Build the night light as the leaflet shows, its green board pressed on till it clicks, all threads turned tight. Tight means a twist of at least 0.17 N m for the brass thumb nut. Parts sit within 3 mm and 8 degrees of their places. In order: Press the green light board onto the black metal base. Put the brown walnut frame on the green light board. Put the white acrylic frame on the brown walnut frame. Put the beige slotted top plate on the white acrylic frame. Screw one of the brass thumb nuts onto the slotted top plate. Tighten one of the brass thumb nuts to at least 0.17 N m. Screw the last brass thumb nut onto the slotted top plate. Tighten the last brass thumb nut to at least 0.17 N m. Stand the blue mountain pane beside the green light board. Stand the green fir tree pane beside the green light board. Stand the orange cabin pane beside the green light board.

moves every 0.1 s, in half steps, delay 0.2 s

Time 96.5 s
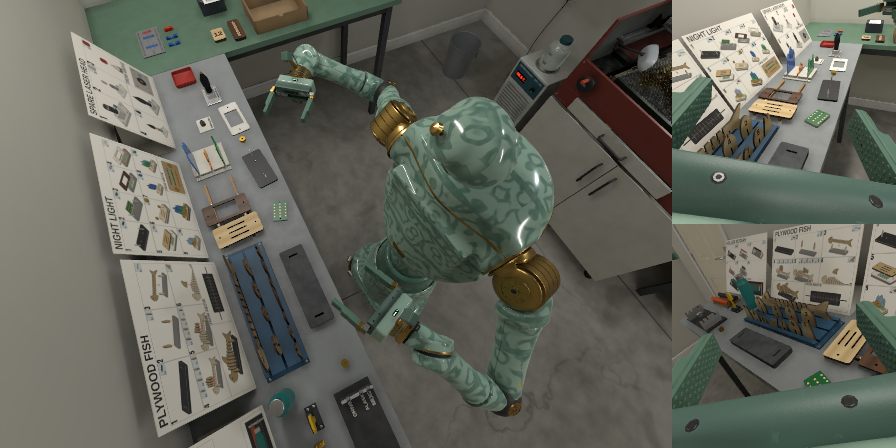C567 R461679410471510405405510529110e543702456 L507673286424508565564528572110e601713226

hold
R500496500 L502496501
R502488501e498494499 L502488501e504484497
R502476501e498484499 L502476501e506468496
R502466501e498474499 L502466501e508456497
R502456501e497466501 L502456501e505452498
R502448501e496462503 L500448500e502446496
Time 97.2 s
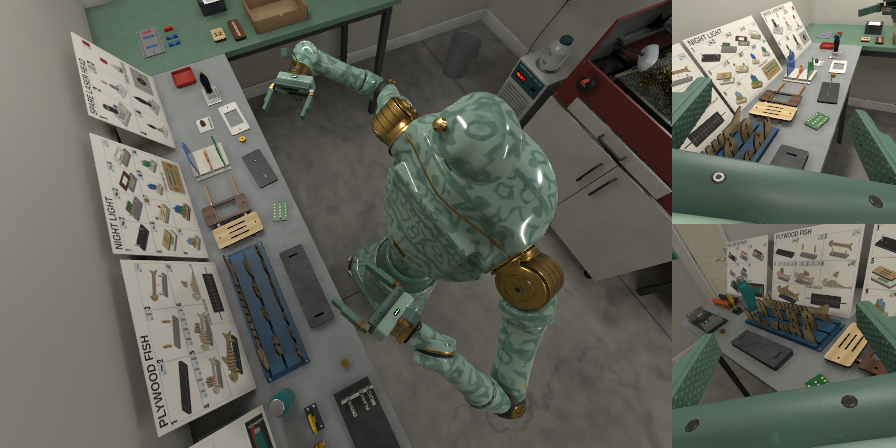C567 R461674411471510405405510530110e543699456 L507669286424508565564528572110e602707225

R500450500e496460503 L500450500e502448496
R500452500e496460503 L500452500e503450499
R500456500e499460502 L501456498e504452500
R500458500e499462502 L501458498e506454501
R500458500e499462502 L500458500e504454500
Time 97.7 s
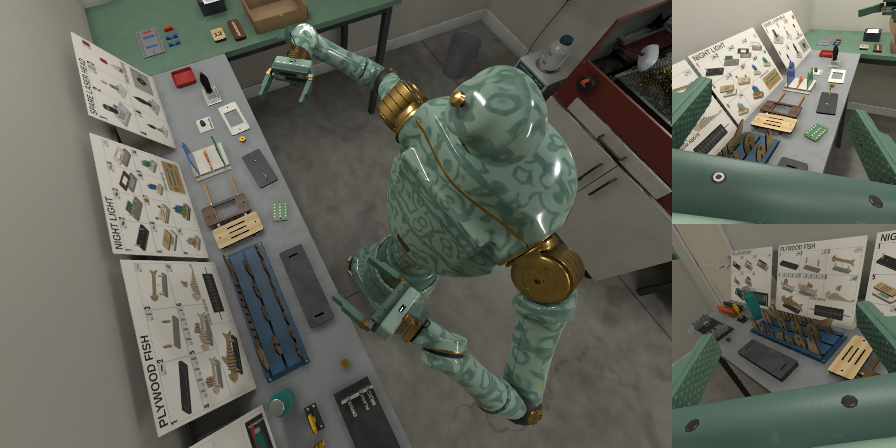C567 R462662411471510405405510529110e542690456 L507656286424508565564528572110e602696225

R501456498e499460502 L500456500e504452500
R500456500e501460503 L502458501e504454500
R500458500e501460503 L502460501e506456501
R500460500e502462501 L500460500e504456502
R500460500e500462500 L498460499e504456500
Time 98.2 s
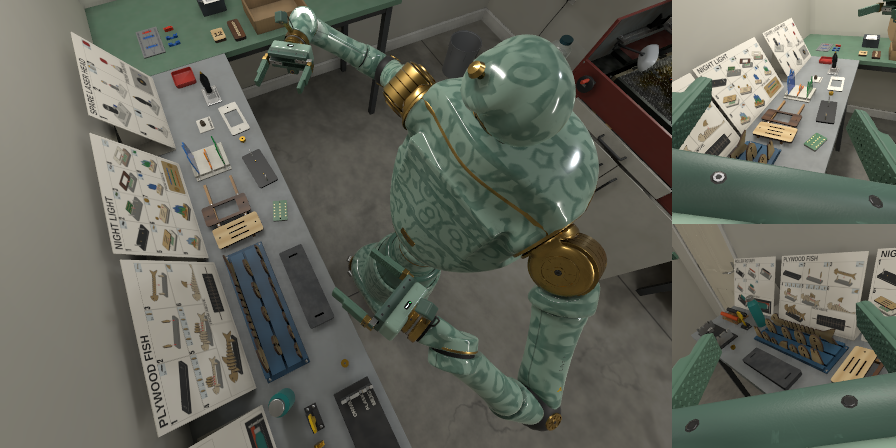C567 R461649411471510405405510530110e541677457 L507644286424508565564528572110e603680225

R500460500e500462500 L500460500e504456500
R501458498e500460500 L500460500e504454500
R501456498e499458502 L500458500e504452500
R500458500e500458500 L501456498e503454499
R500458500e500460500 L501456498e503454499
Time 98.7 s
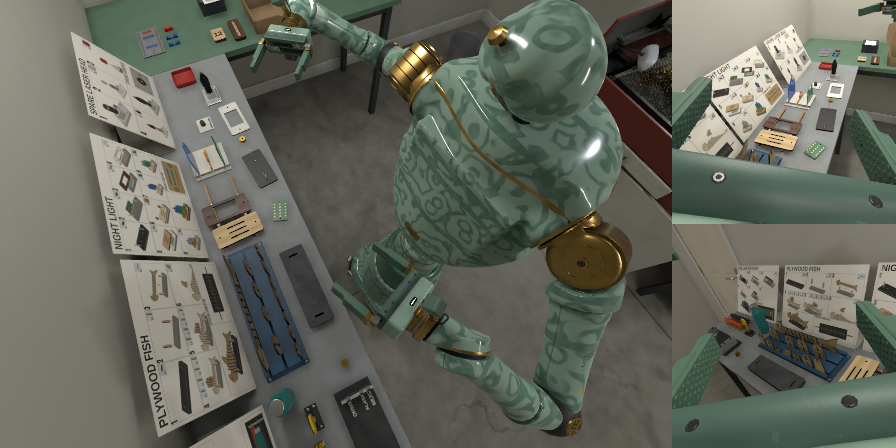C567 R461638410472510405405510529110e541666457 L507632286424508565564528572110e604668225

R500462500e500462500 L500462500e505454498
R500470500e503464499 L500472500e509458500
R500482500e504474497 L500482500e508470502
Le504486500
hold
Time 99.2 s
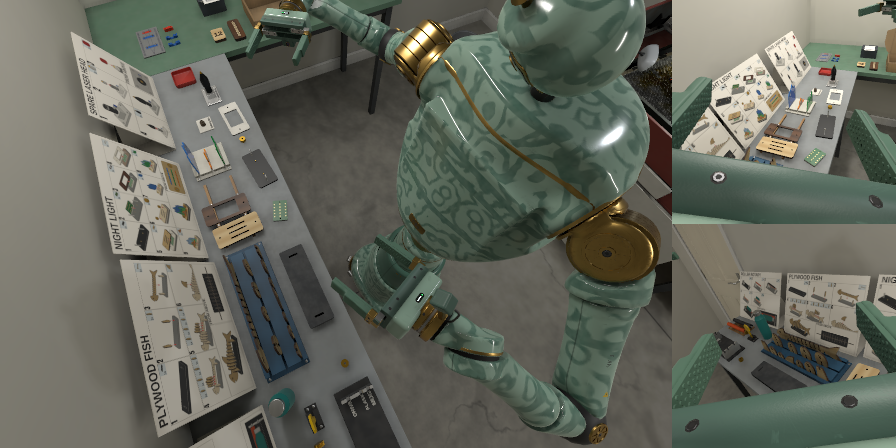C567 R461629410471510405405510529110e541656457 L507624286424508565564528572110e606656225

R500498500
hold
hold
R505512478504500500460
R509530451512500499460
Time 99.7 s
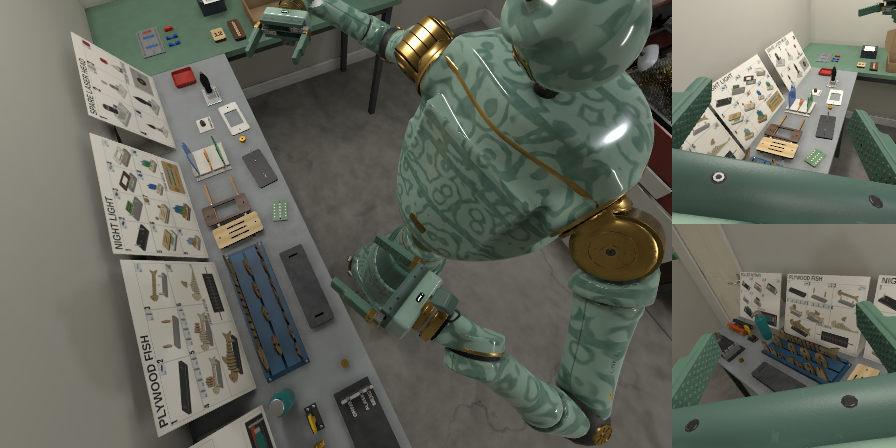C567 R461629410471510405405510530110e541656457 L507624286424508565564528572110e606656225

R511546431517500497469
R512554423519500498500
R512556423517500497500
R512556428517502497500
R511548443514502498500
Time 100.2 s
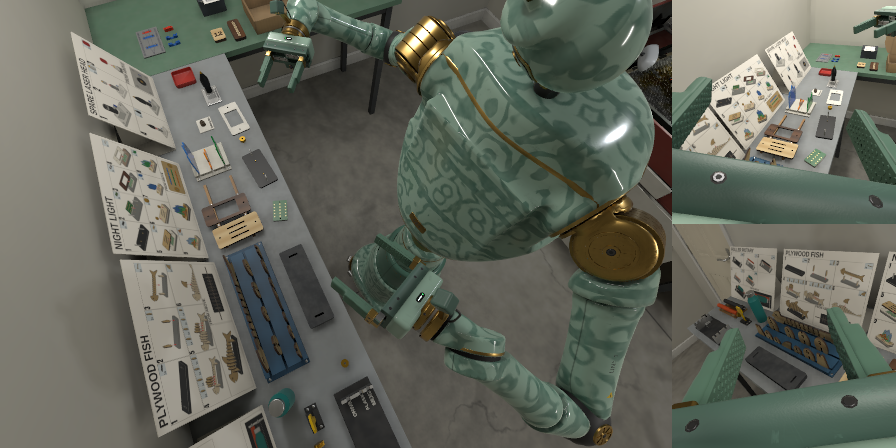C567 R464640395472522407405508531068e544658456 L507624286424508565564528572110e606656225

R510536458510500498500
R505520478
hold
hold
hold
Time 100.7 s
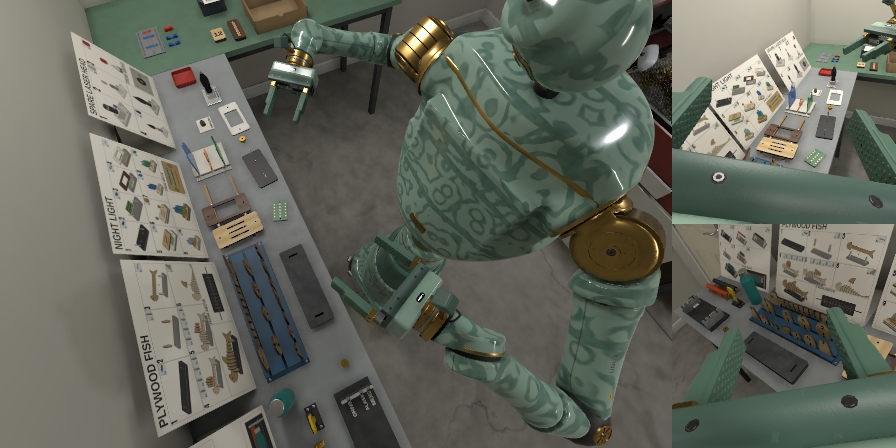C567 R466650383472531409405507532068e545660455 L507624286424508565564528572110e606656225

hold
B499497502
B498493507
B496488512
B494482515
B493478519
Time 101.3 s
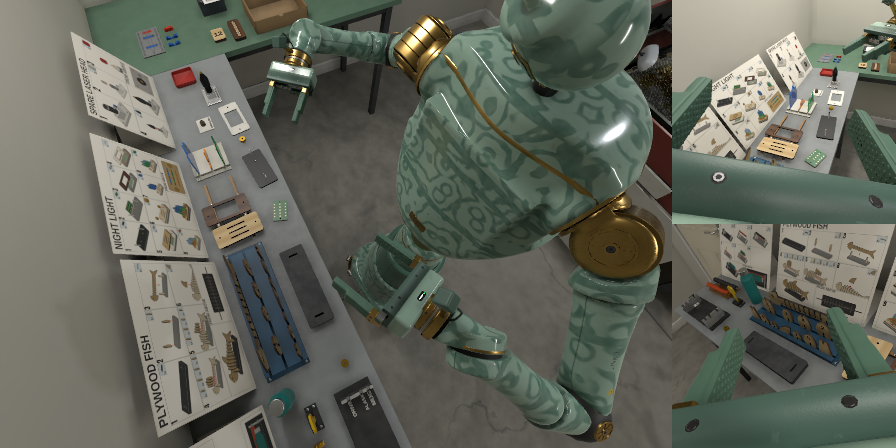C567 R464650383473531409405506530068e542659457 L508624287423508563563528573110e608656229

B492474524
B490469528
B489466530
B488463533
B488461535
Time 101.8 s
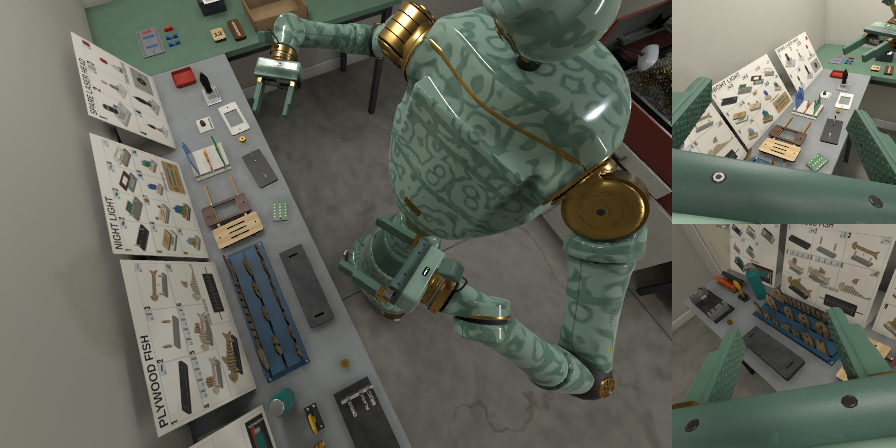C567 R457650388482531407402506521068e527659468 L509624296417508556555528578110e614656247

B488460536
B488459537
B487459536
B487459536
B488461535
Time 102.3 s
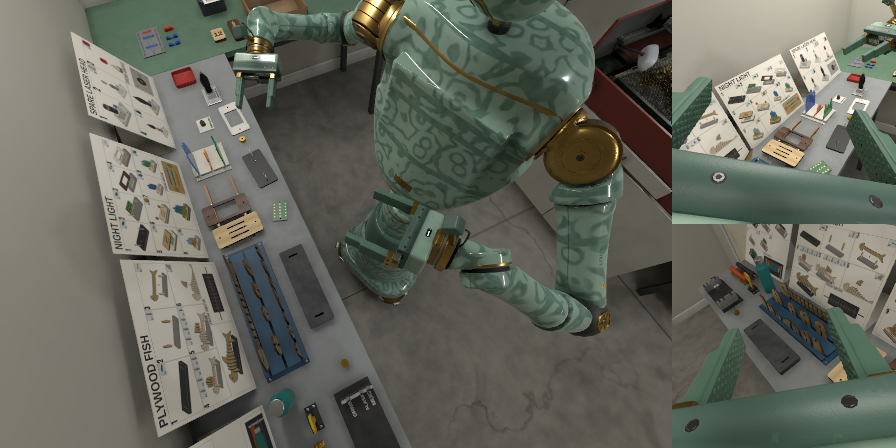C567 R446650392495531405400507507068e505659482 L510624309410508544544528585110e621656274

B489464532
B490466530
B490469528
B491473524
B493478520
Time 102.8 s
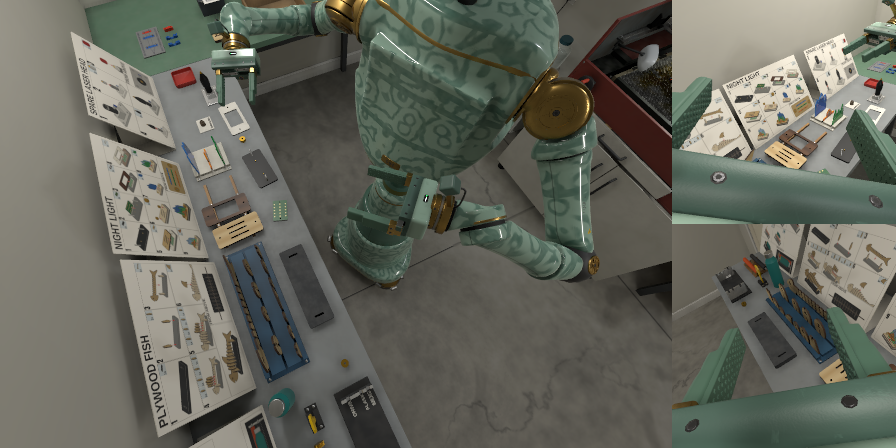C567 R435650395507531405400507495068e483659491 L509624320406508533534528590110e624656299

B494482516
B496487512
B498493507
hold
hold
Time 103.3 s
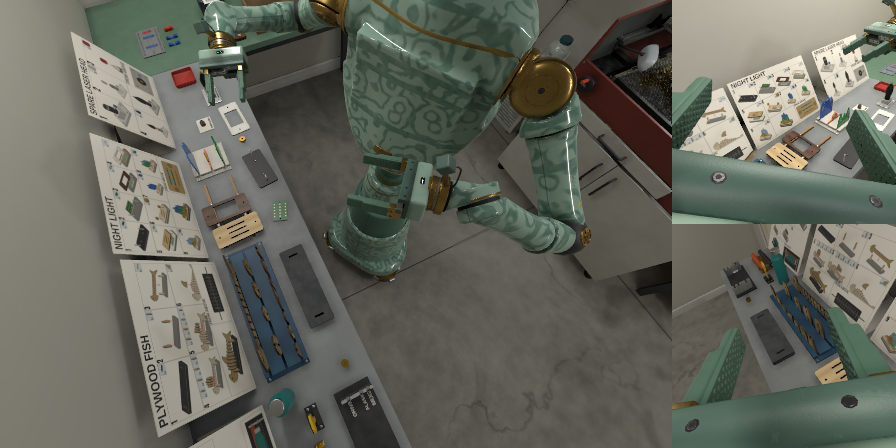C567 R430650396512531406401507490068e473659494 L508623325404508527529528592110e624656310

hold
hold
hold
R510518485504500502500
R522538466508500502500
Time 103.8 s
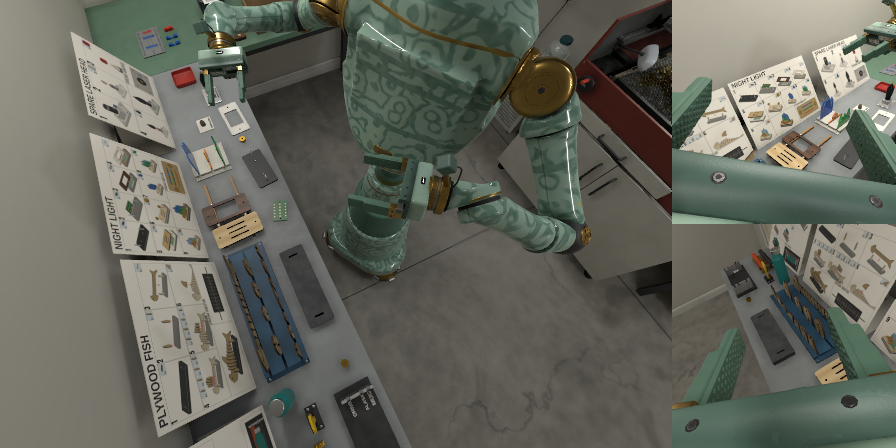C567 R431650396512531406401507490068e473659494 L508623325404508527529528592110e624656310

R530552455512500504500
R532564451513500505500
R532576451514500503500
R534582452514500503500
R533584454515500506500
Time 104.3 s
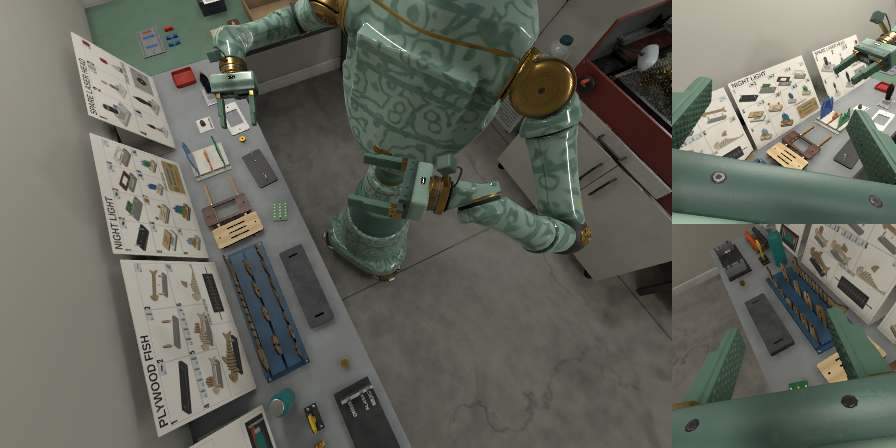C567 R437663385511540409401505490068e472660493 L509624325404508527529528592110e624656310

R529586456516500504500
R526592462514500503500
R524596467514500503500
R522598471514500503500e508534466
R518598473513500505500
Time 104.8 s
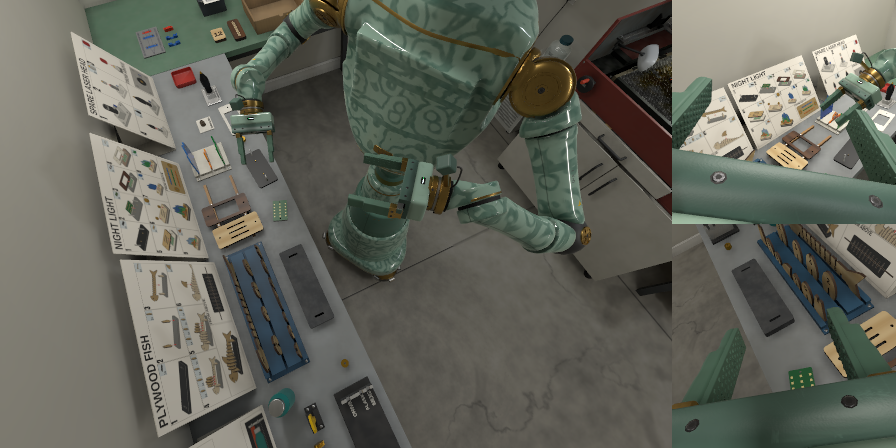C567 R445688373510552415401503490068e468664487 L508624325404508527529528592110e624656310

R516600477512500504500
R512600481513500502500
R509602487513498502500
R507602490512498504500
R505596494512500504500
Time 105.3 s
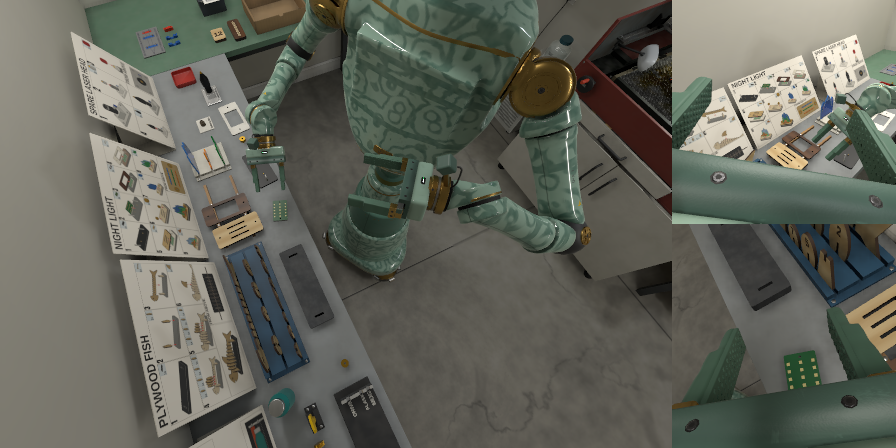C567 R449718366509562422401501490068e471674475 L509623325404508527529528592110e624656310

R505584496510500503500e516522468
R503568499508500502500
R502552501
R502526501
R499508502502500501500
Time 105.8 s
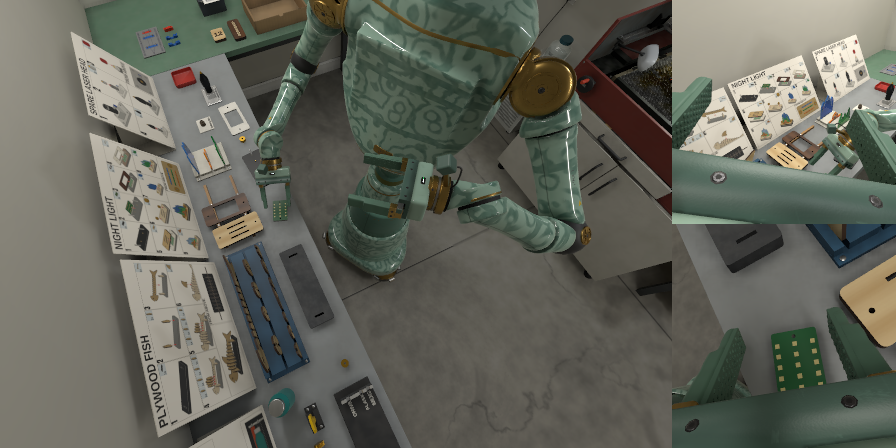C567 R450739365508568427401500489068e474679468 L509624325404508527529528592110e624656310

hold
hold
R498516508501502498500
R496534516
R496544516
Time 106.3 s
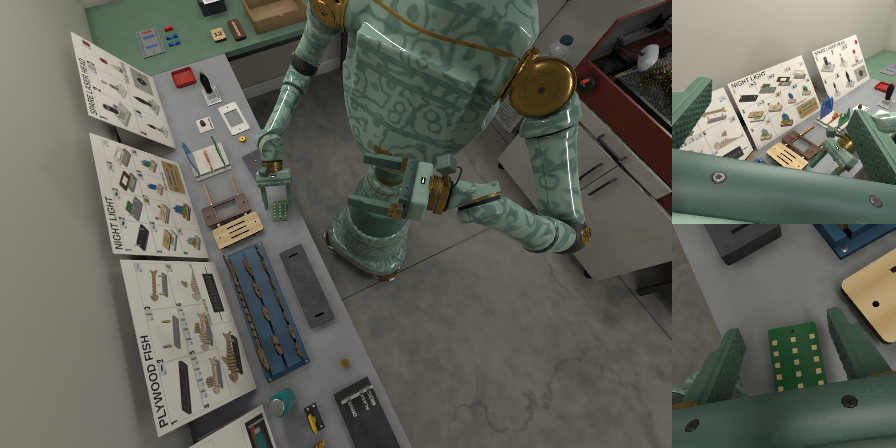C567 R450742366508569428401500490068e475680467 L509624325404508527529528592110e624656310

R499546511500502500500
R500542504
R499532502
R499518502502500501500
hold
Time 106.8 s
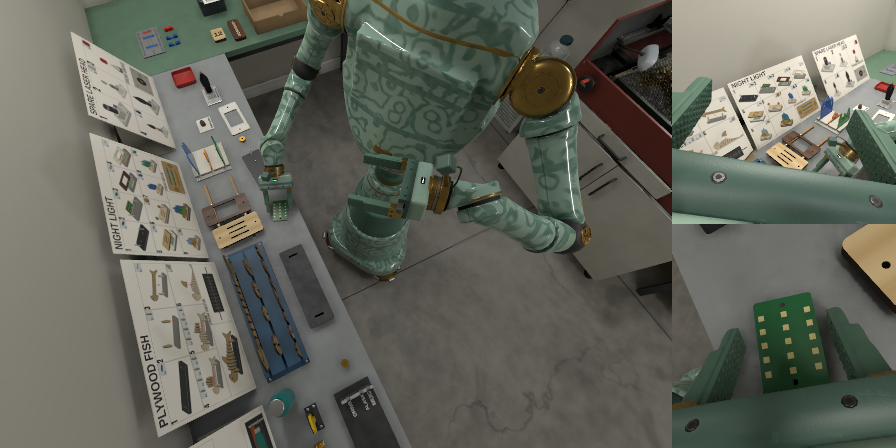C567 R449753369507569428400501491068e476681464 L509624325404508527529528592110e624656310

hold
hold
R502500501500500500460
R500500500500500500460
R500498500500500500460
R500498500500500500490
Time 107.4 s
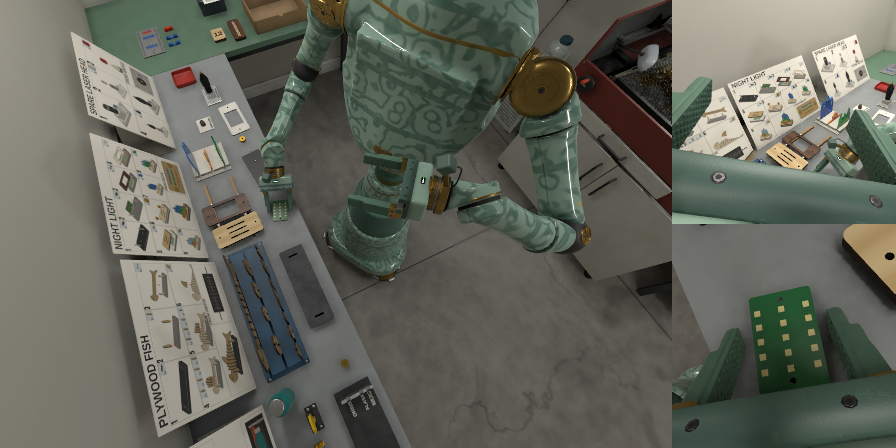C567 R450754369507569428400500491062e476681464 L509623325404508527529528592110e624656310

R501488503500498500490
R501466503500496500490
R495448511500492500500e484484528
R489440526500486500500
R479440545498482499500
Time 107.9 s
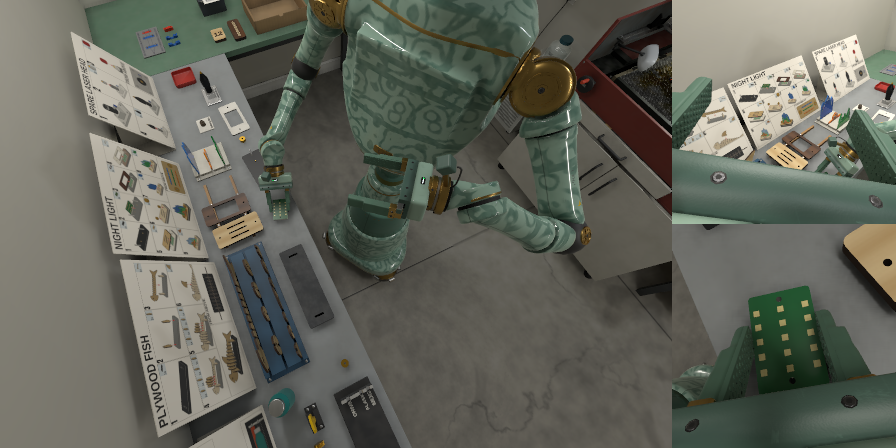C567 R449749369508569428401500489051e474679467 L509624325404508527529528592110e624656310

R468448567498480499500
R460458583500480500500e459444553
R455472592500480500500e470448545
R453486593501482498500e476456535
R452498594501482498500
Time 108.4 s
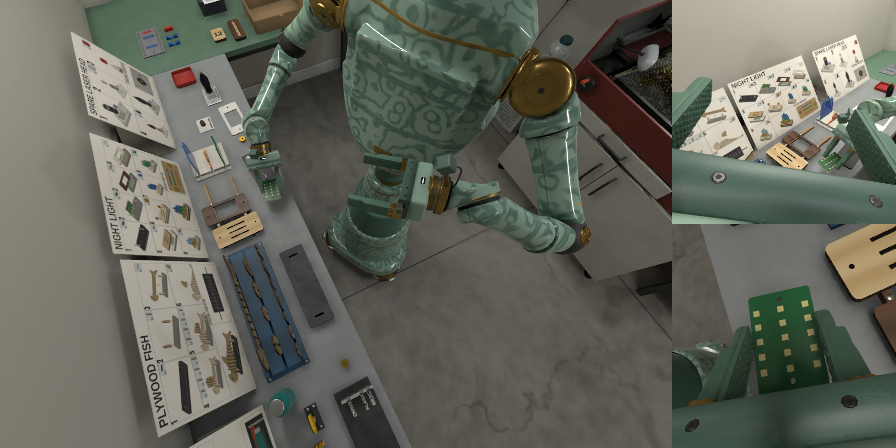C567 R442735385520569431404500472051e463666481 L508623325404508527529528592110e624656310

R453508591500480500500
R457516584500480500500
R467524569500480500500
R479530550500480500500
R488526528502484501500
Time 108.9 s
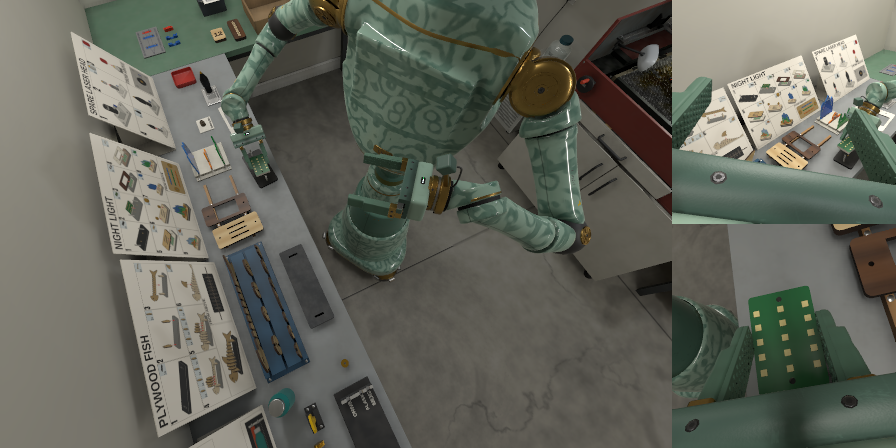C567 R429736409533569435410500455051e457659484 L508623325404508527529528592110e624656310

R495512511
hold
hold
R500516500
R499532497498500499500
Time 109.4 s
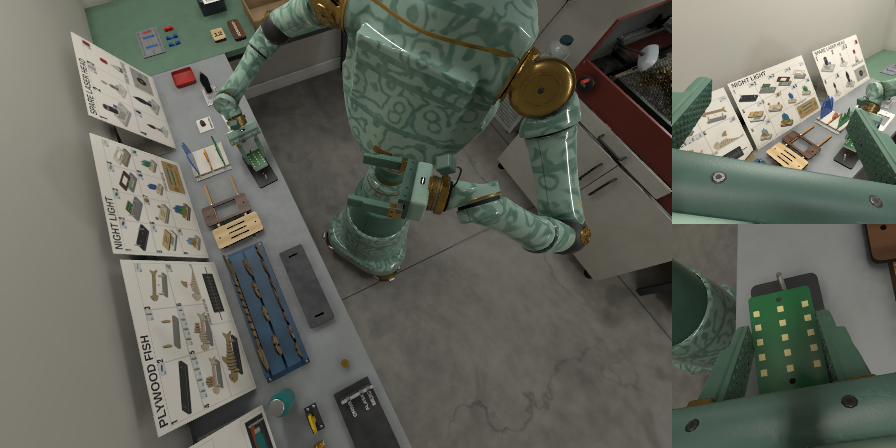C567 R427740414538569438415500448051e454660481 L508623325404508527529528592110e624656310

R500534496
R501528498
R500516500
R502508501
R500506500
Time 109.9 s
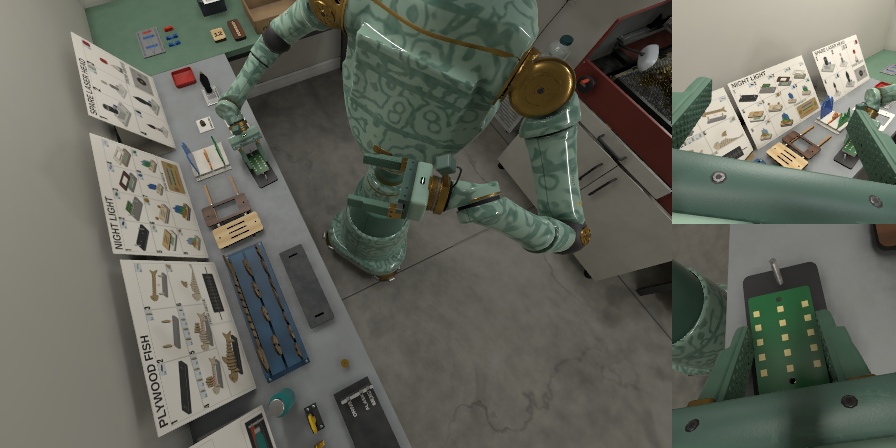C567 R427748414538568438415500448051e455664475 L508624325404508527529528592110e624656310

R500504500
hold
hold
hold
hold
R500500500
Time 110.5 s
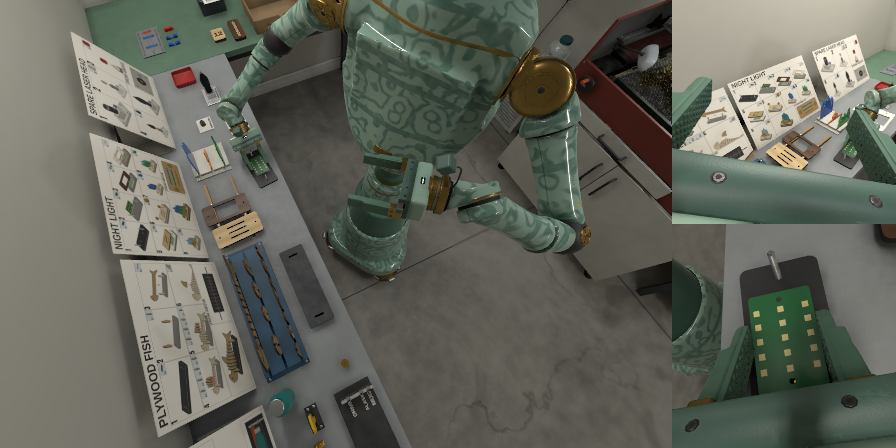C567 R427749414538568438415500448051e455665474 L509623325404508527529528592110e624656310

R497502501499502502500
R497504501
R500508500500500500500
R503510499
hold
hold
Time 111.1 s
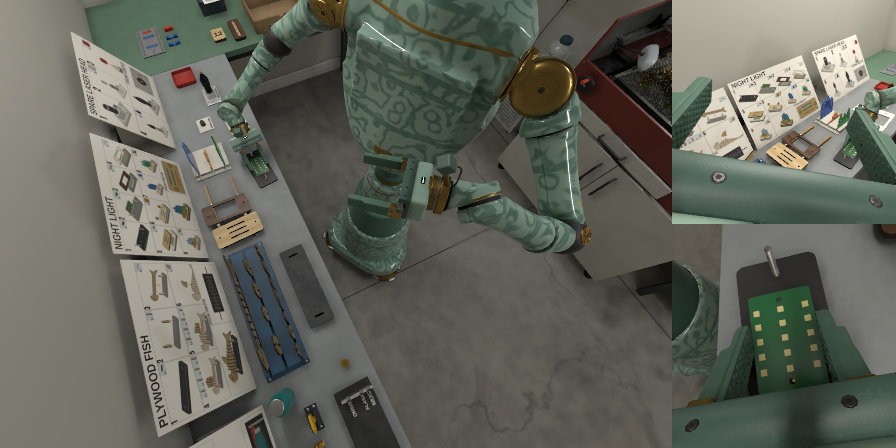C567 R427750414538568437414500448051e455666473 L508623325404508527529528592110e624656310

hold
R499500502
R500504500
R500508500
R500508500
R502510501
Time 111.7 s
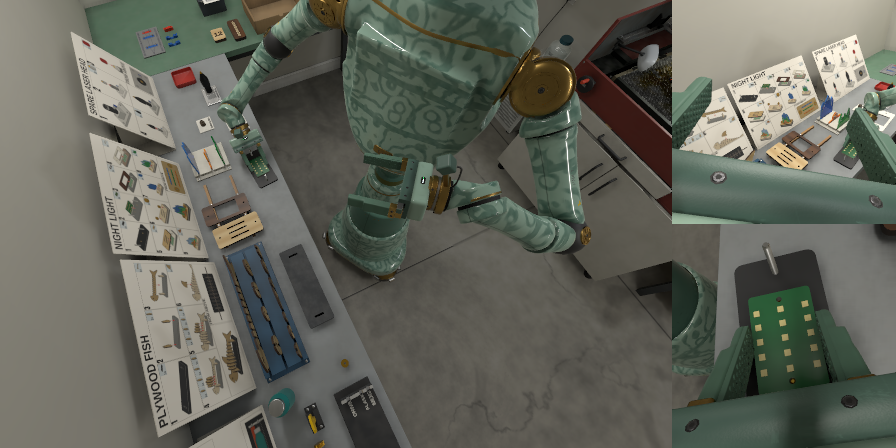C567 R427751414538568437414500448051e455666472 L509623325404508527529528592110e624656310

R502514501
R502516501
R500516500
R498500499500500500500
R500500500502500501500
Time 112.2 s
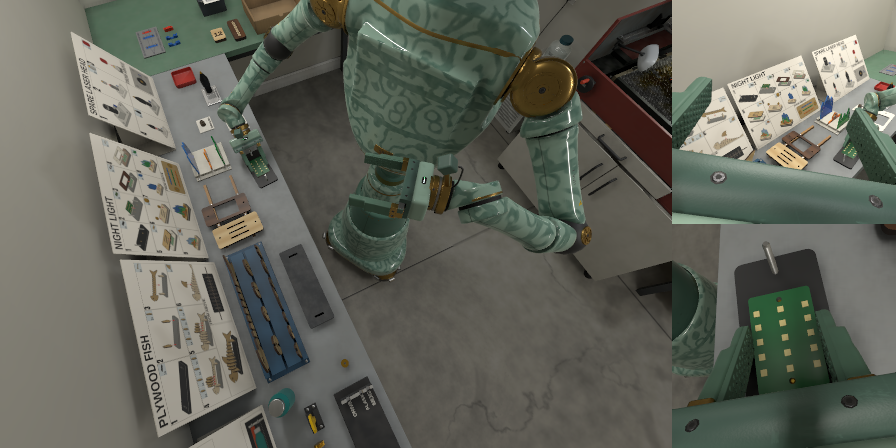C567 R427751414538568437414500448051e455667471 L509623325404508527529528592110e624656310

hold
hold
hold
hold
R500502500502500501540
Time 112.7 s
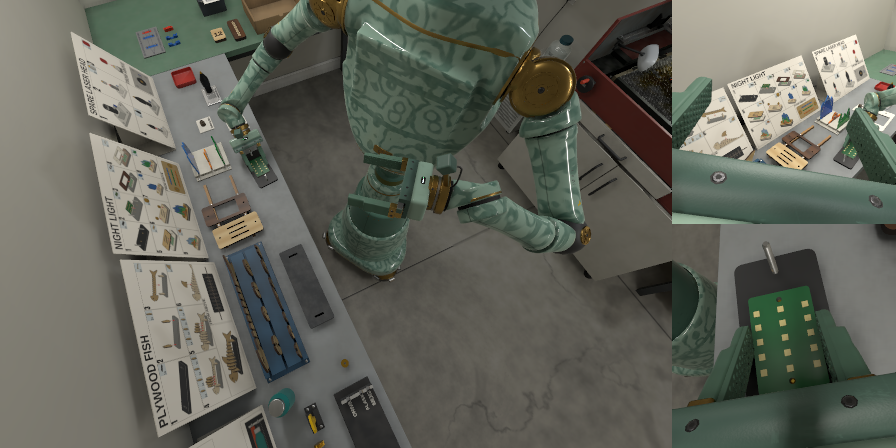C567 R427751414538568437414500448051e455666472 L509623325404508527529528592110e624656310

R500502500502500501540
R500500500502500501531
hold
L502500501
R501474503 L514516489501500494500
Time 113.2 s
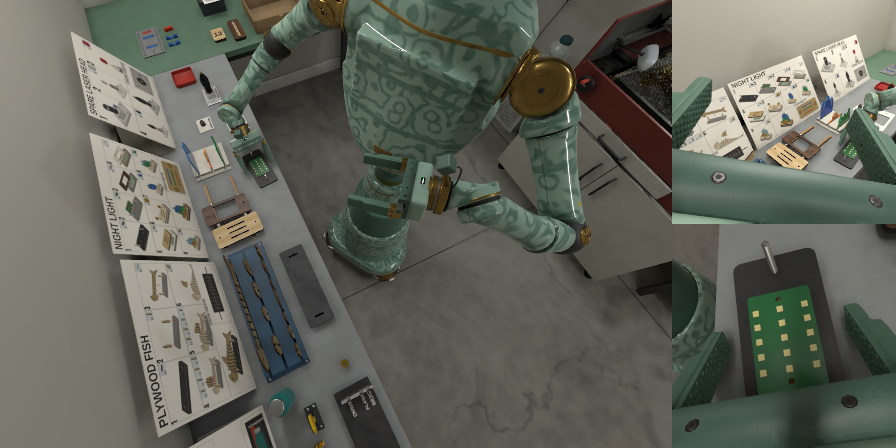C567 R427751414538569438414500448093e455666472 L508623325404508527529528592110e624656310

R499442502 L531534475502500483500
R498436504495508497500 L545554465503498477500
R495450504489518495500 L553568458505498473500
R489460503488526494500 L557578455504498471500
R485468503485528494500 L553586458503496472500
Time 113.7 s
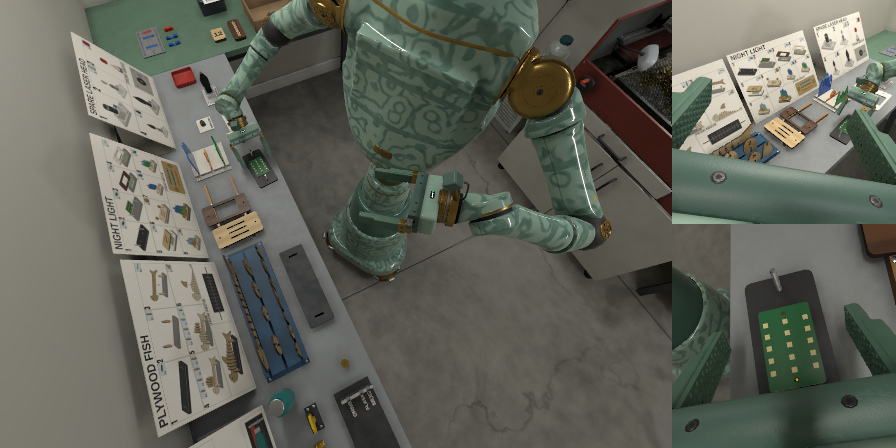C567 R426741414536567435412500452093e455661480 L516633319406520527531522592110e632652312

R483472503485530494500 L548592459502496474500
R482474500487530495500 L546596463502496474500
R479476496487530495500 L541600469503496477500
R478478495487532498500 L534602473503496477500
R479482494489532499500 L530604477502496479500
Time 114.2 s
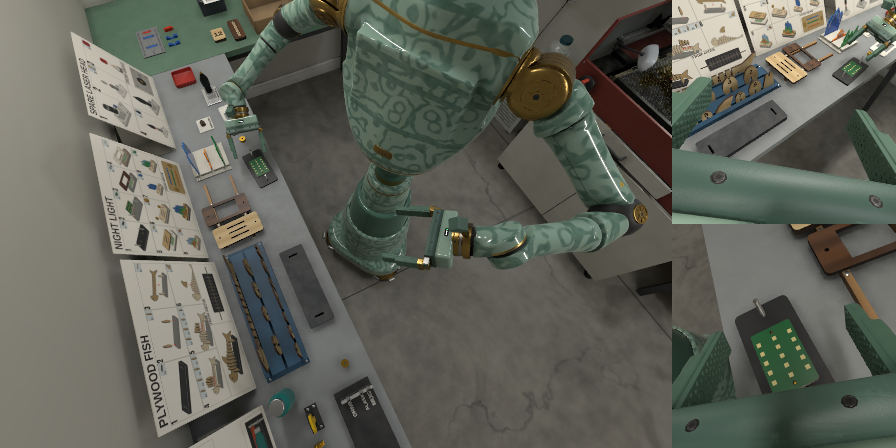C567 R422733415519557420403500477093e463660487 L530657308412541525532511594110e646645316

R480482492489532499500 L526606480501496480500
R485488494494522499500 L520606483500496482500
L515606488500496482500
L511602492500496482500
L509594496500496487500
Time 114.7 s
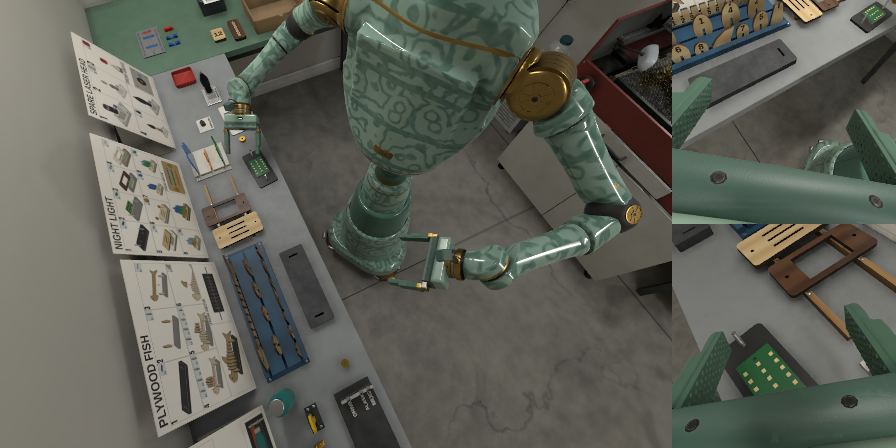C567 R417728413499550414400500502093e472663490 L537689302421557523530503595110e646649320

L505576498501496489500
L504560500500496491500
L503534499
L500512500499500497500
hold
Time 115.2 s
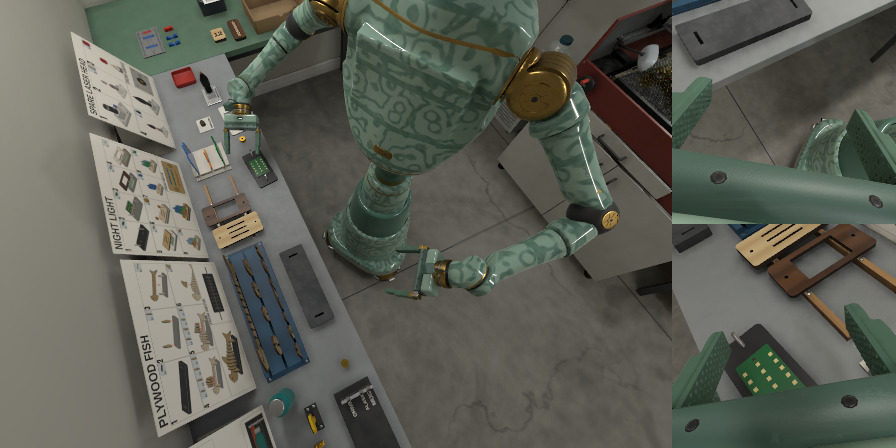C567 R417728413499550414400500501093e472663490 L538708301426564521527500596110e642655321

hold
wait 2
B501501500
B505504500
L501500498 B512508500
B519512500
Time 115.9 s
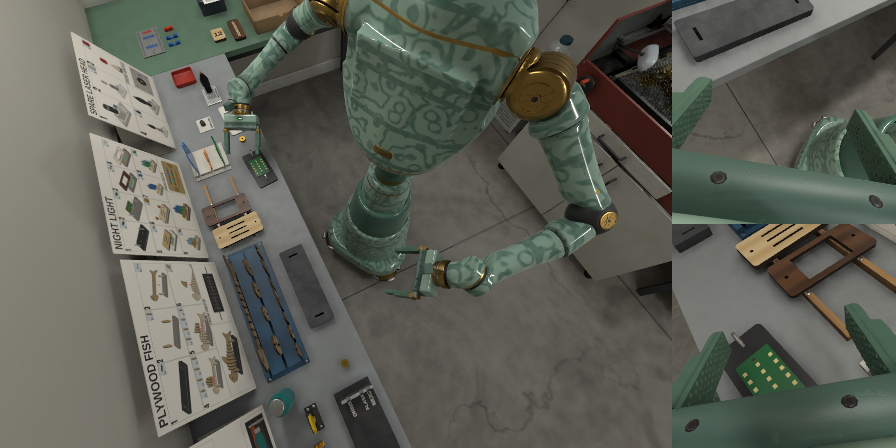C567 R417728413499550413400500501093e472663489 L538708301427565521528500596110e642655320

B524516500
B528520499
B531522499
B532522500
B531521500
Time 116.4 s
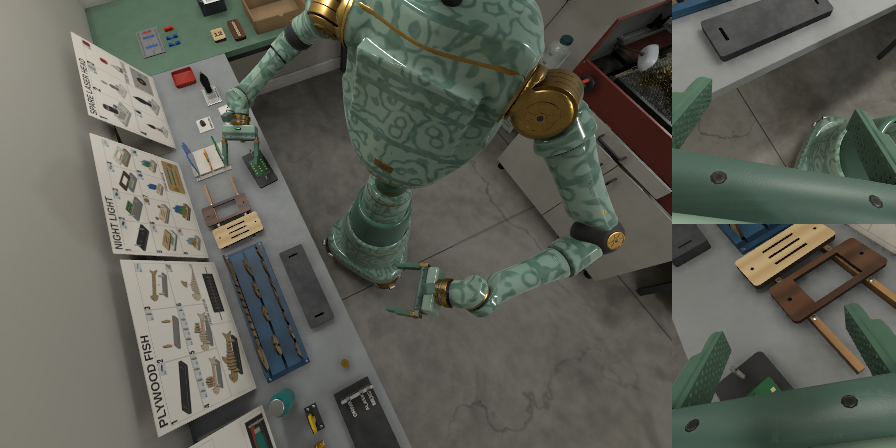C567 R417728398499550413400500502093e472663472 L538708286427565521528500596110e642655303

B530520500
B526518500
B521515500
B514510499
hold
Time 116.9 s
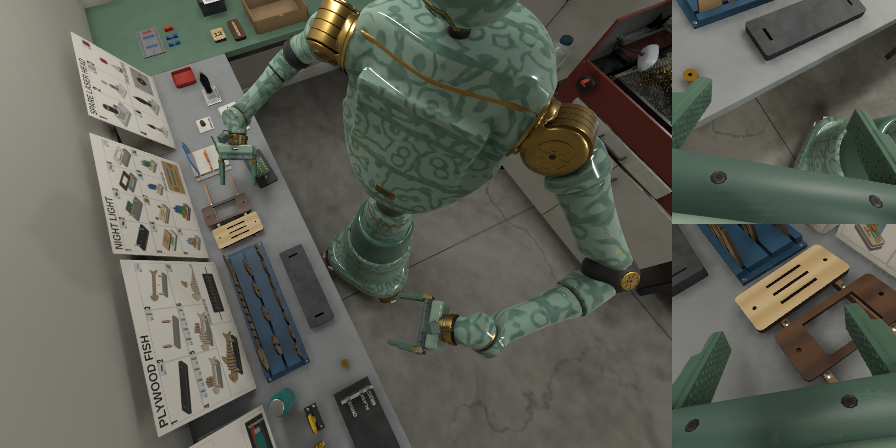C567 R417728379499550414400500502093e472663454 L538709266427564521528500596110e642655285

hold
hold
hold
hold
hold
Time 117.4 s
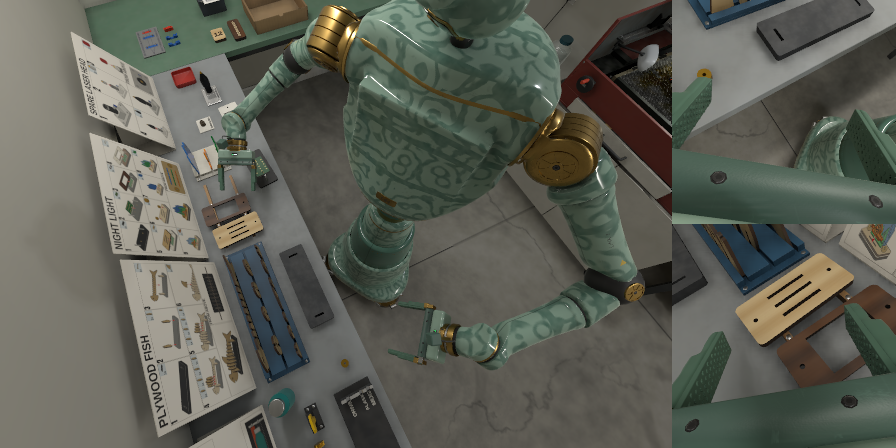C567 R417728377498550413400500502093e472663453 L538708264427565521528500596110e642655283

hold
hold
hold
hold
R489494495497514501500
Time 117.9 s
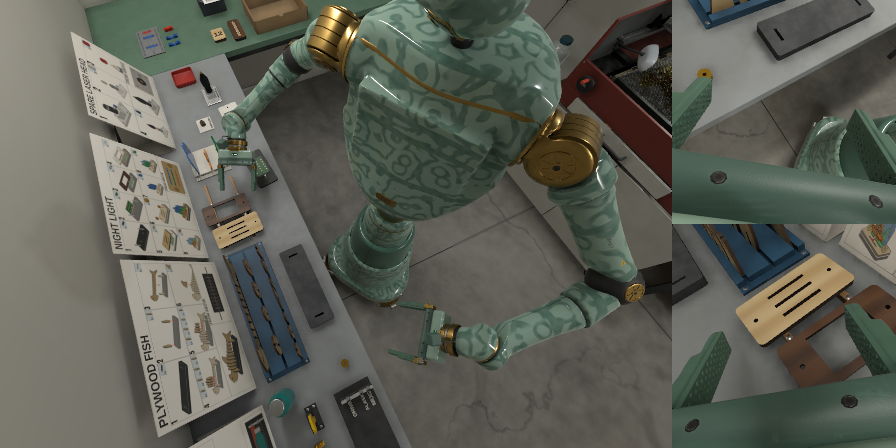C567 R417728376498550413400500502093e472663453 L538708264427564521528500596110e642655283

R478490491496528500500
R474490489496534500500
R475492487497534501500
R473496486499534502500
R473498486500534500500
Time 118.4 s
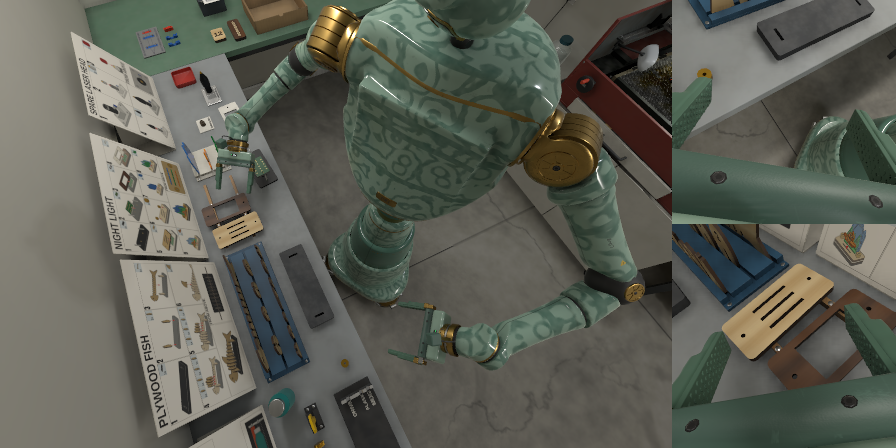C567 R413727375484548414402500518093e477665453 L538708264427564521528500596110e642655284

R475502487501534498500
R479504489503534499500
R480504487503532499500
R482502482501528498500e395430516
R483506489502530496500e367412501
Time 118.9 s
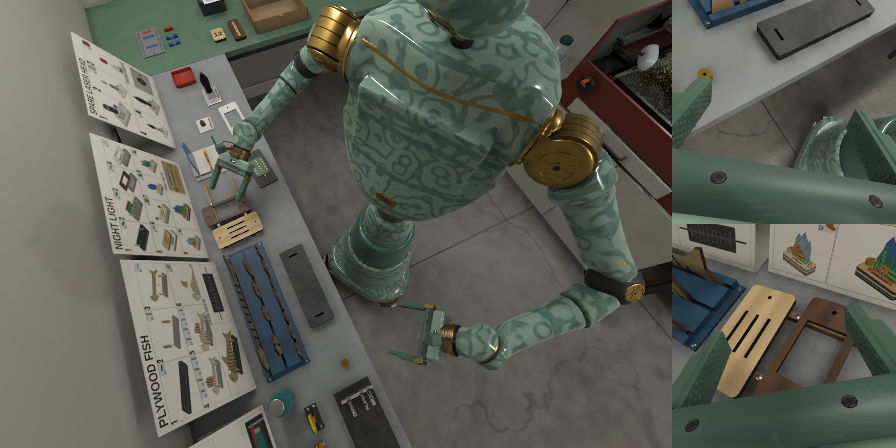C567 R406728371456550425414500551093e477665453 L538708264427564521528500596110e642655284

R482518504507534495500e401438483
R483518503510534494500e442478473
R487518500511532492500
R489518499510532489500
R491522500510530489500
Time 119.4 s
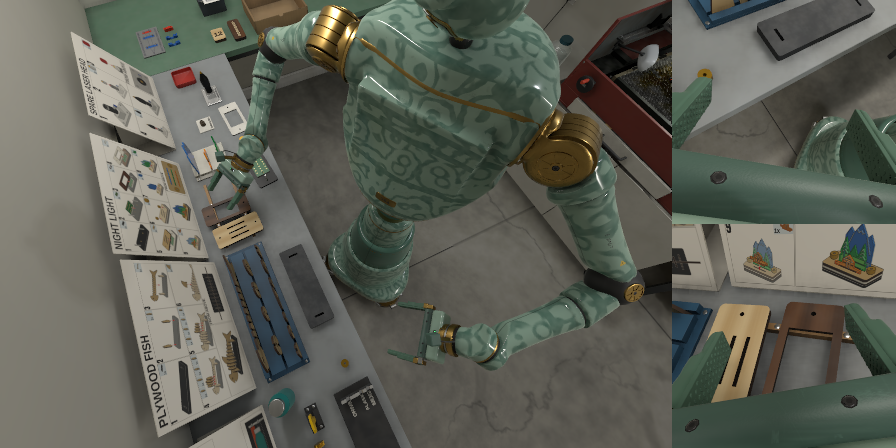C567 R401731369439555443432501574093e454653449 L538709264427565521528500596110e642655283

R493524501509530487500
R496524503507530486500
R501516503505520489500
R502508501
hold
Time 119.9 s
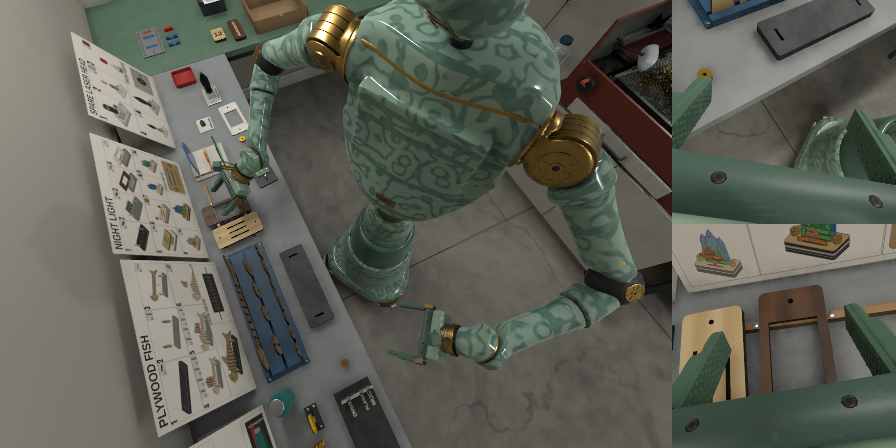C567 R399737369433565465454500589093e453658444 L538708264427565521528500596110e642655283

hold
R498518499500502500492
R498538499
R500542500
R502532501
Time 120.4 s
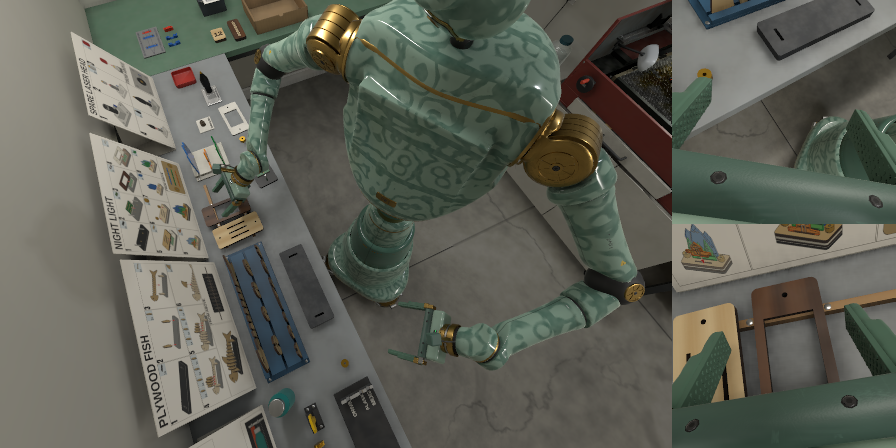C567 R399741369433567468457500590085e455662441 L538708264427564521528500596110e642655283

R502520501501500498500
R500510500
R500504500
R500502500
hold
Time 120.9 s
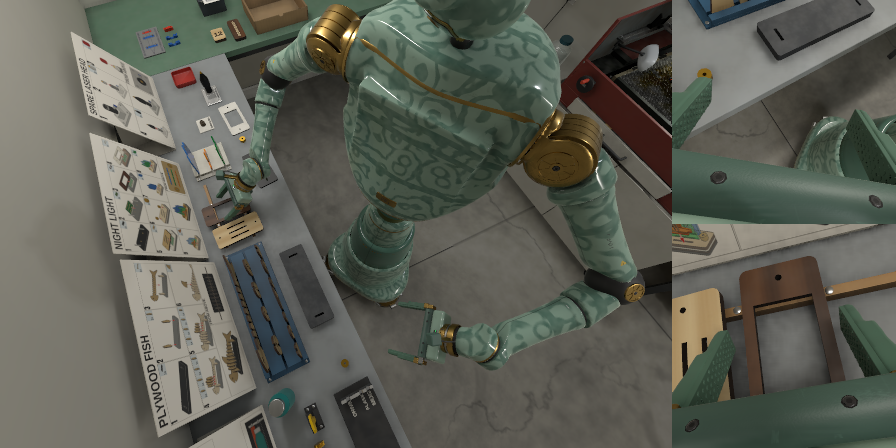C567 R399748369433568469457500591085e456665438 L538708264427564521528500596110e642655283

hold
hold
R500502500
R501504503
R501506503
R501508503
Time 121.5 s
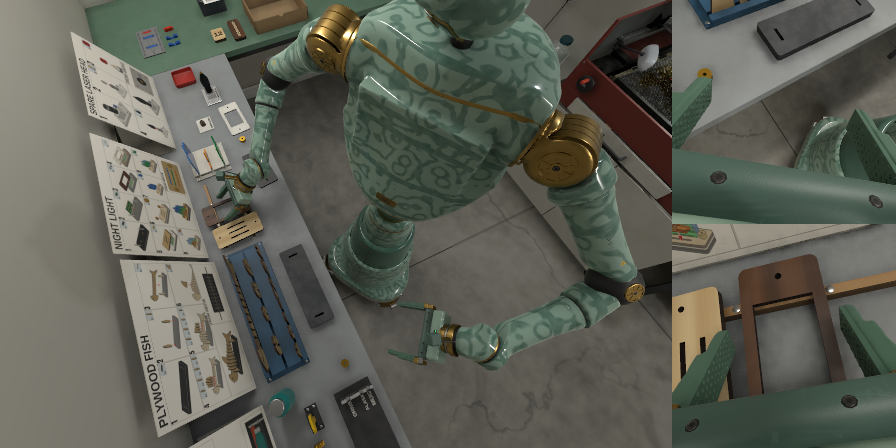C567 R399748369433568469457500590085e456665438 L538709264427564521528500596110e642655283

R500510500
R501510498
R501508498
hold
hold
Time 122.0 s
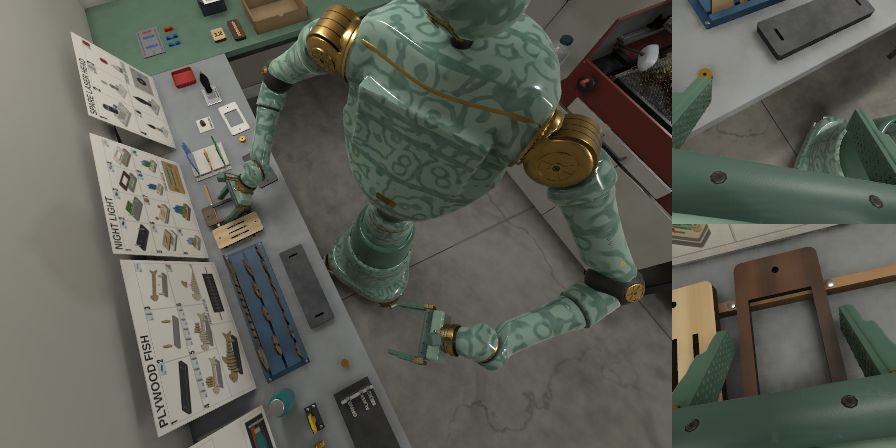C567 R399751369433568469457500591085e457667437 L538709264427564521528500596110e642655283

R501498503498500499460
R499500502498500499460
R500500500500500500490
R500500500500500500490
R500498500500500500490
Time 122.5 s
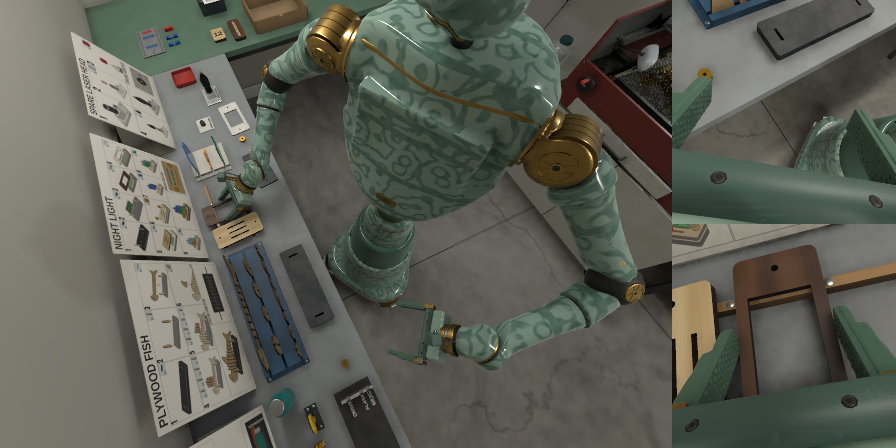C567 R399751369434568468458501591077e457667437 L538708264427564521528500596110e642655283

R501486503500504500500
R500470504500510500500
R502456510500520500500
R503448515499530502500
R509452527501536503500
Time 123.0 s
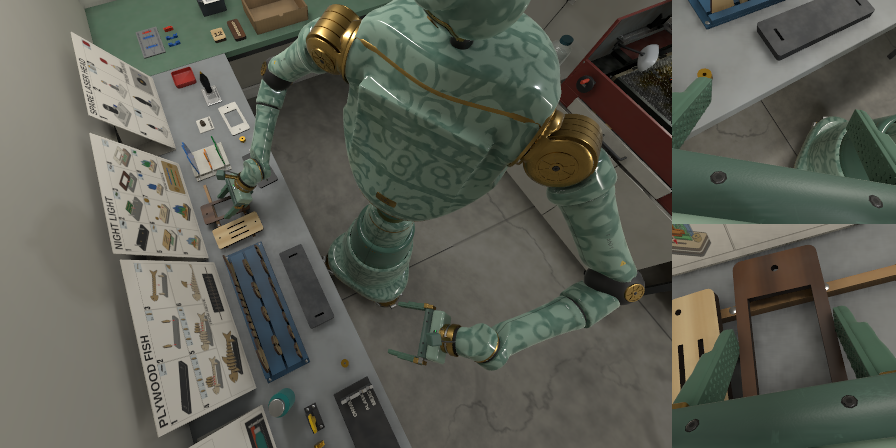C567 R400745370431568474465501594077e457665439 L538708264427564521528500596110e642655283

R514456534502538501500
R517462540500538500500
R521468547500538500500
R525474553502538501500
R529480558502538501500
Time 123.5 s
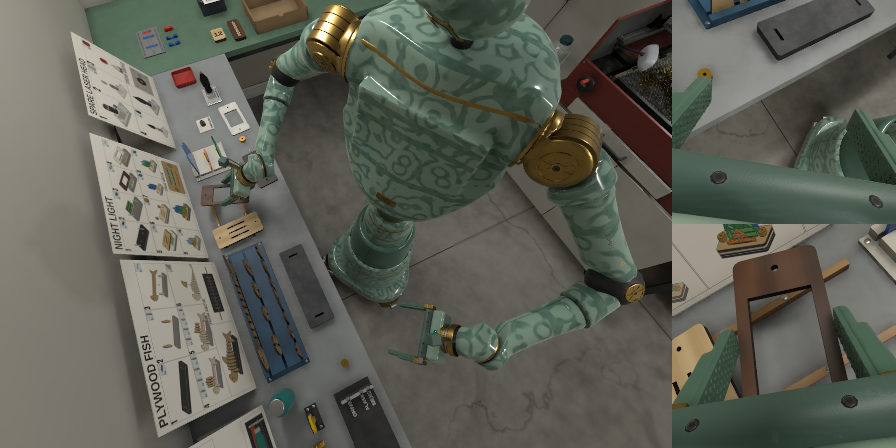C567 R404734380427568498498501600077e465667443 L538708264427564521528500596110e642655283

R533486559499538502500
R533490559499538502500
R532496561502538501500
R533502562502540501500
R533506558502540501500
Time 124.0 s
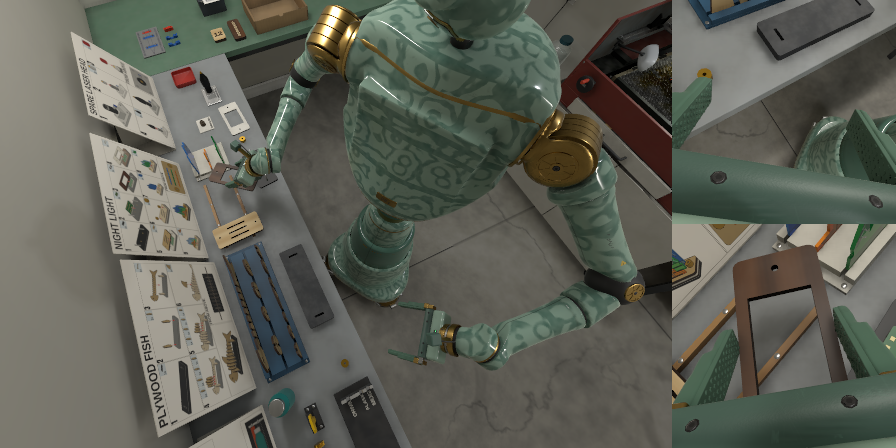C567 R412730396430568523532500595077e479672446 L538708264427564521528500596110e642655283

R534510556502538501500
R532514552500538500500
R529516549500538500500
R526520542502538501500
R523524534502538501500
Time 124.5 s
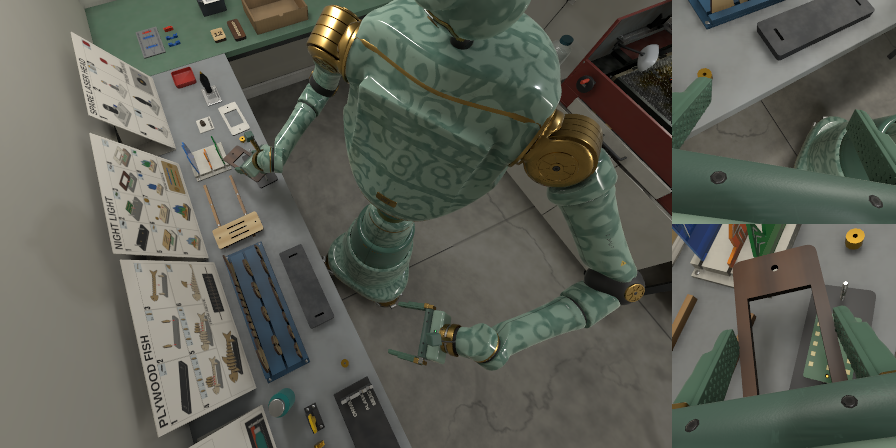C567 R421733410443568547564500577077e493678441 L538708264427564521528500596110e642655283

R519528525501536498500
R514530516501536498500
R509520509500526500500
R504508502
hold
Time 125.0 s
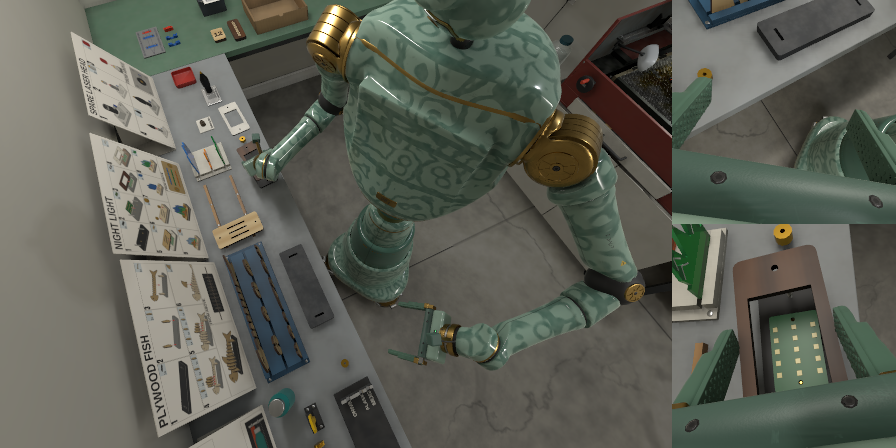C567 R425740417461567563585499553077e498684429 L538709264427565521528500596110e642655283

hold
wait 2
R501500503
R502502505
R501506503
R500506500
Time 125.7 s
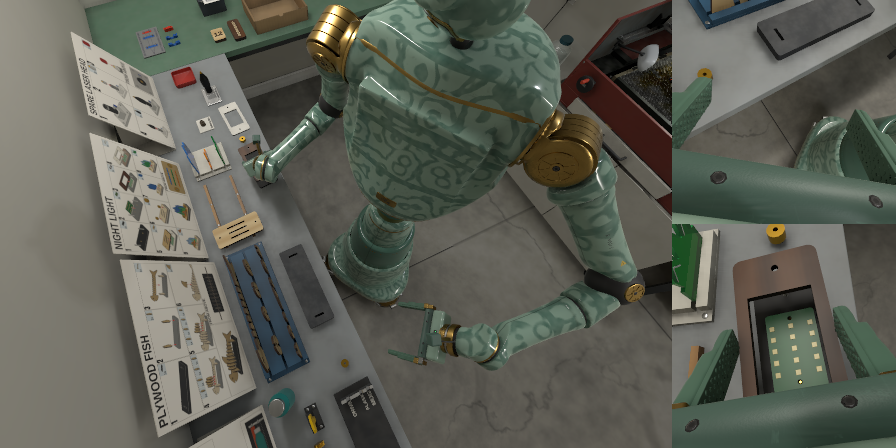C567 R426741417461567563585500553077e498684430 L538709264427564521528500596110e642655283

R500504500
R500502500
R500502500
hold
hold
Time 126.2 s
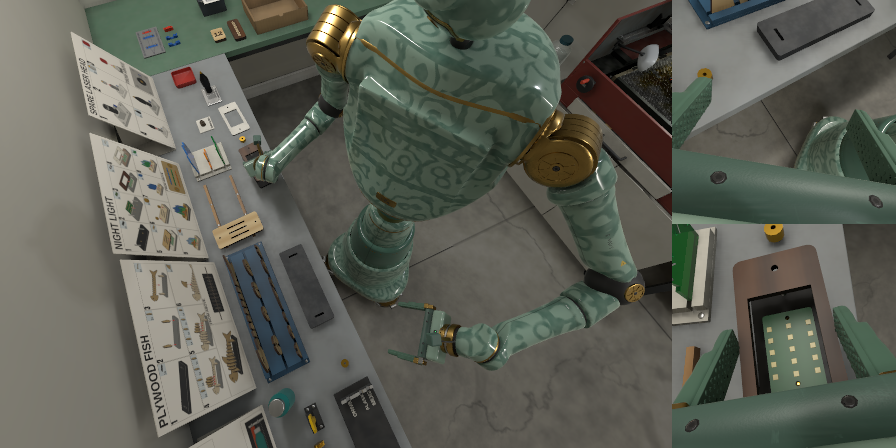C567 R426742417461567563585500553077e497684429 L538709264427564521528500596110e642655283

hold
R500500500501500498500
R502500501
R502502501
R502508501
R500510500
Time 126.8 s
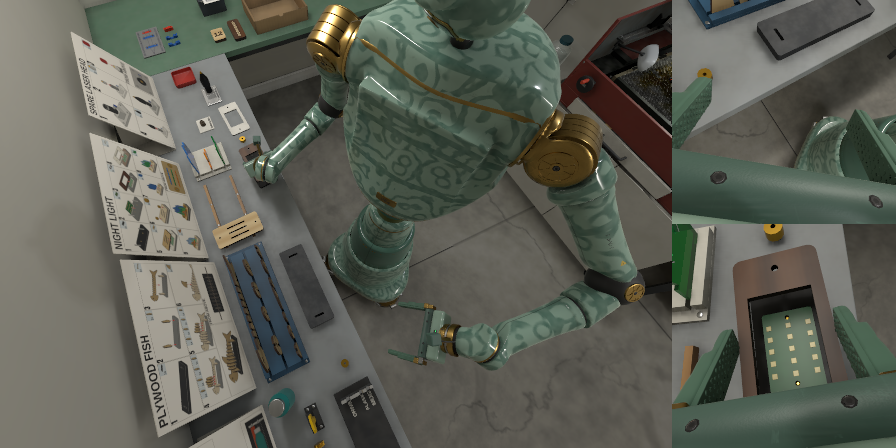C567 R426742417462567563585499553077e497685429 L538708264427564521528500596110e642655283

R500510500
R500510500
R500512500
R500512500
R500510500
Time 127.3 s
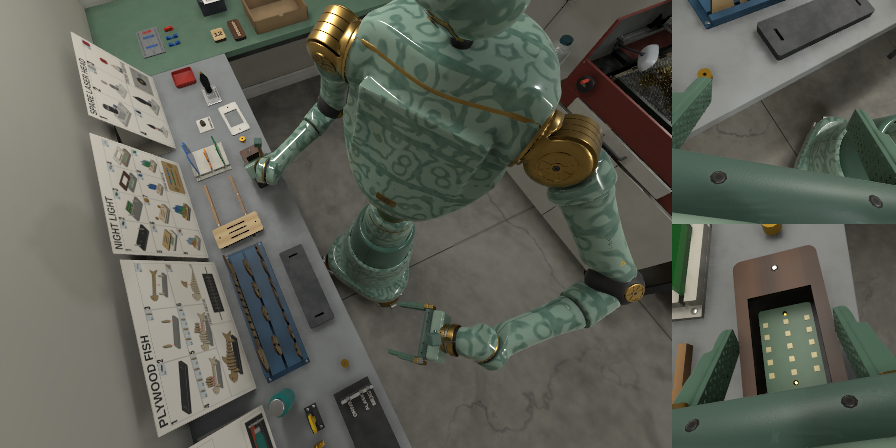C567 R426745417462567563585499553077e496685429 L538708264427564521528500596110e642655283

R500510500
R500510500
R500510500
R500510500
R500510500
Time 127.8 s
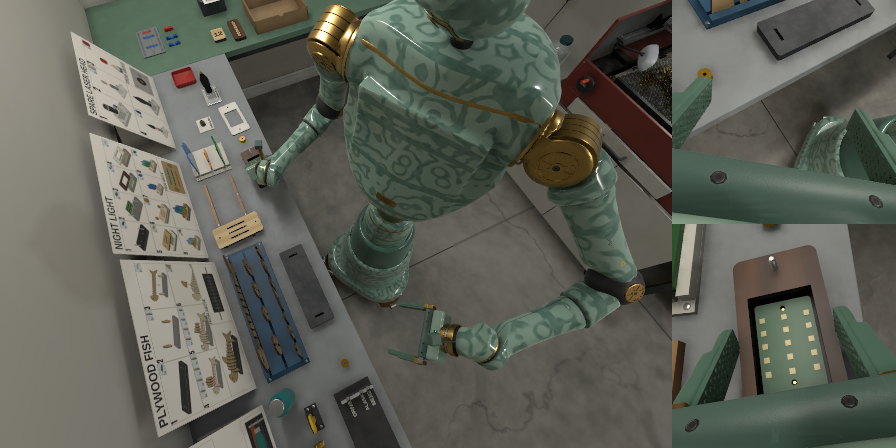C567 R426749417462567563585499553077e495685428 L538708264427564521528500596110e642655283

R500510500
R500510500
R500510500
R500510500
hold
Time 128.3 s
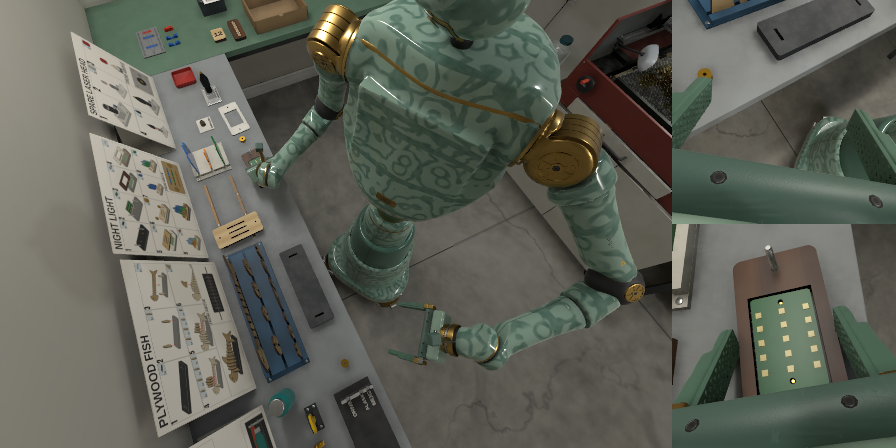C567 R426751417462567563585499553077e495685428 L538708264427564521528500596110e642655283

hold
hold
R500500500500500500500
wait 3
R500500500500500500516
hold
hold
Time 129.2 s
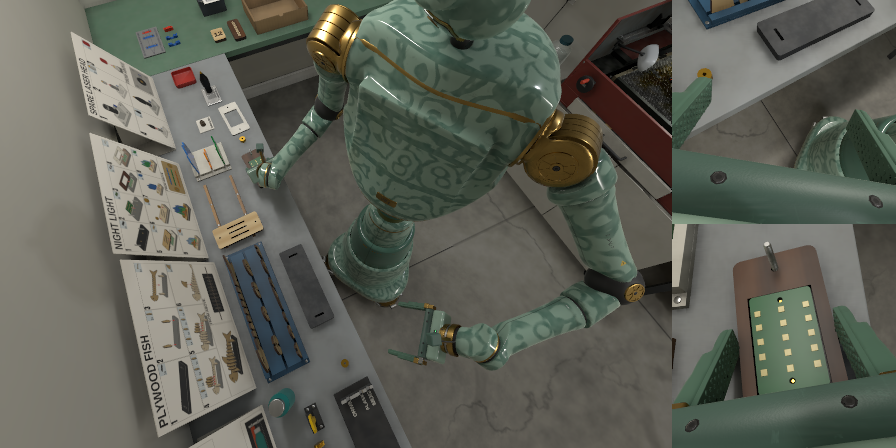C567 R426752417461567563585499553077e494685427 L538708264427564521528500596110e642655283

hold
R499494502
R499468502499500497500
R497444510501502498500
R483446538
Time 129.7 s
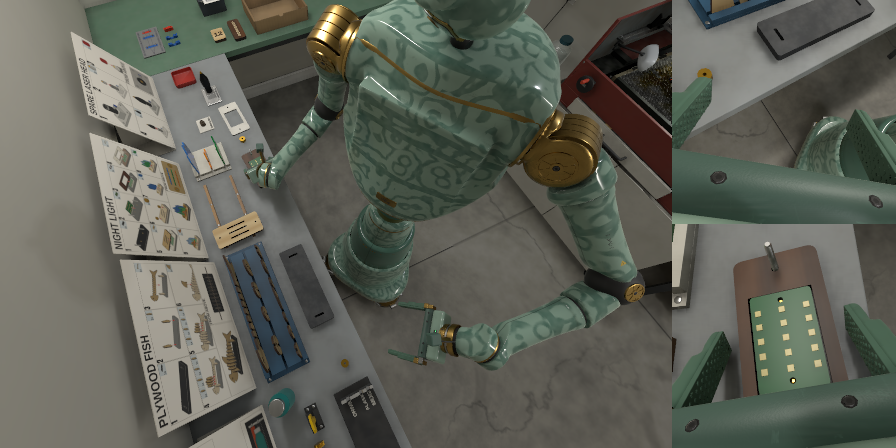C567 R426751417461567563585499553093e495685428 L538709264427564521528500596110e642655283

R465464568502502501500
R454480585
R452488590502502501500
R453492591
R454494589502500501500
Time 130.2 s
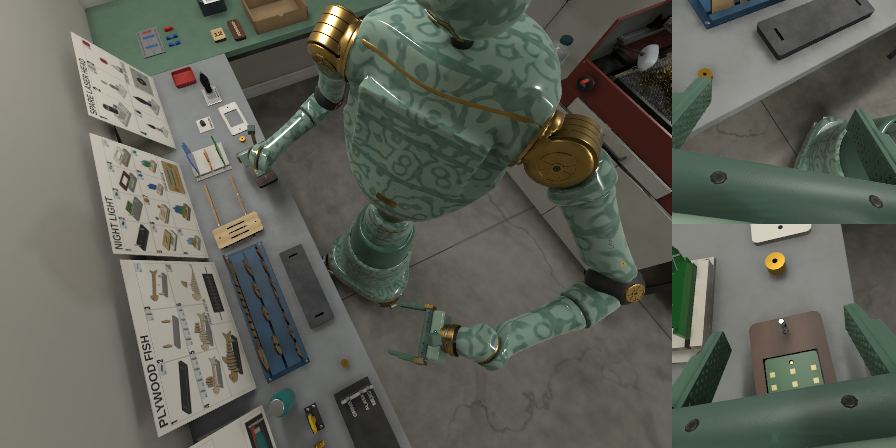C567 R418740432462567564586499551093e492679439 L538708264427564521528500596110e642655283

R453496591
R453498588502500501500
R453500588
R454500586501502503500
R457502584
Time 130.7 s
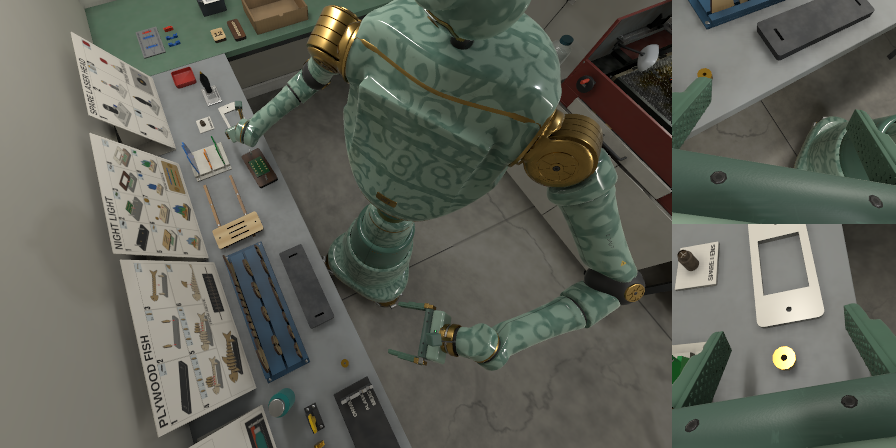C567 R404739457462565566586499551093e482670450 L538708264427564521528500596110e642655283

R462504575
R471508557500500500500
R479510541502500501500
R489504521
hold
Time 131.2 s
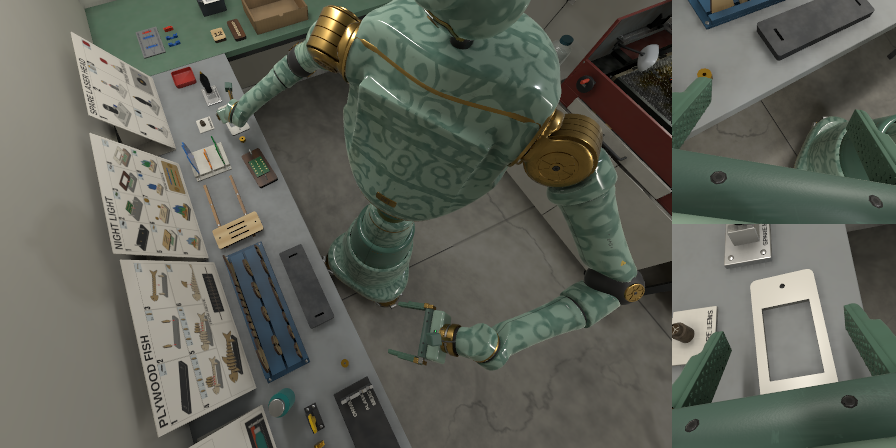C567 R394740476462564566587500550093e474665452 L538708264427564521528500596110e642655283

hold
hold
R499528497
R498554495500502500500
R498556495
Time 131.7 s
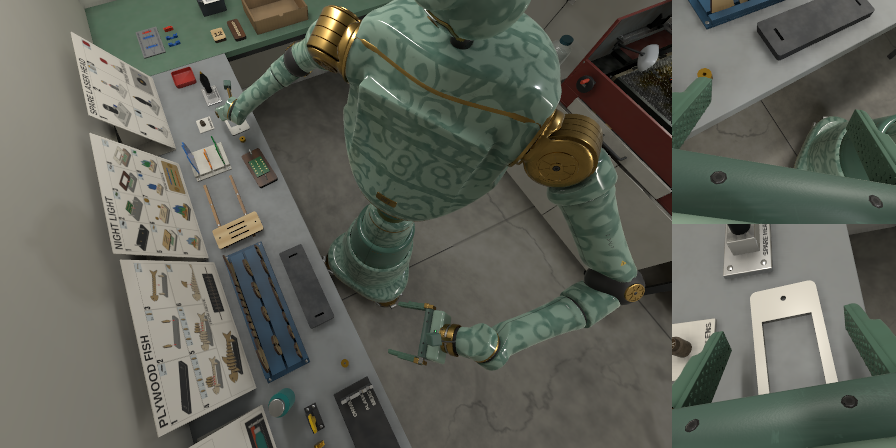C567 R393742478462564567587500550093e471666450 L538708264427564521528500596110e642655283

R499546497
R501526498
R503508499
hold
R500500500
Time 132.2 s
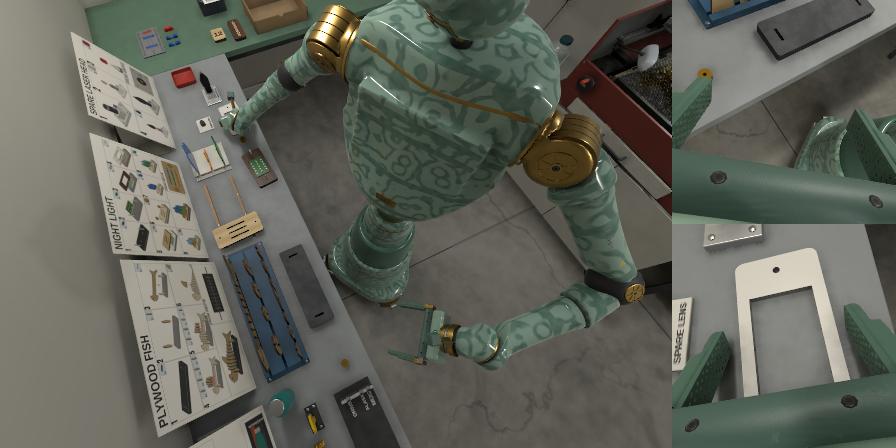C567 R393753478463564567587500549093e467670442 L538708264427565521528500596110e642655283

hold
R500500500500500500460
R500500500500500500460
R500500500500500500460
R499500502500500500490
R500496500500500500490
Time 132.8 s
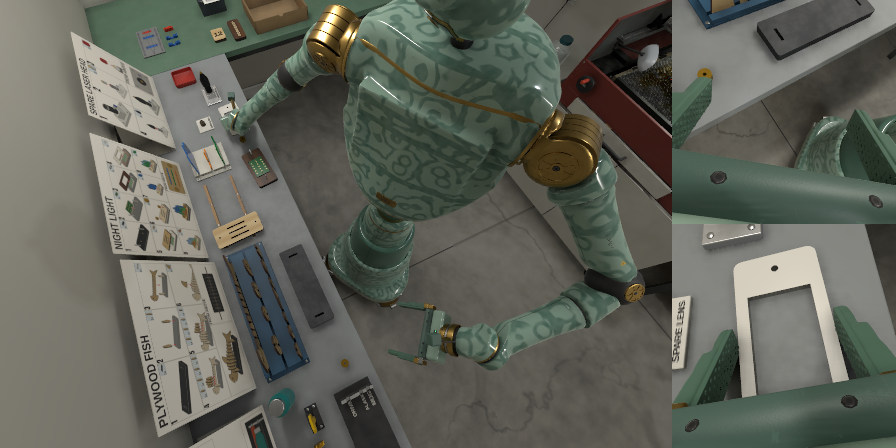C567 R393753478462564567587500549077e467670442 L538708264427564521528500596110e642655283

R500482500500498500490
R502466496
R510458485
R519454467
R529458448
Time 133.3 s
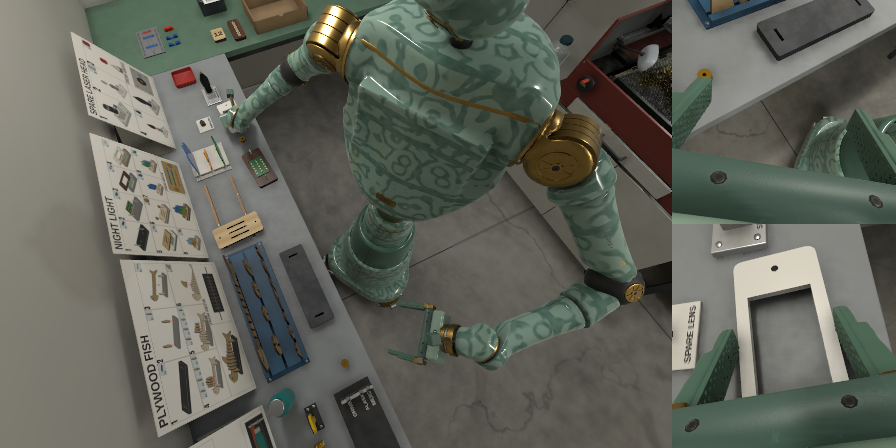C567 R394747476462564567587500550077e471668448 L538708264427564521528500596110e642655283

R537466431
R542474423
R545480417500500500500
R546488415
R546492415
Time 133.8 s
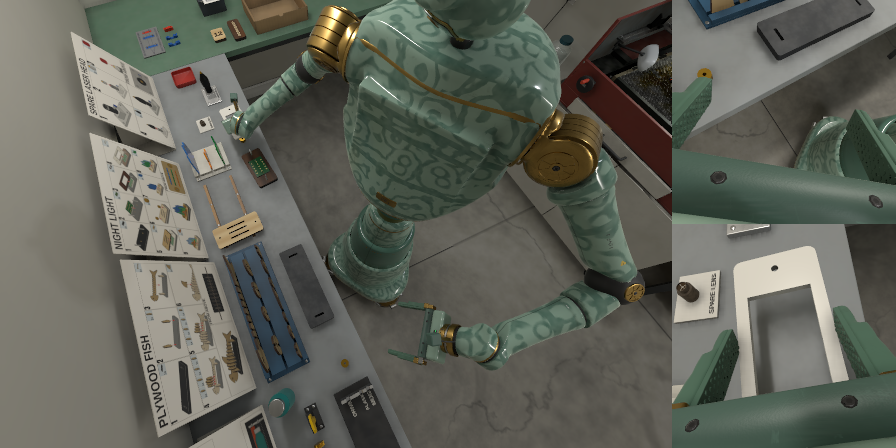C567 R404739457462564566586500550077e483671449 L538709264427564521528500596110e642655283

R544496415502498501500
R546498411
R546500411
R546502415
R542506423
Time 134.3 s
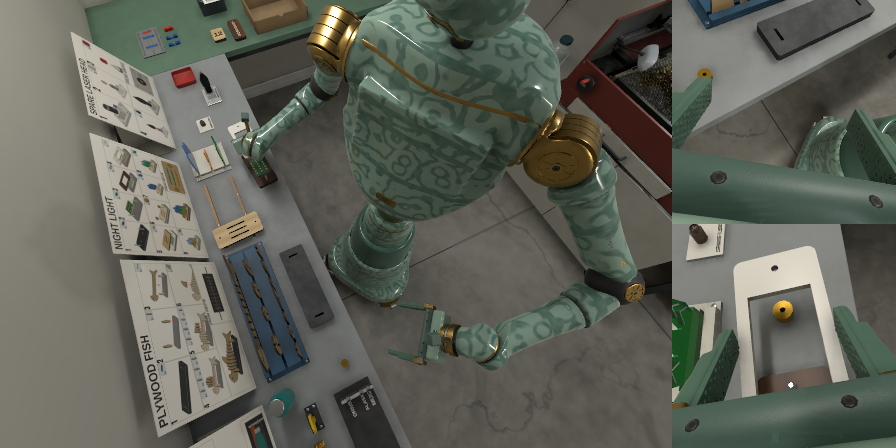C567 R416737434461564566586500551077e493680438 L538708264427565521528500596110e642655283

R536508431500498500500
R528510445e511512470
R520512461
R510508480
hold
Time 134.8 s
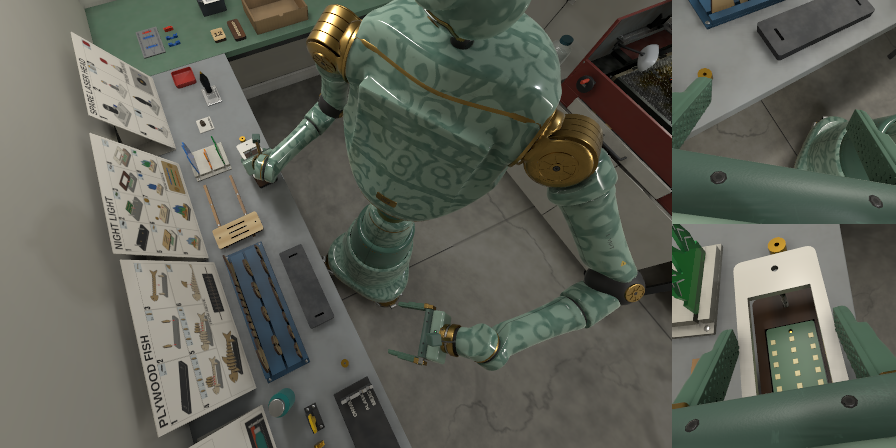C567 R425740417460564566585499552077e498685428 L538708264427564521528500596110e642655283

hold
R500500500
hold
R502502501
R503504504498498499500
R503506504
R501506503
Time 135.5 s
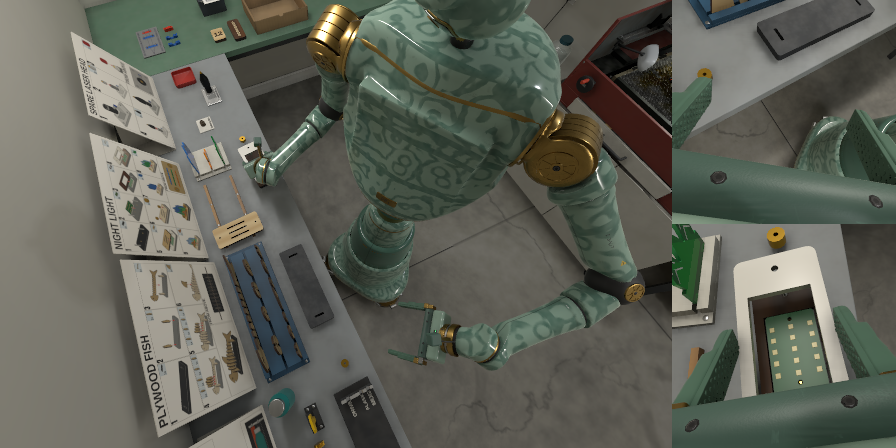C567 R426741417460564566585499552077e498685428 L538709264427564521528500596110e642655283

hold
R500502500
R500502500
hold
hold
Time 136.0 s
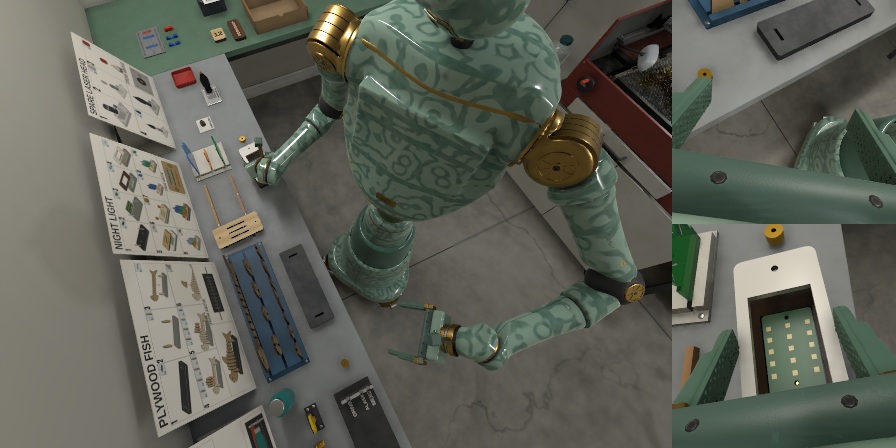C567 R426742417460564565585499553077e498685428 L538709264427564521528500596110e642655283

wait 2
R500500500500502500500
R500504500
R500508500
R500510500
R500512500
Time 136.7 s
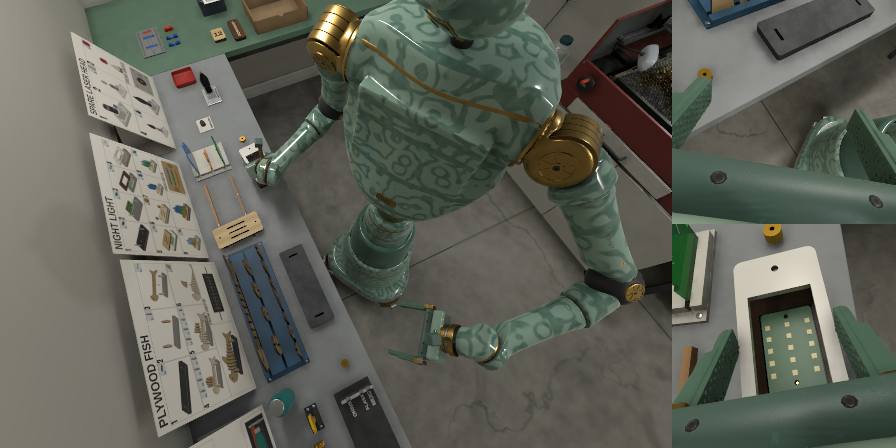C567 R426743417461564566585499552077e497685428 L538708264427564521528500596110e642655283

R501512498
R501510498
R500510500
R500510500
R502510501
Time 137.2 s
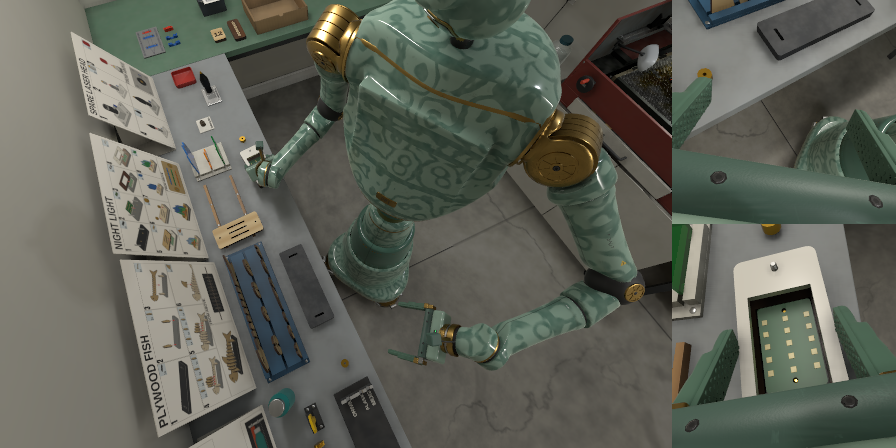C567 R426746417461564566586499552077e496685427 L538708264427564521528500596110e642655283

R500510500
R500510500
R500510500
R500510500
R500510500
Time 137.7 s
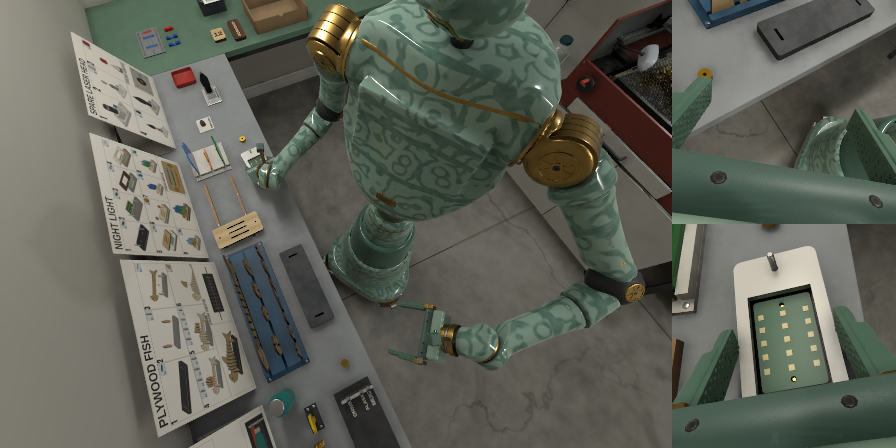C567 R426750417461564566586499552077e495685426 L538708264427564521528500596110e642655283

hold
hold
R500502500499500502516
hold
hold
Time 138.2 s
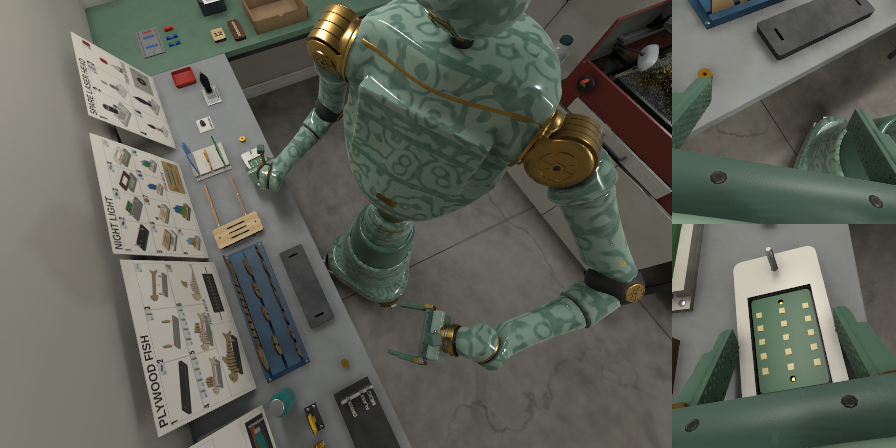C567 R426751417460564566586500552092e495686426 L538709264427564521528500596110e642655283

R502500501
R501492498500498500500
R501464498498494499500
R497442496498488499500
R494450490500478500500
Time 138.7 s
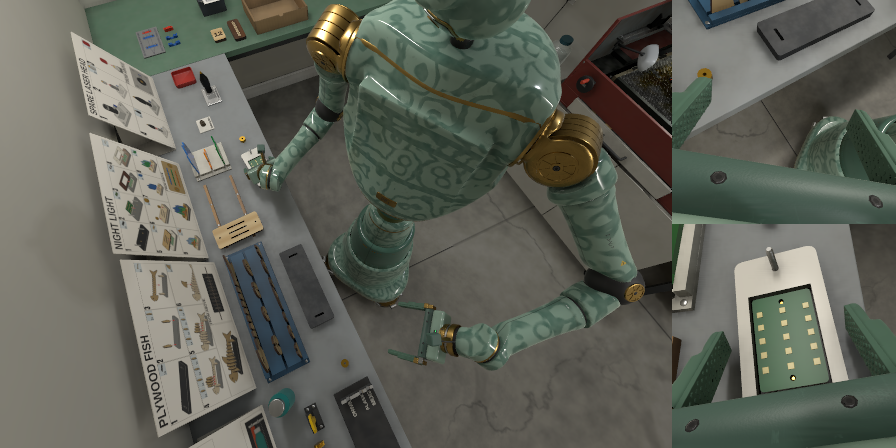C567 R426748417459564565584500554093e496685428 L538709264427564521528500596110e642655283

R492470480500470500500
R490480468500466500500
R488484458500464500500
R486486448500464500500
R486488444500464500500
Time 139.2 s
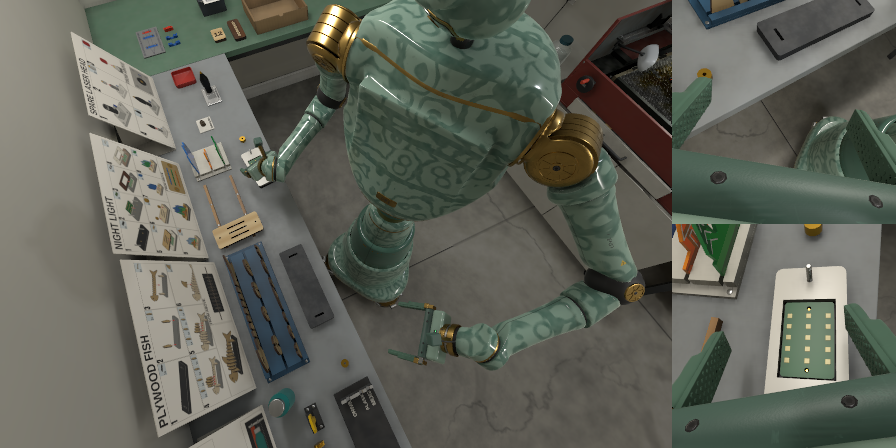C567 R424739409443565551567500575093e495681437 L538708264427564521528500596110e642655284

R485488436498466499500
R485490432498466499500
R484492426498464499500e454494499
R485494425500464500500e451494495
R486496423500466500500
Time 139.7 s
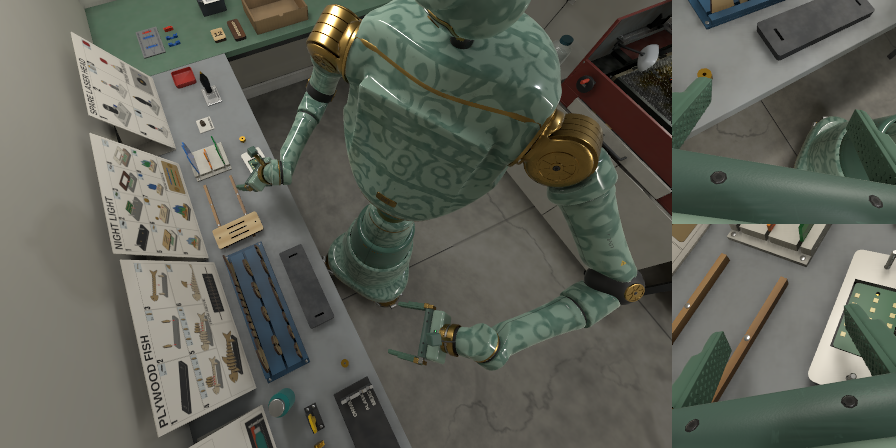C567 R420736391430566529538500592093e486679438 L538709264427564521528500596110e642655283

R486498423498466499500
R486498423498464499500
R487498424501464498500
R487500428501464498500
R488502431498464499500
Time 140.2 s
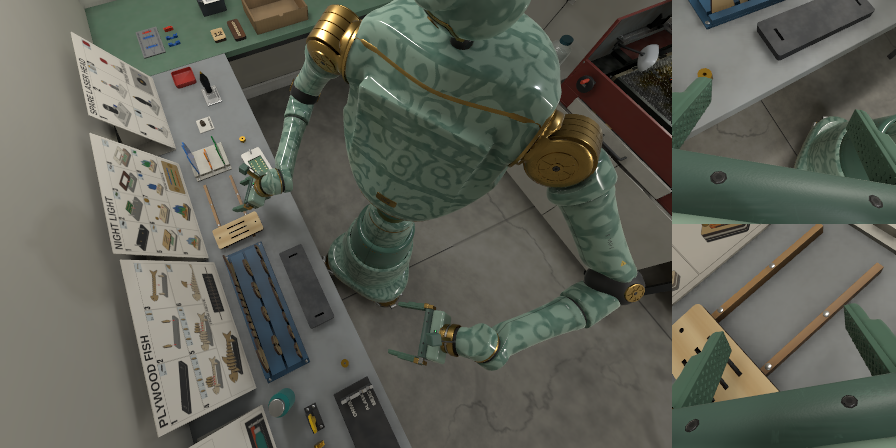C567 R416736372425566507510500600093e476678435 L538708264427564521528500596110e642655283

R490504436498464499500
R493504444499464497500
R495504453499464497500
R497506462501466498500
R498506472501466498500
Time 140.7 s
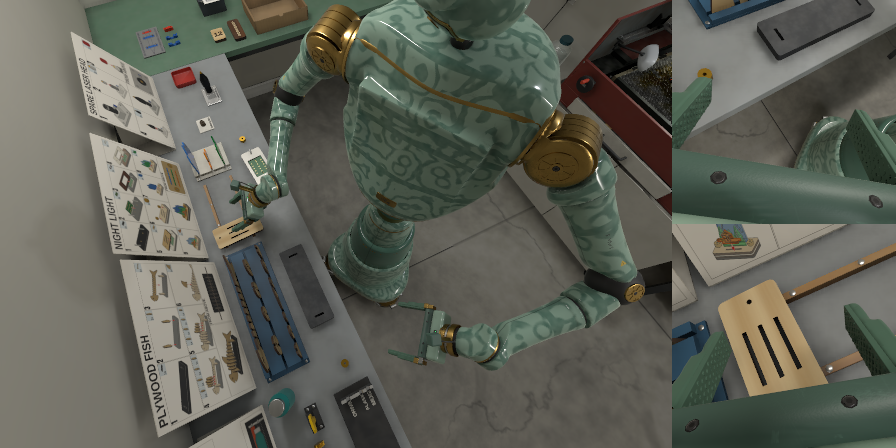C567 R414737355427567482476500597093e464675431 L538709264427564521528500596110e642655283

R501506480499468497500
R502504492498480499500
hold
hold
R500502500501500498500
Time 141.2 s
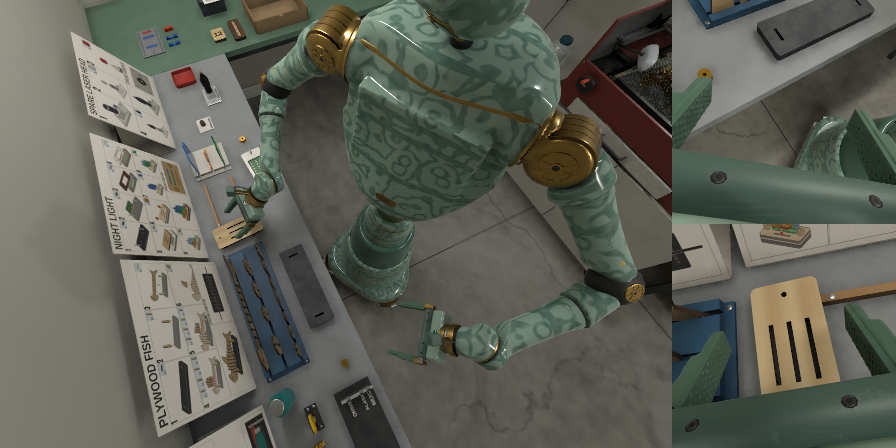C567 R413738349434567465453500588093e456669432 L538708264427564521528500596110e642655283

R498516499
R498534499501500498500
R500542500
R500544500
R500538500
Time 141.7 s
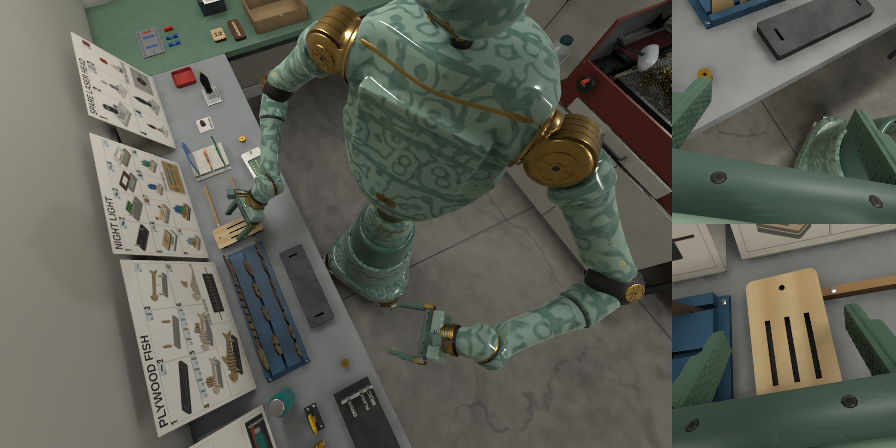C567 R413744349435568466453500588093e457671430 L538709264427564521528500596110e642655283

R502528501
R502516501
hold
hold
hold
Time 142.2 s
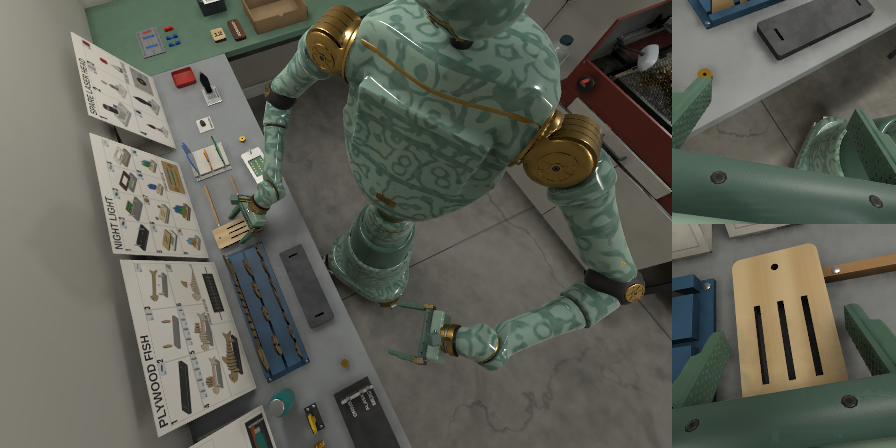C567 R413751349435568466453500588093e459673427 L538708264427564521528500596110e642655283

R500498500500500500460
R500500500500500500460
R500500500500500500460
R502500501500500500490
R501488503500504500490
R500464504500508500490
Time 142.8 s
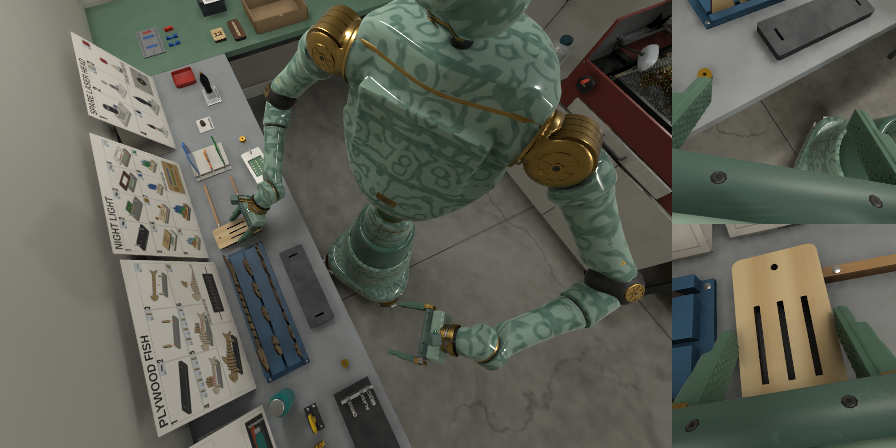C567 R413751349435568466453500588077e459673427 L538709264427564521528500596110e642655283

R498442508500516500500
R497430514500526500500
R496428525500532500500
R493432535499534502500
R495438545501536503500
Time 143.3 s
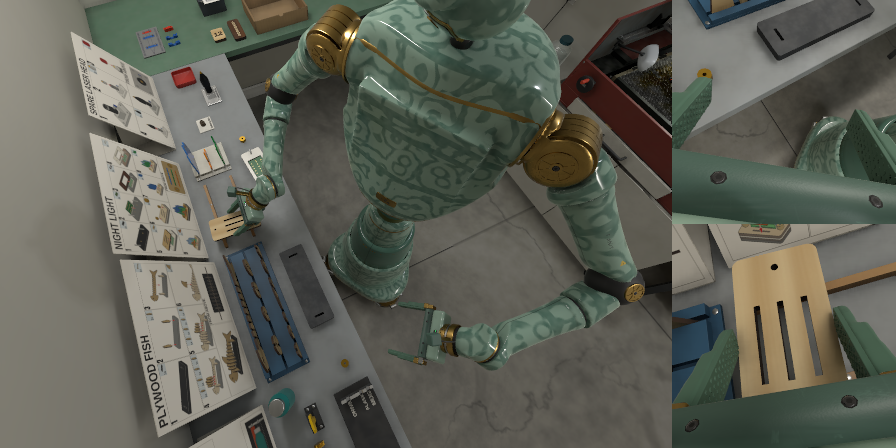C567 R413736352431568478470500595077e460672431 L538708264427564521528500596110e642655283

R496444552502538501500
R497452559500538500500
R497462563499538502500
R498470569501538503500
R499478572502538501500
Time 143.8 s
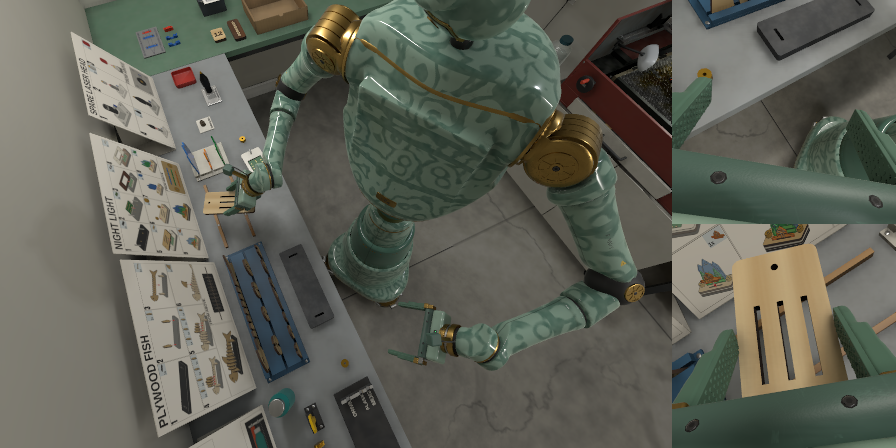C567 R412723365427568499499500600077e466674434 L538709264427564521528500596110e642655283

R499488572502538501500
R498496573502538501500
R501502572500538500500
R501510572500538500500
R500518570502536501500
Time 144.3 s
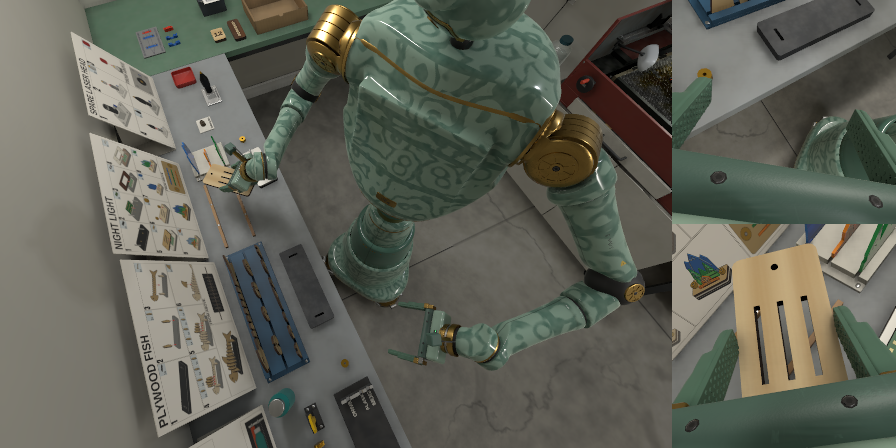C567 R412719386432568527536500593077e479678437 L538708264427564521528500596110e642655283

R502524566502536501500
R504530558500538500500
R503538551500536500500
R502544544502536501500
R504550536502536501500
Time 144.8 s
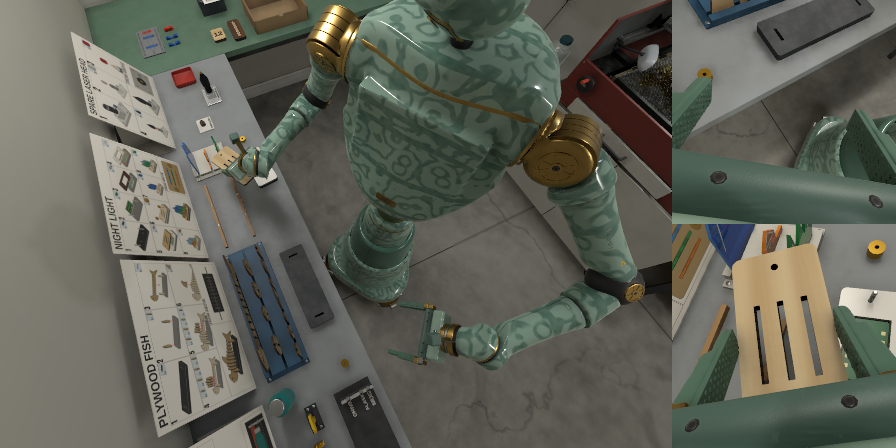C567 R412725402443568547563500577077e485681434 L538708264427564521528500596110e642655283

R505552525500534500500
R505548516499530502500
R504536509500520500500
hold
R500502500
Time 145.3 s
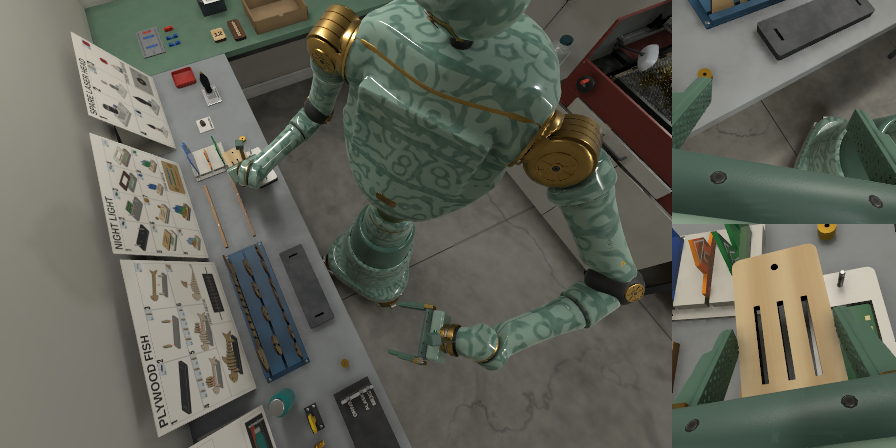C567 R413739410460567562584500554077e486685424 L538709264427565521528500596110e642655283

hold
hold
R518500509
R536500521
R544500527
R544502527500502500500
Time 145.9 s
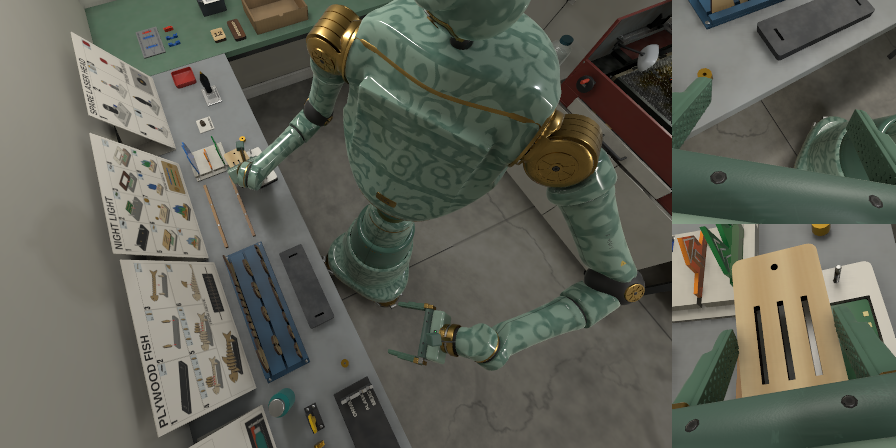C567 R415740410461567563585499553077e487686423 L538709264427565521528500596110e642655283

R540504523
R529504517
R515506510500500500500
R505506503
R500504500e494498504
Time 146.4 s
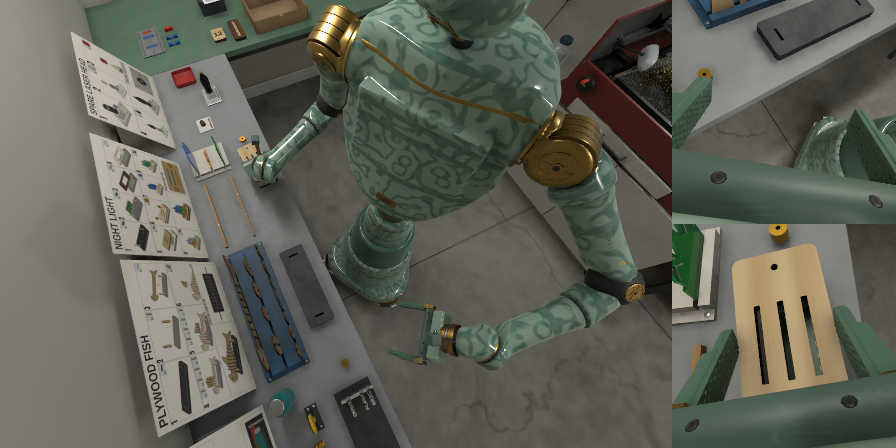C567 R426741417461567563585500553077e497684430 L538709264427564521528500596110e642655283

R500502500
hold
hold
R500500500
hold
R500502500
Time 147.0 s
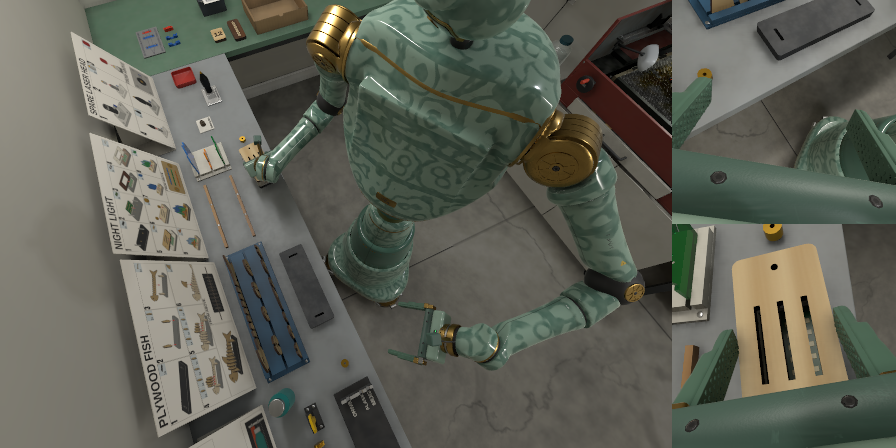C567 R426742417461567563585500553077e496684431 L538708264427564521528500596110e642655283

R500506500
R500510500
R500510500
R500510500
R500510500
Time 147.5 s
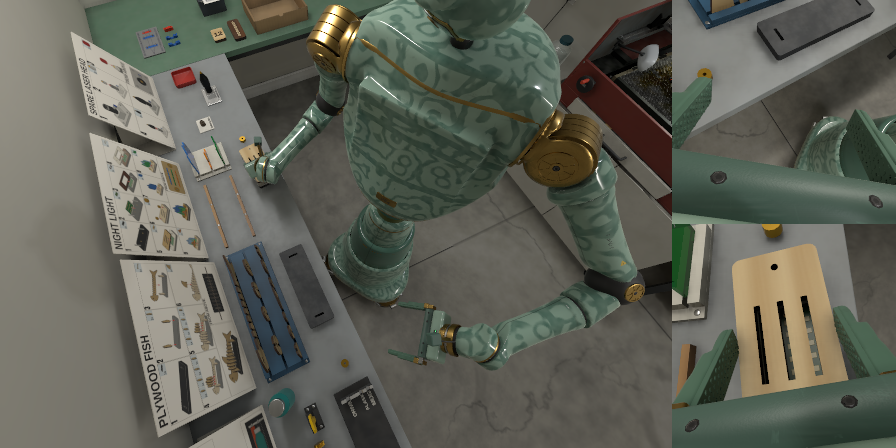C567 R426744417461567563585499553077e495684431 L538708264427564521528500596110e642655283

R500510500
R500510500
R500510500
R502510501
R502512501
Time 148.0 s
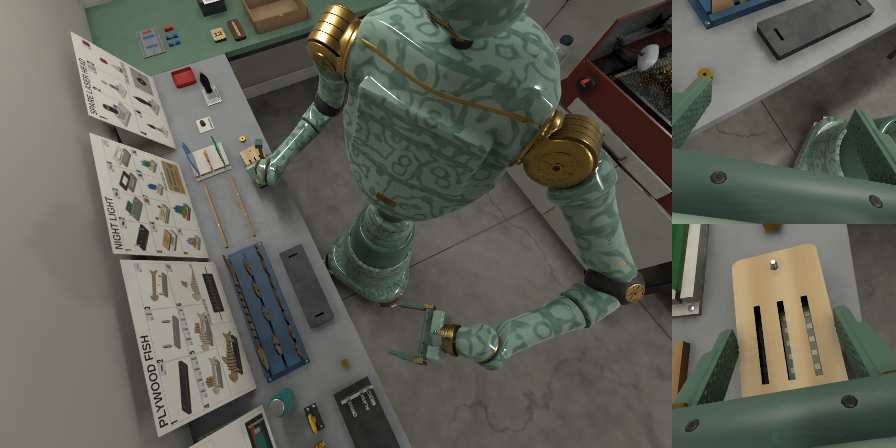C567 R426747417461567563585500553077e494684430 L538708264427564521528500596110e642655283

R501512498
R501508498
hold
hold
R500500500500500500500
hold
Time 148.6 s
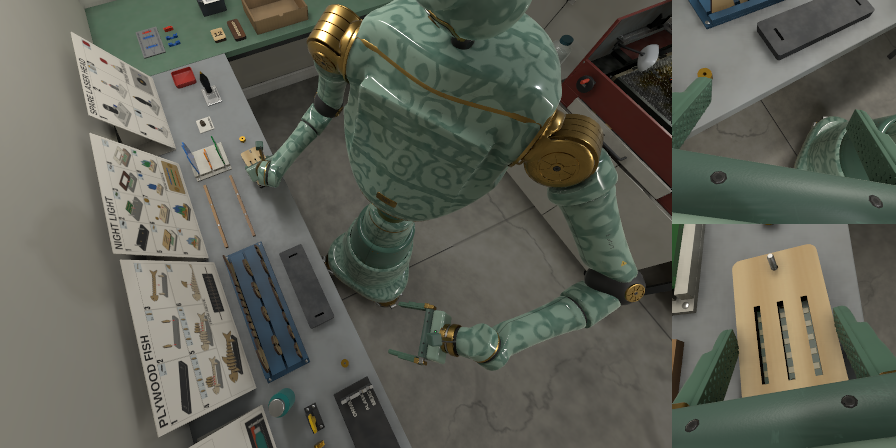C567 R426749417461567564585499553077e494684429 L538709264427564521528500596110e642655283

hold
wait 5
R500500500500500500511
hold
hold
hold
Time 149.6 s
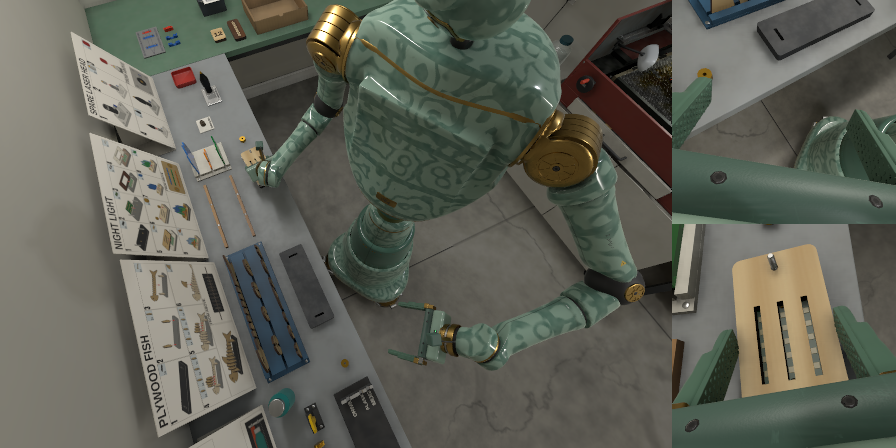C567 R426749417461567564585499553088e494684429 L538708264427564521528500596110e642655283

R500492500498500499500
R501468498495496497500
R502450492491490495500
R499450479488484492500
R497460462486480488500
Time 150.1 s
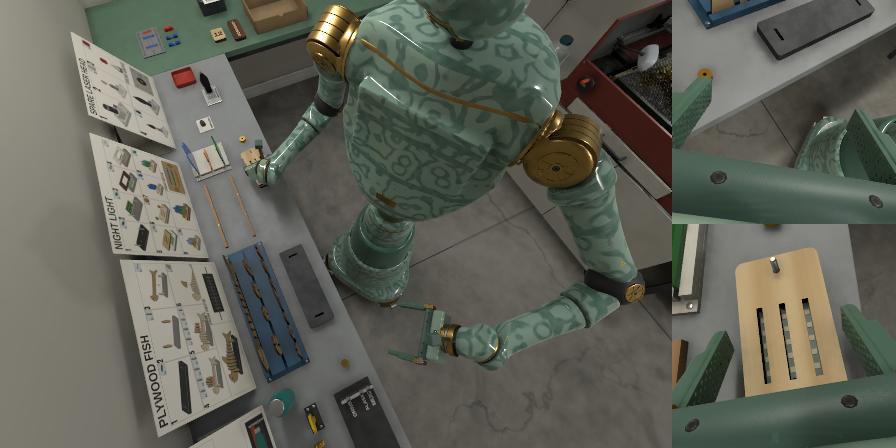C567 R426744417461569561584500555088e496683433 L538709264427564521528500596110e642655283

R496470442484480487500
R497474431484480487500
R498480429486482488500
R498486434489484490500
R497490445493488492500
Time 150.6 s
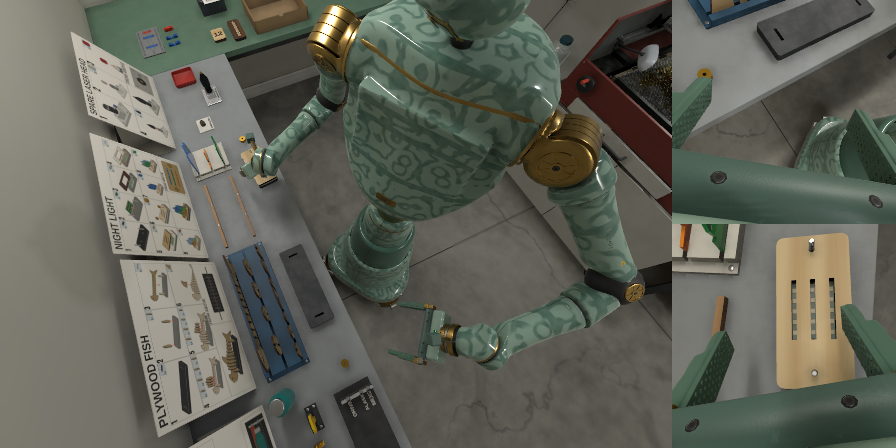C567 R425735404459580544573500568088e495683433 L538709264427564521528500596110e642655283

R500494460494492495500
R500496478
hold
R499500502500500500500
hold
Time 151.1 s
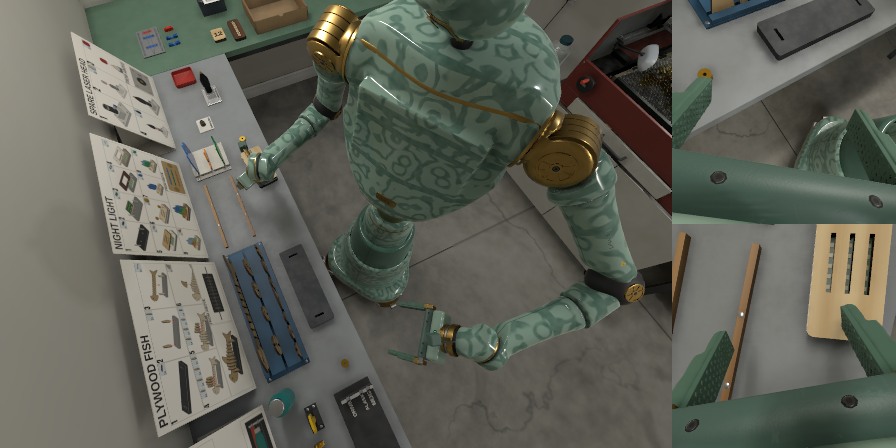C567 R425733391461585535566500575088e493685427 L538709264427564521528500596110e642655283

hold
hold
B500502501
B501508504
B503516508
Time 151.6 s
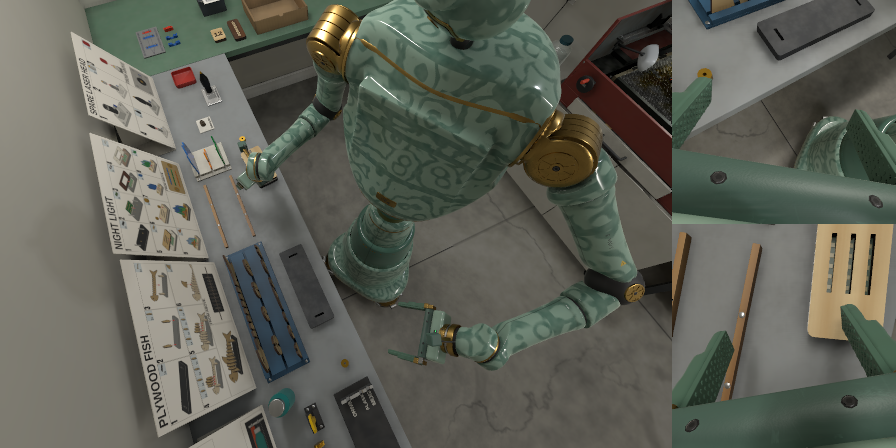C567 R425733391461585534566500575088e493685427 L538708264427565521528500596110e642655283

B504524511
B505532515
B506538518
R503498499 B507544521
B507548523
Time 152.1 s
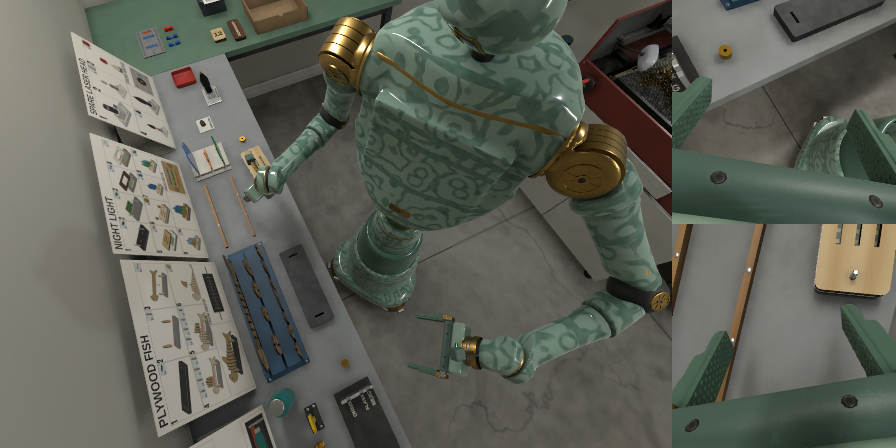C567 R433733377459585533563500577088e499685418 L552708255426565518524500597110e652655279

B507551524
B508554525
B508555526
B508555526
B508552525
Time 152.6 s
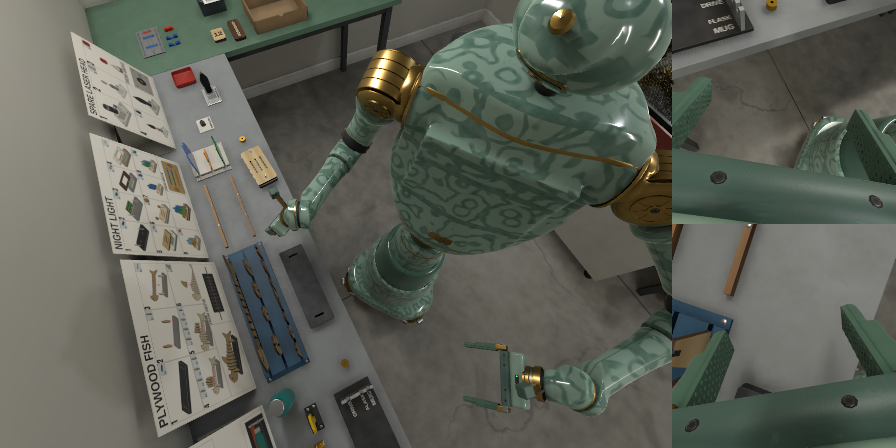C567 R457733345456585529555500583088e519685390 L587708235424565511514500599110e687655269

B507551524
B506545521
B506540519
B505534516
B504527513
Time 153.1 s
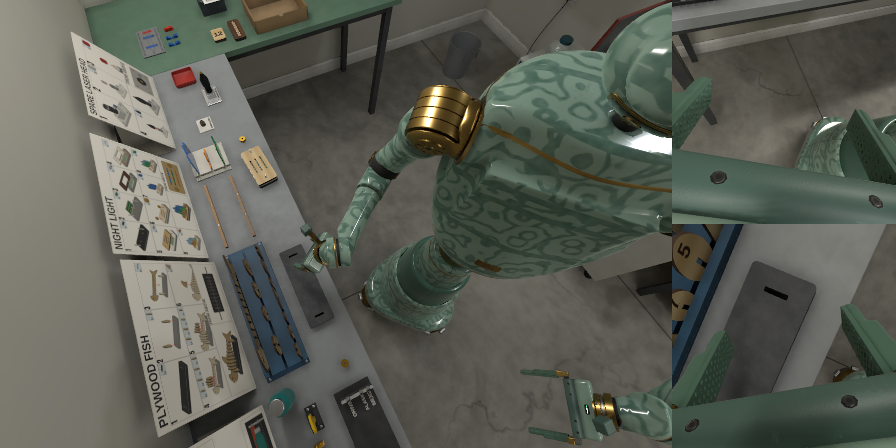C567 R480733319454585525548500588088e537685370 L619709221424564504505500600110e715655263

B503519509
B502511505
hold
hold
hold
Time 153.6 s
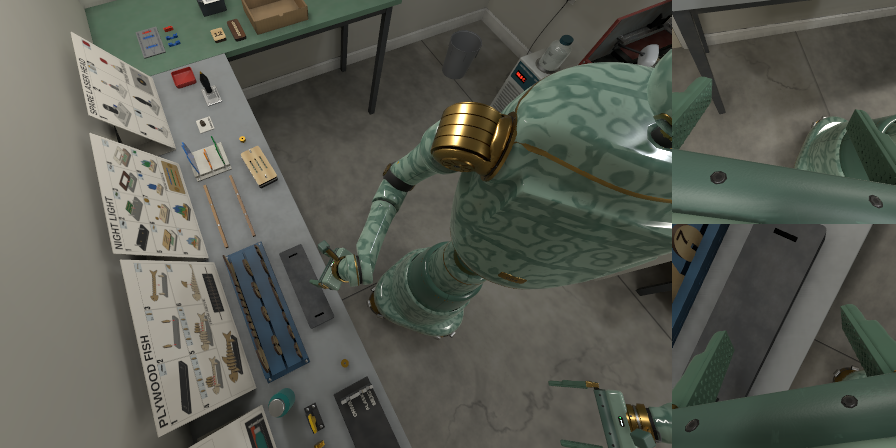C567 R488733311453585523545500589088e544685363 L630709217423564502503500600110e725655262

hold
hold
R507496477497496496460
R512494450496490491460
R518494430495486488460
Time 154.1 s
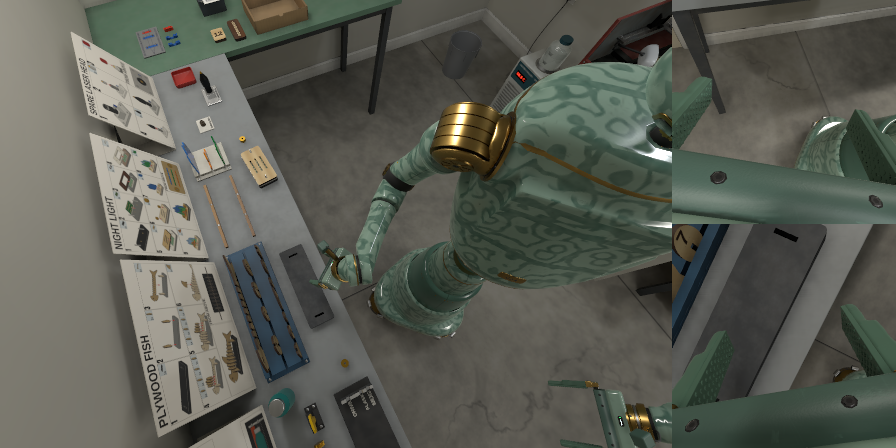C567 R488733309454586522544501590083e544685362 L629708217424564502503500600110e725655262

R523496415496484487500
R525496407496482487500
R527498404494482486500
R527500404493482483500
R525504403496482482500
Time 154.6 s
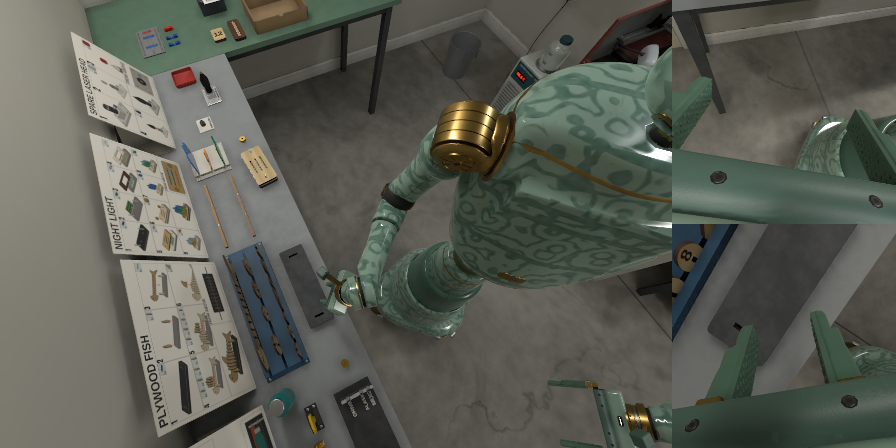C567 R494732286462592512530500595043e543688346 L629709217424564502503500600110e725655262

R526506405496482482500
R529508405496480482500
R529512405496478482500
R527516408497478480500
R527520417496476478500
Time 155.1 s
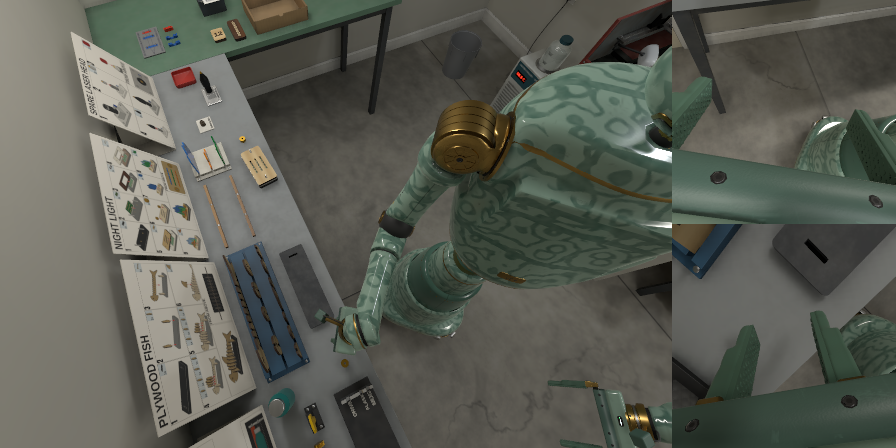C567 R502734260477597503512499599043e539687325 L629709217424565502503500600110e724655262

R524524431498476477500
R518528451498476477500
R513530471500478478500
R506518488500488487500
R501506498
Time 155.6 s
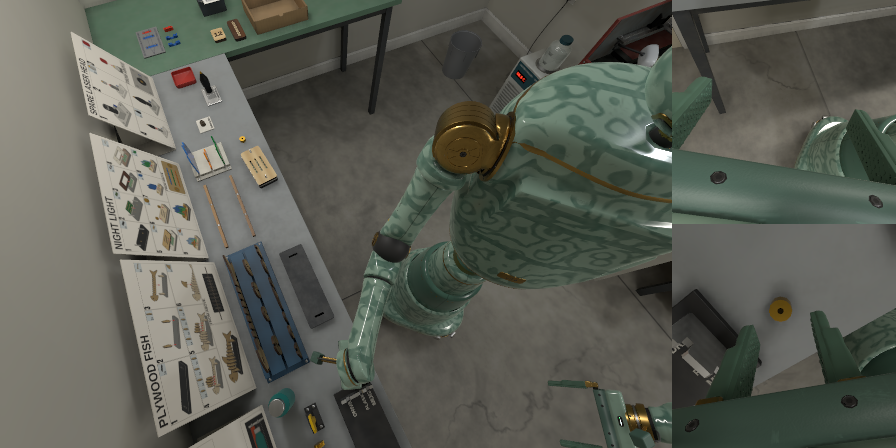C567 R507742243498600500490499600043e533681310 L629709217424565502503500600110e725655262

R501500503
hold
R500502500
R499518502
R498534504
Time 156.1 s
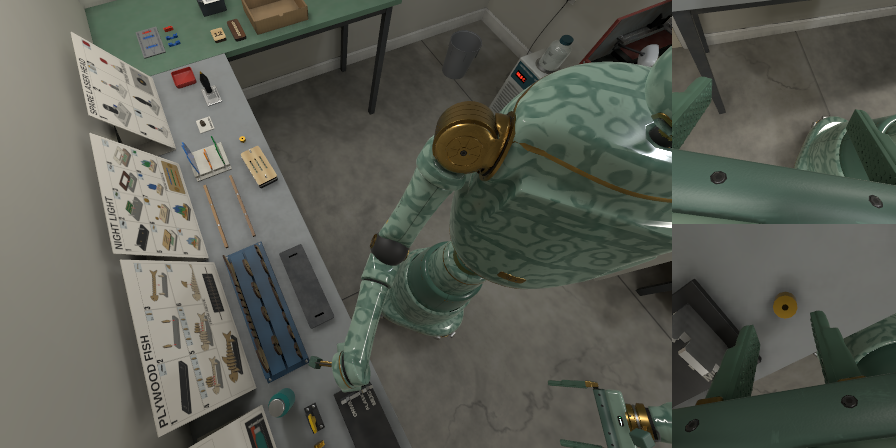C567 R508743243500600500489500599043e533680310 L629708217424564502503500600110e724655262

R498542504
R499544502
R499538502
R500528500
R500514500
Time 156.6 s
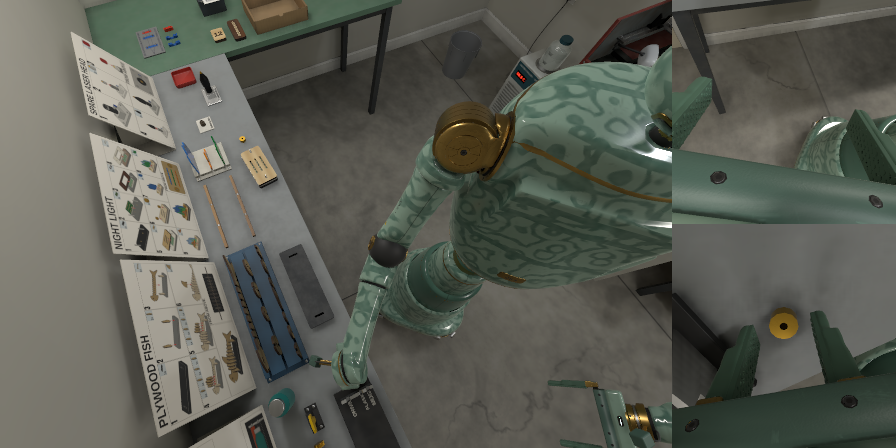C567 R507753244500600500489500599043e531679308 L629709217424564502503500600110e724655262

hold
R502500501
hold
R500500500
hold
R500500500500502500460
R500498500500502500460
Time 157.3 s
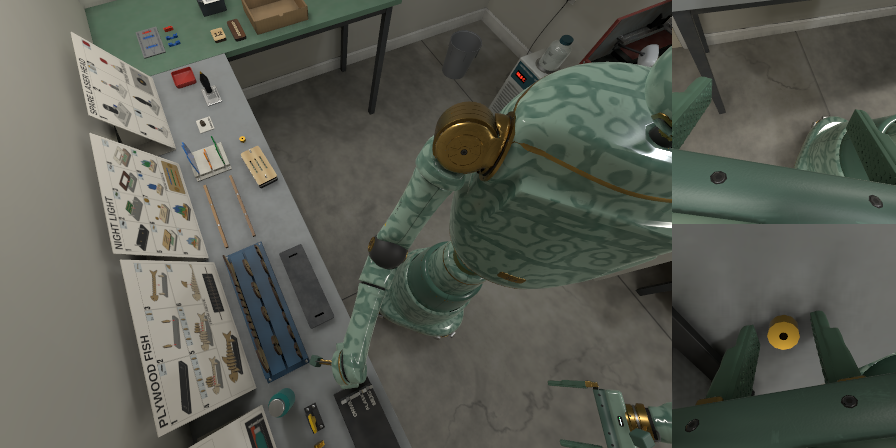C567 R507755243500600500489500599043e531679308 L629709217424564502503500600110e724655262

R500498500498500499475
hold
R501482503
R501448503500498500500
R498426508502496501500
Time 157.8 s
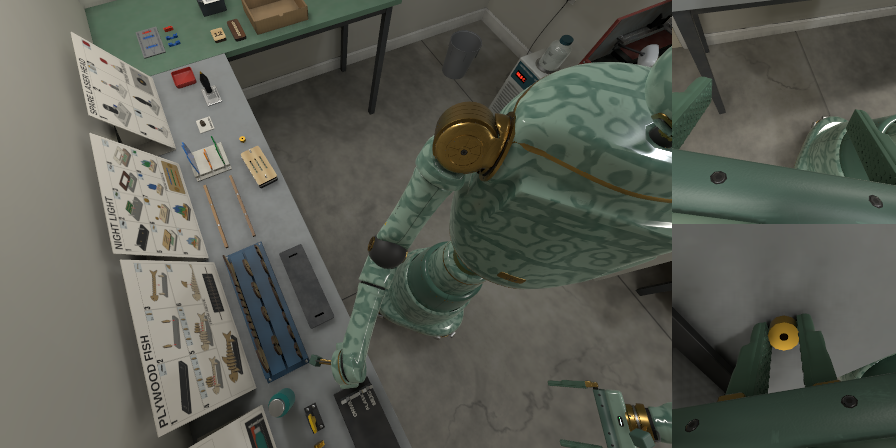C567 R507755243500600499490501599022e531679309 L629709217424564502503500600110e724655262

R497422514502494501500
R499426520500492500500
R499438529503492499500
R497454532503492499500
R497468532503492499500
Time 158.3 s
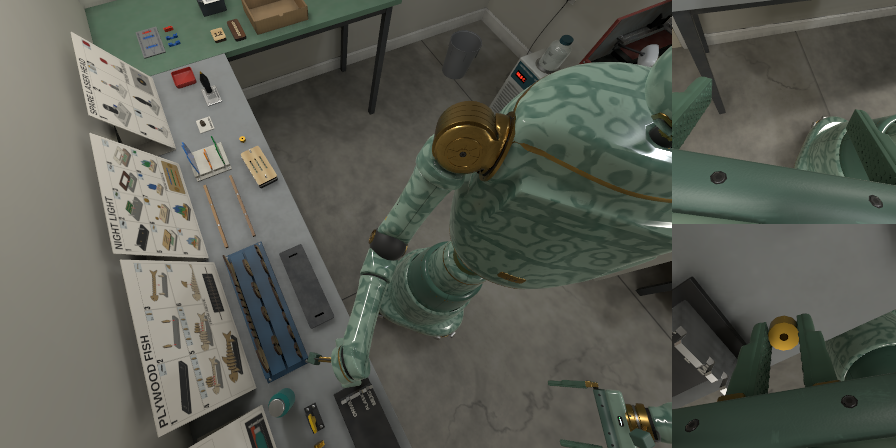C567 R507736247499600499484501599022e533682315 L629709217424564502503500600110e724655262

R498482526
R498494513
R500500504500500500500
hold
hold
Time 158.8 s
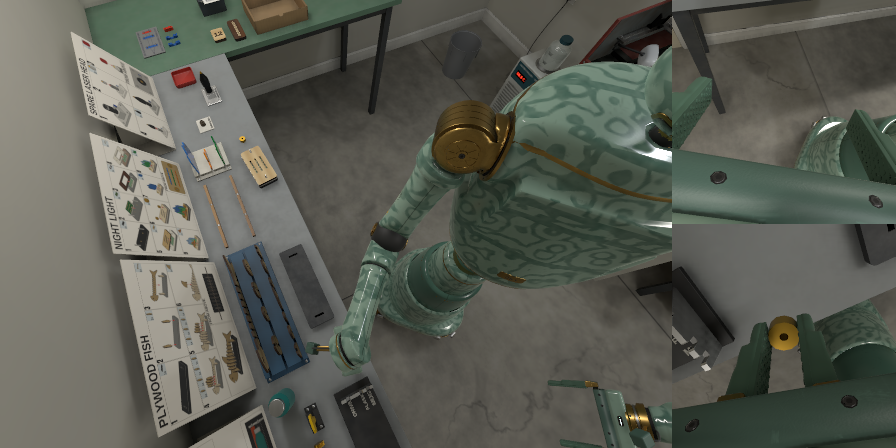C567 R507730253500600500480500598022e534684319 L629708217424564502503500600110e724655262

hold
B497498500
B494495500
B492492500
B489489500
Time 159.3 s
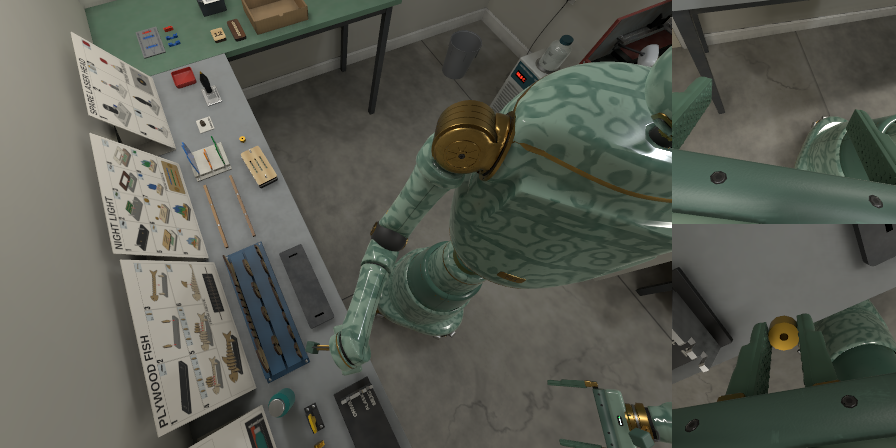C567 R506730254500600500480500598022e533684320 L629709218424564502503500600110e724655264

B486487500
B484485500
B482482500
B479479501
B476477501
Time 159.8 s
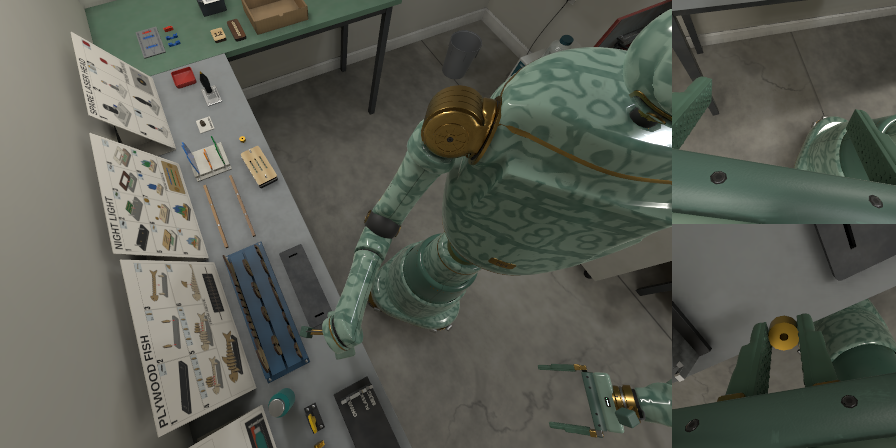C567 R502730264500600500480500598022e529684330 L624709228424564502503500600110e719655274

B474475500
B472473500
B470471500
B468469500
B467468500
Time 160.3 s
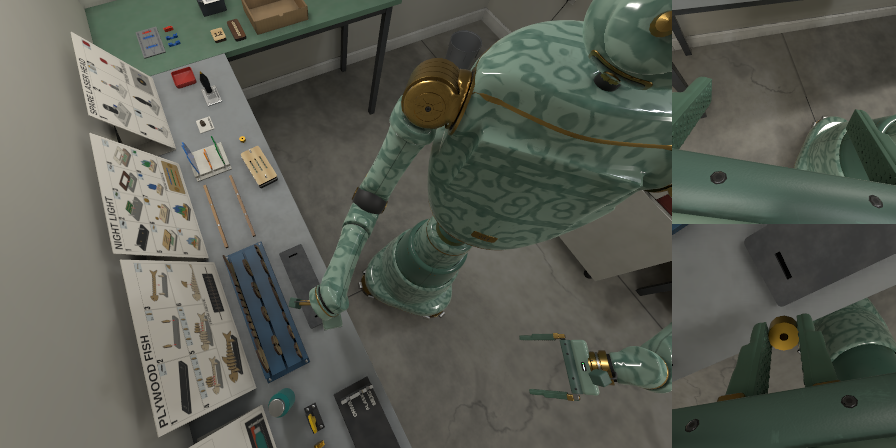C567 R493730282500600500480500598022e520684349 L616709247424564502502500600110e711655292

B466467500
B465466500
B464465500
B463464501
B461463501
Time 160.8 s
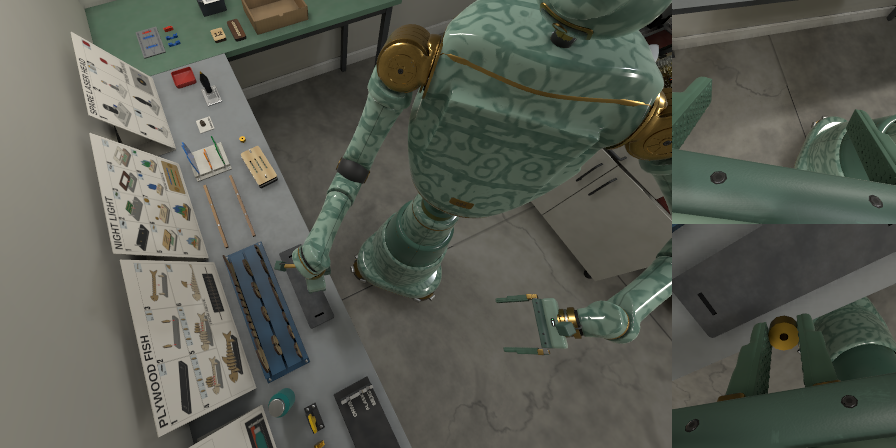C567 R482730306500600500480500598022e509684373 L605709271424564502502500600110e700655316

B462463500
B461462500
B462463500
B462463500
B463464500
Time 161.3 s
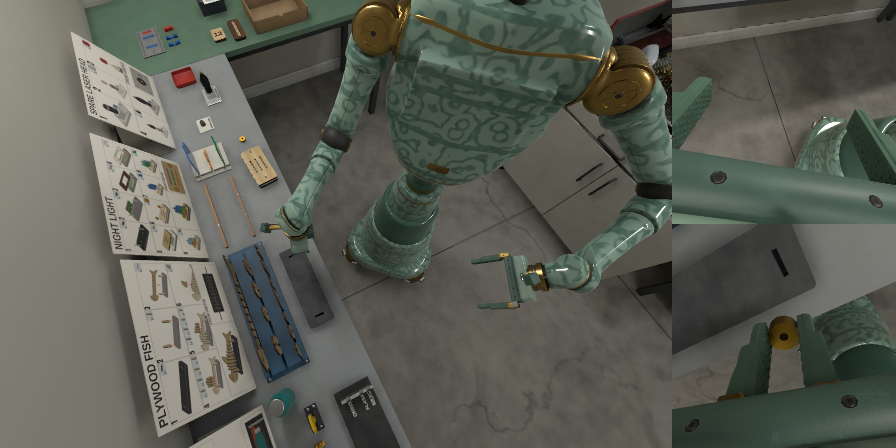C567 R471730331500600500480500598022e500684394 L594709295424564502502500600110e691655338

B463464501
B464466501
B465467500
B467468500
B468469500
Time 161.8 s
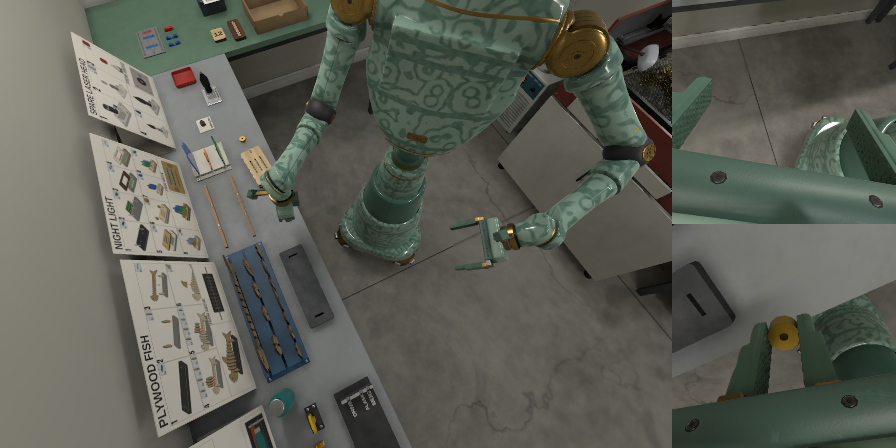C567 R460730356500600500480500598022e488684420 L583708321424565501502500600110e679655364

B470471500
B472472500
B474474500
B475477500
B478479500
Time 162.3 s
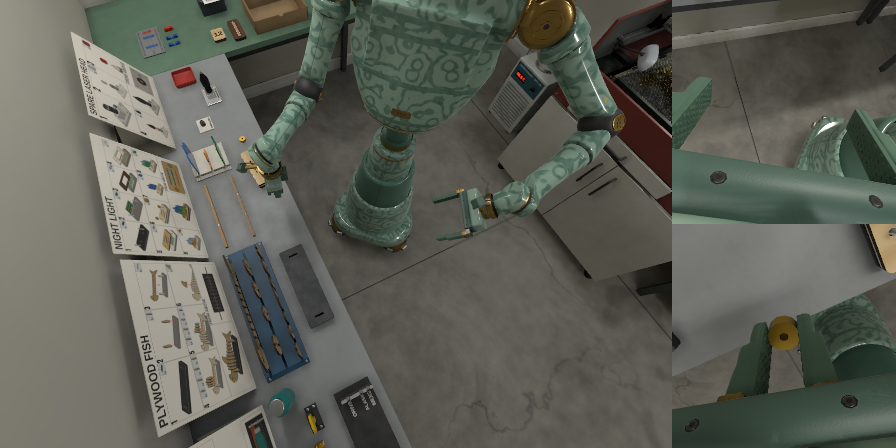C567 R449730379500600500480500598022e476684445 L572708343424564501502500600110e667655389

B480481500
B483484501
B486486501
B489488500
B491491500
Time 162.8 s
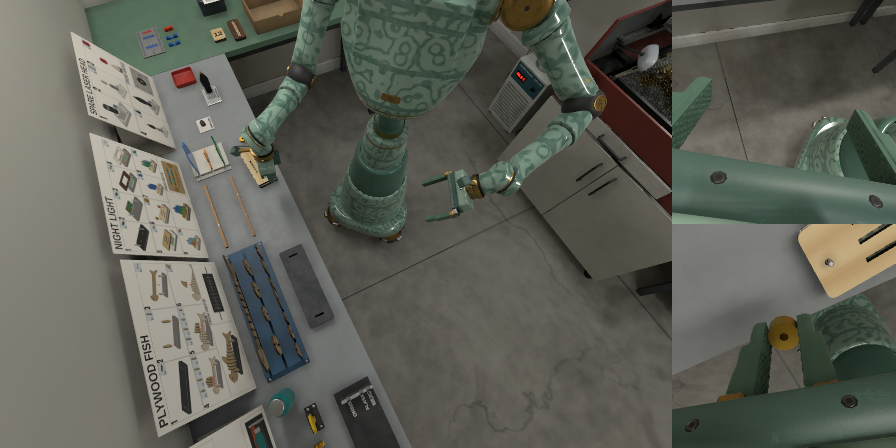C567 R444730392500600499480500598022e470684458 L566708357424564501502500600110e662655402

B494494500
B497497500
hold
hold
hold
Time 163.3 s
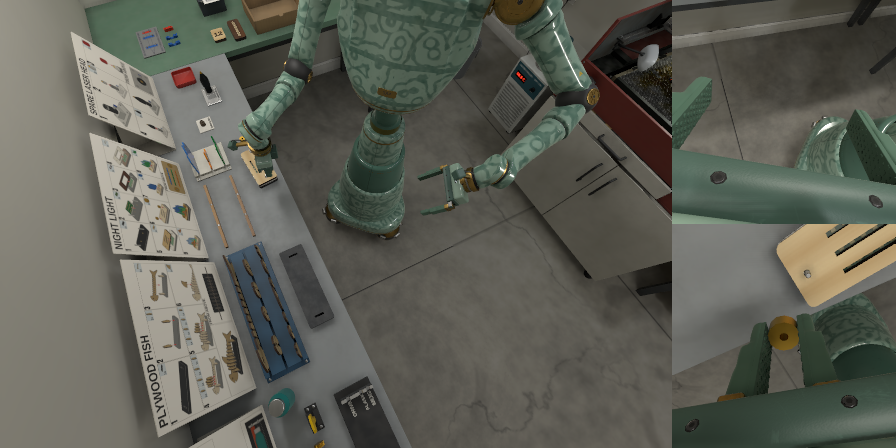C567 R442730395500600500480500598022e469684462 L565708360424564501502500600110e660655406

hold
R495502522500496500500
R491508540500494500500
R489524544500492500500
R491538540500492500500
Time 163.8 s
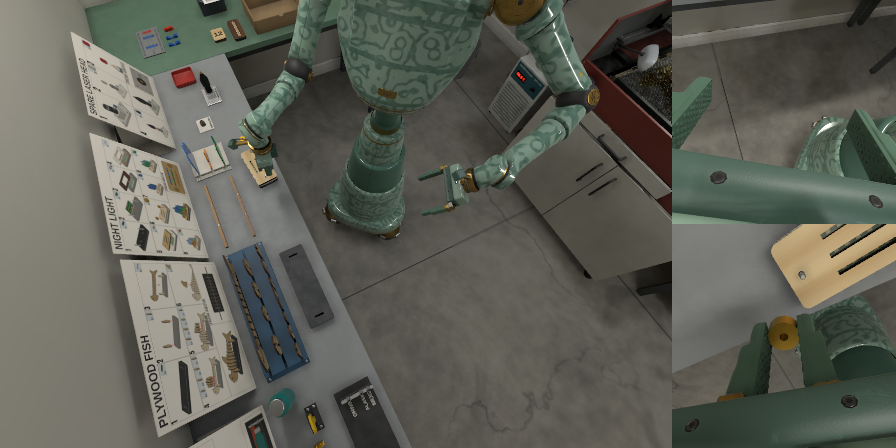C567 R441731399500600500477500597022e468685466 L565709360424564501502500600110e660655406

R493542528500494500500
R493536514500496500500
R497520505
R501506503500498500500
hold
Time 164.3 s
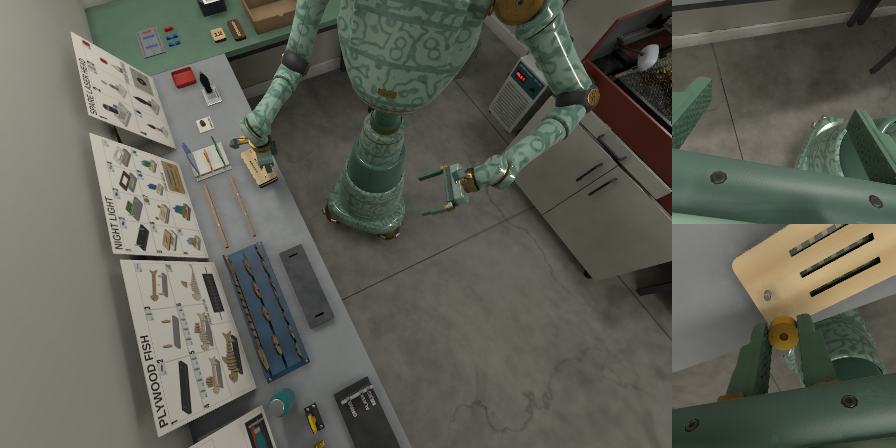C567 R439740406500600500472500596022e466685472 L565709360424564501502500600110e660655406

R500498500
R497498496
R490502488
R482506482
R482508482501500498500
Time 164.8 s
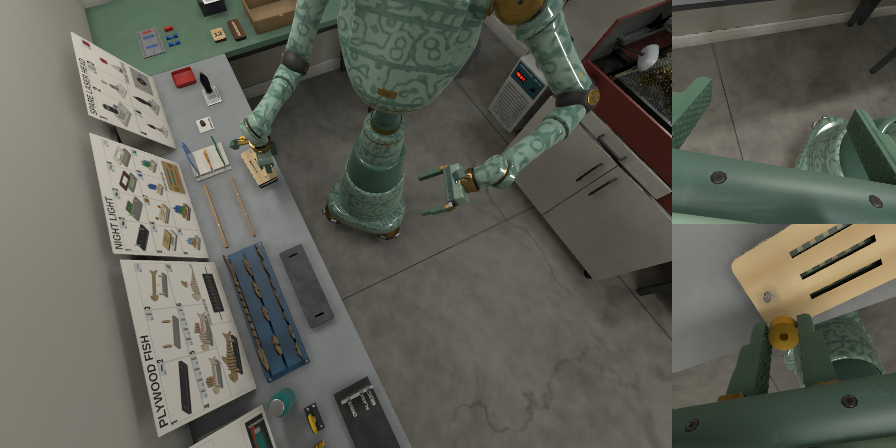C567 R439740405500600500472500596022e465685472 L565708360424564501502500600110e660655406

R485510486
R492508494
R498506499
R500504500
R500502500
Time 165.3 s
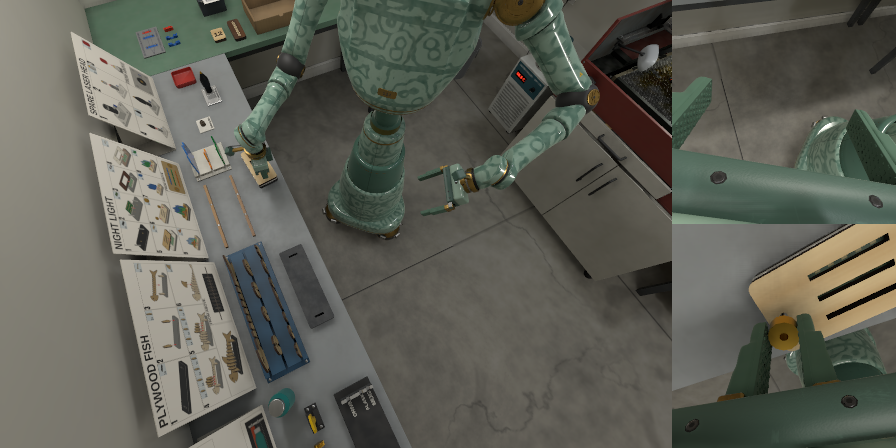C567 R435743401501600500472500596022e463683467 L565709360424564501502500600110e660655406

hold
hold
R501500503
R501502503
R500504500
R500508500
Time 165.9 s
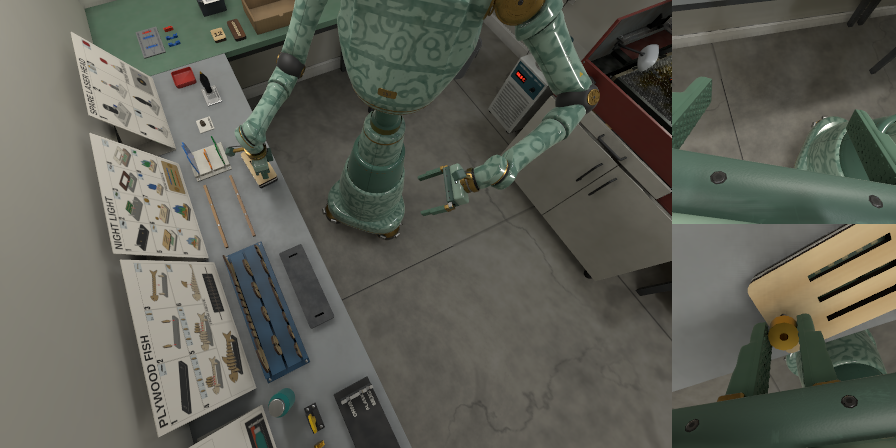C567 R435744402501600500472500596022e463683468 L565709360424564501502500600110e660655406

R500510500
R499510502
R500510500
R502510501
R502510501
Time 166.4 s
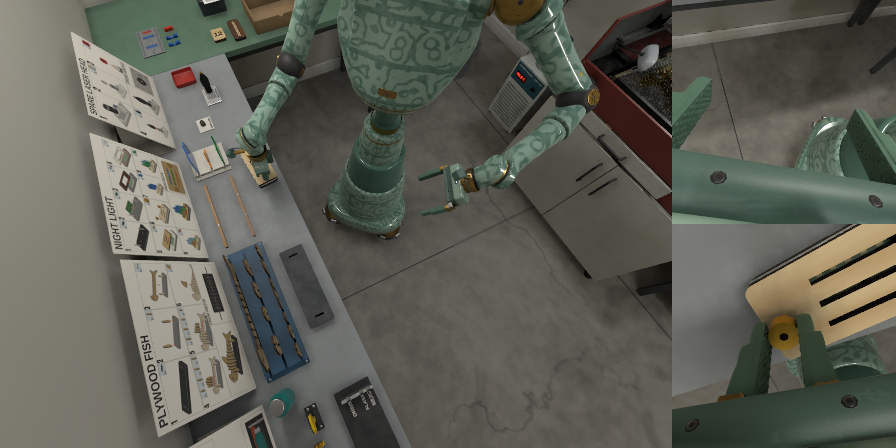C567 R435746402501600500472500596022e462683467 L565708360424564501502500600110e660655406

R500506500
R500500500
hold
hold
hold
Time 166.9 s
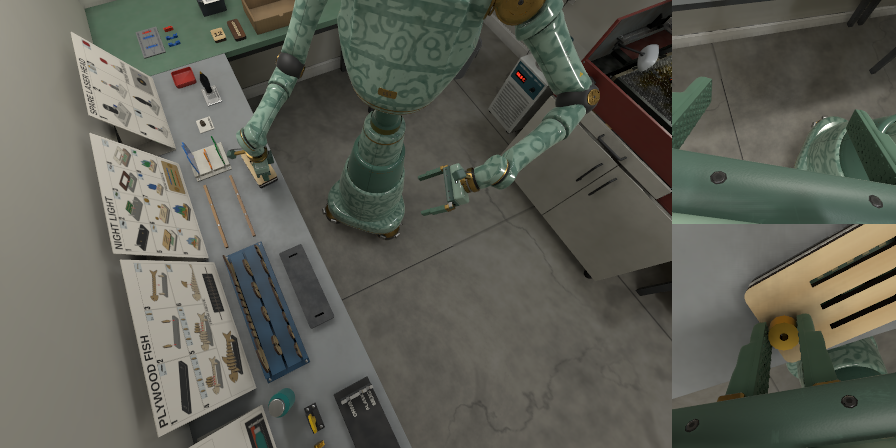C567 R435747402501600500472500596022e462683467 L565709360424564501502500600110e660655406

hold
hold
R500500500498544499500
R500498500497588501500
R500498500497602501500
R500498500498602499500
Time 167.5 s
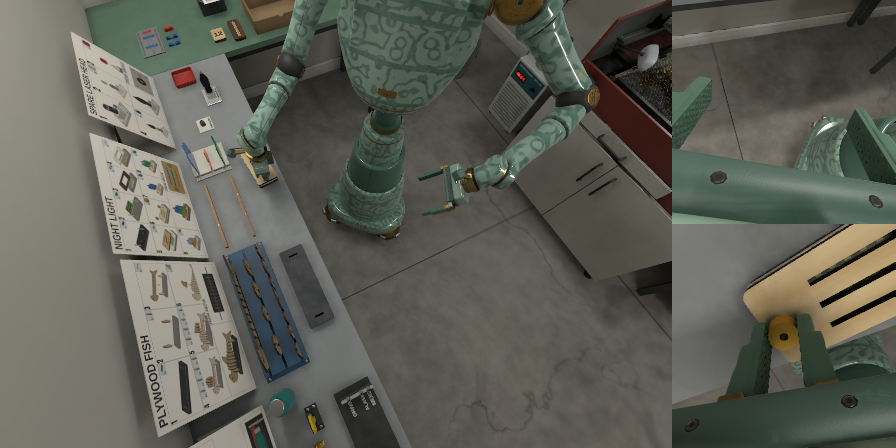C567 R435747402501600500494500600022e465684466 L565709360424564501502500600110e660655406

R500498500498602499500
R500498500498602499500
R500498500498602499500e544502471
R500498500497604501500
R500498500499602502500
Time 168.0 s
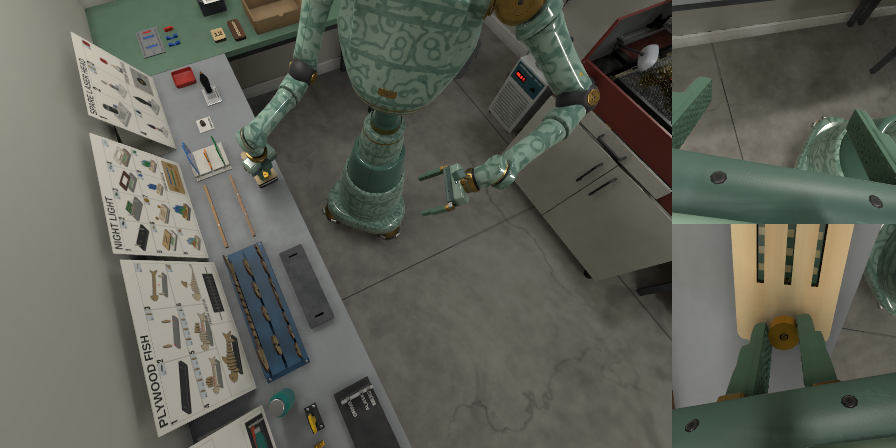C567 R435747402501600500579500561022e476685460 L565709360424565501502500600110e660655406

R500498500498602499500
R500496500498604499500
R500496500500604500500
R500496500500602500500
R500496500498602499500
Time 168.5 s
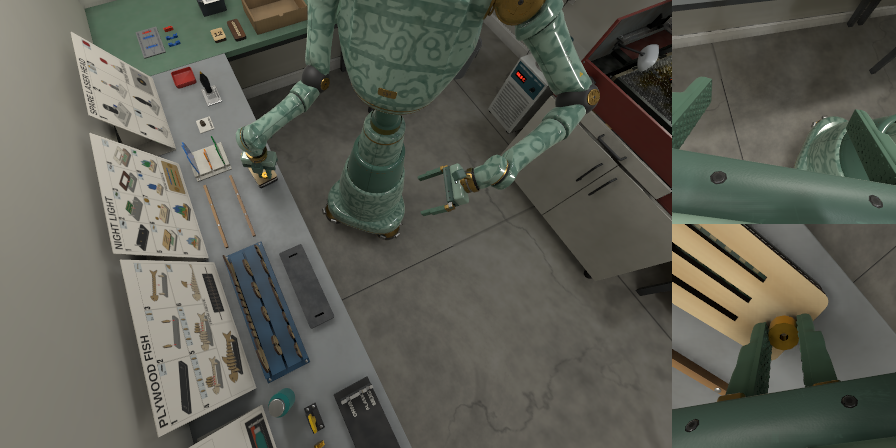C567 R435747402501600500595499468022e486684452 L565709360424564501502500600110e660655406

R500496500498602499500e523490473
R500496500500602500500e513494484
R500496500499604502500e505496494
R500496500497604501500e502498501
R500496500497602501500e498502504
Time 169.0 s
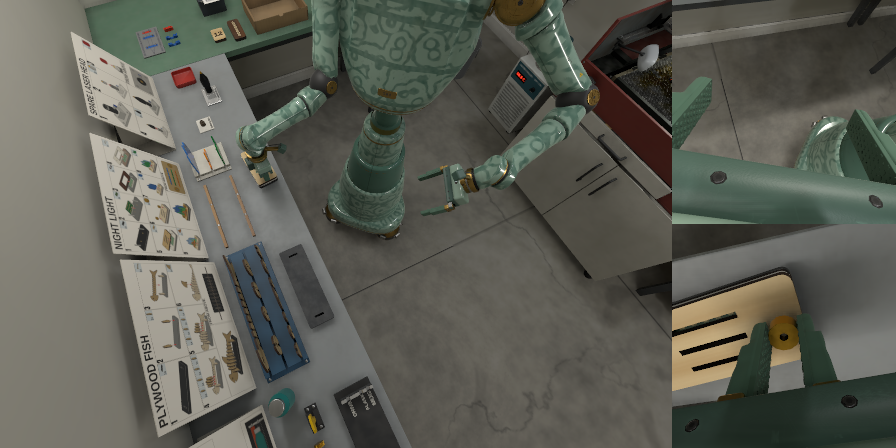C567 R435748402501600500527500404022e491681446 L565709360424565501502500600110e660655406

R500496500498602499500e498502504
R500496500497602501500e501500498
R500496500499602502500e503500499
R500496500498602499500e499502502
R500496500497602501500e500502504
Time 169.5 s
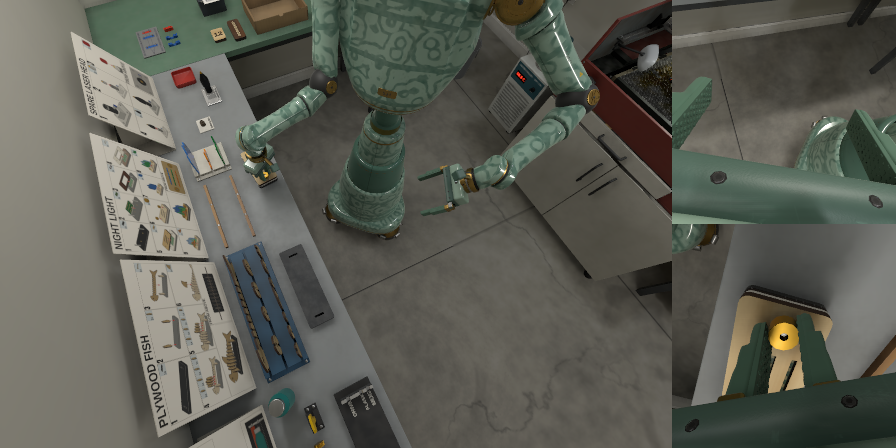C567 R435748402500600500435500424022e490681446 L565708360424564501502500600110e660655406

R502496501499604502500e504500500
R502496501499602502500e504500497
R500496500499586502500e504500497
R500496500499546502500
hold
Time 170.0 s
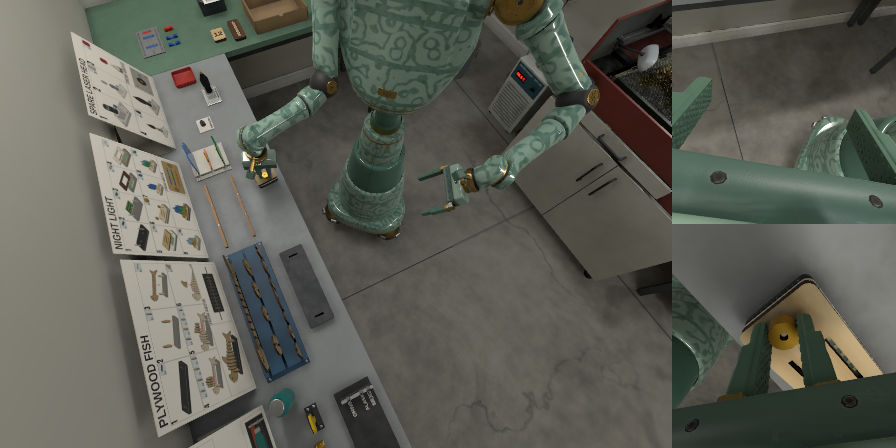C567 R435748402501600500400501510022e490681446 L565709360424565501502500600110e660655406

hold
R500498500500500500500
hold
hold
hold
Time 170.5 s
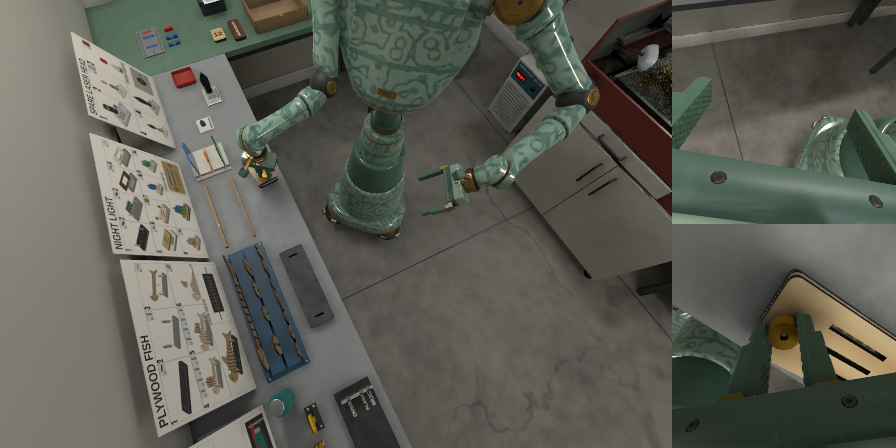C567 R435748402501600500402501522022e491681446 L565708360424564501502500600110e660655406

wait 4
R500498500500500500511
R500500500
hold
R501500503499470502500
R499498502499426502500
R499498502500400500500
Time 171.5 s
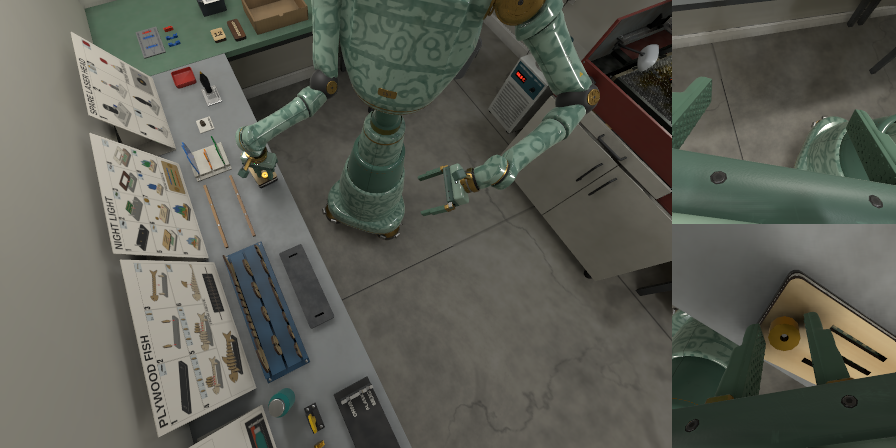C567 R435748401501600500402501519033e490682447 L565709360424564501502500600110e660655406

R499498502501394498500e468514535
R502500501500392500500
R499502502500390500500
R499500502501392498500
R500500500501392498500e459502531
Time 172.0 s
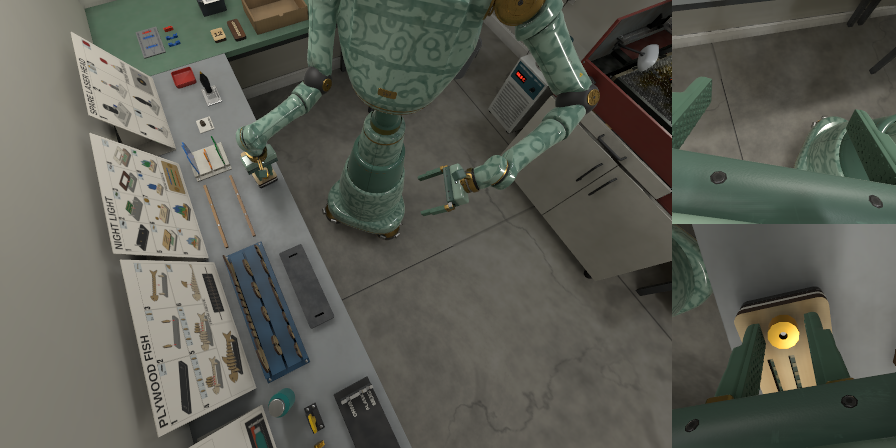C567 R435747402500600500427500431033e483685455 L565709360424564501502500600110e660655406

R500500500500392500500
R499500502500394500500
R500500500500394500500
R502500501500392500500
R500500500501392498500
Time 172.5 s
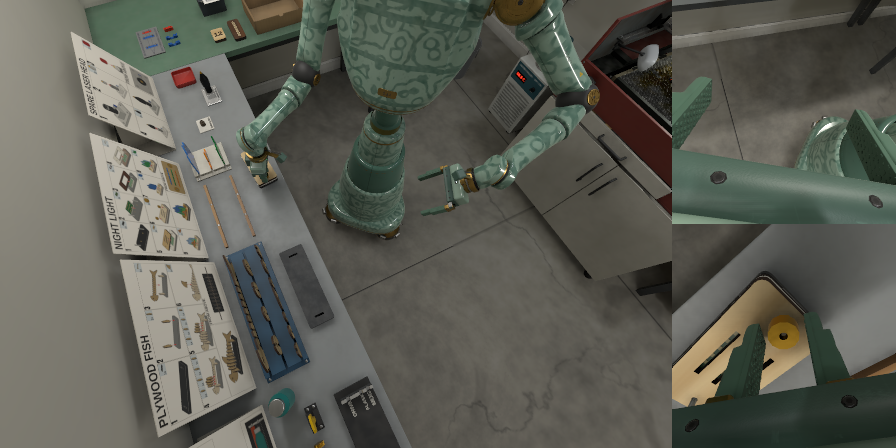C567 R435747402500600500521500402033e472685463 L565708360424564501502500600110e660655406

R500500500503392499500
R499500502500392500500
R500498500500392500500
R500498500500392500500
R500500500500394500500
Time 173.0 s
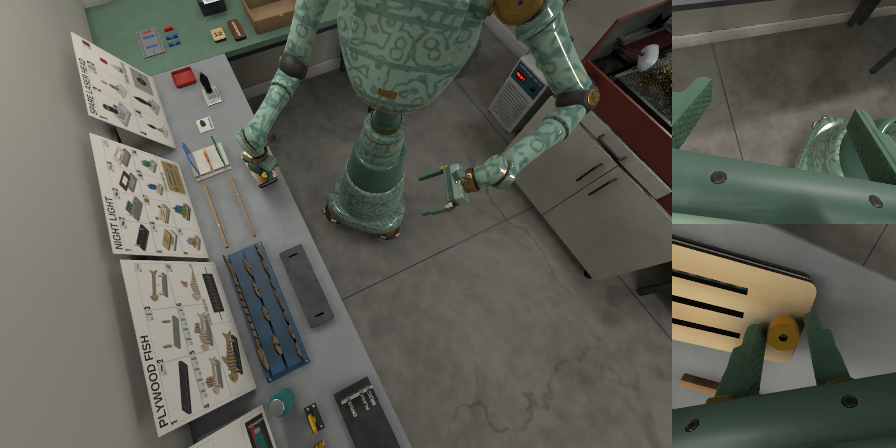C567 R435747402500600500595500468033e461682468 L565709360424564501502500600110e660655406

R500500500501394498500
R500500500503392499500
R501500503500392500500
R502498501500392500500
R500498500500392500500
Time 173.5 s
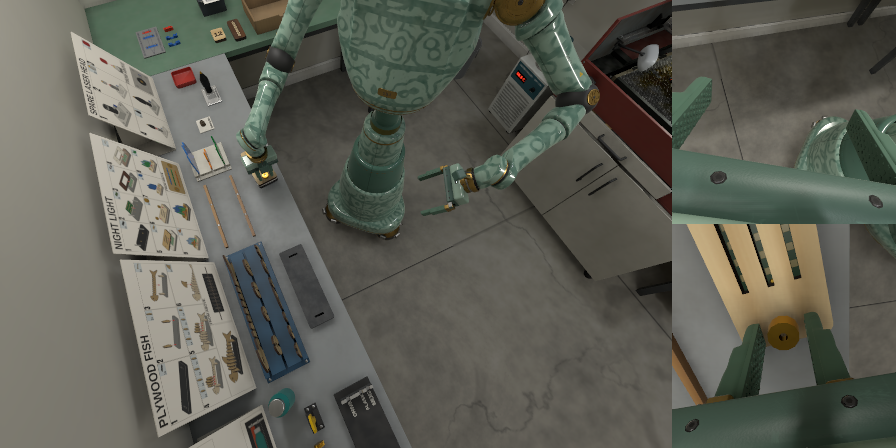C567 R435747401500600500583500556033e453679469 L565709360424564501502500600110e660655406

R499500502500392500500
R499500502500392500500
R500498500500392500500
R500498500502392501500
R499500502502394501500e487490498
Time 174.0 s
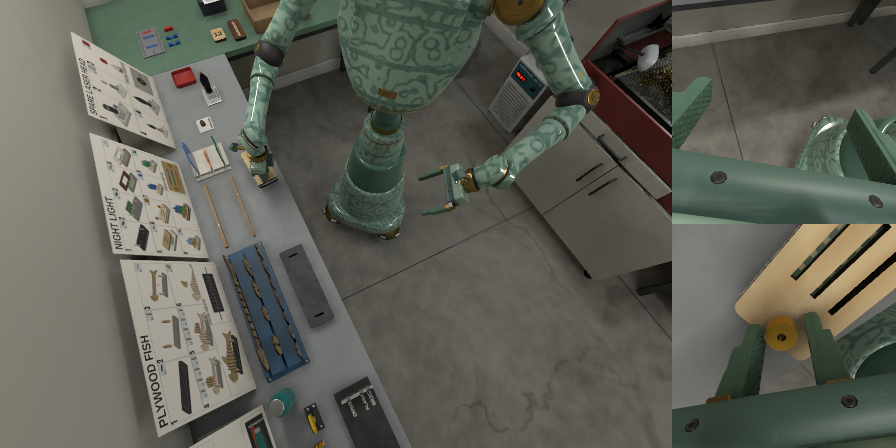C567 R435747402500600499484501599033e445673471 L565709360424564501502500600110e660655406

R500500500500420500500
R500500500500464500500
hold
hold
R502498501500500500467
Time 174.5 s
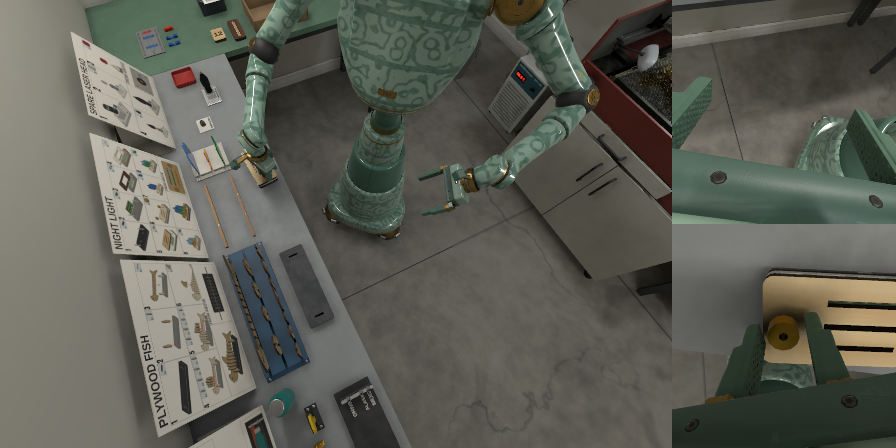C567 R435747402500600500426500568033e443672470 L565709360424564501502500600110e660655406

hold
R499500502
hold
R499500502500510500500
R500500500500548500500
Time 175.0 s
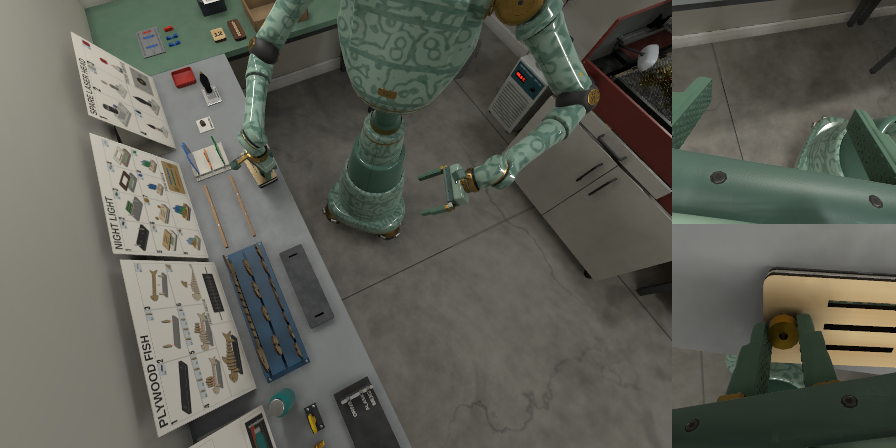C567 R435747402500600500426500567022e443672470 L565709360424564501502500600110e660655406

R500500500498586499500
R500500500498602499500
R499500502498604499500
R499500502498604499500
R499500502498604499500e525518499
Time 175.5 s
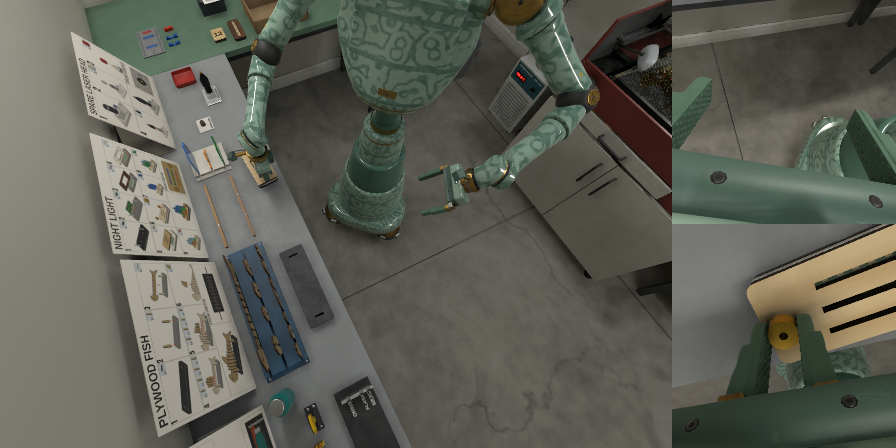C567 R435747401500600500471500596022e445673470 L565709360424564501502500600110e660655406

R499500502498604499500
R499500502498604499500
R499500502498604499500
R499498502498604499500
R499498502499604502500
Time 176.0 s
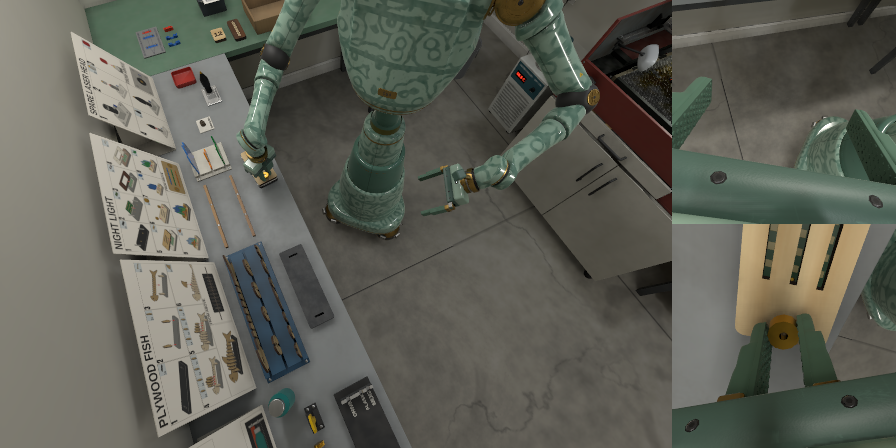C567 R435747401501600500571500570022e452678470 L565709360424564501502500600110e660655406

R499498502499604502500
R501498503498606499500
R501498503498604499500
R499498502499602502500
R499498502500604500500
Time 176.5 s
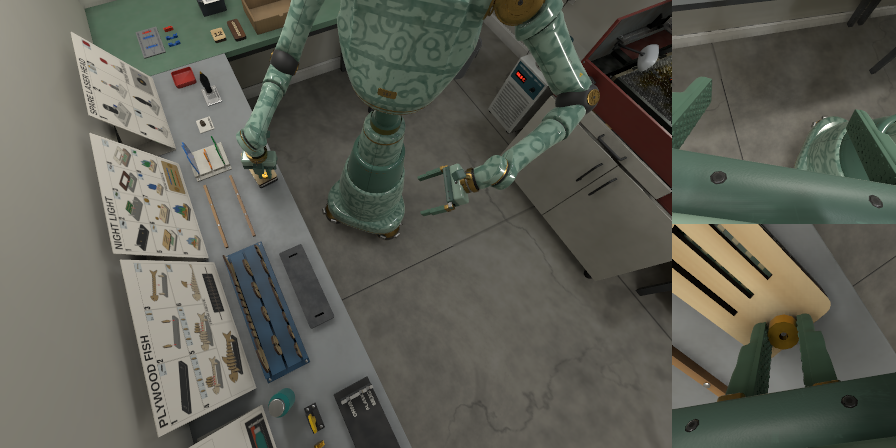C567 R435747401501600500598499479022e460682468 L565709360424564501502500600110e660655406

R500498500500604500500
R500498500499604502500
R500498500497604501500
R500496500498604499500
R500496500498602499500
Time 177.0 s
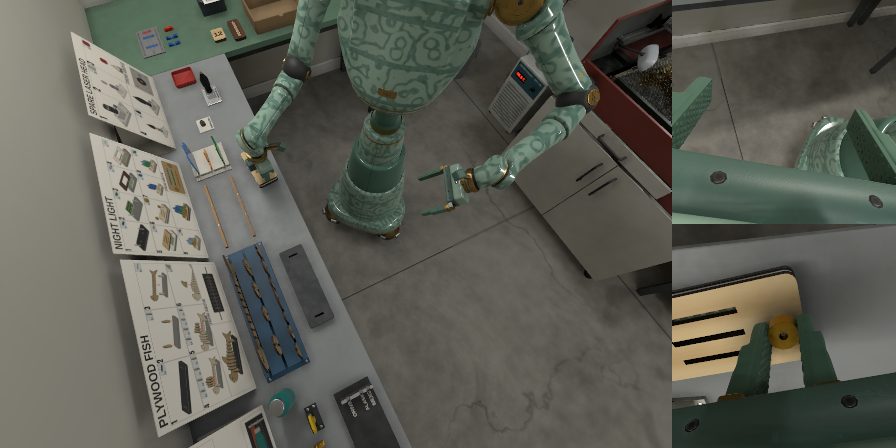C567 R435748402500600500545500411022e468684465 L565709360424564501502500600110e660655406

R501496498498604499500
R501496498497604501500
R501496498497602501500
R501496498498604499500
R501496498497604501500e531492471
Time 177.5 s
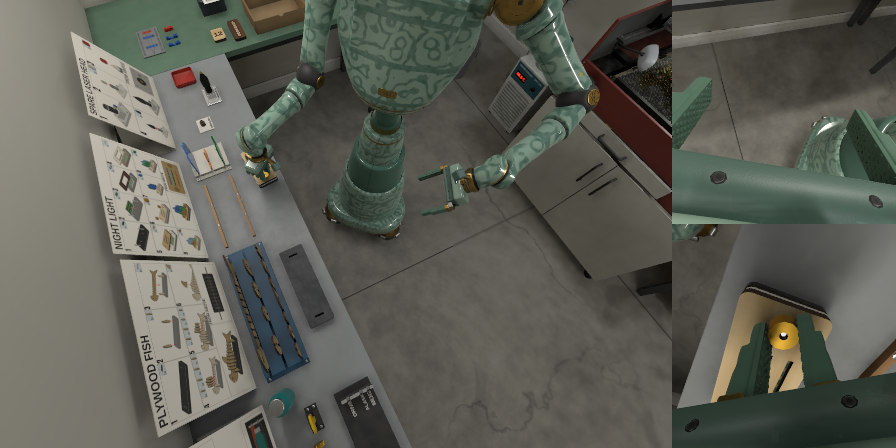C567 R435748402500600500442500419022e482685456 L565709360424565501502500600110e660655406

R501496498497602501500
R501496498497594501500
R499496497497556501500
hold
hold
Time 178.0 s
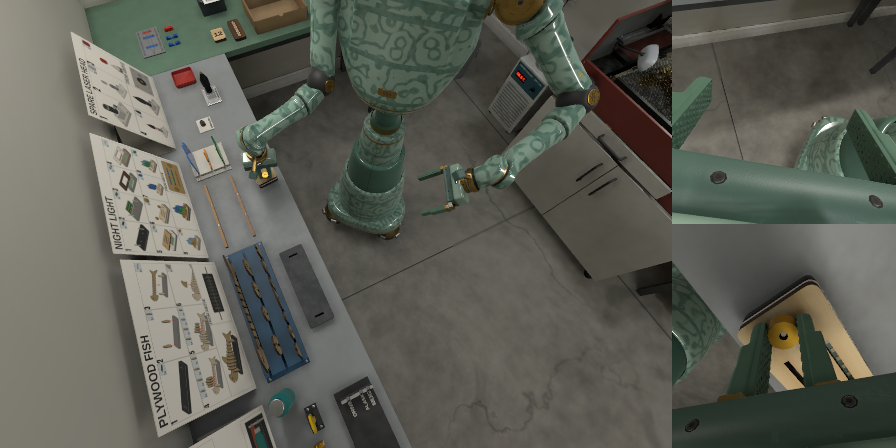C567 R435748402501600500400501496022e489682448 L565709360424564501502500600110e660655406

R499496497499500502511
hold
hold
R500500500500470500500e488508514
R499500502500426500500
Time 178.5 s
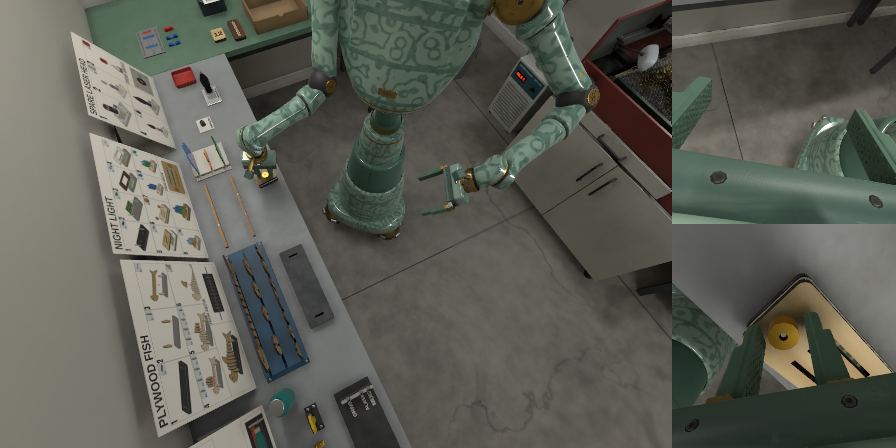C567 R435748402500600500400500499033e489682448 L565709360424564501502500600110e660655406

R499500502500400500500
R502500501501394498500
R500500500501394498500e460506534
R499500502500392500500
R499500502500392500500
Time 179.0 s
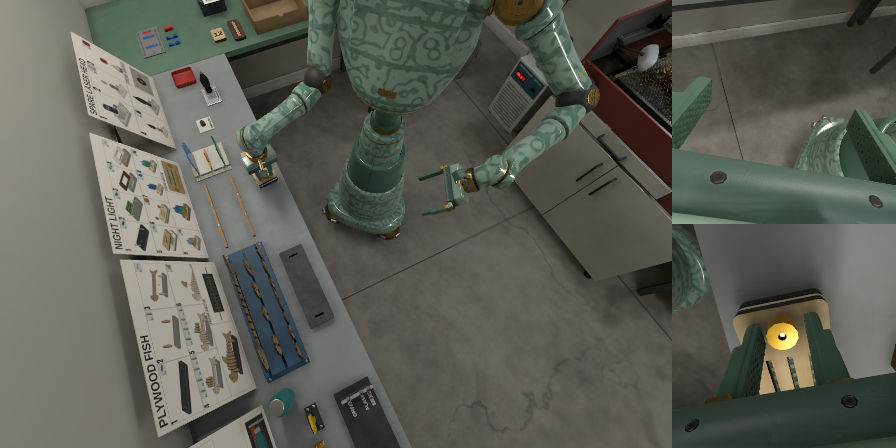C567 R435747401500600500429500430033e481685456 L565708360424564501502500600110e660655406

R502500501501392498500
R500500500501392498500
R500500500500392500500
R499500502500394500500e453494525
R499500502501392498500
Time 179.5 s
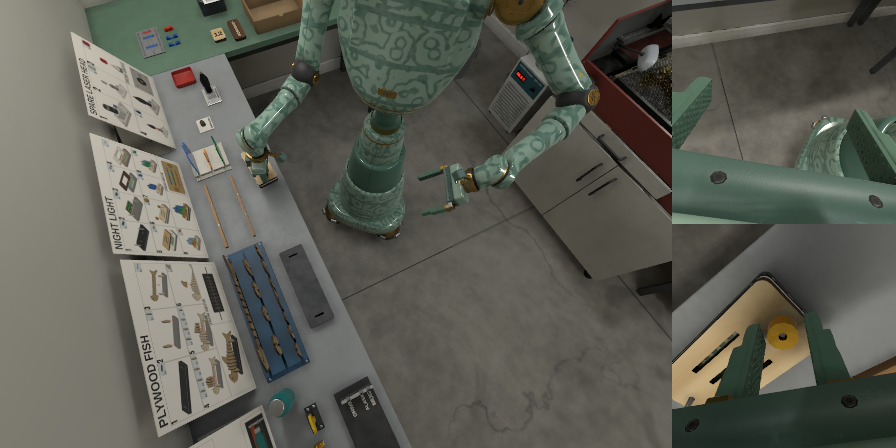C567 R435747401500600500514500401033e473685462 L565709360424564501502500600110e660655406

R499500502501392498500
R500500500500392500500
R500500500500394500500
R500498500500392500500
R500498500500392500500
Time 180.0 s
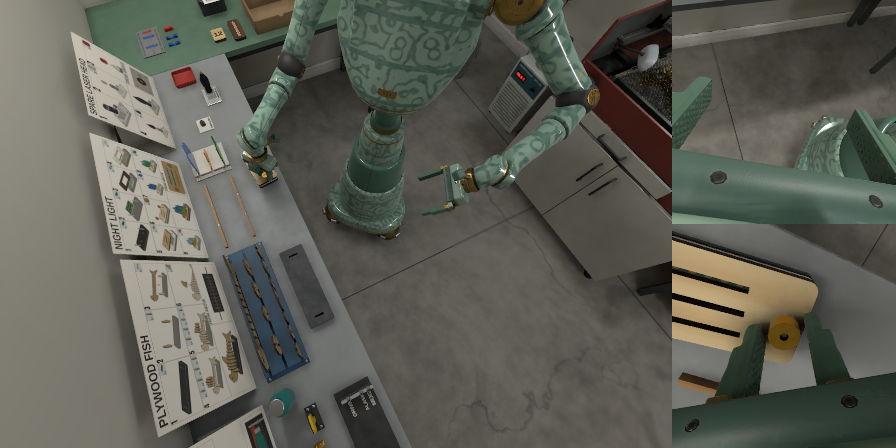C567 R435748402500600500596500471033e460682468 L565709360424564501502500600110e660655406

R500500500500392500500
R500500500502394501500
R499500502502392501500
R499498502500392500500
R499498502501392498500
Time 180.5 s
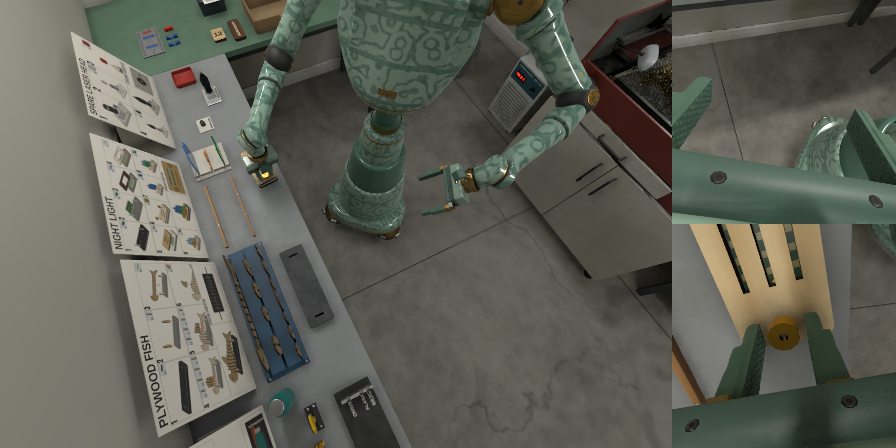C567 R435748401500600500575500566033e451677470 L565709360424564501502500600110e660655406

R500500500503392499500
R500500500500392500500e485490499
R500498500500394500500
R501500503500390500500
R499500502500392500500
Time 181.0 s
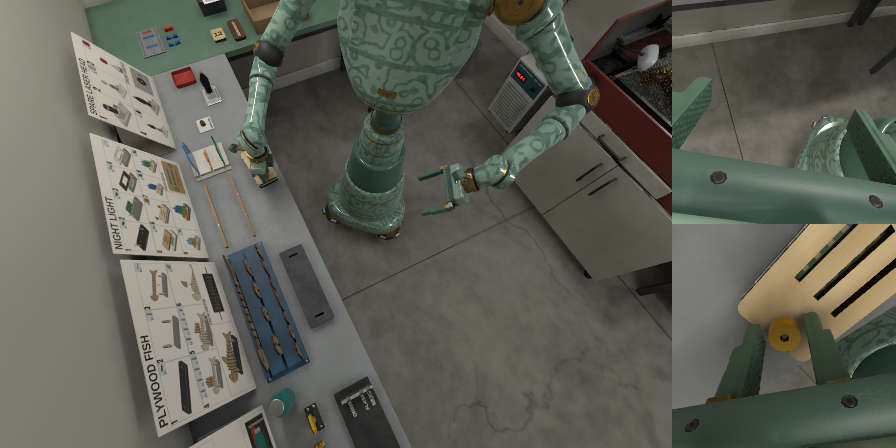C567 R435747401500600500492500600033e446674470 L565709360424564501502500600110e660655406

R500498500500394500500
R500498500500422500500
R500500500500464500500
hold
hold
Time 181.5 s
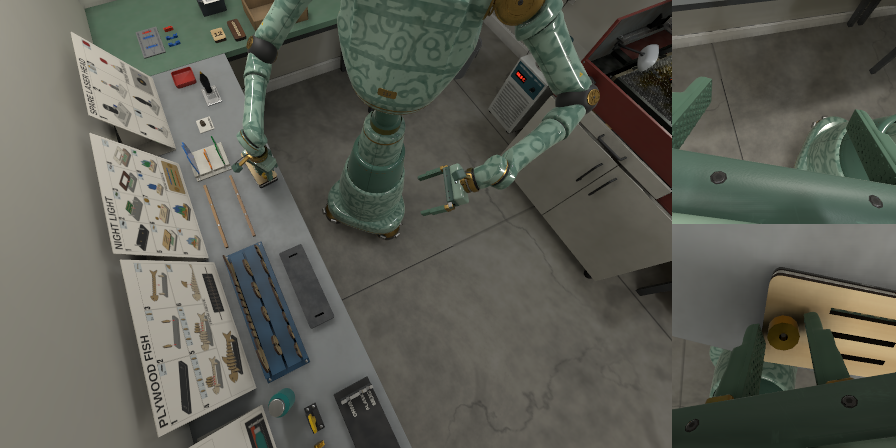C567 R435748402500600500413501550033e441670470 L565709360424564501502500600110e660655406

R502498501500500500467
hold
hold
hold
hold
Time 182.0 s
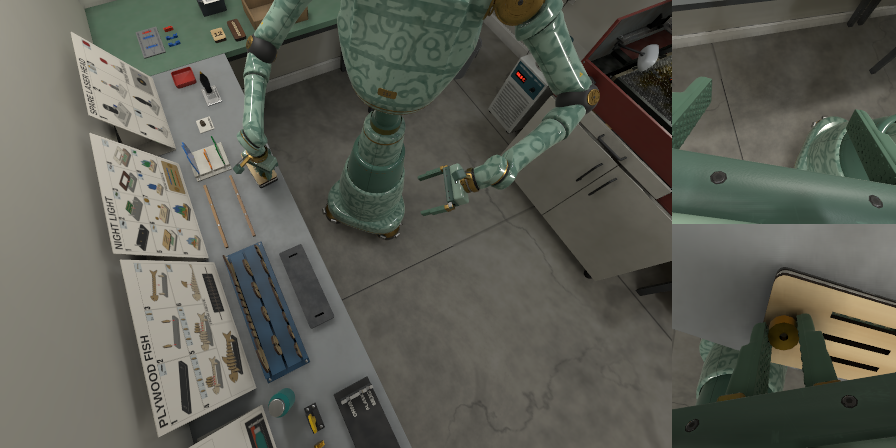C567 R435747402500600500413500549022e441670470 L565709360424564501502500600110e660655406

R500500500500528500500
R500500500500572500500
R500500500498600499500e519516503
R500500500498606499500
R500500500498606499500
R500500500498606499500
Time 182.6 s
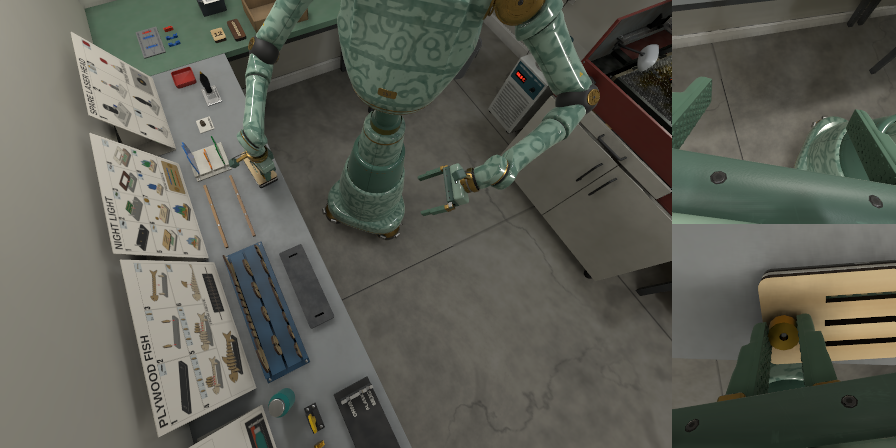C567 R435747402500600500452500588022e444673470 L565709360424564501502500600110e660655406

R500500500498606499500
R500500500498606499500
R500500500497608501500
R500498500497606501500e530518499
R500498500498606499500
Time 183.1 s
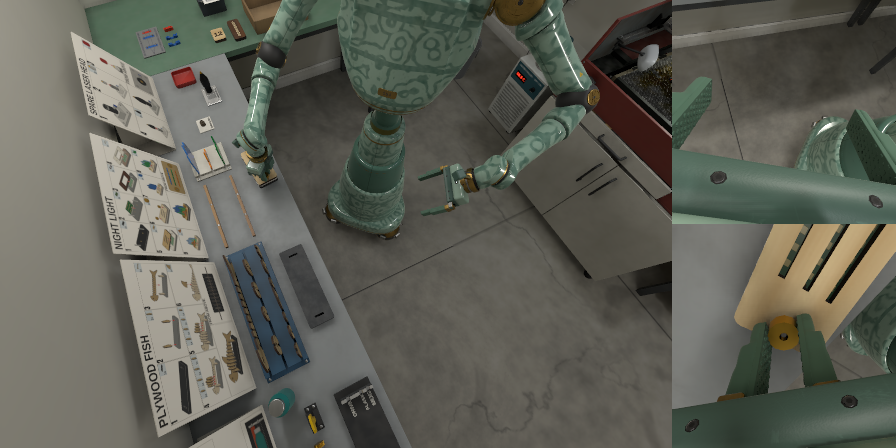C567 R435748401501600500548500588022e449676470 L565709360424564501502500600110e660655406

R500498500498606499500
R500498500497606501500
R500498500497608501500
R500498500497608501500
R500498500500606500500
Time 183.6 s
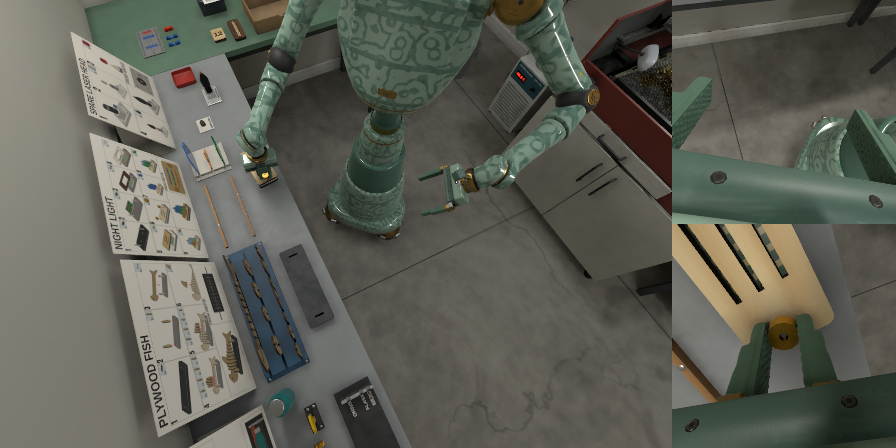C567 R435748401501600500599499516022e456680469 L565709360424564501502500600110e660655406

R500498500500604500500
R500498500498606499500
R500498500497608501500
R500498500497606501500
R502496501498608499500
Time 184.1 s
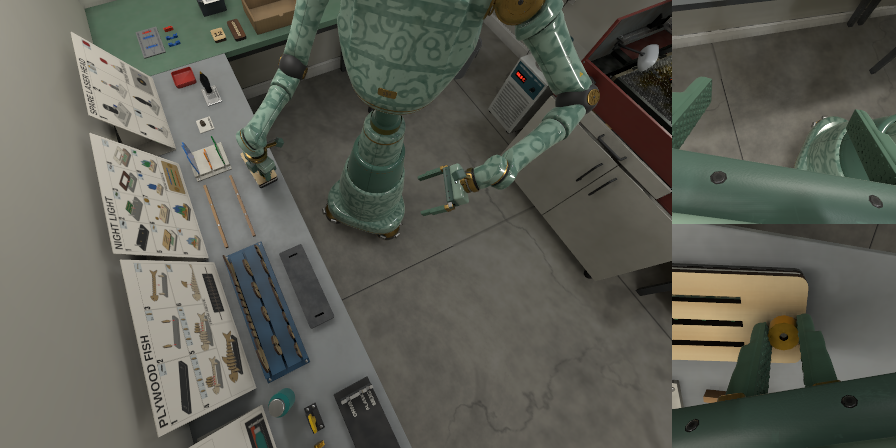C567 R435748402501600500558500418022e468684465 L565709360424564501502500600110e660655406

R502496501498606499500
R501496498498606499500
R501496498498606499500
R501496498497606501500e536498474
R501496498497606501500
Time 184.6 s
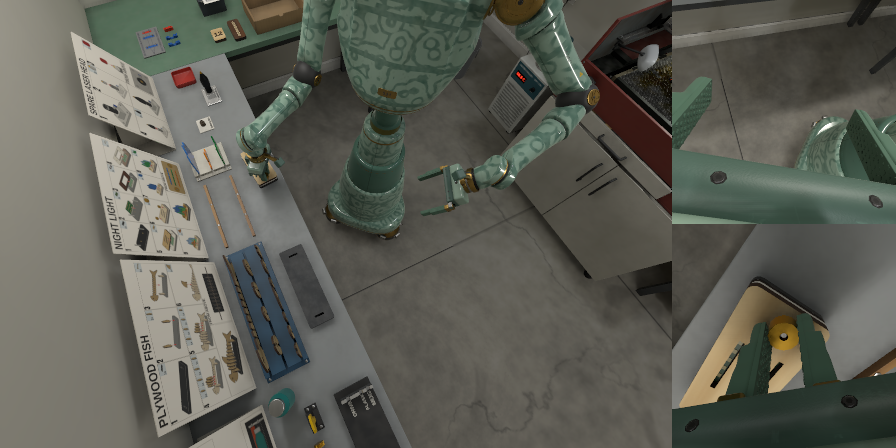C567 R435748402501600500461500408022e479685458 L565709360424565501502500600110e660655406

R501496498497604501500
R501496498497604501500e531492471
R501496498497578501500
R501496498500536500500
hold
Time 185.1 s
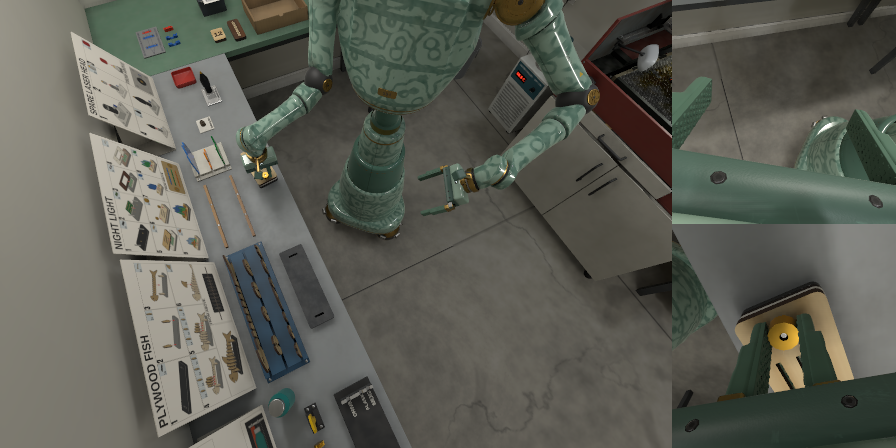C567 R435748402501600500402501481022e487683450 L565709360424565501502500600110e660655406

hold
R501496498499500502511
hold
hold
R499498502500498500500
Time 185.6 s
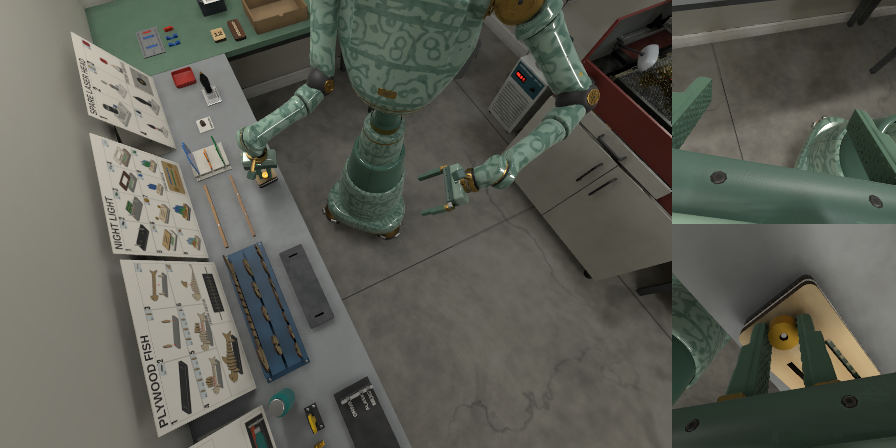C567 R435748402500600500400500490033e488683450 L565708360424565501502500600110e660655406

hold
R499500502500472500500
R500500500500428500500
R500500500500400500500e466510532
R500500500501390498500
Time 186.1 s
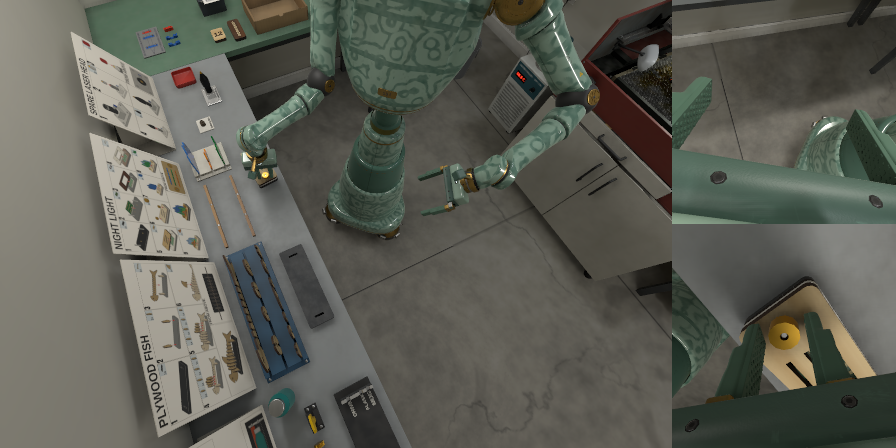C567 R435748402500600500403500474033e486684452 L565709360424564501502500600110e660655406

R499502502501390498500
R500500500500394500500
R502500501500392500500e459504533
R500500500500392500500
R499500502501392498500
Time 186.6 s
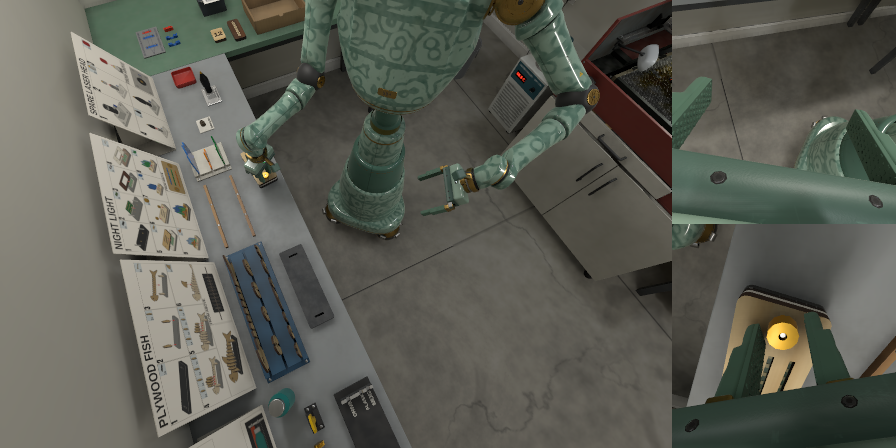C567 R435748402500600500462500407033e478685459 L565709360424564501502500600110e660655406

R499500502501392498500
R500500500500394500500
R500498500500392500500
R500498500500392500500
R500500500501394498500
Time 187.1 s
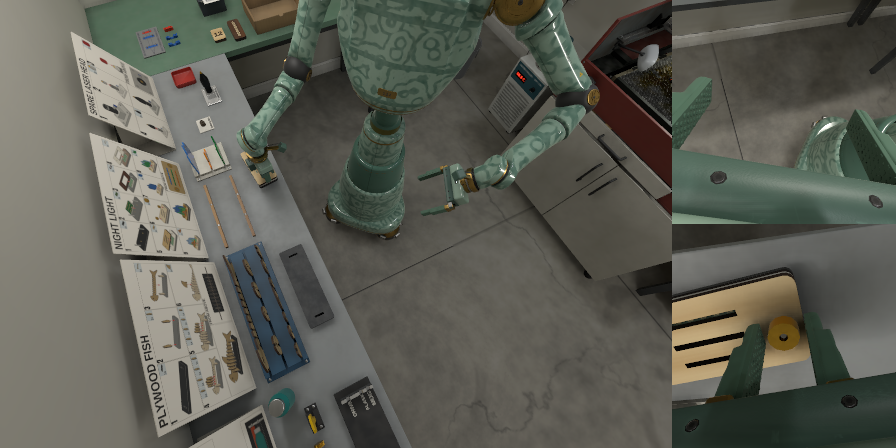C567 R435748402500600500560500420033e467684466 L565709360424564501502500600110e660655406

R500500500503392499500
R500500500502392501500
R500500500500392500500
R501498503500392500500
R501498503501392498500
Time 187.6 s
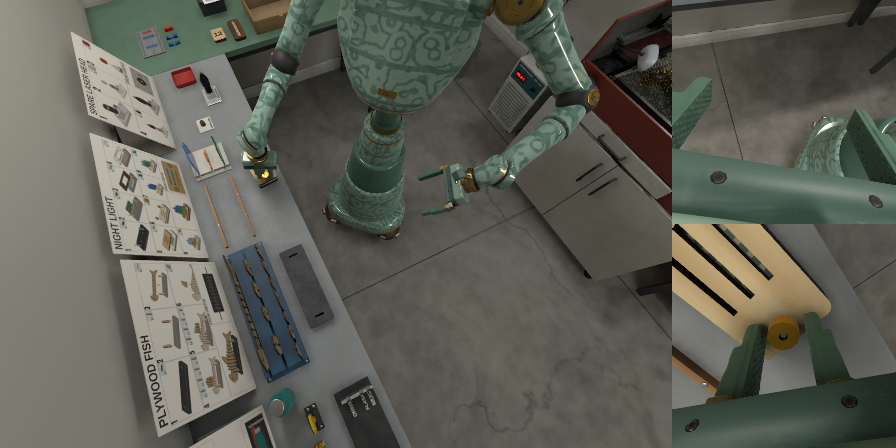C567 R435748401500600500599500510033e457681469 L565709360424564501502500600110e660655406

R500500500501392498500
R500500500500392500500
R500500500500394500500
R499498502500392500500
R499498502500392500500
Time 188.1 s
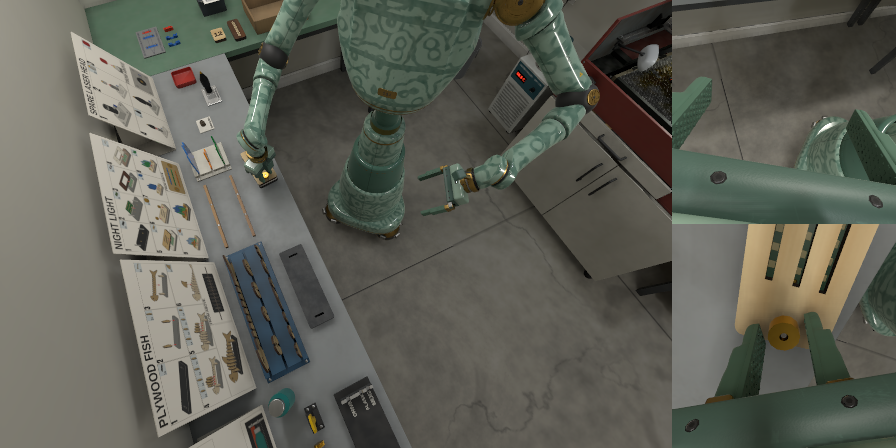C567 R435748401500600500543500590033e448676470 L565709360424564501502500600110e660655406

R502500501500392500500
R500500500502392501500e489490499
R500498500502392501500
R499500502502392501500
R499500502500420500500
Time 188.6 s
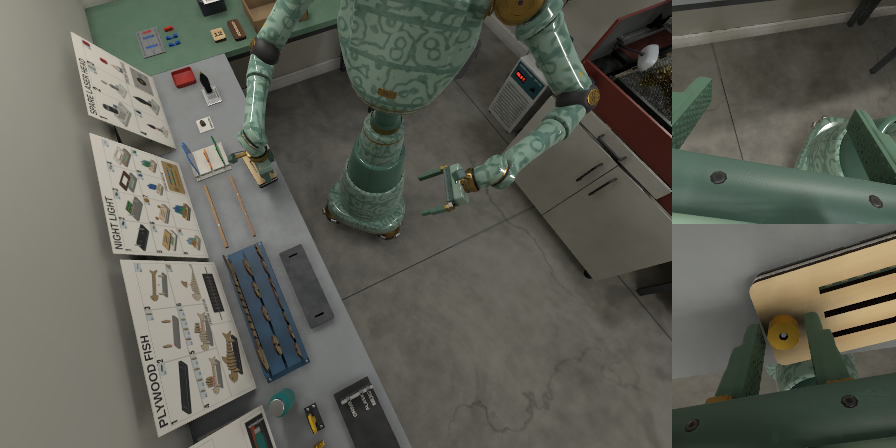C567 R435748402500600500445500583033e443672470 L565708360424564501502500600110e660655406

R500498500498464499500
R500498500
R500500500500500500500
R500500500500500500467
hold
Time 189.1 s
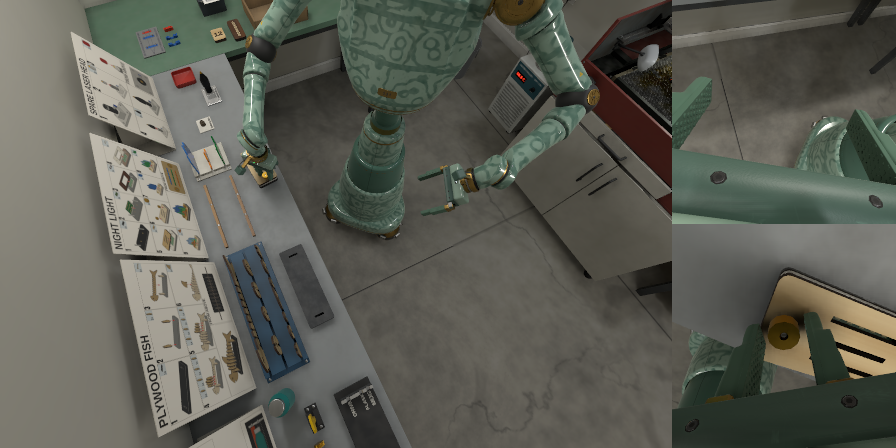C567 R435748402500600499408500540033e441670470 L565709360424564501502500600110e660655406

hold
hold
hold
R500498500500530500500
R500500500500574500500
R500498500498600499500
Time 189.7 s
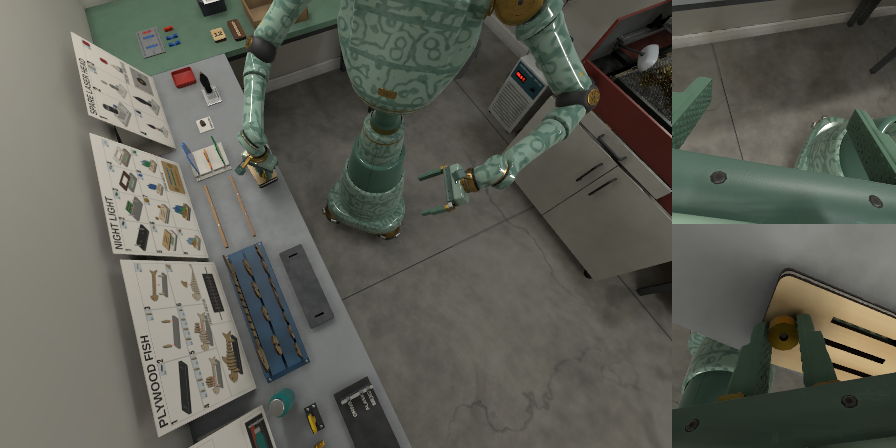C567 R435748402500600500412500548022e441670470 L565709360424564501502500600110e660655406

R500498500498608499500
R500498500498606499500e521516502
R500498500498608499500
R500498500498608499500
R500498500498610499500
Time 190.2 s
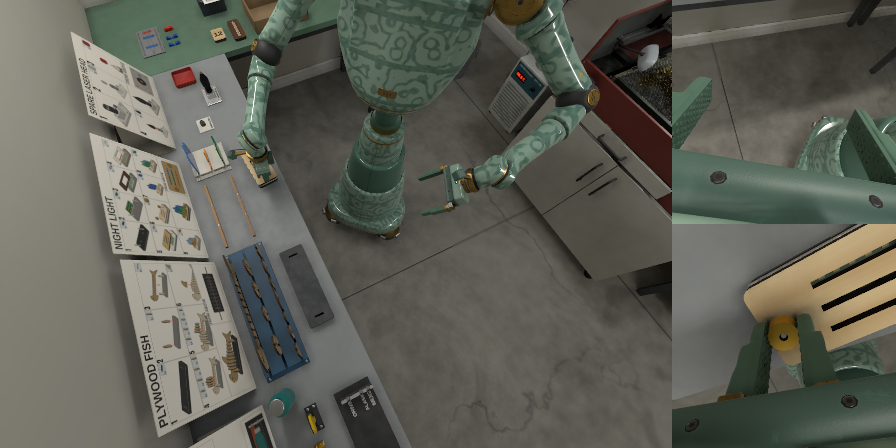C567 R435748401500600500491500600022e446674470 L565708360424564501502500600110e660655406

R502498501498608499500
R500498500498608499500
R500498500497608501500
R500498500497608501500
R500498500497608501500e532520499
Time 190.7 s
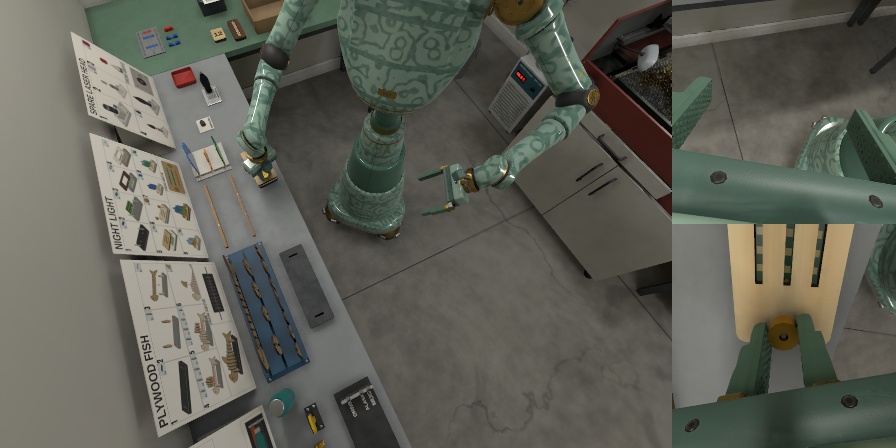C567 R435748401500600500581499559022e451678470 L565709360424564501502500600110e660655406

R500498500497608501500
R502498501497608501500
R502498501497608501500
R500498500500608500500
R500498500500608500500
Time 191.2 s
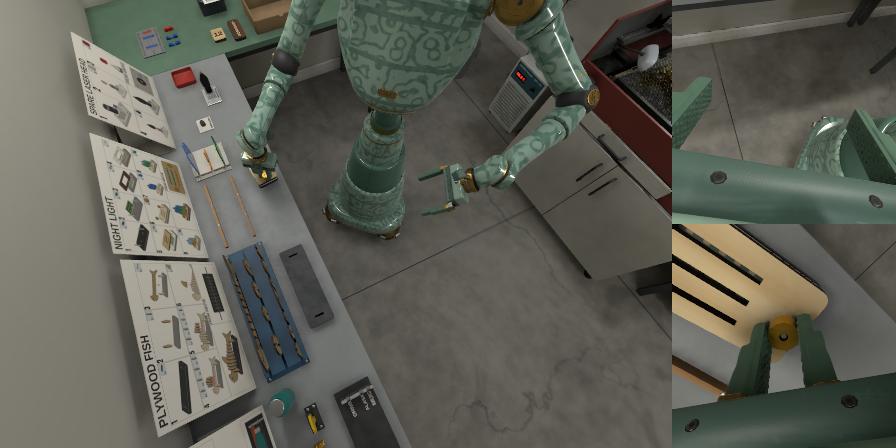C567 R435748401500600500592499461022e460682468 L565709360424565501502500600110e660655406

R500496500498608499500
R500496500497608501500
R502496501497608501500
R502496501498608499500
R501496498498608499500
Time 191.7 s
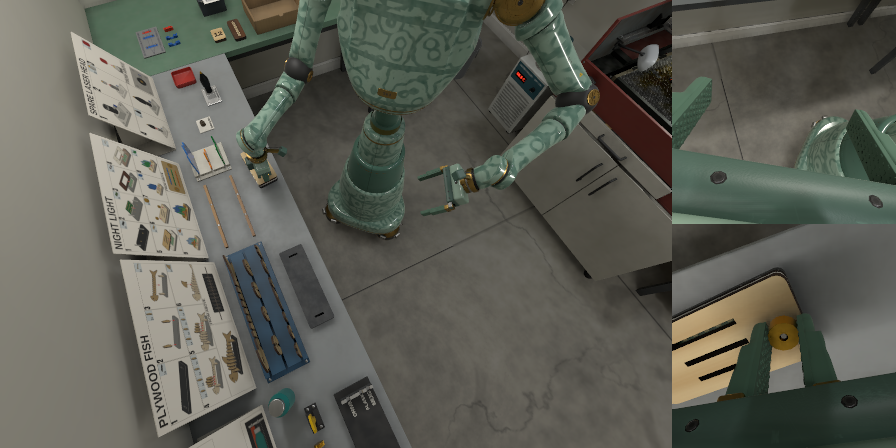C567 R435748402500600500514500401022e471685463 L565709360424565501502500600110e660655406

R501496498498608499500
R501496498497608501500e535498475
R501496498497608501500
R501494498497608501500
R501494498497608501500
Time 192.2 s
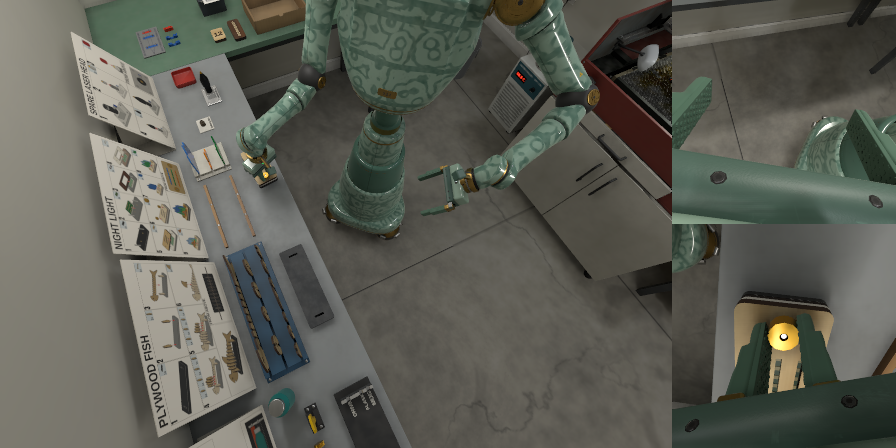C567 R435748402501600500423501436022e482685456 L565708360424565501502500600110e660655406

R501494498497580501500e522494480
R501496498499534502500
hold
hold
R499494497499500502511
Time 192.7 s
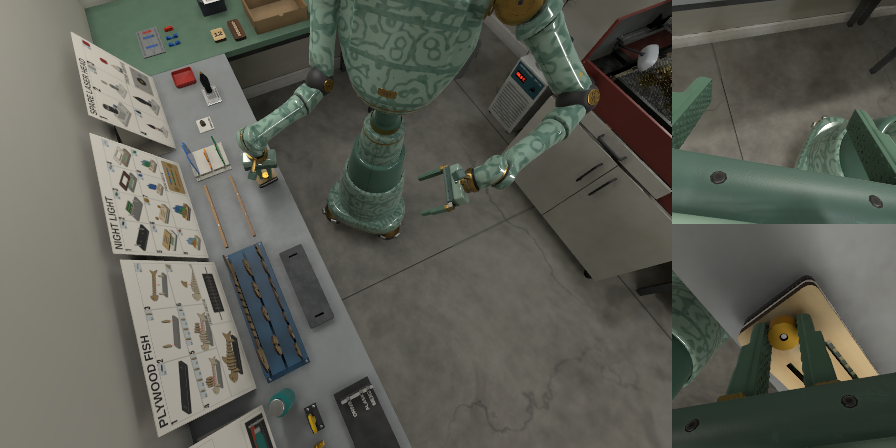C567 R435749402501600500401501488022e487683451 L565708360424564501502500600110e660655406

hold
R500498500500498500500
R501500503500470500500
R499500502500428500500
R499500502500400500500
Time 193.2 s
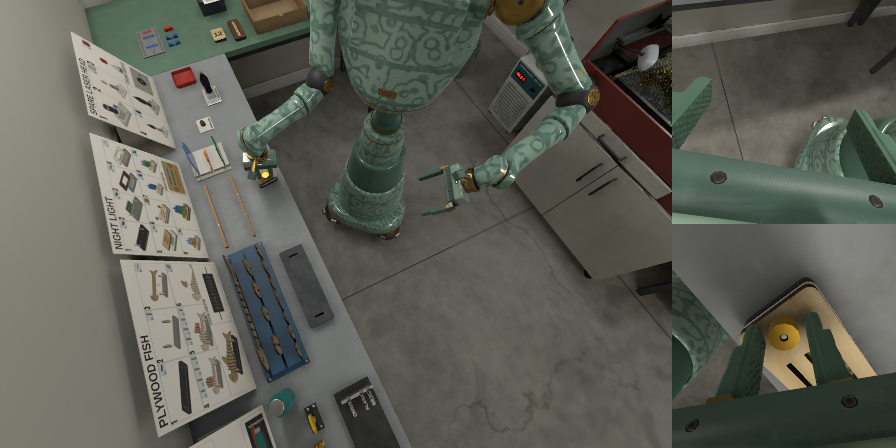C567 R435748402500600500402500479033e486684451 L565709360424564501502500600110e660655406

R500502500500392500500e462508535
R500500500500392500500
R499500502501392498500
R499500502501392498500
R500500500500392500500e456498529
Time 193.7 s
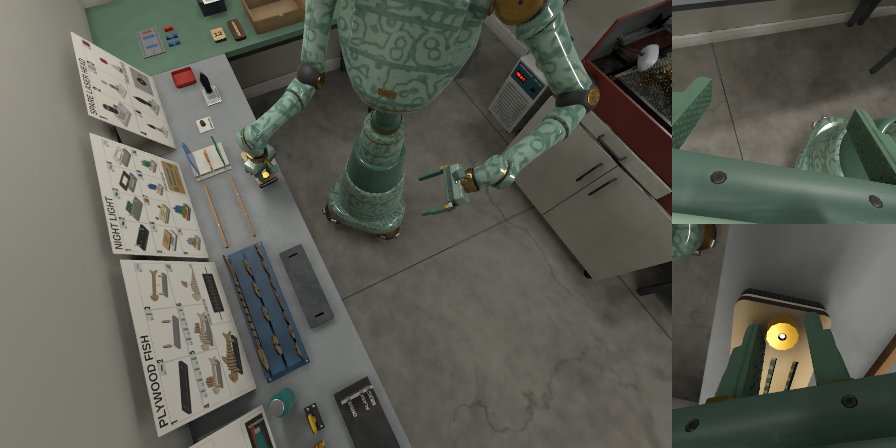C567 R435748402500600500455500411033e479685458 L565709360424564501502500600110e660655406

R500500500500392500500
R501500503501392498500
R500500500501394498500
R500500500500392500500
R500500500500392500500
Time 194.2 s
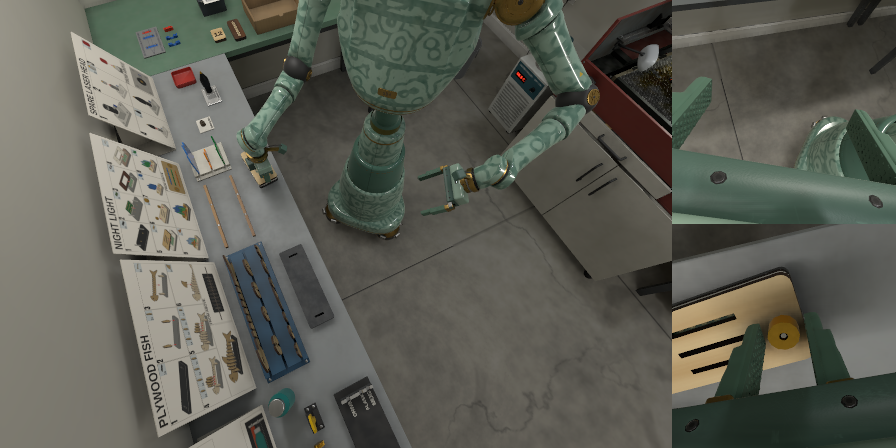C567 R435748402500600500562500421033e466684466 L565708360424564501502500600110e660655406

R500500500500392500500
R500498500500392500500
R500498500502392501500
R499500502502392501500
R499500502501392498500
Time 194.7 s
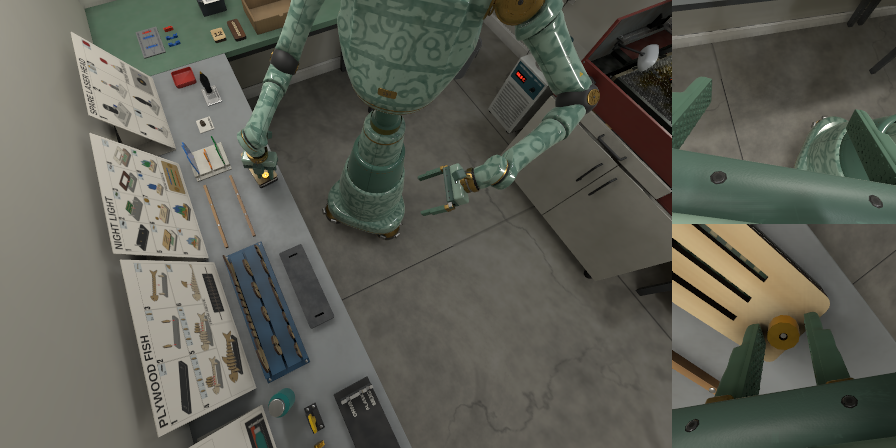C567 R435748401500600500600500502033e458681469 L565708360424564501502500600110e660655406

R499498502501392498500
R500498500500392500500
R500500500500392500500
R502500501502392501500
R502498501500392500500
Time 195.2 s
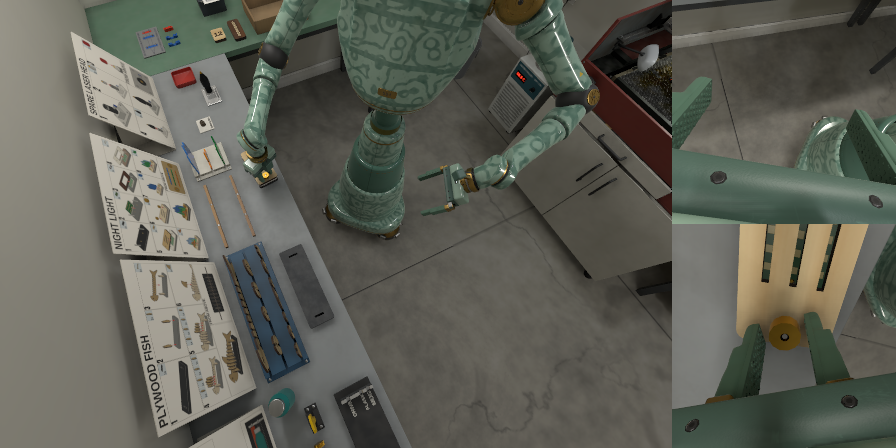C567 R435748402500600500541500591033e448675470 L565709360424564501502500600110e660655406

R499498502500390500500e484490501
R499500502500392500500
R500500500500392500500
R500498500500390500500
R499500502502392501500
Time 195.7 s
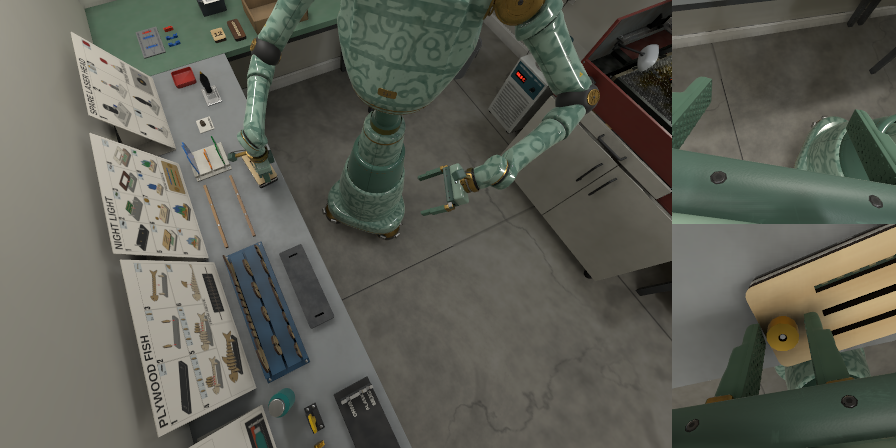C567 R435748402500600499443501582033e443672470 L565708360424564501502500600110e660655406

R500500500502422501500
R500498500500466500500
hold
hold
R499500502500500500467
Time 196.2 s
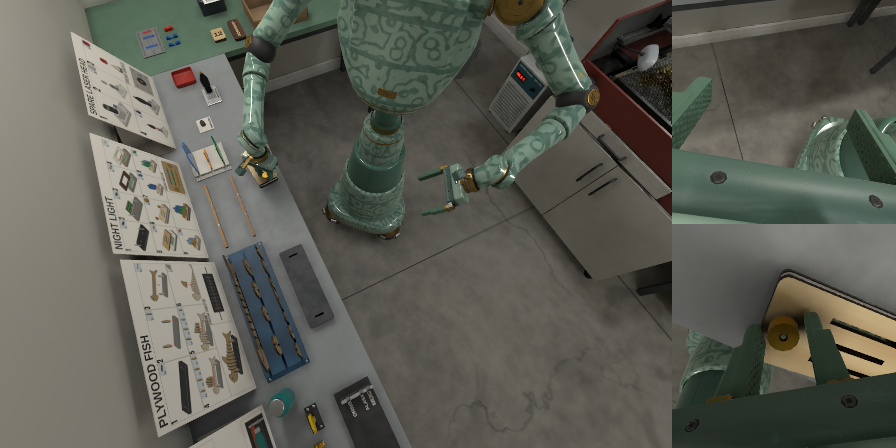C567 R435748402500600500408500539033e440670470 L565709360424564501502500600110e660655406

hold
hold
hold
hold
R500500500500528500500
R500500500500570500500
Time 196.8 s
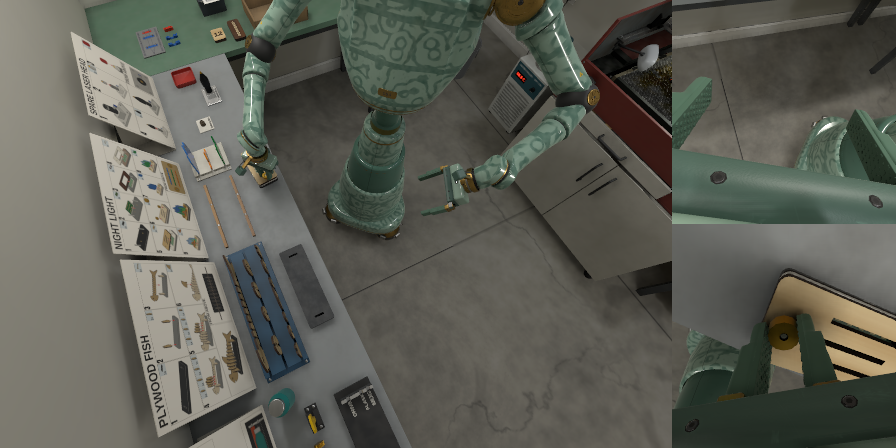C567 R435748402500600500408500539022e440670470 L565709360424564501502500600110e660655406

R500500500498598499500e517516502
R500500500498604499500
R500500500498606499500
R500500500498606499500
R500500500498606499500
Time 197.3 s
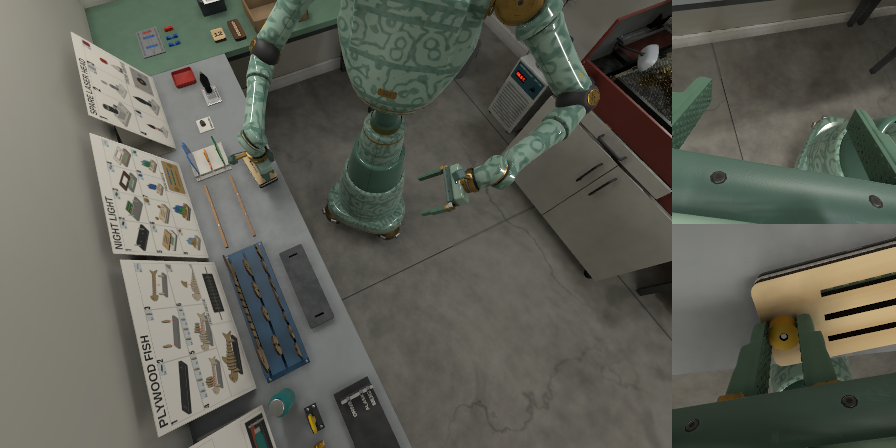C567 R435748402500600500468500595022e444673470 L565709360424564501502500600110e660655406

R500500500498606499500
R500500500498606499500
R500500500497606501500e527518500
R500500500497604501500
R500500500497606501500
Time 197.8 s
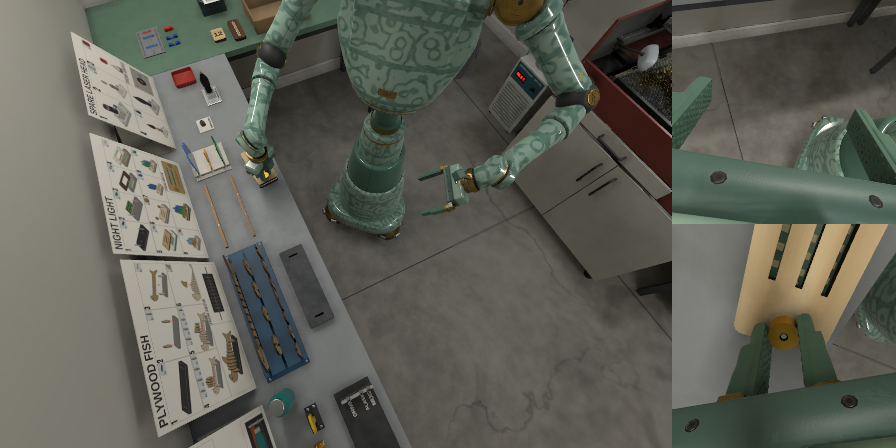C567 R435748402500600500563499578022e450677470 L565709360424564501502500600110e660655406

R500498500497606501500
R500498500497604501500
R500498500497592501500
R500498500497570501500
R500498500500556500500
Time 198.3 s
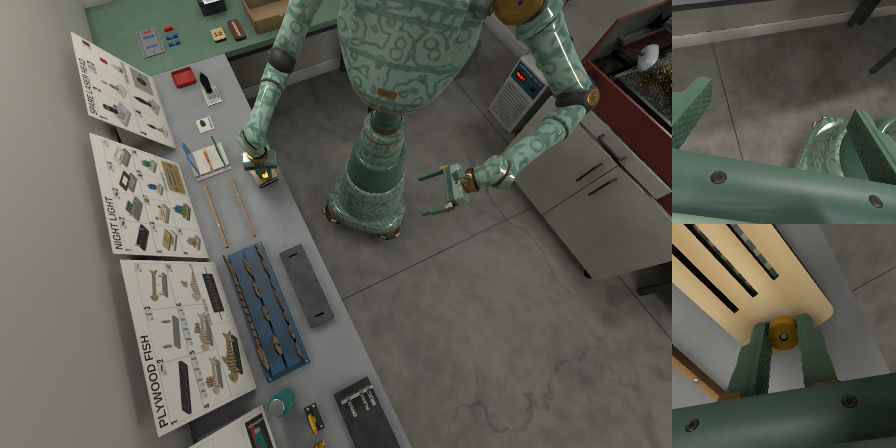C567 R435748402501600500600500493022e457681469 L565709360424565501502500600110e660655406

R500498500500552500500
R500498500500552500500
R500498500498552499500
R500498500497540501500
hold
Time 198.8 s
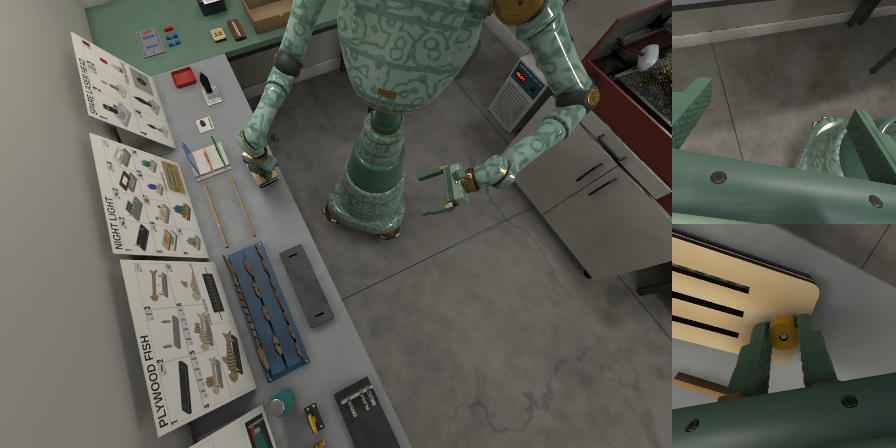C567 R435748402501600500584499446022e461682468 L565709360424564501502500600110e660655406

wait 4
R500496500
hold
hold
R502496501500502500511
hold
hold
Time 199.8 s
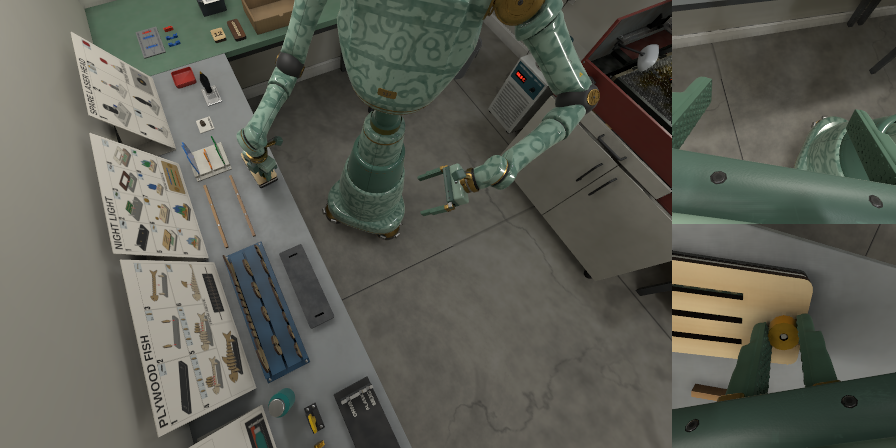C567 R435748402500600499580499439025e462683468 L565709360424564501502500600110e660655406

hold
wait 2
R500500500
R500500500500500500467
hold
hold
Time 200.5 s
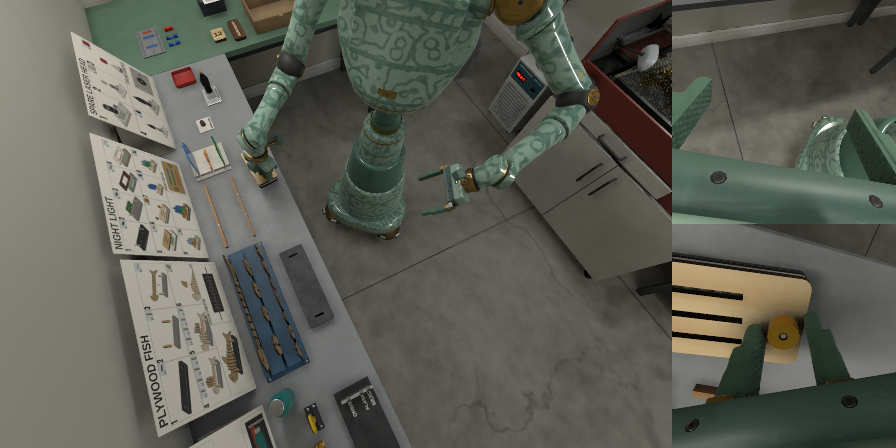C567 R435748402500600499579499439031e462683468 L565709360424564501502500600110e660655406

hold
hold
R500500500500510500500
R500500500500528500500
R500500500500544500500
R500498500500546500500
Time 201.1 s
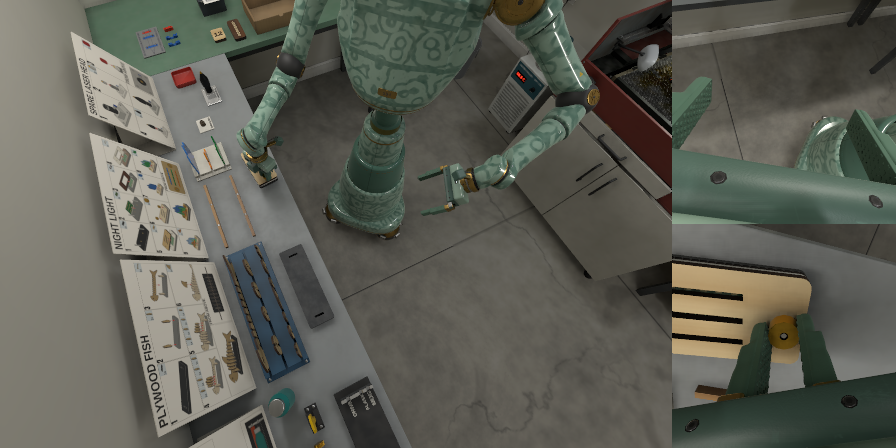C567 R435748402500600500574500432023e463683467 L565708360424564501502500600110e660655406

R500500500500534500500
R500500500500484500500
hold
hold
hold
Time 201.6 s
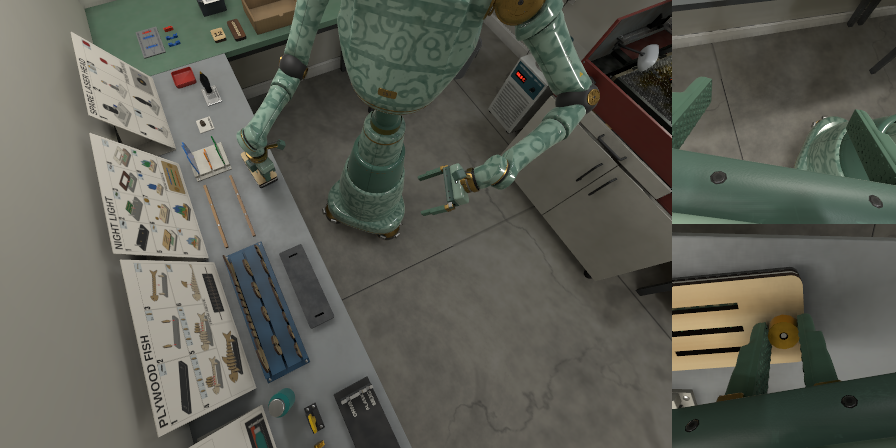C567 R435748402500600500566500425023e465683466 L565708360424564501502500600110e660655406

hold
R500500500500500500511
hold
hold
hold
hold
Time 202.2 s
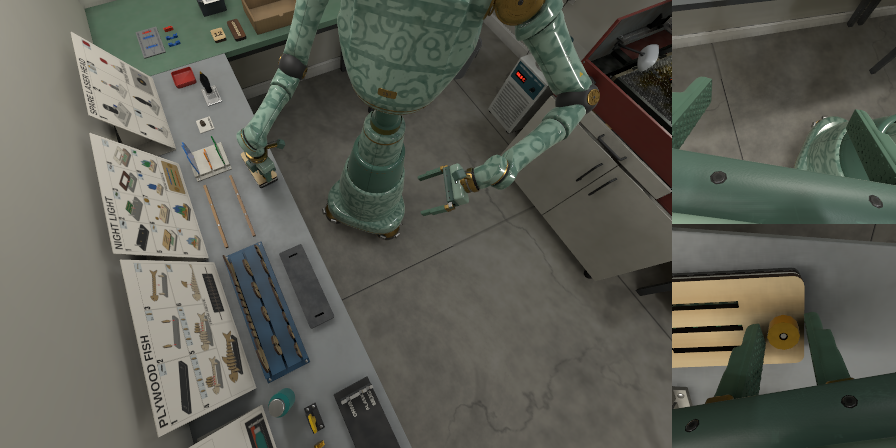C567 R435748401500600500567500425034e464683467 L565709360424564501502500600110e660655406

hold
R500498500500500500467
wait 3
R500498500500510500500
R500498500500532500500
R500498500500548500500
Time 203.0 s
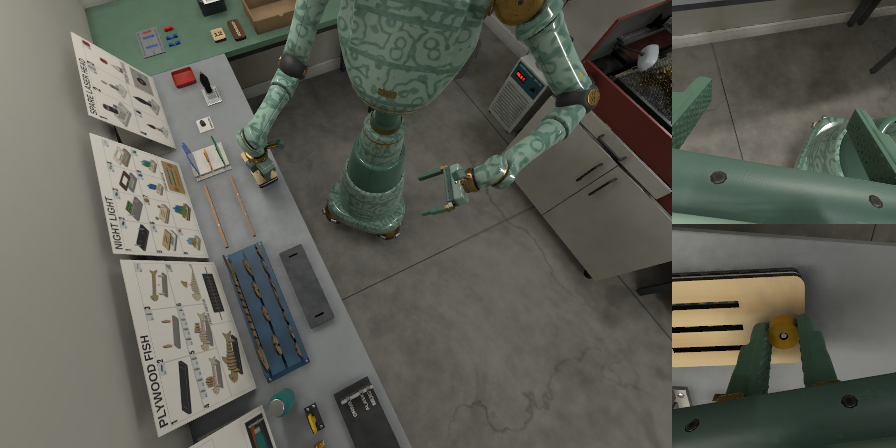C567 R435748402500600500566500425023e464683466 L565708360424564501502500600110e660655406

R502498501500552500500
R502498501498542499500
hold
R500500500500504500500
hold
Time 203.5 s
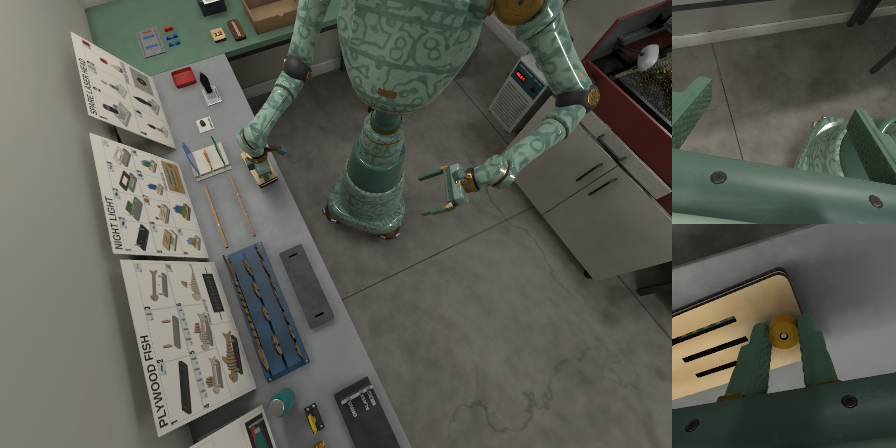C567 R435748402501600500535499406023e468684465 L565709360424564501502500600110e660655406

hold
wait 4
R500500500500500500511
hold
hold
hold
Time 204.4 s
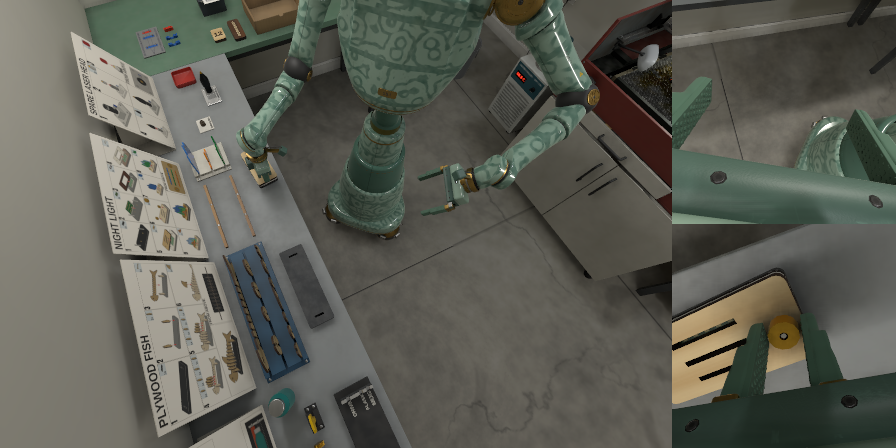C567 R435748402501600500534499406034e468684465 L565709360424564501502500600110e660655406

hold
hold
R500500500499500502467
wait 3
R500500500500510500500
R500500500500530500500
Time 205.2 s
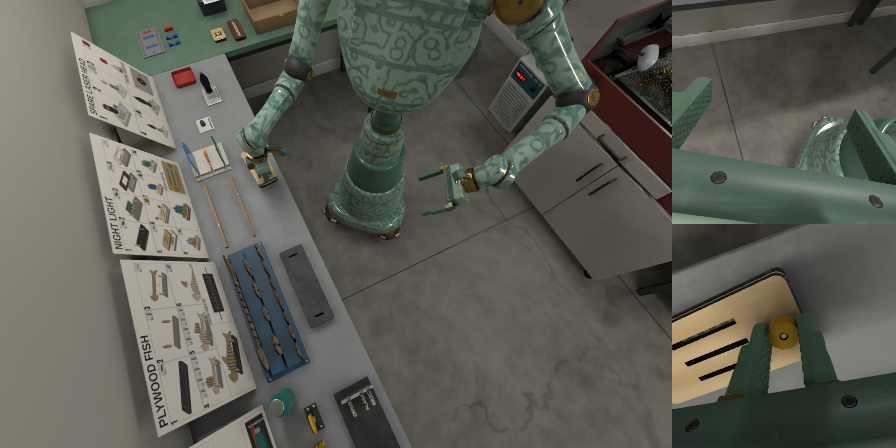C567 R435748402500600499534499406023e468684465 L565708360424564501502500600110e660655406

R500500500500544500500
R500500500498548499500
R500500500500496500500
hold
hold
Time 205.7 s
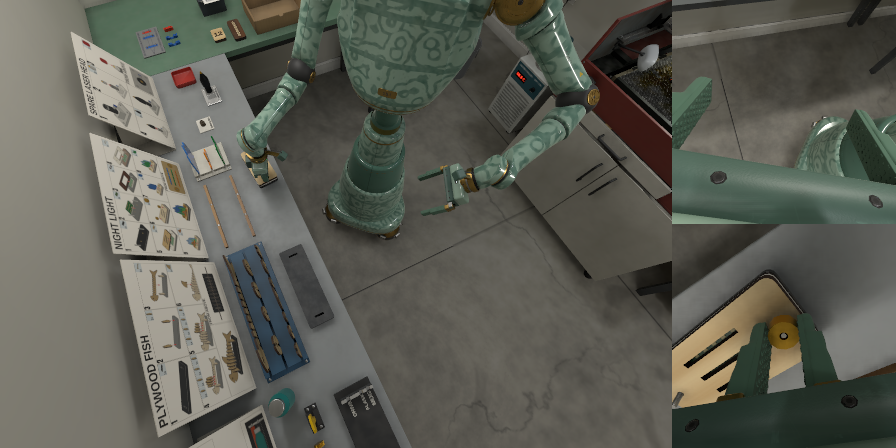C567 R435748402500600500509500400023e471685463 L565709360424564501502500600110e660655406

hold
hold
R500500500500500500511
hold
hold
hold
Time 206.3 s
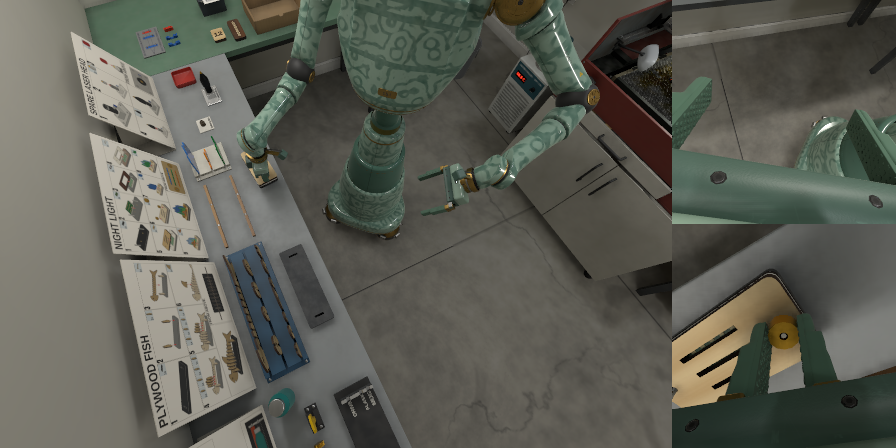C567 R435748402500600500519500402031e470685464 L565709360424564501502500600110e660655406

hold
hold
R499498502500500500467
hold
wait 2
R500500500500508500500
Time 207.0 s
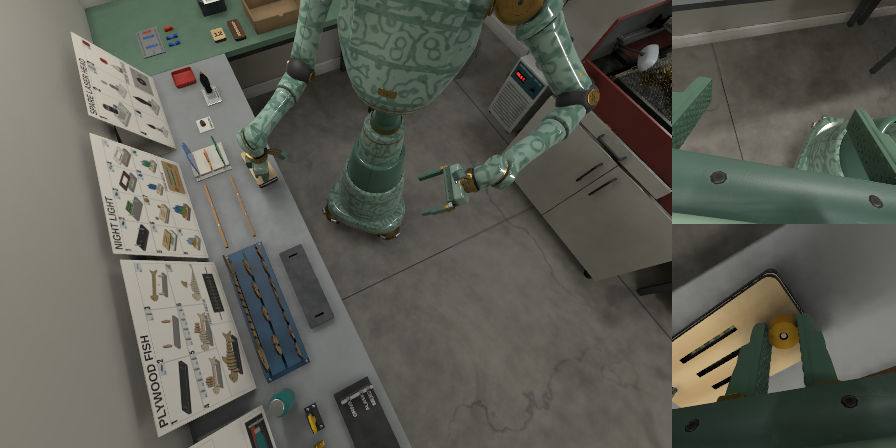C567 R435748402500600500519500402023e470685464 L565709360424564501502500600110e660655406

R500500500500528500500
R500500500500546500500
R502498501500552500500
R502498501498544499500
R500500500499524502500
hold
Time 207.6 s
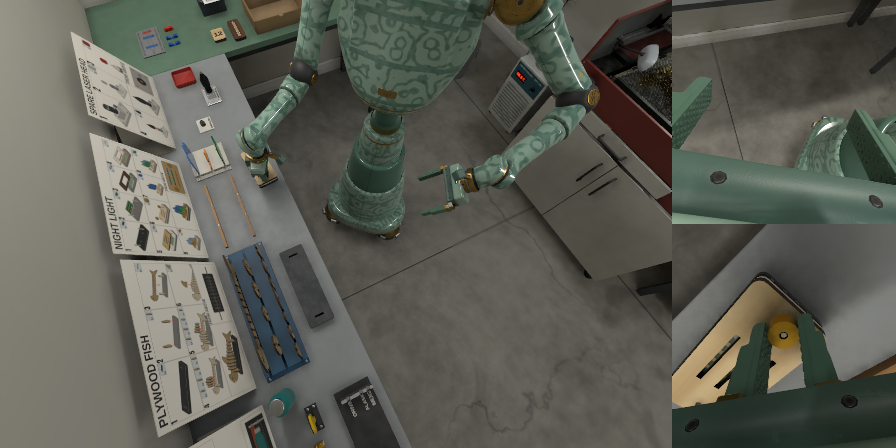C567 R435748402500600500487500401023e474685461 L565709360424564501502500600110e660655406

hold
hold
R500500500498500499511
hold
hold
hold
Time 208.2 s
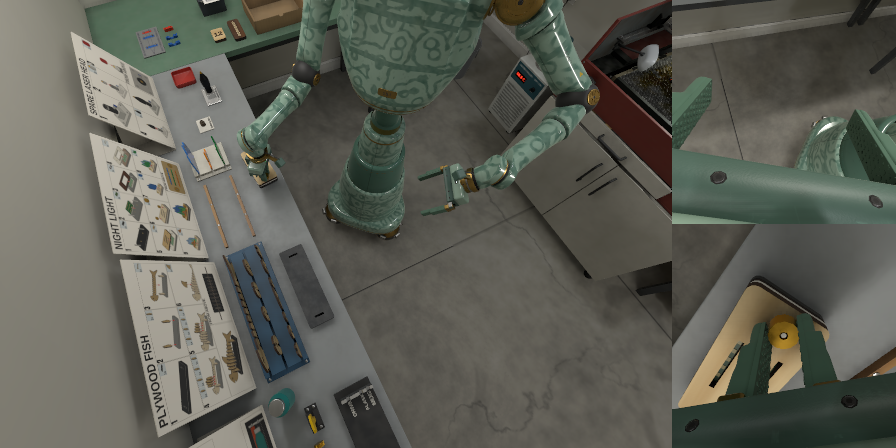C567 R435748402500600500481500402033e475685461 L565709360424564501502500600110e660655406

hold
hold
R500498500500500500467
hold
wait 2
R500498500500508500500
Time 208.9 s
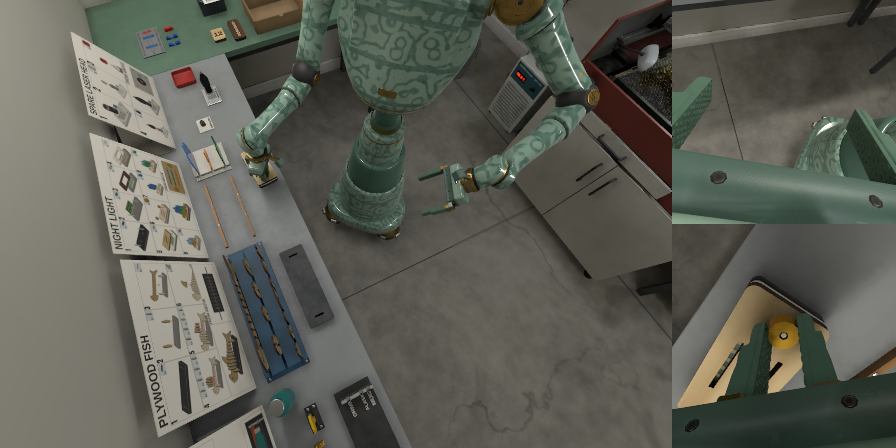C567 R435748402500600500481499402023e475685461 L565708360424564501502500600110e660655406

R500498500500528500500
R500498500500544500500
R500498500500552500500e514500489
R500500500500498500500
hold
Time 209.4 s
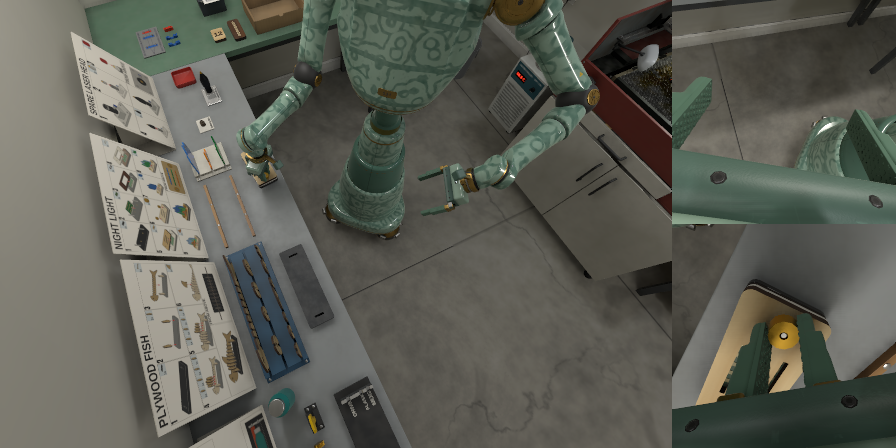C567 R435748402500600500460500408023e477685459 L565709360424564501502500600110e660655406

hold
hold
hold
R500500500500498500511
hold
hold
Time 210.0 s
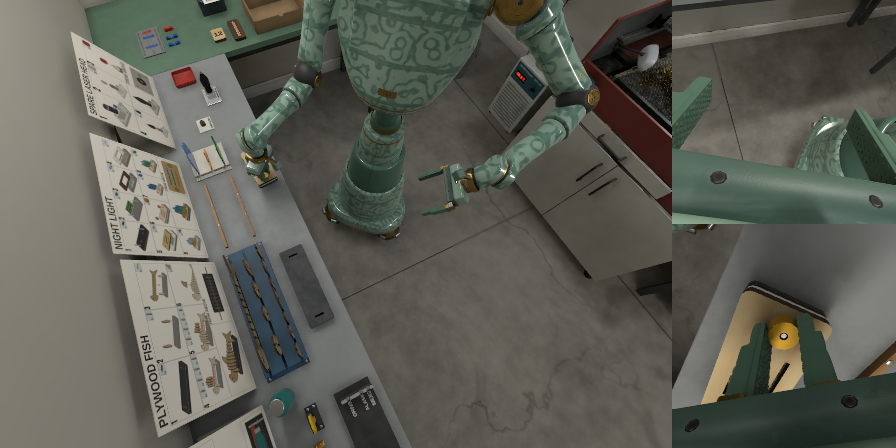C567 R435748402500600500465500406023e476685460 L565709360424564501502500600110e660655406

hold
hold
hold
R499498502500500500467
hold
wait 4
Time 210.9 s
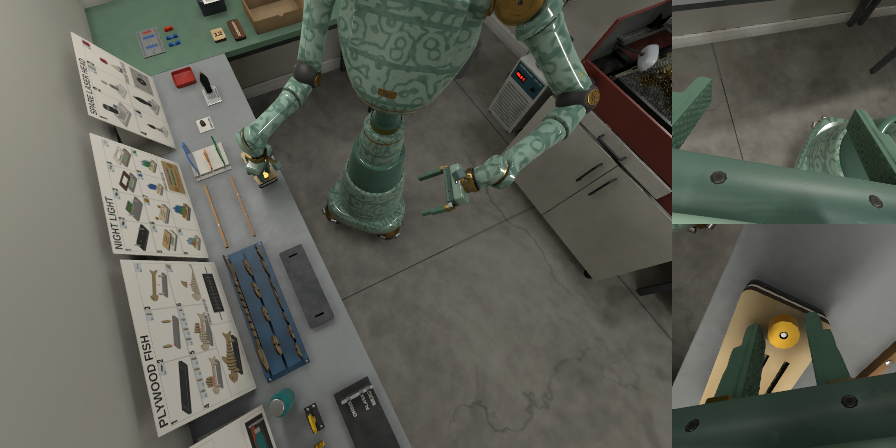C567 R435748402500600500466500406023e476685460 L565709360424564501502500600110e660655406

R500500500500506500500
R500500500500524500500
R502500501500542500500
R502500501497552501500
R500500500497546501500
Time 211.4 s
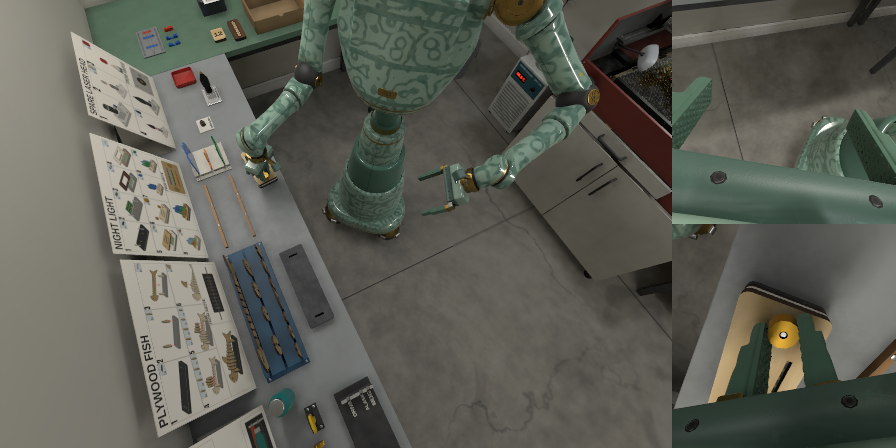C567 R435748402500600501451500413023e478685458 L565709360424564501502500600110e660655406

R500500500500524500500
hold
R500500500500502500500
hold
hold
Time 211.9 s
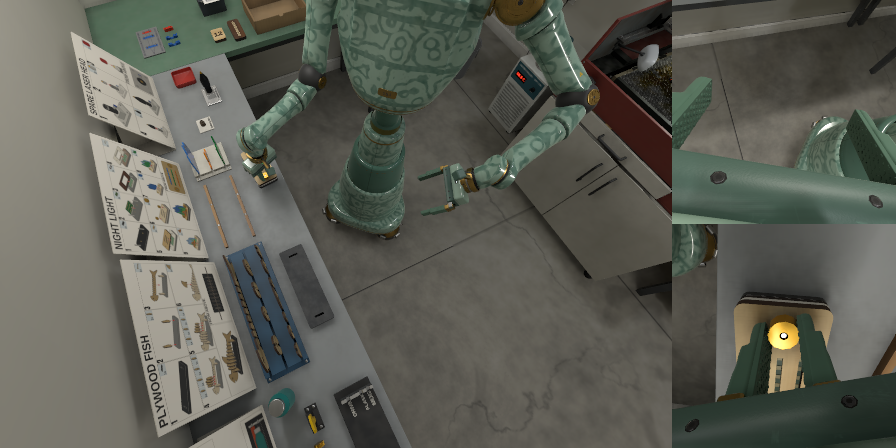C567 R435748402500600500434500425023e480685457 L565708360424564501502500600110e660655406

R500500500500500500511
hold
hold
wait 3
R499498502500500500467
hold
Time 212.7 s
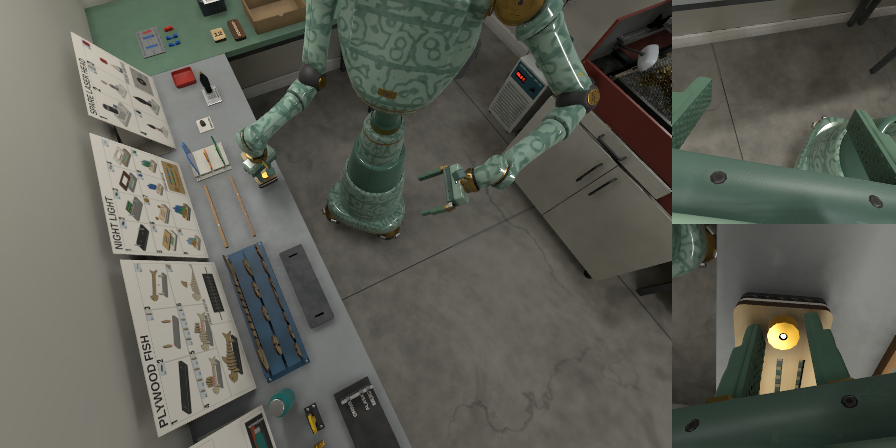C567 R435748402500600500434500425034e480685457 L565709360424564501502500600110e660655406

R500500500
hold
R500500500500504500500
R500500500500520500500
R500500500499534502500
R500500500499540502500
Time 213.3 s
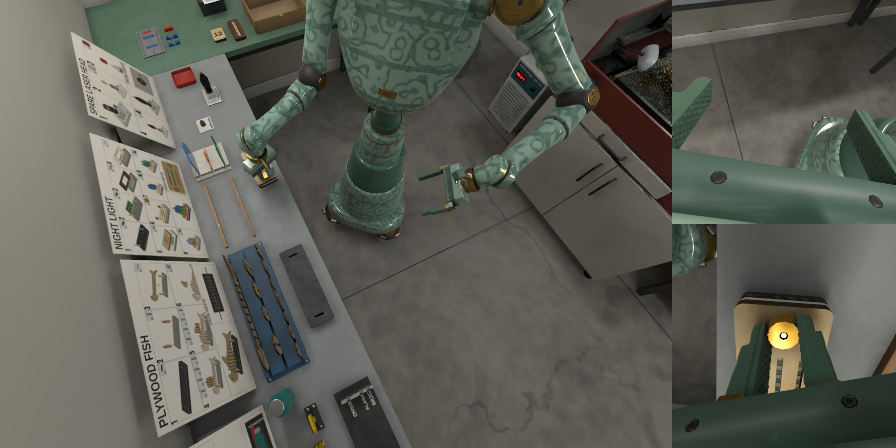C567 R435748402500600501432500426023e481685456 L565708360424564501502500600110e660655406

R500498500498538499500
R500500500500492500500
hold
hold
hold
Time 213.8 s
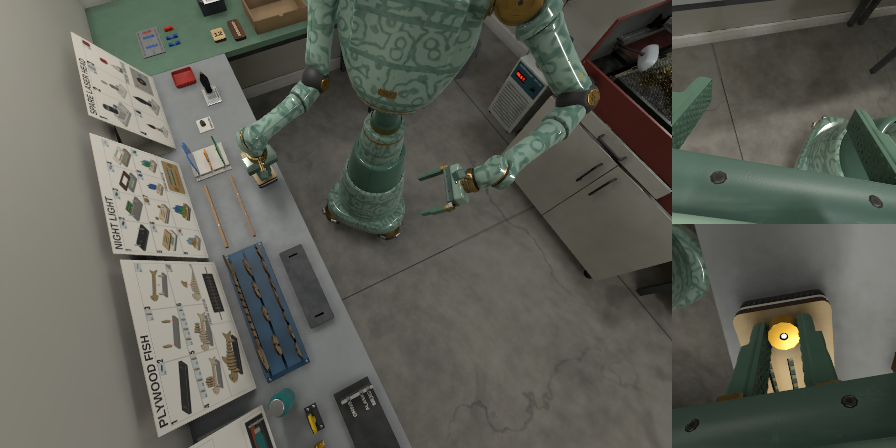C567 R435748402500600500420500440023e483685455 L565709360424564501502500600110e660655406

hold
R499500502500498500511
hold
hold
hold
hold
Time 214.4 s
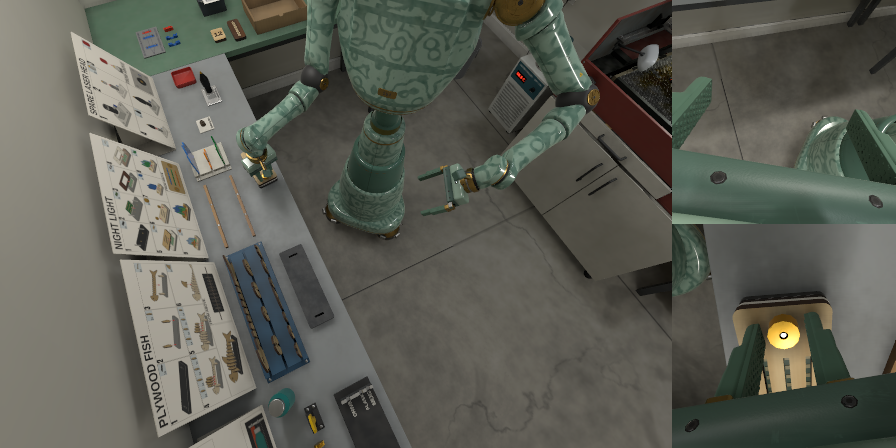C567 R435748402500600501423500436034e482685455 L565709360424564501502500600110e660655406

hold
R500498500500500500467
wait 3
R500500500500504500500
R500500500500520500500
R500500500499534502500
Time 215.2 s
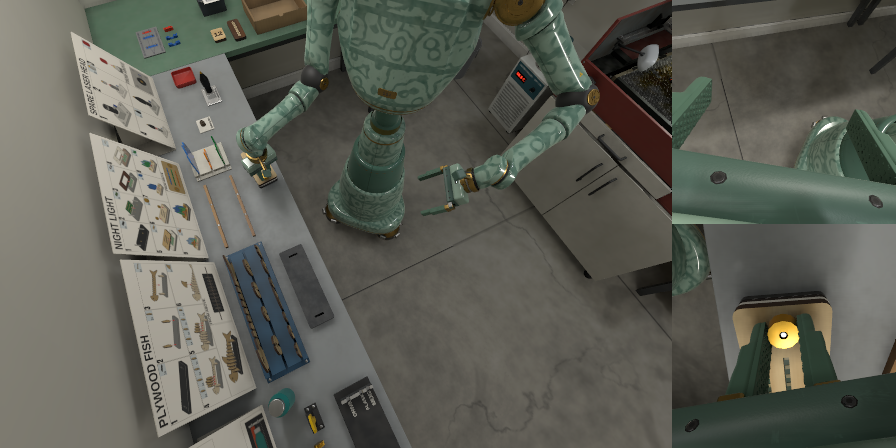C567 R435748402500600501423500436023e482685455 L565708360424564501502500600110e660655406

R500500500499532502500
R500498500500522500500
R500498500498518499500
R500500500497516501500
R500500500499516502500
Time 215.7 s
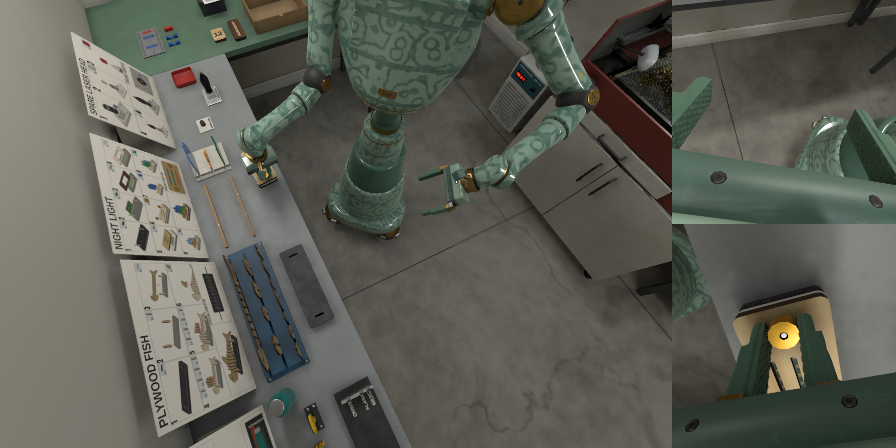C567 R435748402500600501411500454023e485684453 L565709360424564501502500600110e660655406

R500500500500514500500
R500498500500508500500
hold
hold
hold
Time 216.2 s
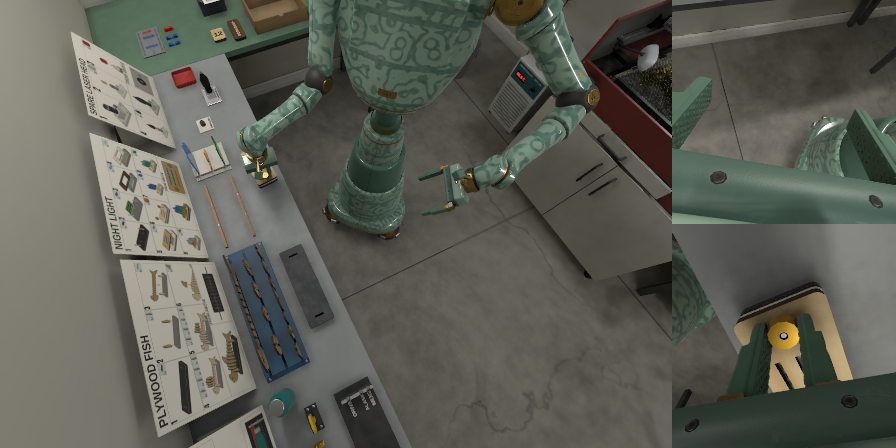C567 R435748402500600501407500464023e486684452 L565709360424564501502500600110e660655406

hold
hold
hold
hold
R500496500499500502511
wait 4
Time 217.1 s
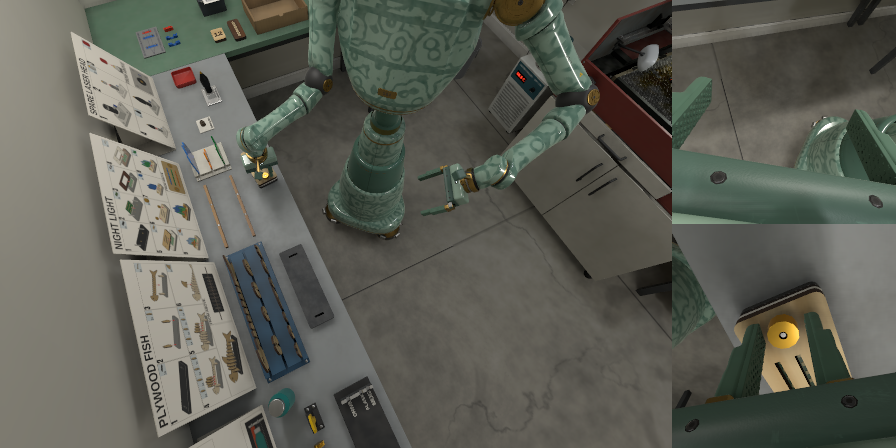C567 R435748402499600500407500464034e486684452 L565708360424564501502500600110e660655406

hold
hold
R499500502500500500467
hold
hold
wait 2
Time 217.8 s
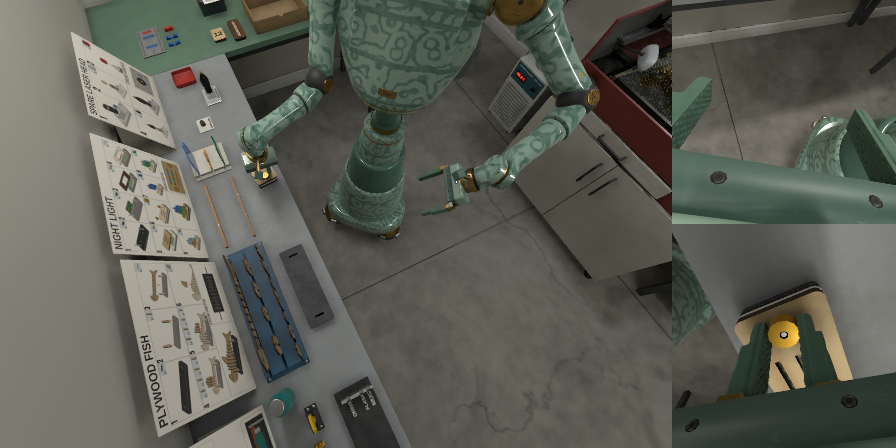C567 R435748402499600500407499464023e486684452 L565709360424564501502500600110e660655406

R500500500500514500500e498500499
R500500500500534500500
R500500500500548500500
R500500500499552502500
R500500500499540502500
R500500500501480498500
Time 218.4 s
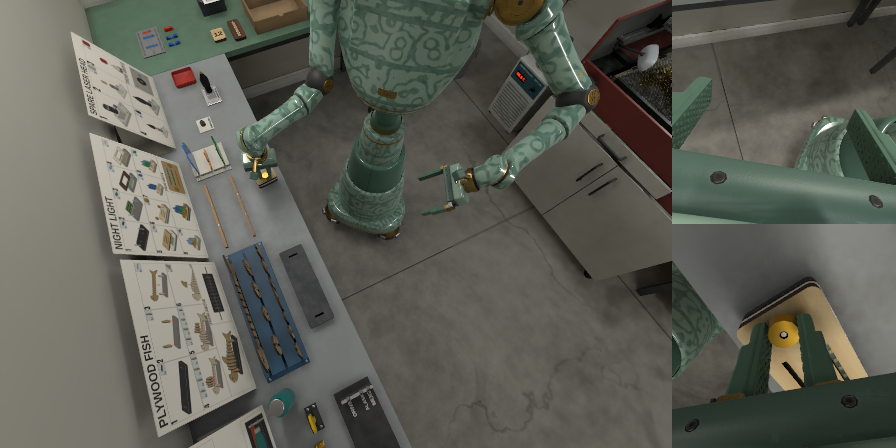C567 R435748402500600501401500484023e487683450 L565708360424564501502500600110e660655406

hold
hold
hold
hold
R499500502499500502510
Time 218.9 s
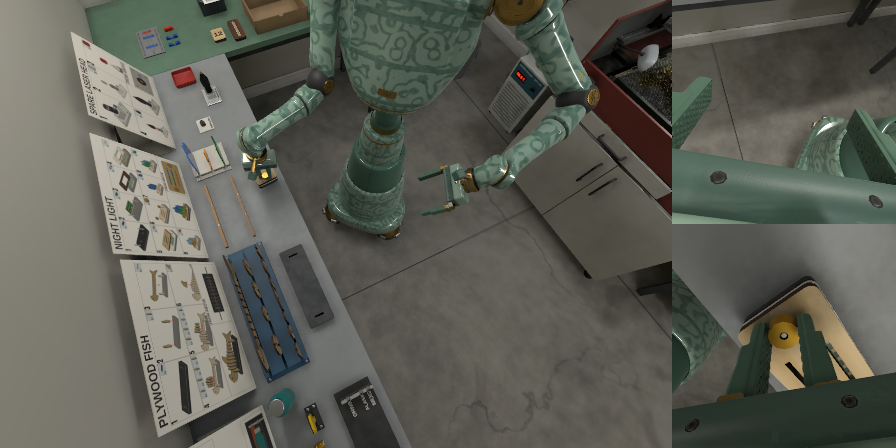C567 R435748402500600501401501485023e487683449 L565709360424564501502500600110e660655406

hold
hold
hold
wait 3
R500498500500492500500
R500498500501452498500
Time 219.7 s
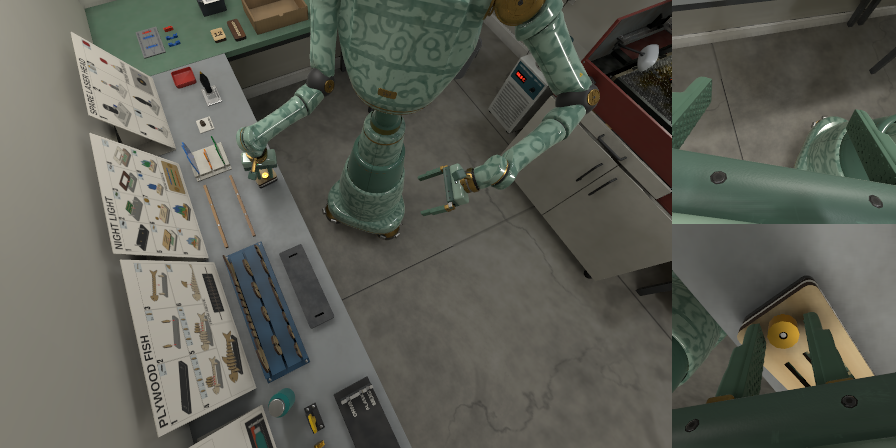C567 R435748402500600501401500485033e487683450 L565709360424564501502500600110e660655406

R500500500501412498500e469510529
R499502502501394498500
R499500502501390498500
R500500500501390498500
R500500500500390500500e459502533
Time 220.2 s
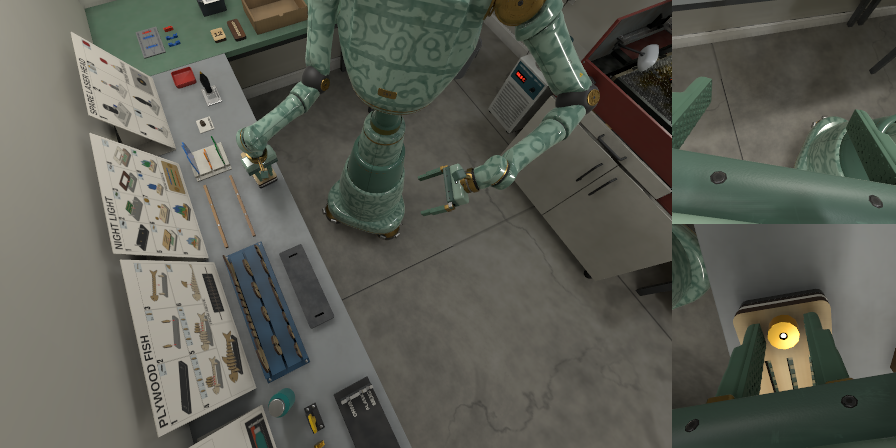C567 R435748402500600501424501435033e482685455 L565709360424564501502500600110e660656406

R502500501501390498500
R500500500501390498500
R499500502501392498500
R499500502501390498500
R500500500501390498500
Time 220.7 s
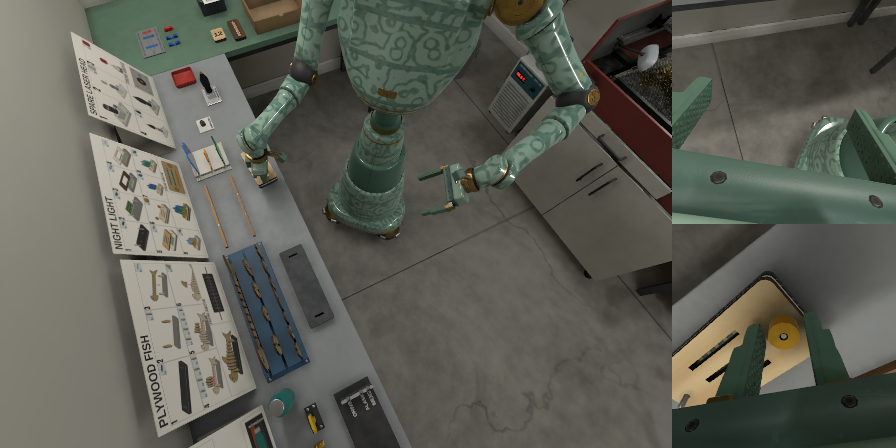C567 R435748402499600501528501404033e470685464 L565708360424564501502500600110e660655406

R500500500501390498500
R500500500501390498500
R500498500501392498500
R500498500501390498500
R502500501501390498500
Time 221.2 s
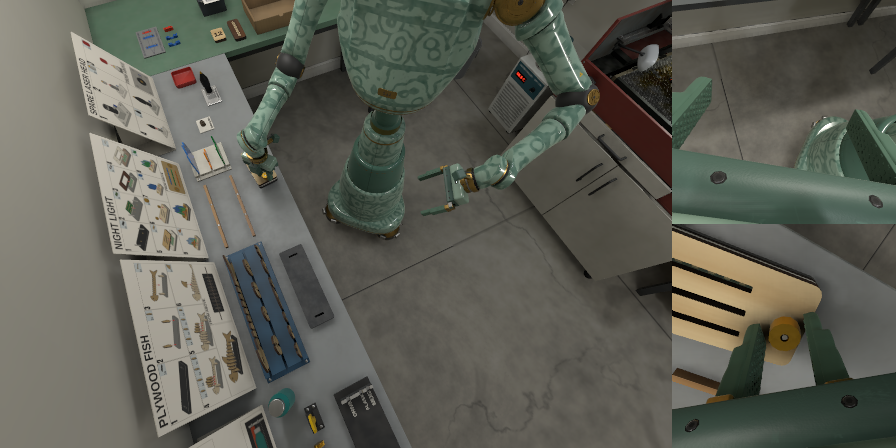C567 R435748402500600501597500476033e459682468 L565709360424564501502500600110e660655406

R502500501501390498500
R499500502501390498500
R499498502501390498500
R500498500500398500500
R500500500500436500500
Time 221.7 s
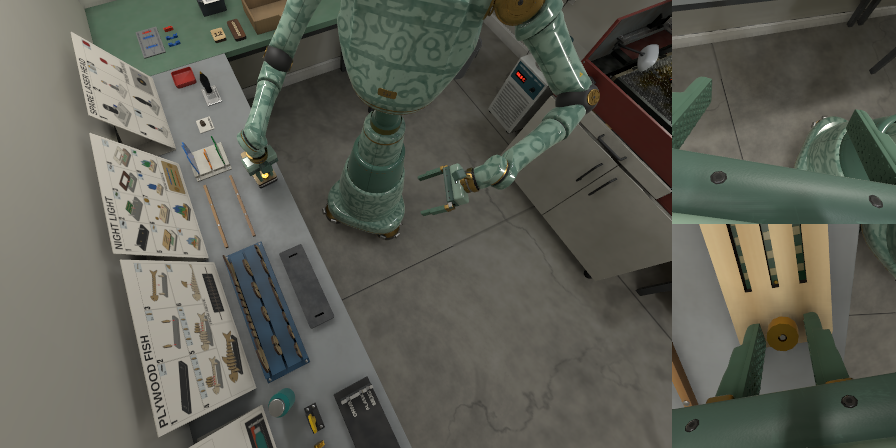C567 R435748402500600501576499565033e452678469 L565709360424564501502500600110e660655406

hold
R500500500500498500500
hold
hold
hold
R502498501500500500467
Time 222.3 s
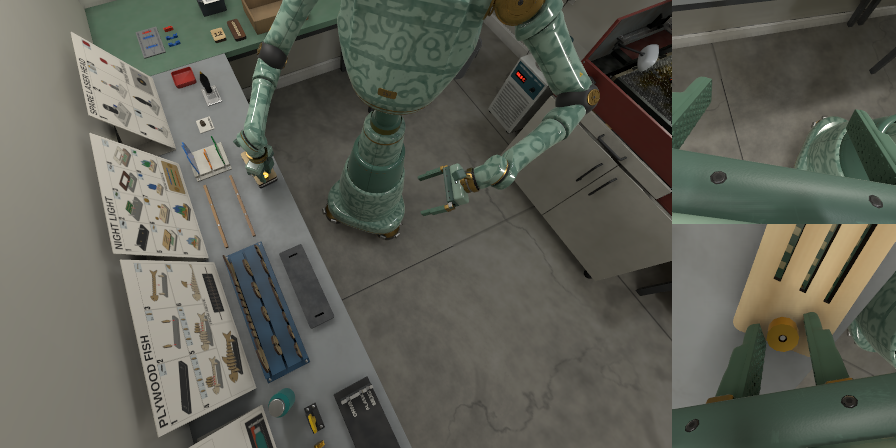C567 R435748402500600501537499593033e448676470 L565709360424564501502500600110e660655406

hold
hold
hold
R499498502500508500500
R499498502500524500500
R499498502500538500500
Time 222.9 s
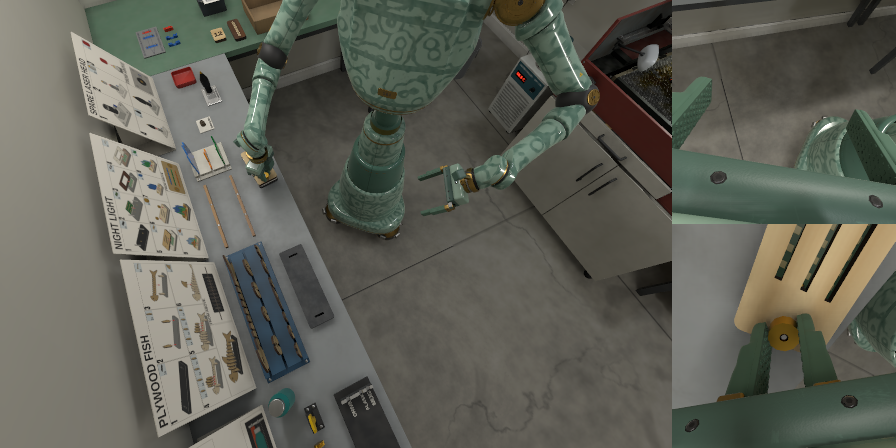C567 R435748401500600501538499593023e448676470 L565709360424564501502500600110e660655406

R500498500500542500500
R500498500500534500500
hold
hold
hold
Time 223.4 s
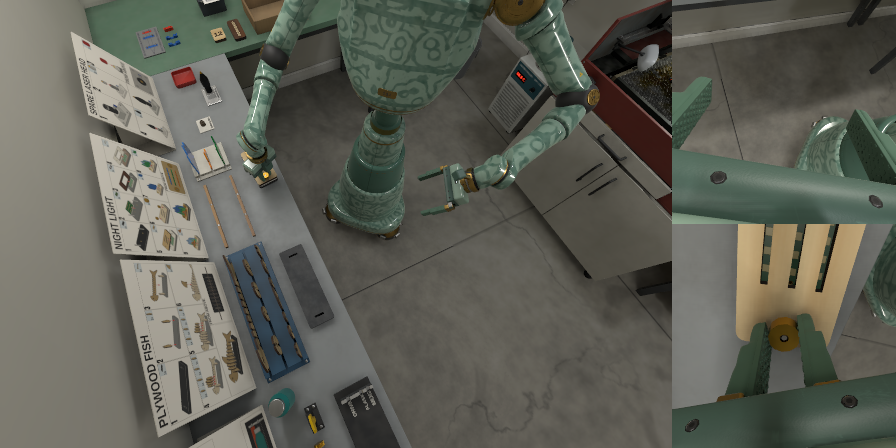C567 R435748402500600501562499578023e450677469 L565708360424564501502500600110e660655406

R500500500500500500511
hold
hold
hold
hold
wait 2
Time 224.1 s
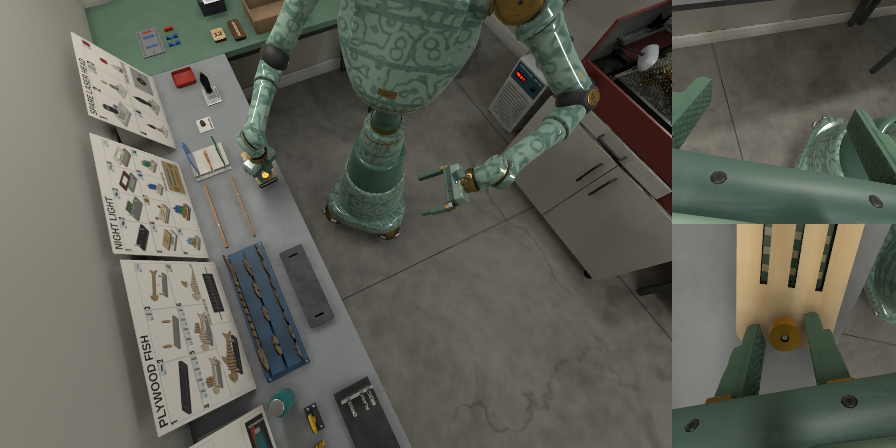C567 R435748401500600501562499578034e450677469 L565709360424564501502500600110e660655406

hold
hold
R501500503
hold
hold
hold
R500500500500500500467
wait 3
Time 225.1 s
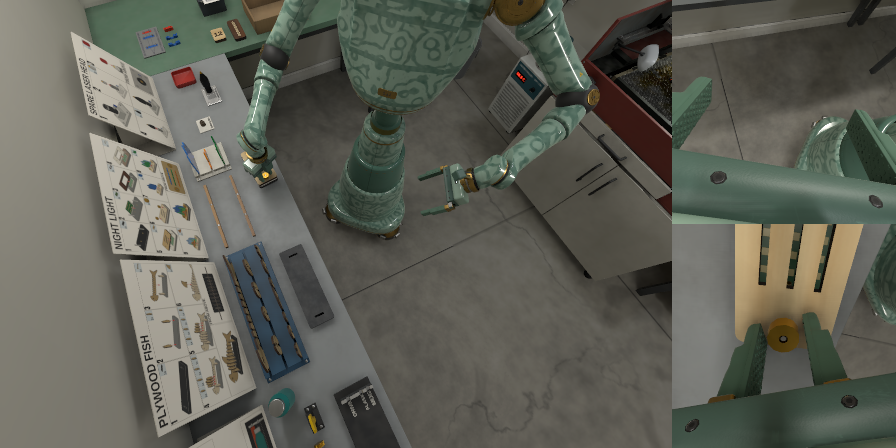C567 R435748402500600501562499578023e450677470 L565709360424564501502500600110e660655406

R500500500500510500500
R500498500499524502500
R500498500499536502500
R500498500500540500500
R500500500500532500500
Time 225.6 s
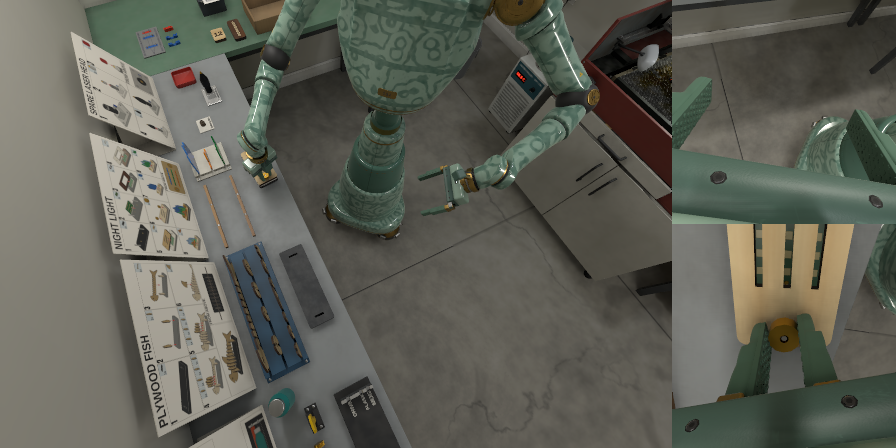C567 R435748402500600501570499571023e451677470 L565709360424564501502500600110e660655406

R500498500500496500500
R500498500500486500500
hold
hold
hold
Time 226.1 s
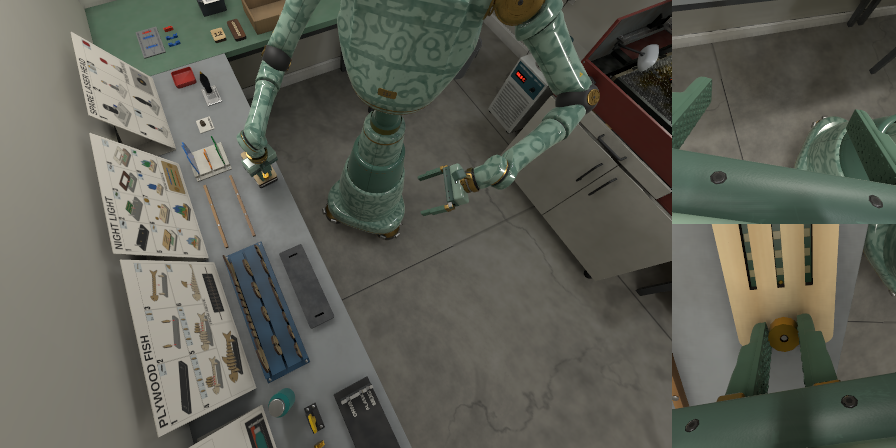C567 R435748402500600501577499564023e451678469 L565709360424564501502500600110e660655406

R500500500500500500511
hold
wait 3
R501498503
hold
hold
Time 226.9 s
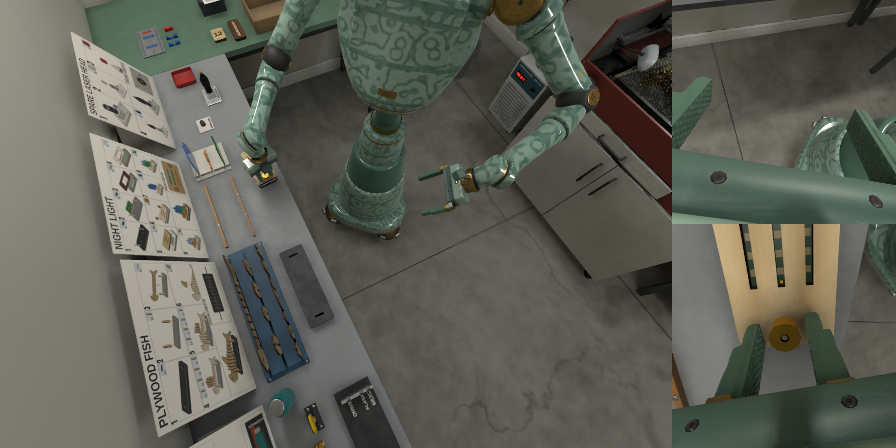C567 R435748402500600501577499564034e451678469 L565709360424564501502500600110e660655406

R500500500
R500500500500500500467
hold
hold
hold
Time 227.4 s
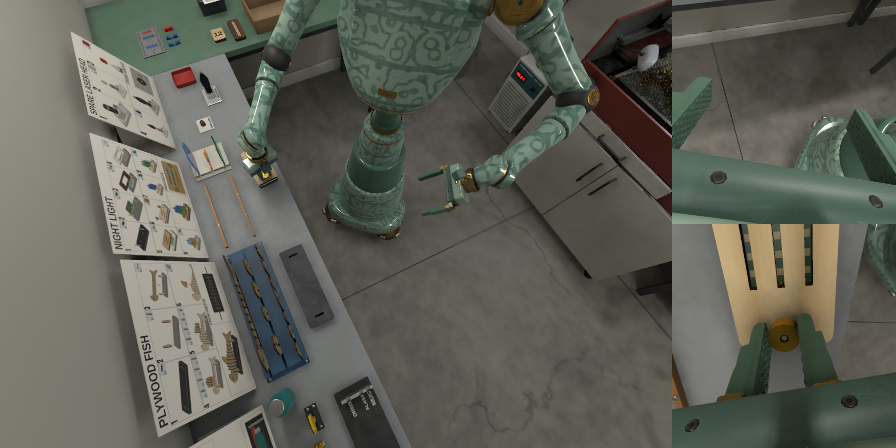C567 R435748402500600501577499564023e451678469 L565709360424564501502500600110e660655406

hold
R500500500500516500500
R500498500499534502500
R500498500499546502500
R500500500498548499500
R500500500498538499500
R500500500499524502500
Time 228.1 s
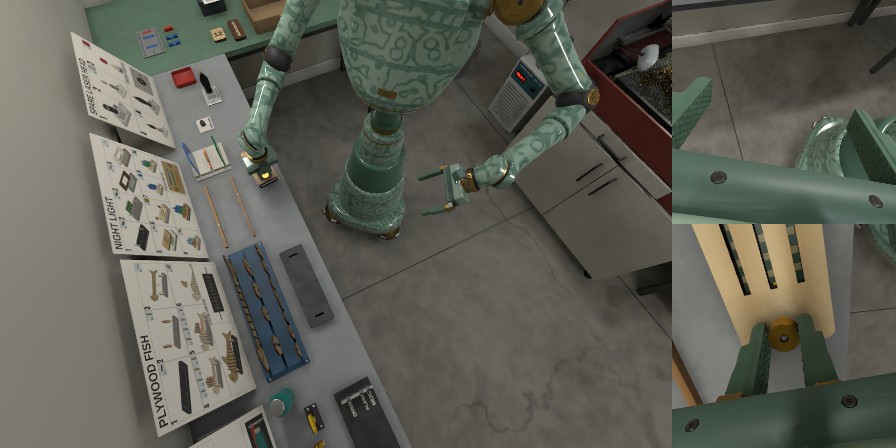C567 R435748402500600501590499543023e453679469 L565709360424564501502500600110e660655406

R500500500499516502500
R500500500500516500500
R500498500500516500500
R500498500500516500500
R500498500500512500500
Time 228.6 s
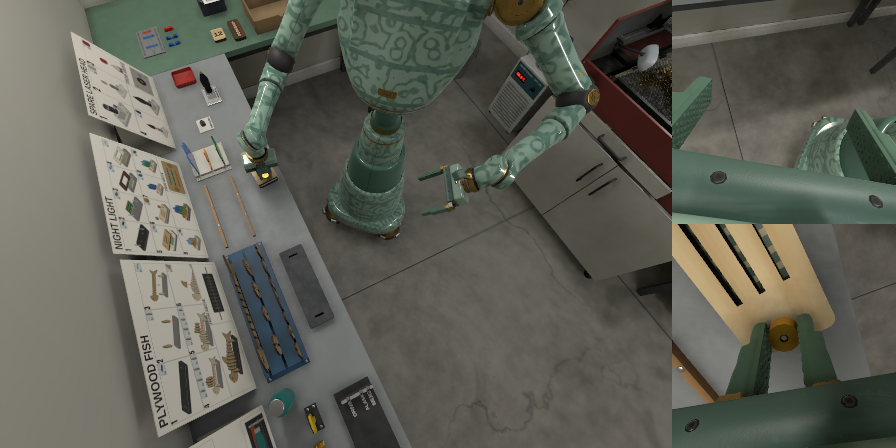C567 R435748402500600501597499525023e454679469 L565709360424564501502500600110e660655406

hold
R500498500500498500500
hold
hold
hold
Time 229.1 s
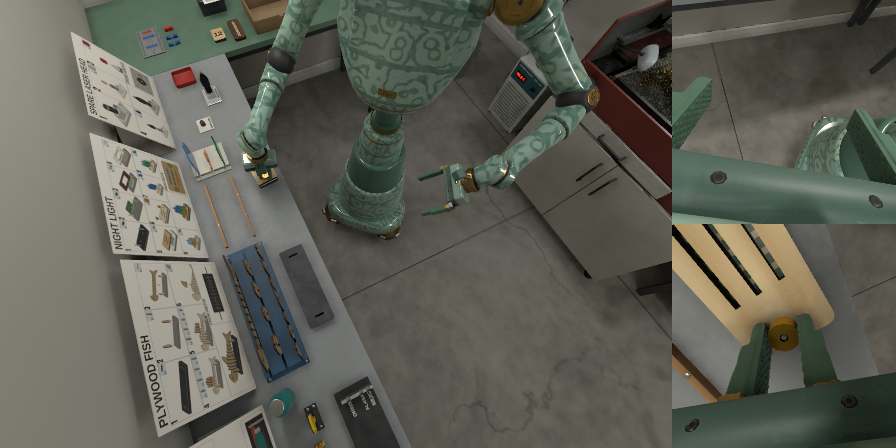C567 R435748402501600501598499519023e455680469 L565708360424564501502500600110e660655406

hold
R500498500500500500511
hold
hold
R501500503
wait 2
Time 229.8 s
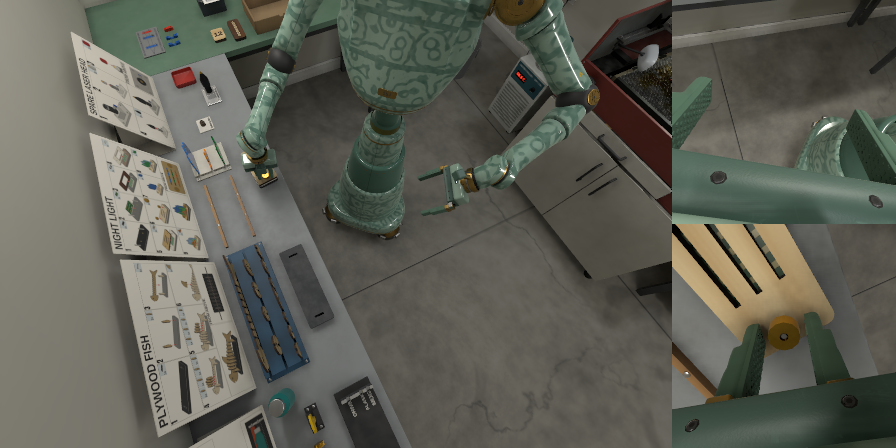C567 R435748401501600501598499519034e455680469 L565709360424564501502500600110e660655406

R500500500
hold
hold
R500500500500500500467
hold
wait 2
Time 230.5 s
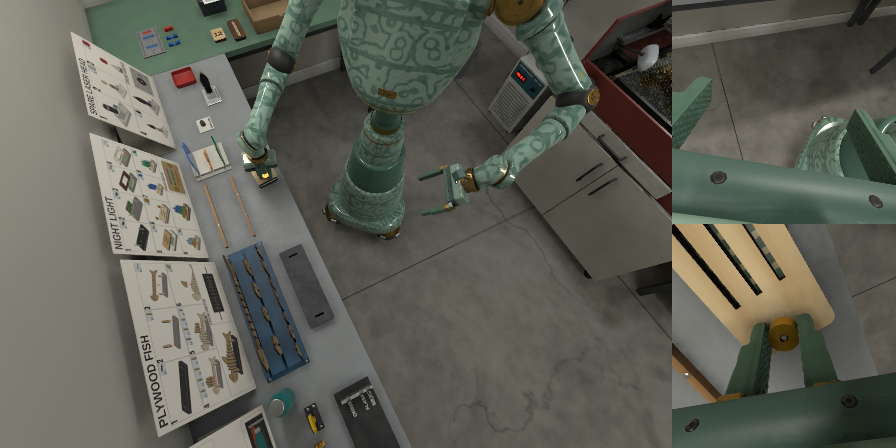C567 R435748402501600501598499519023e455680468 L565708360424564501502500600110e660655406

R500498500500508500500
R500498500500528500500
R500498500499546502500
R502498501499552502500
R502498501500546500500
R502500501500524500500
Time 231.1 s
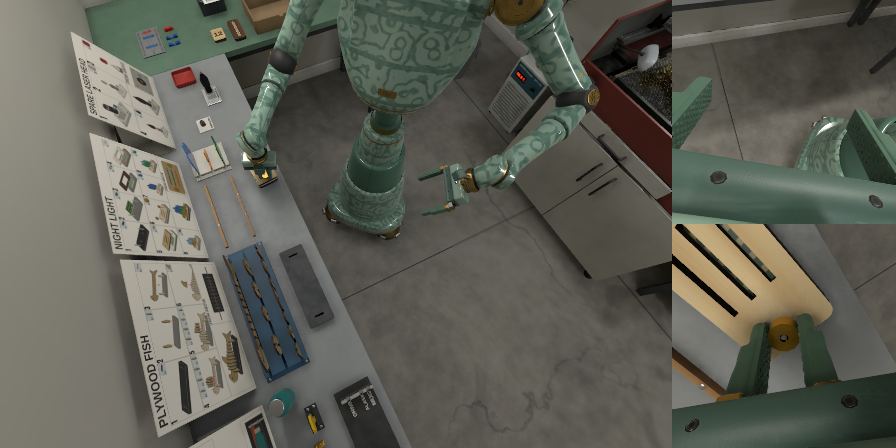C567 R435748402500600501600500492023e457681468 L565709360424564501502500600110e660655406

hold
hold
R502500501500500500511
hold
hold
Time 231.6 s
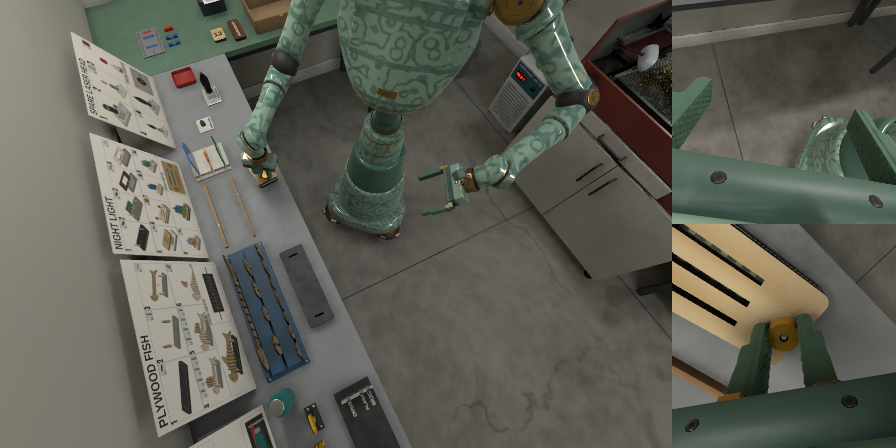C567 R435748402501600501598500481024e458681468 L565709360424564501502500600110e660655406

hold
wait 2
R499498502500500500467
hold
R500500500
hold
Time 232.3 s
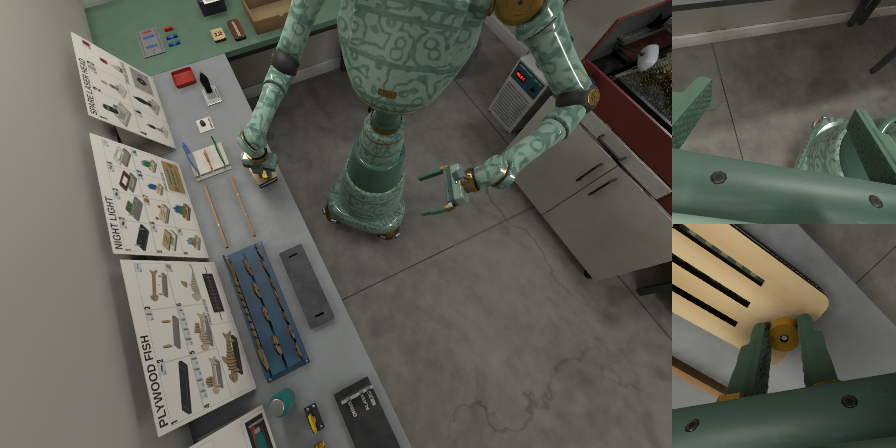C567 R435748402501600501598499481023e458681468 L565709360424564501502500600110e660655406

R500500500499508502500
R500500500499528502500
R500500500500544500500
R500500500500552500500
R500498500499546502500
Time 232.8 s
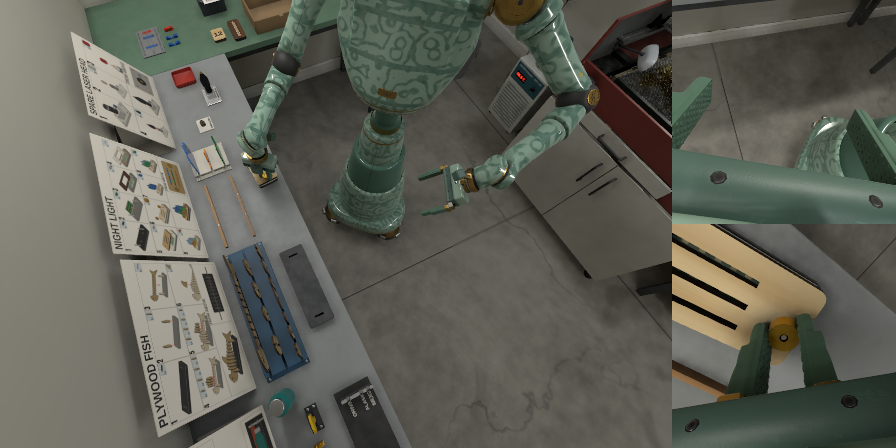C567 R435748402501600501594500465023e460682467 L565709360424564501502500600110e660655406

R500500500500482500500
R500500500
hold
hold
hold
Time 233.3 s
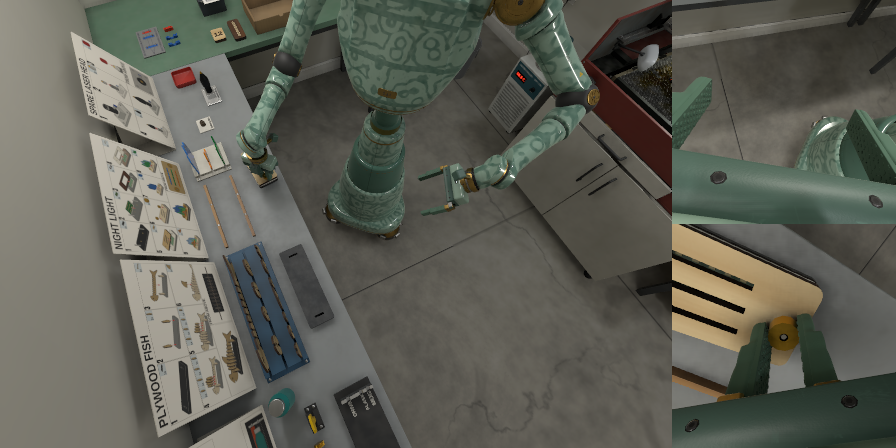C567 R435748402501600501593499463023e460682467 L565709360424564501502500600110e660655406

R501500503500498500511
hold
hold
R500498500
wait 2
R500500500500500500467
hold
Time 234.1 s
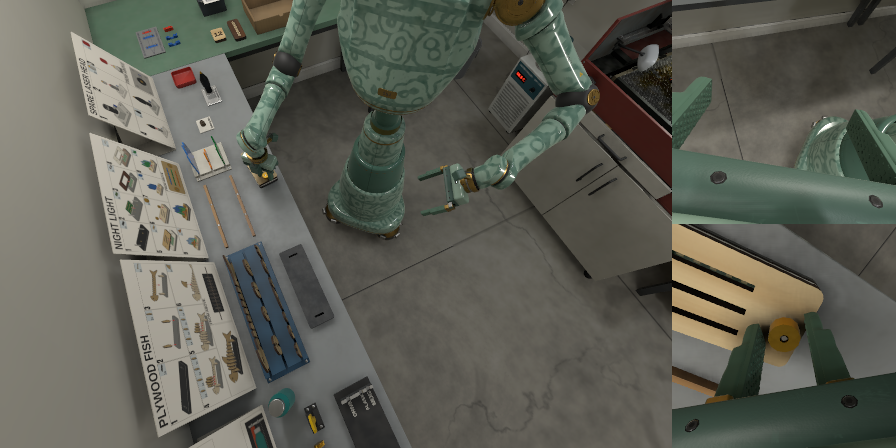C567 R435748402501600501593499463034e460682468 L565709360424564501502500600110e660655406

hold
hold
R500498500500502500500
R500498500500518500500
R500498500500536500500
R500498500500544500500
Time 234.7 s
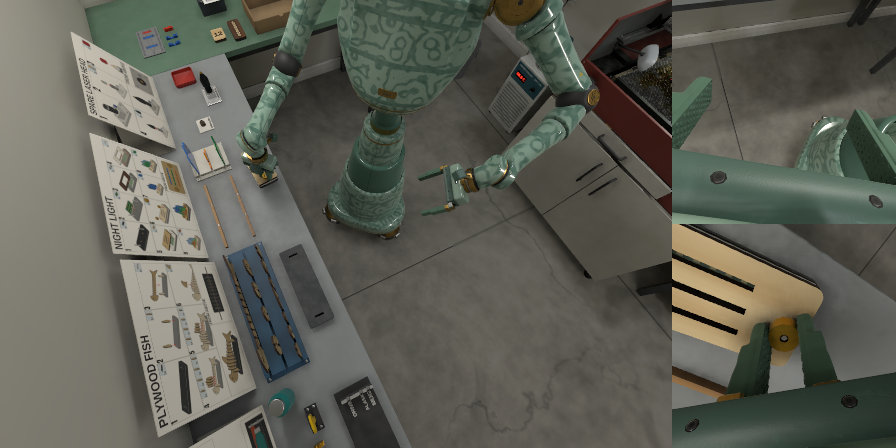C567 R435748402501600501591499459023e460682467 L565709360424564501502500600110e660655406

R500500500499544502500
R500500500499528502500
R499500502500510500500
hold
hold
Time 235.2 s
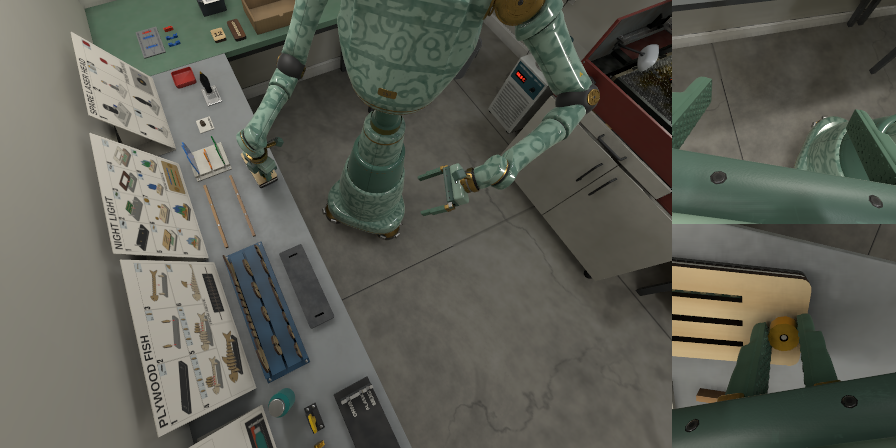C567 R435748402501600501576500435023e463683467 L565708360424564501502500600110e660655406

R500500500502500501511
hold
R500500500500500500500
hold
hold
hold
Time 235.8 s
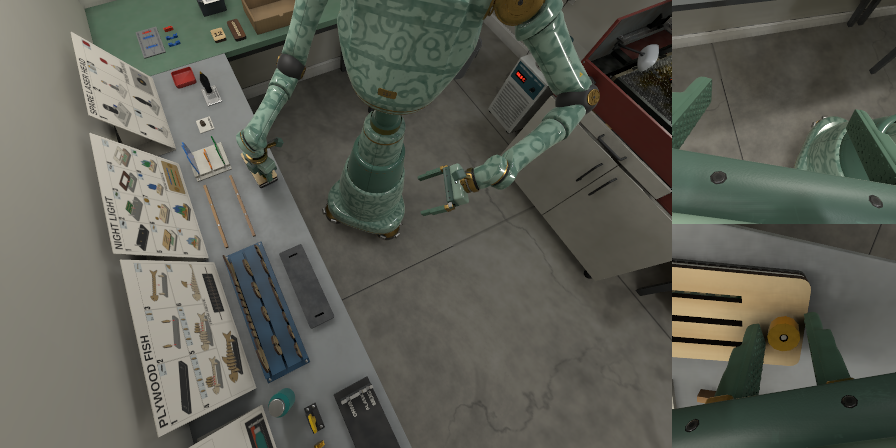C567 R435748402501600501576500435034e463683466 L565709360424564501502500600110e660655406

R499498502500500500467
hold
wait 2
R500500500500510500500
R500498500500530500500
R500498500499546502500
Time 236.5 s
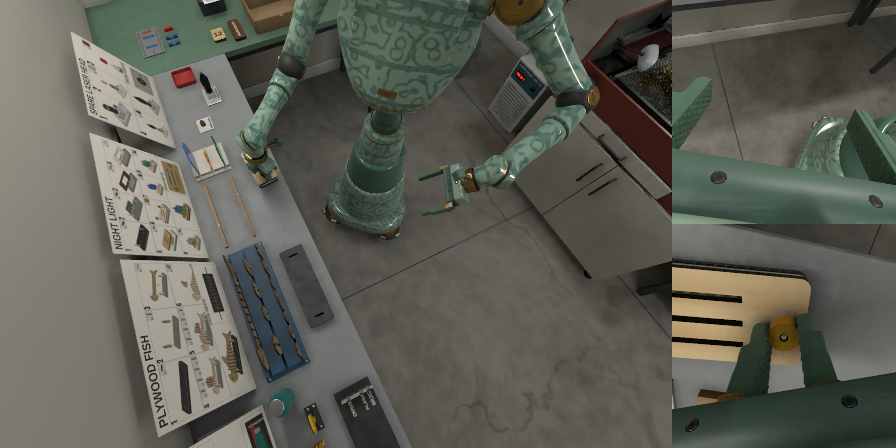C567 R435748402501600501575500434023e463683466 L565709360424564501502500600110e660655406

R500498500501552503500
R502500501502544501500
R500498500498480499500
hold
hold
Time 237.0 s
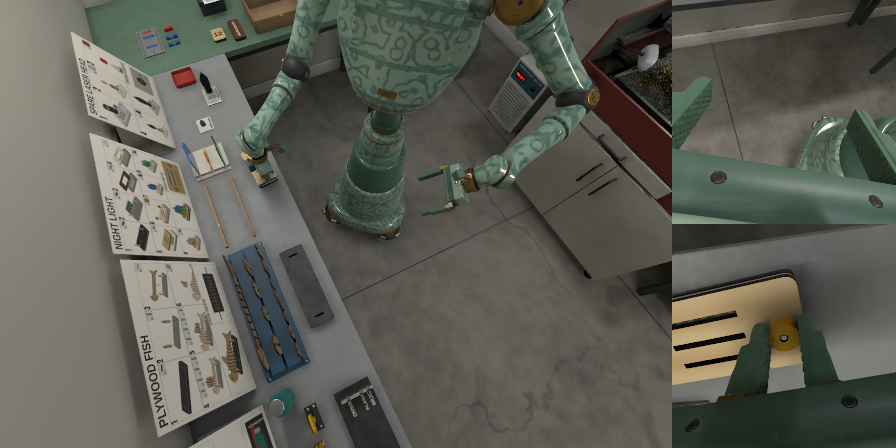C567 R435748402501600501550501414023e466684465 L565709360424564501502500600110e660655406

hold
hold
R500500500502500501511
hold
hold
hold
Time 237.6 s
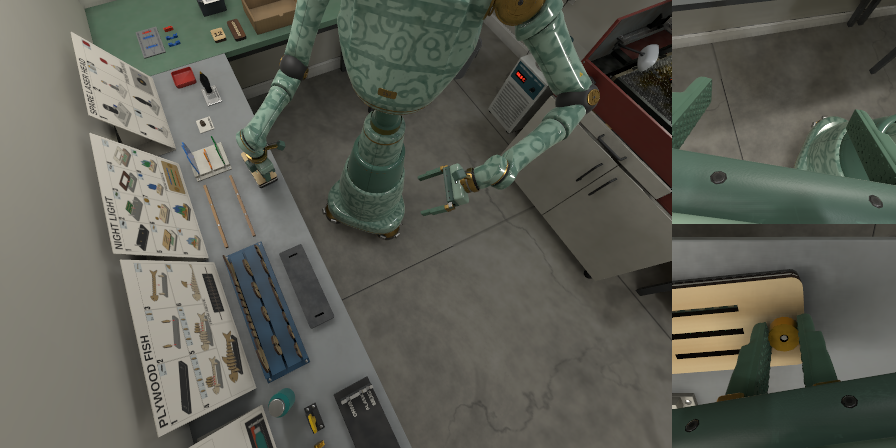C567 R435748402501600501562500421034e465683465 L565708360424564501502500600110e660655406

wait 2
R502498501498500499467
hold
R499500502500500500500
hold
R500500500500510500500
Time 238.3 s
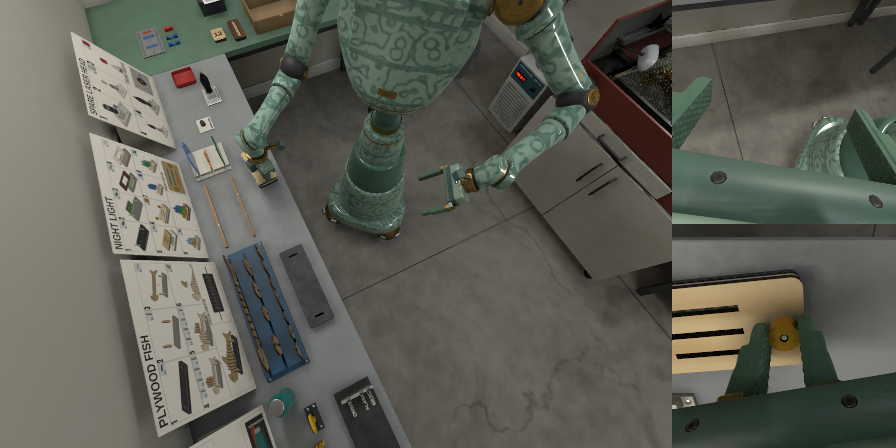C567 R435748402501600501562500421023e465684466 L565709360424564501502500600110e660655406

R500500500500528500500
R500500500500540500500
R500500500500544500500
R499500502500536500500
R499500502501518503500
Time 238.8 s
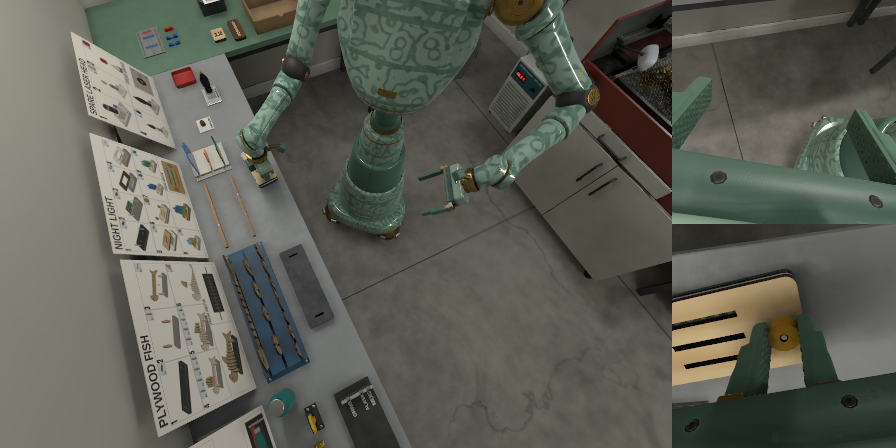C567 R435748402501600501548500412023e467684465 L565709360424564501502500600110e660655406

hold
hold
R499500502500500500500
hold
R499500502500500500511
hold
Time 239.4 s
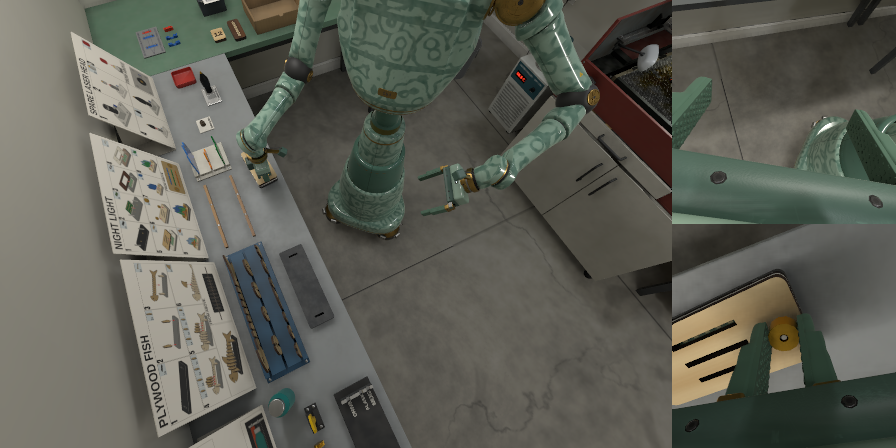C567 R435748402501600500533500406023e469684464 L565709360424564501502500600110e660655406

hold
hold
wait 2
R500498500500500500467
hold
hold
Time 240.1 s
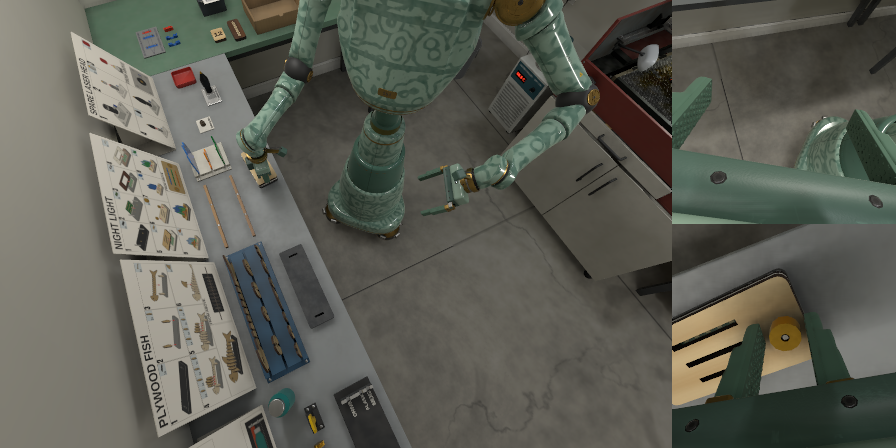C567 R435748402501600501533500406034e469684464 L565709360424564501502500600110e660655406

hold
R500498500500510500500
R500498500500528500500
R500498500502542501500
R502498501500548500500
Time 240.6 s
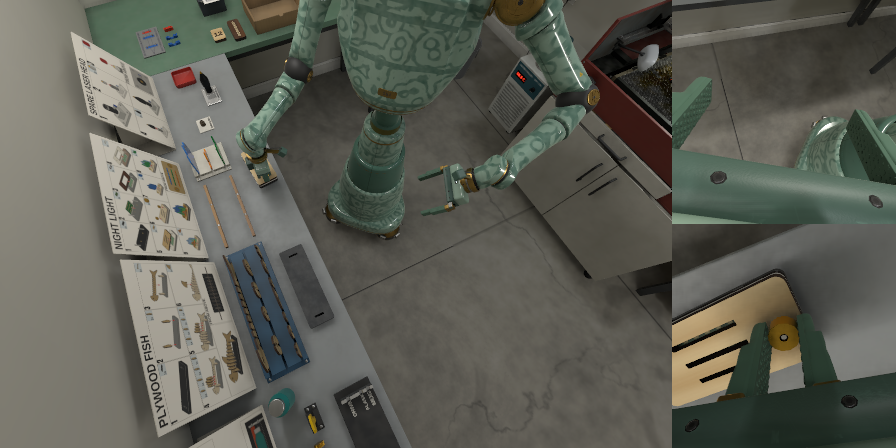C567 R435748402501600500528500404023e470685463 L565709360424564501502500600110e660655406

R502498501500542500500
R500500500500494500500
hold
hold
hold
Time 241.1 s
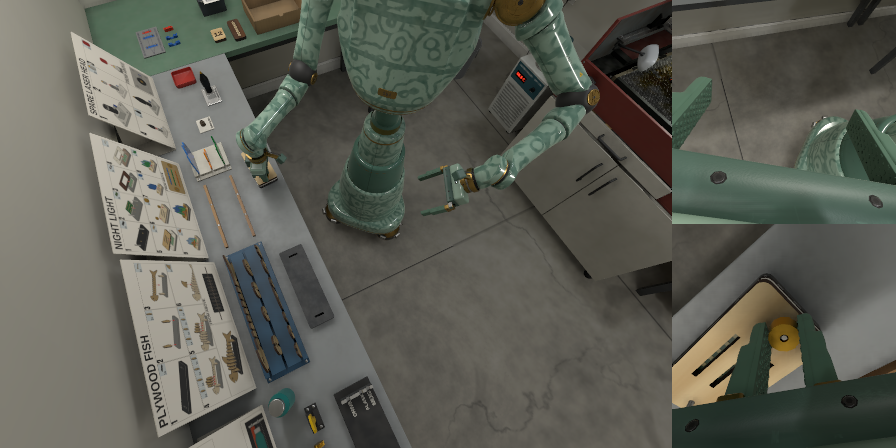C567 R435748402501600501506501400023e472685462 L565708360424564501502500600110e660655406

hold
R500498500500498500510
hold
hold
hold
hold
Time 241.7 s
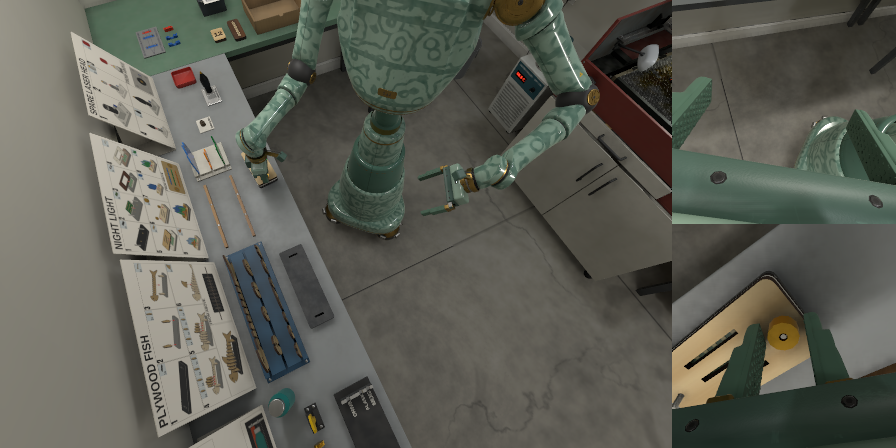C567 R435748402501600500510500401033e471685462 L565709360424564501502500600110e660655406

hold
R499500502500500500467
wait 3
R502500501500508500500
R502500501500524500500
R500500500500538500500
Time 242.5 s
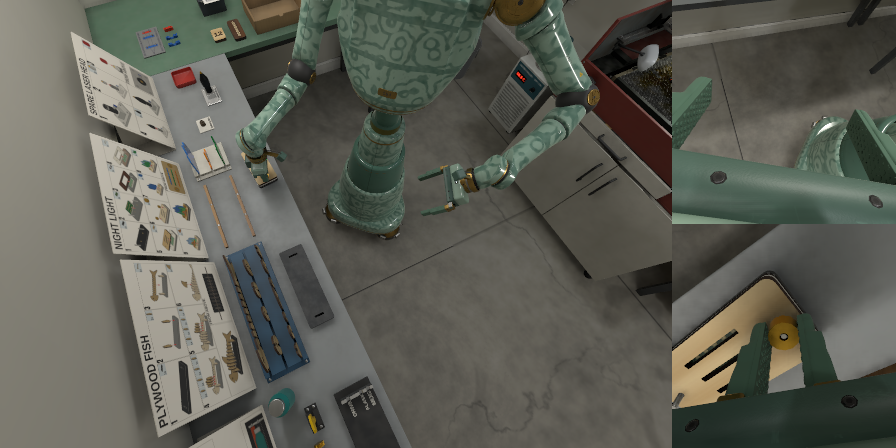C567 R435748402501600501510500401023e472685462 L565709360424564501502500600110e660655406

R500500500502542501500
R500500500502534501500
R500500500500516500500
hold
hold
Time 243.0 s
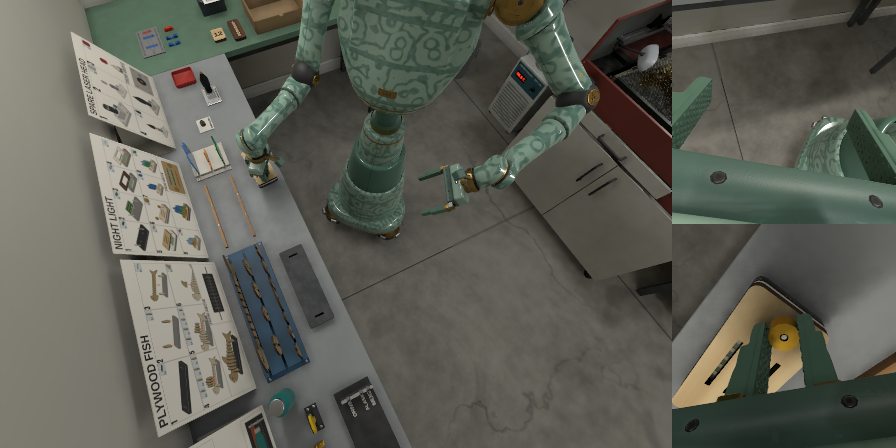C567 R435748402501600501481501402023e475685460 L565709360424564501502500600110e660655406

R500500500500500500511
hold
hold
hold
hold
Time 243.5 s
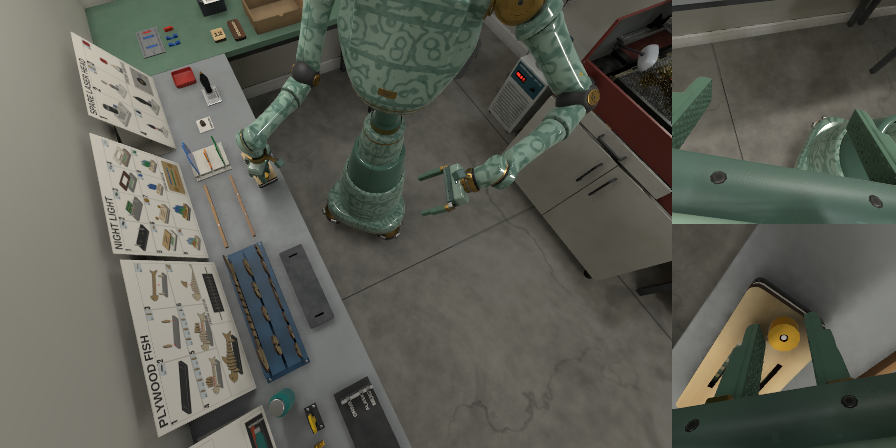C567 R435748402501600501481501402034e475685460 L565709360424564501502500600110e660655406

hold
R499498502500500500467
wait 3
R500500500500510500500
R500500500500530500500
R500500500500546500500
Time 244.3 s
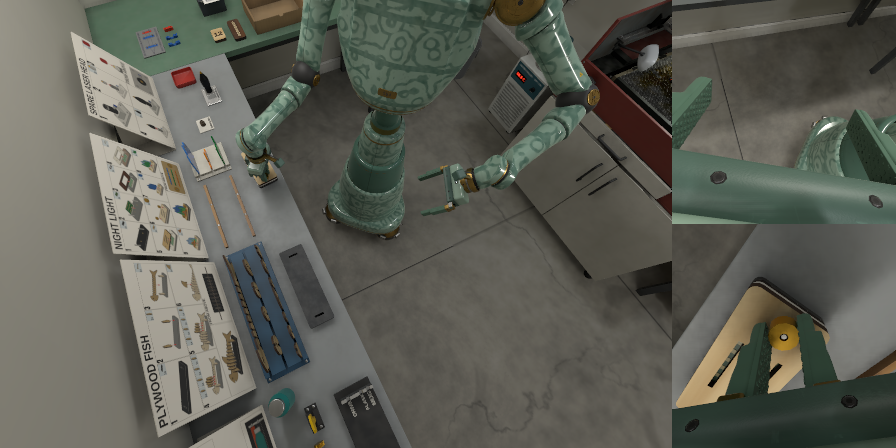C567 R435748402501600501480501402023e475685460 L565709360424564501502500600110e660655406

R500500500500552500500
R502500501500544500500e511500492
R500500500500482500500
hold
hold
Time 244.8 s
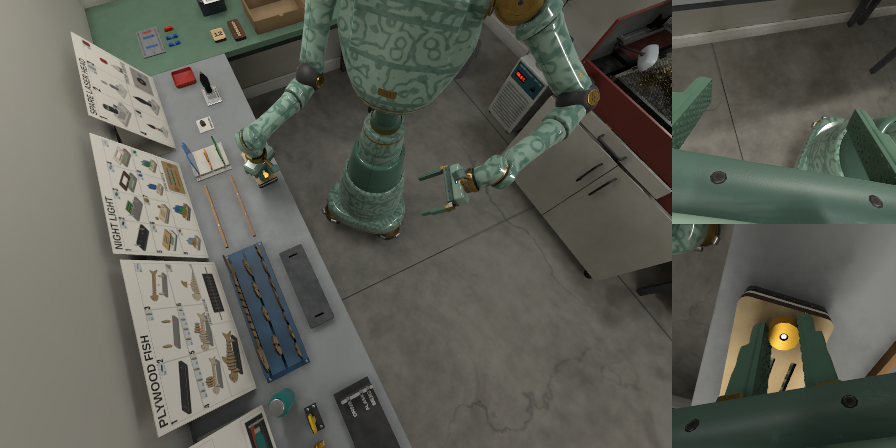C567 R435748402502600500449501414023e477685458 L565709360424564501502500600110e660655406

hold
hold
R499500502500498500511
hold
R500500500500500500500
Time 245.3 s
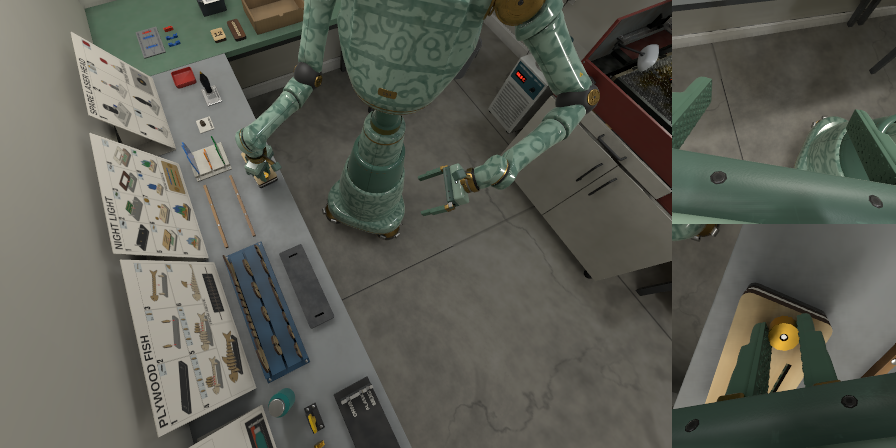C567 R435748402502600500461501408034e477685459 L565709360424564501502500600110e660655406

hold
R500498500
hold
hold
R500500500500500500467
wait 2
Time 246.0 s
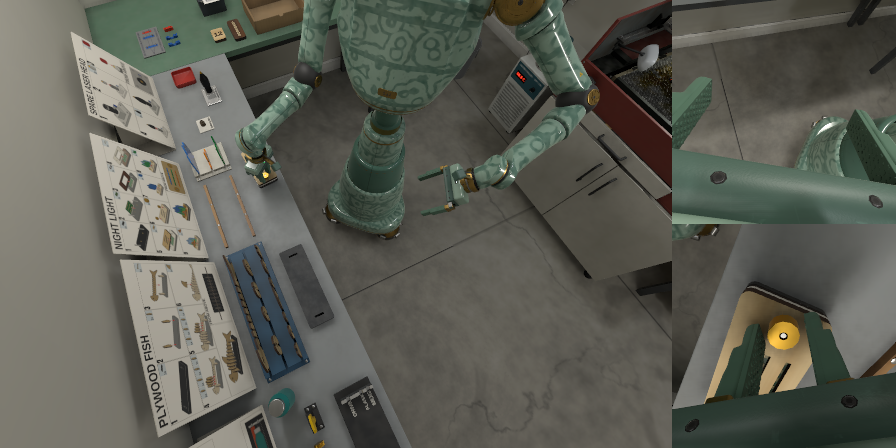C567 R435748402502600500461501408023e476685459 L565708360424564501502500600110e660655406

hold
R500500500500502500500
R500500500500518500500
R500500500500538500500
R500500500500550500500
R500500500502548501500
R500498500502532501500
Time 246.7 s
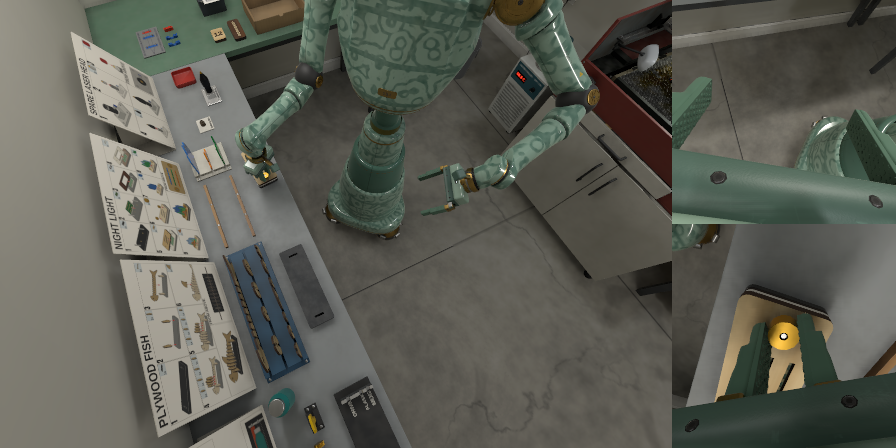C567 R435748402502600500450501414023e478685458 L565708360424564501502500600110e660655406

hold
hold
R500498500500500500511
hold
hold
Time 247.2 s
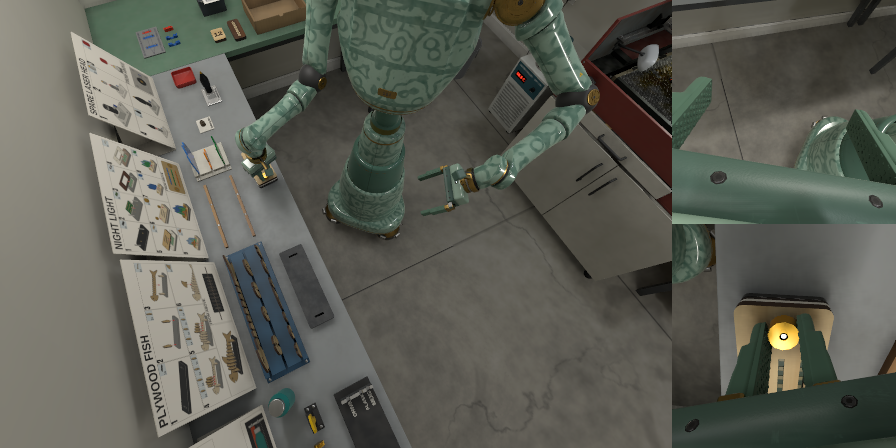C567 R435748402501600501431502428025e480685456 L565708360424564501502500600110e660655406

hold
R500500500500500500467
hold
hold
hold
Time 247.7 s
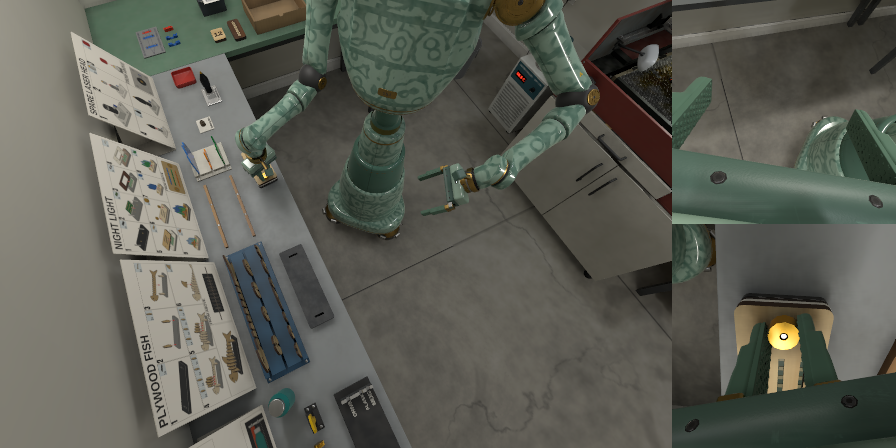C567 R435748402501600501431502428023e481685456 L565708360424564501502500600110e660655406

R500500500500508500500
R500500500500522500500
R499500502500534500500
R500500500500538500500
R500500500500532500500
R500500500500490500500
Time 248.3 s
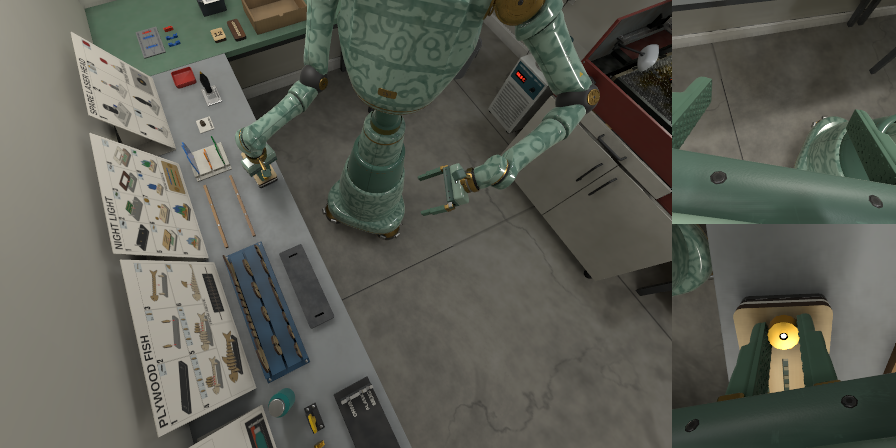C567 R435748402502600500420501440023e483684454 L565709360424564501502500600110e660655406

hold
R499500502
hold
hold
R499500502500500500511
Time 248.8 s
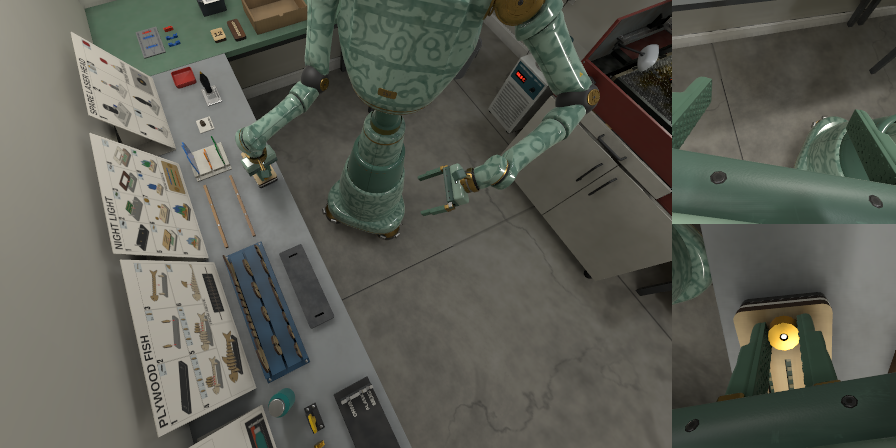C567 R435748402501600500420501440023e483684454 L565709360424564501502500600110e660655406

hold
hold
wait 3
R500498500500500500467
hold
hold
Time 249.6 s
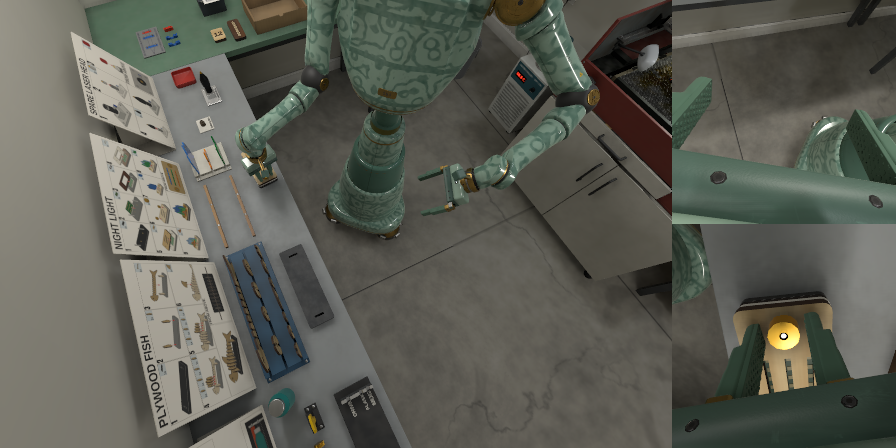C567 R435748402501600500420501440034e482684454 L565709360424564501502500600110e660655406

hold
R500500500500506500500
R500500500500522500500
R500500500500540500500
R500500500500548500500
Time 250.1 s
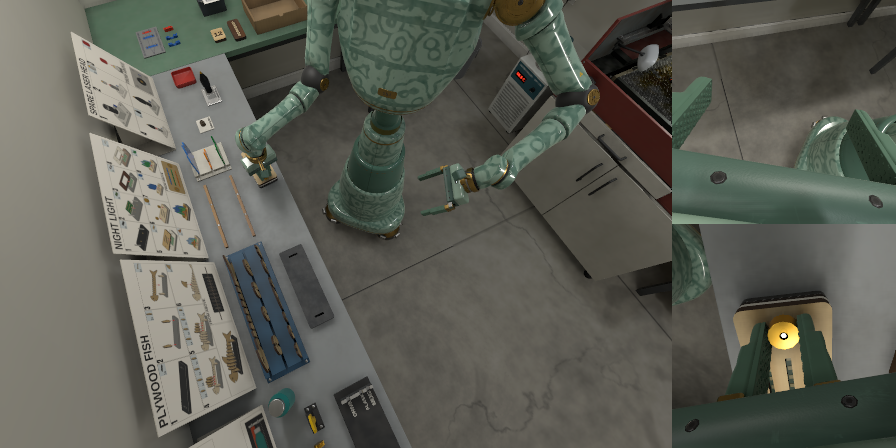C567 R435748402501600500418501442023e483684454 L565708360424564501502500600110e660655406

R500500500500542500500
R500500500500524500500
hold
hold
R500500500500500500511
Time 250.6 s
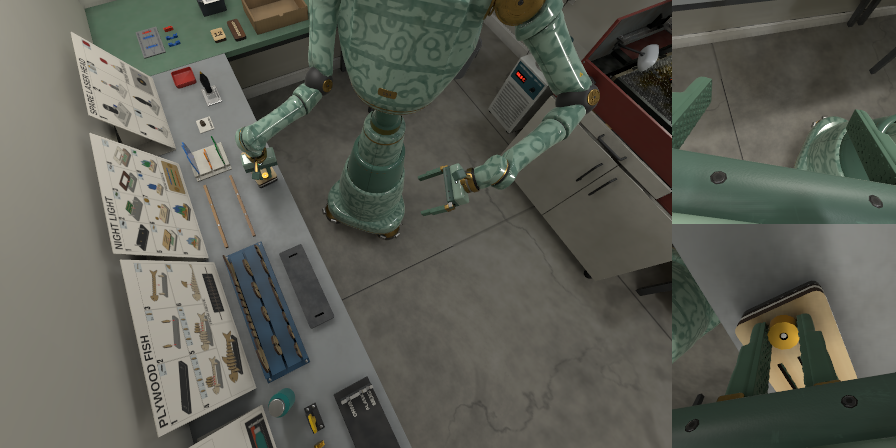C567 R435748402501600500404501471023e486683451 L565709360424564501502500600110e660655406

hold
hold
hold
R499498502
hold
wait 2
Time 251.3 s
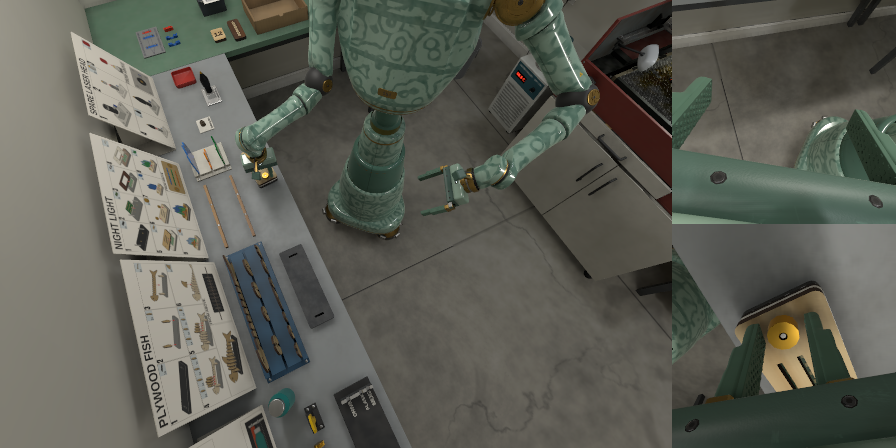C567 R435748402501600500404501471034e486683451 L565708360424564501502500600110e660655406

R500500500500492500500
R500500500500454500500e480506517
R500500500500412500500
R499500502500392500500
R501500503501390498500
R500500500499390497500e457502532
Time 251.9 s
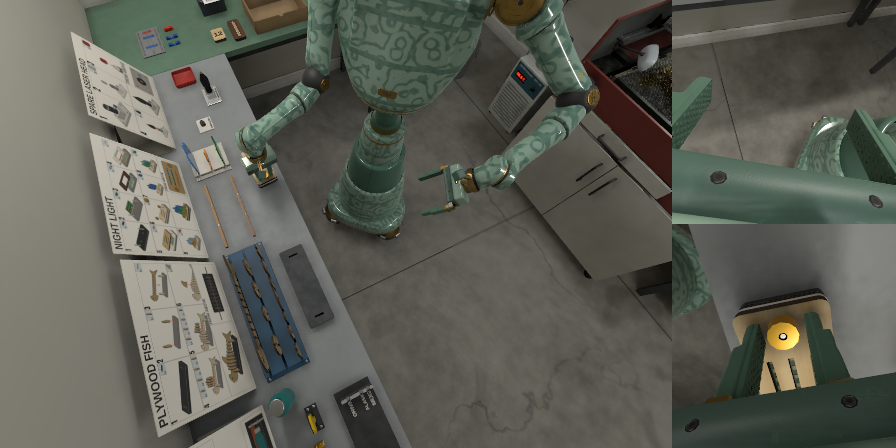C567 R435748402501600500420501440034e482684454 L565709360424564501502500600110e660655406

R500500500499390497500
R500500500498390499500
R500500500498390499500
R502500501501390498500
R500500500501392498500
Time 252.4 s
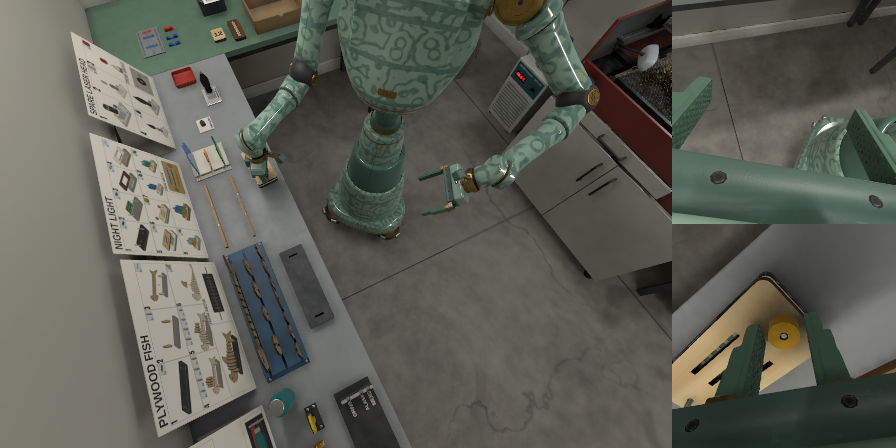C567 R435748401501600500523500403034e470685463 L565708360424564501502500600110e660655406

R500500500498392499500
R499500502498390499500
R499500502499390497500
R500498500501392498500
R500500500500390500500
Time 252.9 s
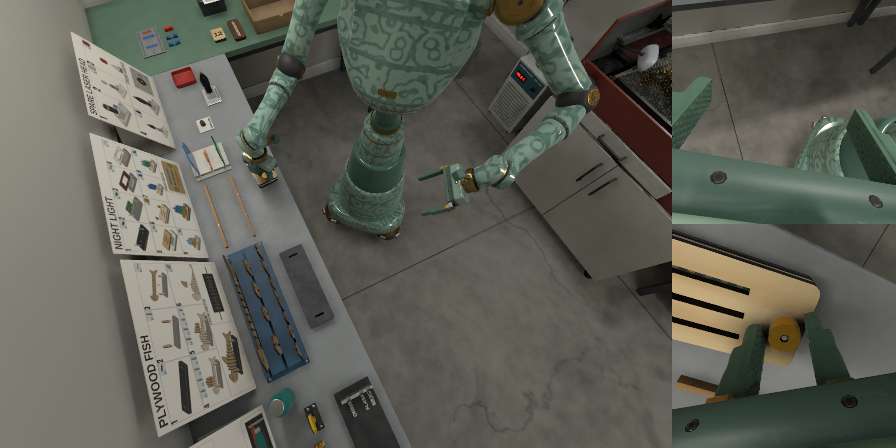C567 R435748402501600500596499471034e459682468 L565708360424564501502500600110e660655406

R500500500498390499500
R499498502498390499500
R499498502498390499500
R500500500500392500500
R500500500500398500500
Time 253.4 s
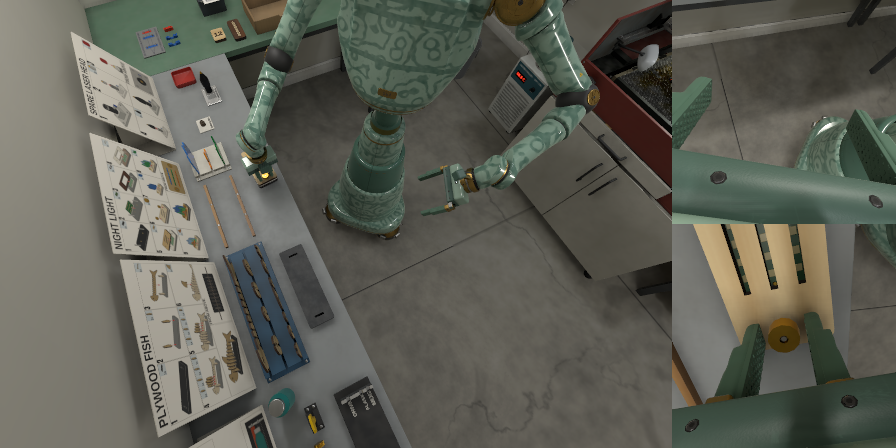C567 R435748402501600500573499568034e451677470 L565708360424564501502500600110e660655406

R502500501501436498500
hold
R500498500500498500500
hold
R500500500500494500511
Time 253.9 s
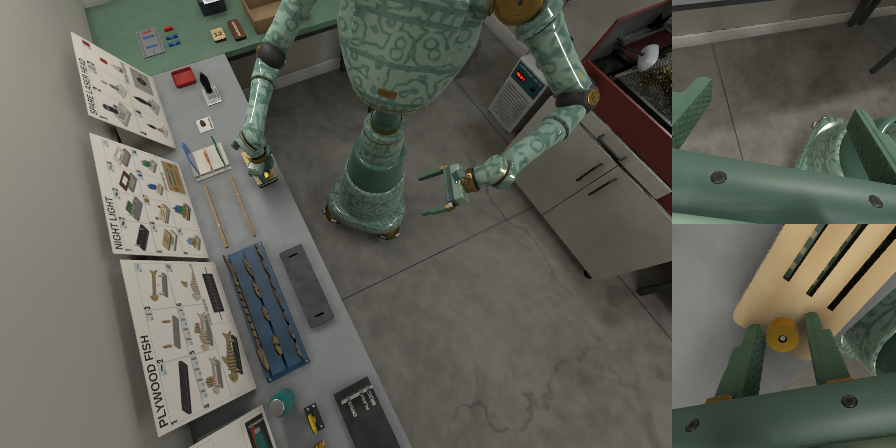C567 R435748402502600501522499597034e448675469 L565709360424564501502500600110e660655406

R499500502498466499500
R499500502498436499500
R499500502500420500500
R500494500500424500500
R499474502500450500500
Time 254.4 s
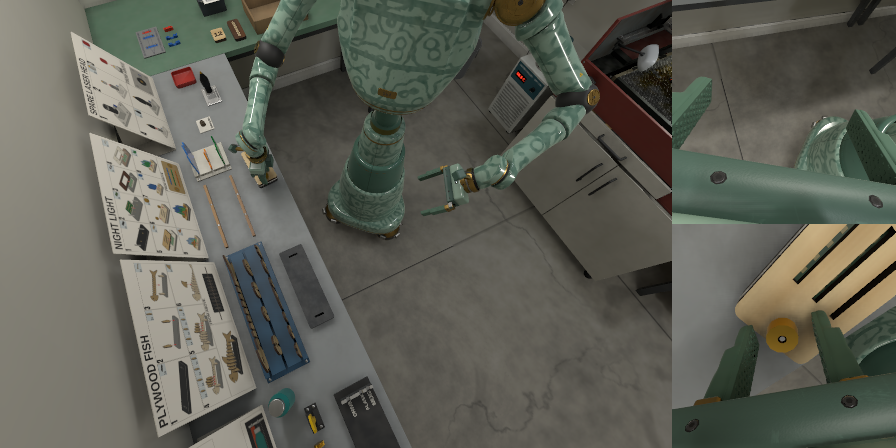C567 R435748402502600500489500599045e445674470 L565708360424564501502500600110e660655406

R496454507500476500500e484490519
R484454530500480500500
R470464554500476500500
R457476575500476500500
R450484584500476500500
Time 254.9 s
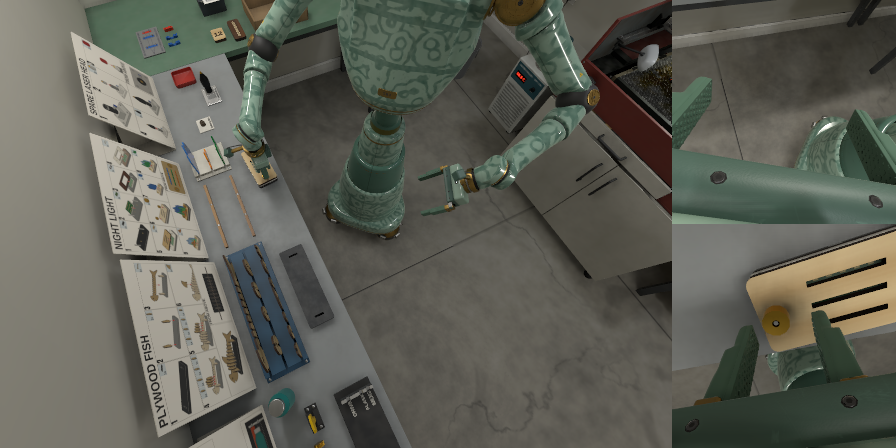C567 R433741404501600500454500589045e441671474 L565709360424564501502500600110e660655406

R447492590500476500500
R447498590501478498500e476458573
R448502588501480498500
R448508588500478500500
R451514583500476500500
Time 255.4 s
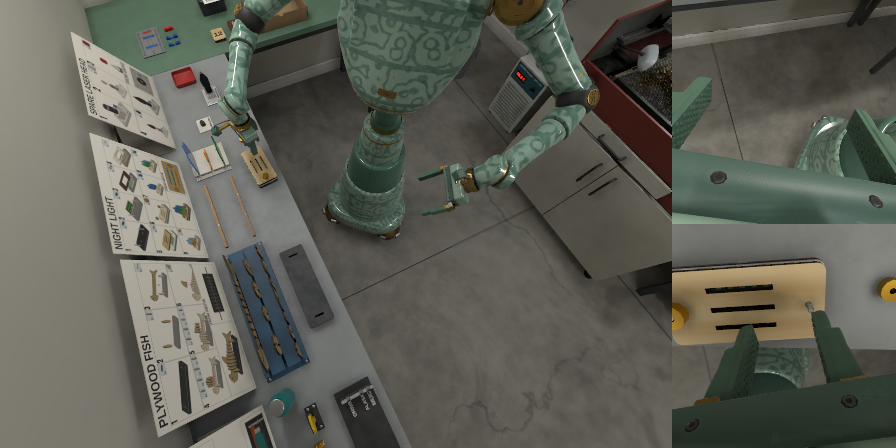C567 R419737429501600500434501575045e430658498 L565708360424564501502500600110e660655406

R458518573502476501500
R469522556502476501500
R480526535500478500500
R489518517499486502500
hold
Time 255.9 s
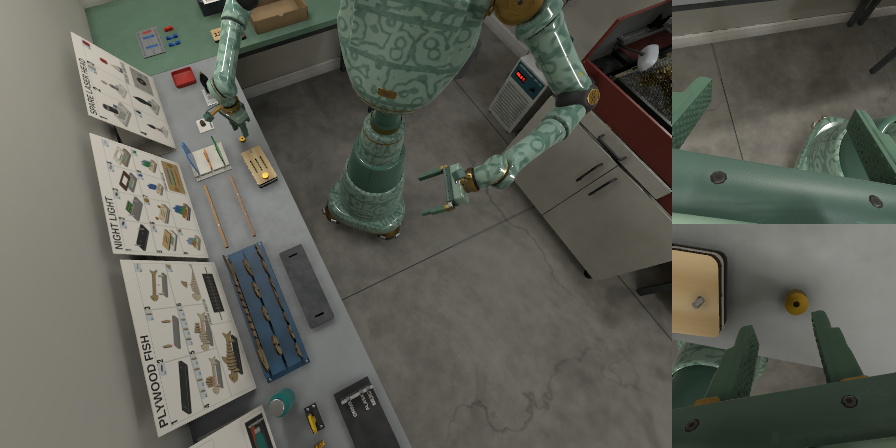C567 R408741447500600500419500558045e429651507 L565708360424564501502500600110e660655406

hold
hold
R500524496501502498497
R497548492
R499552493
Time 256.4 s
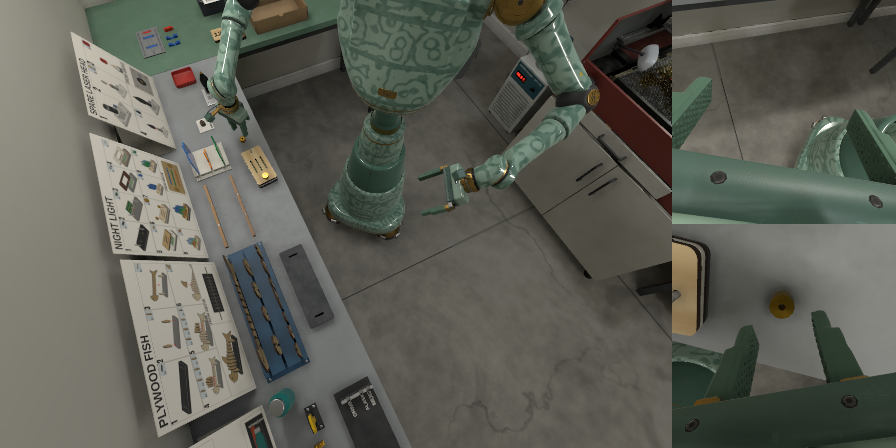C567 R407744449500600499416500555043e430653506 L565708360424564501502500600110e660655406

R500544496
R501526498
hold
hold
R502500501500500500460
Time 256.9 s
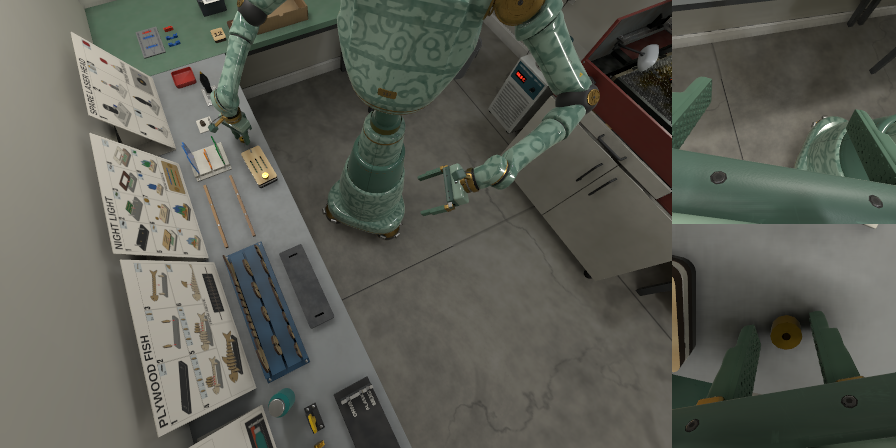C567 R406754447501600500417501556042e433660501 L565708360424565501502500600110e660655406

hold
hold
hold
R500494500e503502504
R500470500500498500500
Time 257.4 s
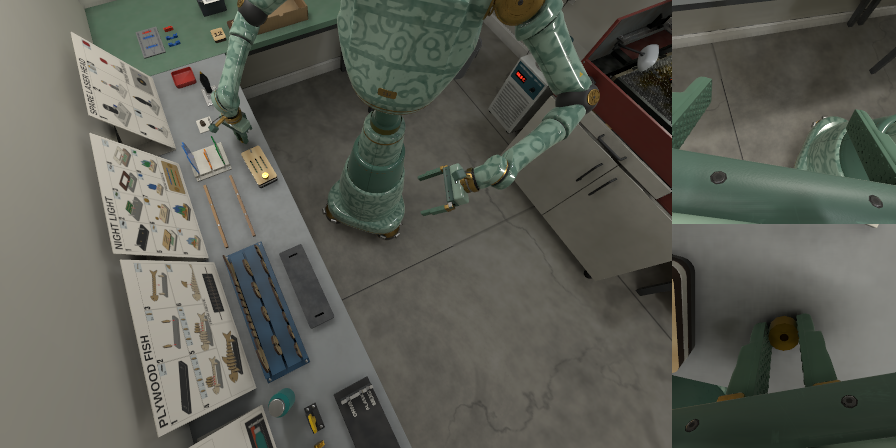C567 R406755448501600500417501556022e433660501 L565708360424564501502500600110e660655406

R504442497500492500500
R514426485500486500500
R528428472500480500500
R542448454501474498500
R549476444501472498500
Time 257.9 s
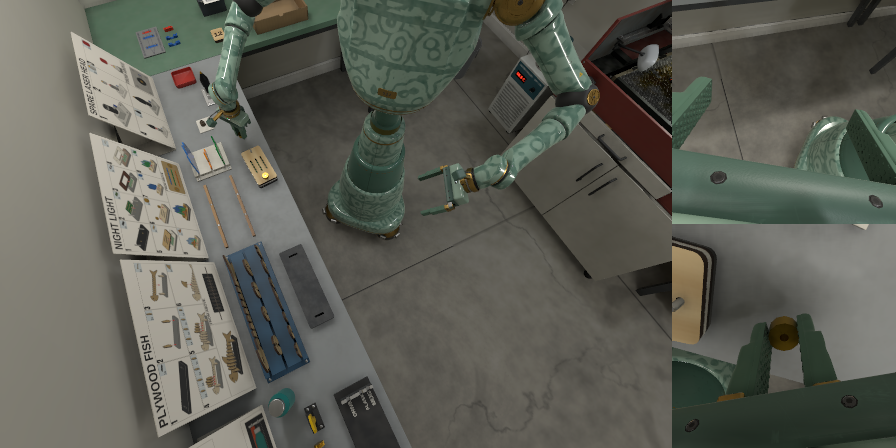C567 R408744446500600499414500551022e430654505 L565708360424564501502500600110e660655406

R543500450500472500500
R533514465500474500500
R518512482498484499500
hold
hold
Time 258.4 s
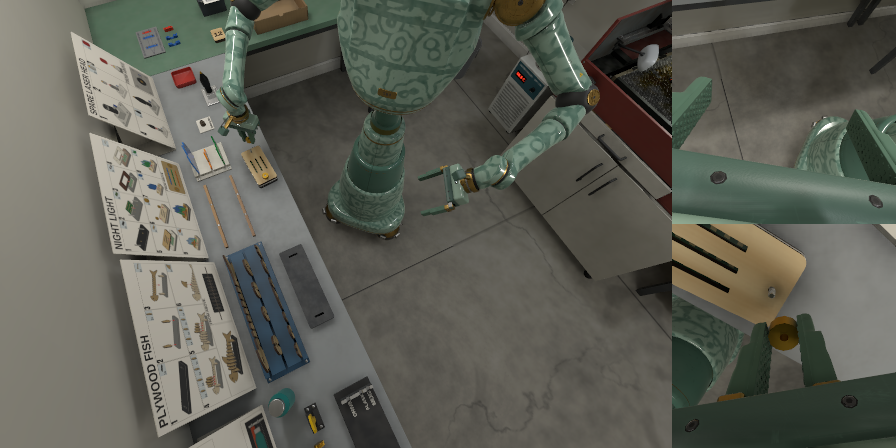C567 R419739434501600500403501526022e430657499 L565709360424565501502500600110e660655406

hold
R495506484503500499500
R490514470
R493512478
R496506494
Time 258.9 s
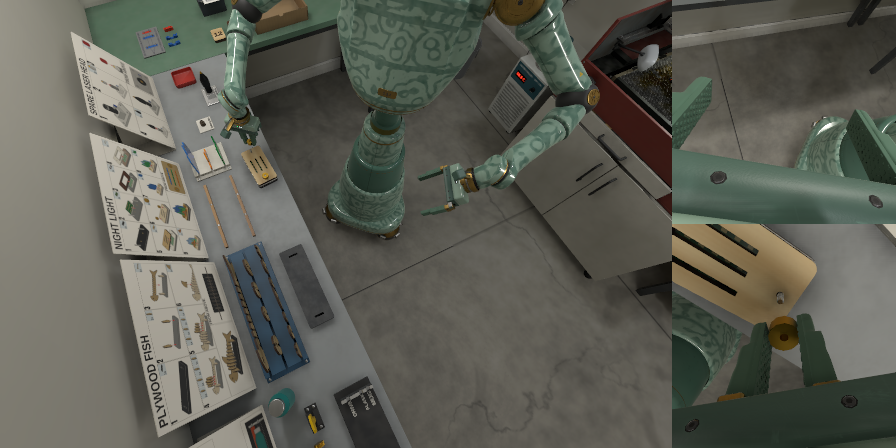C567 R419741431501600501403501525022e431659495 L565708360424564501502500600110e660655406

R500504500
R502504501
hold
hold
hold
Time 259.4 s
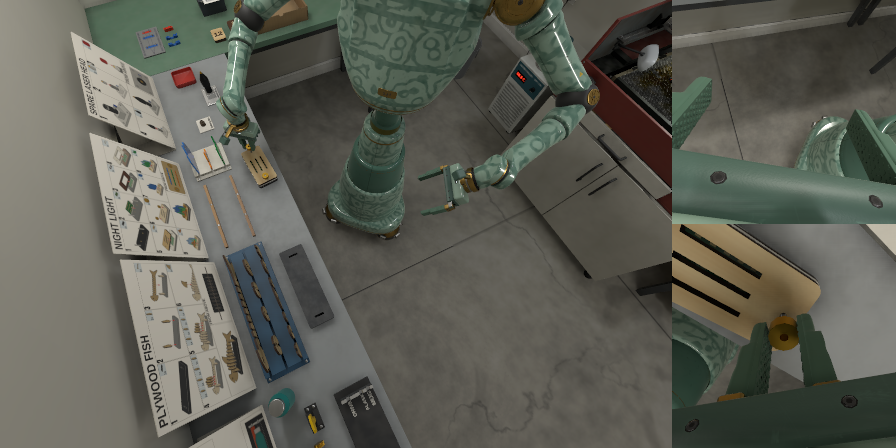C567 R418743429501600501403501525022e432660494 L565708360424564501502500600110e660655406

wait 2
R499500502
R499502502
R500506500
R500510500
R500510500499500502500
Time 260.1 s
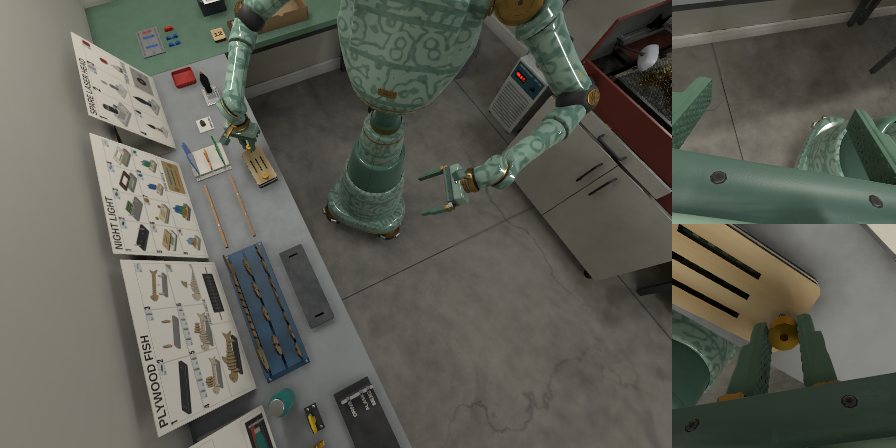C567 R418744430501600501403501526022e432661494 L565708360424564501502500600110e660655406

R500510500
R502512501
R500510500
R500506500
R500500500
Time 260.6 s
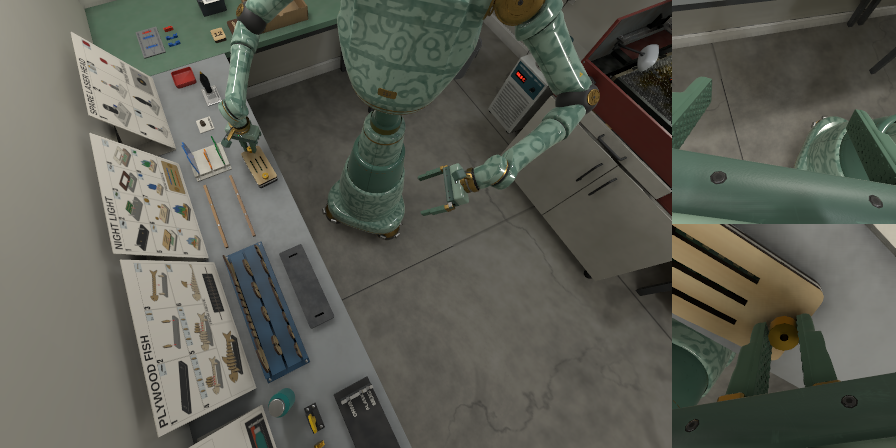C567 R418746430501600500403500526022e433662493 L565708360424564501502500600110e660655406

hold
hold
hold
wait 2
R500500500500544500500
R500500500500588500500
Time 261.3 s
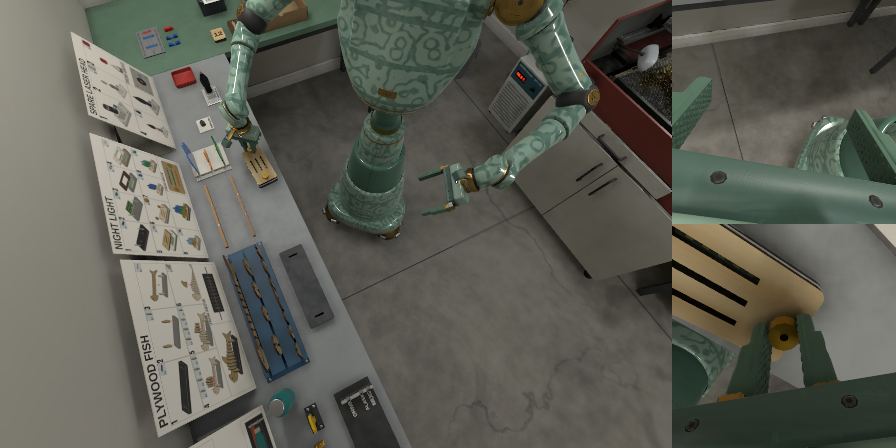C567 R418746430500600500403500526022e433662493 L565708360424564501502500600110e660655406

R500500500500602500500
R500500500500604500500
R500500500499604502500e514514503
R500500500499604502500
R500500500499604502500
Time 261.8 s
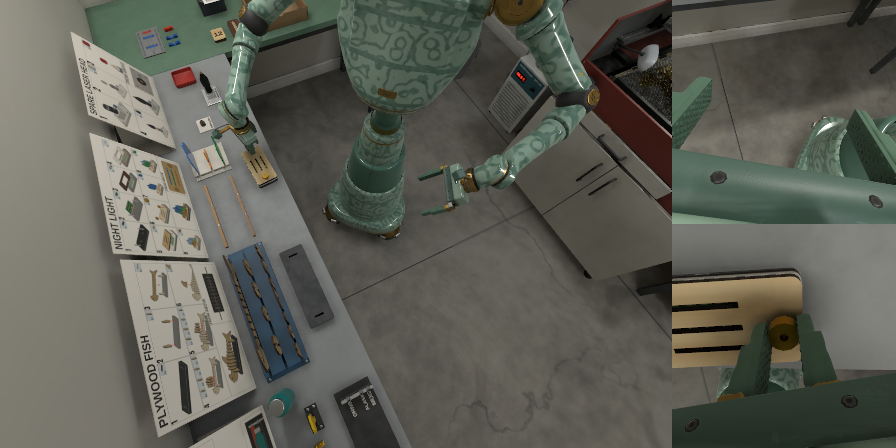C567 R418747430501600501453500588022e435665494 L565708360424564501502500600110e660655406

R500500500499602502500
R500498500500604500500e518518500
R500498500500604500500
R500498500499604502500
R500498500499604502500
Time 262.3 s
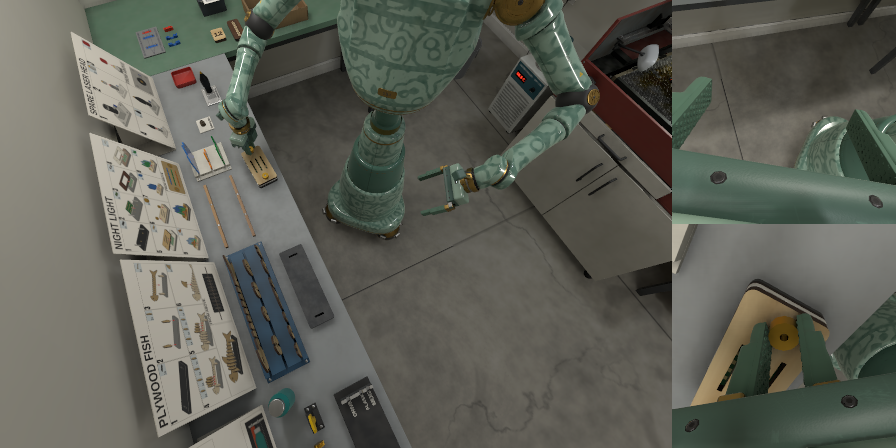C567 R418747430501600500548499588022e440669494 L565709360424564501502500600110e660655406

R501498498500604500500
R501498498500606500500e522520496
R501498498499604502500
R501498498499604502500
R501498498499604502500
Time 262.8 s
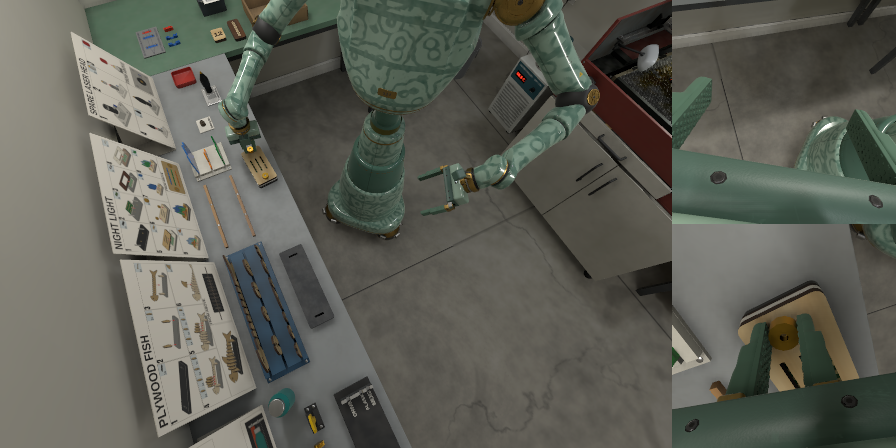C567 R418747430501600500600499508022e445673494 L565709360424565501502500600110e660656406

R501498498499604502500
R501498498499604502500e532522490
R501498498499604502500
R501498498499604502500
R501498498499604502500
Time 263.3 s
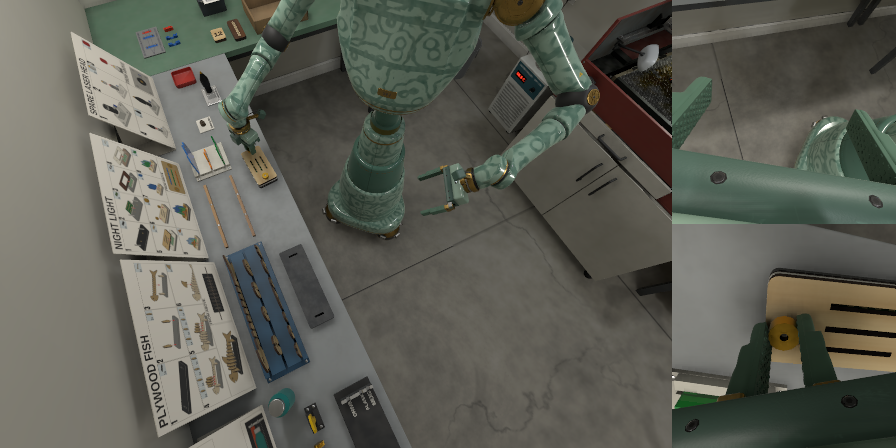C567 R418747430501600500569500428022e450678492 L565708360424565501502500600110e660655406

R501498498499604502500
R501498498500606500500
R499496497500606500500
R499496497499604502500
R501496498499604502500
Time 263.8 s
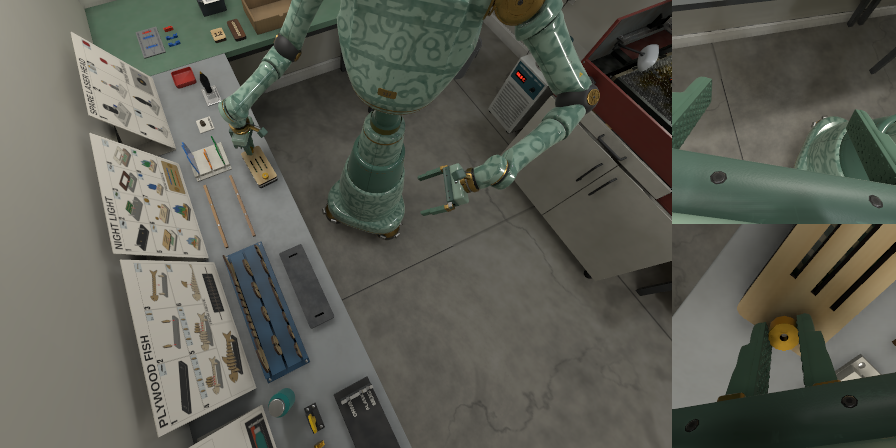C567 R418747430501600500477500403022e460683487 L565708360424565501502500600110e660655406

R501496498500604500500
R501496498500604500500
R501496498499598502500e545510447
R501496498500562500500
hold
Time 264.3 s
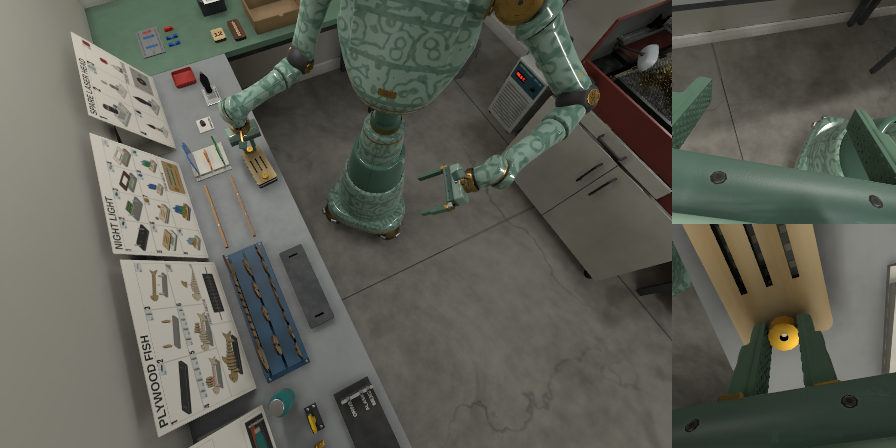C567 R418747430501600500403501474022e473688475 L565708360424565501502500600110e660655406

hold
hold
R500498500500500500500
hold
hold
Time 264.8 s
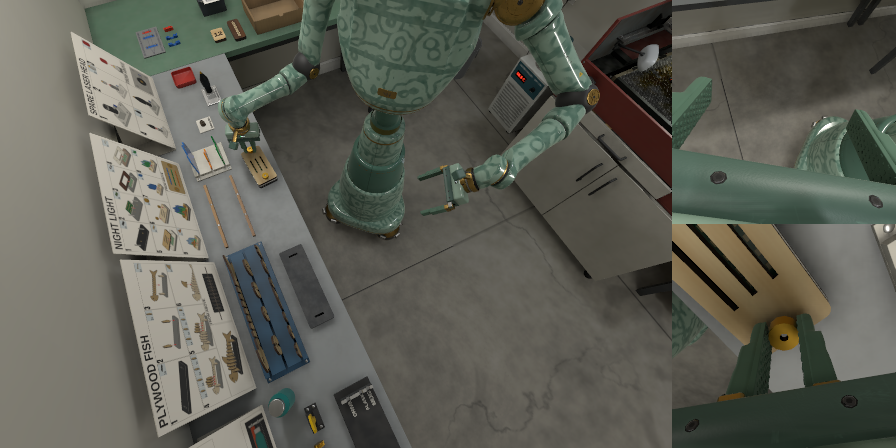C567 R418747430501600500400501492022e475688473 L565708360424564501502500600110e660655406

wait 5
R500500500500500500511
hold
hold
hold
R500498500500490500500
R500498500500450500500
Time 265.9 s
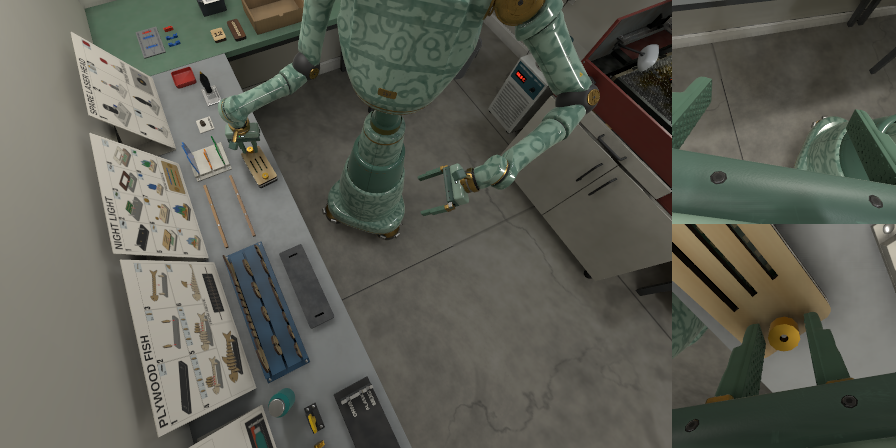C567 R418747430501600500400501492033e475688473 L565709360424564501502500600110e660655406

R500498500500410500500
R502498501500394500500e462492543
R502498501500392500500
R501500503500392500500
R500500500499392497500
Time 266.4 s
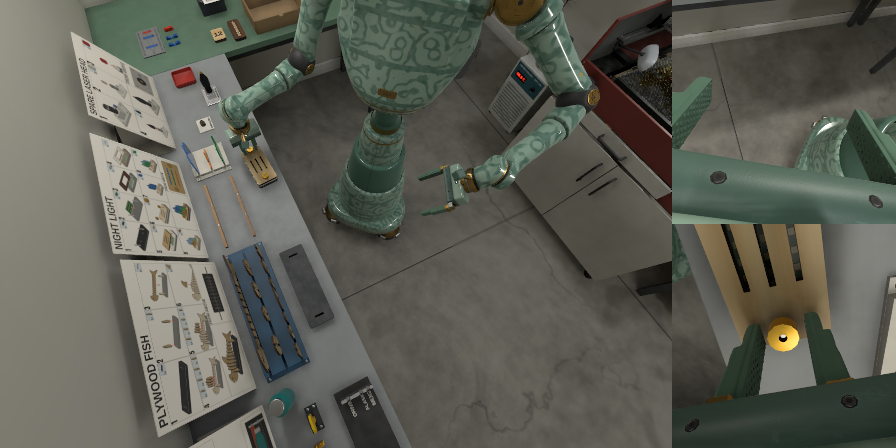C567 R418747430500600501427501432033e467686482 L565708360424564501502500600110e660655406

R500500500499392497500
R499500502500392500500
R501500503500392500500
R500498500501392498500
R499498502501392498500
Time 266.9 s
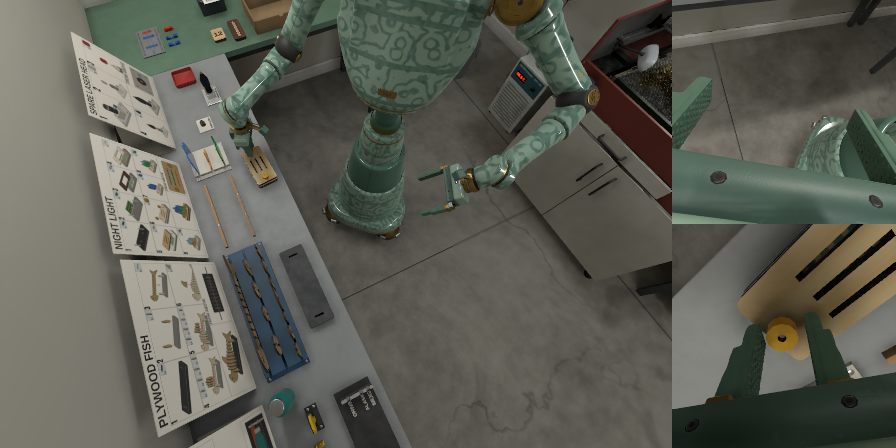C567 R418747430500600500520500402033e456681489 L565709360424564501502500600110e660655406

R499500502499392497500
R500500500499392497500
R500500500500392500500
R499498502500392500500
R499498502500392500500e478482507
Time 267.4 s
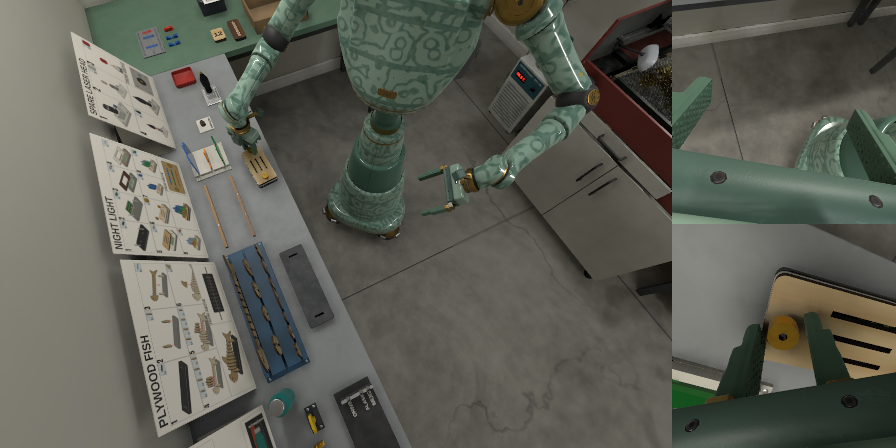C567 R418747429501600500594499467033e447675493 L565708360424564501502500600110e660655406

R500500500500392500500
R500500500501392498500
R500500500501392498500
R500498500498392499500e485486503
R500498500498392499500
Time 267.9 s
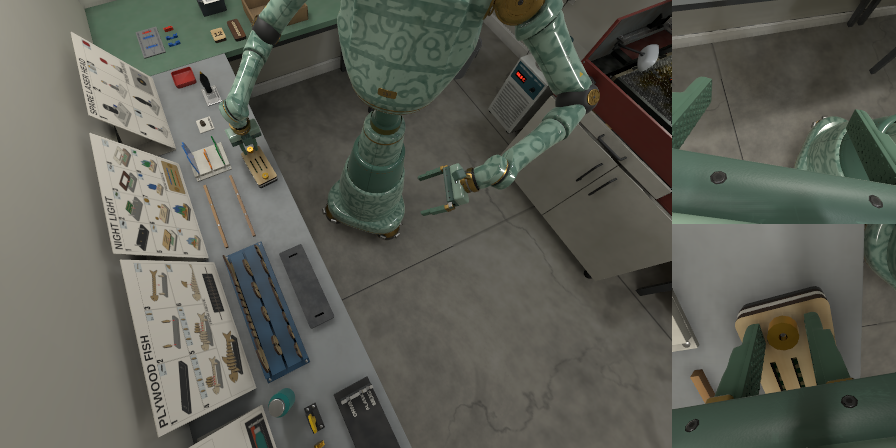C567 R418747430501600501577499564033e440670494 L565709360424564501502500600110e660655406

R500500500500392500500
R500500500500392500500
R499500502500394500500e487488500
R500498500500392500500
R500498500500392500500
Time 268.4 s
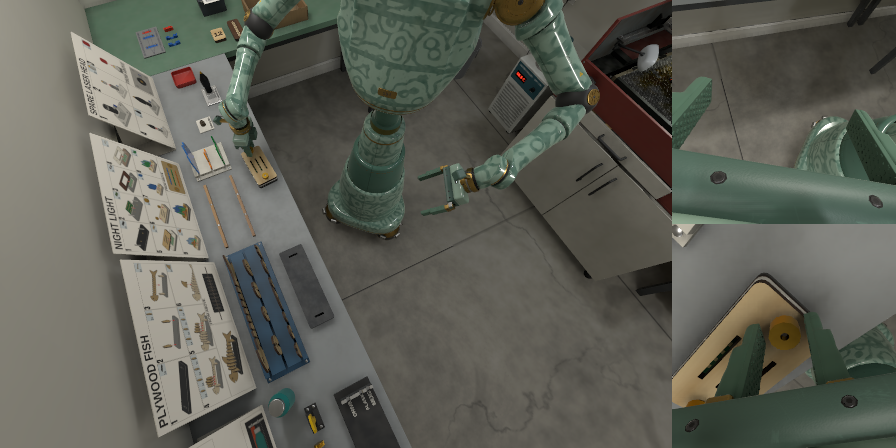C567 R418747429501600500496500600033e437666494 L565709360424564501502500600110e660655406

R500498500500390500500e489490499
R500500500501402498500
R502500501501442498500
hold
hold
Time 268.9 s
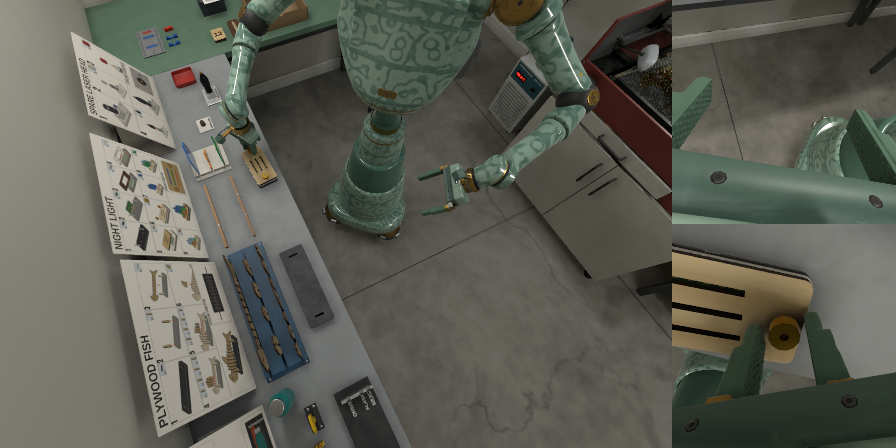C567 R418747429501600501413500550033e434663493 L565709360424564501502500600110e660656406

R500498500500502500467
hold
R500500500
hold
hold
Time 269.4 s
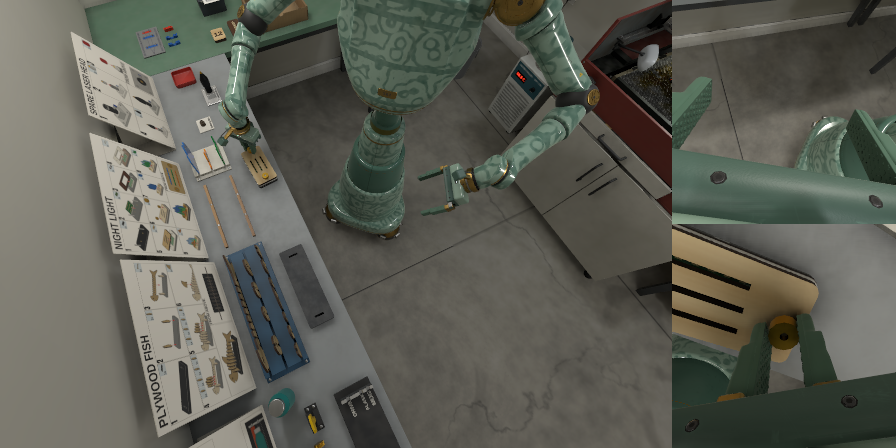C567 R418747430501600501410500543022e433663493 L565708360424564501502500600110e660656406

R500500500500528500500
R500500500500572500500
R500500500499598502500
R500500500499606502500e516514504
R500500500499606502500
R500500500499608502500
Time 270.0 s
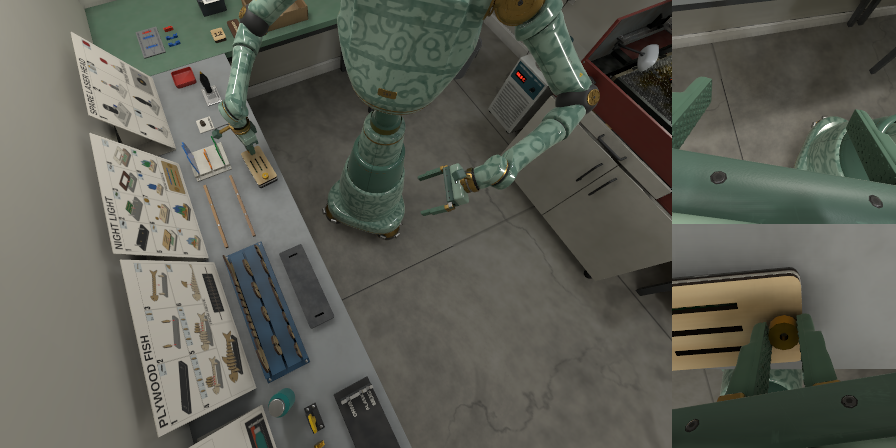C567 R418747430501600500446500584022e434664494 L565708360424564501502500600110e660656406

R500500500500608500500
R500500500500608500500e518518500
R500500500499608502500
R500500500500608500500
R500500500500606500500
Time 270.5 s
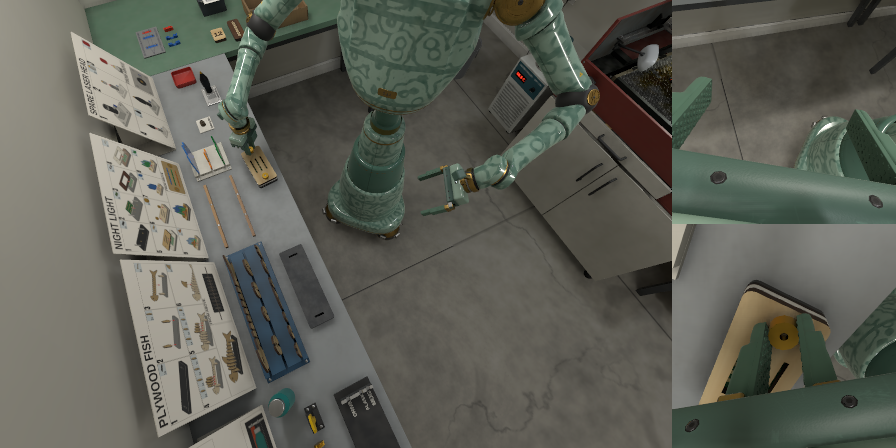C567 R418747430501600500553499585022e440669494 L565709360424564501502500600110e660655406

R500500500499606502500
R500498500500606500500e524522497
R500498500500608500500
R500498500499608502500
R502498501500606500500
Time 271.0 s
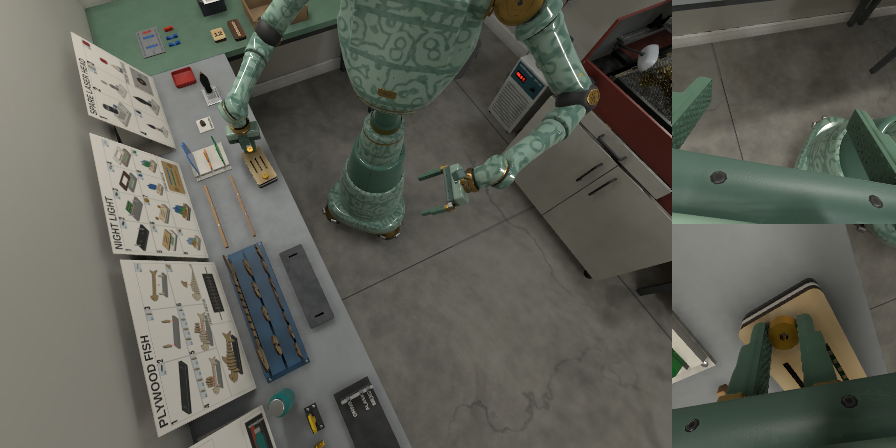C567 R418747430501600500600499500022e445674493 L565709360424565501502500600110e660656406

R503498499500608500500
R501498498500608500500
R501498498500608500500e535522484
R501498498499606502500
R501498498499606502500
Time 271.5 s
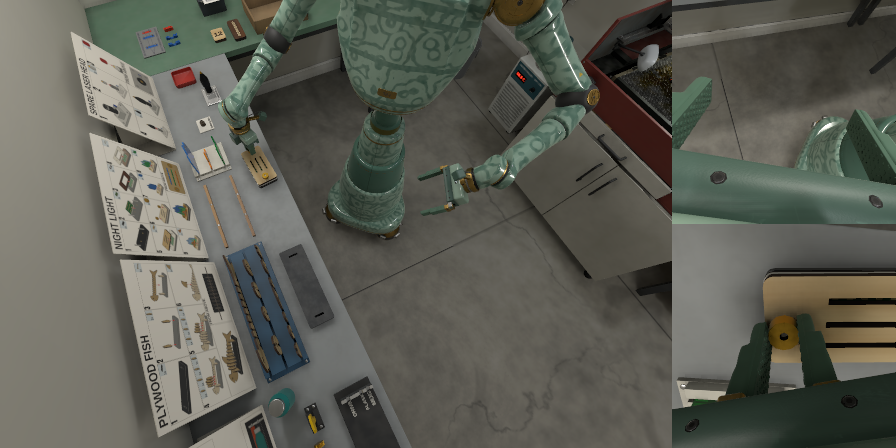C567 R418747430501600500552499415022e453679491 L565708360424565501502500600110e660655406

R501498498500606500500
R502498496500608500500
R502498496500608500500
R502496496500606500500
R502496496500606500500
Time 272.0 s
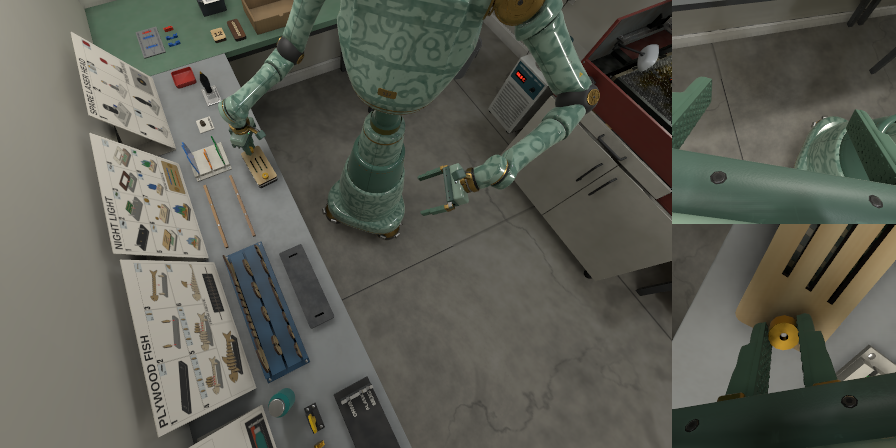C567 R418747430501600500464500407022e461684486 L565708360424565501502500600110e660655406

R500496496500608500500
R500496496500608500500
R502496496500578500500
R502496496500536500500
hold
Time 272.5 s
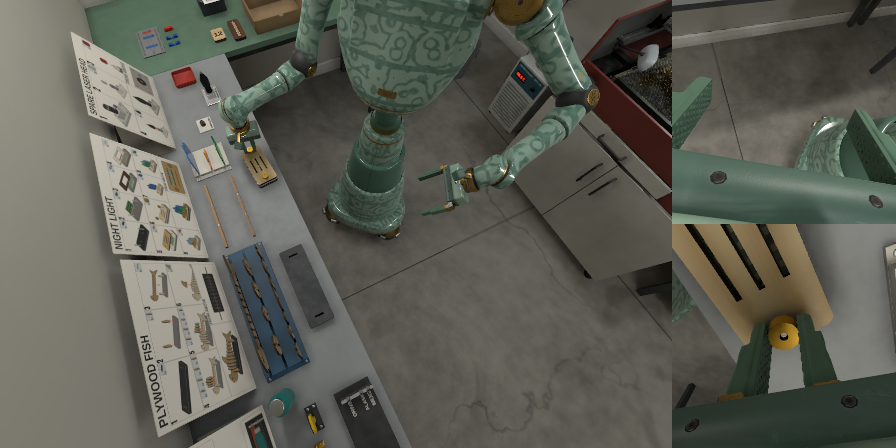C567 R418747430501600500401501484022e474688475 L565708360424565501502500600110e660655406

hold
R500496496500498500511
hold
hold
hold
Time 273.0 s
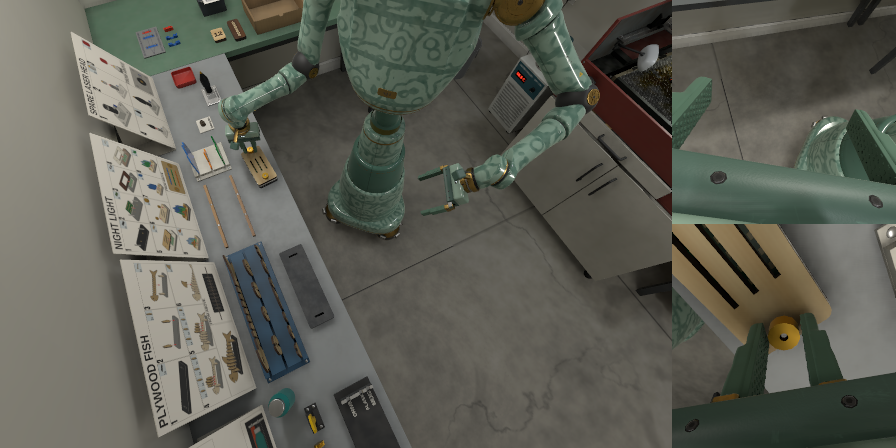C567 R418747429501600500401501487033e474688474 L565708360424564501502500600110e660655406

R500500500500488500500
R500500500500450500500
R501500503500412500500
R501500503500394500500
R500500500500390500500
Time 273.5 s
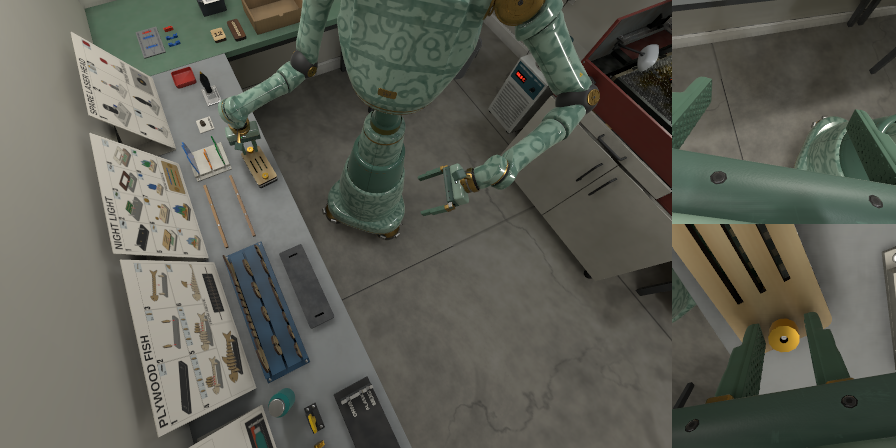C567 R418747429501600501411501454033e471687477 L565709360424564501502500600110e660655406

R499500502499392497500
R501500503499392497500
R501500503500392500500
R500498500500392500500
R500498500499392497500
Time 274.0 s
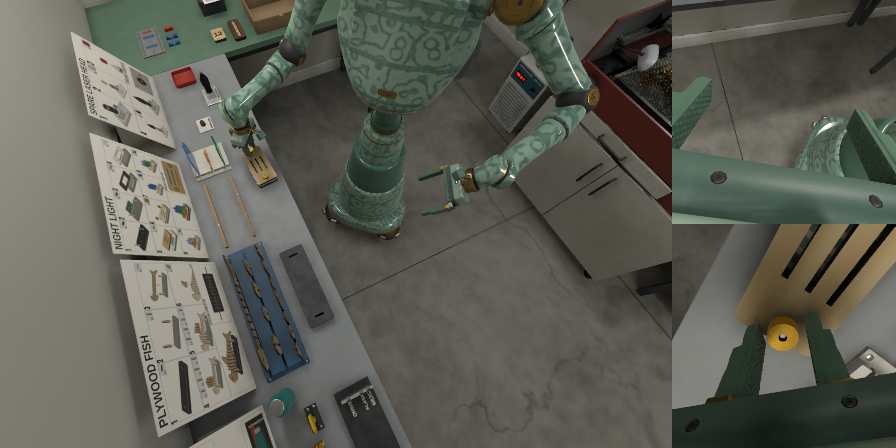C567 R418747430500600501495501400033e460683487 L565709360424564501502500600110e660655406

R500500500499392497500
R499500502500392500500
R499500502500392500500
R499500502501392498500
R500500500501392498500
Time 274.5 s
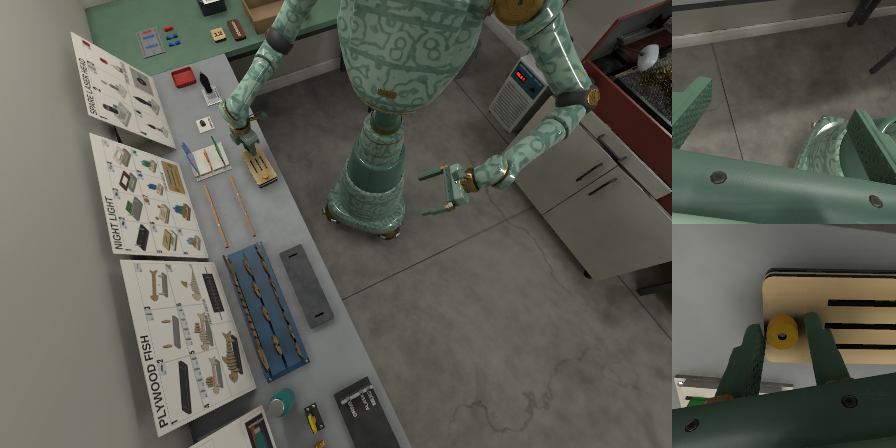C567 R418747430500600500583500444033e450677492 L565709360424564501502500600110e660655406

R500498500499392497500
R500498500498394499500e478484507
R499500502500392500500
R502500501500392500500
R500498500500392500500
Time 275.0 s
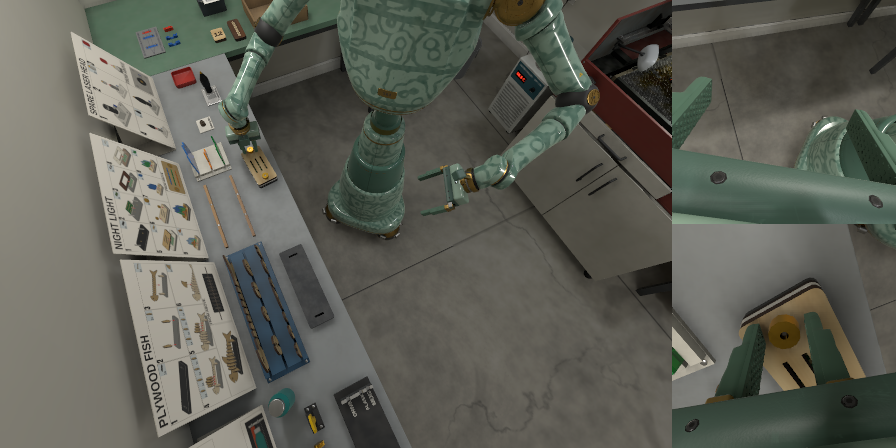C567 R418747430501600500595499532033e444673494 L565709360424564501502500600110e660656406

R500498500500392500500e484484501
R500498500501392498500
R500500500501392498500
R500500500498392499500
R499500502498392499500e488490501
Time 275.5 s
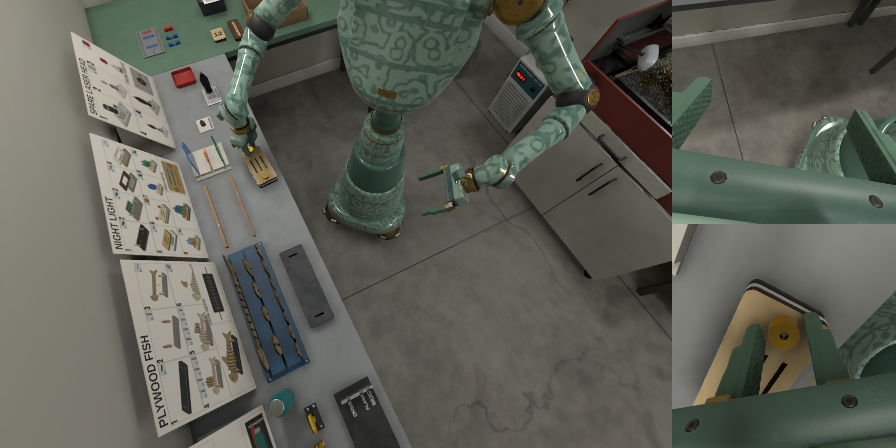C567 R418747429501600501521499598033e439668494 L565708360424564501502500600110e660655406

R500498500500392500500
R500498500500392500500
R500498500500392500500
R500500500500402500500
R500500500500440500500
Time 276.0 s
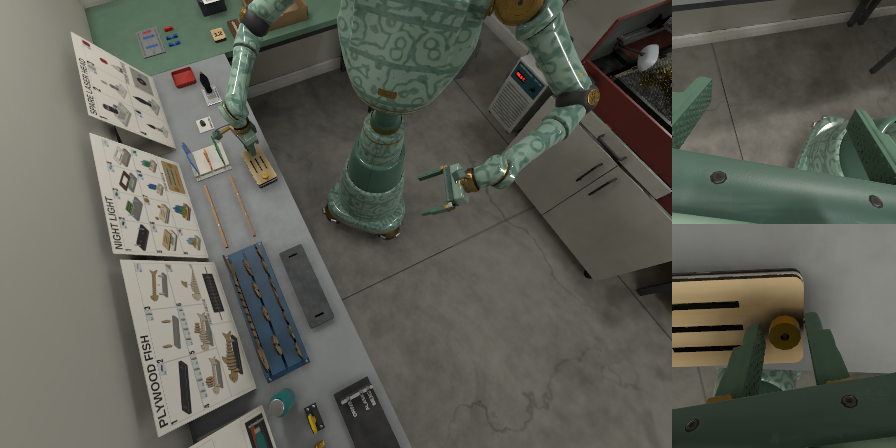C567 R418747429500600500421500561033e434663493 L565709360424564501502500600110e660655406

hold
hold
R502500501500500500467
Re505506503
hold
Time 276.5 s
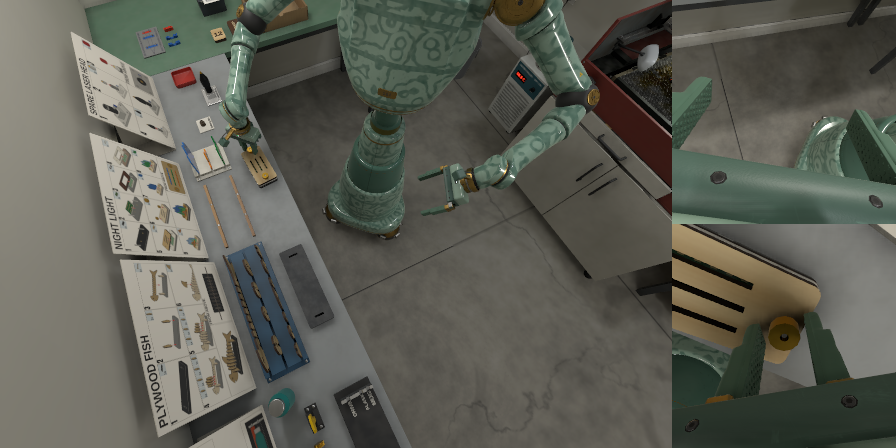C567 R418747429500600500407500538023e433662493 L565708360424564501502500600110e660655406

hold
hold
R500498500498530499500
R500500500498574499500
R500500500500598500500
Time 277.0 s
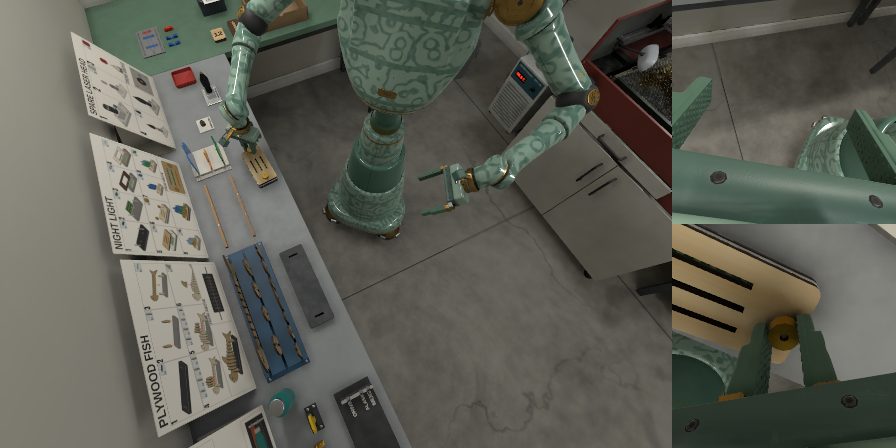C567 R418747429500600500411500546022e434663494 L565709360424564501502500600110e660656406

R500498500500606500500
R500498500500608500500e517516502
R500498500500608500500
R500498500500608500500
R500498500500608500500
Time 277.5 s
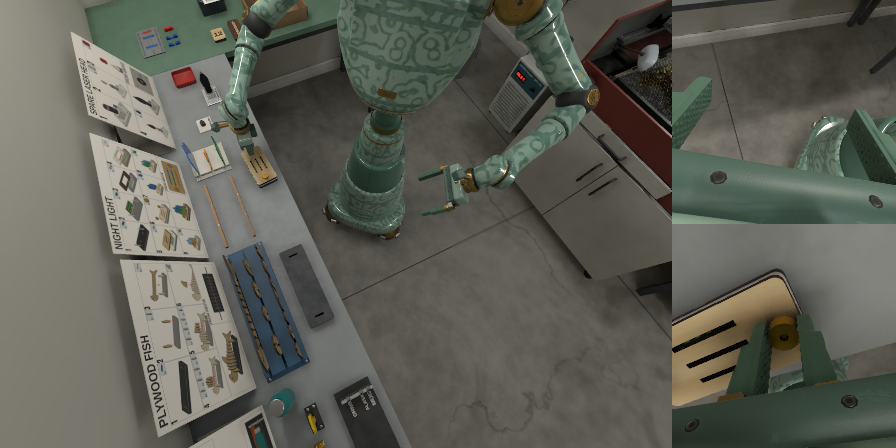C567 R418747430501600500480500598022e436666494 L565708360424565501502500600110e660655406

R500498500499610502500
R500498500499608502500e520518501
R500498500500608500500
R501498498500608500500
R501498498499608502500
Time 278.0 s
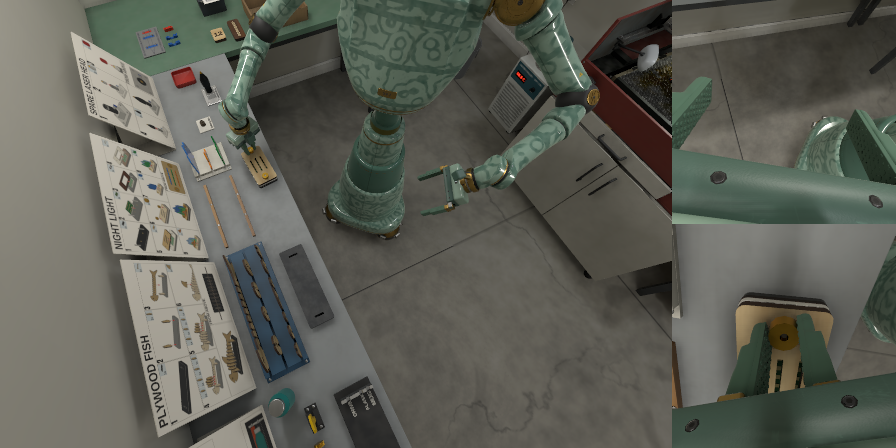C567 R418747430501600500580499560022e442671494 L565709360424564501502500600110e660655406

R501498498499608502500e527520496
R501498498500608500500
R503498499500608500500
R503498499499608502500
R501498498499608502500
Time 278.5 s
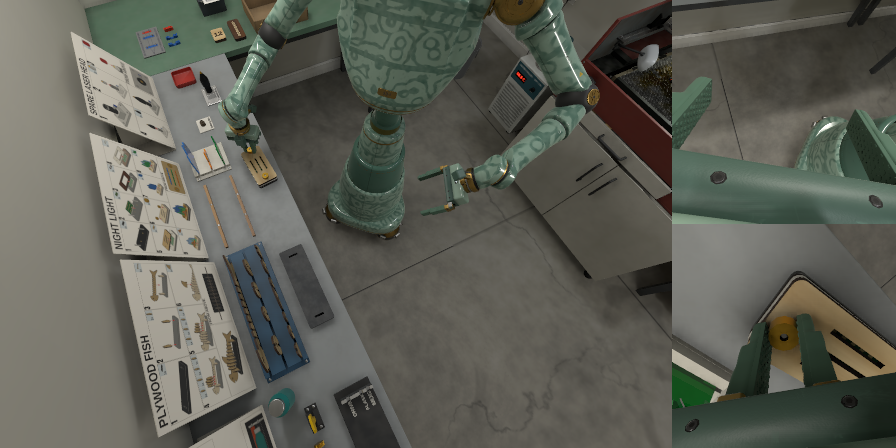C567 R418747430501600500596499473022e447675493 L565708360424564501502500600110e660655406

R501498498499608502500
R501498498500608500500
R501498498500608500500e540524480
R501498498499608502500
R501496498499608502500
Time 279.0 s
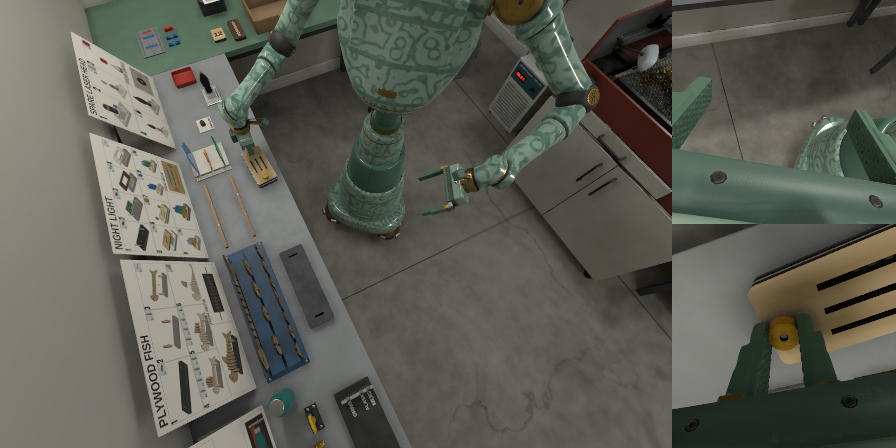C567 R418747430501600500517500401022e457681489 L565709360424565501502500600110e660655406

R501496498500608500500
R501496498500608500500
R501496498500606500500
R501496498500606500500
R501496498500608500500
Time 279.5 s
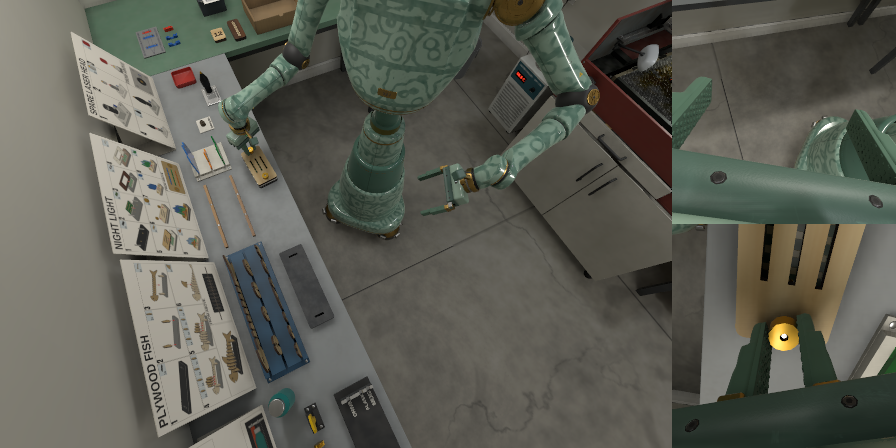C567 R418747430501600500425501434022e468686481 L565708360424565501502500600110e660655406

R501496498502580501500
R501496498502536501500
hold
hold
R501496498500500500511
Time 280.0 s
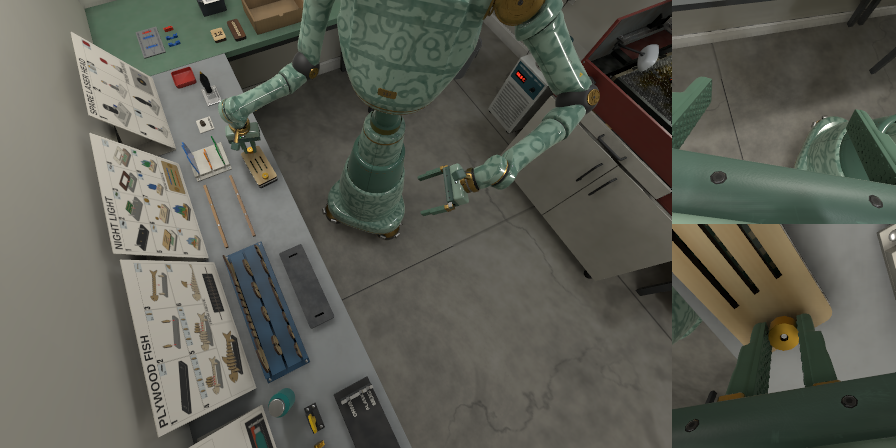C567 R418748430501600500401501486022e474688474 L565708360424565501502500600110e660655406

hold
R501496498
hold
R500500500500488500500
R500500500500448500500
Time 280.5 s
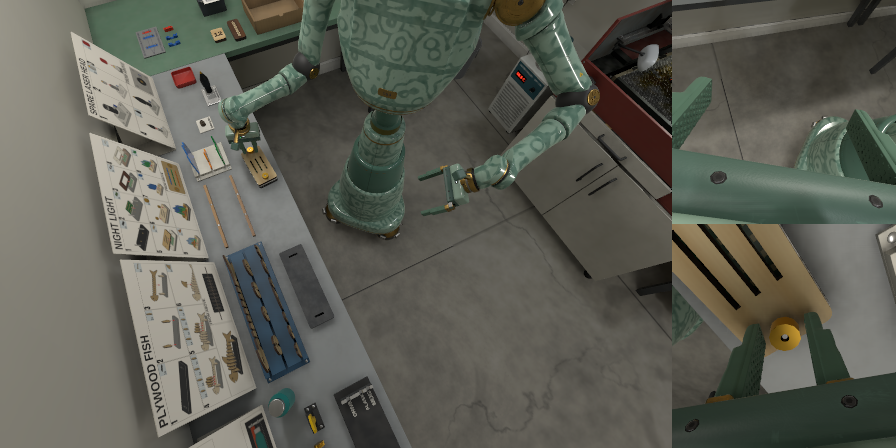C567 R418747429501600500401501486033e474688473 L565709360424564501502500600110e660655406

R499500502500410500500
R501500503500396500500
R501500503498394499500
R501500503499392497500
R500500500501392498500
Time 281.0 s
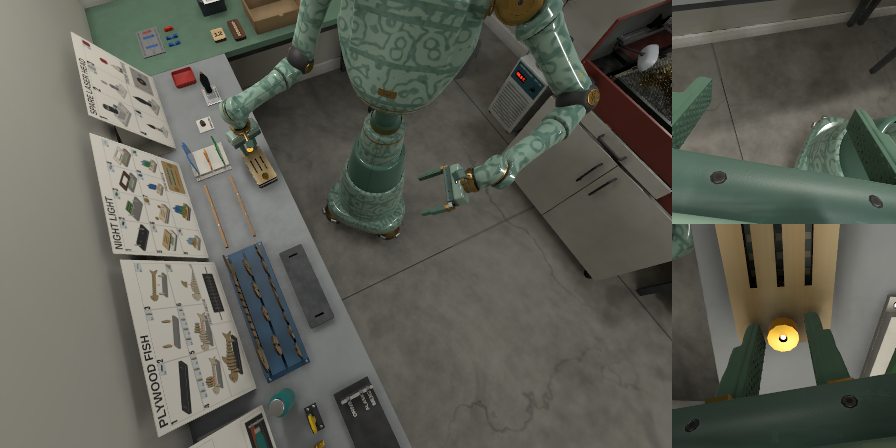C567 R418747429500600500439500421033e467686481 L565709360424564501502500600110e660655406

R499500502500390500500
R499500502498392499500
R501500503499394497500
R500498500501392498500
R500498500500392500500
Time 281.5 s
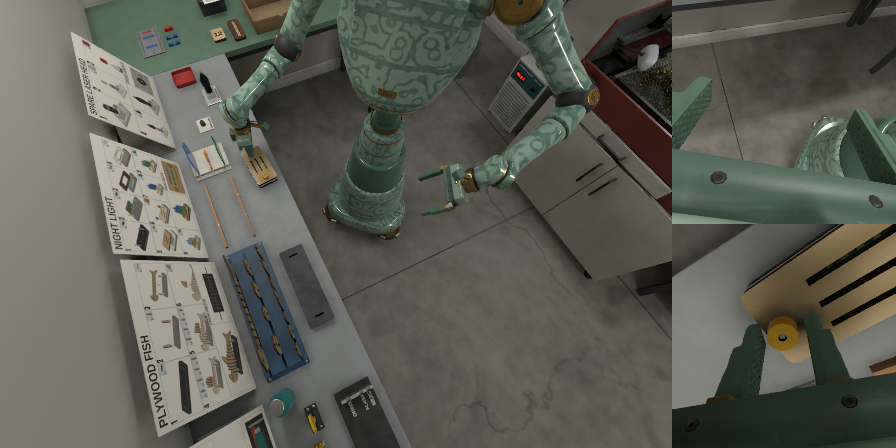C567 R418747430500600500527500404033e459682488 L565709360424564501502500600110e660655406

R499500502500392500500
R499500502501392498500
R500500500501392498500
R500500500498392499500
R499498502498392499500
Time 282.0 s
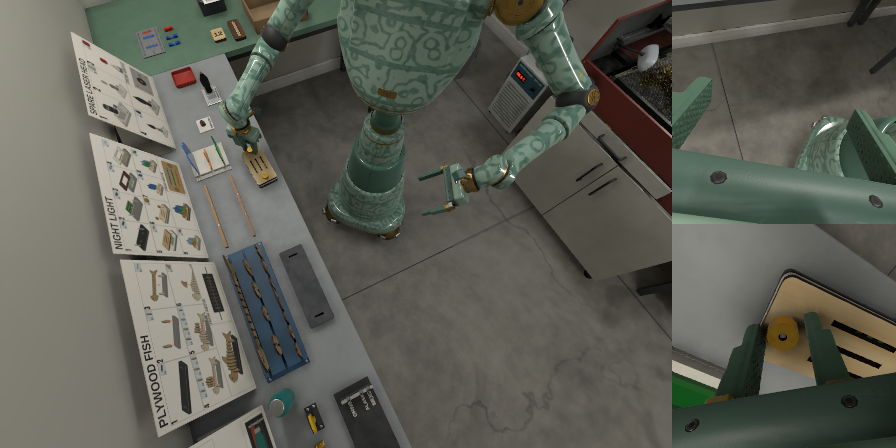C567 R418747430501600501599500484033e447675493 L565708360424564501502500600110e660655406

R499498502501392498500e480484503
R500498500500392500500
R500500500500392500500
R500500500500392500500
R498498499500392500500
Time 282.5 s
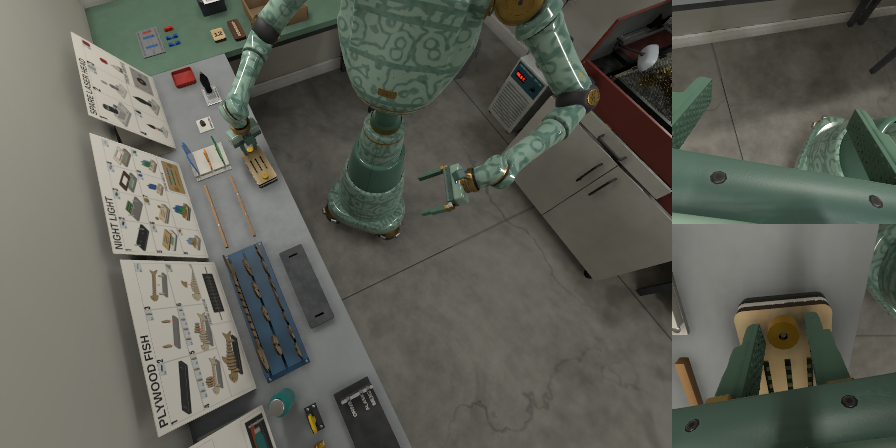C567 R418747430501600500565499576033e441670494 L565709360424564501502500600110e660655406

R500498500500392500500e487488500
R502500501501392498500
R500500500501392498500
R500500500500392500500
R499498502498390499500e490488502
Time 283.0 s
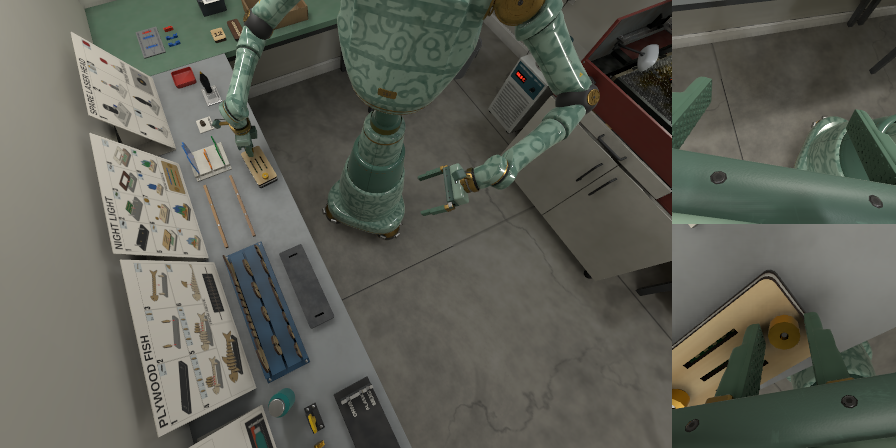C567 R418747429501600501479499598033e437667494 L565709360424564501502500600110e660655406

R501498503499392497500
R500500500500402500500
R500500500500444500500
R500498500500482500500
hold
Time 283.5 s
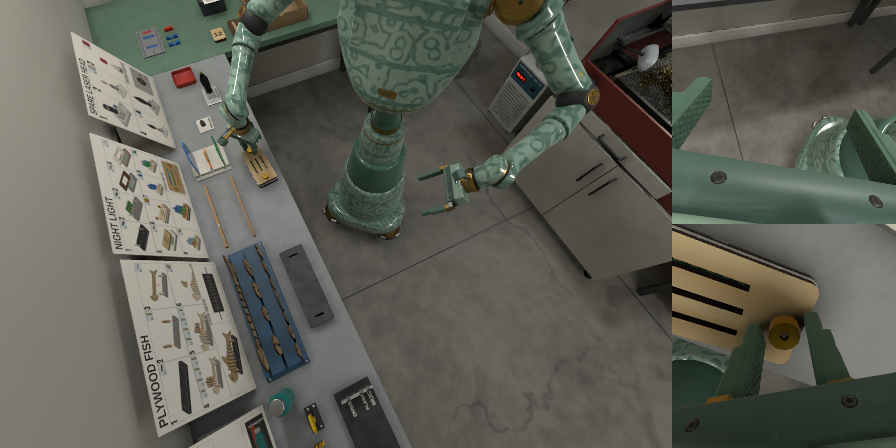C567 R418747429501600500407500538033e434663493 L565709360424564501502500600110e660655406

hold
R500500500500500500467
hold
hold
hold
R500500500500510500500
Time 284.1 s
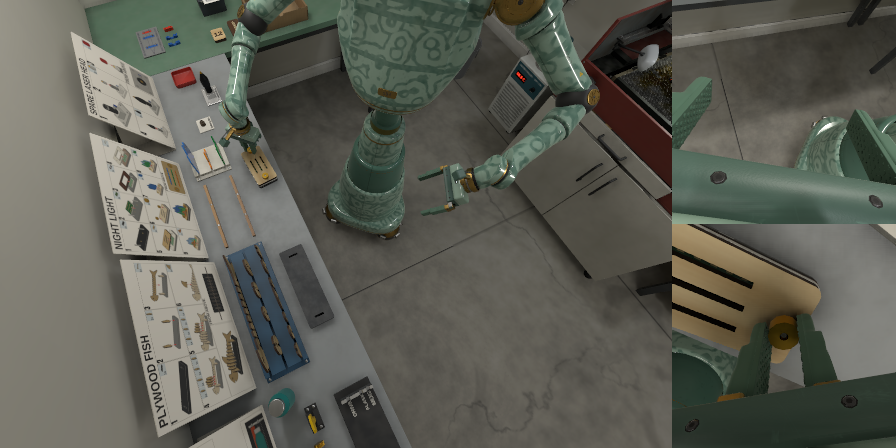C567 R418747430501600501407500536023e433663493 L565708360424564501502500600110e660655406

R500500500500548500500
R500500500500586500500
R500500500500600500500e513516505
R500500500500602500500
R500500500499604502500
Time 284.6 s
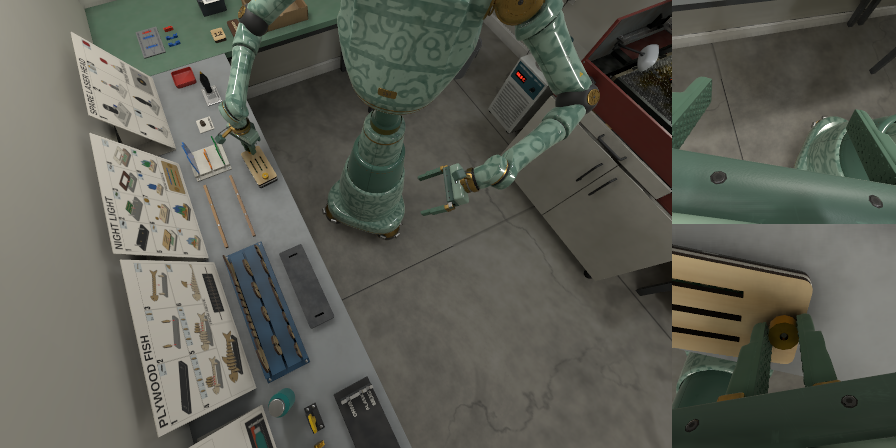C567 R418747430501600501431500573022e435665493 L565709360424564501502500600110e660656406

R500500500499604502500
R500500500499604502500
R500500500500604500500e520516501
R500500500500602500500
R500500500499602502500
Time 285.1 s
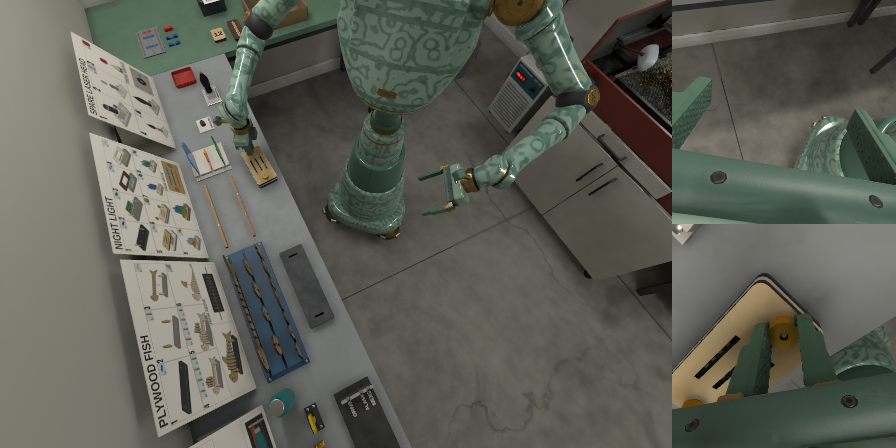C567 R418747430501600500522499597022e439668494 L565708360424564501502500600110e660655406

R500500500499602502500
R500500500500604500500
R500500500500604500500e524520497
R500500500500602500500
R500498500499602502500
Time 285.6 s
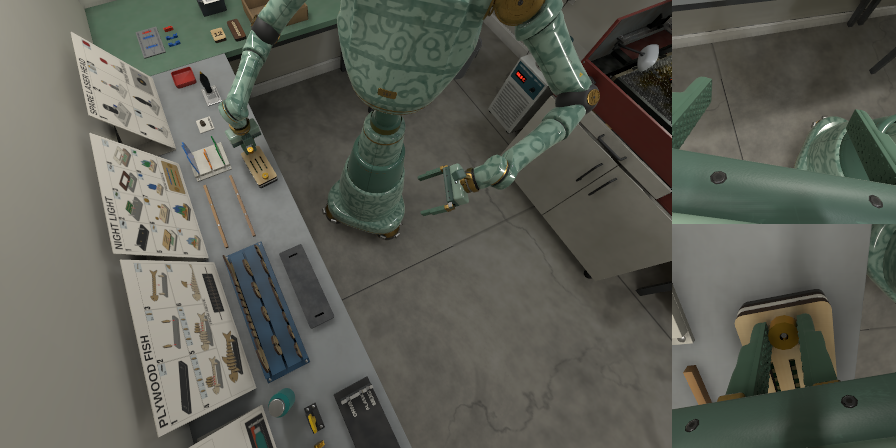C567 R418747430501600500590499544022e442671494 L565709360424564501502500600110e660655406

R500498500499604502500
R501498498500604500500
R501498498500602500500e533522488
R503498499499602502500
R503498499499602502500
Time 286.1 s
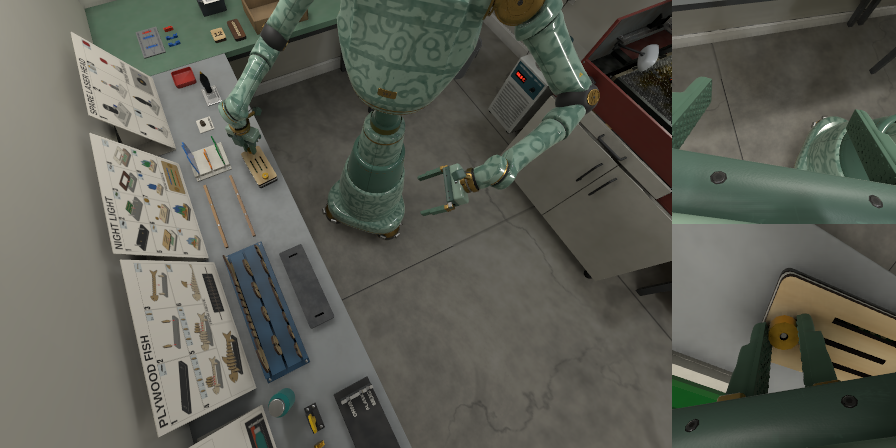C567 R418747430501600500582499442022e451678491 L565708360424565501502500600110e660655406

R501498498500602500500
R501498498500604500500
R501498498500604500500
R502498496500602500500
R502498496499602502500
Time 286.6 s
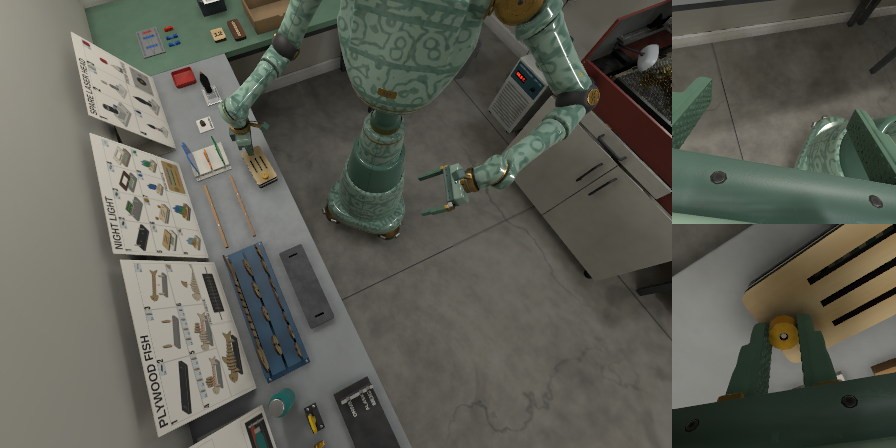C567 R418748430501600500497500400022e460683487 L565708360424565501502500600110e660655406

R502498496500602500500
R502496496500604500500
R502496496500602500500
R500496496500602500500
R500496496500594500500e541504447
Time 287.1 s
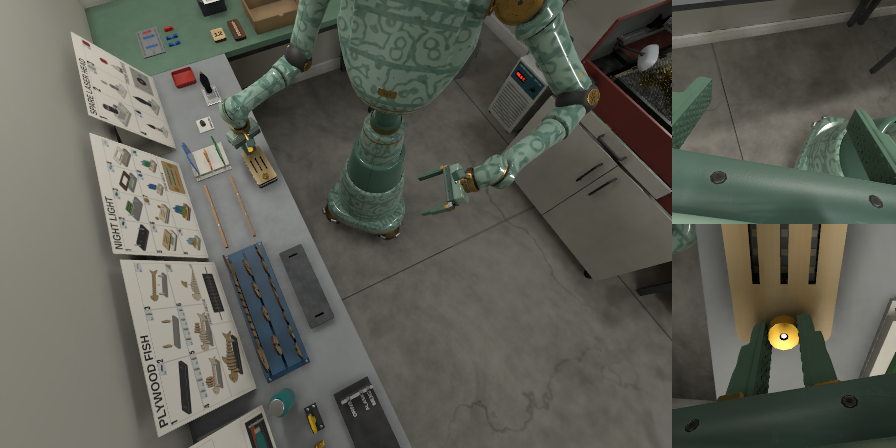C567 R418748430501600500416501446022e471687478 L565708360424565501502500600110e660655406

R500496496500556500500
hold
R502496496500502500500
hold
hold
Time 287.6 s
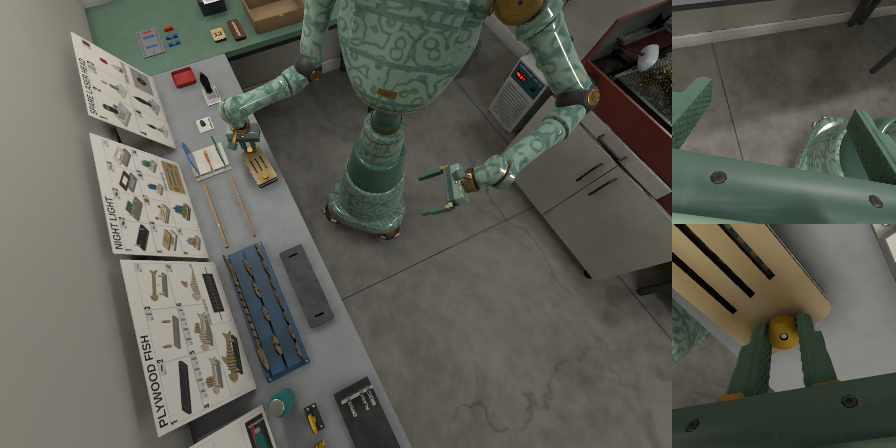C567 R418748430501600500400501498022e477688471 L565708360424565501502500600110e660655406

R500496496500498500511
hold
hold
hold
R499500502500490500500
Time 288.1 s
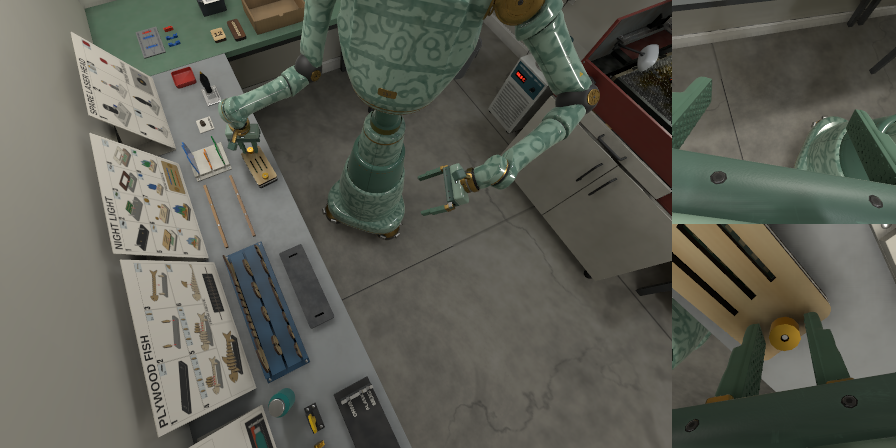C567 R418747429501600500400501497033e477688470 L565709360424564501502500600110e660655406

R500500500500450500500
R500498500500410500500
R501500503500394500500
R501500503498392499500
R502500501499392497500
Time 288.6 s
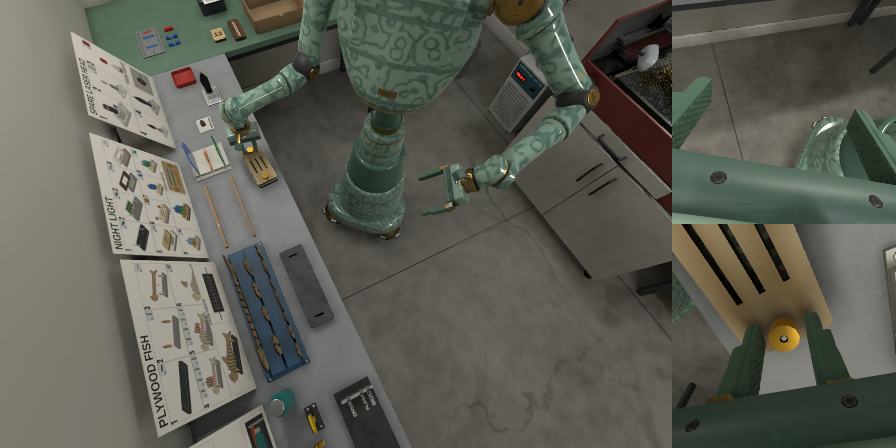C567 R418747429500600501412501453033e472687476 L565709360424564501502500600110e660655406

R500500500501392498500
R500500500500392500500e454484537
R501500503498392499500
R499500502499394497500
R499500502501394498500
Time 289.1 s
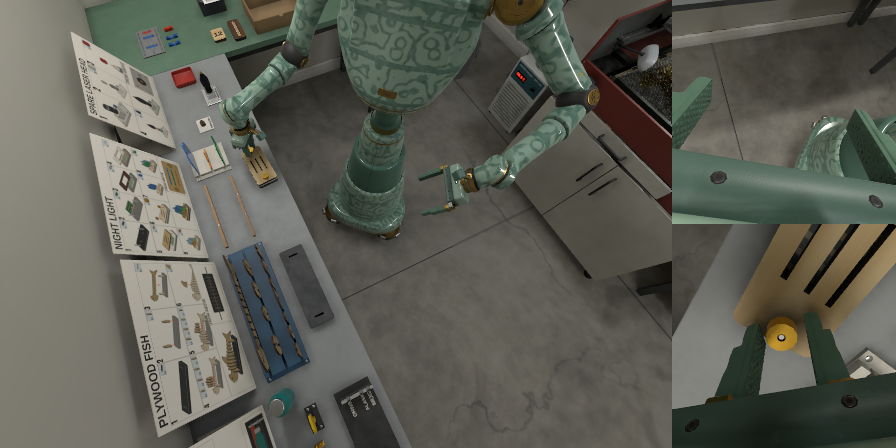C567 R418747429500600501495501400033e461684487 L565709360424564501502500600110e660656406

R500500500501392498500
R500498500499390497500
R499498502498392499500
R499500502498392499500
R500500500500392500500e476482508
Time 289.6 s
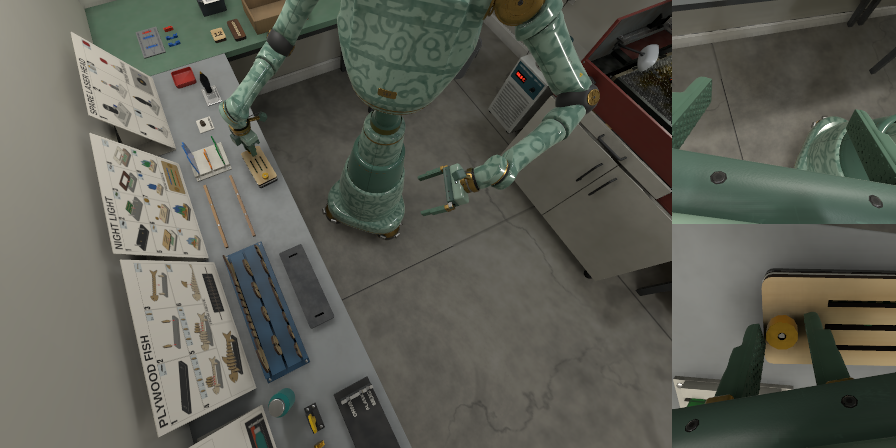C567 R418747429501600500583500444033e450678492 L565709360424564501502500600110e660655406

R500498500500392500500
R500498500500392500500
R499500502501392498500
R499500502501392498500e481484502
R500500500500392500500
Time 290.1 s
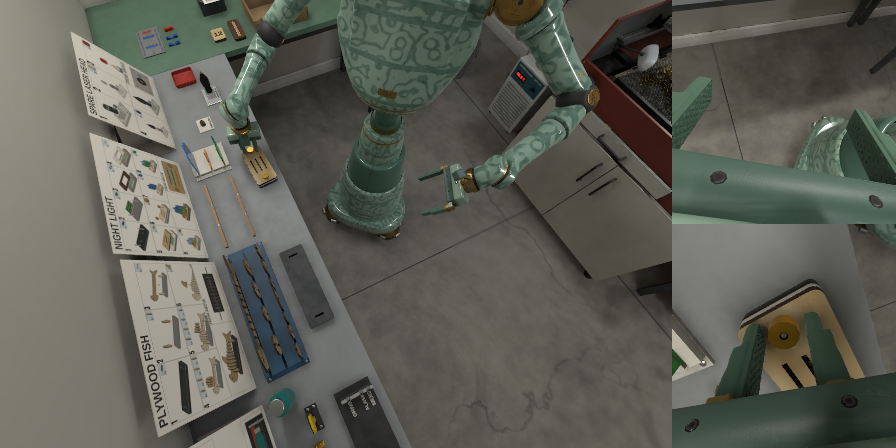C567 R418747429500600500591500542033e443672494 L565709360424564501502500600110e660655406

R501498498500390500500
R500498500500392500500
R500500500499392497500e486486502
R500500500499392497500
R500498500500392500500
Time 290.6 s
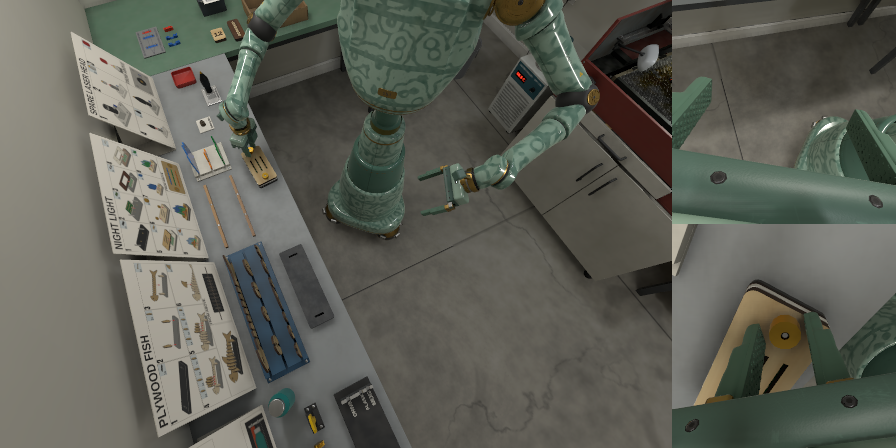C567 R418747429500600501511499599033e438668494 L565709360424564501502500600110e660655406

R500498500500392500500
R500500500500392500500e489490499
R499500502500404500500
R499498502498442499500
R500498500498480499500
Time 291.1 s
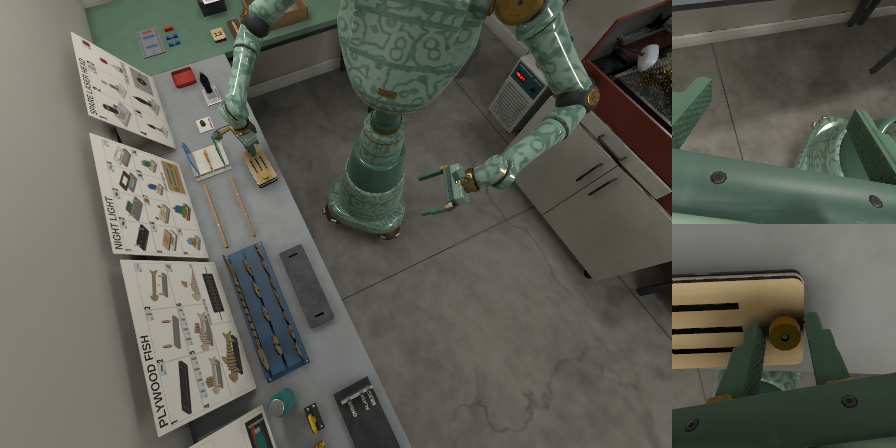C567 R418747429501600501427500569033e435665493 L565709360424564501502500600110e660655406

R502500501
hold
R500500500500502500467
hold
hold
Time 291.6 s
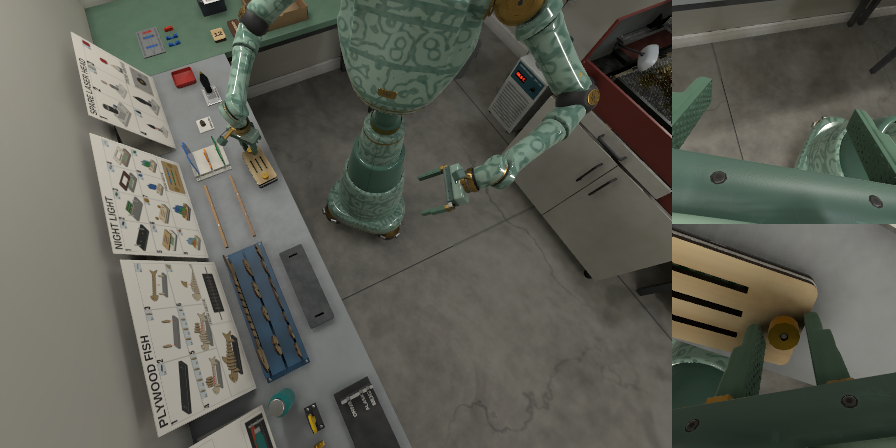C567 R418747429501600500412501547033e434664494 L565708360424564501502500600110e660655406

hold
R500500500500510500500
R500500500500548500500
R500500500500584500500
R500500500500600500500e515514501
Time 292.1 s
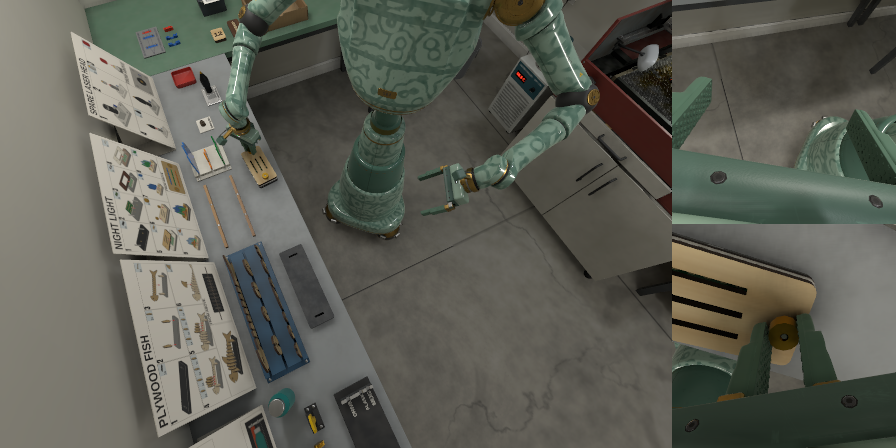C567 R418747429501600500421501561022e435664493 L565708360424564501502500600110e660656406

R500500500500602500500
R500500500500602500500
R500500500500602500500
R500498500500604500500e518518500
R500498500500592500500
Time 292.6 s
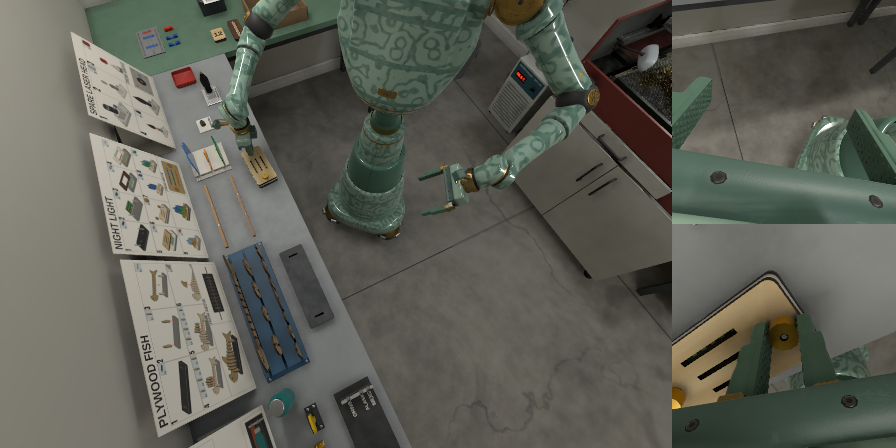C567 R418747430501600500495500600022e437667494 L565709360424564501502500600110e660655406

R500498500500554500500
hold
hold
R500498500500500500500
hold
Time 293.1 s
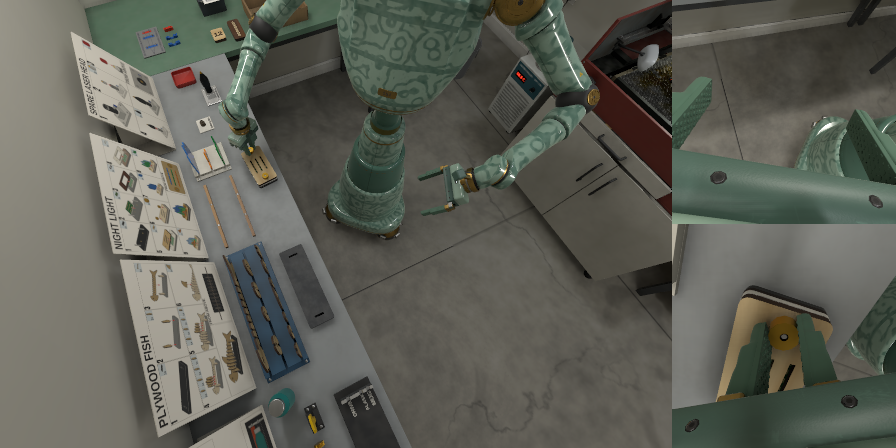C567 R418748430501600500547499588022e440670494 L565708360424564501502500600110e660655406

R500498500500504500500
R500498500500522500500
R500498500500538500500
R500498500500544500500
R500498500500546500500
R500498500500546500500
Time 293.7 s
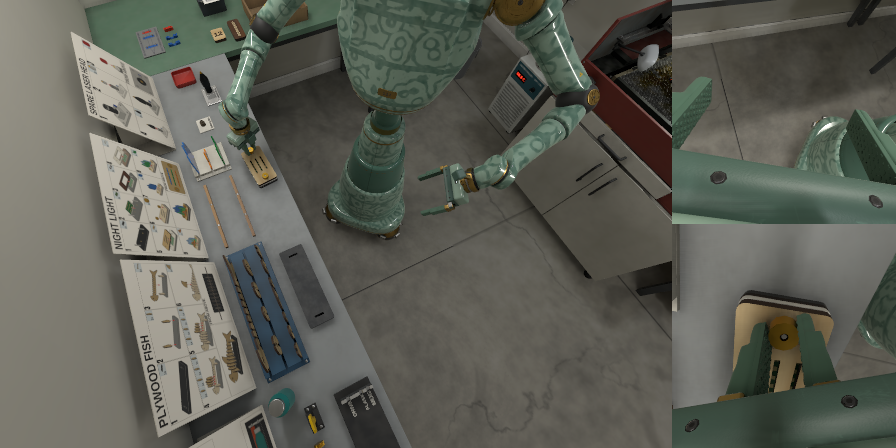C567 R418748430501600500566499575022e441671494 L565708360424564501502500600110e660655406

R500498500500546500500
R500498500500546500500
R500498500500544500500
R500498500500532500500
R500498500500522500500e510508498
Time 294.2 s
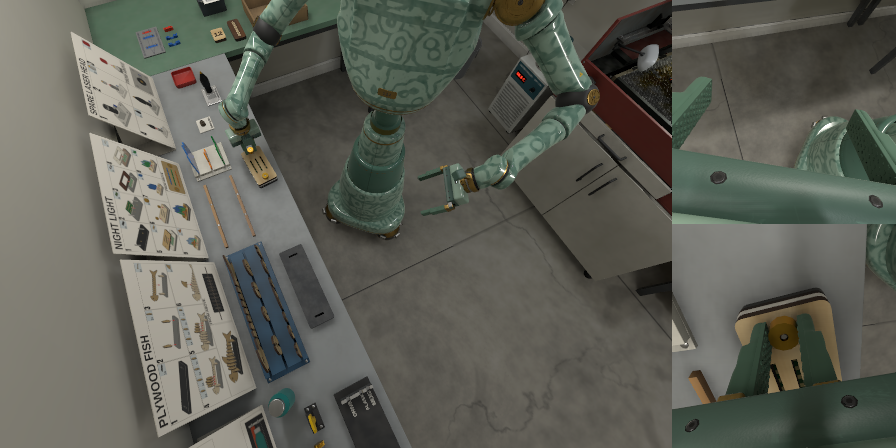C567 R418748430501600500591499541022e443672494 L565708360424564501502500600110e660655406

R500498500500518500500
R500500500500498500500
hold
hold
hold
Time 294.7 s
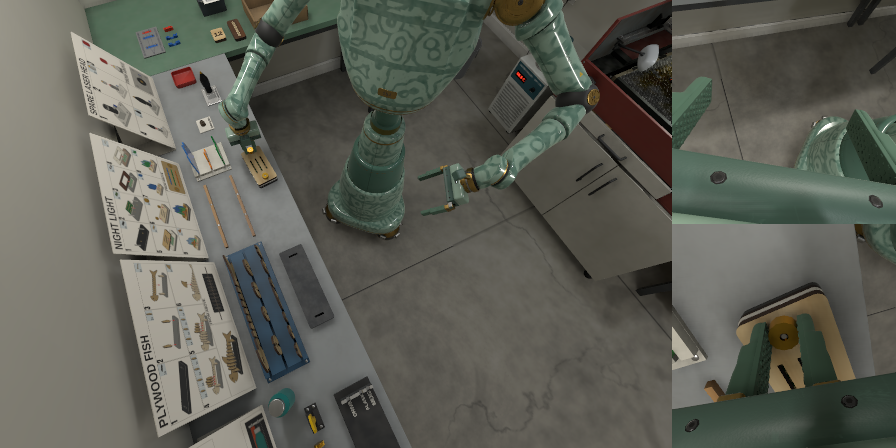C567 R418748430501600500594499533022e445673493 L565708360424564501502500600110e660655406

hold
R499500502500498500511
hold
hold
hold
R502498501500462500540
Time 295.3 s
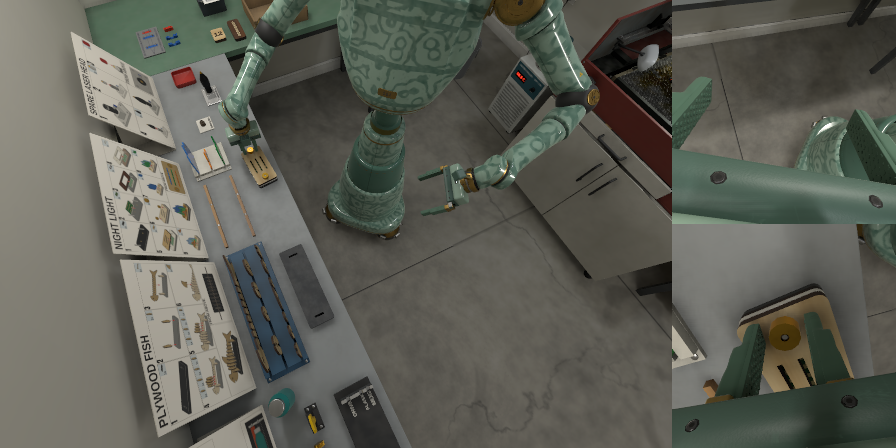C567 R418748430501600500594499534033e444673493 L565709360424564501502500600110e660655406

R502498501500426500540
R500500500500414500540
R500500500500414500534
R500498500498414499500
R500498500498414499500
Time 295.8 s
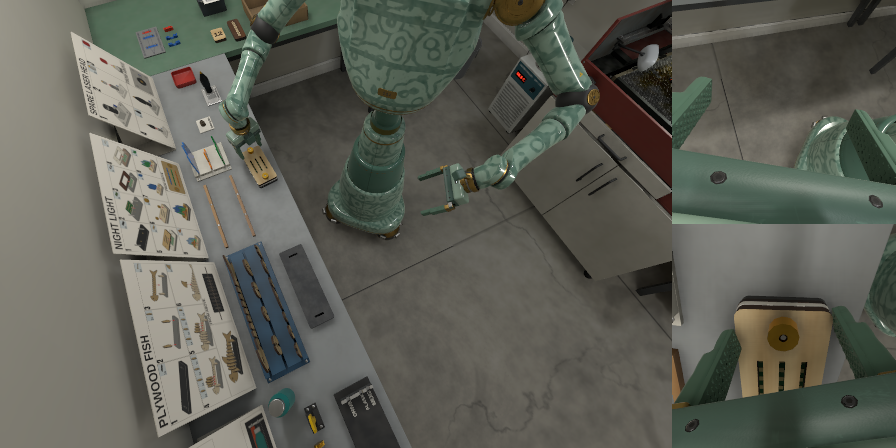C567 R418748430501600500558499582106e440670494 L565709360424564501502500600110e660655406

R500500500500414500500e489492499
R500500500500414500500
R500500500500414500500
R500494500500420500500
R498466499498452504500
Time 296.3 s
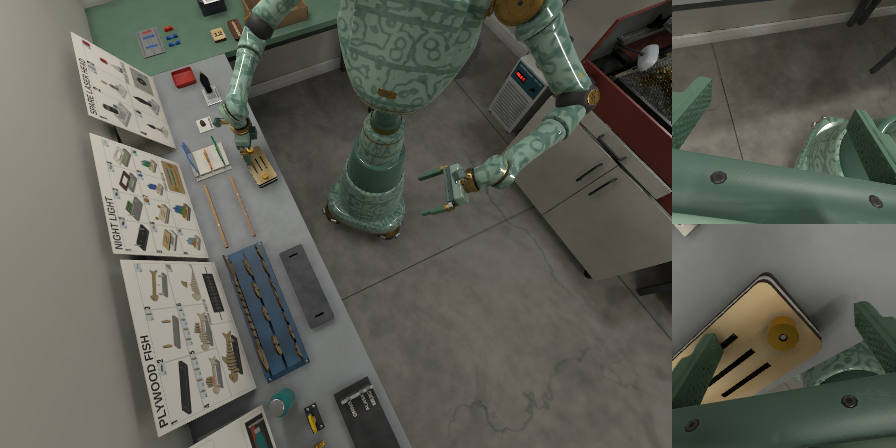C567 R418748430501600500479500598107e437666494 L565709360424564501502500600110e660656406

R492434498495484509500e480468526
R477422497492498516500e477462531
R457424492489500521500e476462526
R435434487488500528500
R419446483487500529500
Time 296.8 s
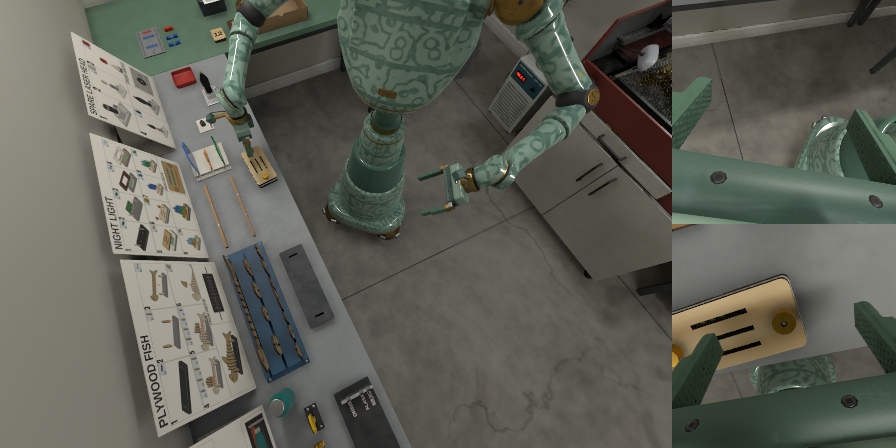C567 R413732428489599494458501591107e431658500 L565709360424564501502500600110e660656406

R407462479488500528500
R403476479488500528500
R400486480485500528500
R403496479485500528500
R411506481485500528500e512524481
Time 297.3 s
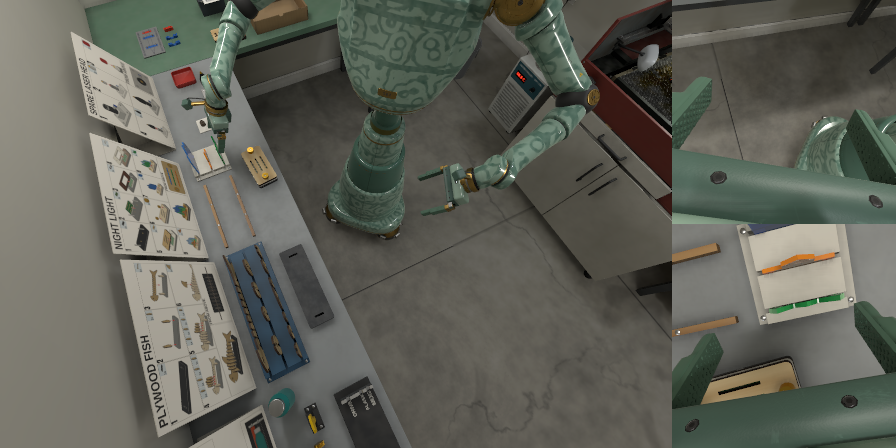C567 R388723423464592483457500590107e428654499 L565709360424564501502500600110e660656406

R421514482486500531500
R442522486486500531500
R464524491486498527500
R484516496492498516500
R496506500496500507500
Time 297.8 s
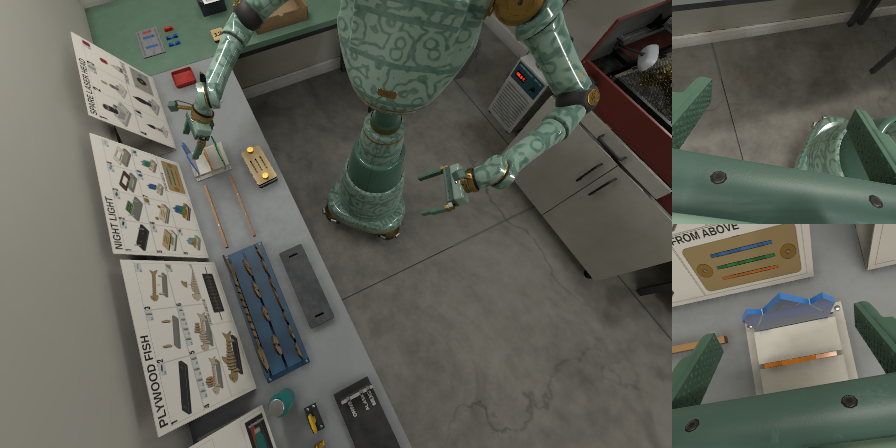C567 R370726419444578473457500590107e431659495 L565709360424565501502500600110e660655406

hold
hold
R486518493
R472534488
R477540488
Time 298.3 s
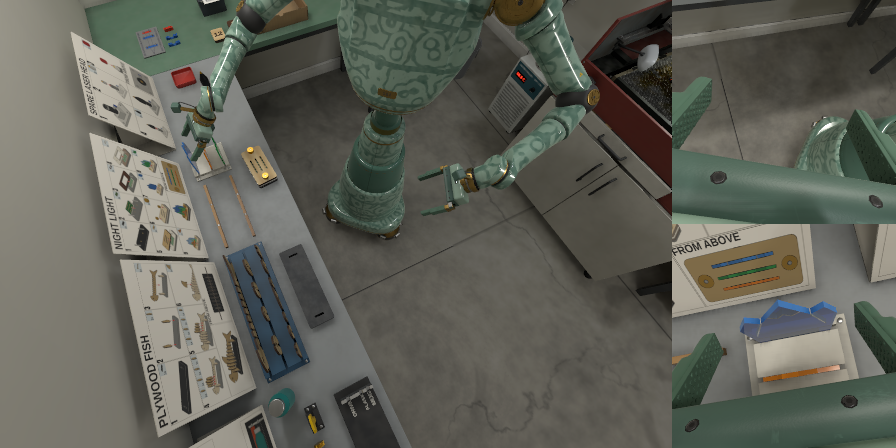C567 R367729418440574471457500590107e433662493 L565708360424564501502500600110e660655406

R489538495
R498524499
hold
hold
hold
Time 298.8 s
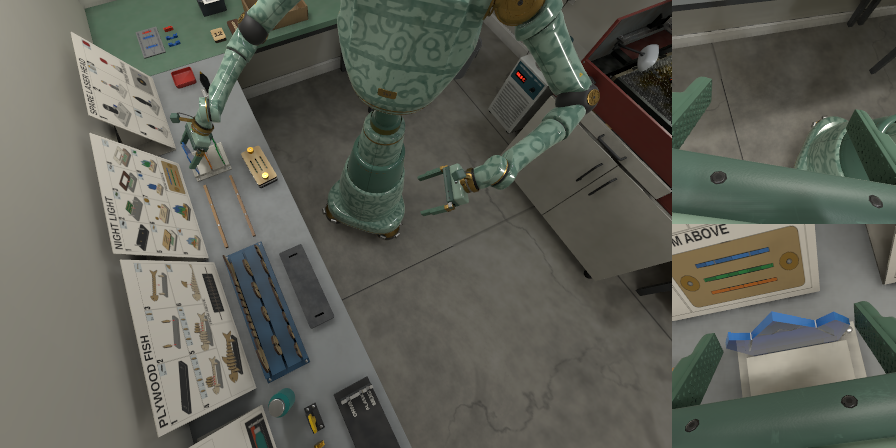C567 R364737417440574471457500590107e434665486 L565708360424564501502500600110e660655406

R500500500501500498460
R500500500500500500460
R500498500500500500460
R500498500500500500490
R499496502500500500490
R500480500498500499490
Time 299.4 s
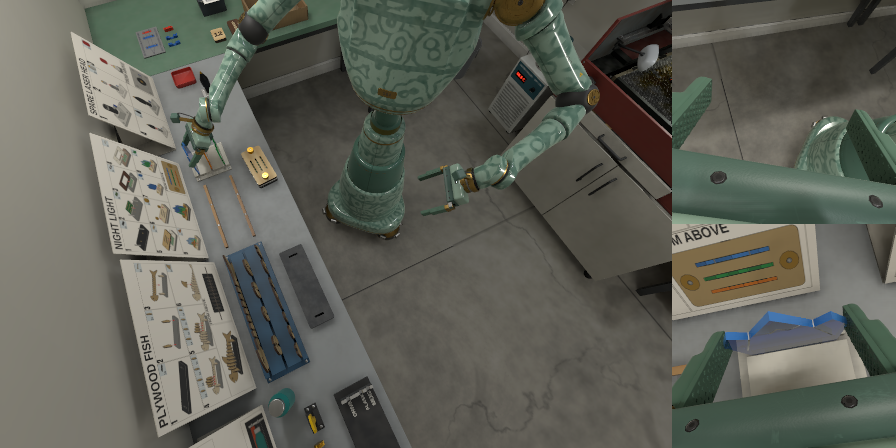C567 R364737417440575471457500590091e434665486 L565708360424564501502500600110e660655406

R500462496
R501460476500500500500
R509466453502498501500
R535470444502496501500
R561474446499496502500e518520491
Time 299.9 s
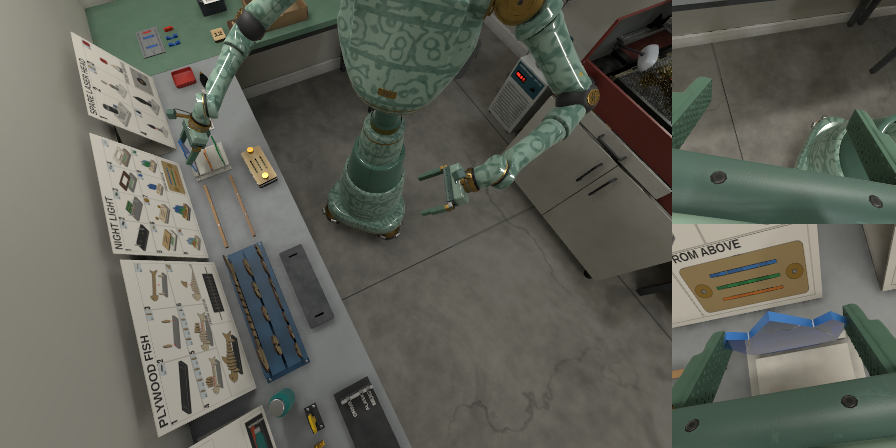C567 R364730413440575471457501590091e432663485 L565708360424564501502500600110e660655406

R581480461e526528502
R591484472500496500500e527528509
R594490483500496500500e528526515
R595496490
R598500498500498500500
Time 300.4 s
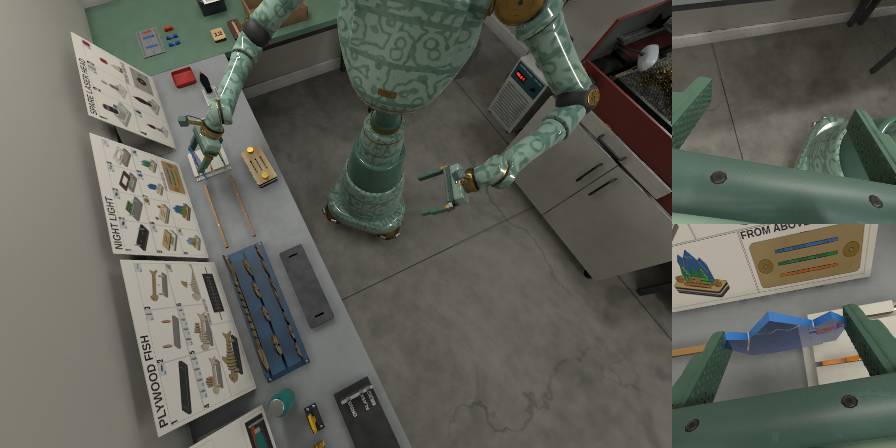C567 R381724402441574469454500589091e437668485 L565709360424564501502500600110e660656406

R597502507500496500500
R595504517
R591506524500496500500
R582508533
R567510541500498500500
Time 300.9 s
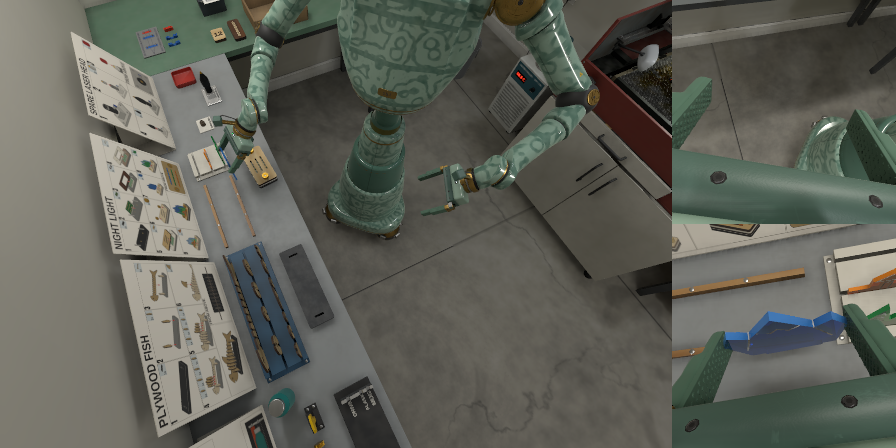C567 R410724403441574467451500587091e448675494 L565709360424564501502500600110e660655406

R546510542500498500500
R531508536500498500500
R514504521500498500500
hold
hold
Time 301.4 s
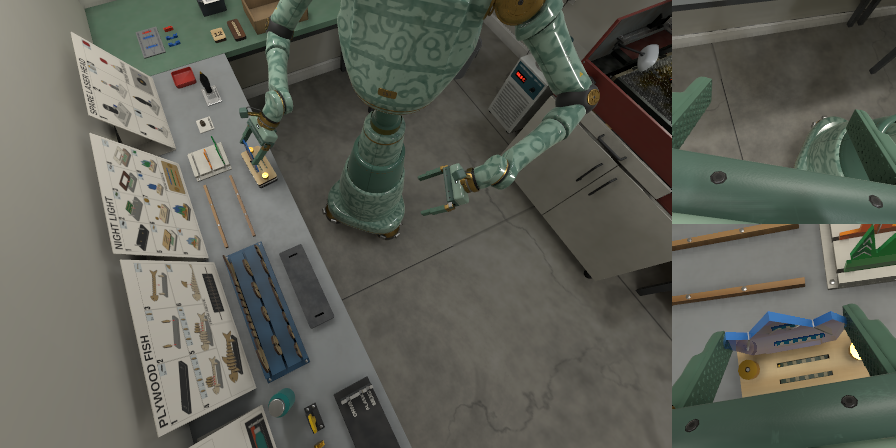C567 R424726413442574466449500586091e452676503 L565708360424564501502500600110e660655406

R500500500
hold
R494506499
R484516496
R482518495
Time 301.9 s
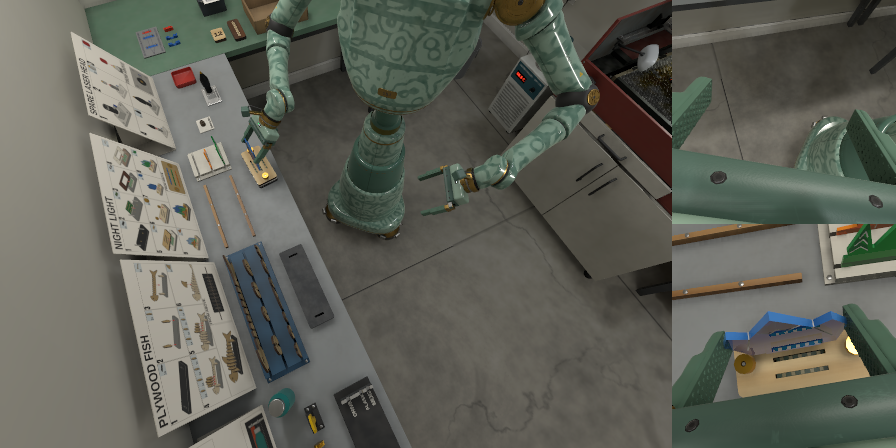C567 R423727413442574466449500586091e452676503 L565708360424564501502500600110e660655406

R490512497e503504495
R498506499
R502504501
R502502501
hold
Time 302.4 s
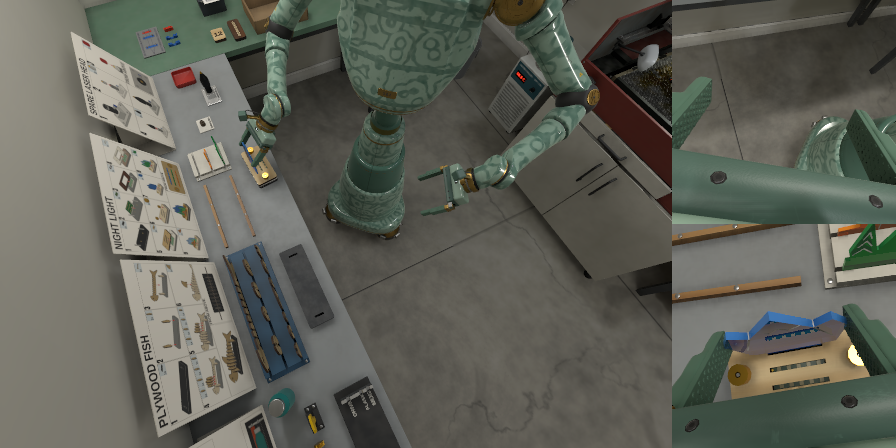C567 R421730412442574466449500586091e452676502 L565708360424564501502500600110e660655406

hold
hold
R502500501503500499500
R500504500
R500508500
R500510500
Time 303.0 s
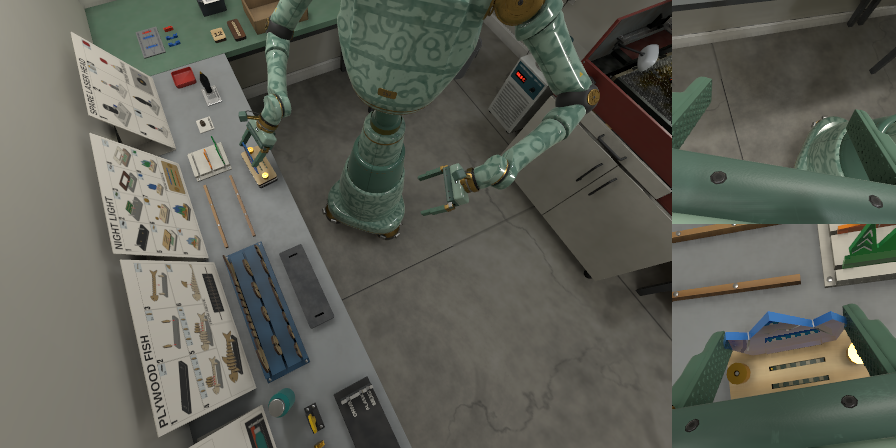C567 R421731412443575467449499586091e452676501 L565708360424564501502500600110e660655406

R500510500
R500510500
R500508500
R502506501
hold
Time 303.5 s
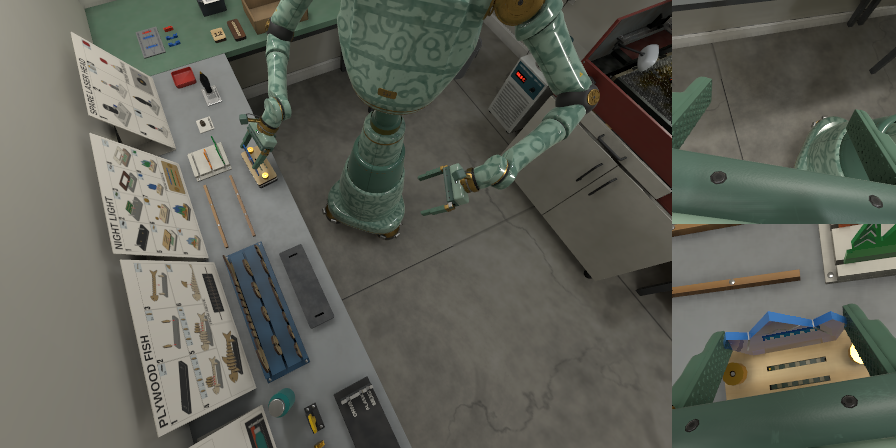C567 R421734412443575467449499586091e452677501 L565708360424564501502500600110e660655406

hold
R500500500500500500500
hold
hold
hold
R500500500500500500516
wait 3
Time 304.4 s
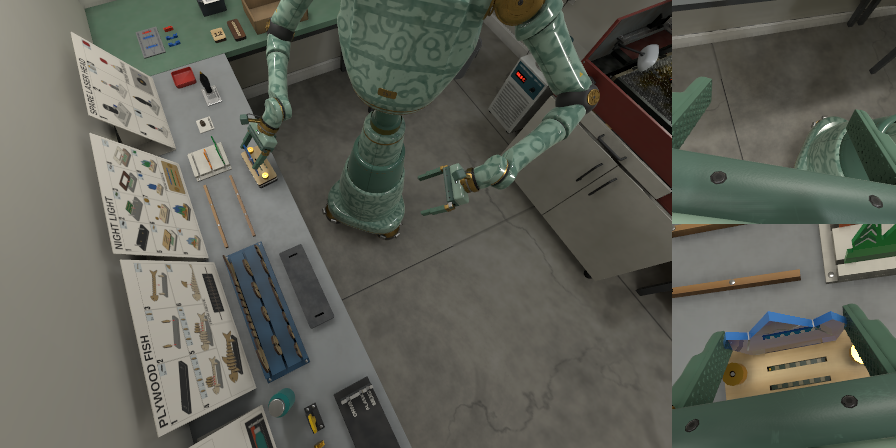C567 R421734412442574466449500586107e452677501 L565708360424564501502500600110e660655406

hold
R513484509
R532462521501500498500
R526440524500502500500
R501424516498504504500
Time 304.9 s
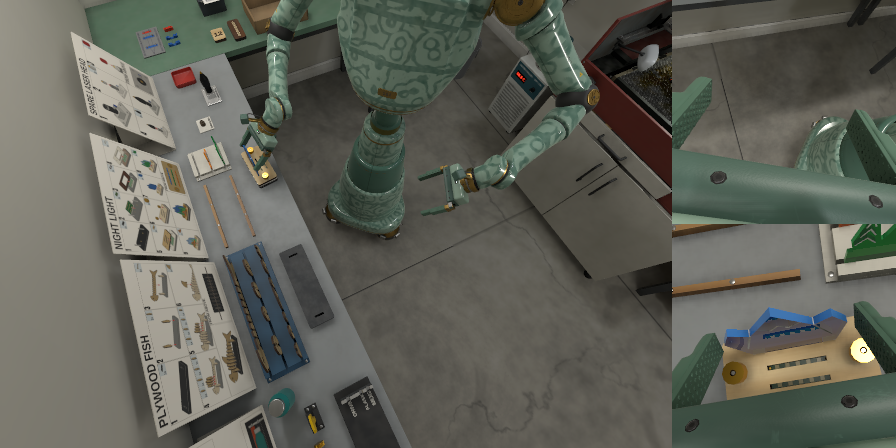C567 R423731414442574466449500586107e453676504 L565709360424564501502500600110e660655406

R470422514497504505500
R445432519497504505500
R426448525497504505500
R417468531497504505500
R415494535497506505500e471462526
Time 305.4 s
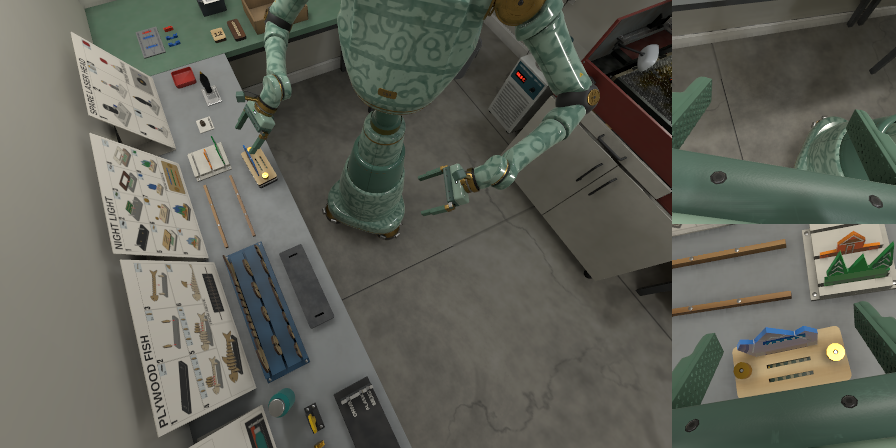C567 R417713419439572466451500587107e447670510 L565709360424564501502500600110e660655406

R418518532497506505500e481470519
R425540529499504506500e487480512
R438560524499502506500e496496500
R455570517498502504500e506512492
R474570511498504504500e514522485
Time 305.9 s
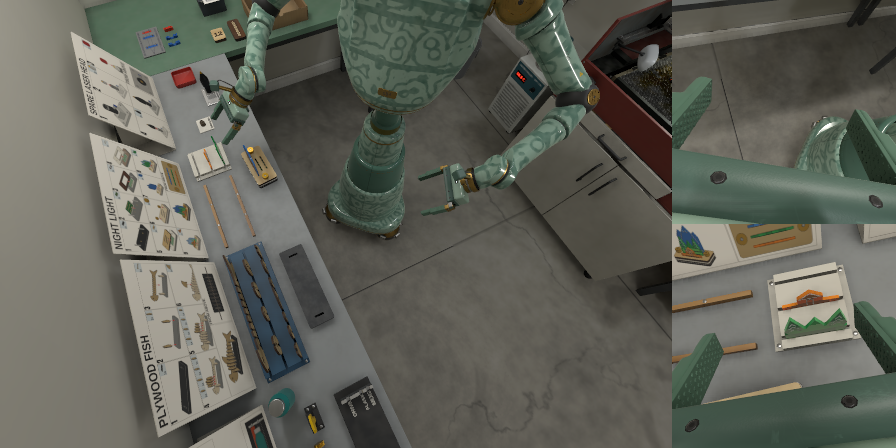C567 R397715426435568467455500589107e442663514 L565708360424564501502500600110e660655406

R487562507498502504500e517524484
R496552503
R500534500499500502500
hold
hold
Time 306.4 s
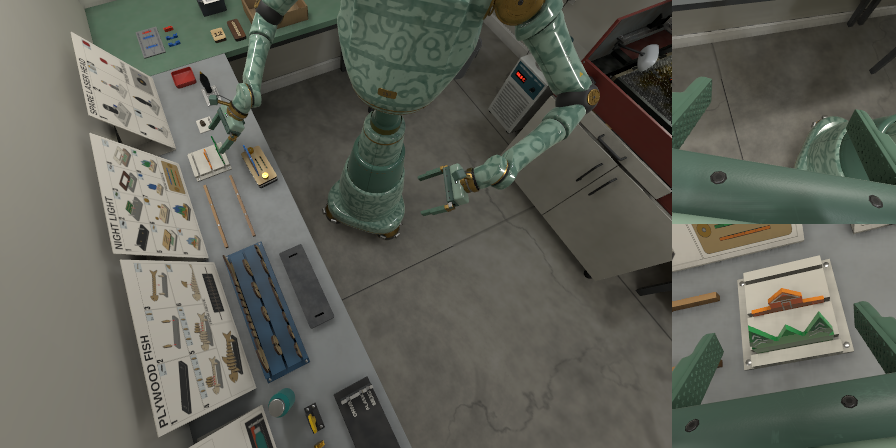C567 R390733429432566468457500590107e445668510 L565709360424565501502500600110e660655406

R501502498
R493514496
R484528492499500497500
R484538492
R489542495
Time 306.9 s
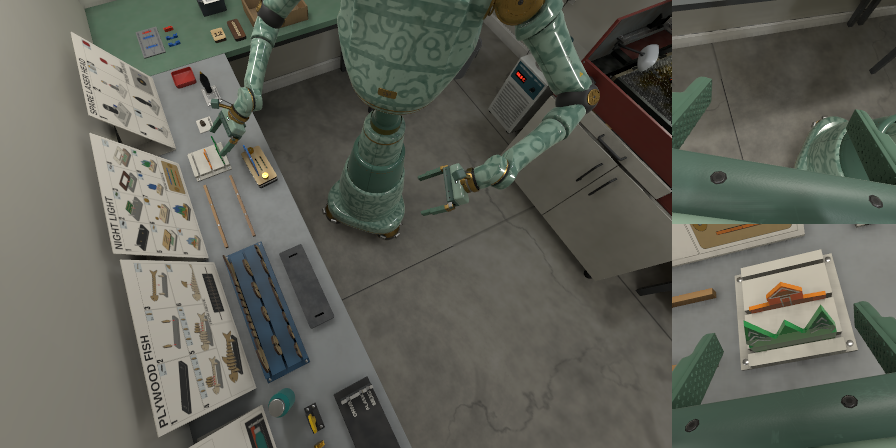C567 R388736429432565468457500590107e445669508 L565708360424564501502500600110e660655406

R496536498
R500528500
R502514501
R502504501
hold
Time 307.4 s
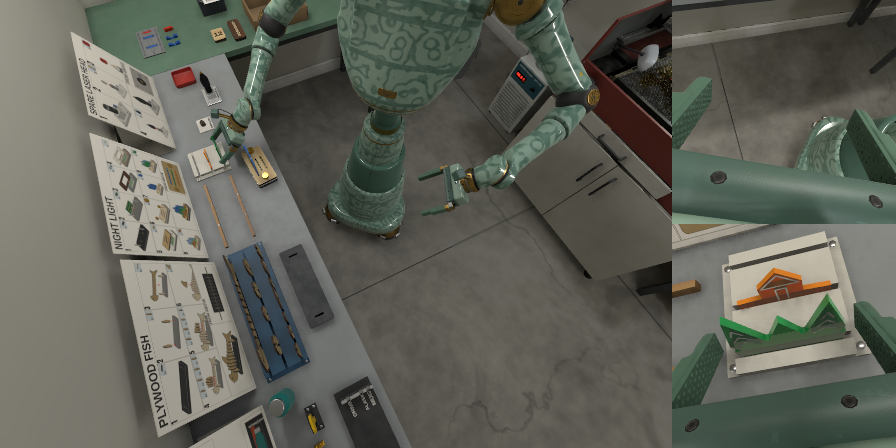C567 R386745428432566467457500590107e447672503 L565708360424564501502500600110e660655406

R500500500
R500500500500500500460
R500500500500500500460
R500500500500500500460
R500500500500500500490
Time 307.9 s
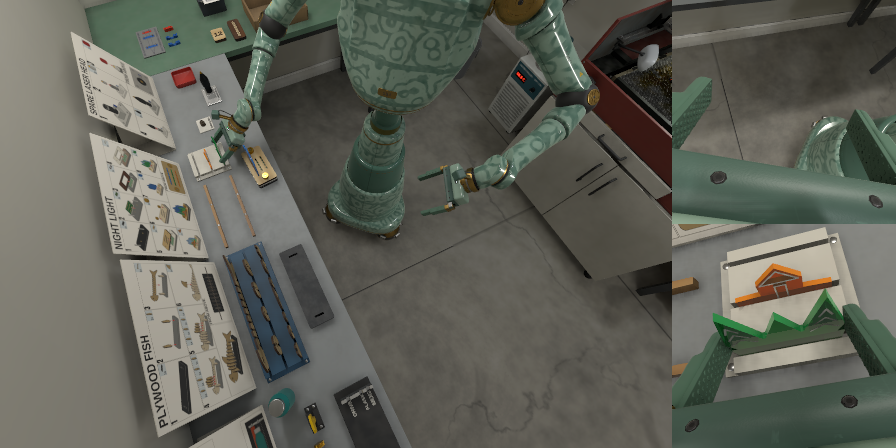C567 R386746428432566467457500590091e447673503 L565708360424564501502500600110e660655406

R500496500500500500490
R500480500500500500490
R502462505
R514454521
R531450536
R548444543
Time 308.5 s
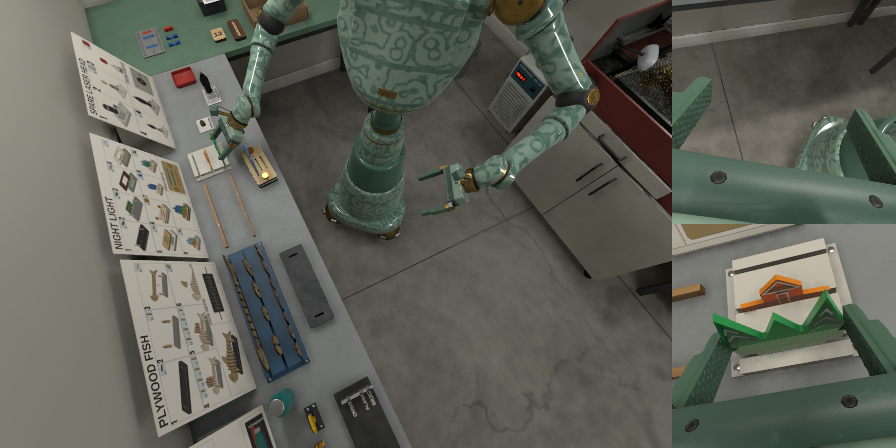C567 R388739429432566468457500590091e445669508 L565709360424564501502500600110e660655406

R563440544500498500500
R577444533499496502500e529480562
R589452519499496502500e541498548
R596466497499496502500e546518524
R596484475500496500500e550536499
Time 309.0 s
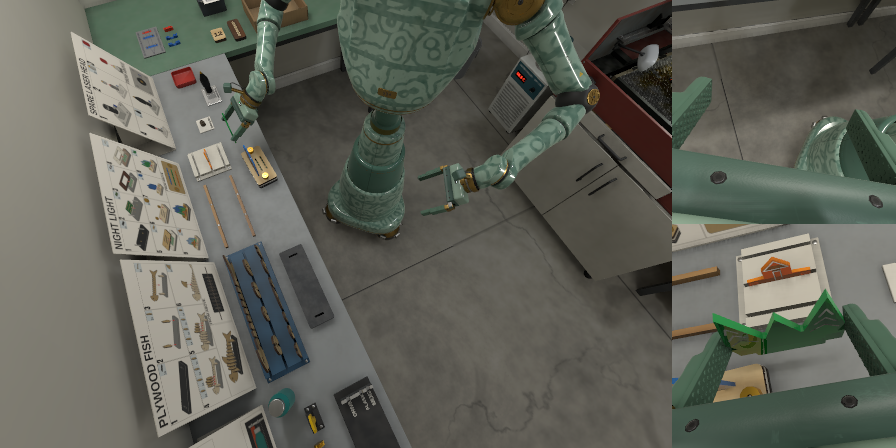C567 R406724439433566465454500589091e451663525 L565709360424564501502500600110e660656406

R586508450500496500500
R572526434500496500500
R548540428498494499500
R525546430498494499500
R507544443
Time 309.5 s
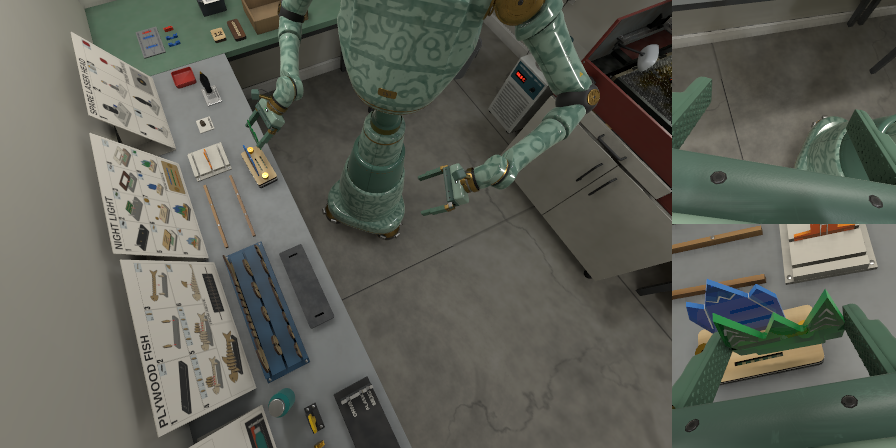C567 R427728425434566463451500587091e462676516 L565709360424564501502500600110e660655406

R499534459
R498520479500498500500
R498506495500498500500
hold
hold
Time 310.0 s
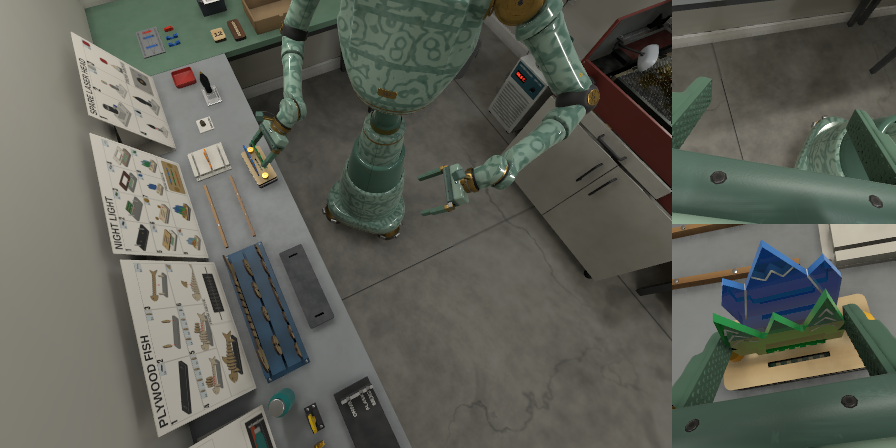C567 R428736416435566462449500586091e463681506 L565709360424564501502500600110e660655406

R489510499
R481520497501500498500
R486516497
R496508500
R501506503
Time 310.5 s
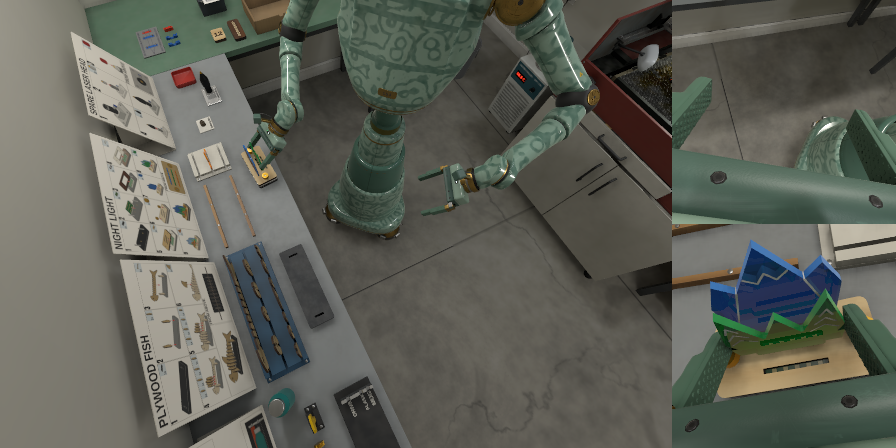C567 R425738415436566462449500586091e462680505 L565709360424564501502500600110e660655406

R502504501
hold
hold
hold
hold
R498500499500498500500
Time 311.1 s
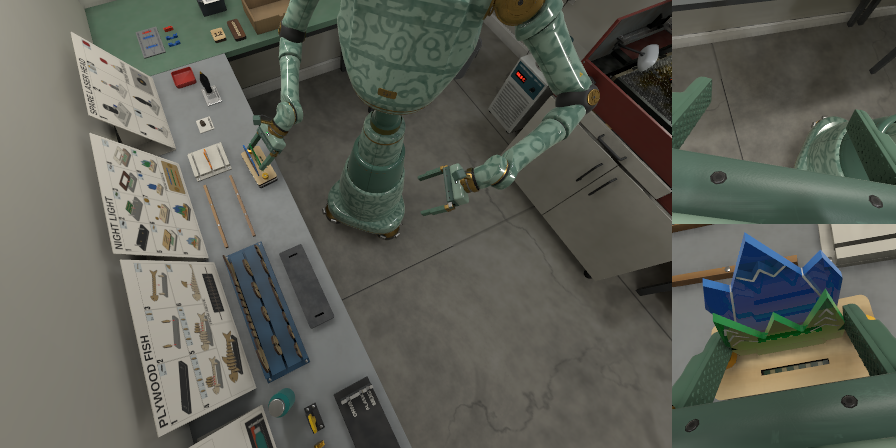C567 R425739415436567462449500586091e462680504 L565708360424564501502500600110e660655406

R498504499
R500508500
R500510500
R500510500
R500510500
R500510500
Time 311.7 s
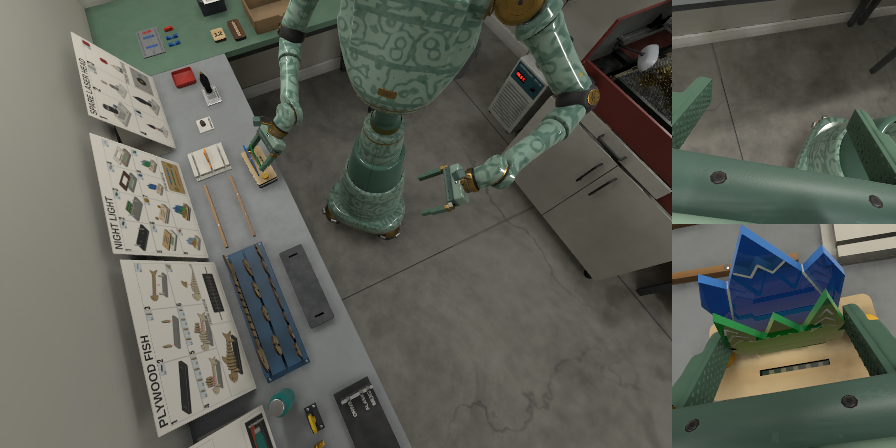C567 R425741415436567461449500586091e461681504 L565708360424564501502500600110e660655406

R500506500
hold
hold
R500502500498500499511
hold
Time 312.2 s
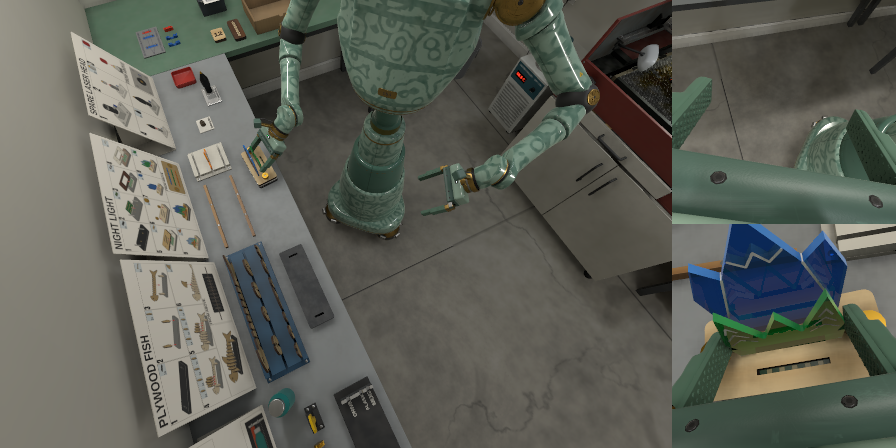C567 R425743415436566462448500586091e462681503 L565708360424564501502500600110e660655406

R500502500500500500500
hold
R506490505
R523466516
R533442524
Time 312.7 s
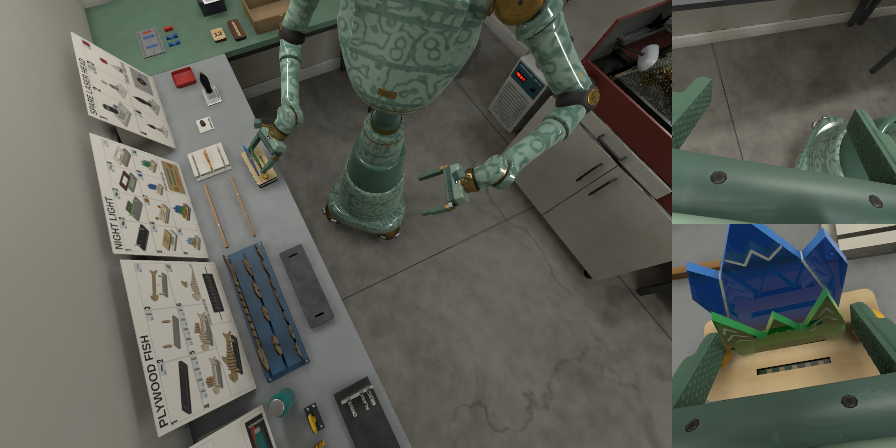C567 R425742415436566461448500586102e462681504 L565709360424564501502500600110e660655406

R524420523500502500500
R503408520499504502500
R474408516499504502500
R445416515499504502500
R421434514499504502500
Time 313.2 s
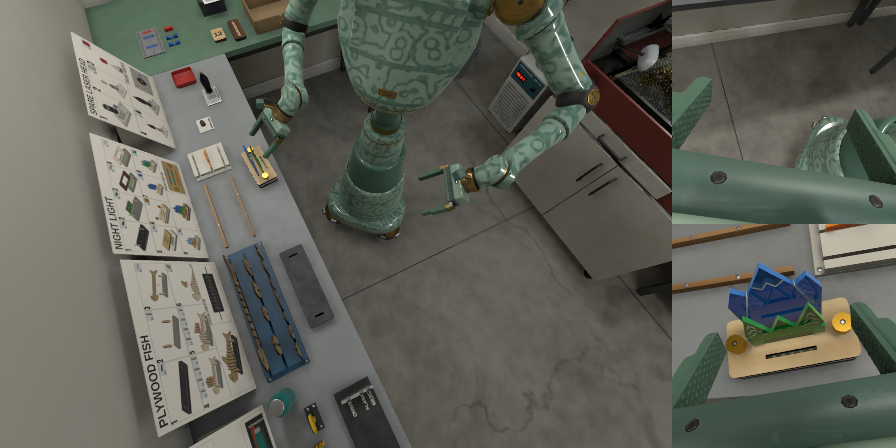C567 R430724420435566462450501586102e463678512 L565708360424564501502500600110e660655406

R407454511501504503500
R399476509501504503500
R395496507500504500500e454470494
R394514504500504500500
R402532503499504502500
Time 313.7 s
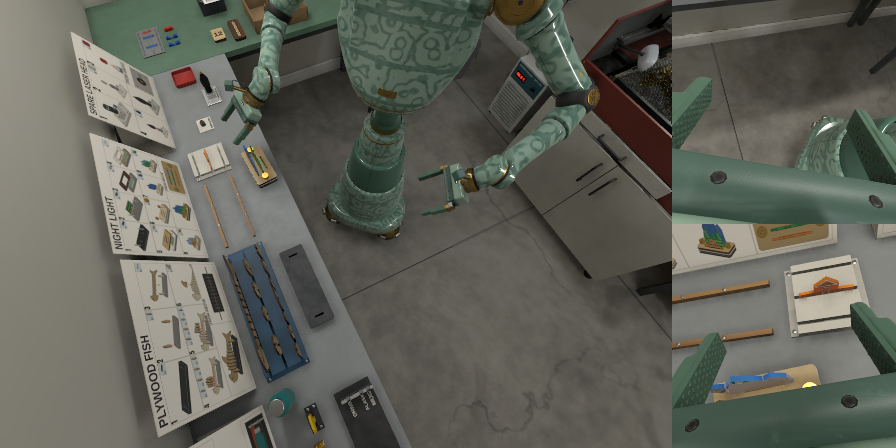C567 R403711423433565464453500588102e448668514 L565708360424564501502500600110e660655406

R411550504499504502500
R425564502
R445574501499502502500
R466576501
R487566500502502501500
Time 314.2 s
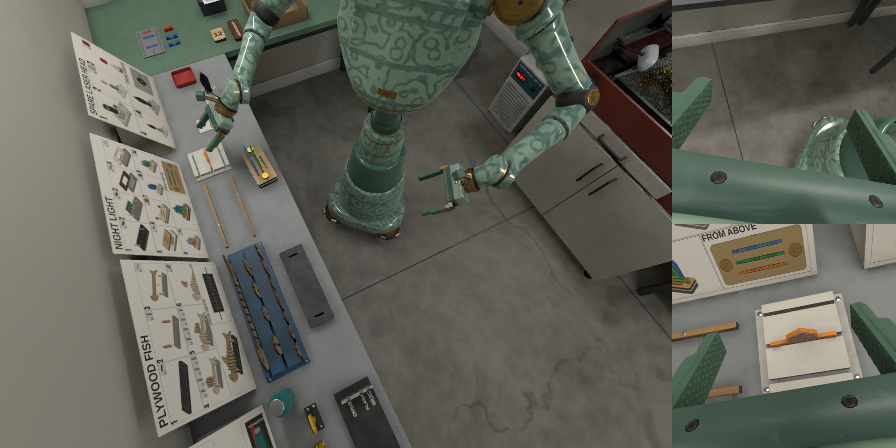C567 R380726424431564466456501590102e442667506 L565709360424565501502500600110e660655406

R498548499
R503526499500500500500
hold
R502500501
hold
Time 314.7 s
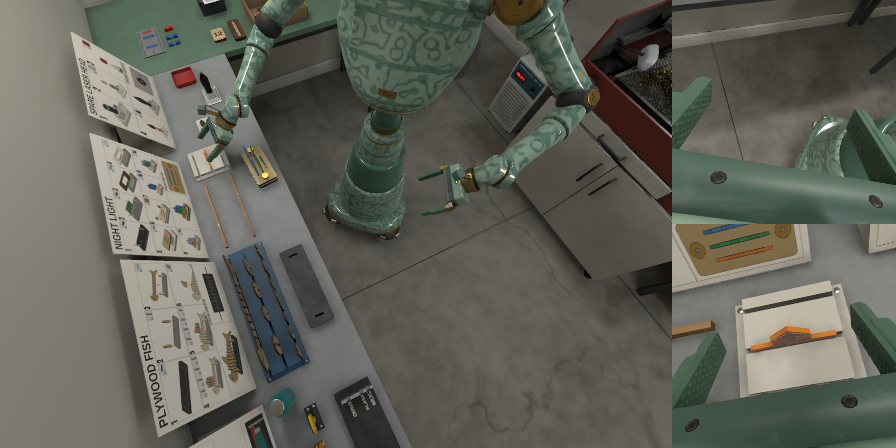C567 R378736424431564467457500590102e444671501 L565708360424564501502500600110e660655406

R496506498500500500460
R486526493500500500460
R480542490500500500460
R488546494501500498489
R496536498
R502518501
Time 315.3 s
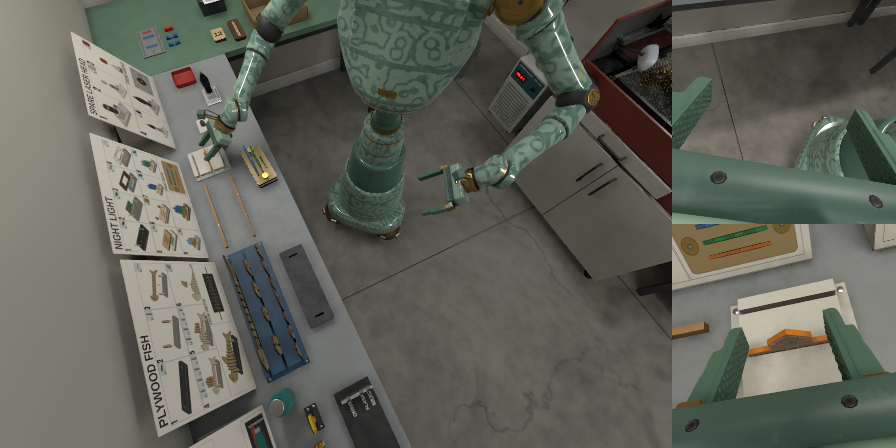C567 R375741423431564467457500590060e444672496 L565708360424564501502500600110e660655406

hold
hold
hold
hold
hold
R500500500500500500460
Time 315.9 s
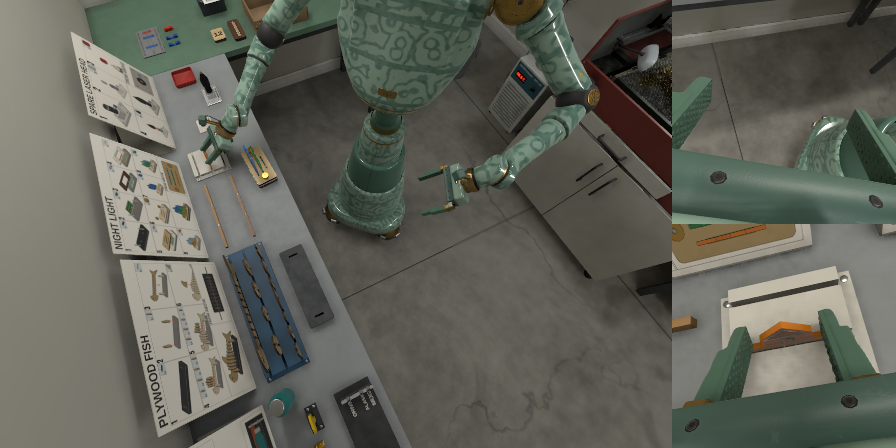C567 R375746422431565467457500590055e445674493 L565709360424564501502500600110e660655406

R500500500500500500460
R500500500500500500460
R500498500500500500490
R500492500500500500490
R499474502499500502490
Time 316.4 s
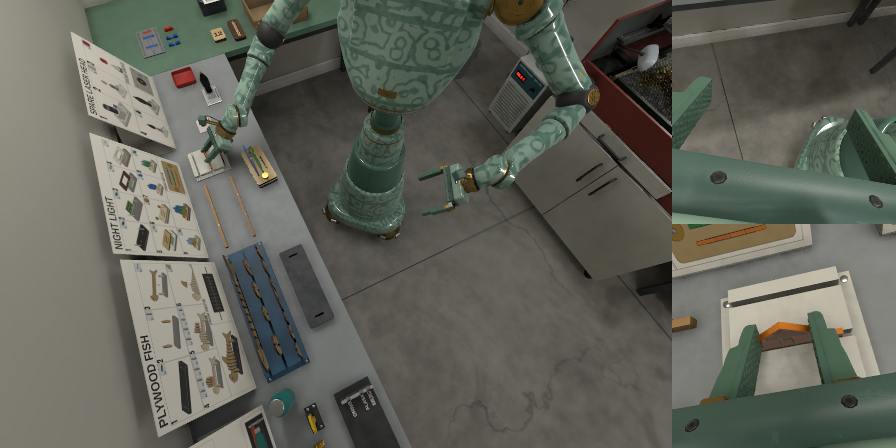C567 R375746422431565467457500590039e445674493 L565709360424564501502500600110e660655406

R504460509e497490532
R515458528e499486551
R529462544500498500500e503480569
R546460551e511478580
R561460552498498499500e520478580
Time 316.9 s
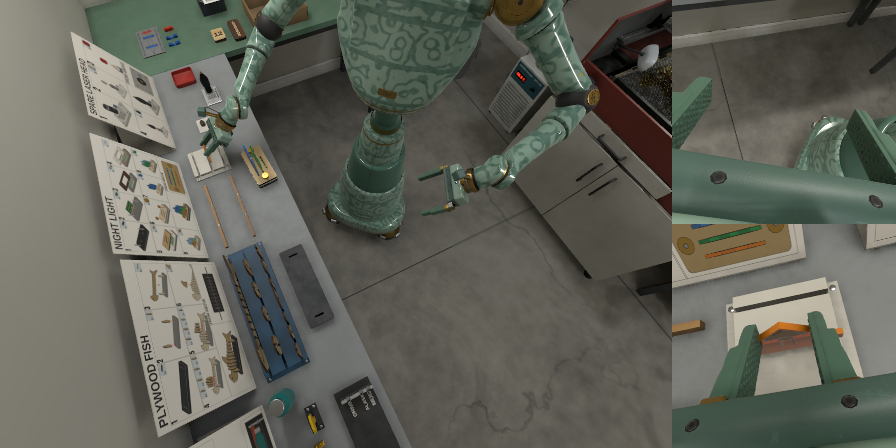C567 R378737428431564467456500590039e445670504 L565709360424564501502500600110e660655406

R576464545
R585470537500498500500
R589478528
R594484519499498502500
R597490512499498502500
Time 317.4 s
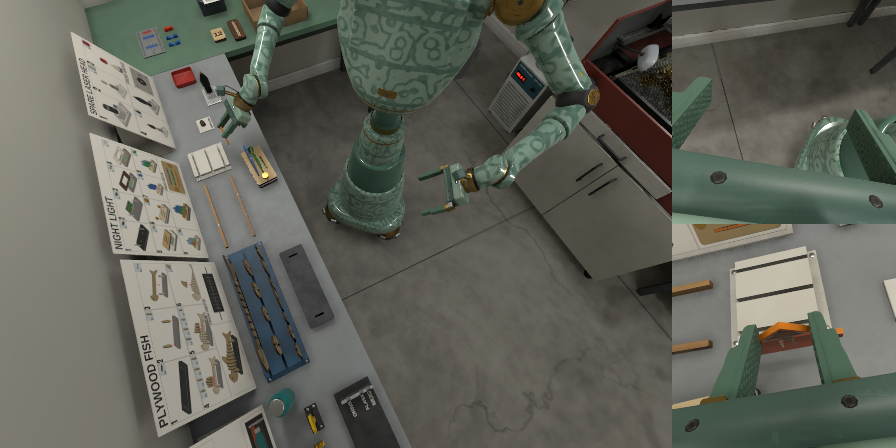C567 R399728438432565465454501589039e453666523 L565708360424564501502500600110e660655406

R597496503500498500500
R598502492500496500500
R595510481
R589518467500496500500
R577524454e556540466
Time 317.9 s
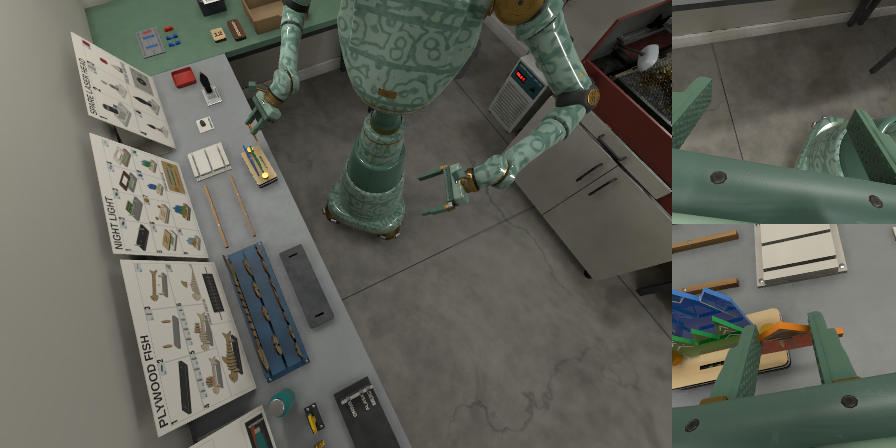C567 R426728438433564463452500588039e469671527 L565708360424564501502500600110e660655406

R555530445500496500500e542540454
R530530441
R509528448498496499500
R498520465
R497508483
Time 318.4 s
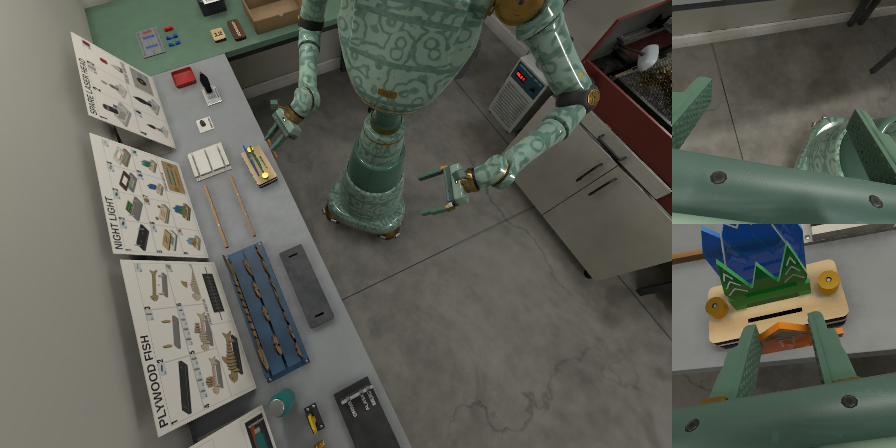C567 R438736425434564461449500586039e477681515 L565709360424564501502500600110e660655406

hold
hold
hold
R480504492502500501500
R461508480
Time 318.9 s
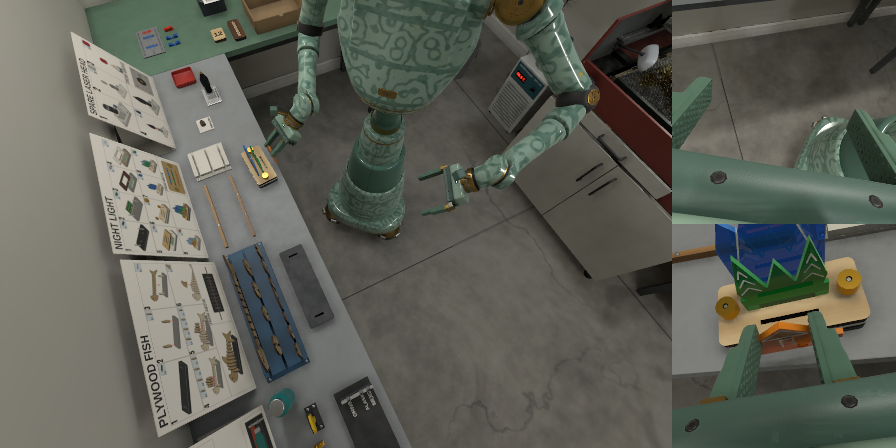C567 R438737422434564460449500586039e477682513 L565708360424564501502500600110e660655406

R459510479503502499500
R468512484
R482510491
R495506497
R502504501
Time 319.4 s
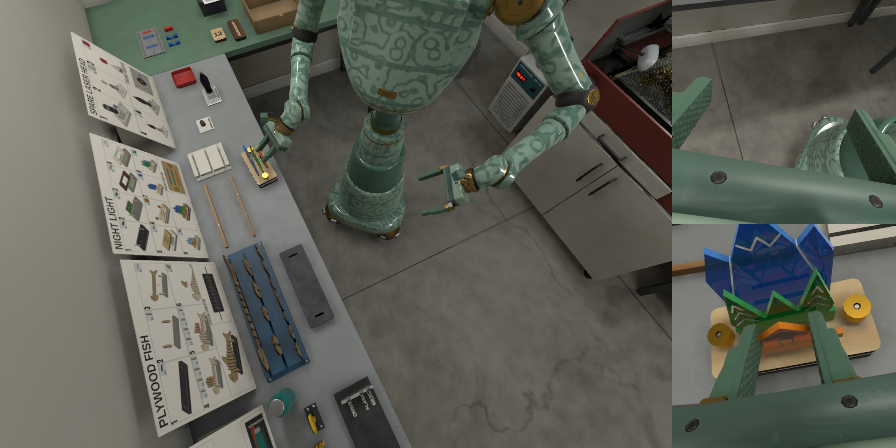C567 R429740418434565462450499586039e472683507 L565709360424564501502500600110e660655406

R502504501
hold
hold
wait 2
R500500500500498500500
R500502500
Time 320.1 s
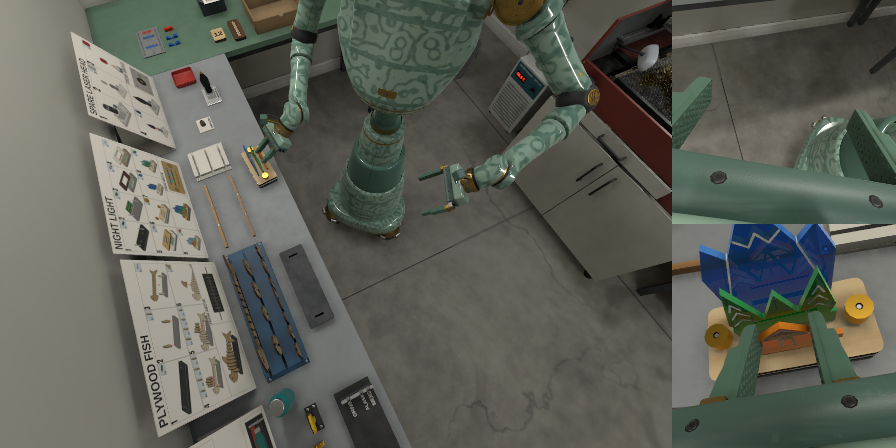C567 R429741418434565462450499586039e472683507 L565708360424564501502500600110e660655406

R500506500
R500510500
R500512500
R500512500
R500510500
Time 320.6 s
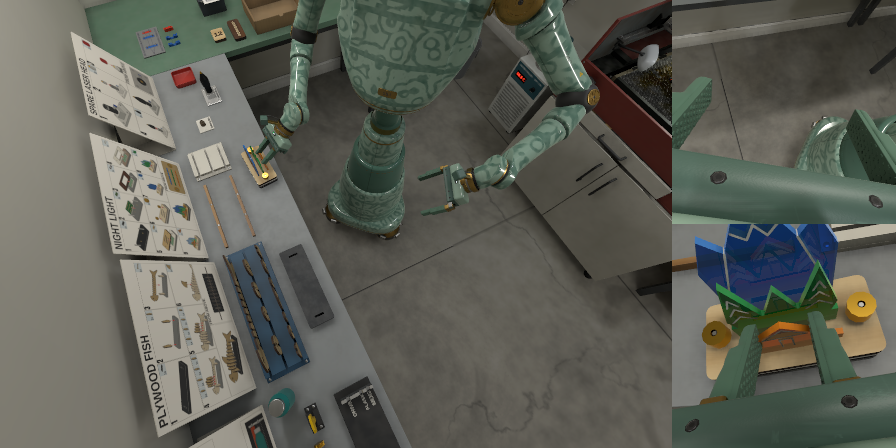C567 R429743418434565462449499586039e472683506 L565709360424564501502500600110e660655406

hold
hold
R500500500500500500500
hold
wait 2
R500500500500500500540
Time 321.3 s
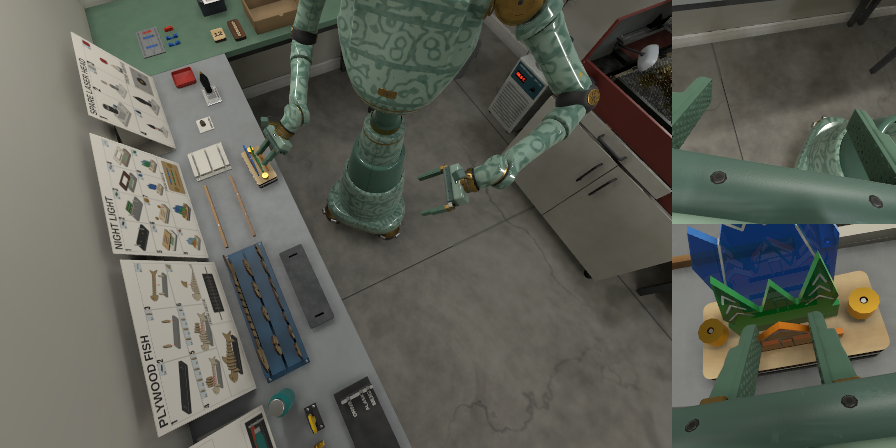C567 R429744418434564461449499586039e472683506 L565709360424564501502500600110e660655406

R500500500500500500540
R500500500500500500536
hold
R506492505
R523472516503500499500
R536450523
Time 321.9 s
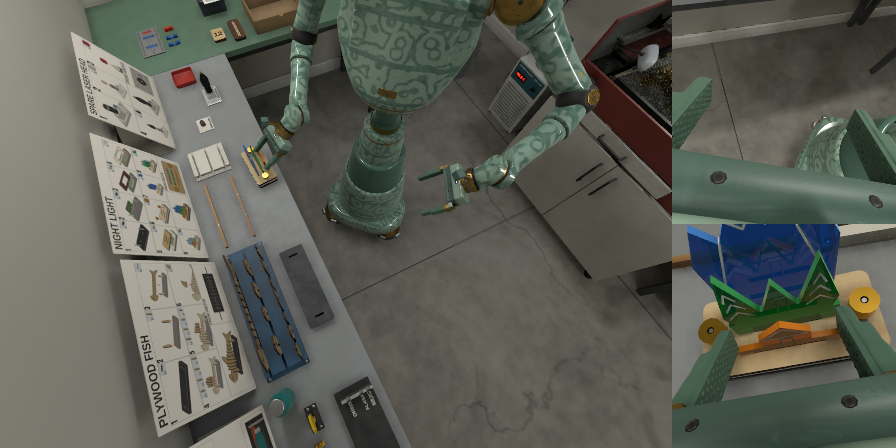C567 R429744418434564461449499586080e472683506 L565708360424564501502500600110e660655406

R527432518
R515420510
R513418509497500501500
R523420516
R538430526
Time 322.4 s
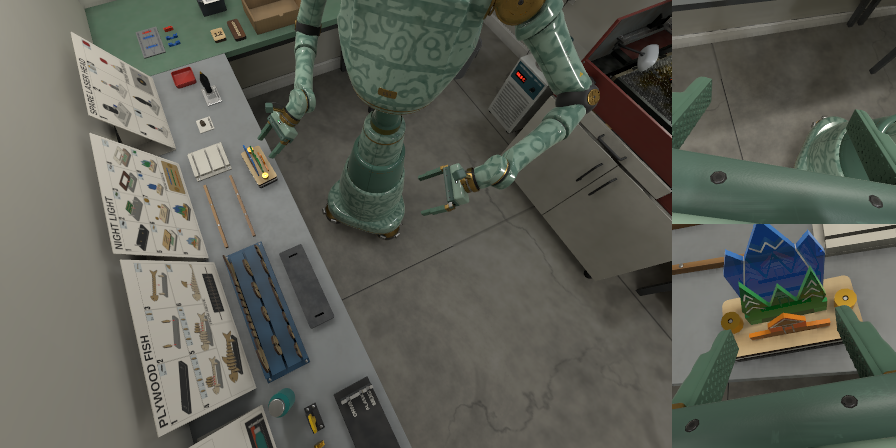C567 R436727422435565462448499586080e476681515 L565708360424564501502500600110e660655406

R551446533
R555472533499500502500
R550494530
R539510525
R528516516498498499500
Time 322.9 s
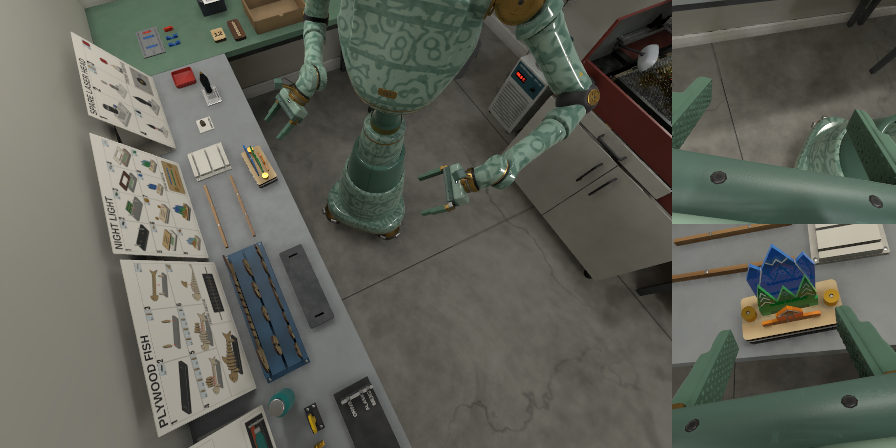C567 R447714428435565461448499585080e482678522 L565708360424564501502500600110e660655406

hold
hold
R500500500
hold
hold
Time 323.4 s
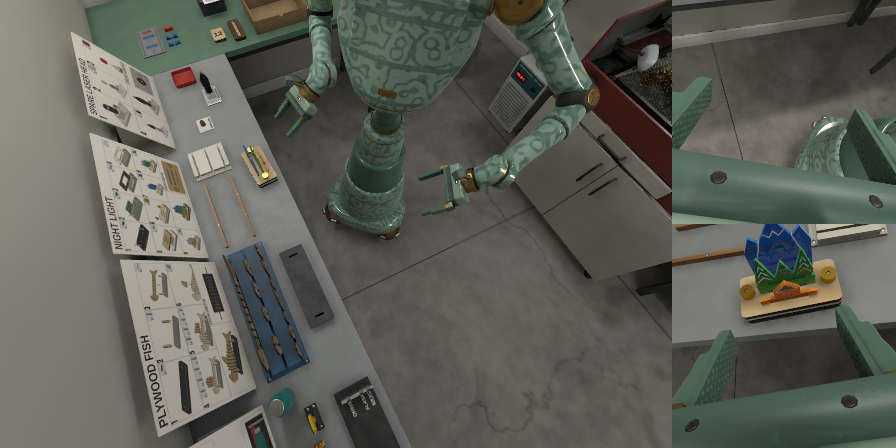C567 R453716432435564459447500585080e485676526 L565708360424564501502500600110e660655406

hold
hold
hold
hold
hold
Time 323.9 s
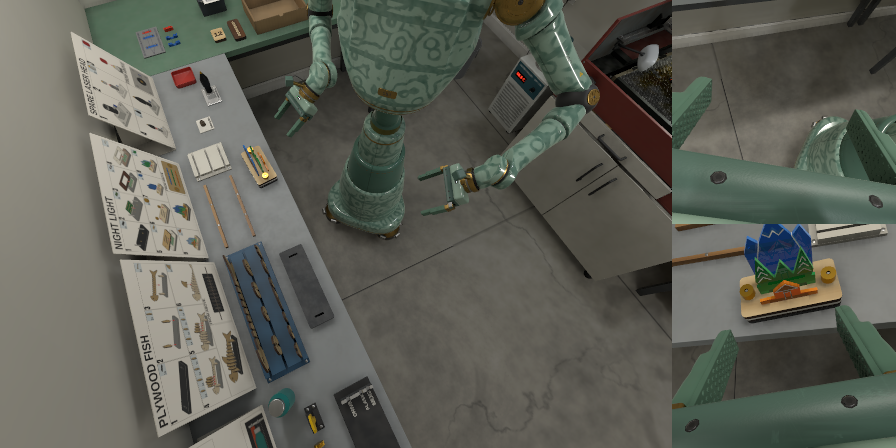C567 R453716432435564460447500585080e485676526 L565708360424564501502500600110e660655406

hold
hold
hold
hold
hold
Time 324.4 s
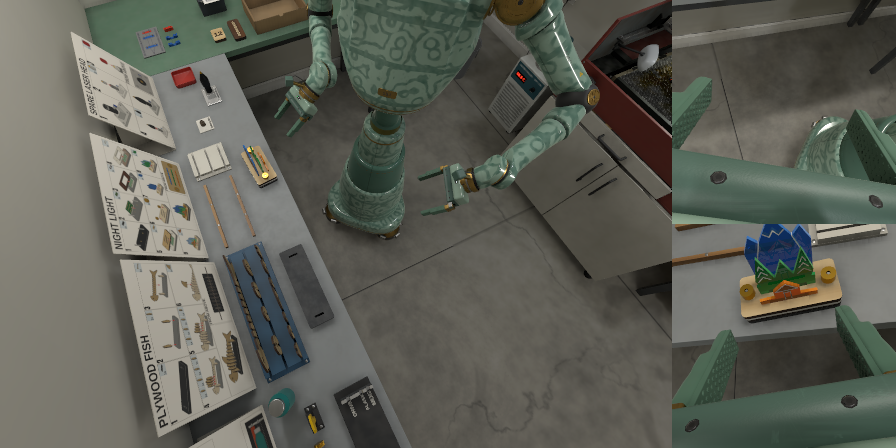C567 R453716432435564460447500585080e485676526 L565708360424564501502500600110e660655406

done
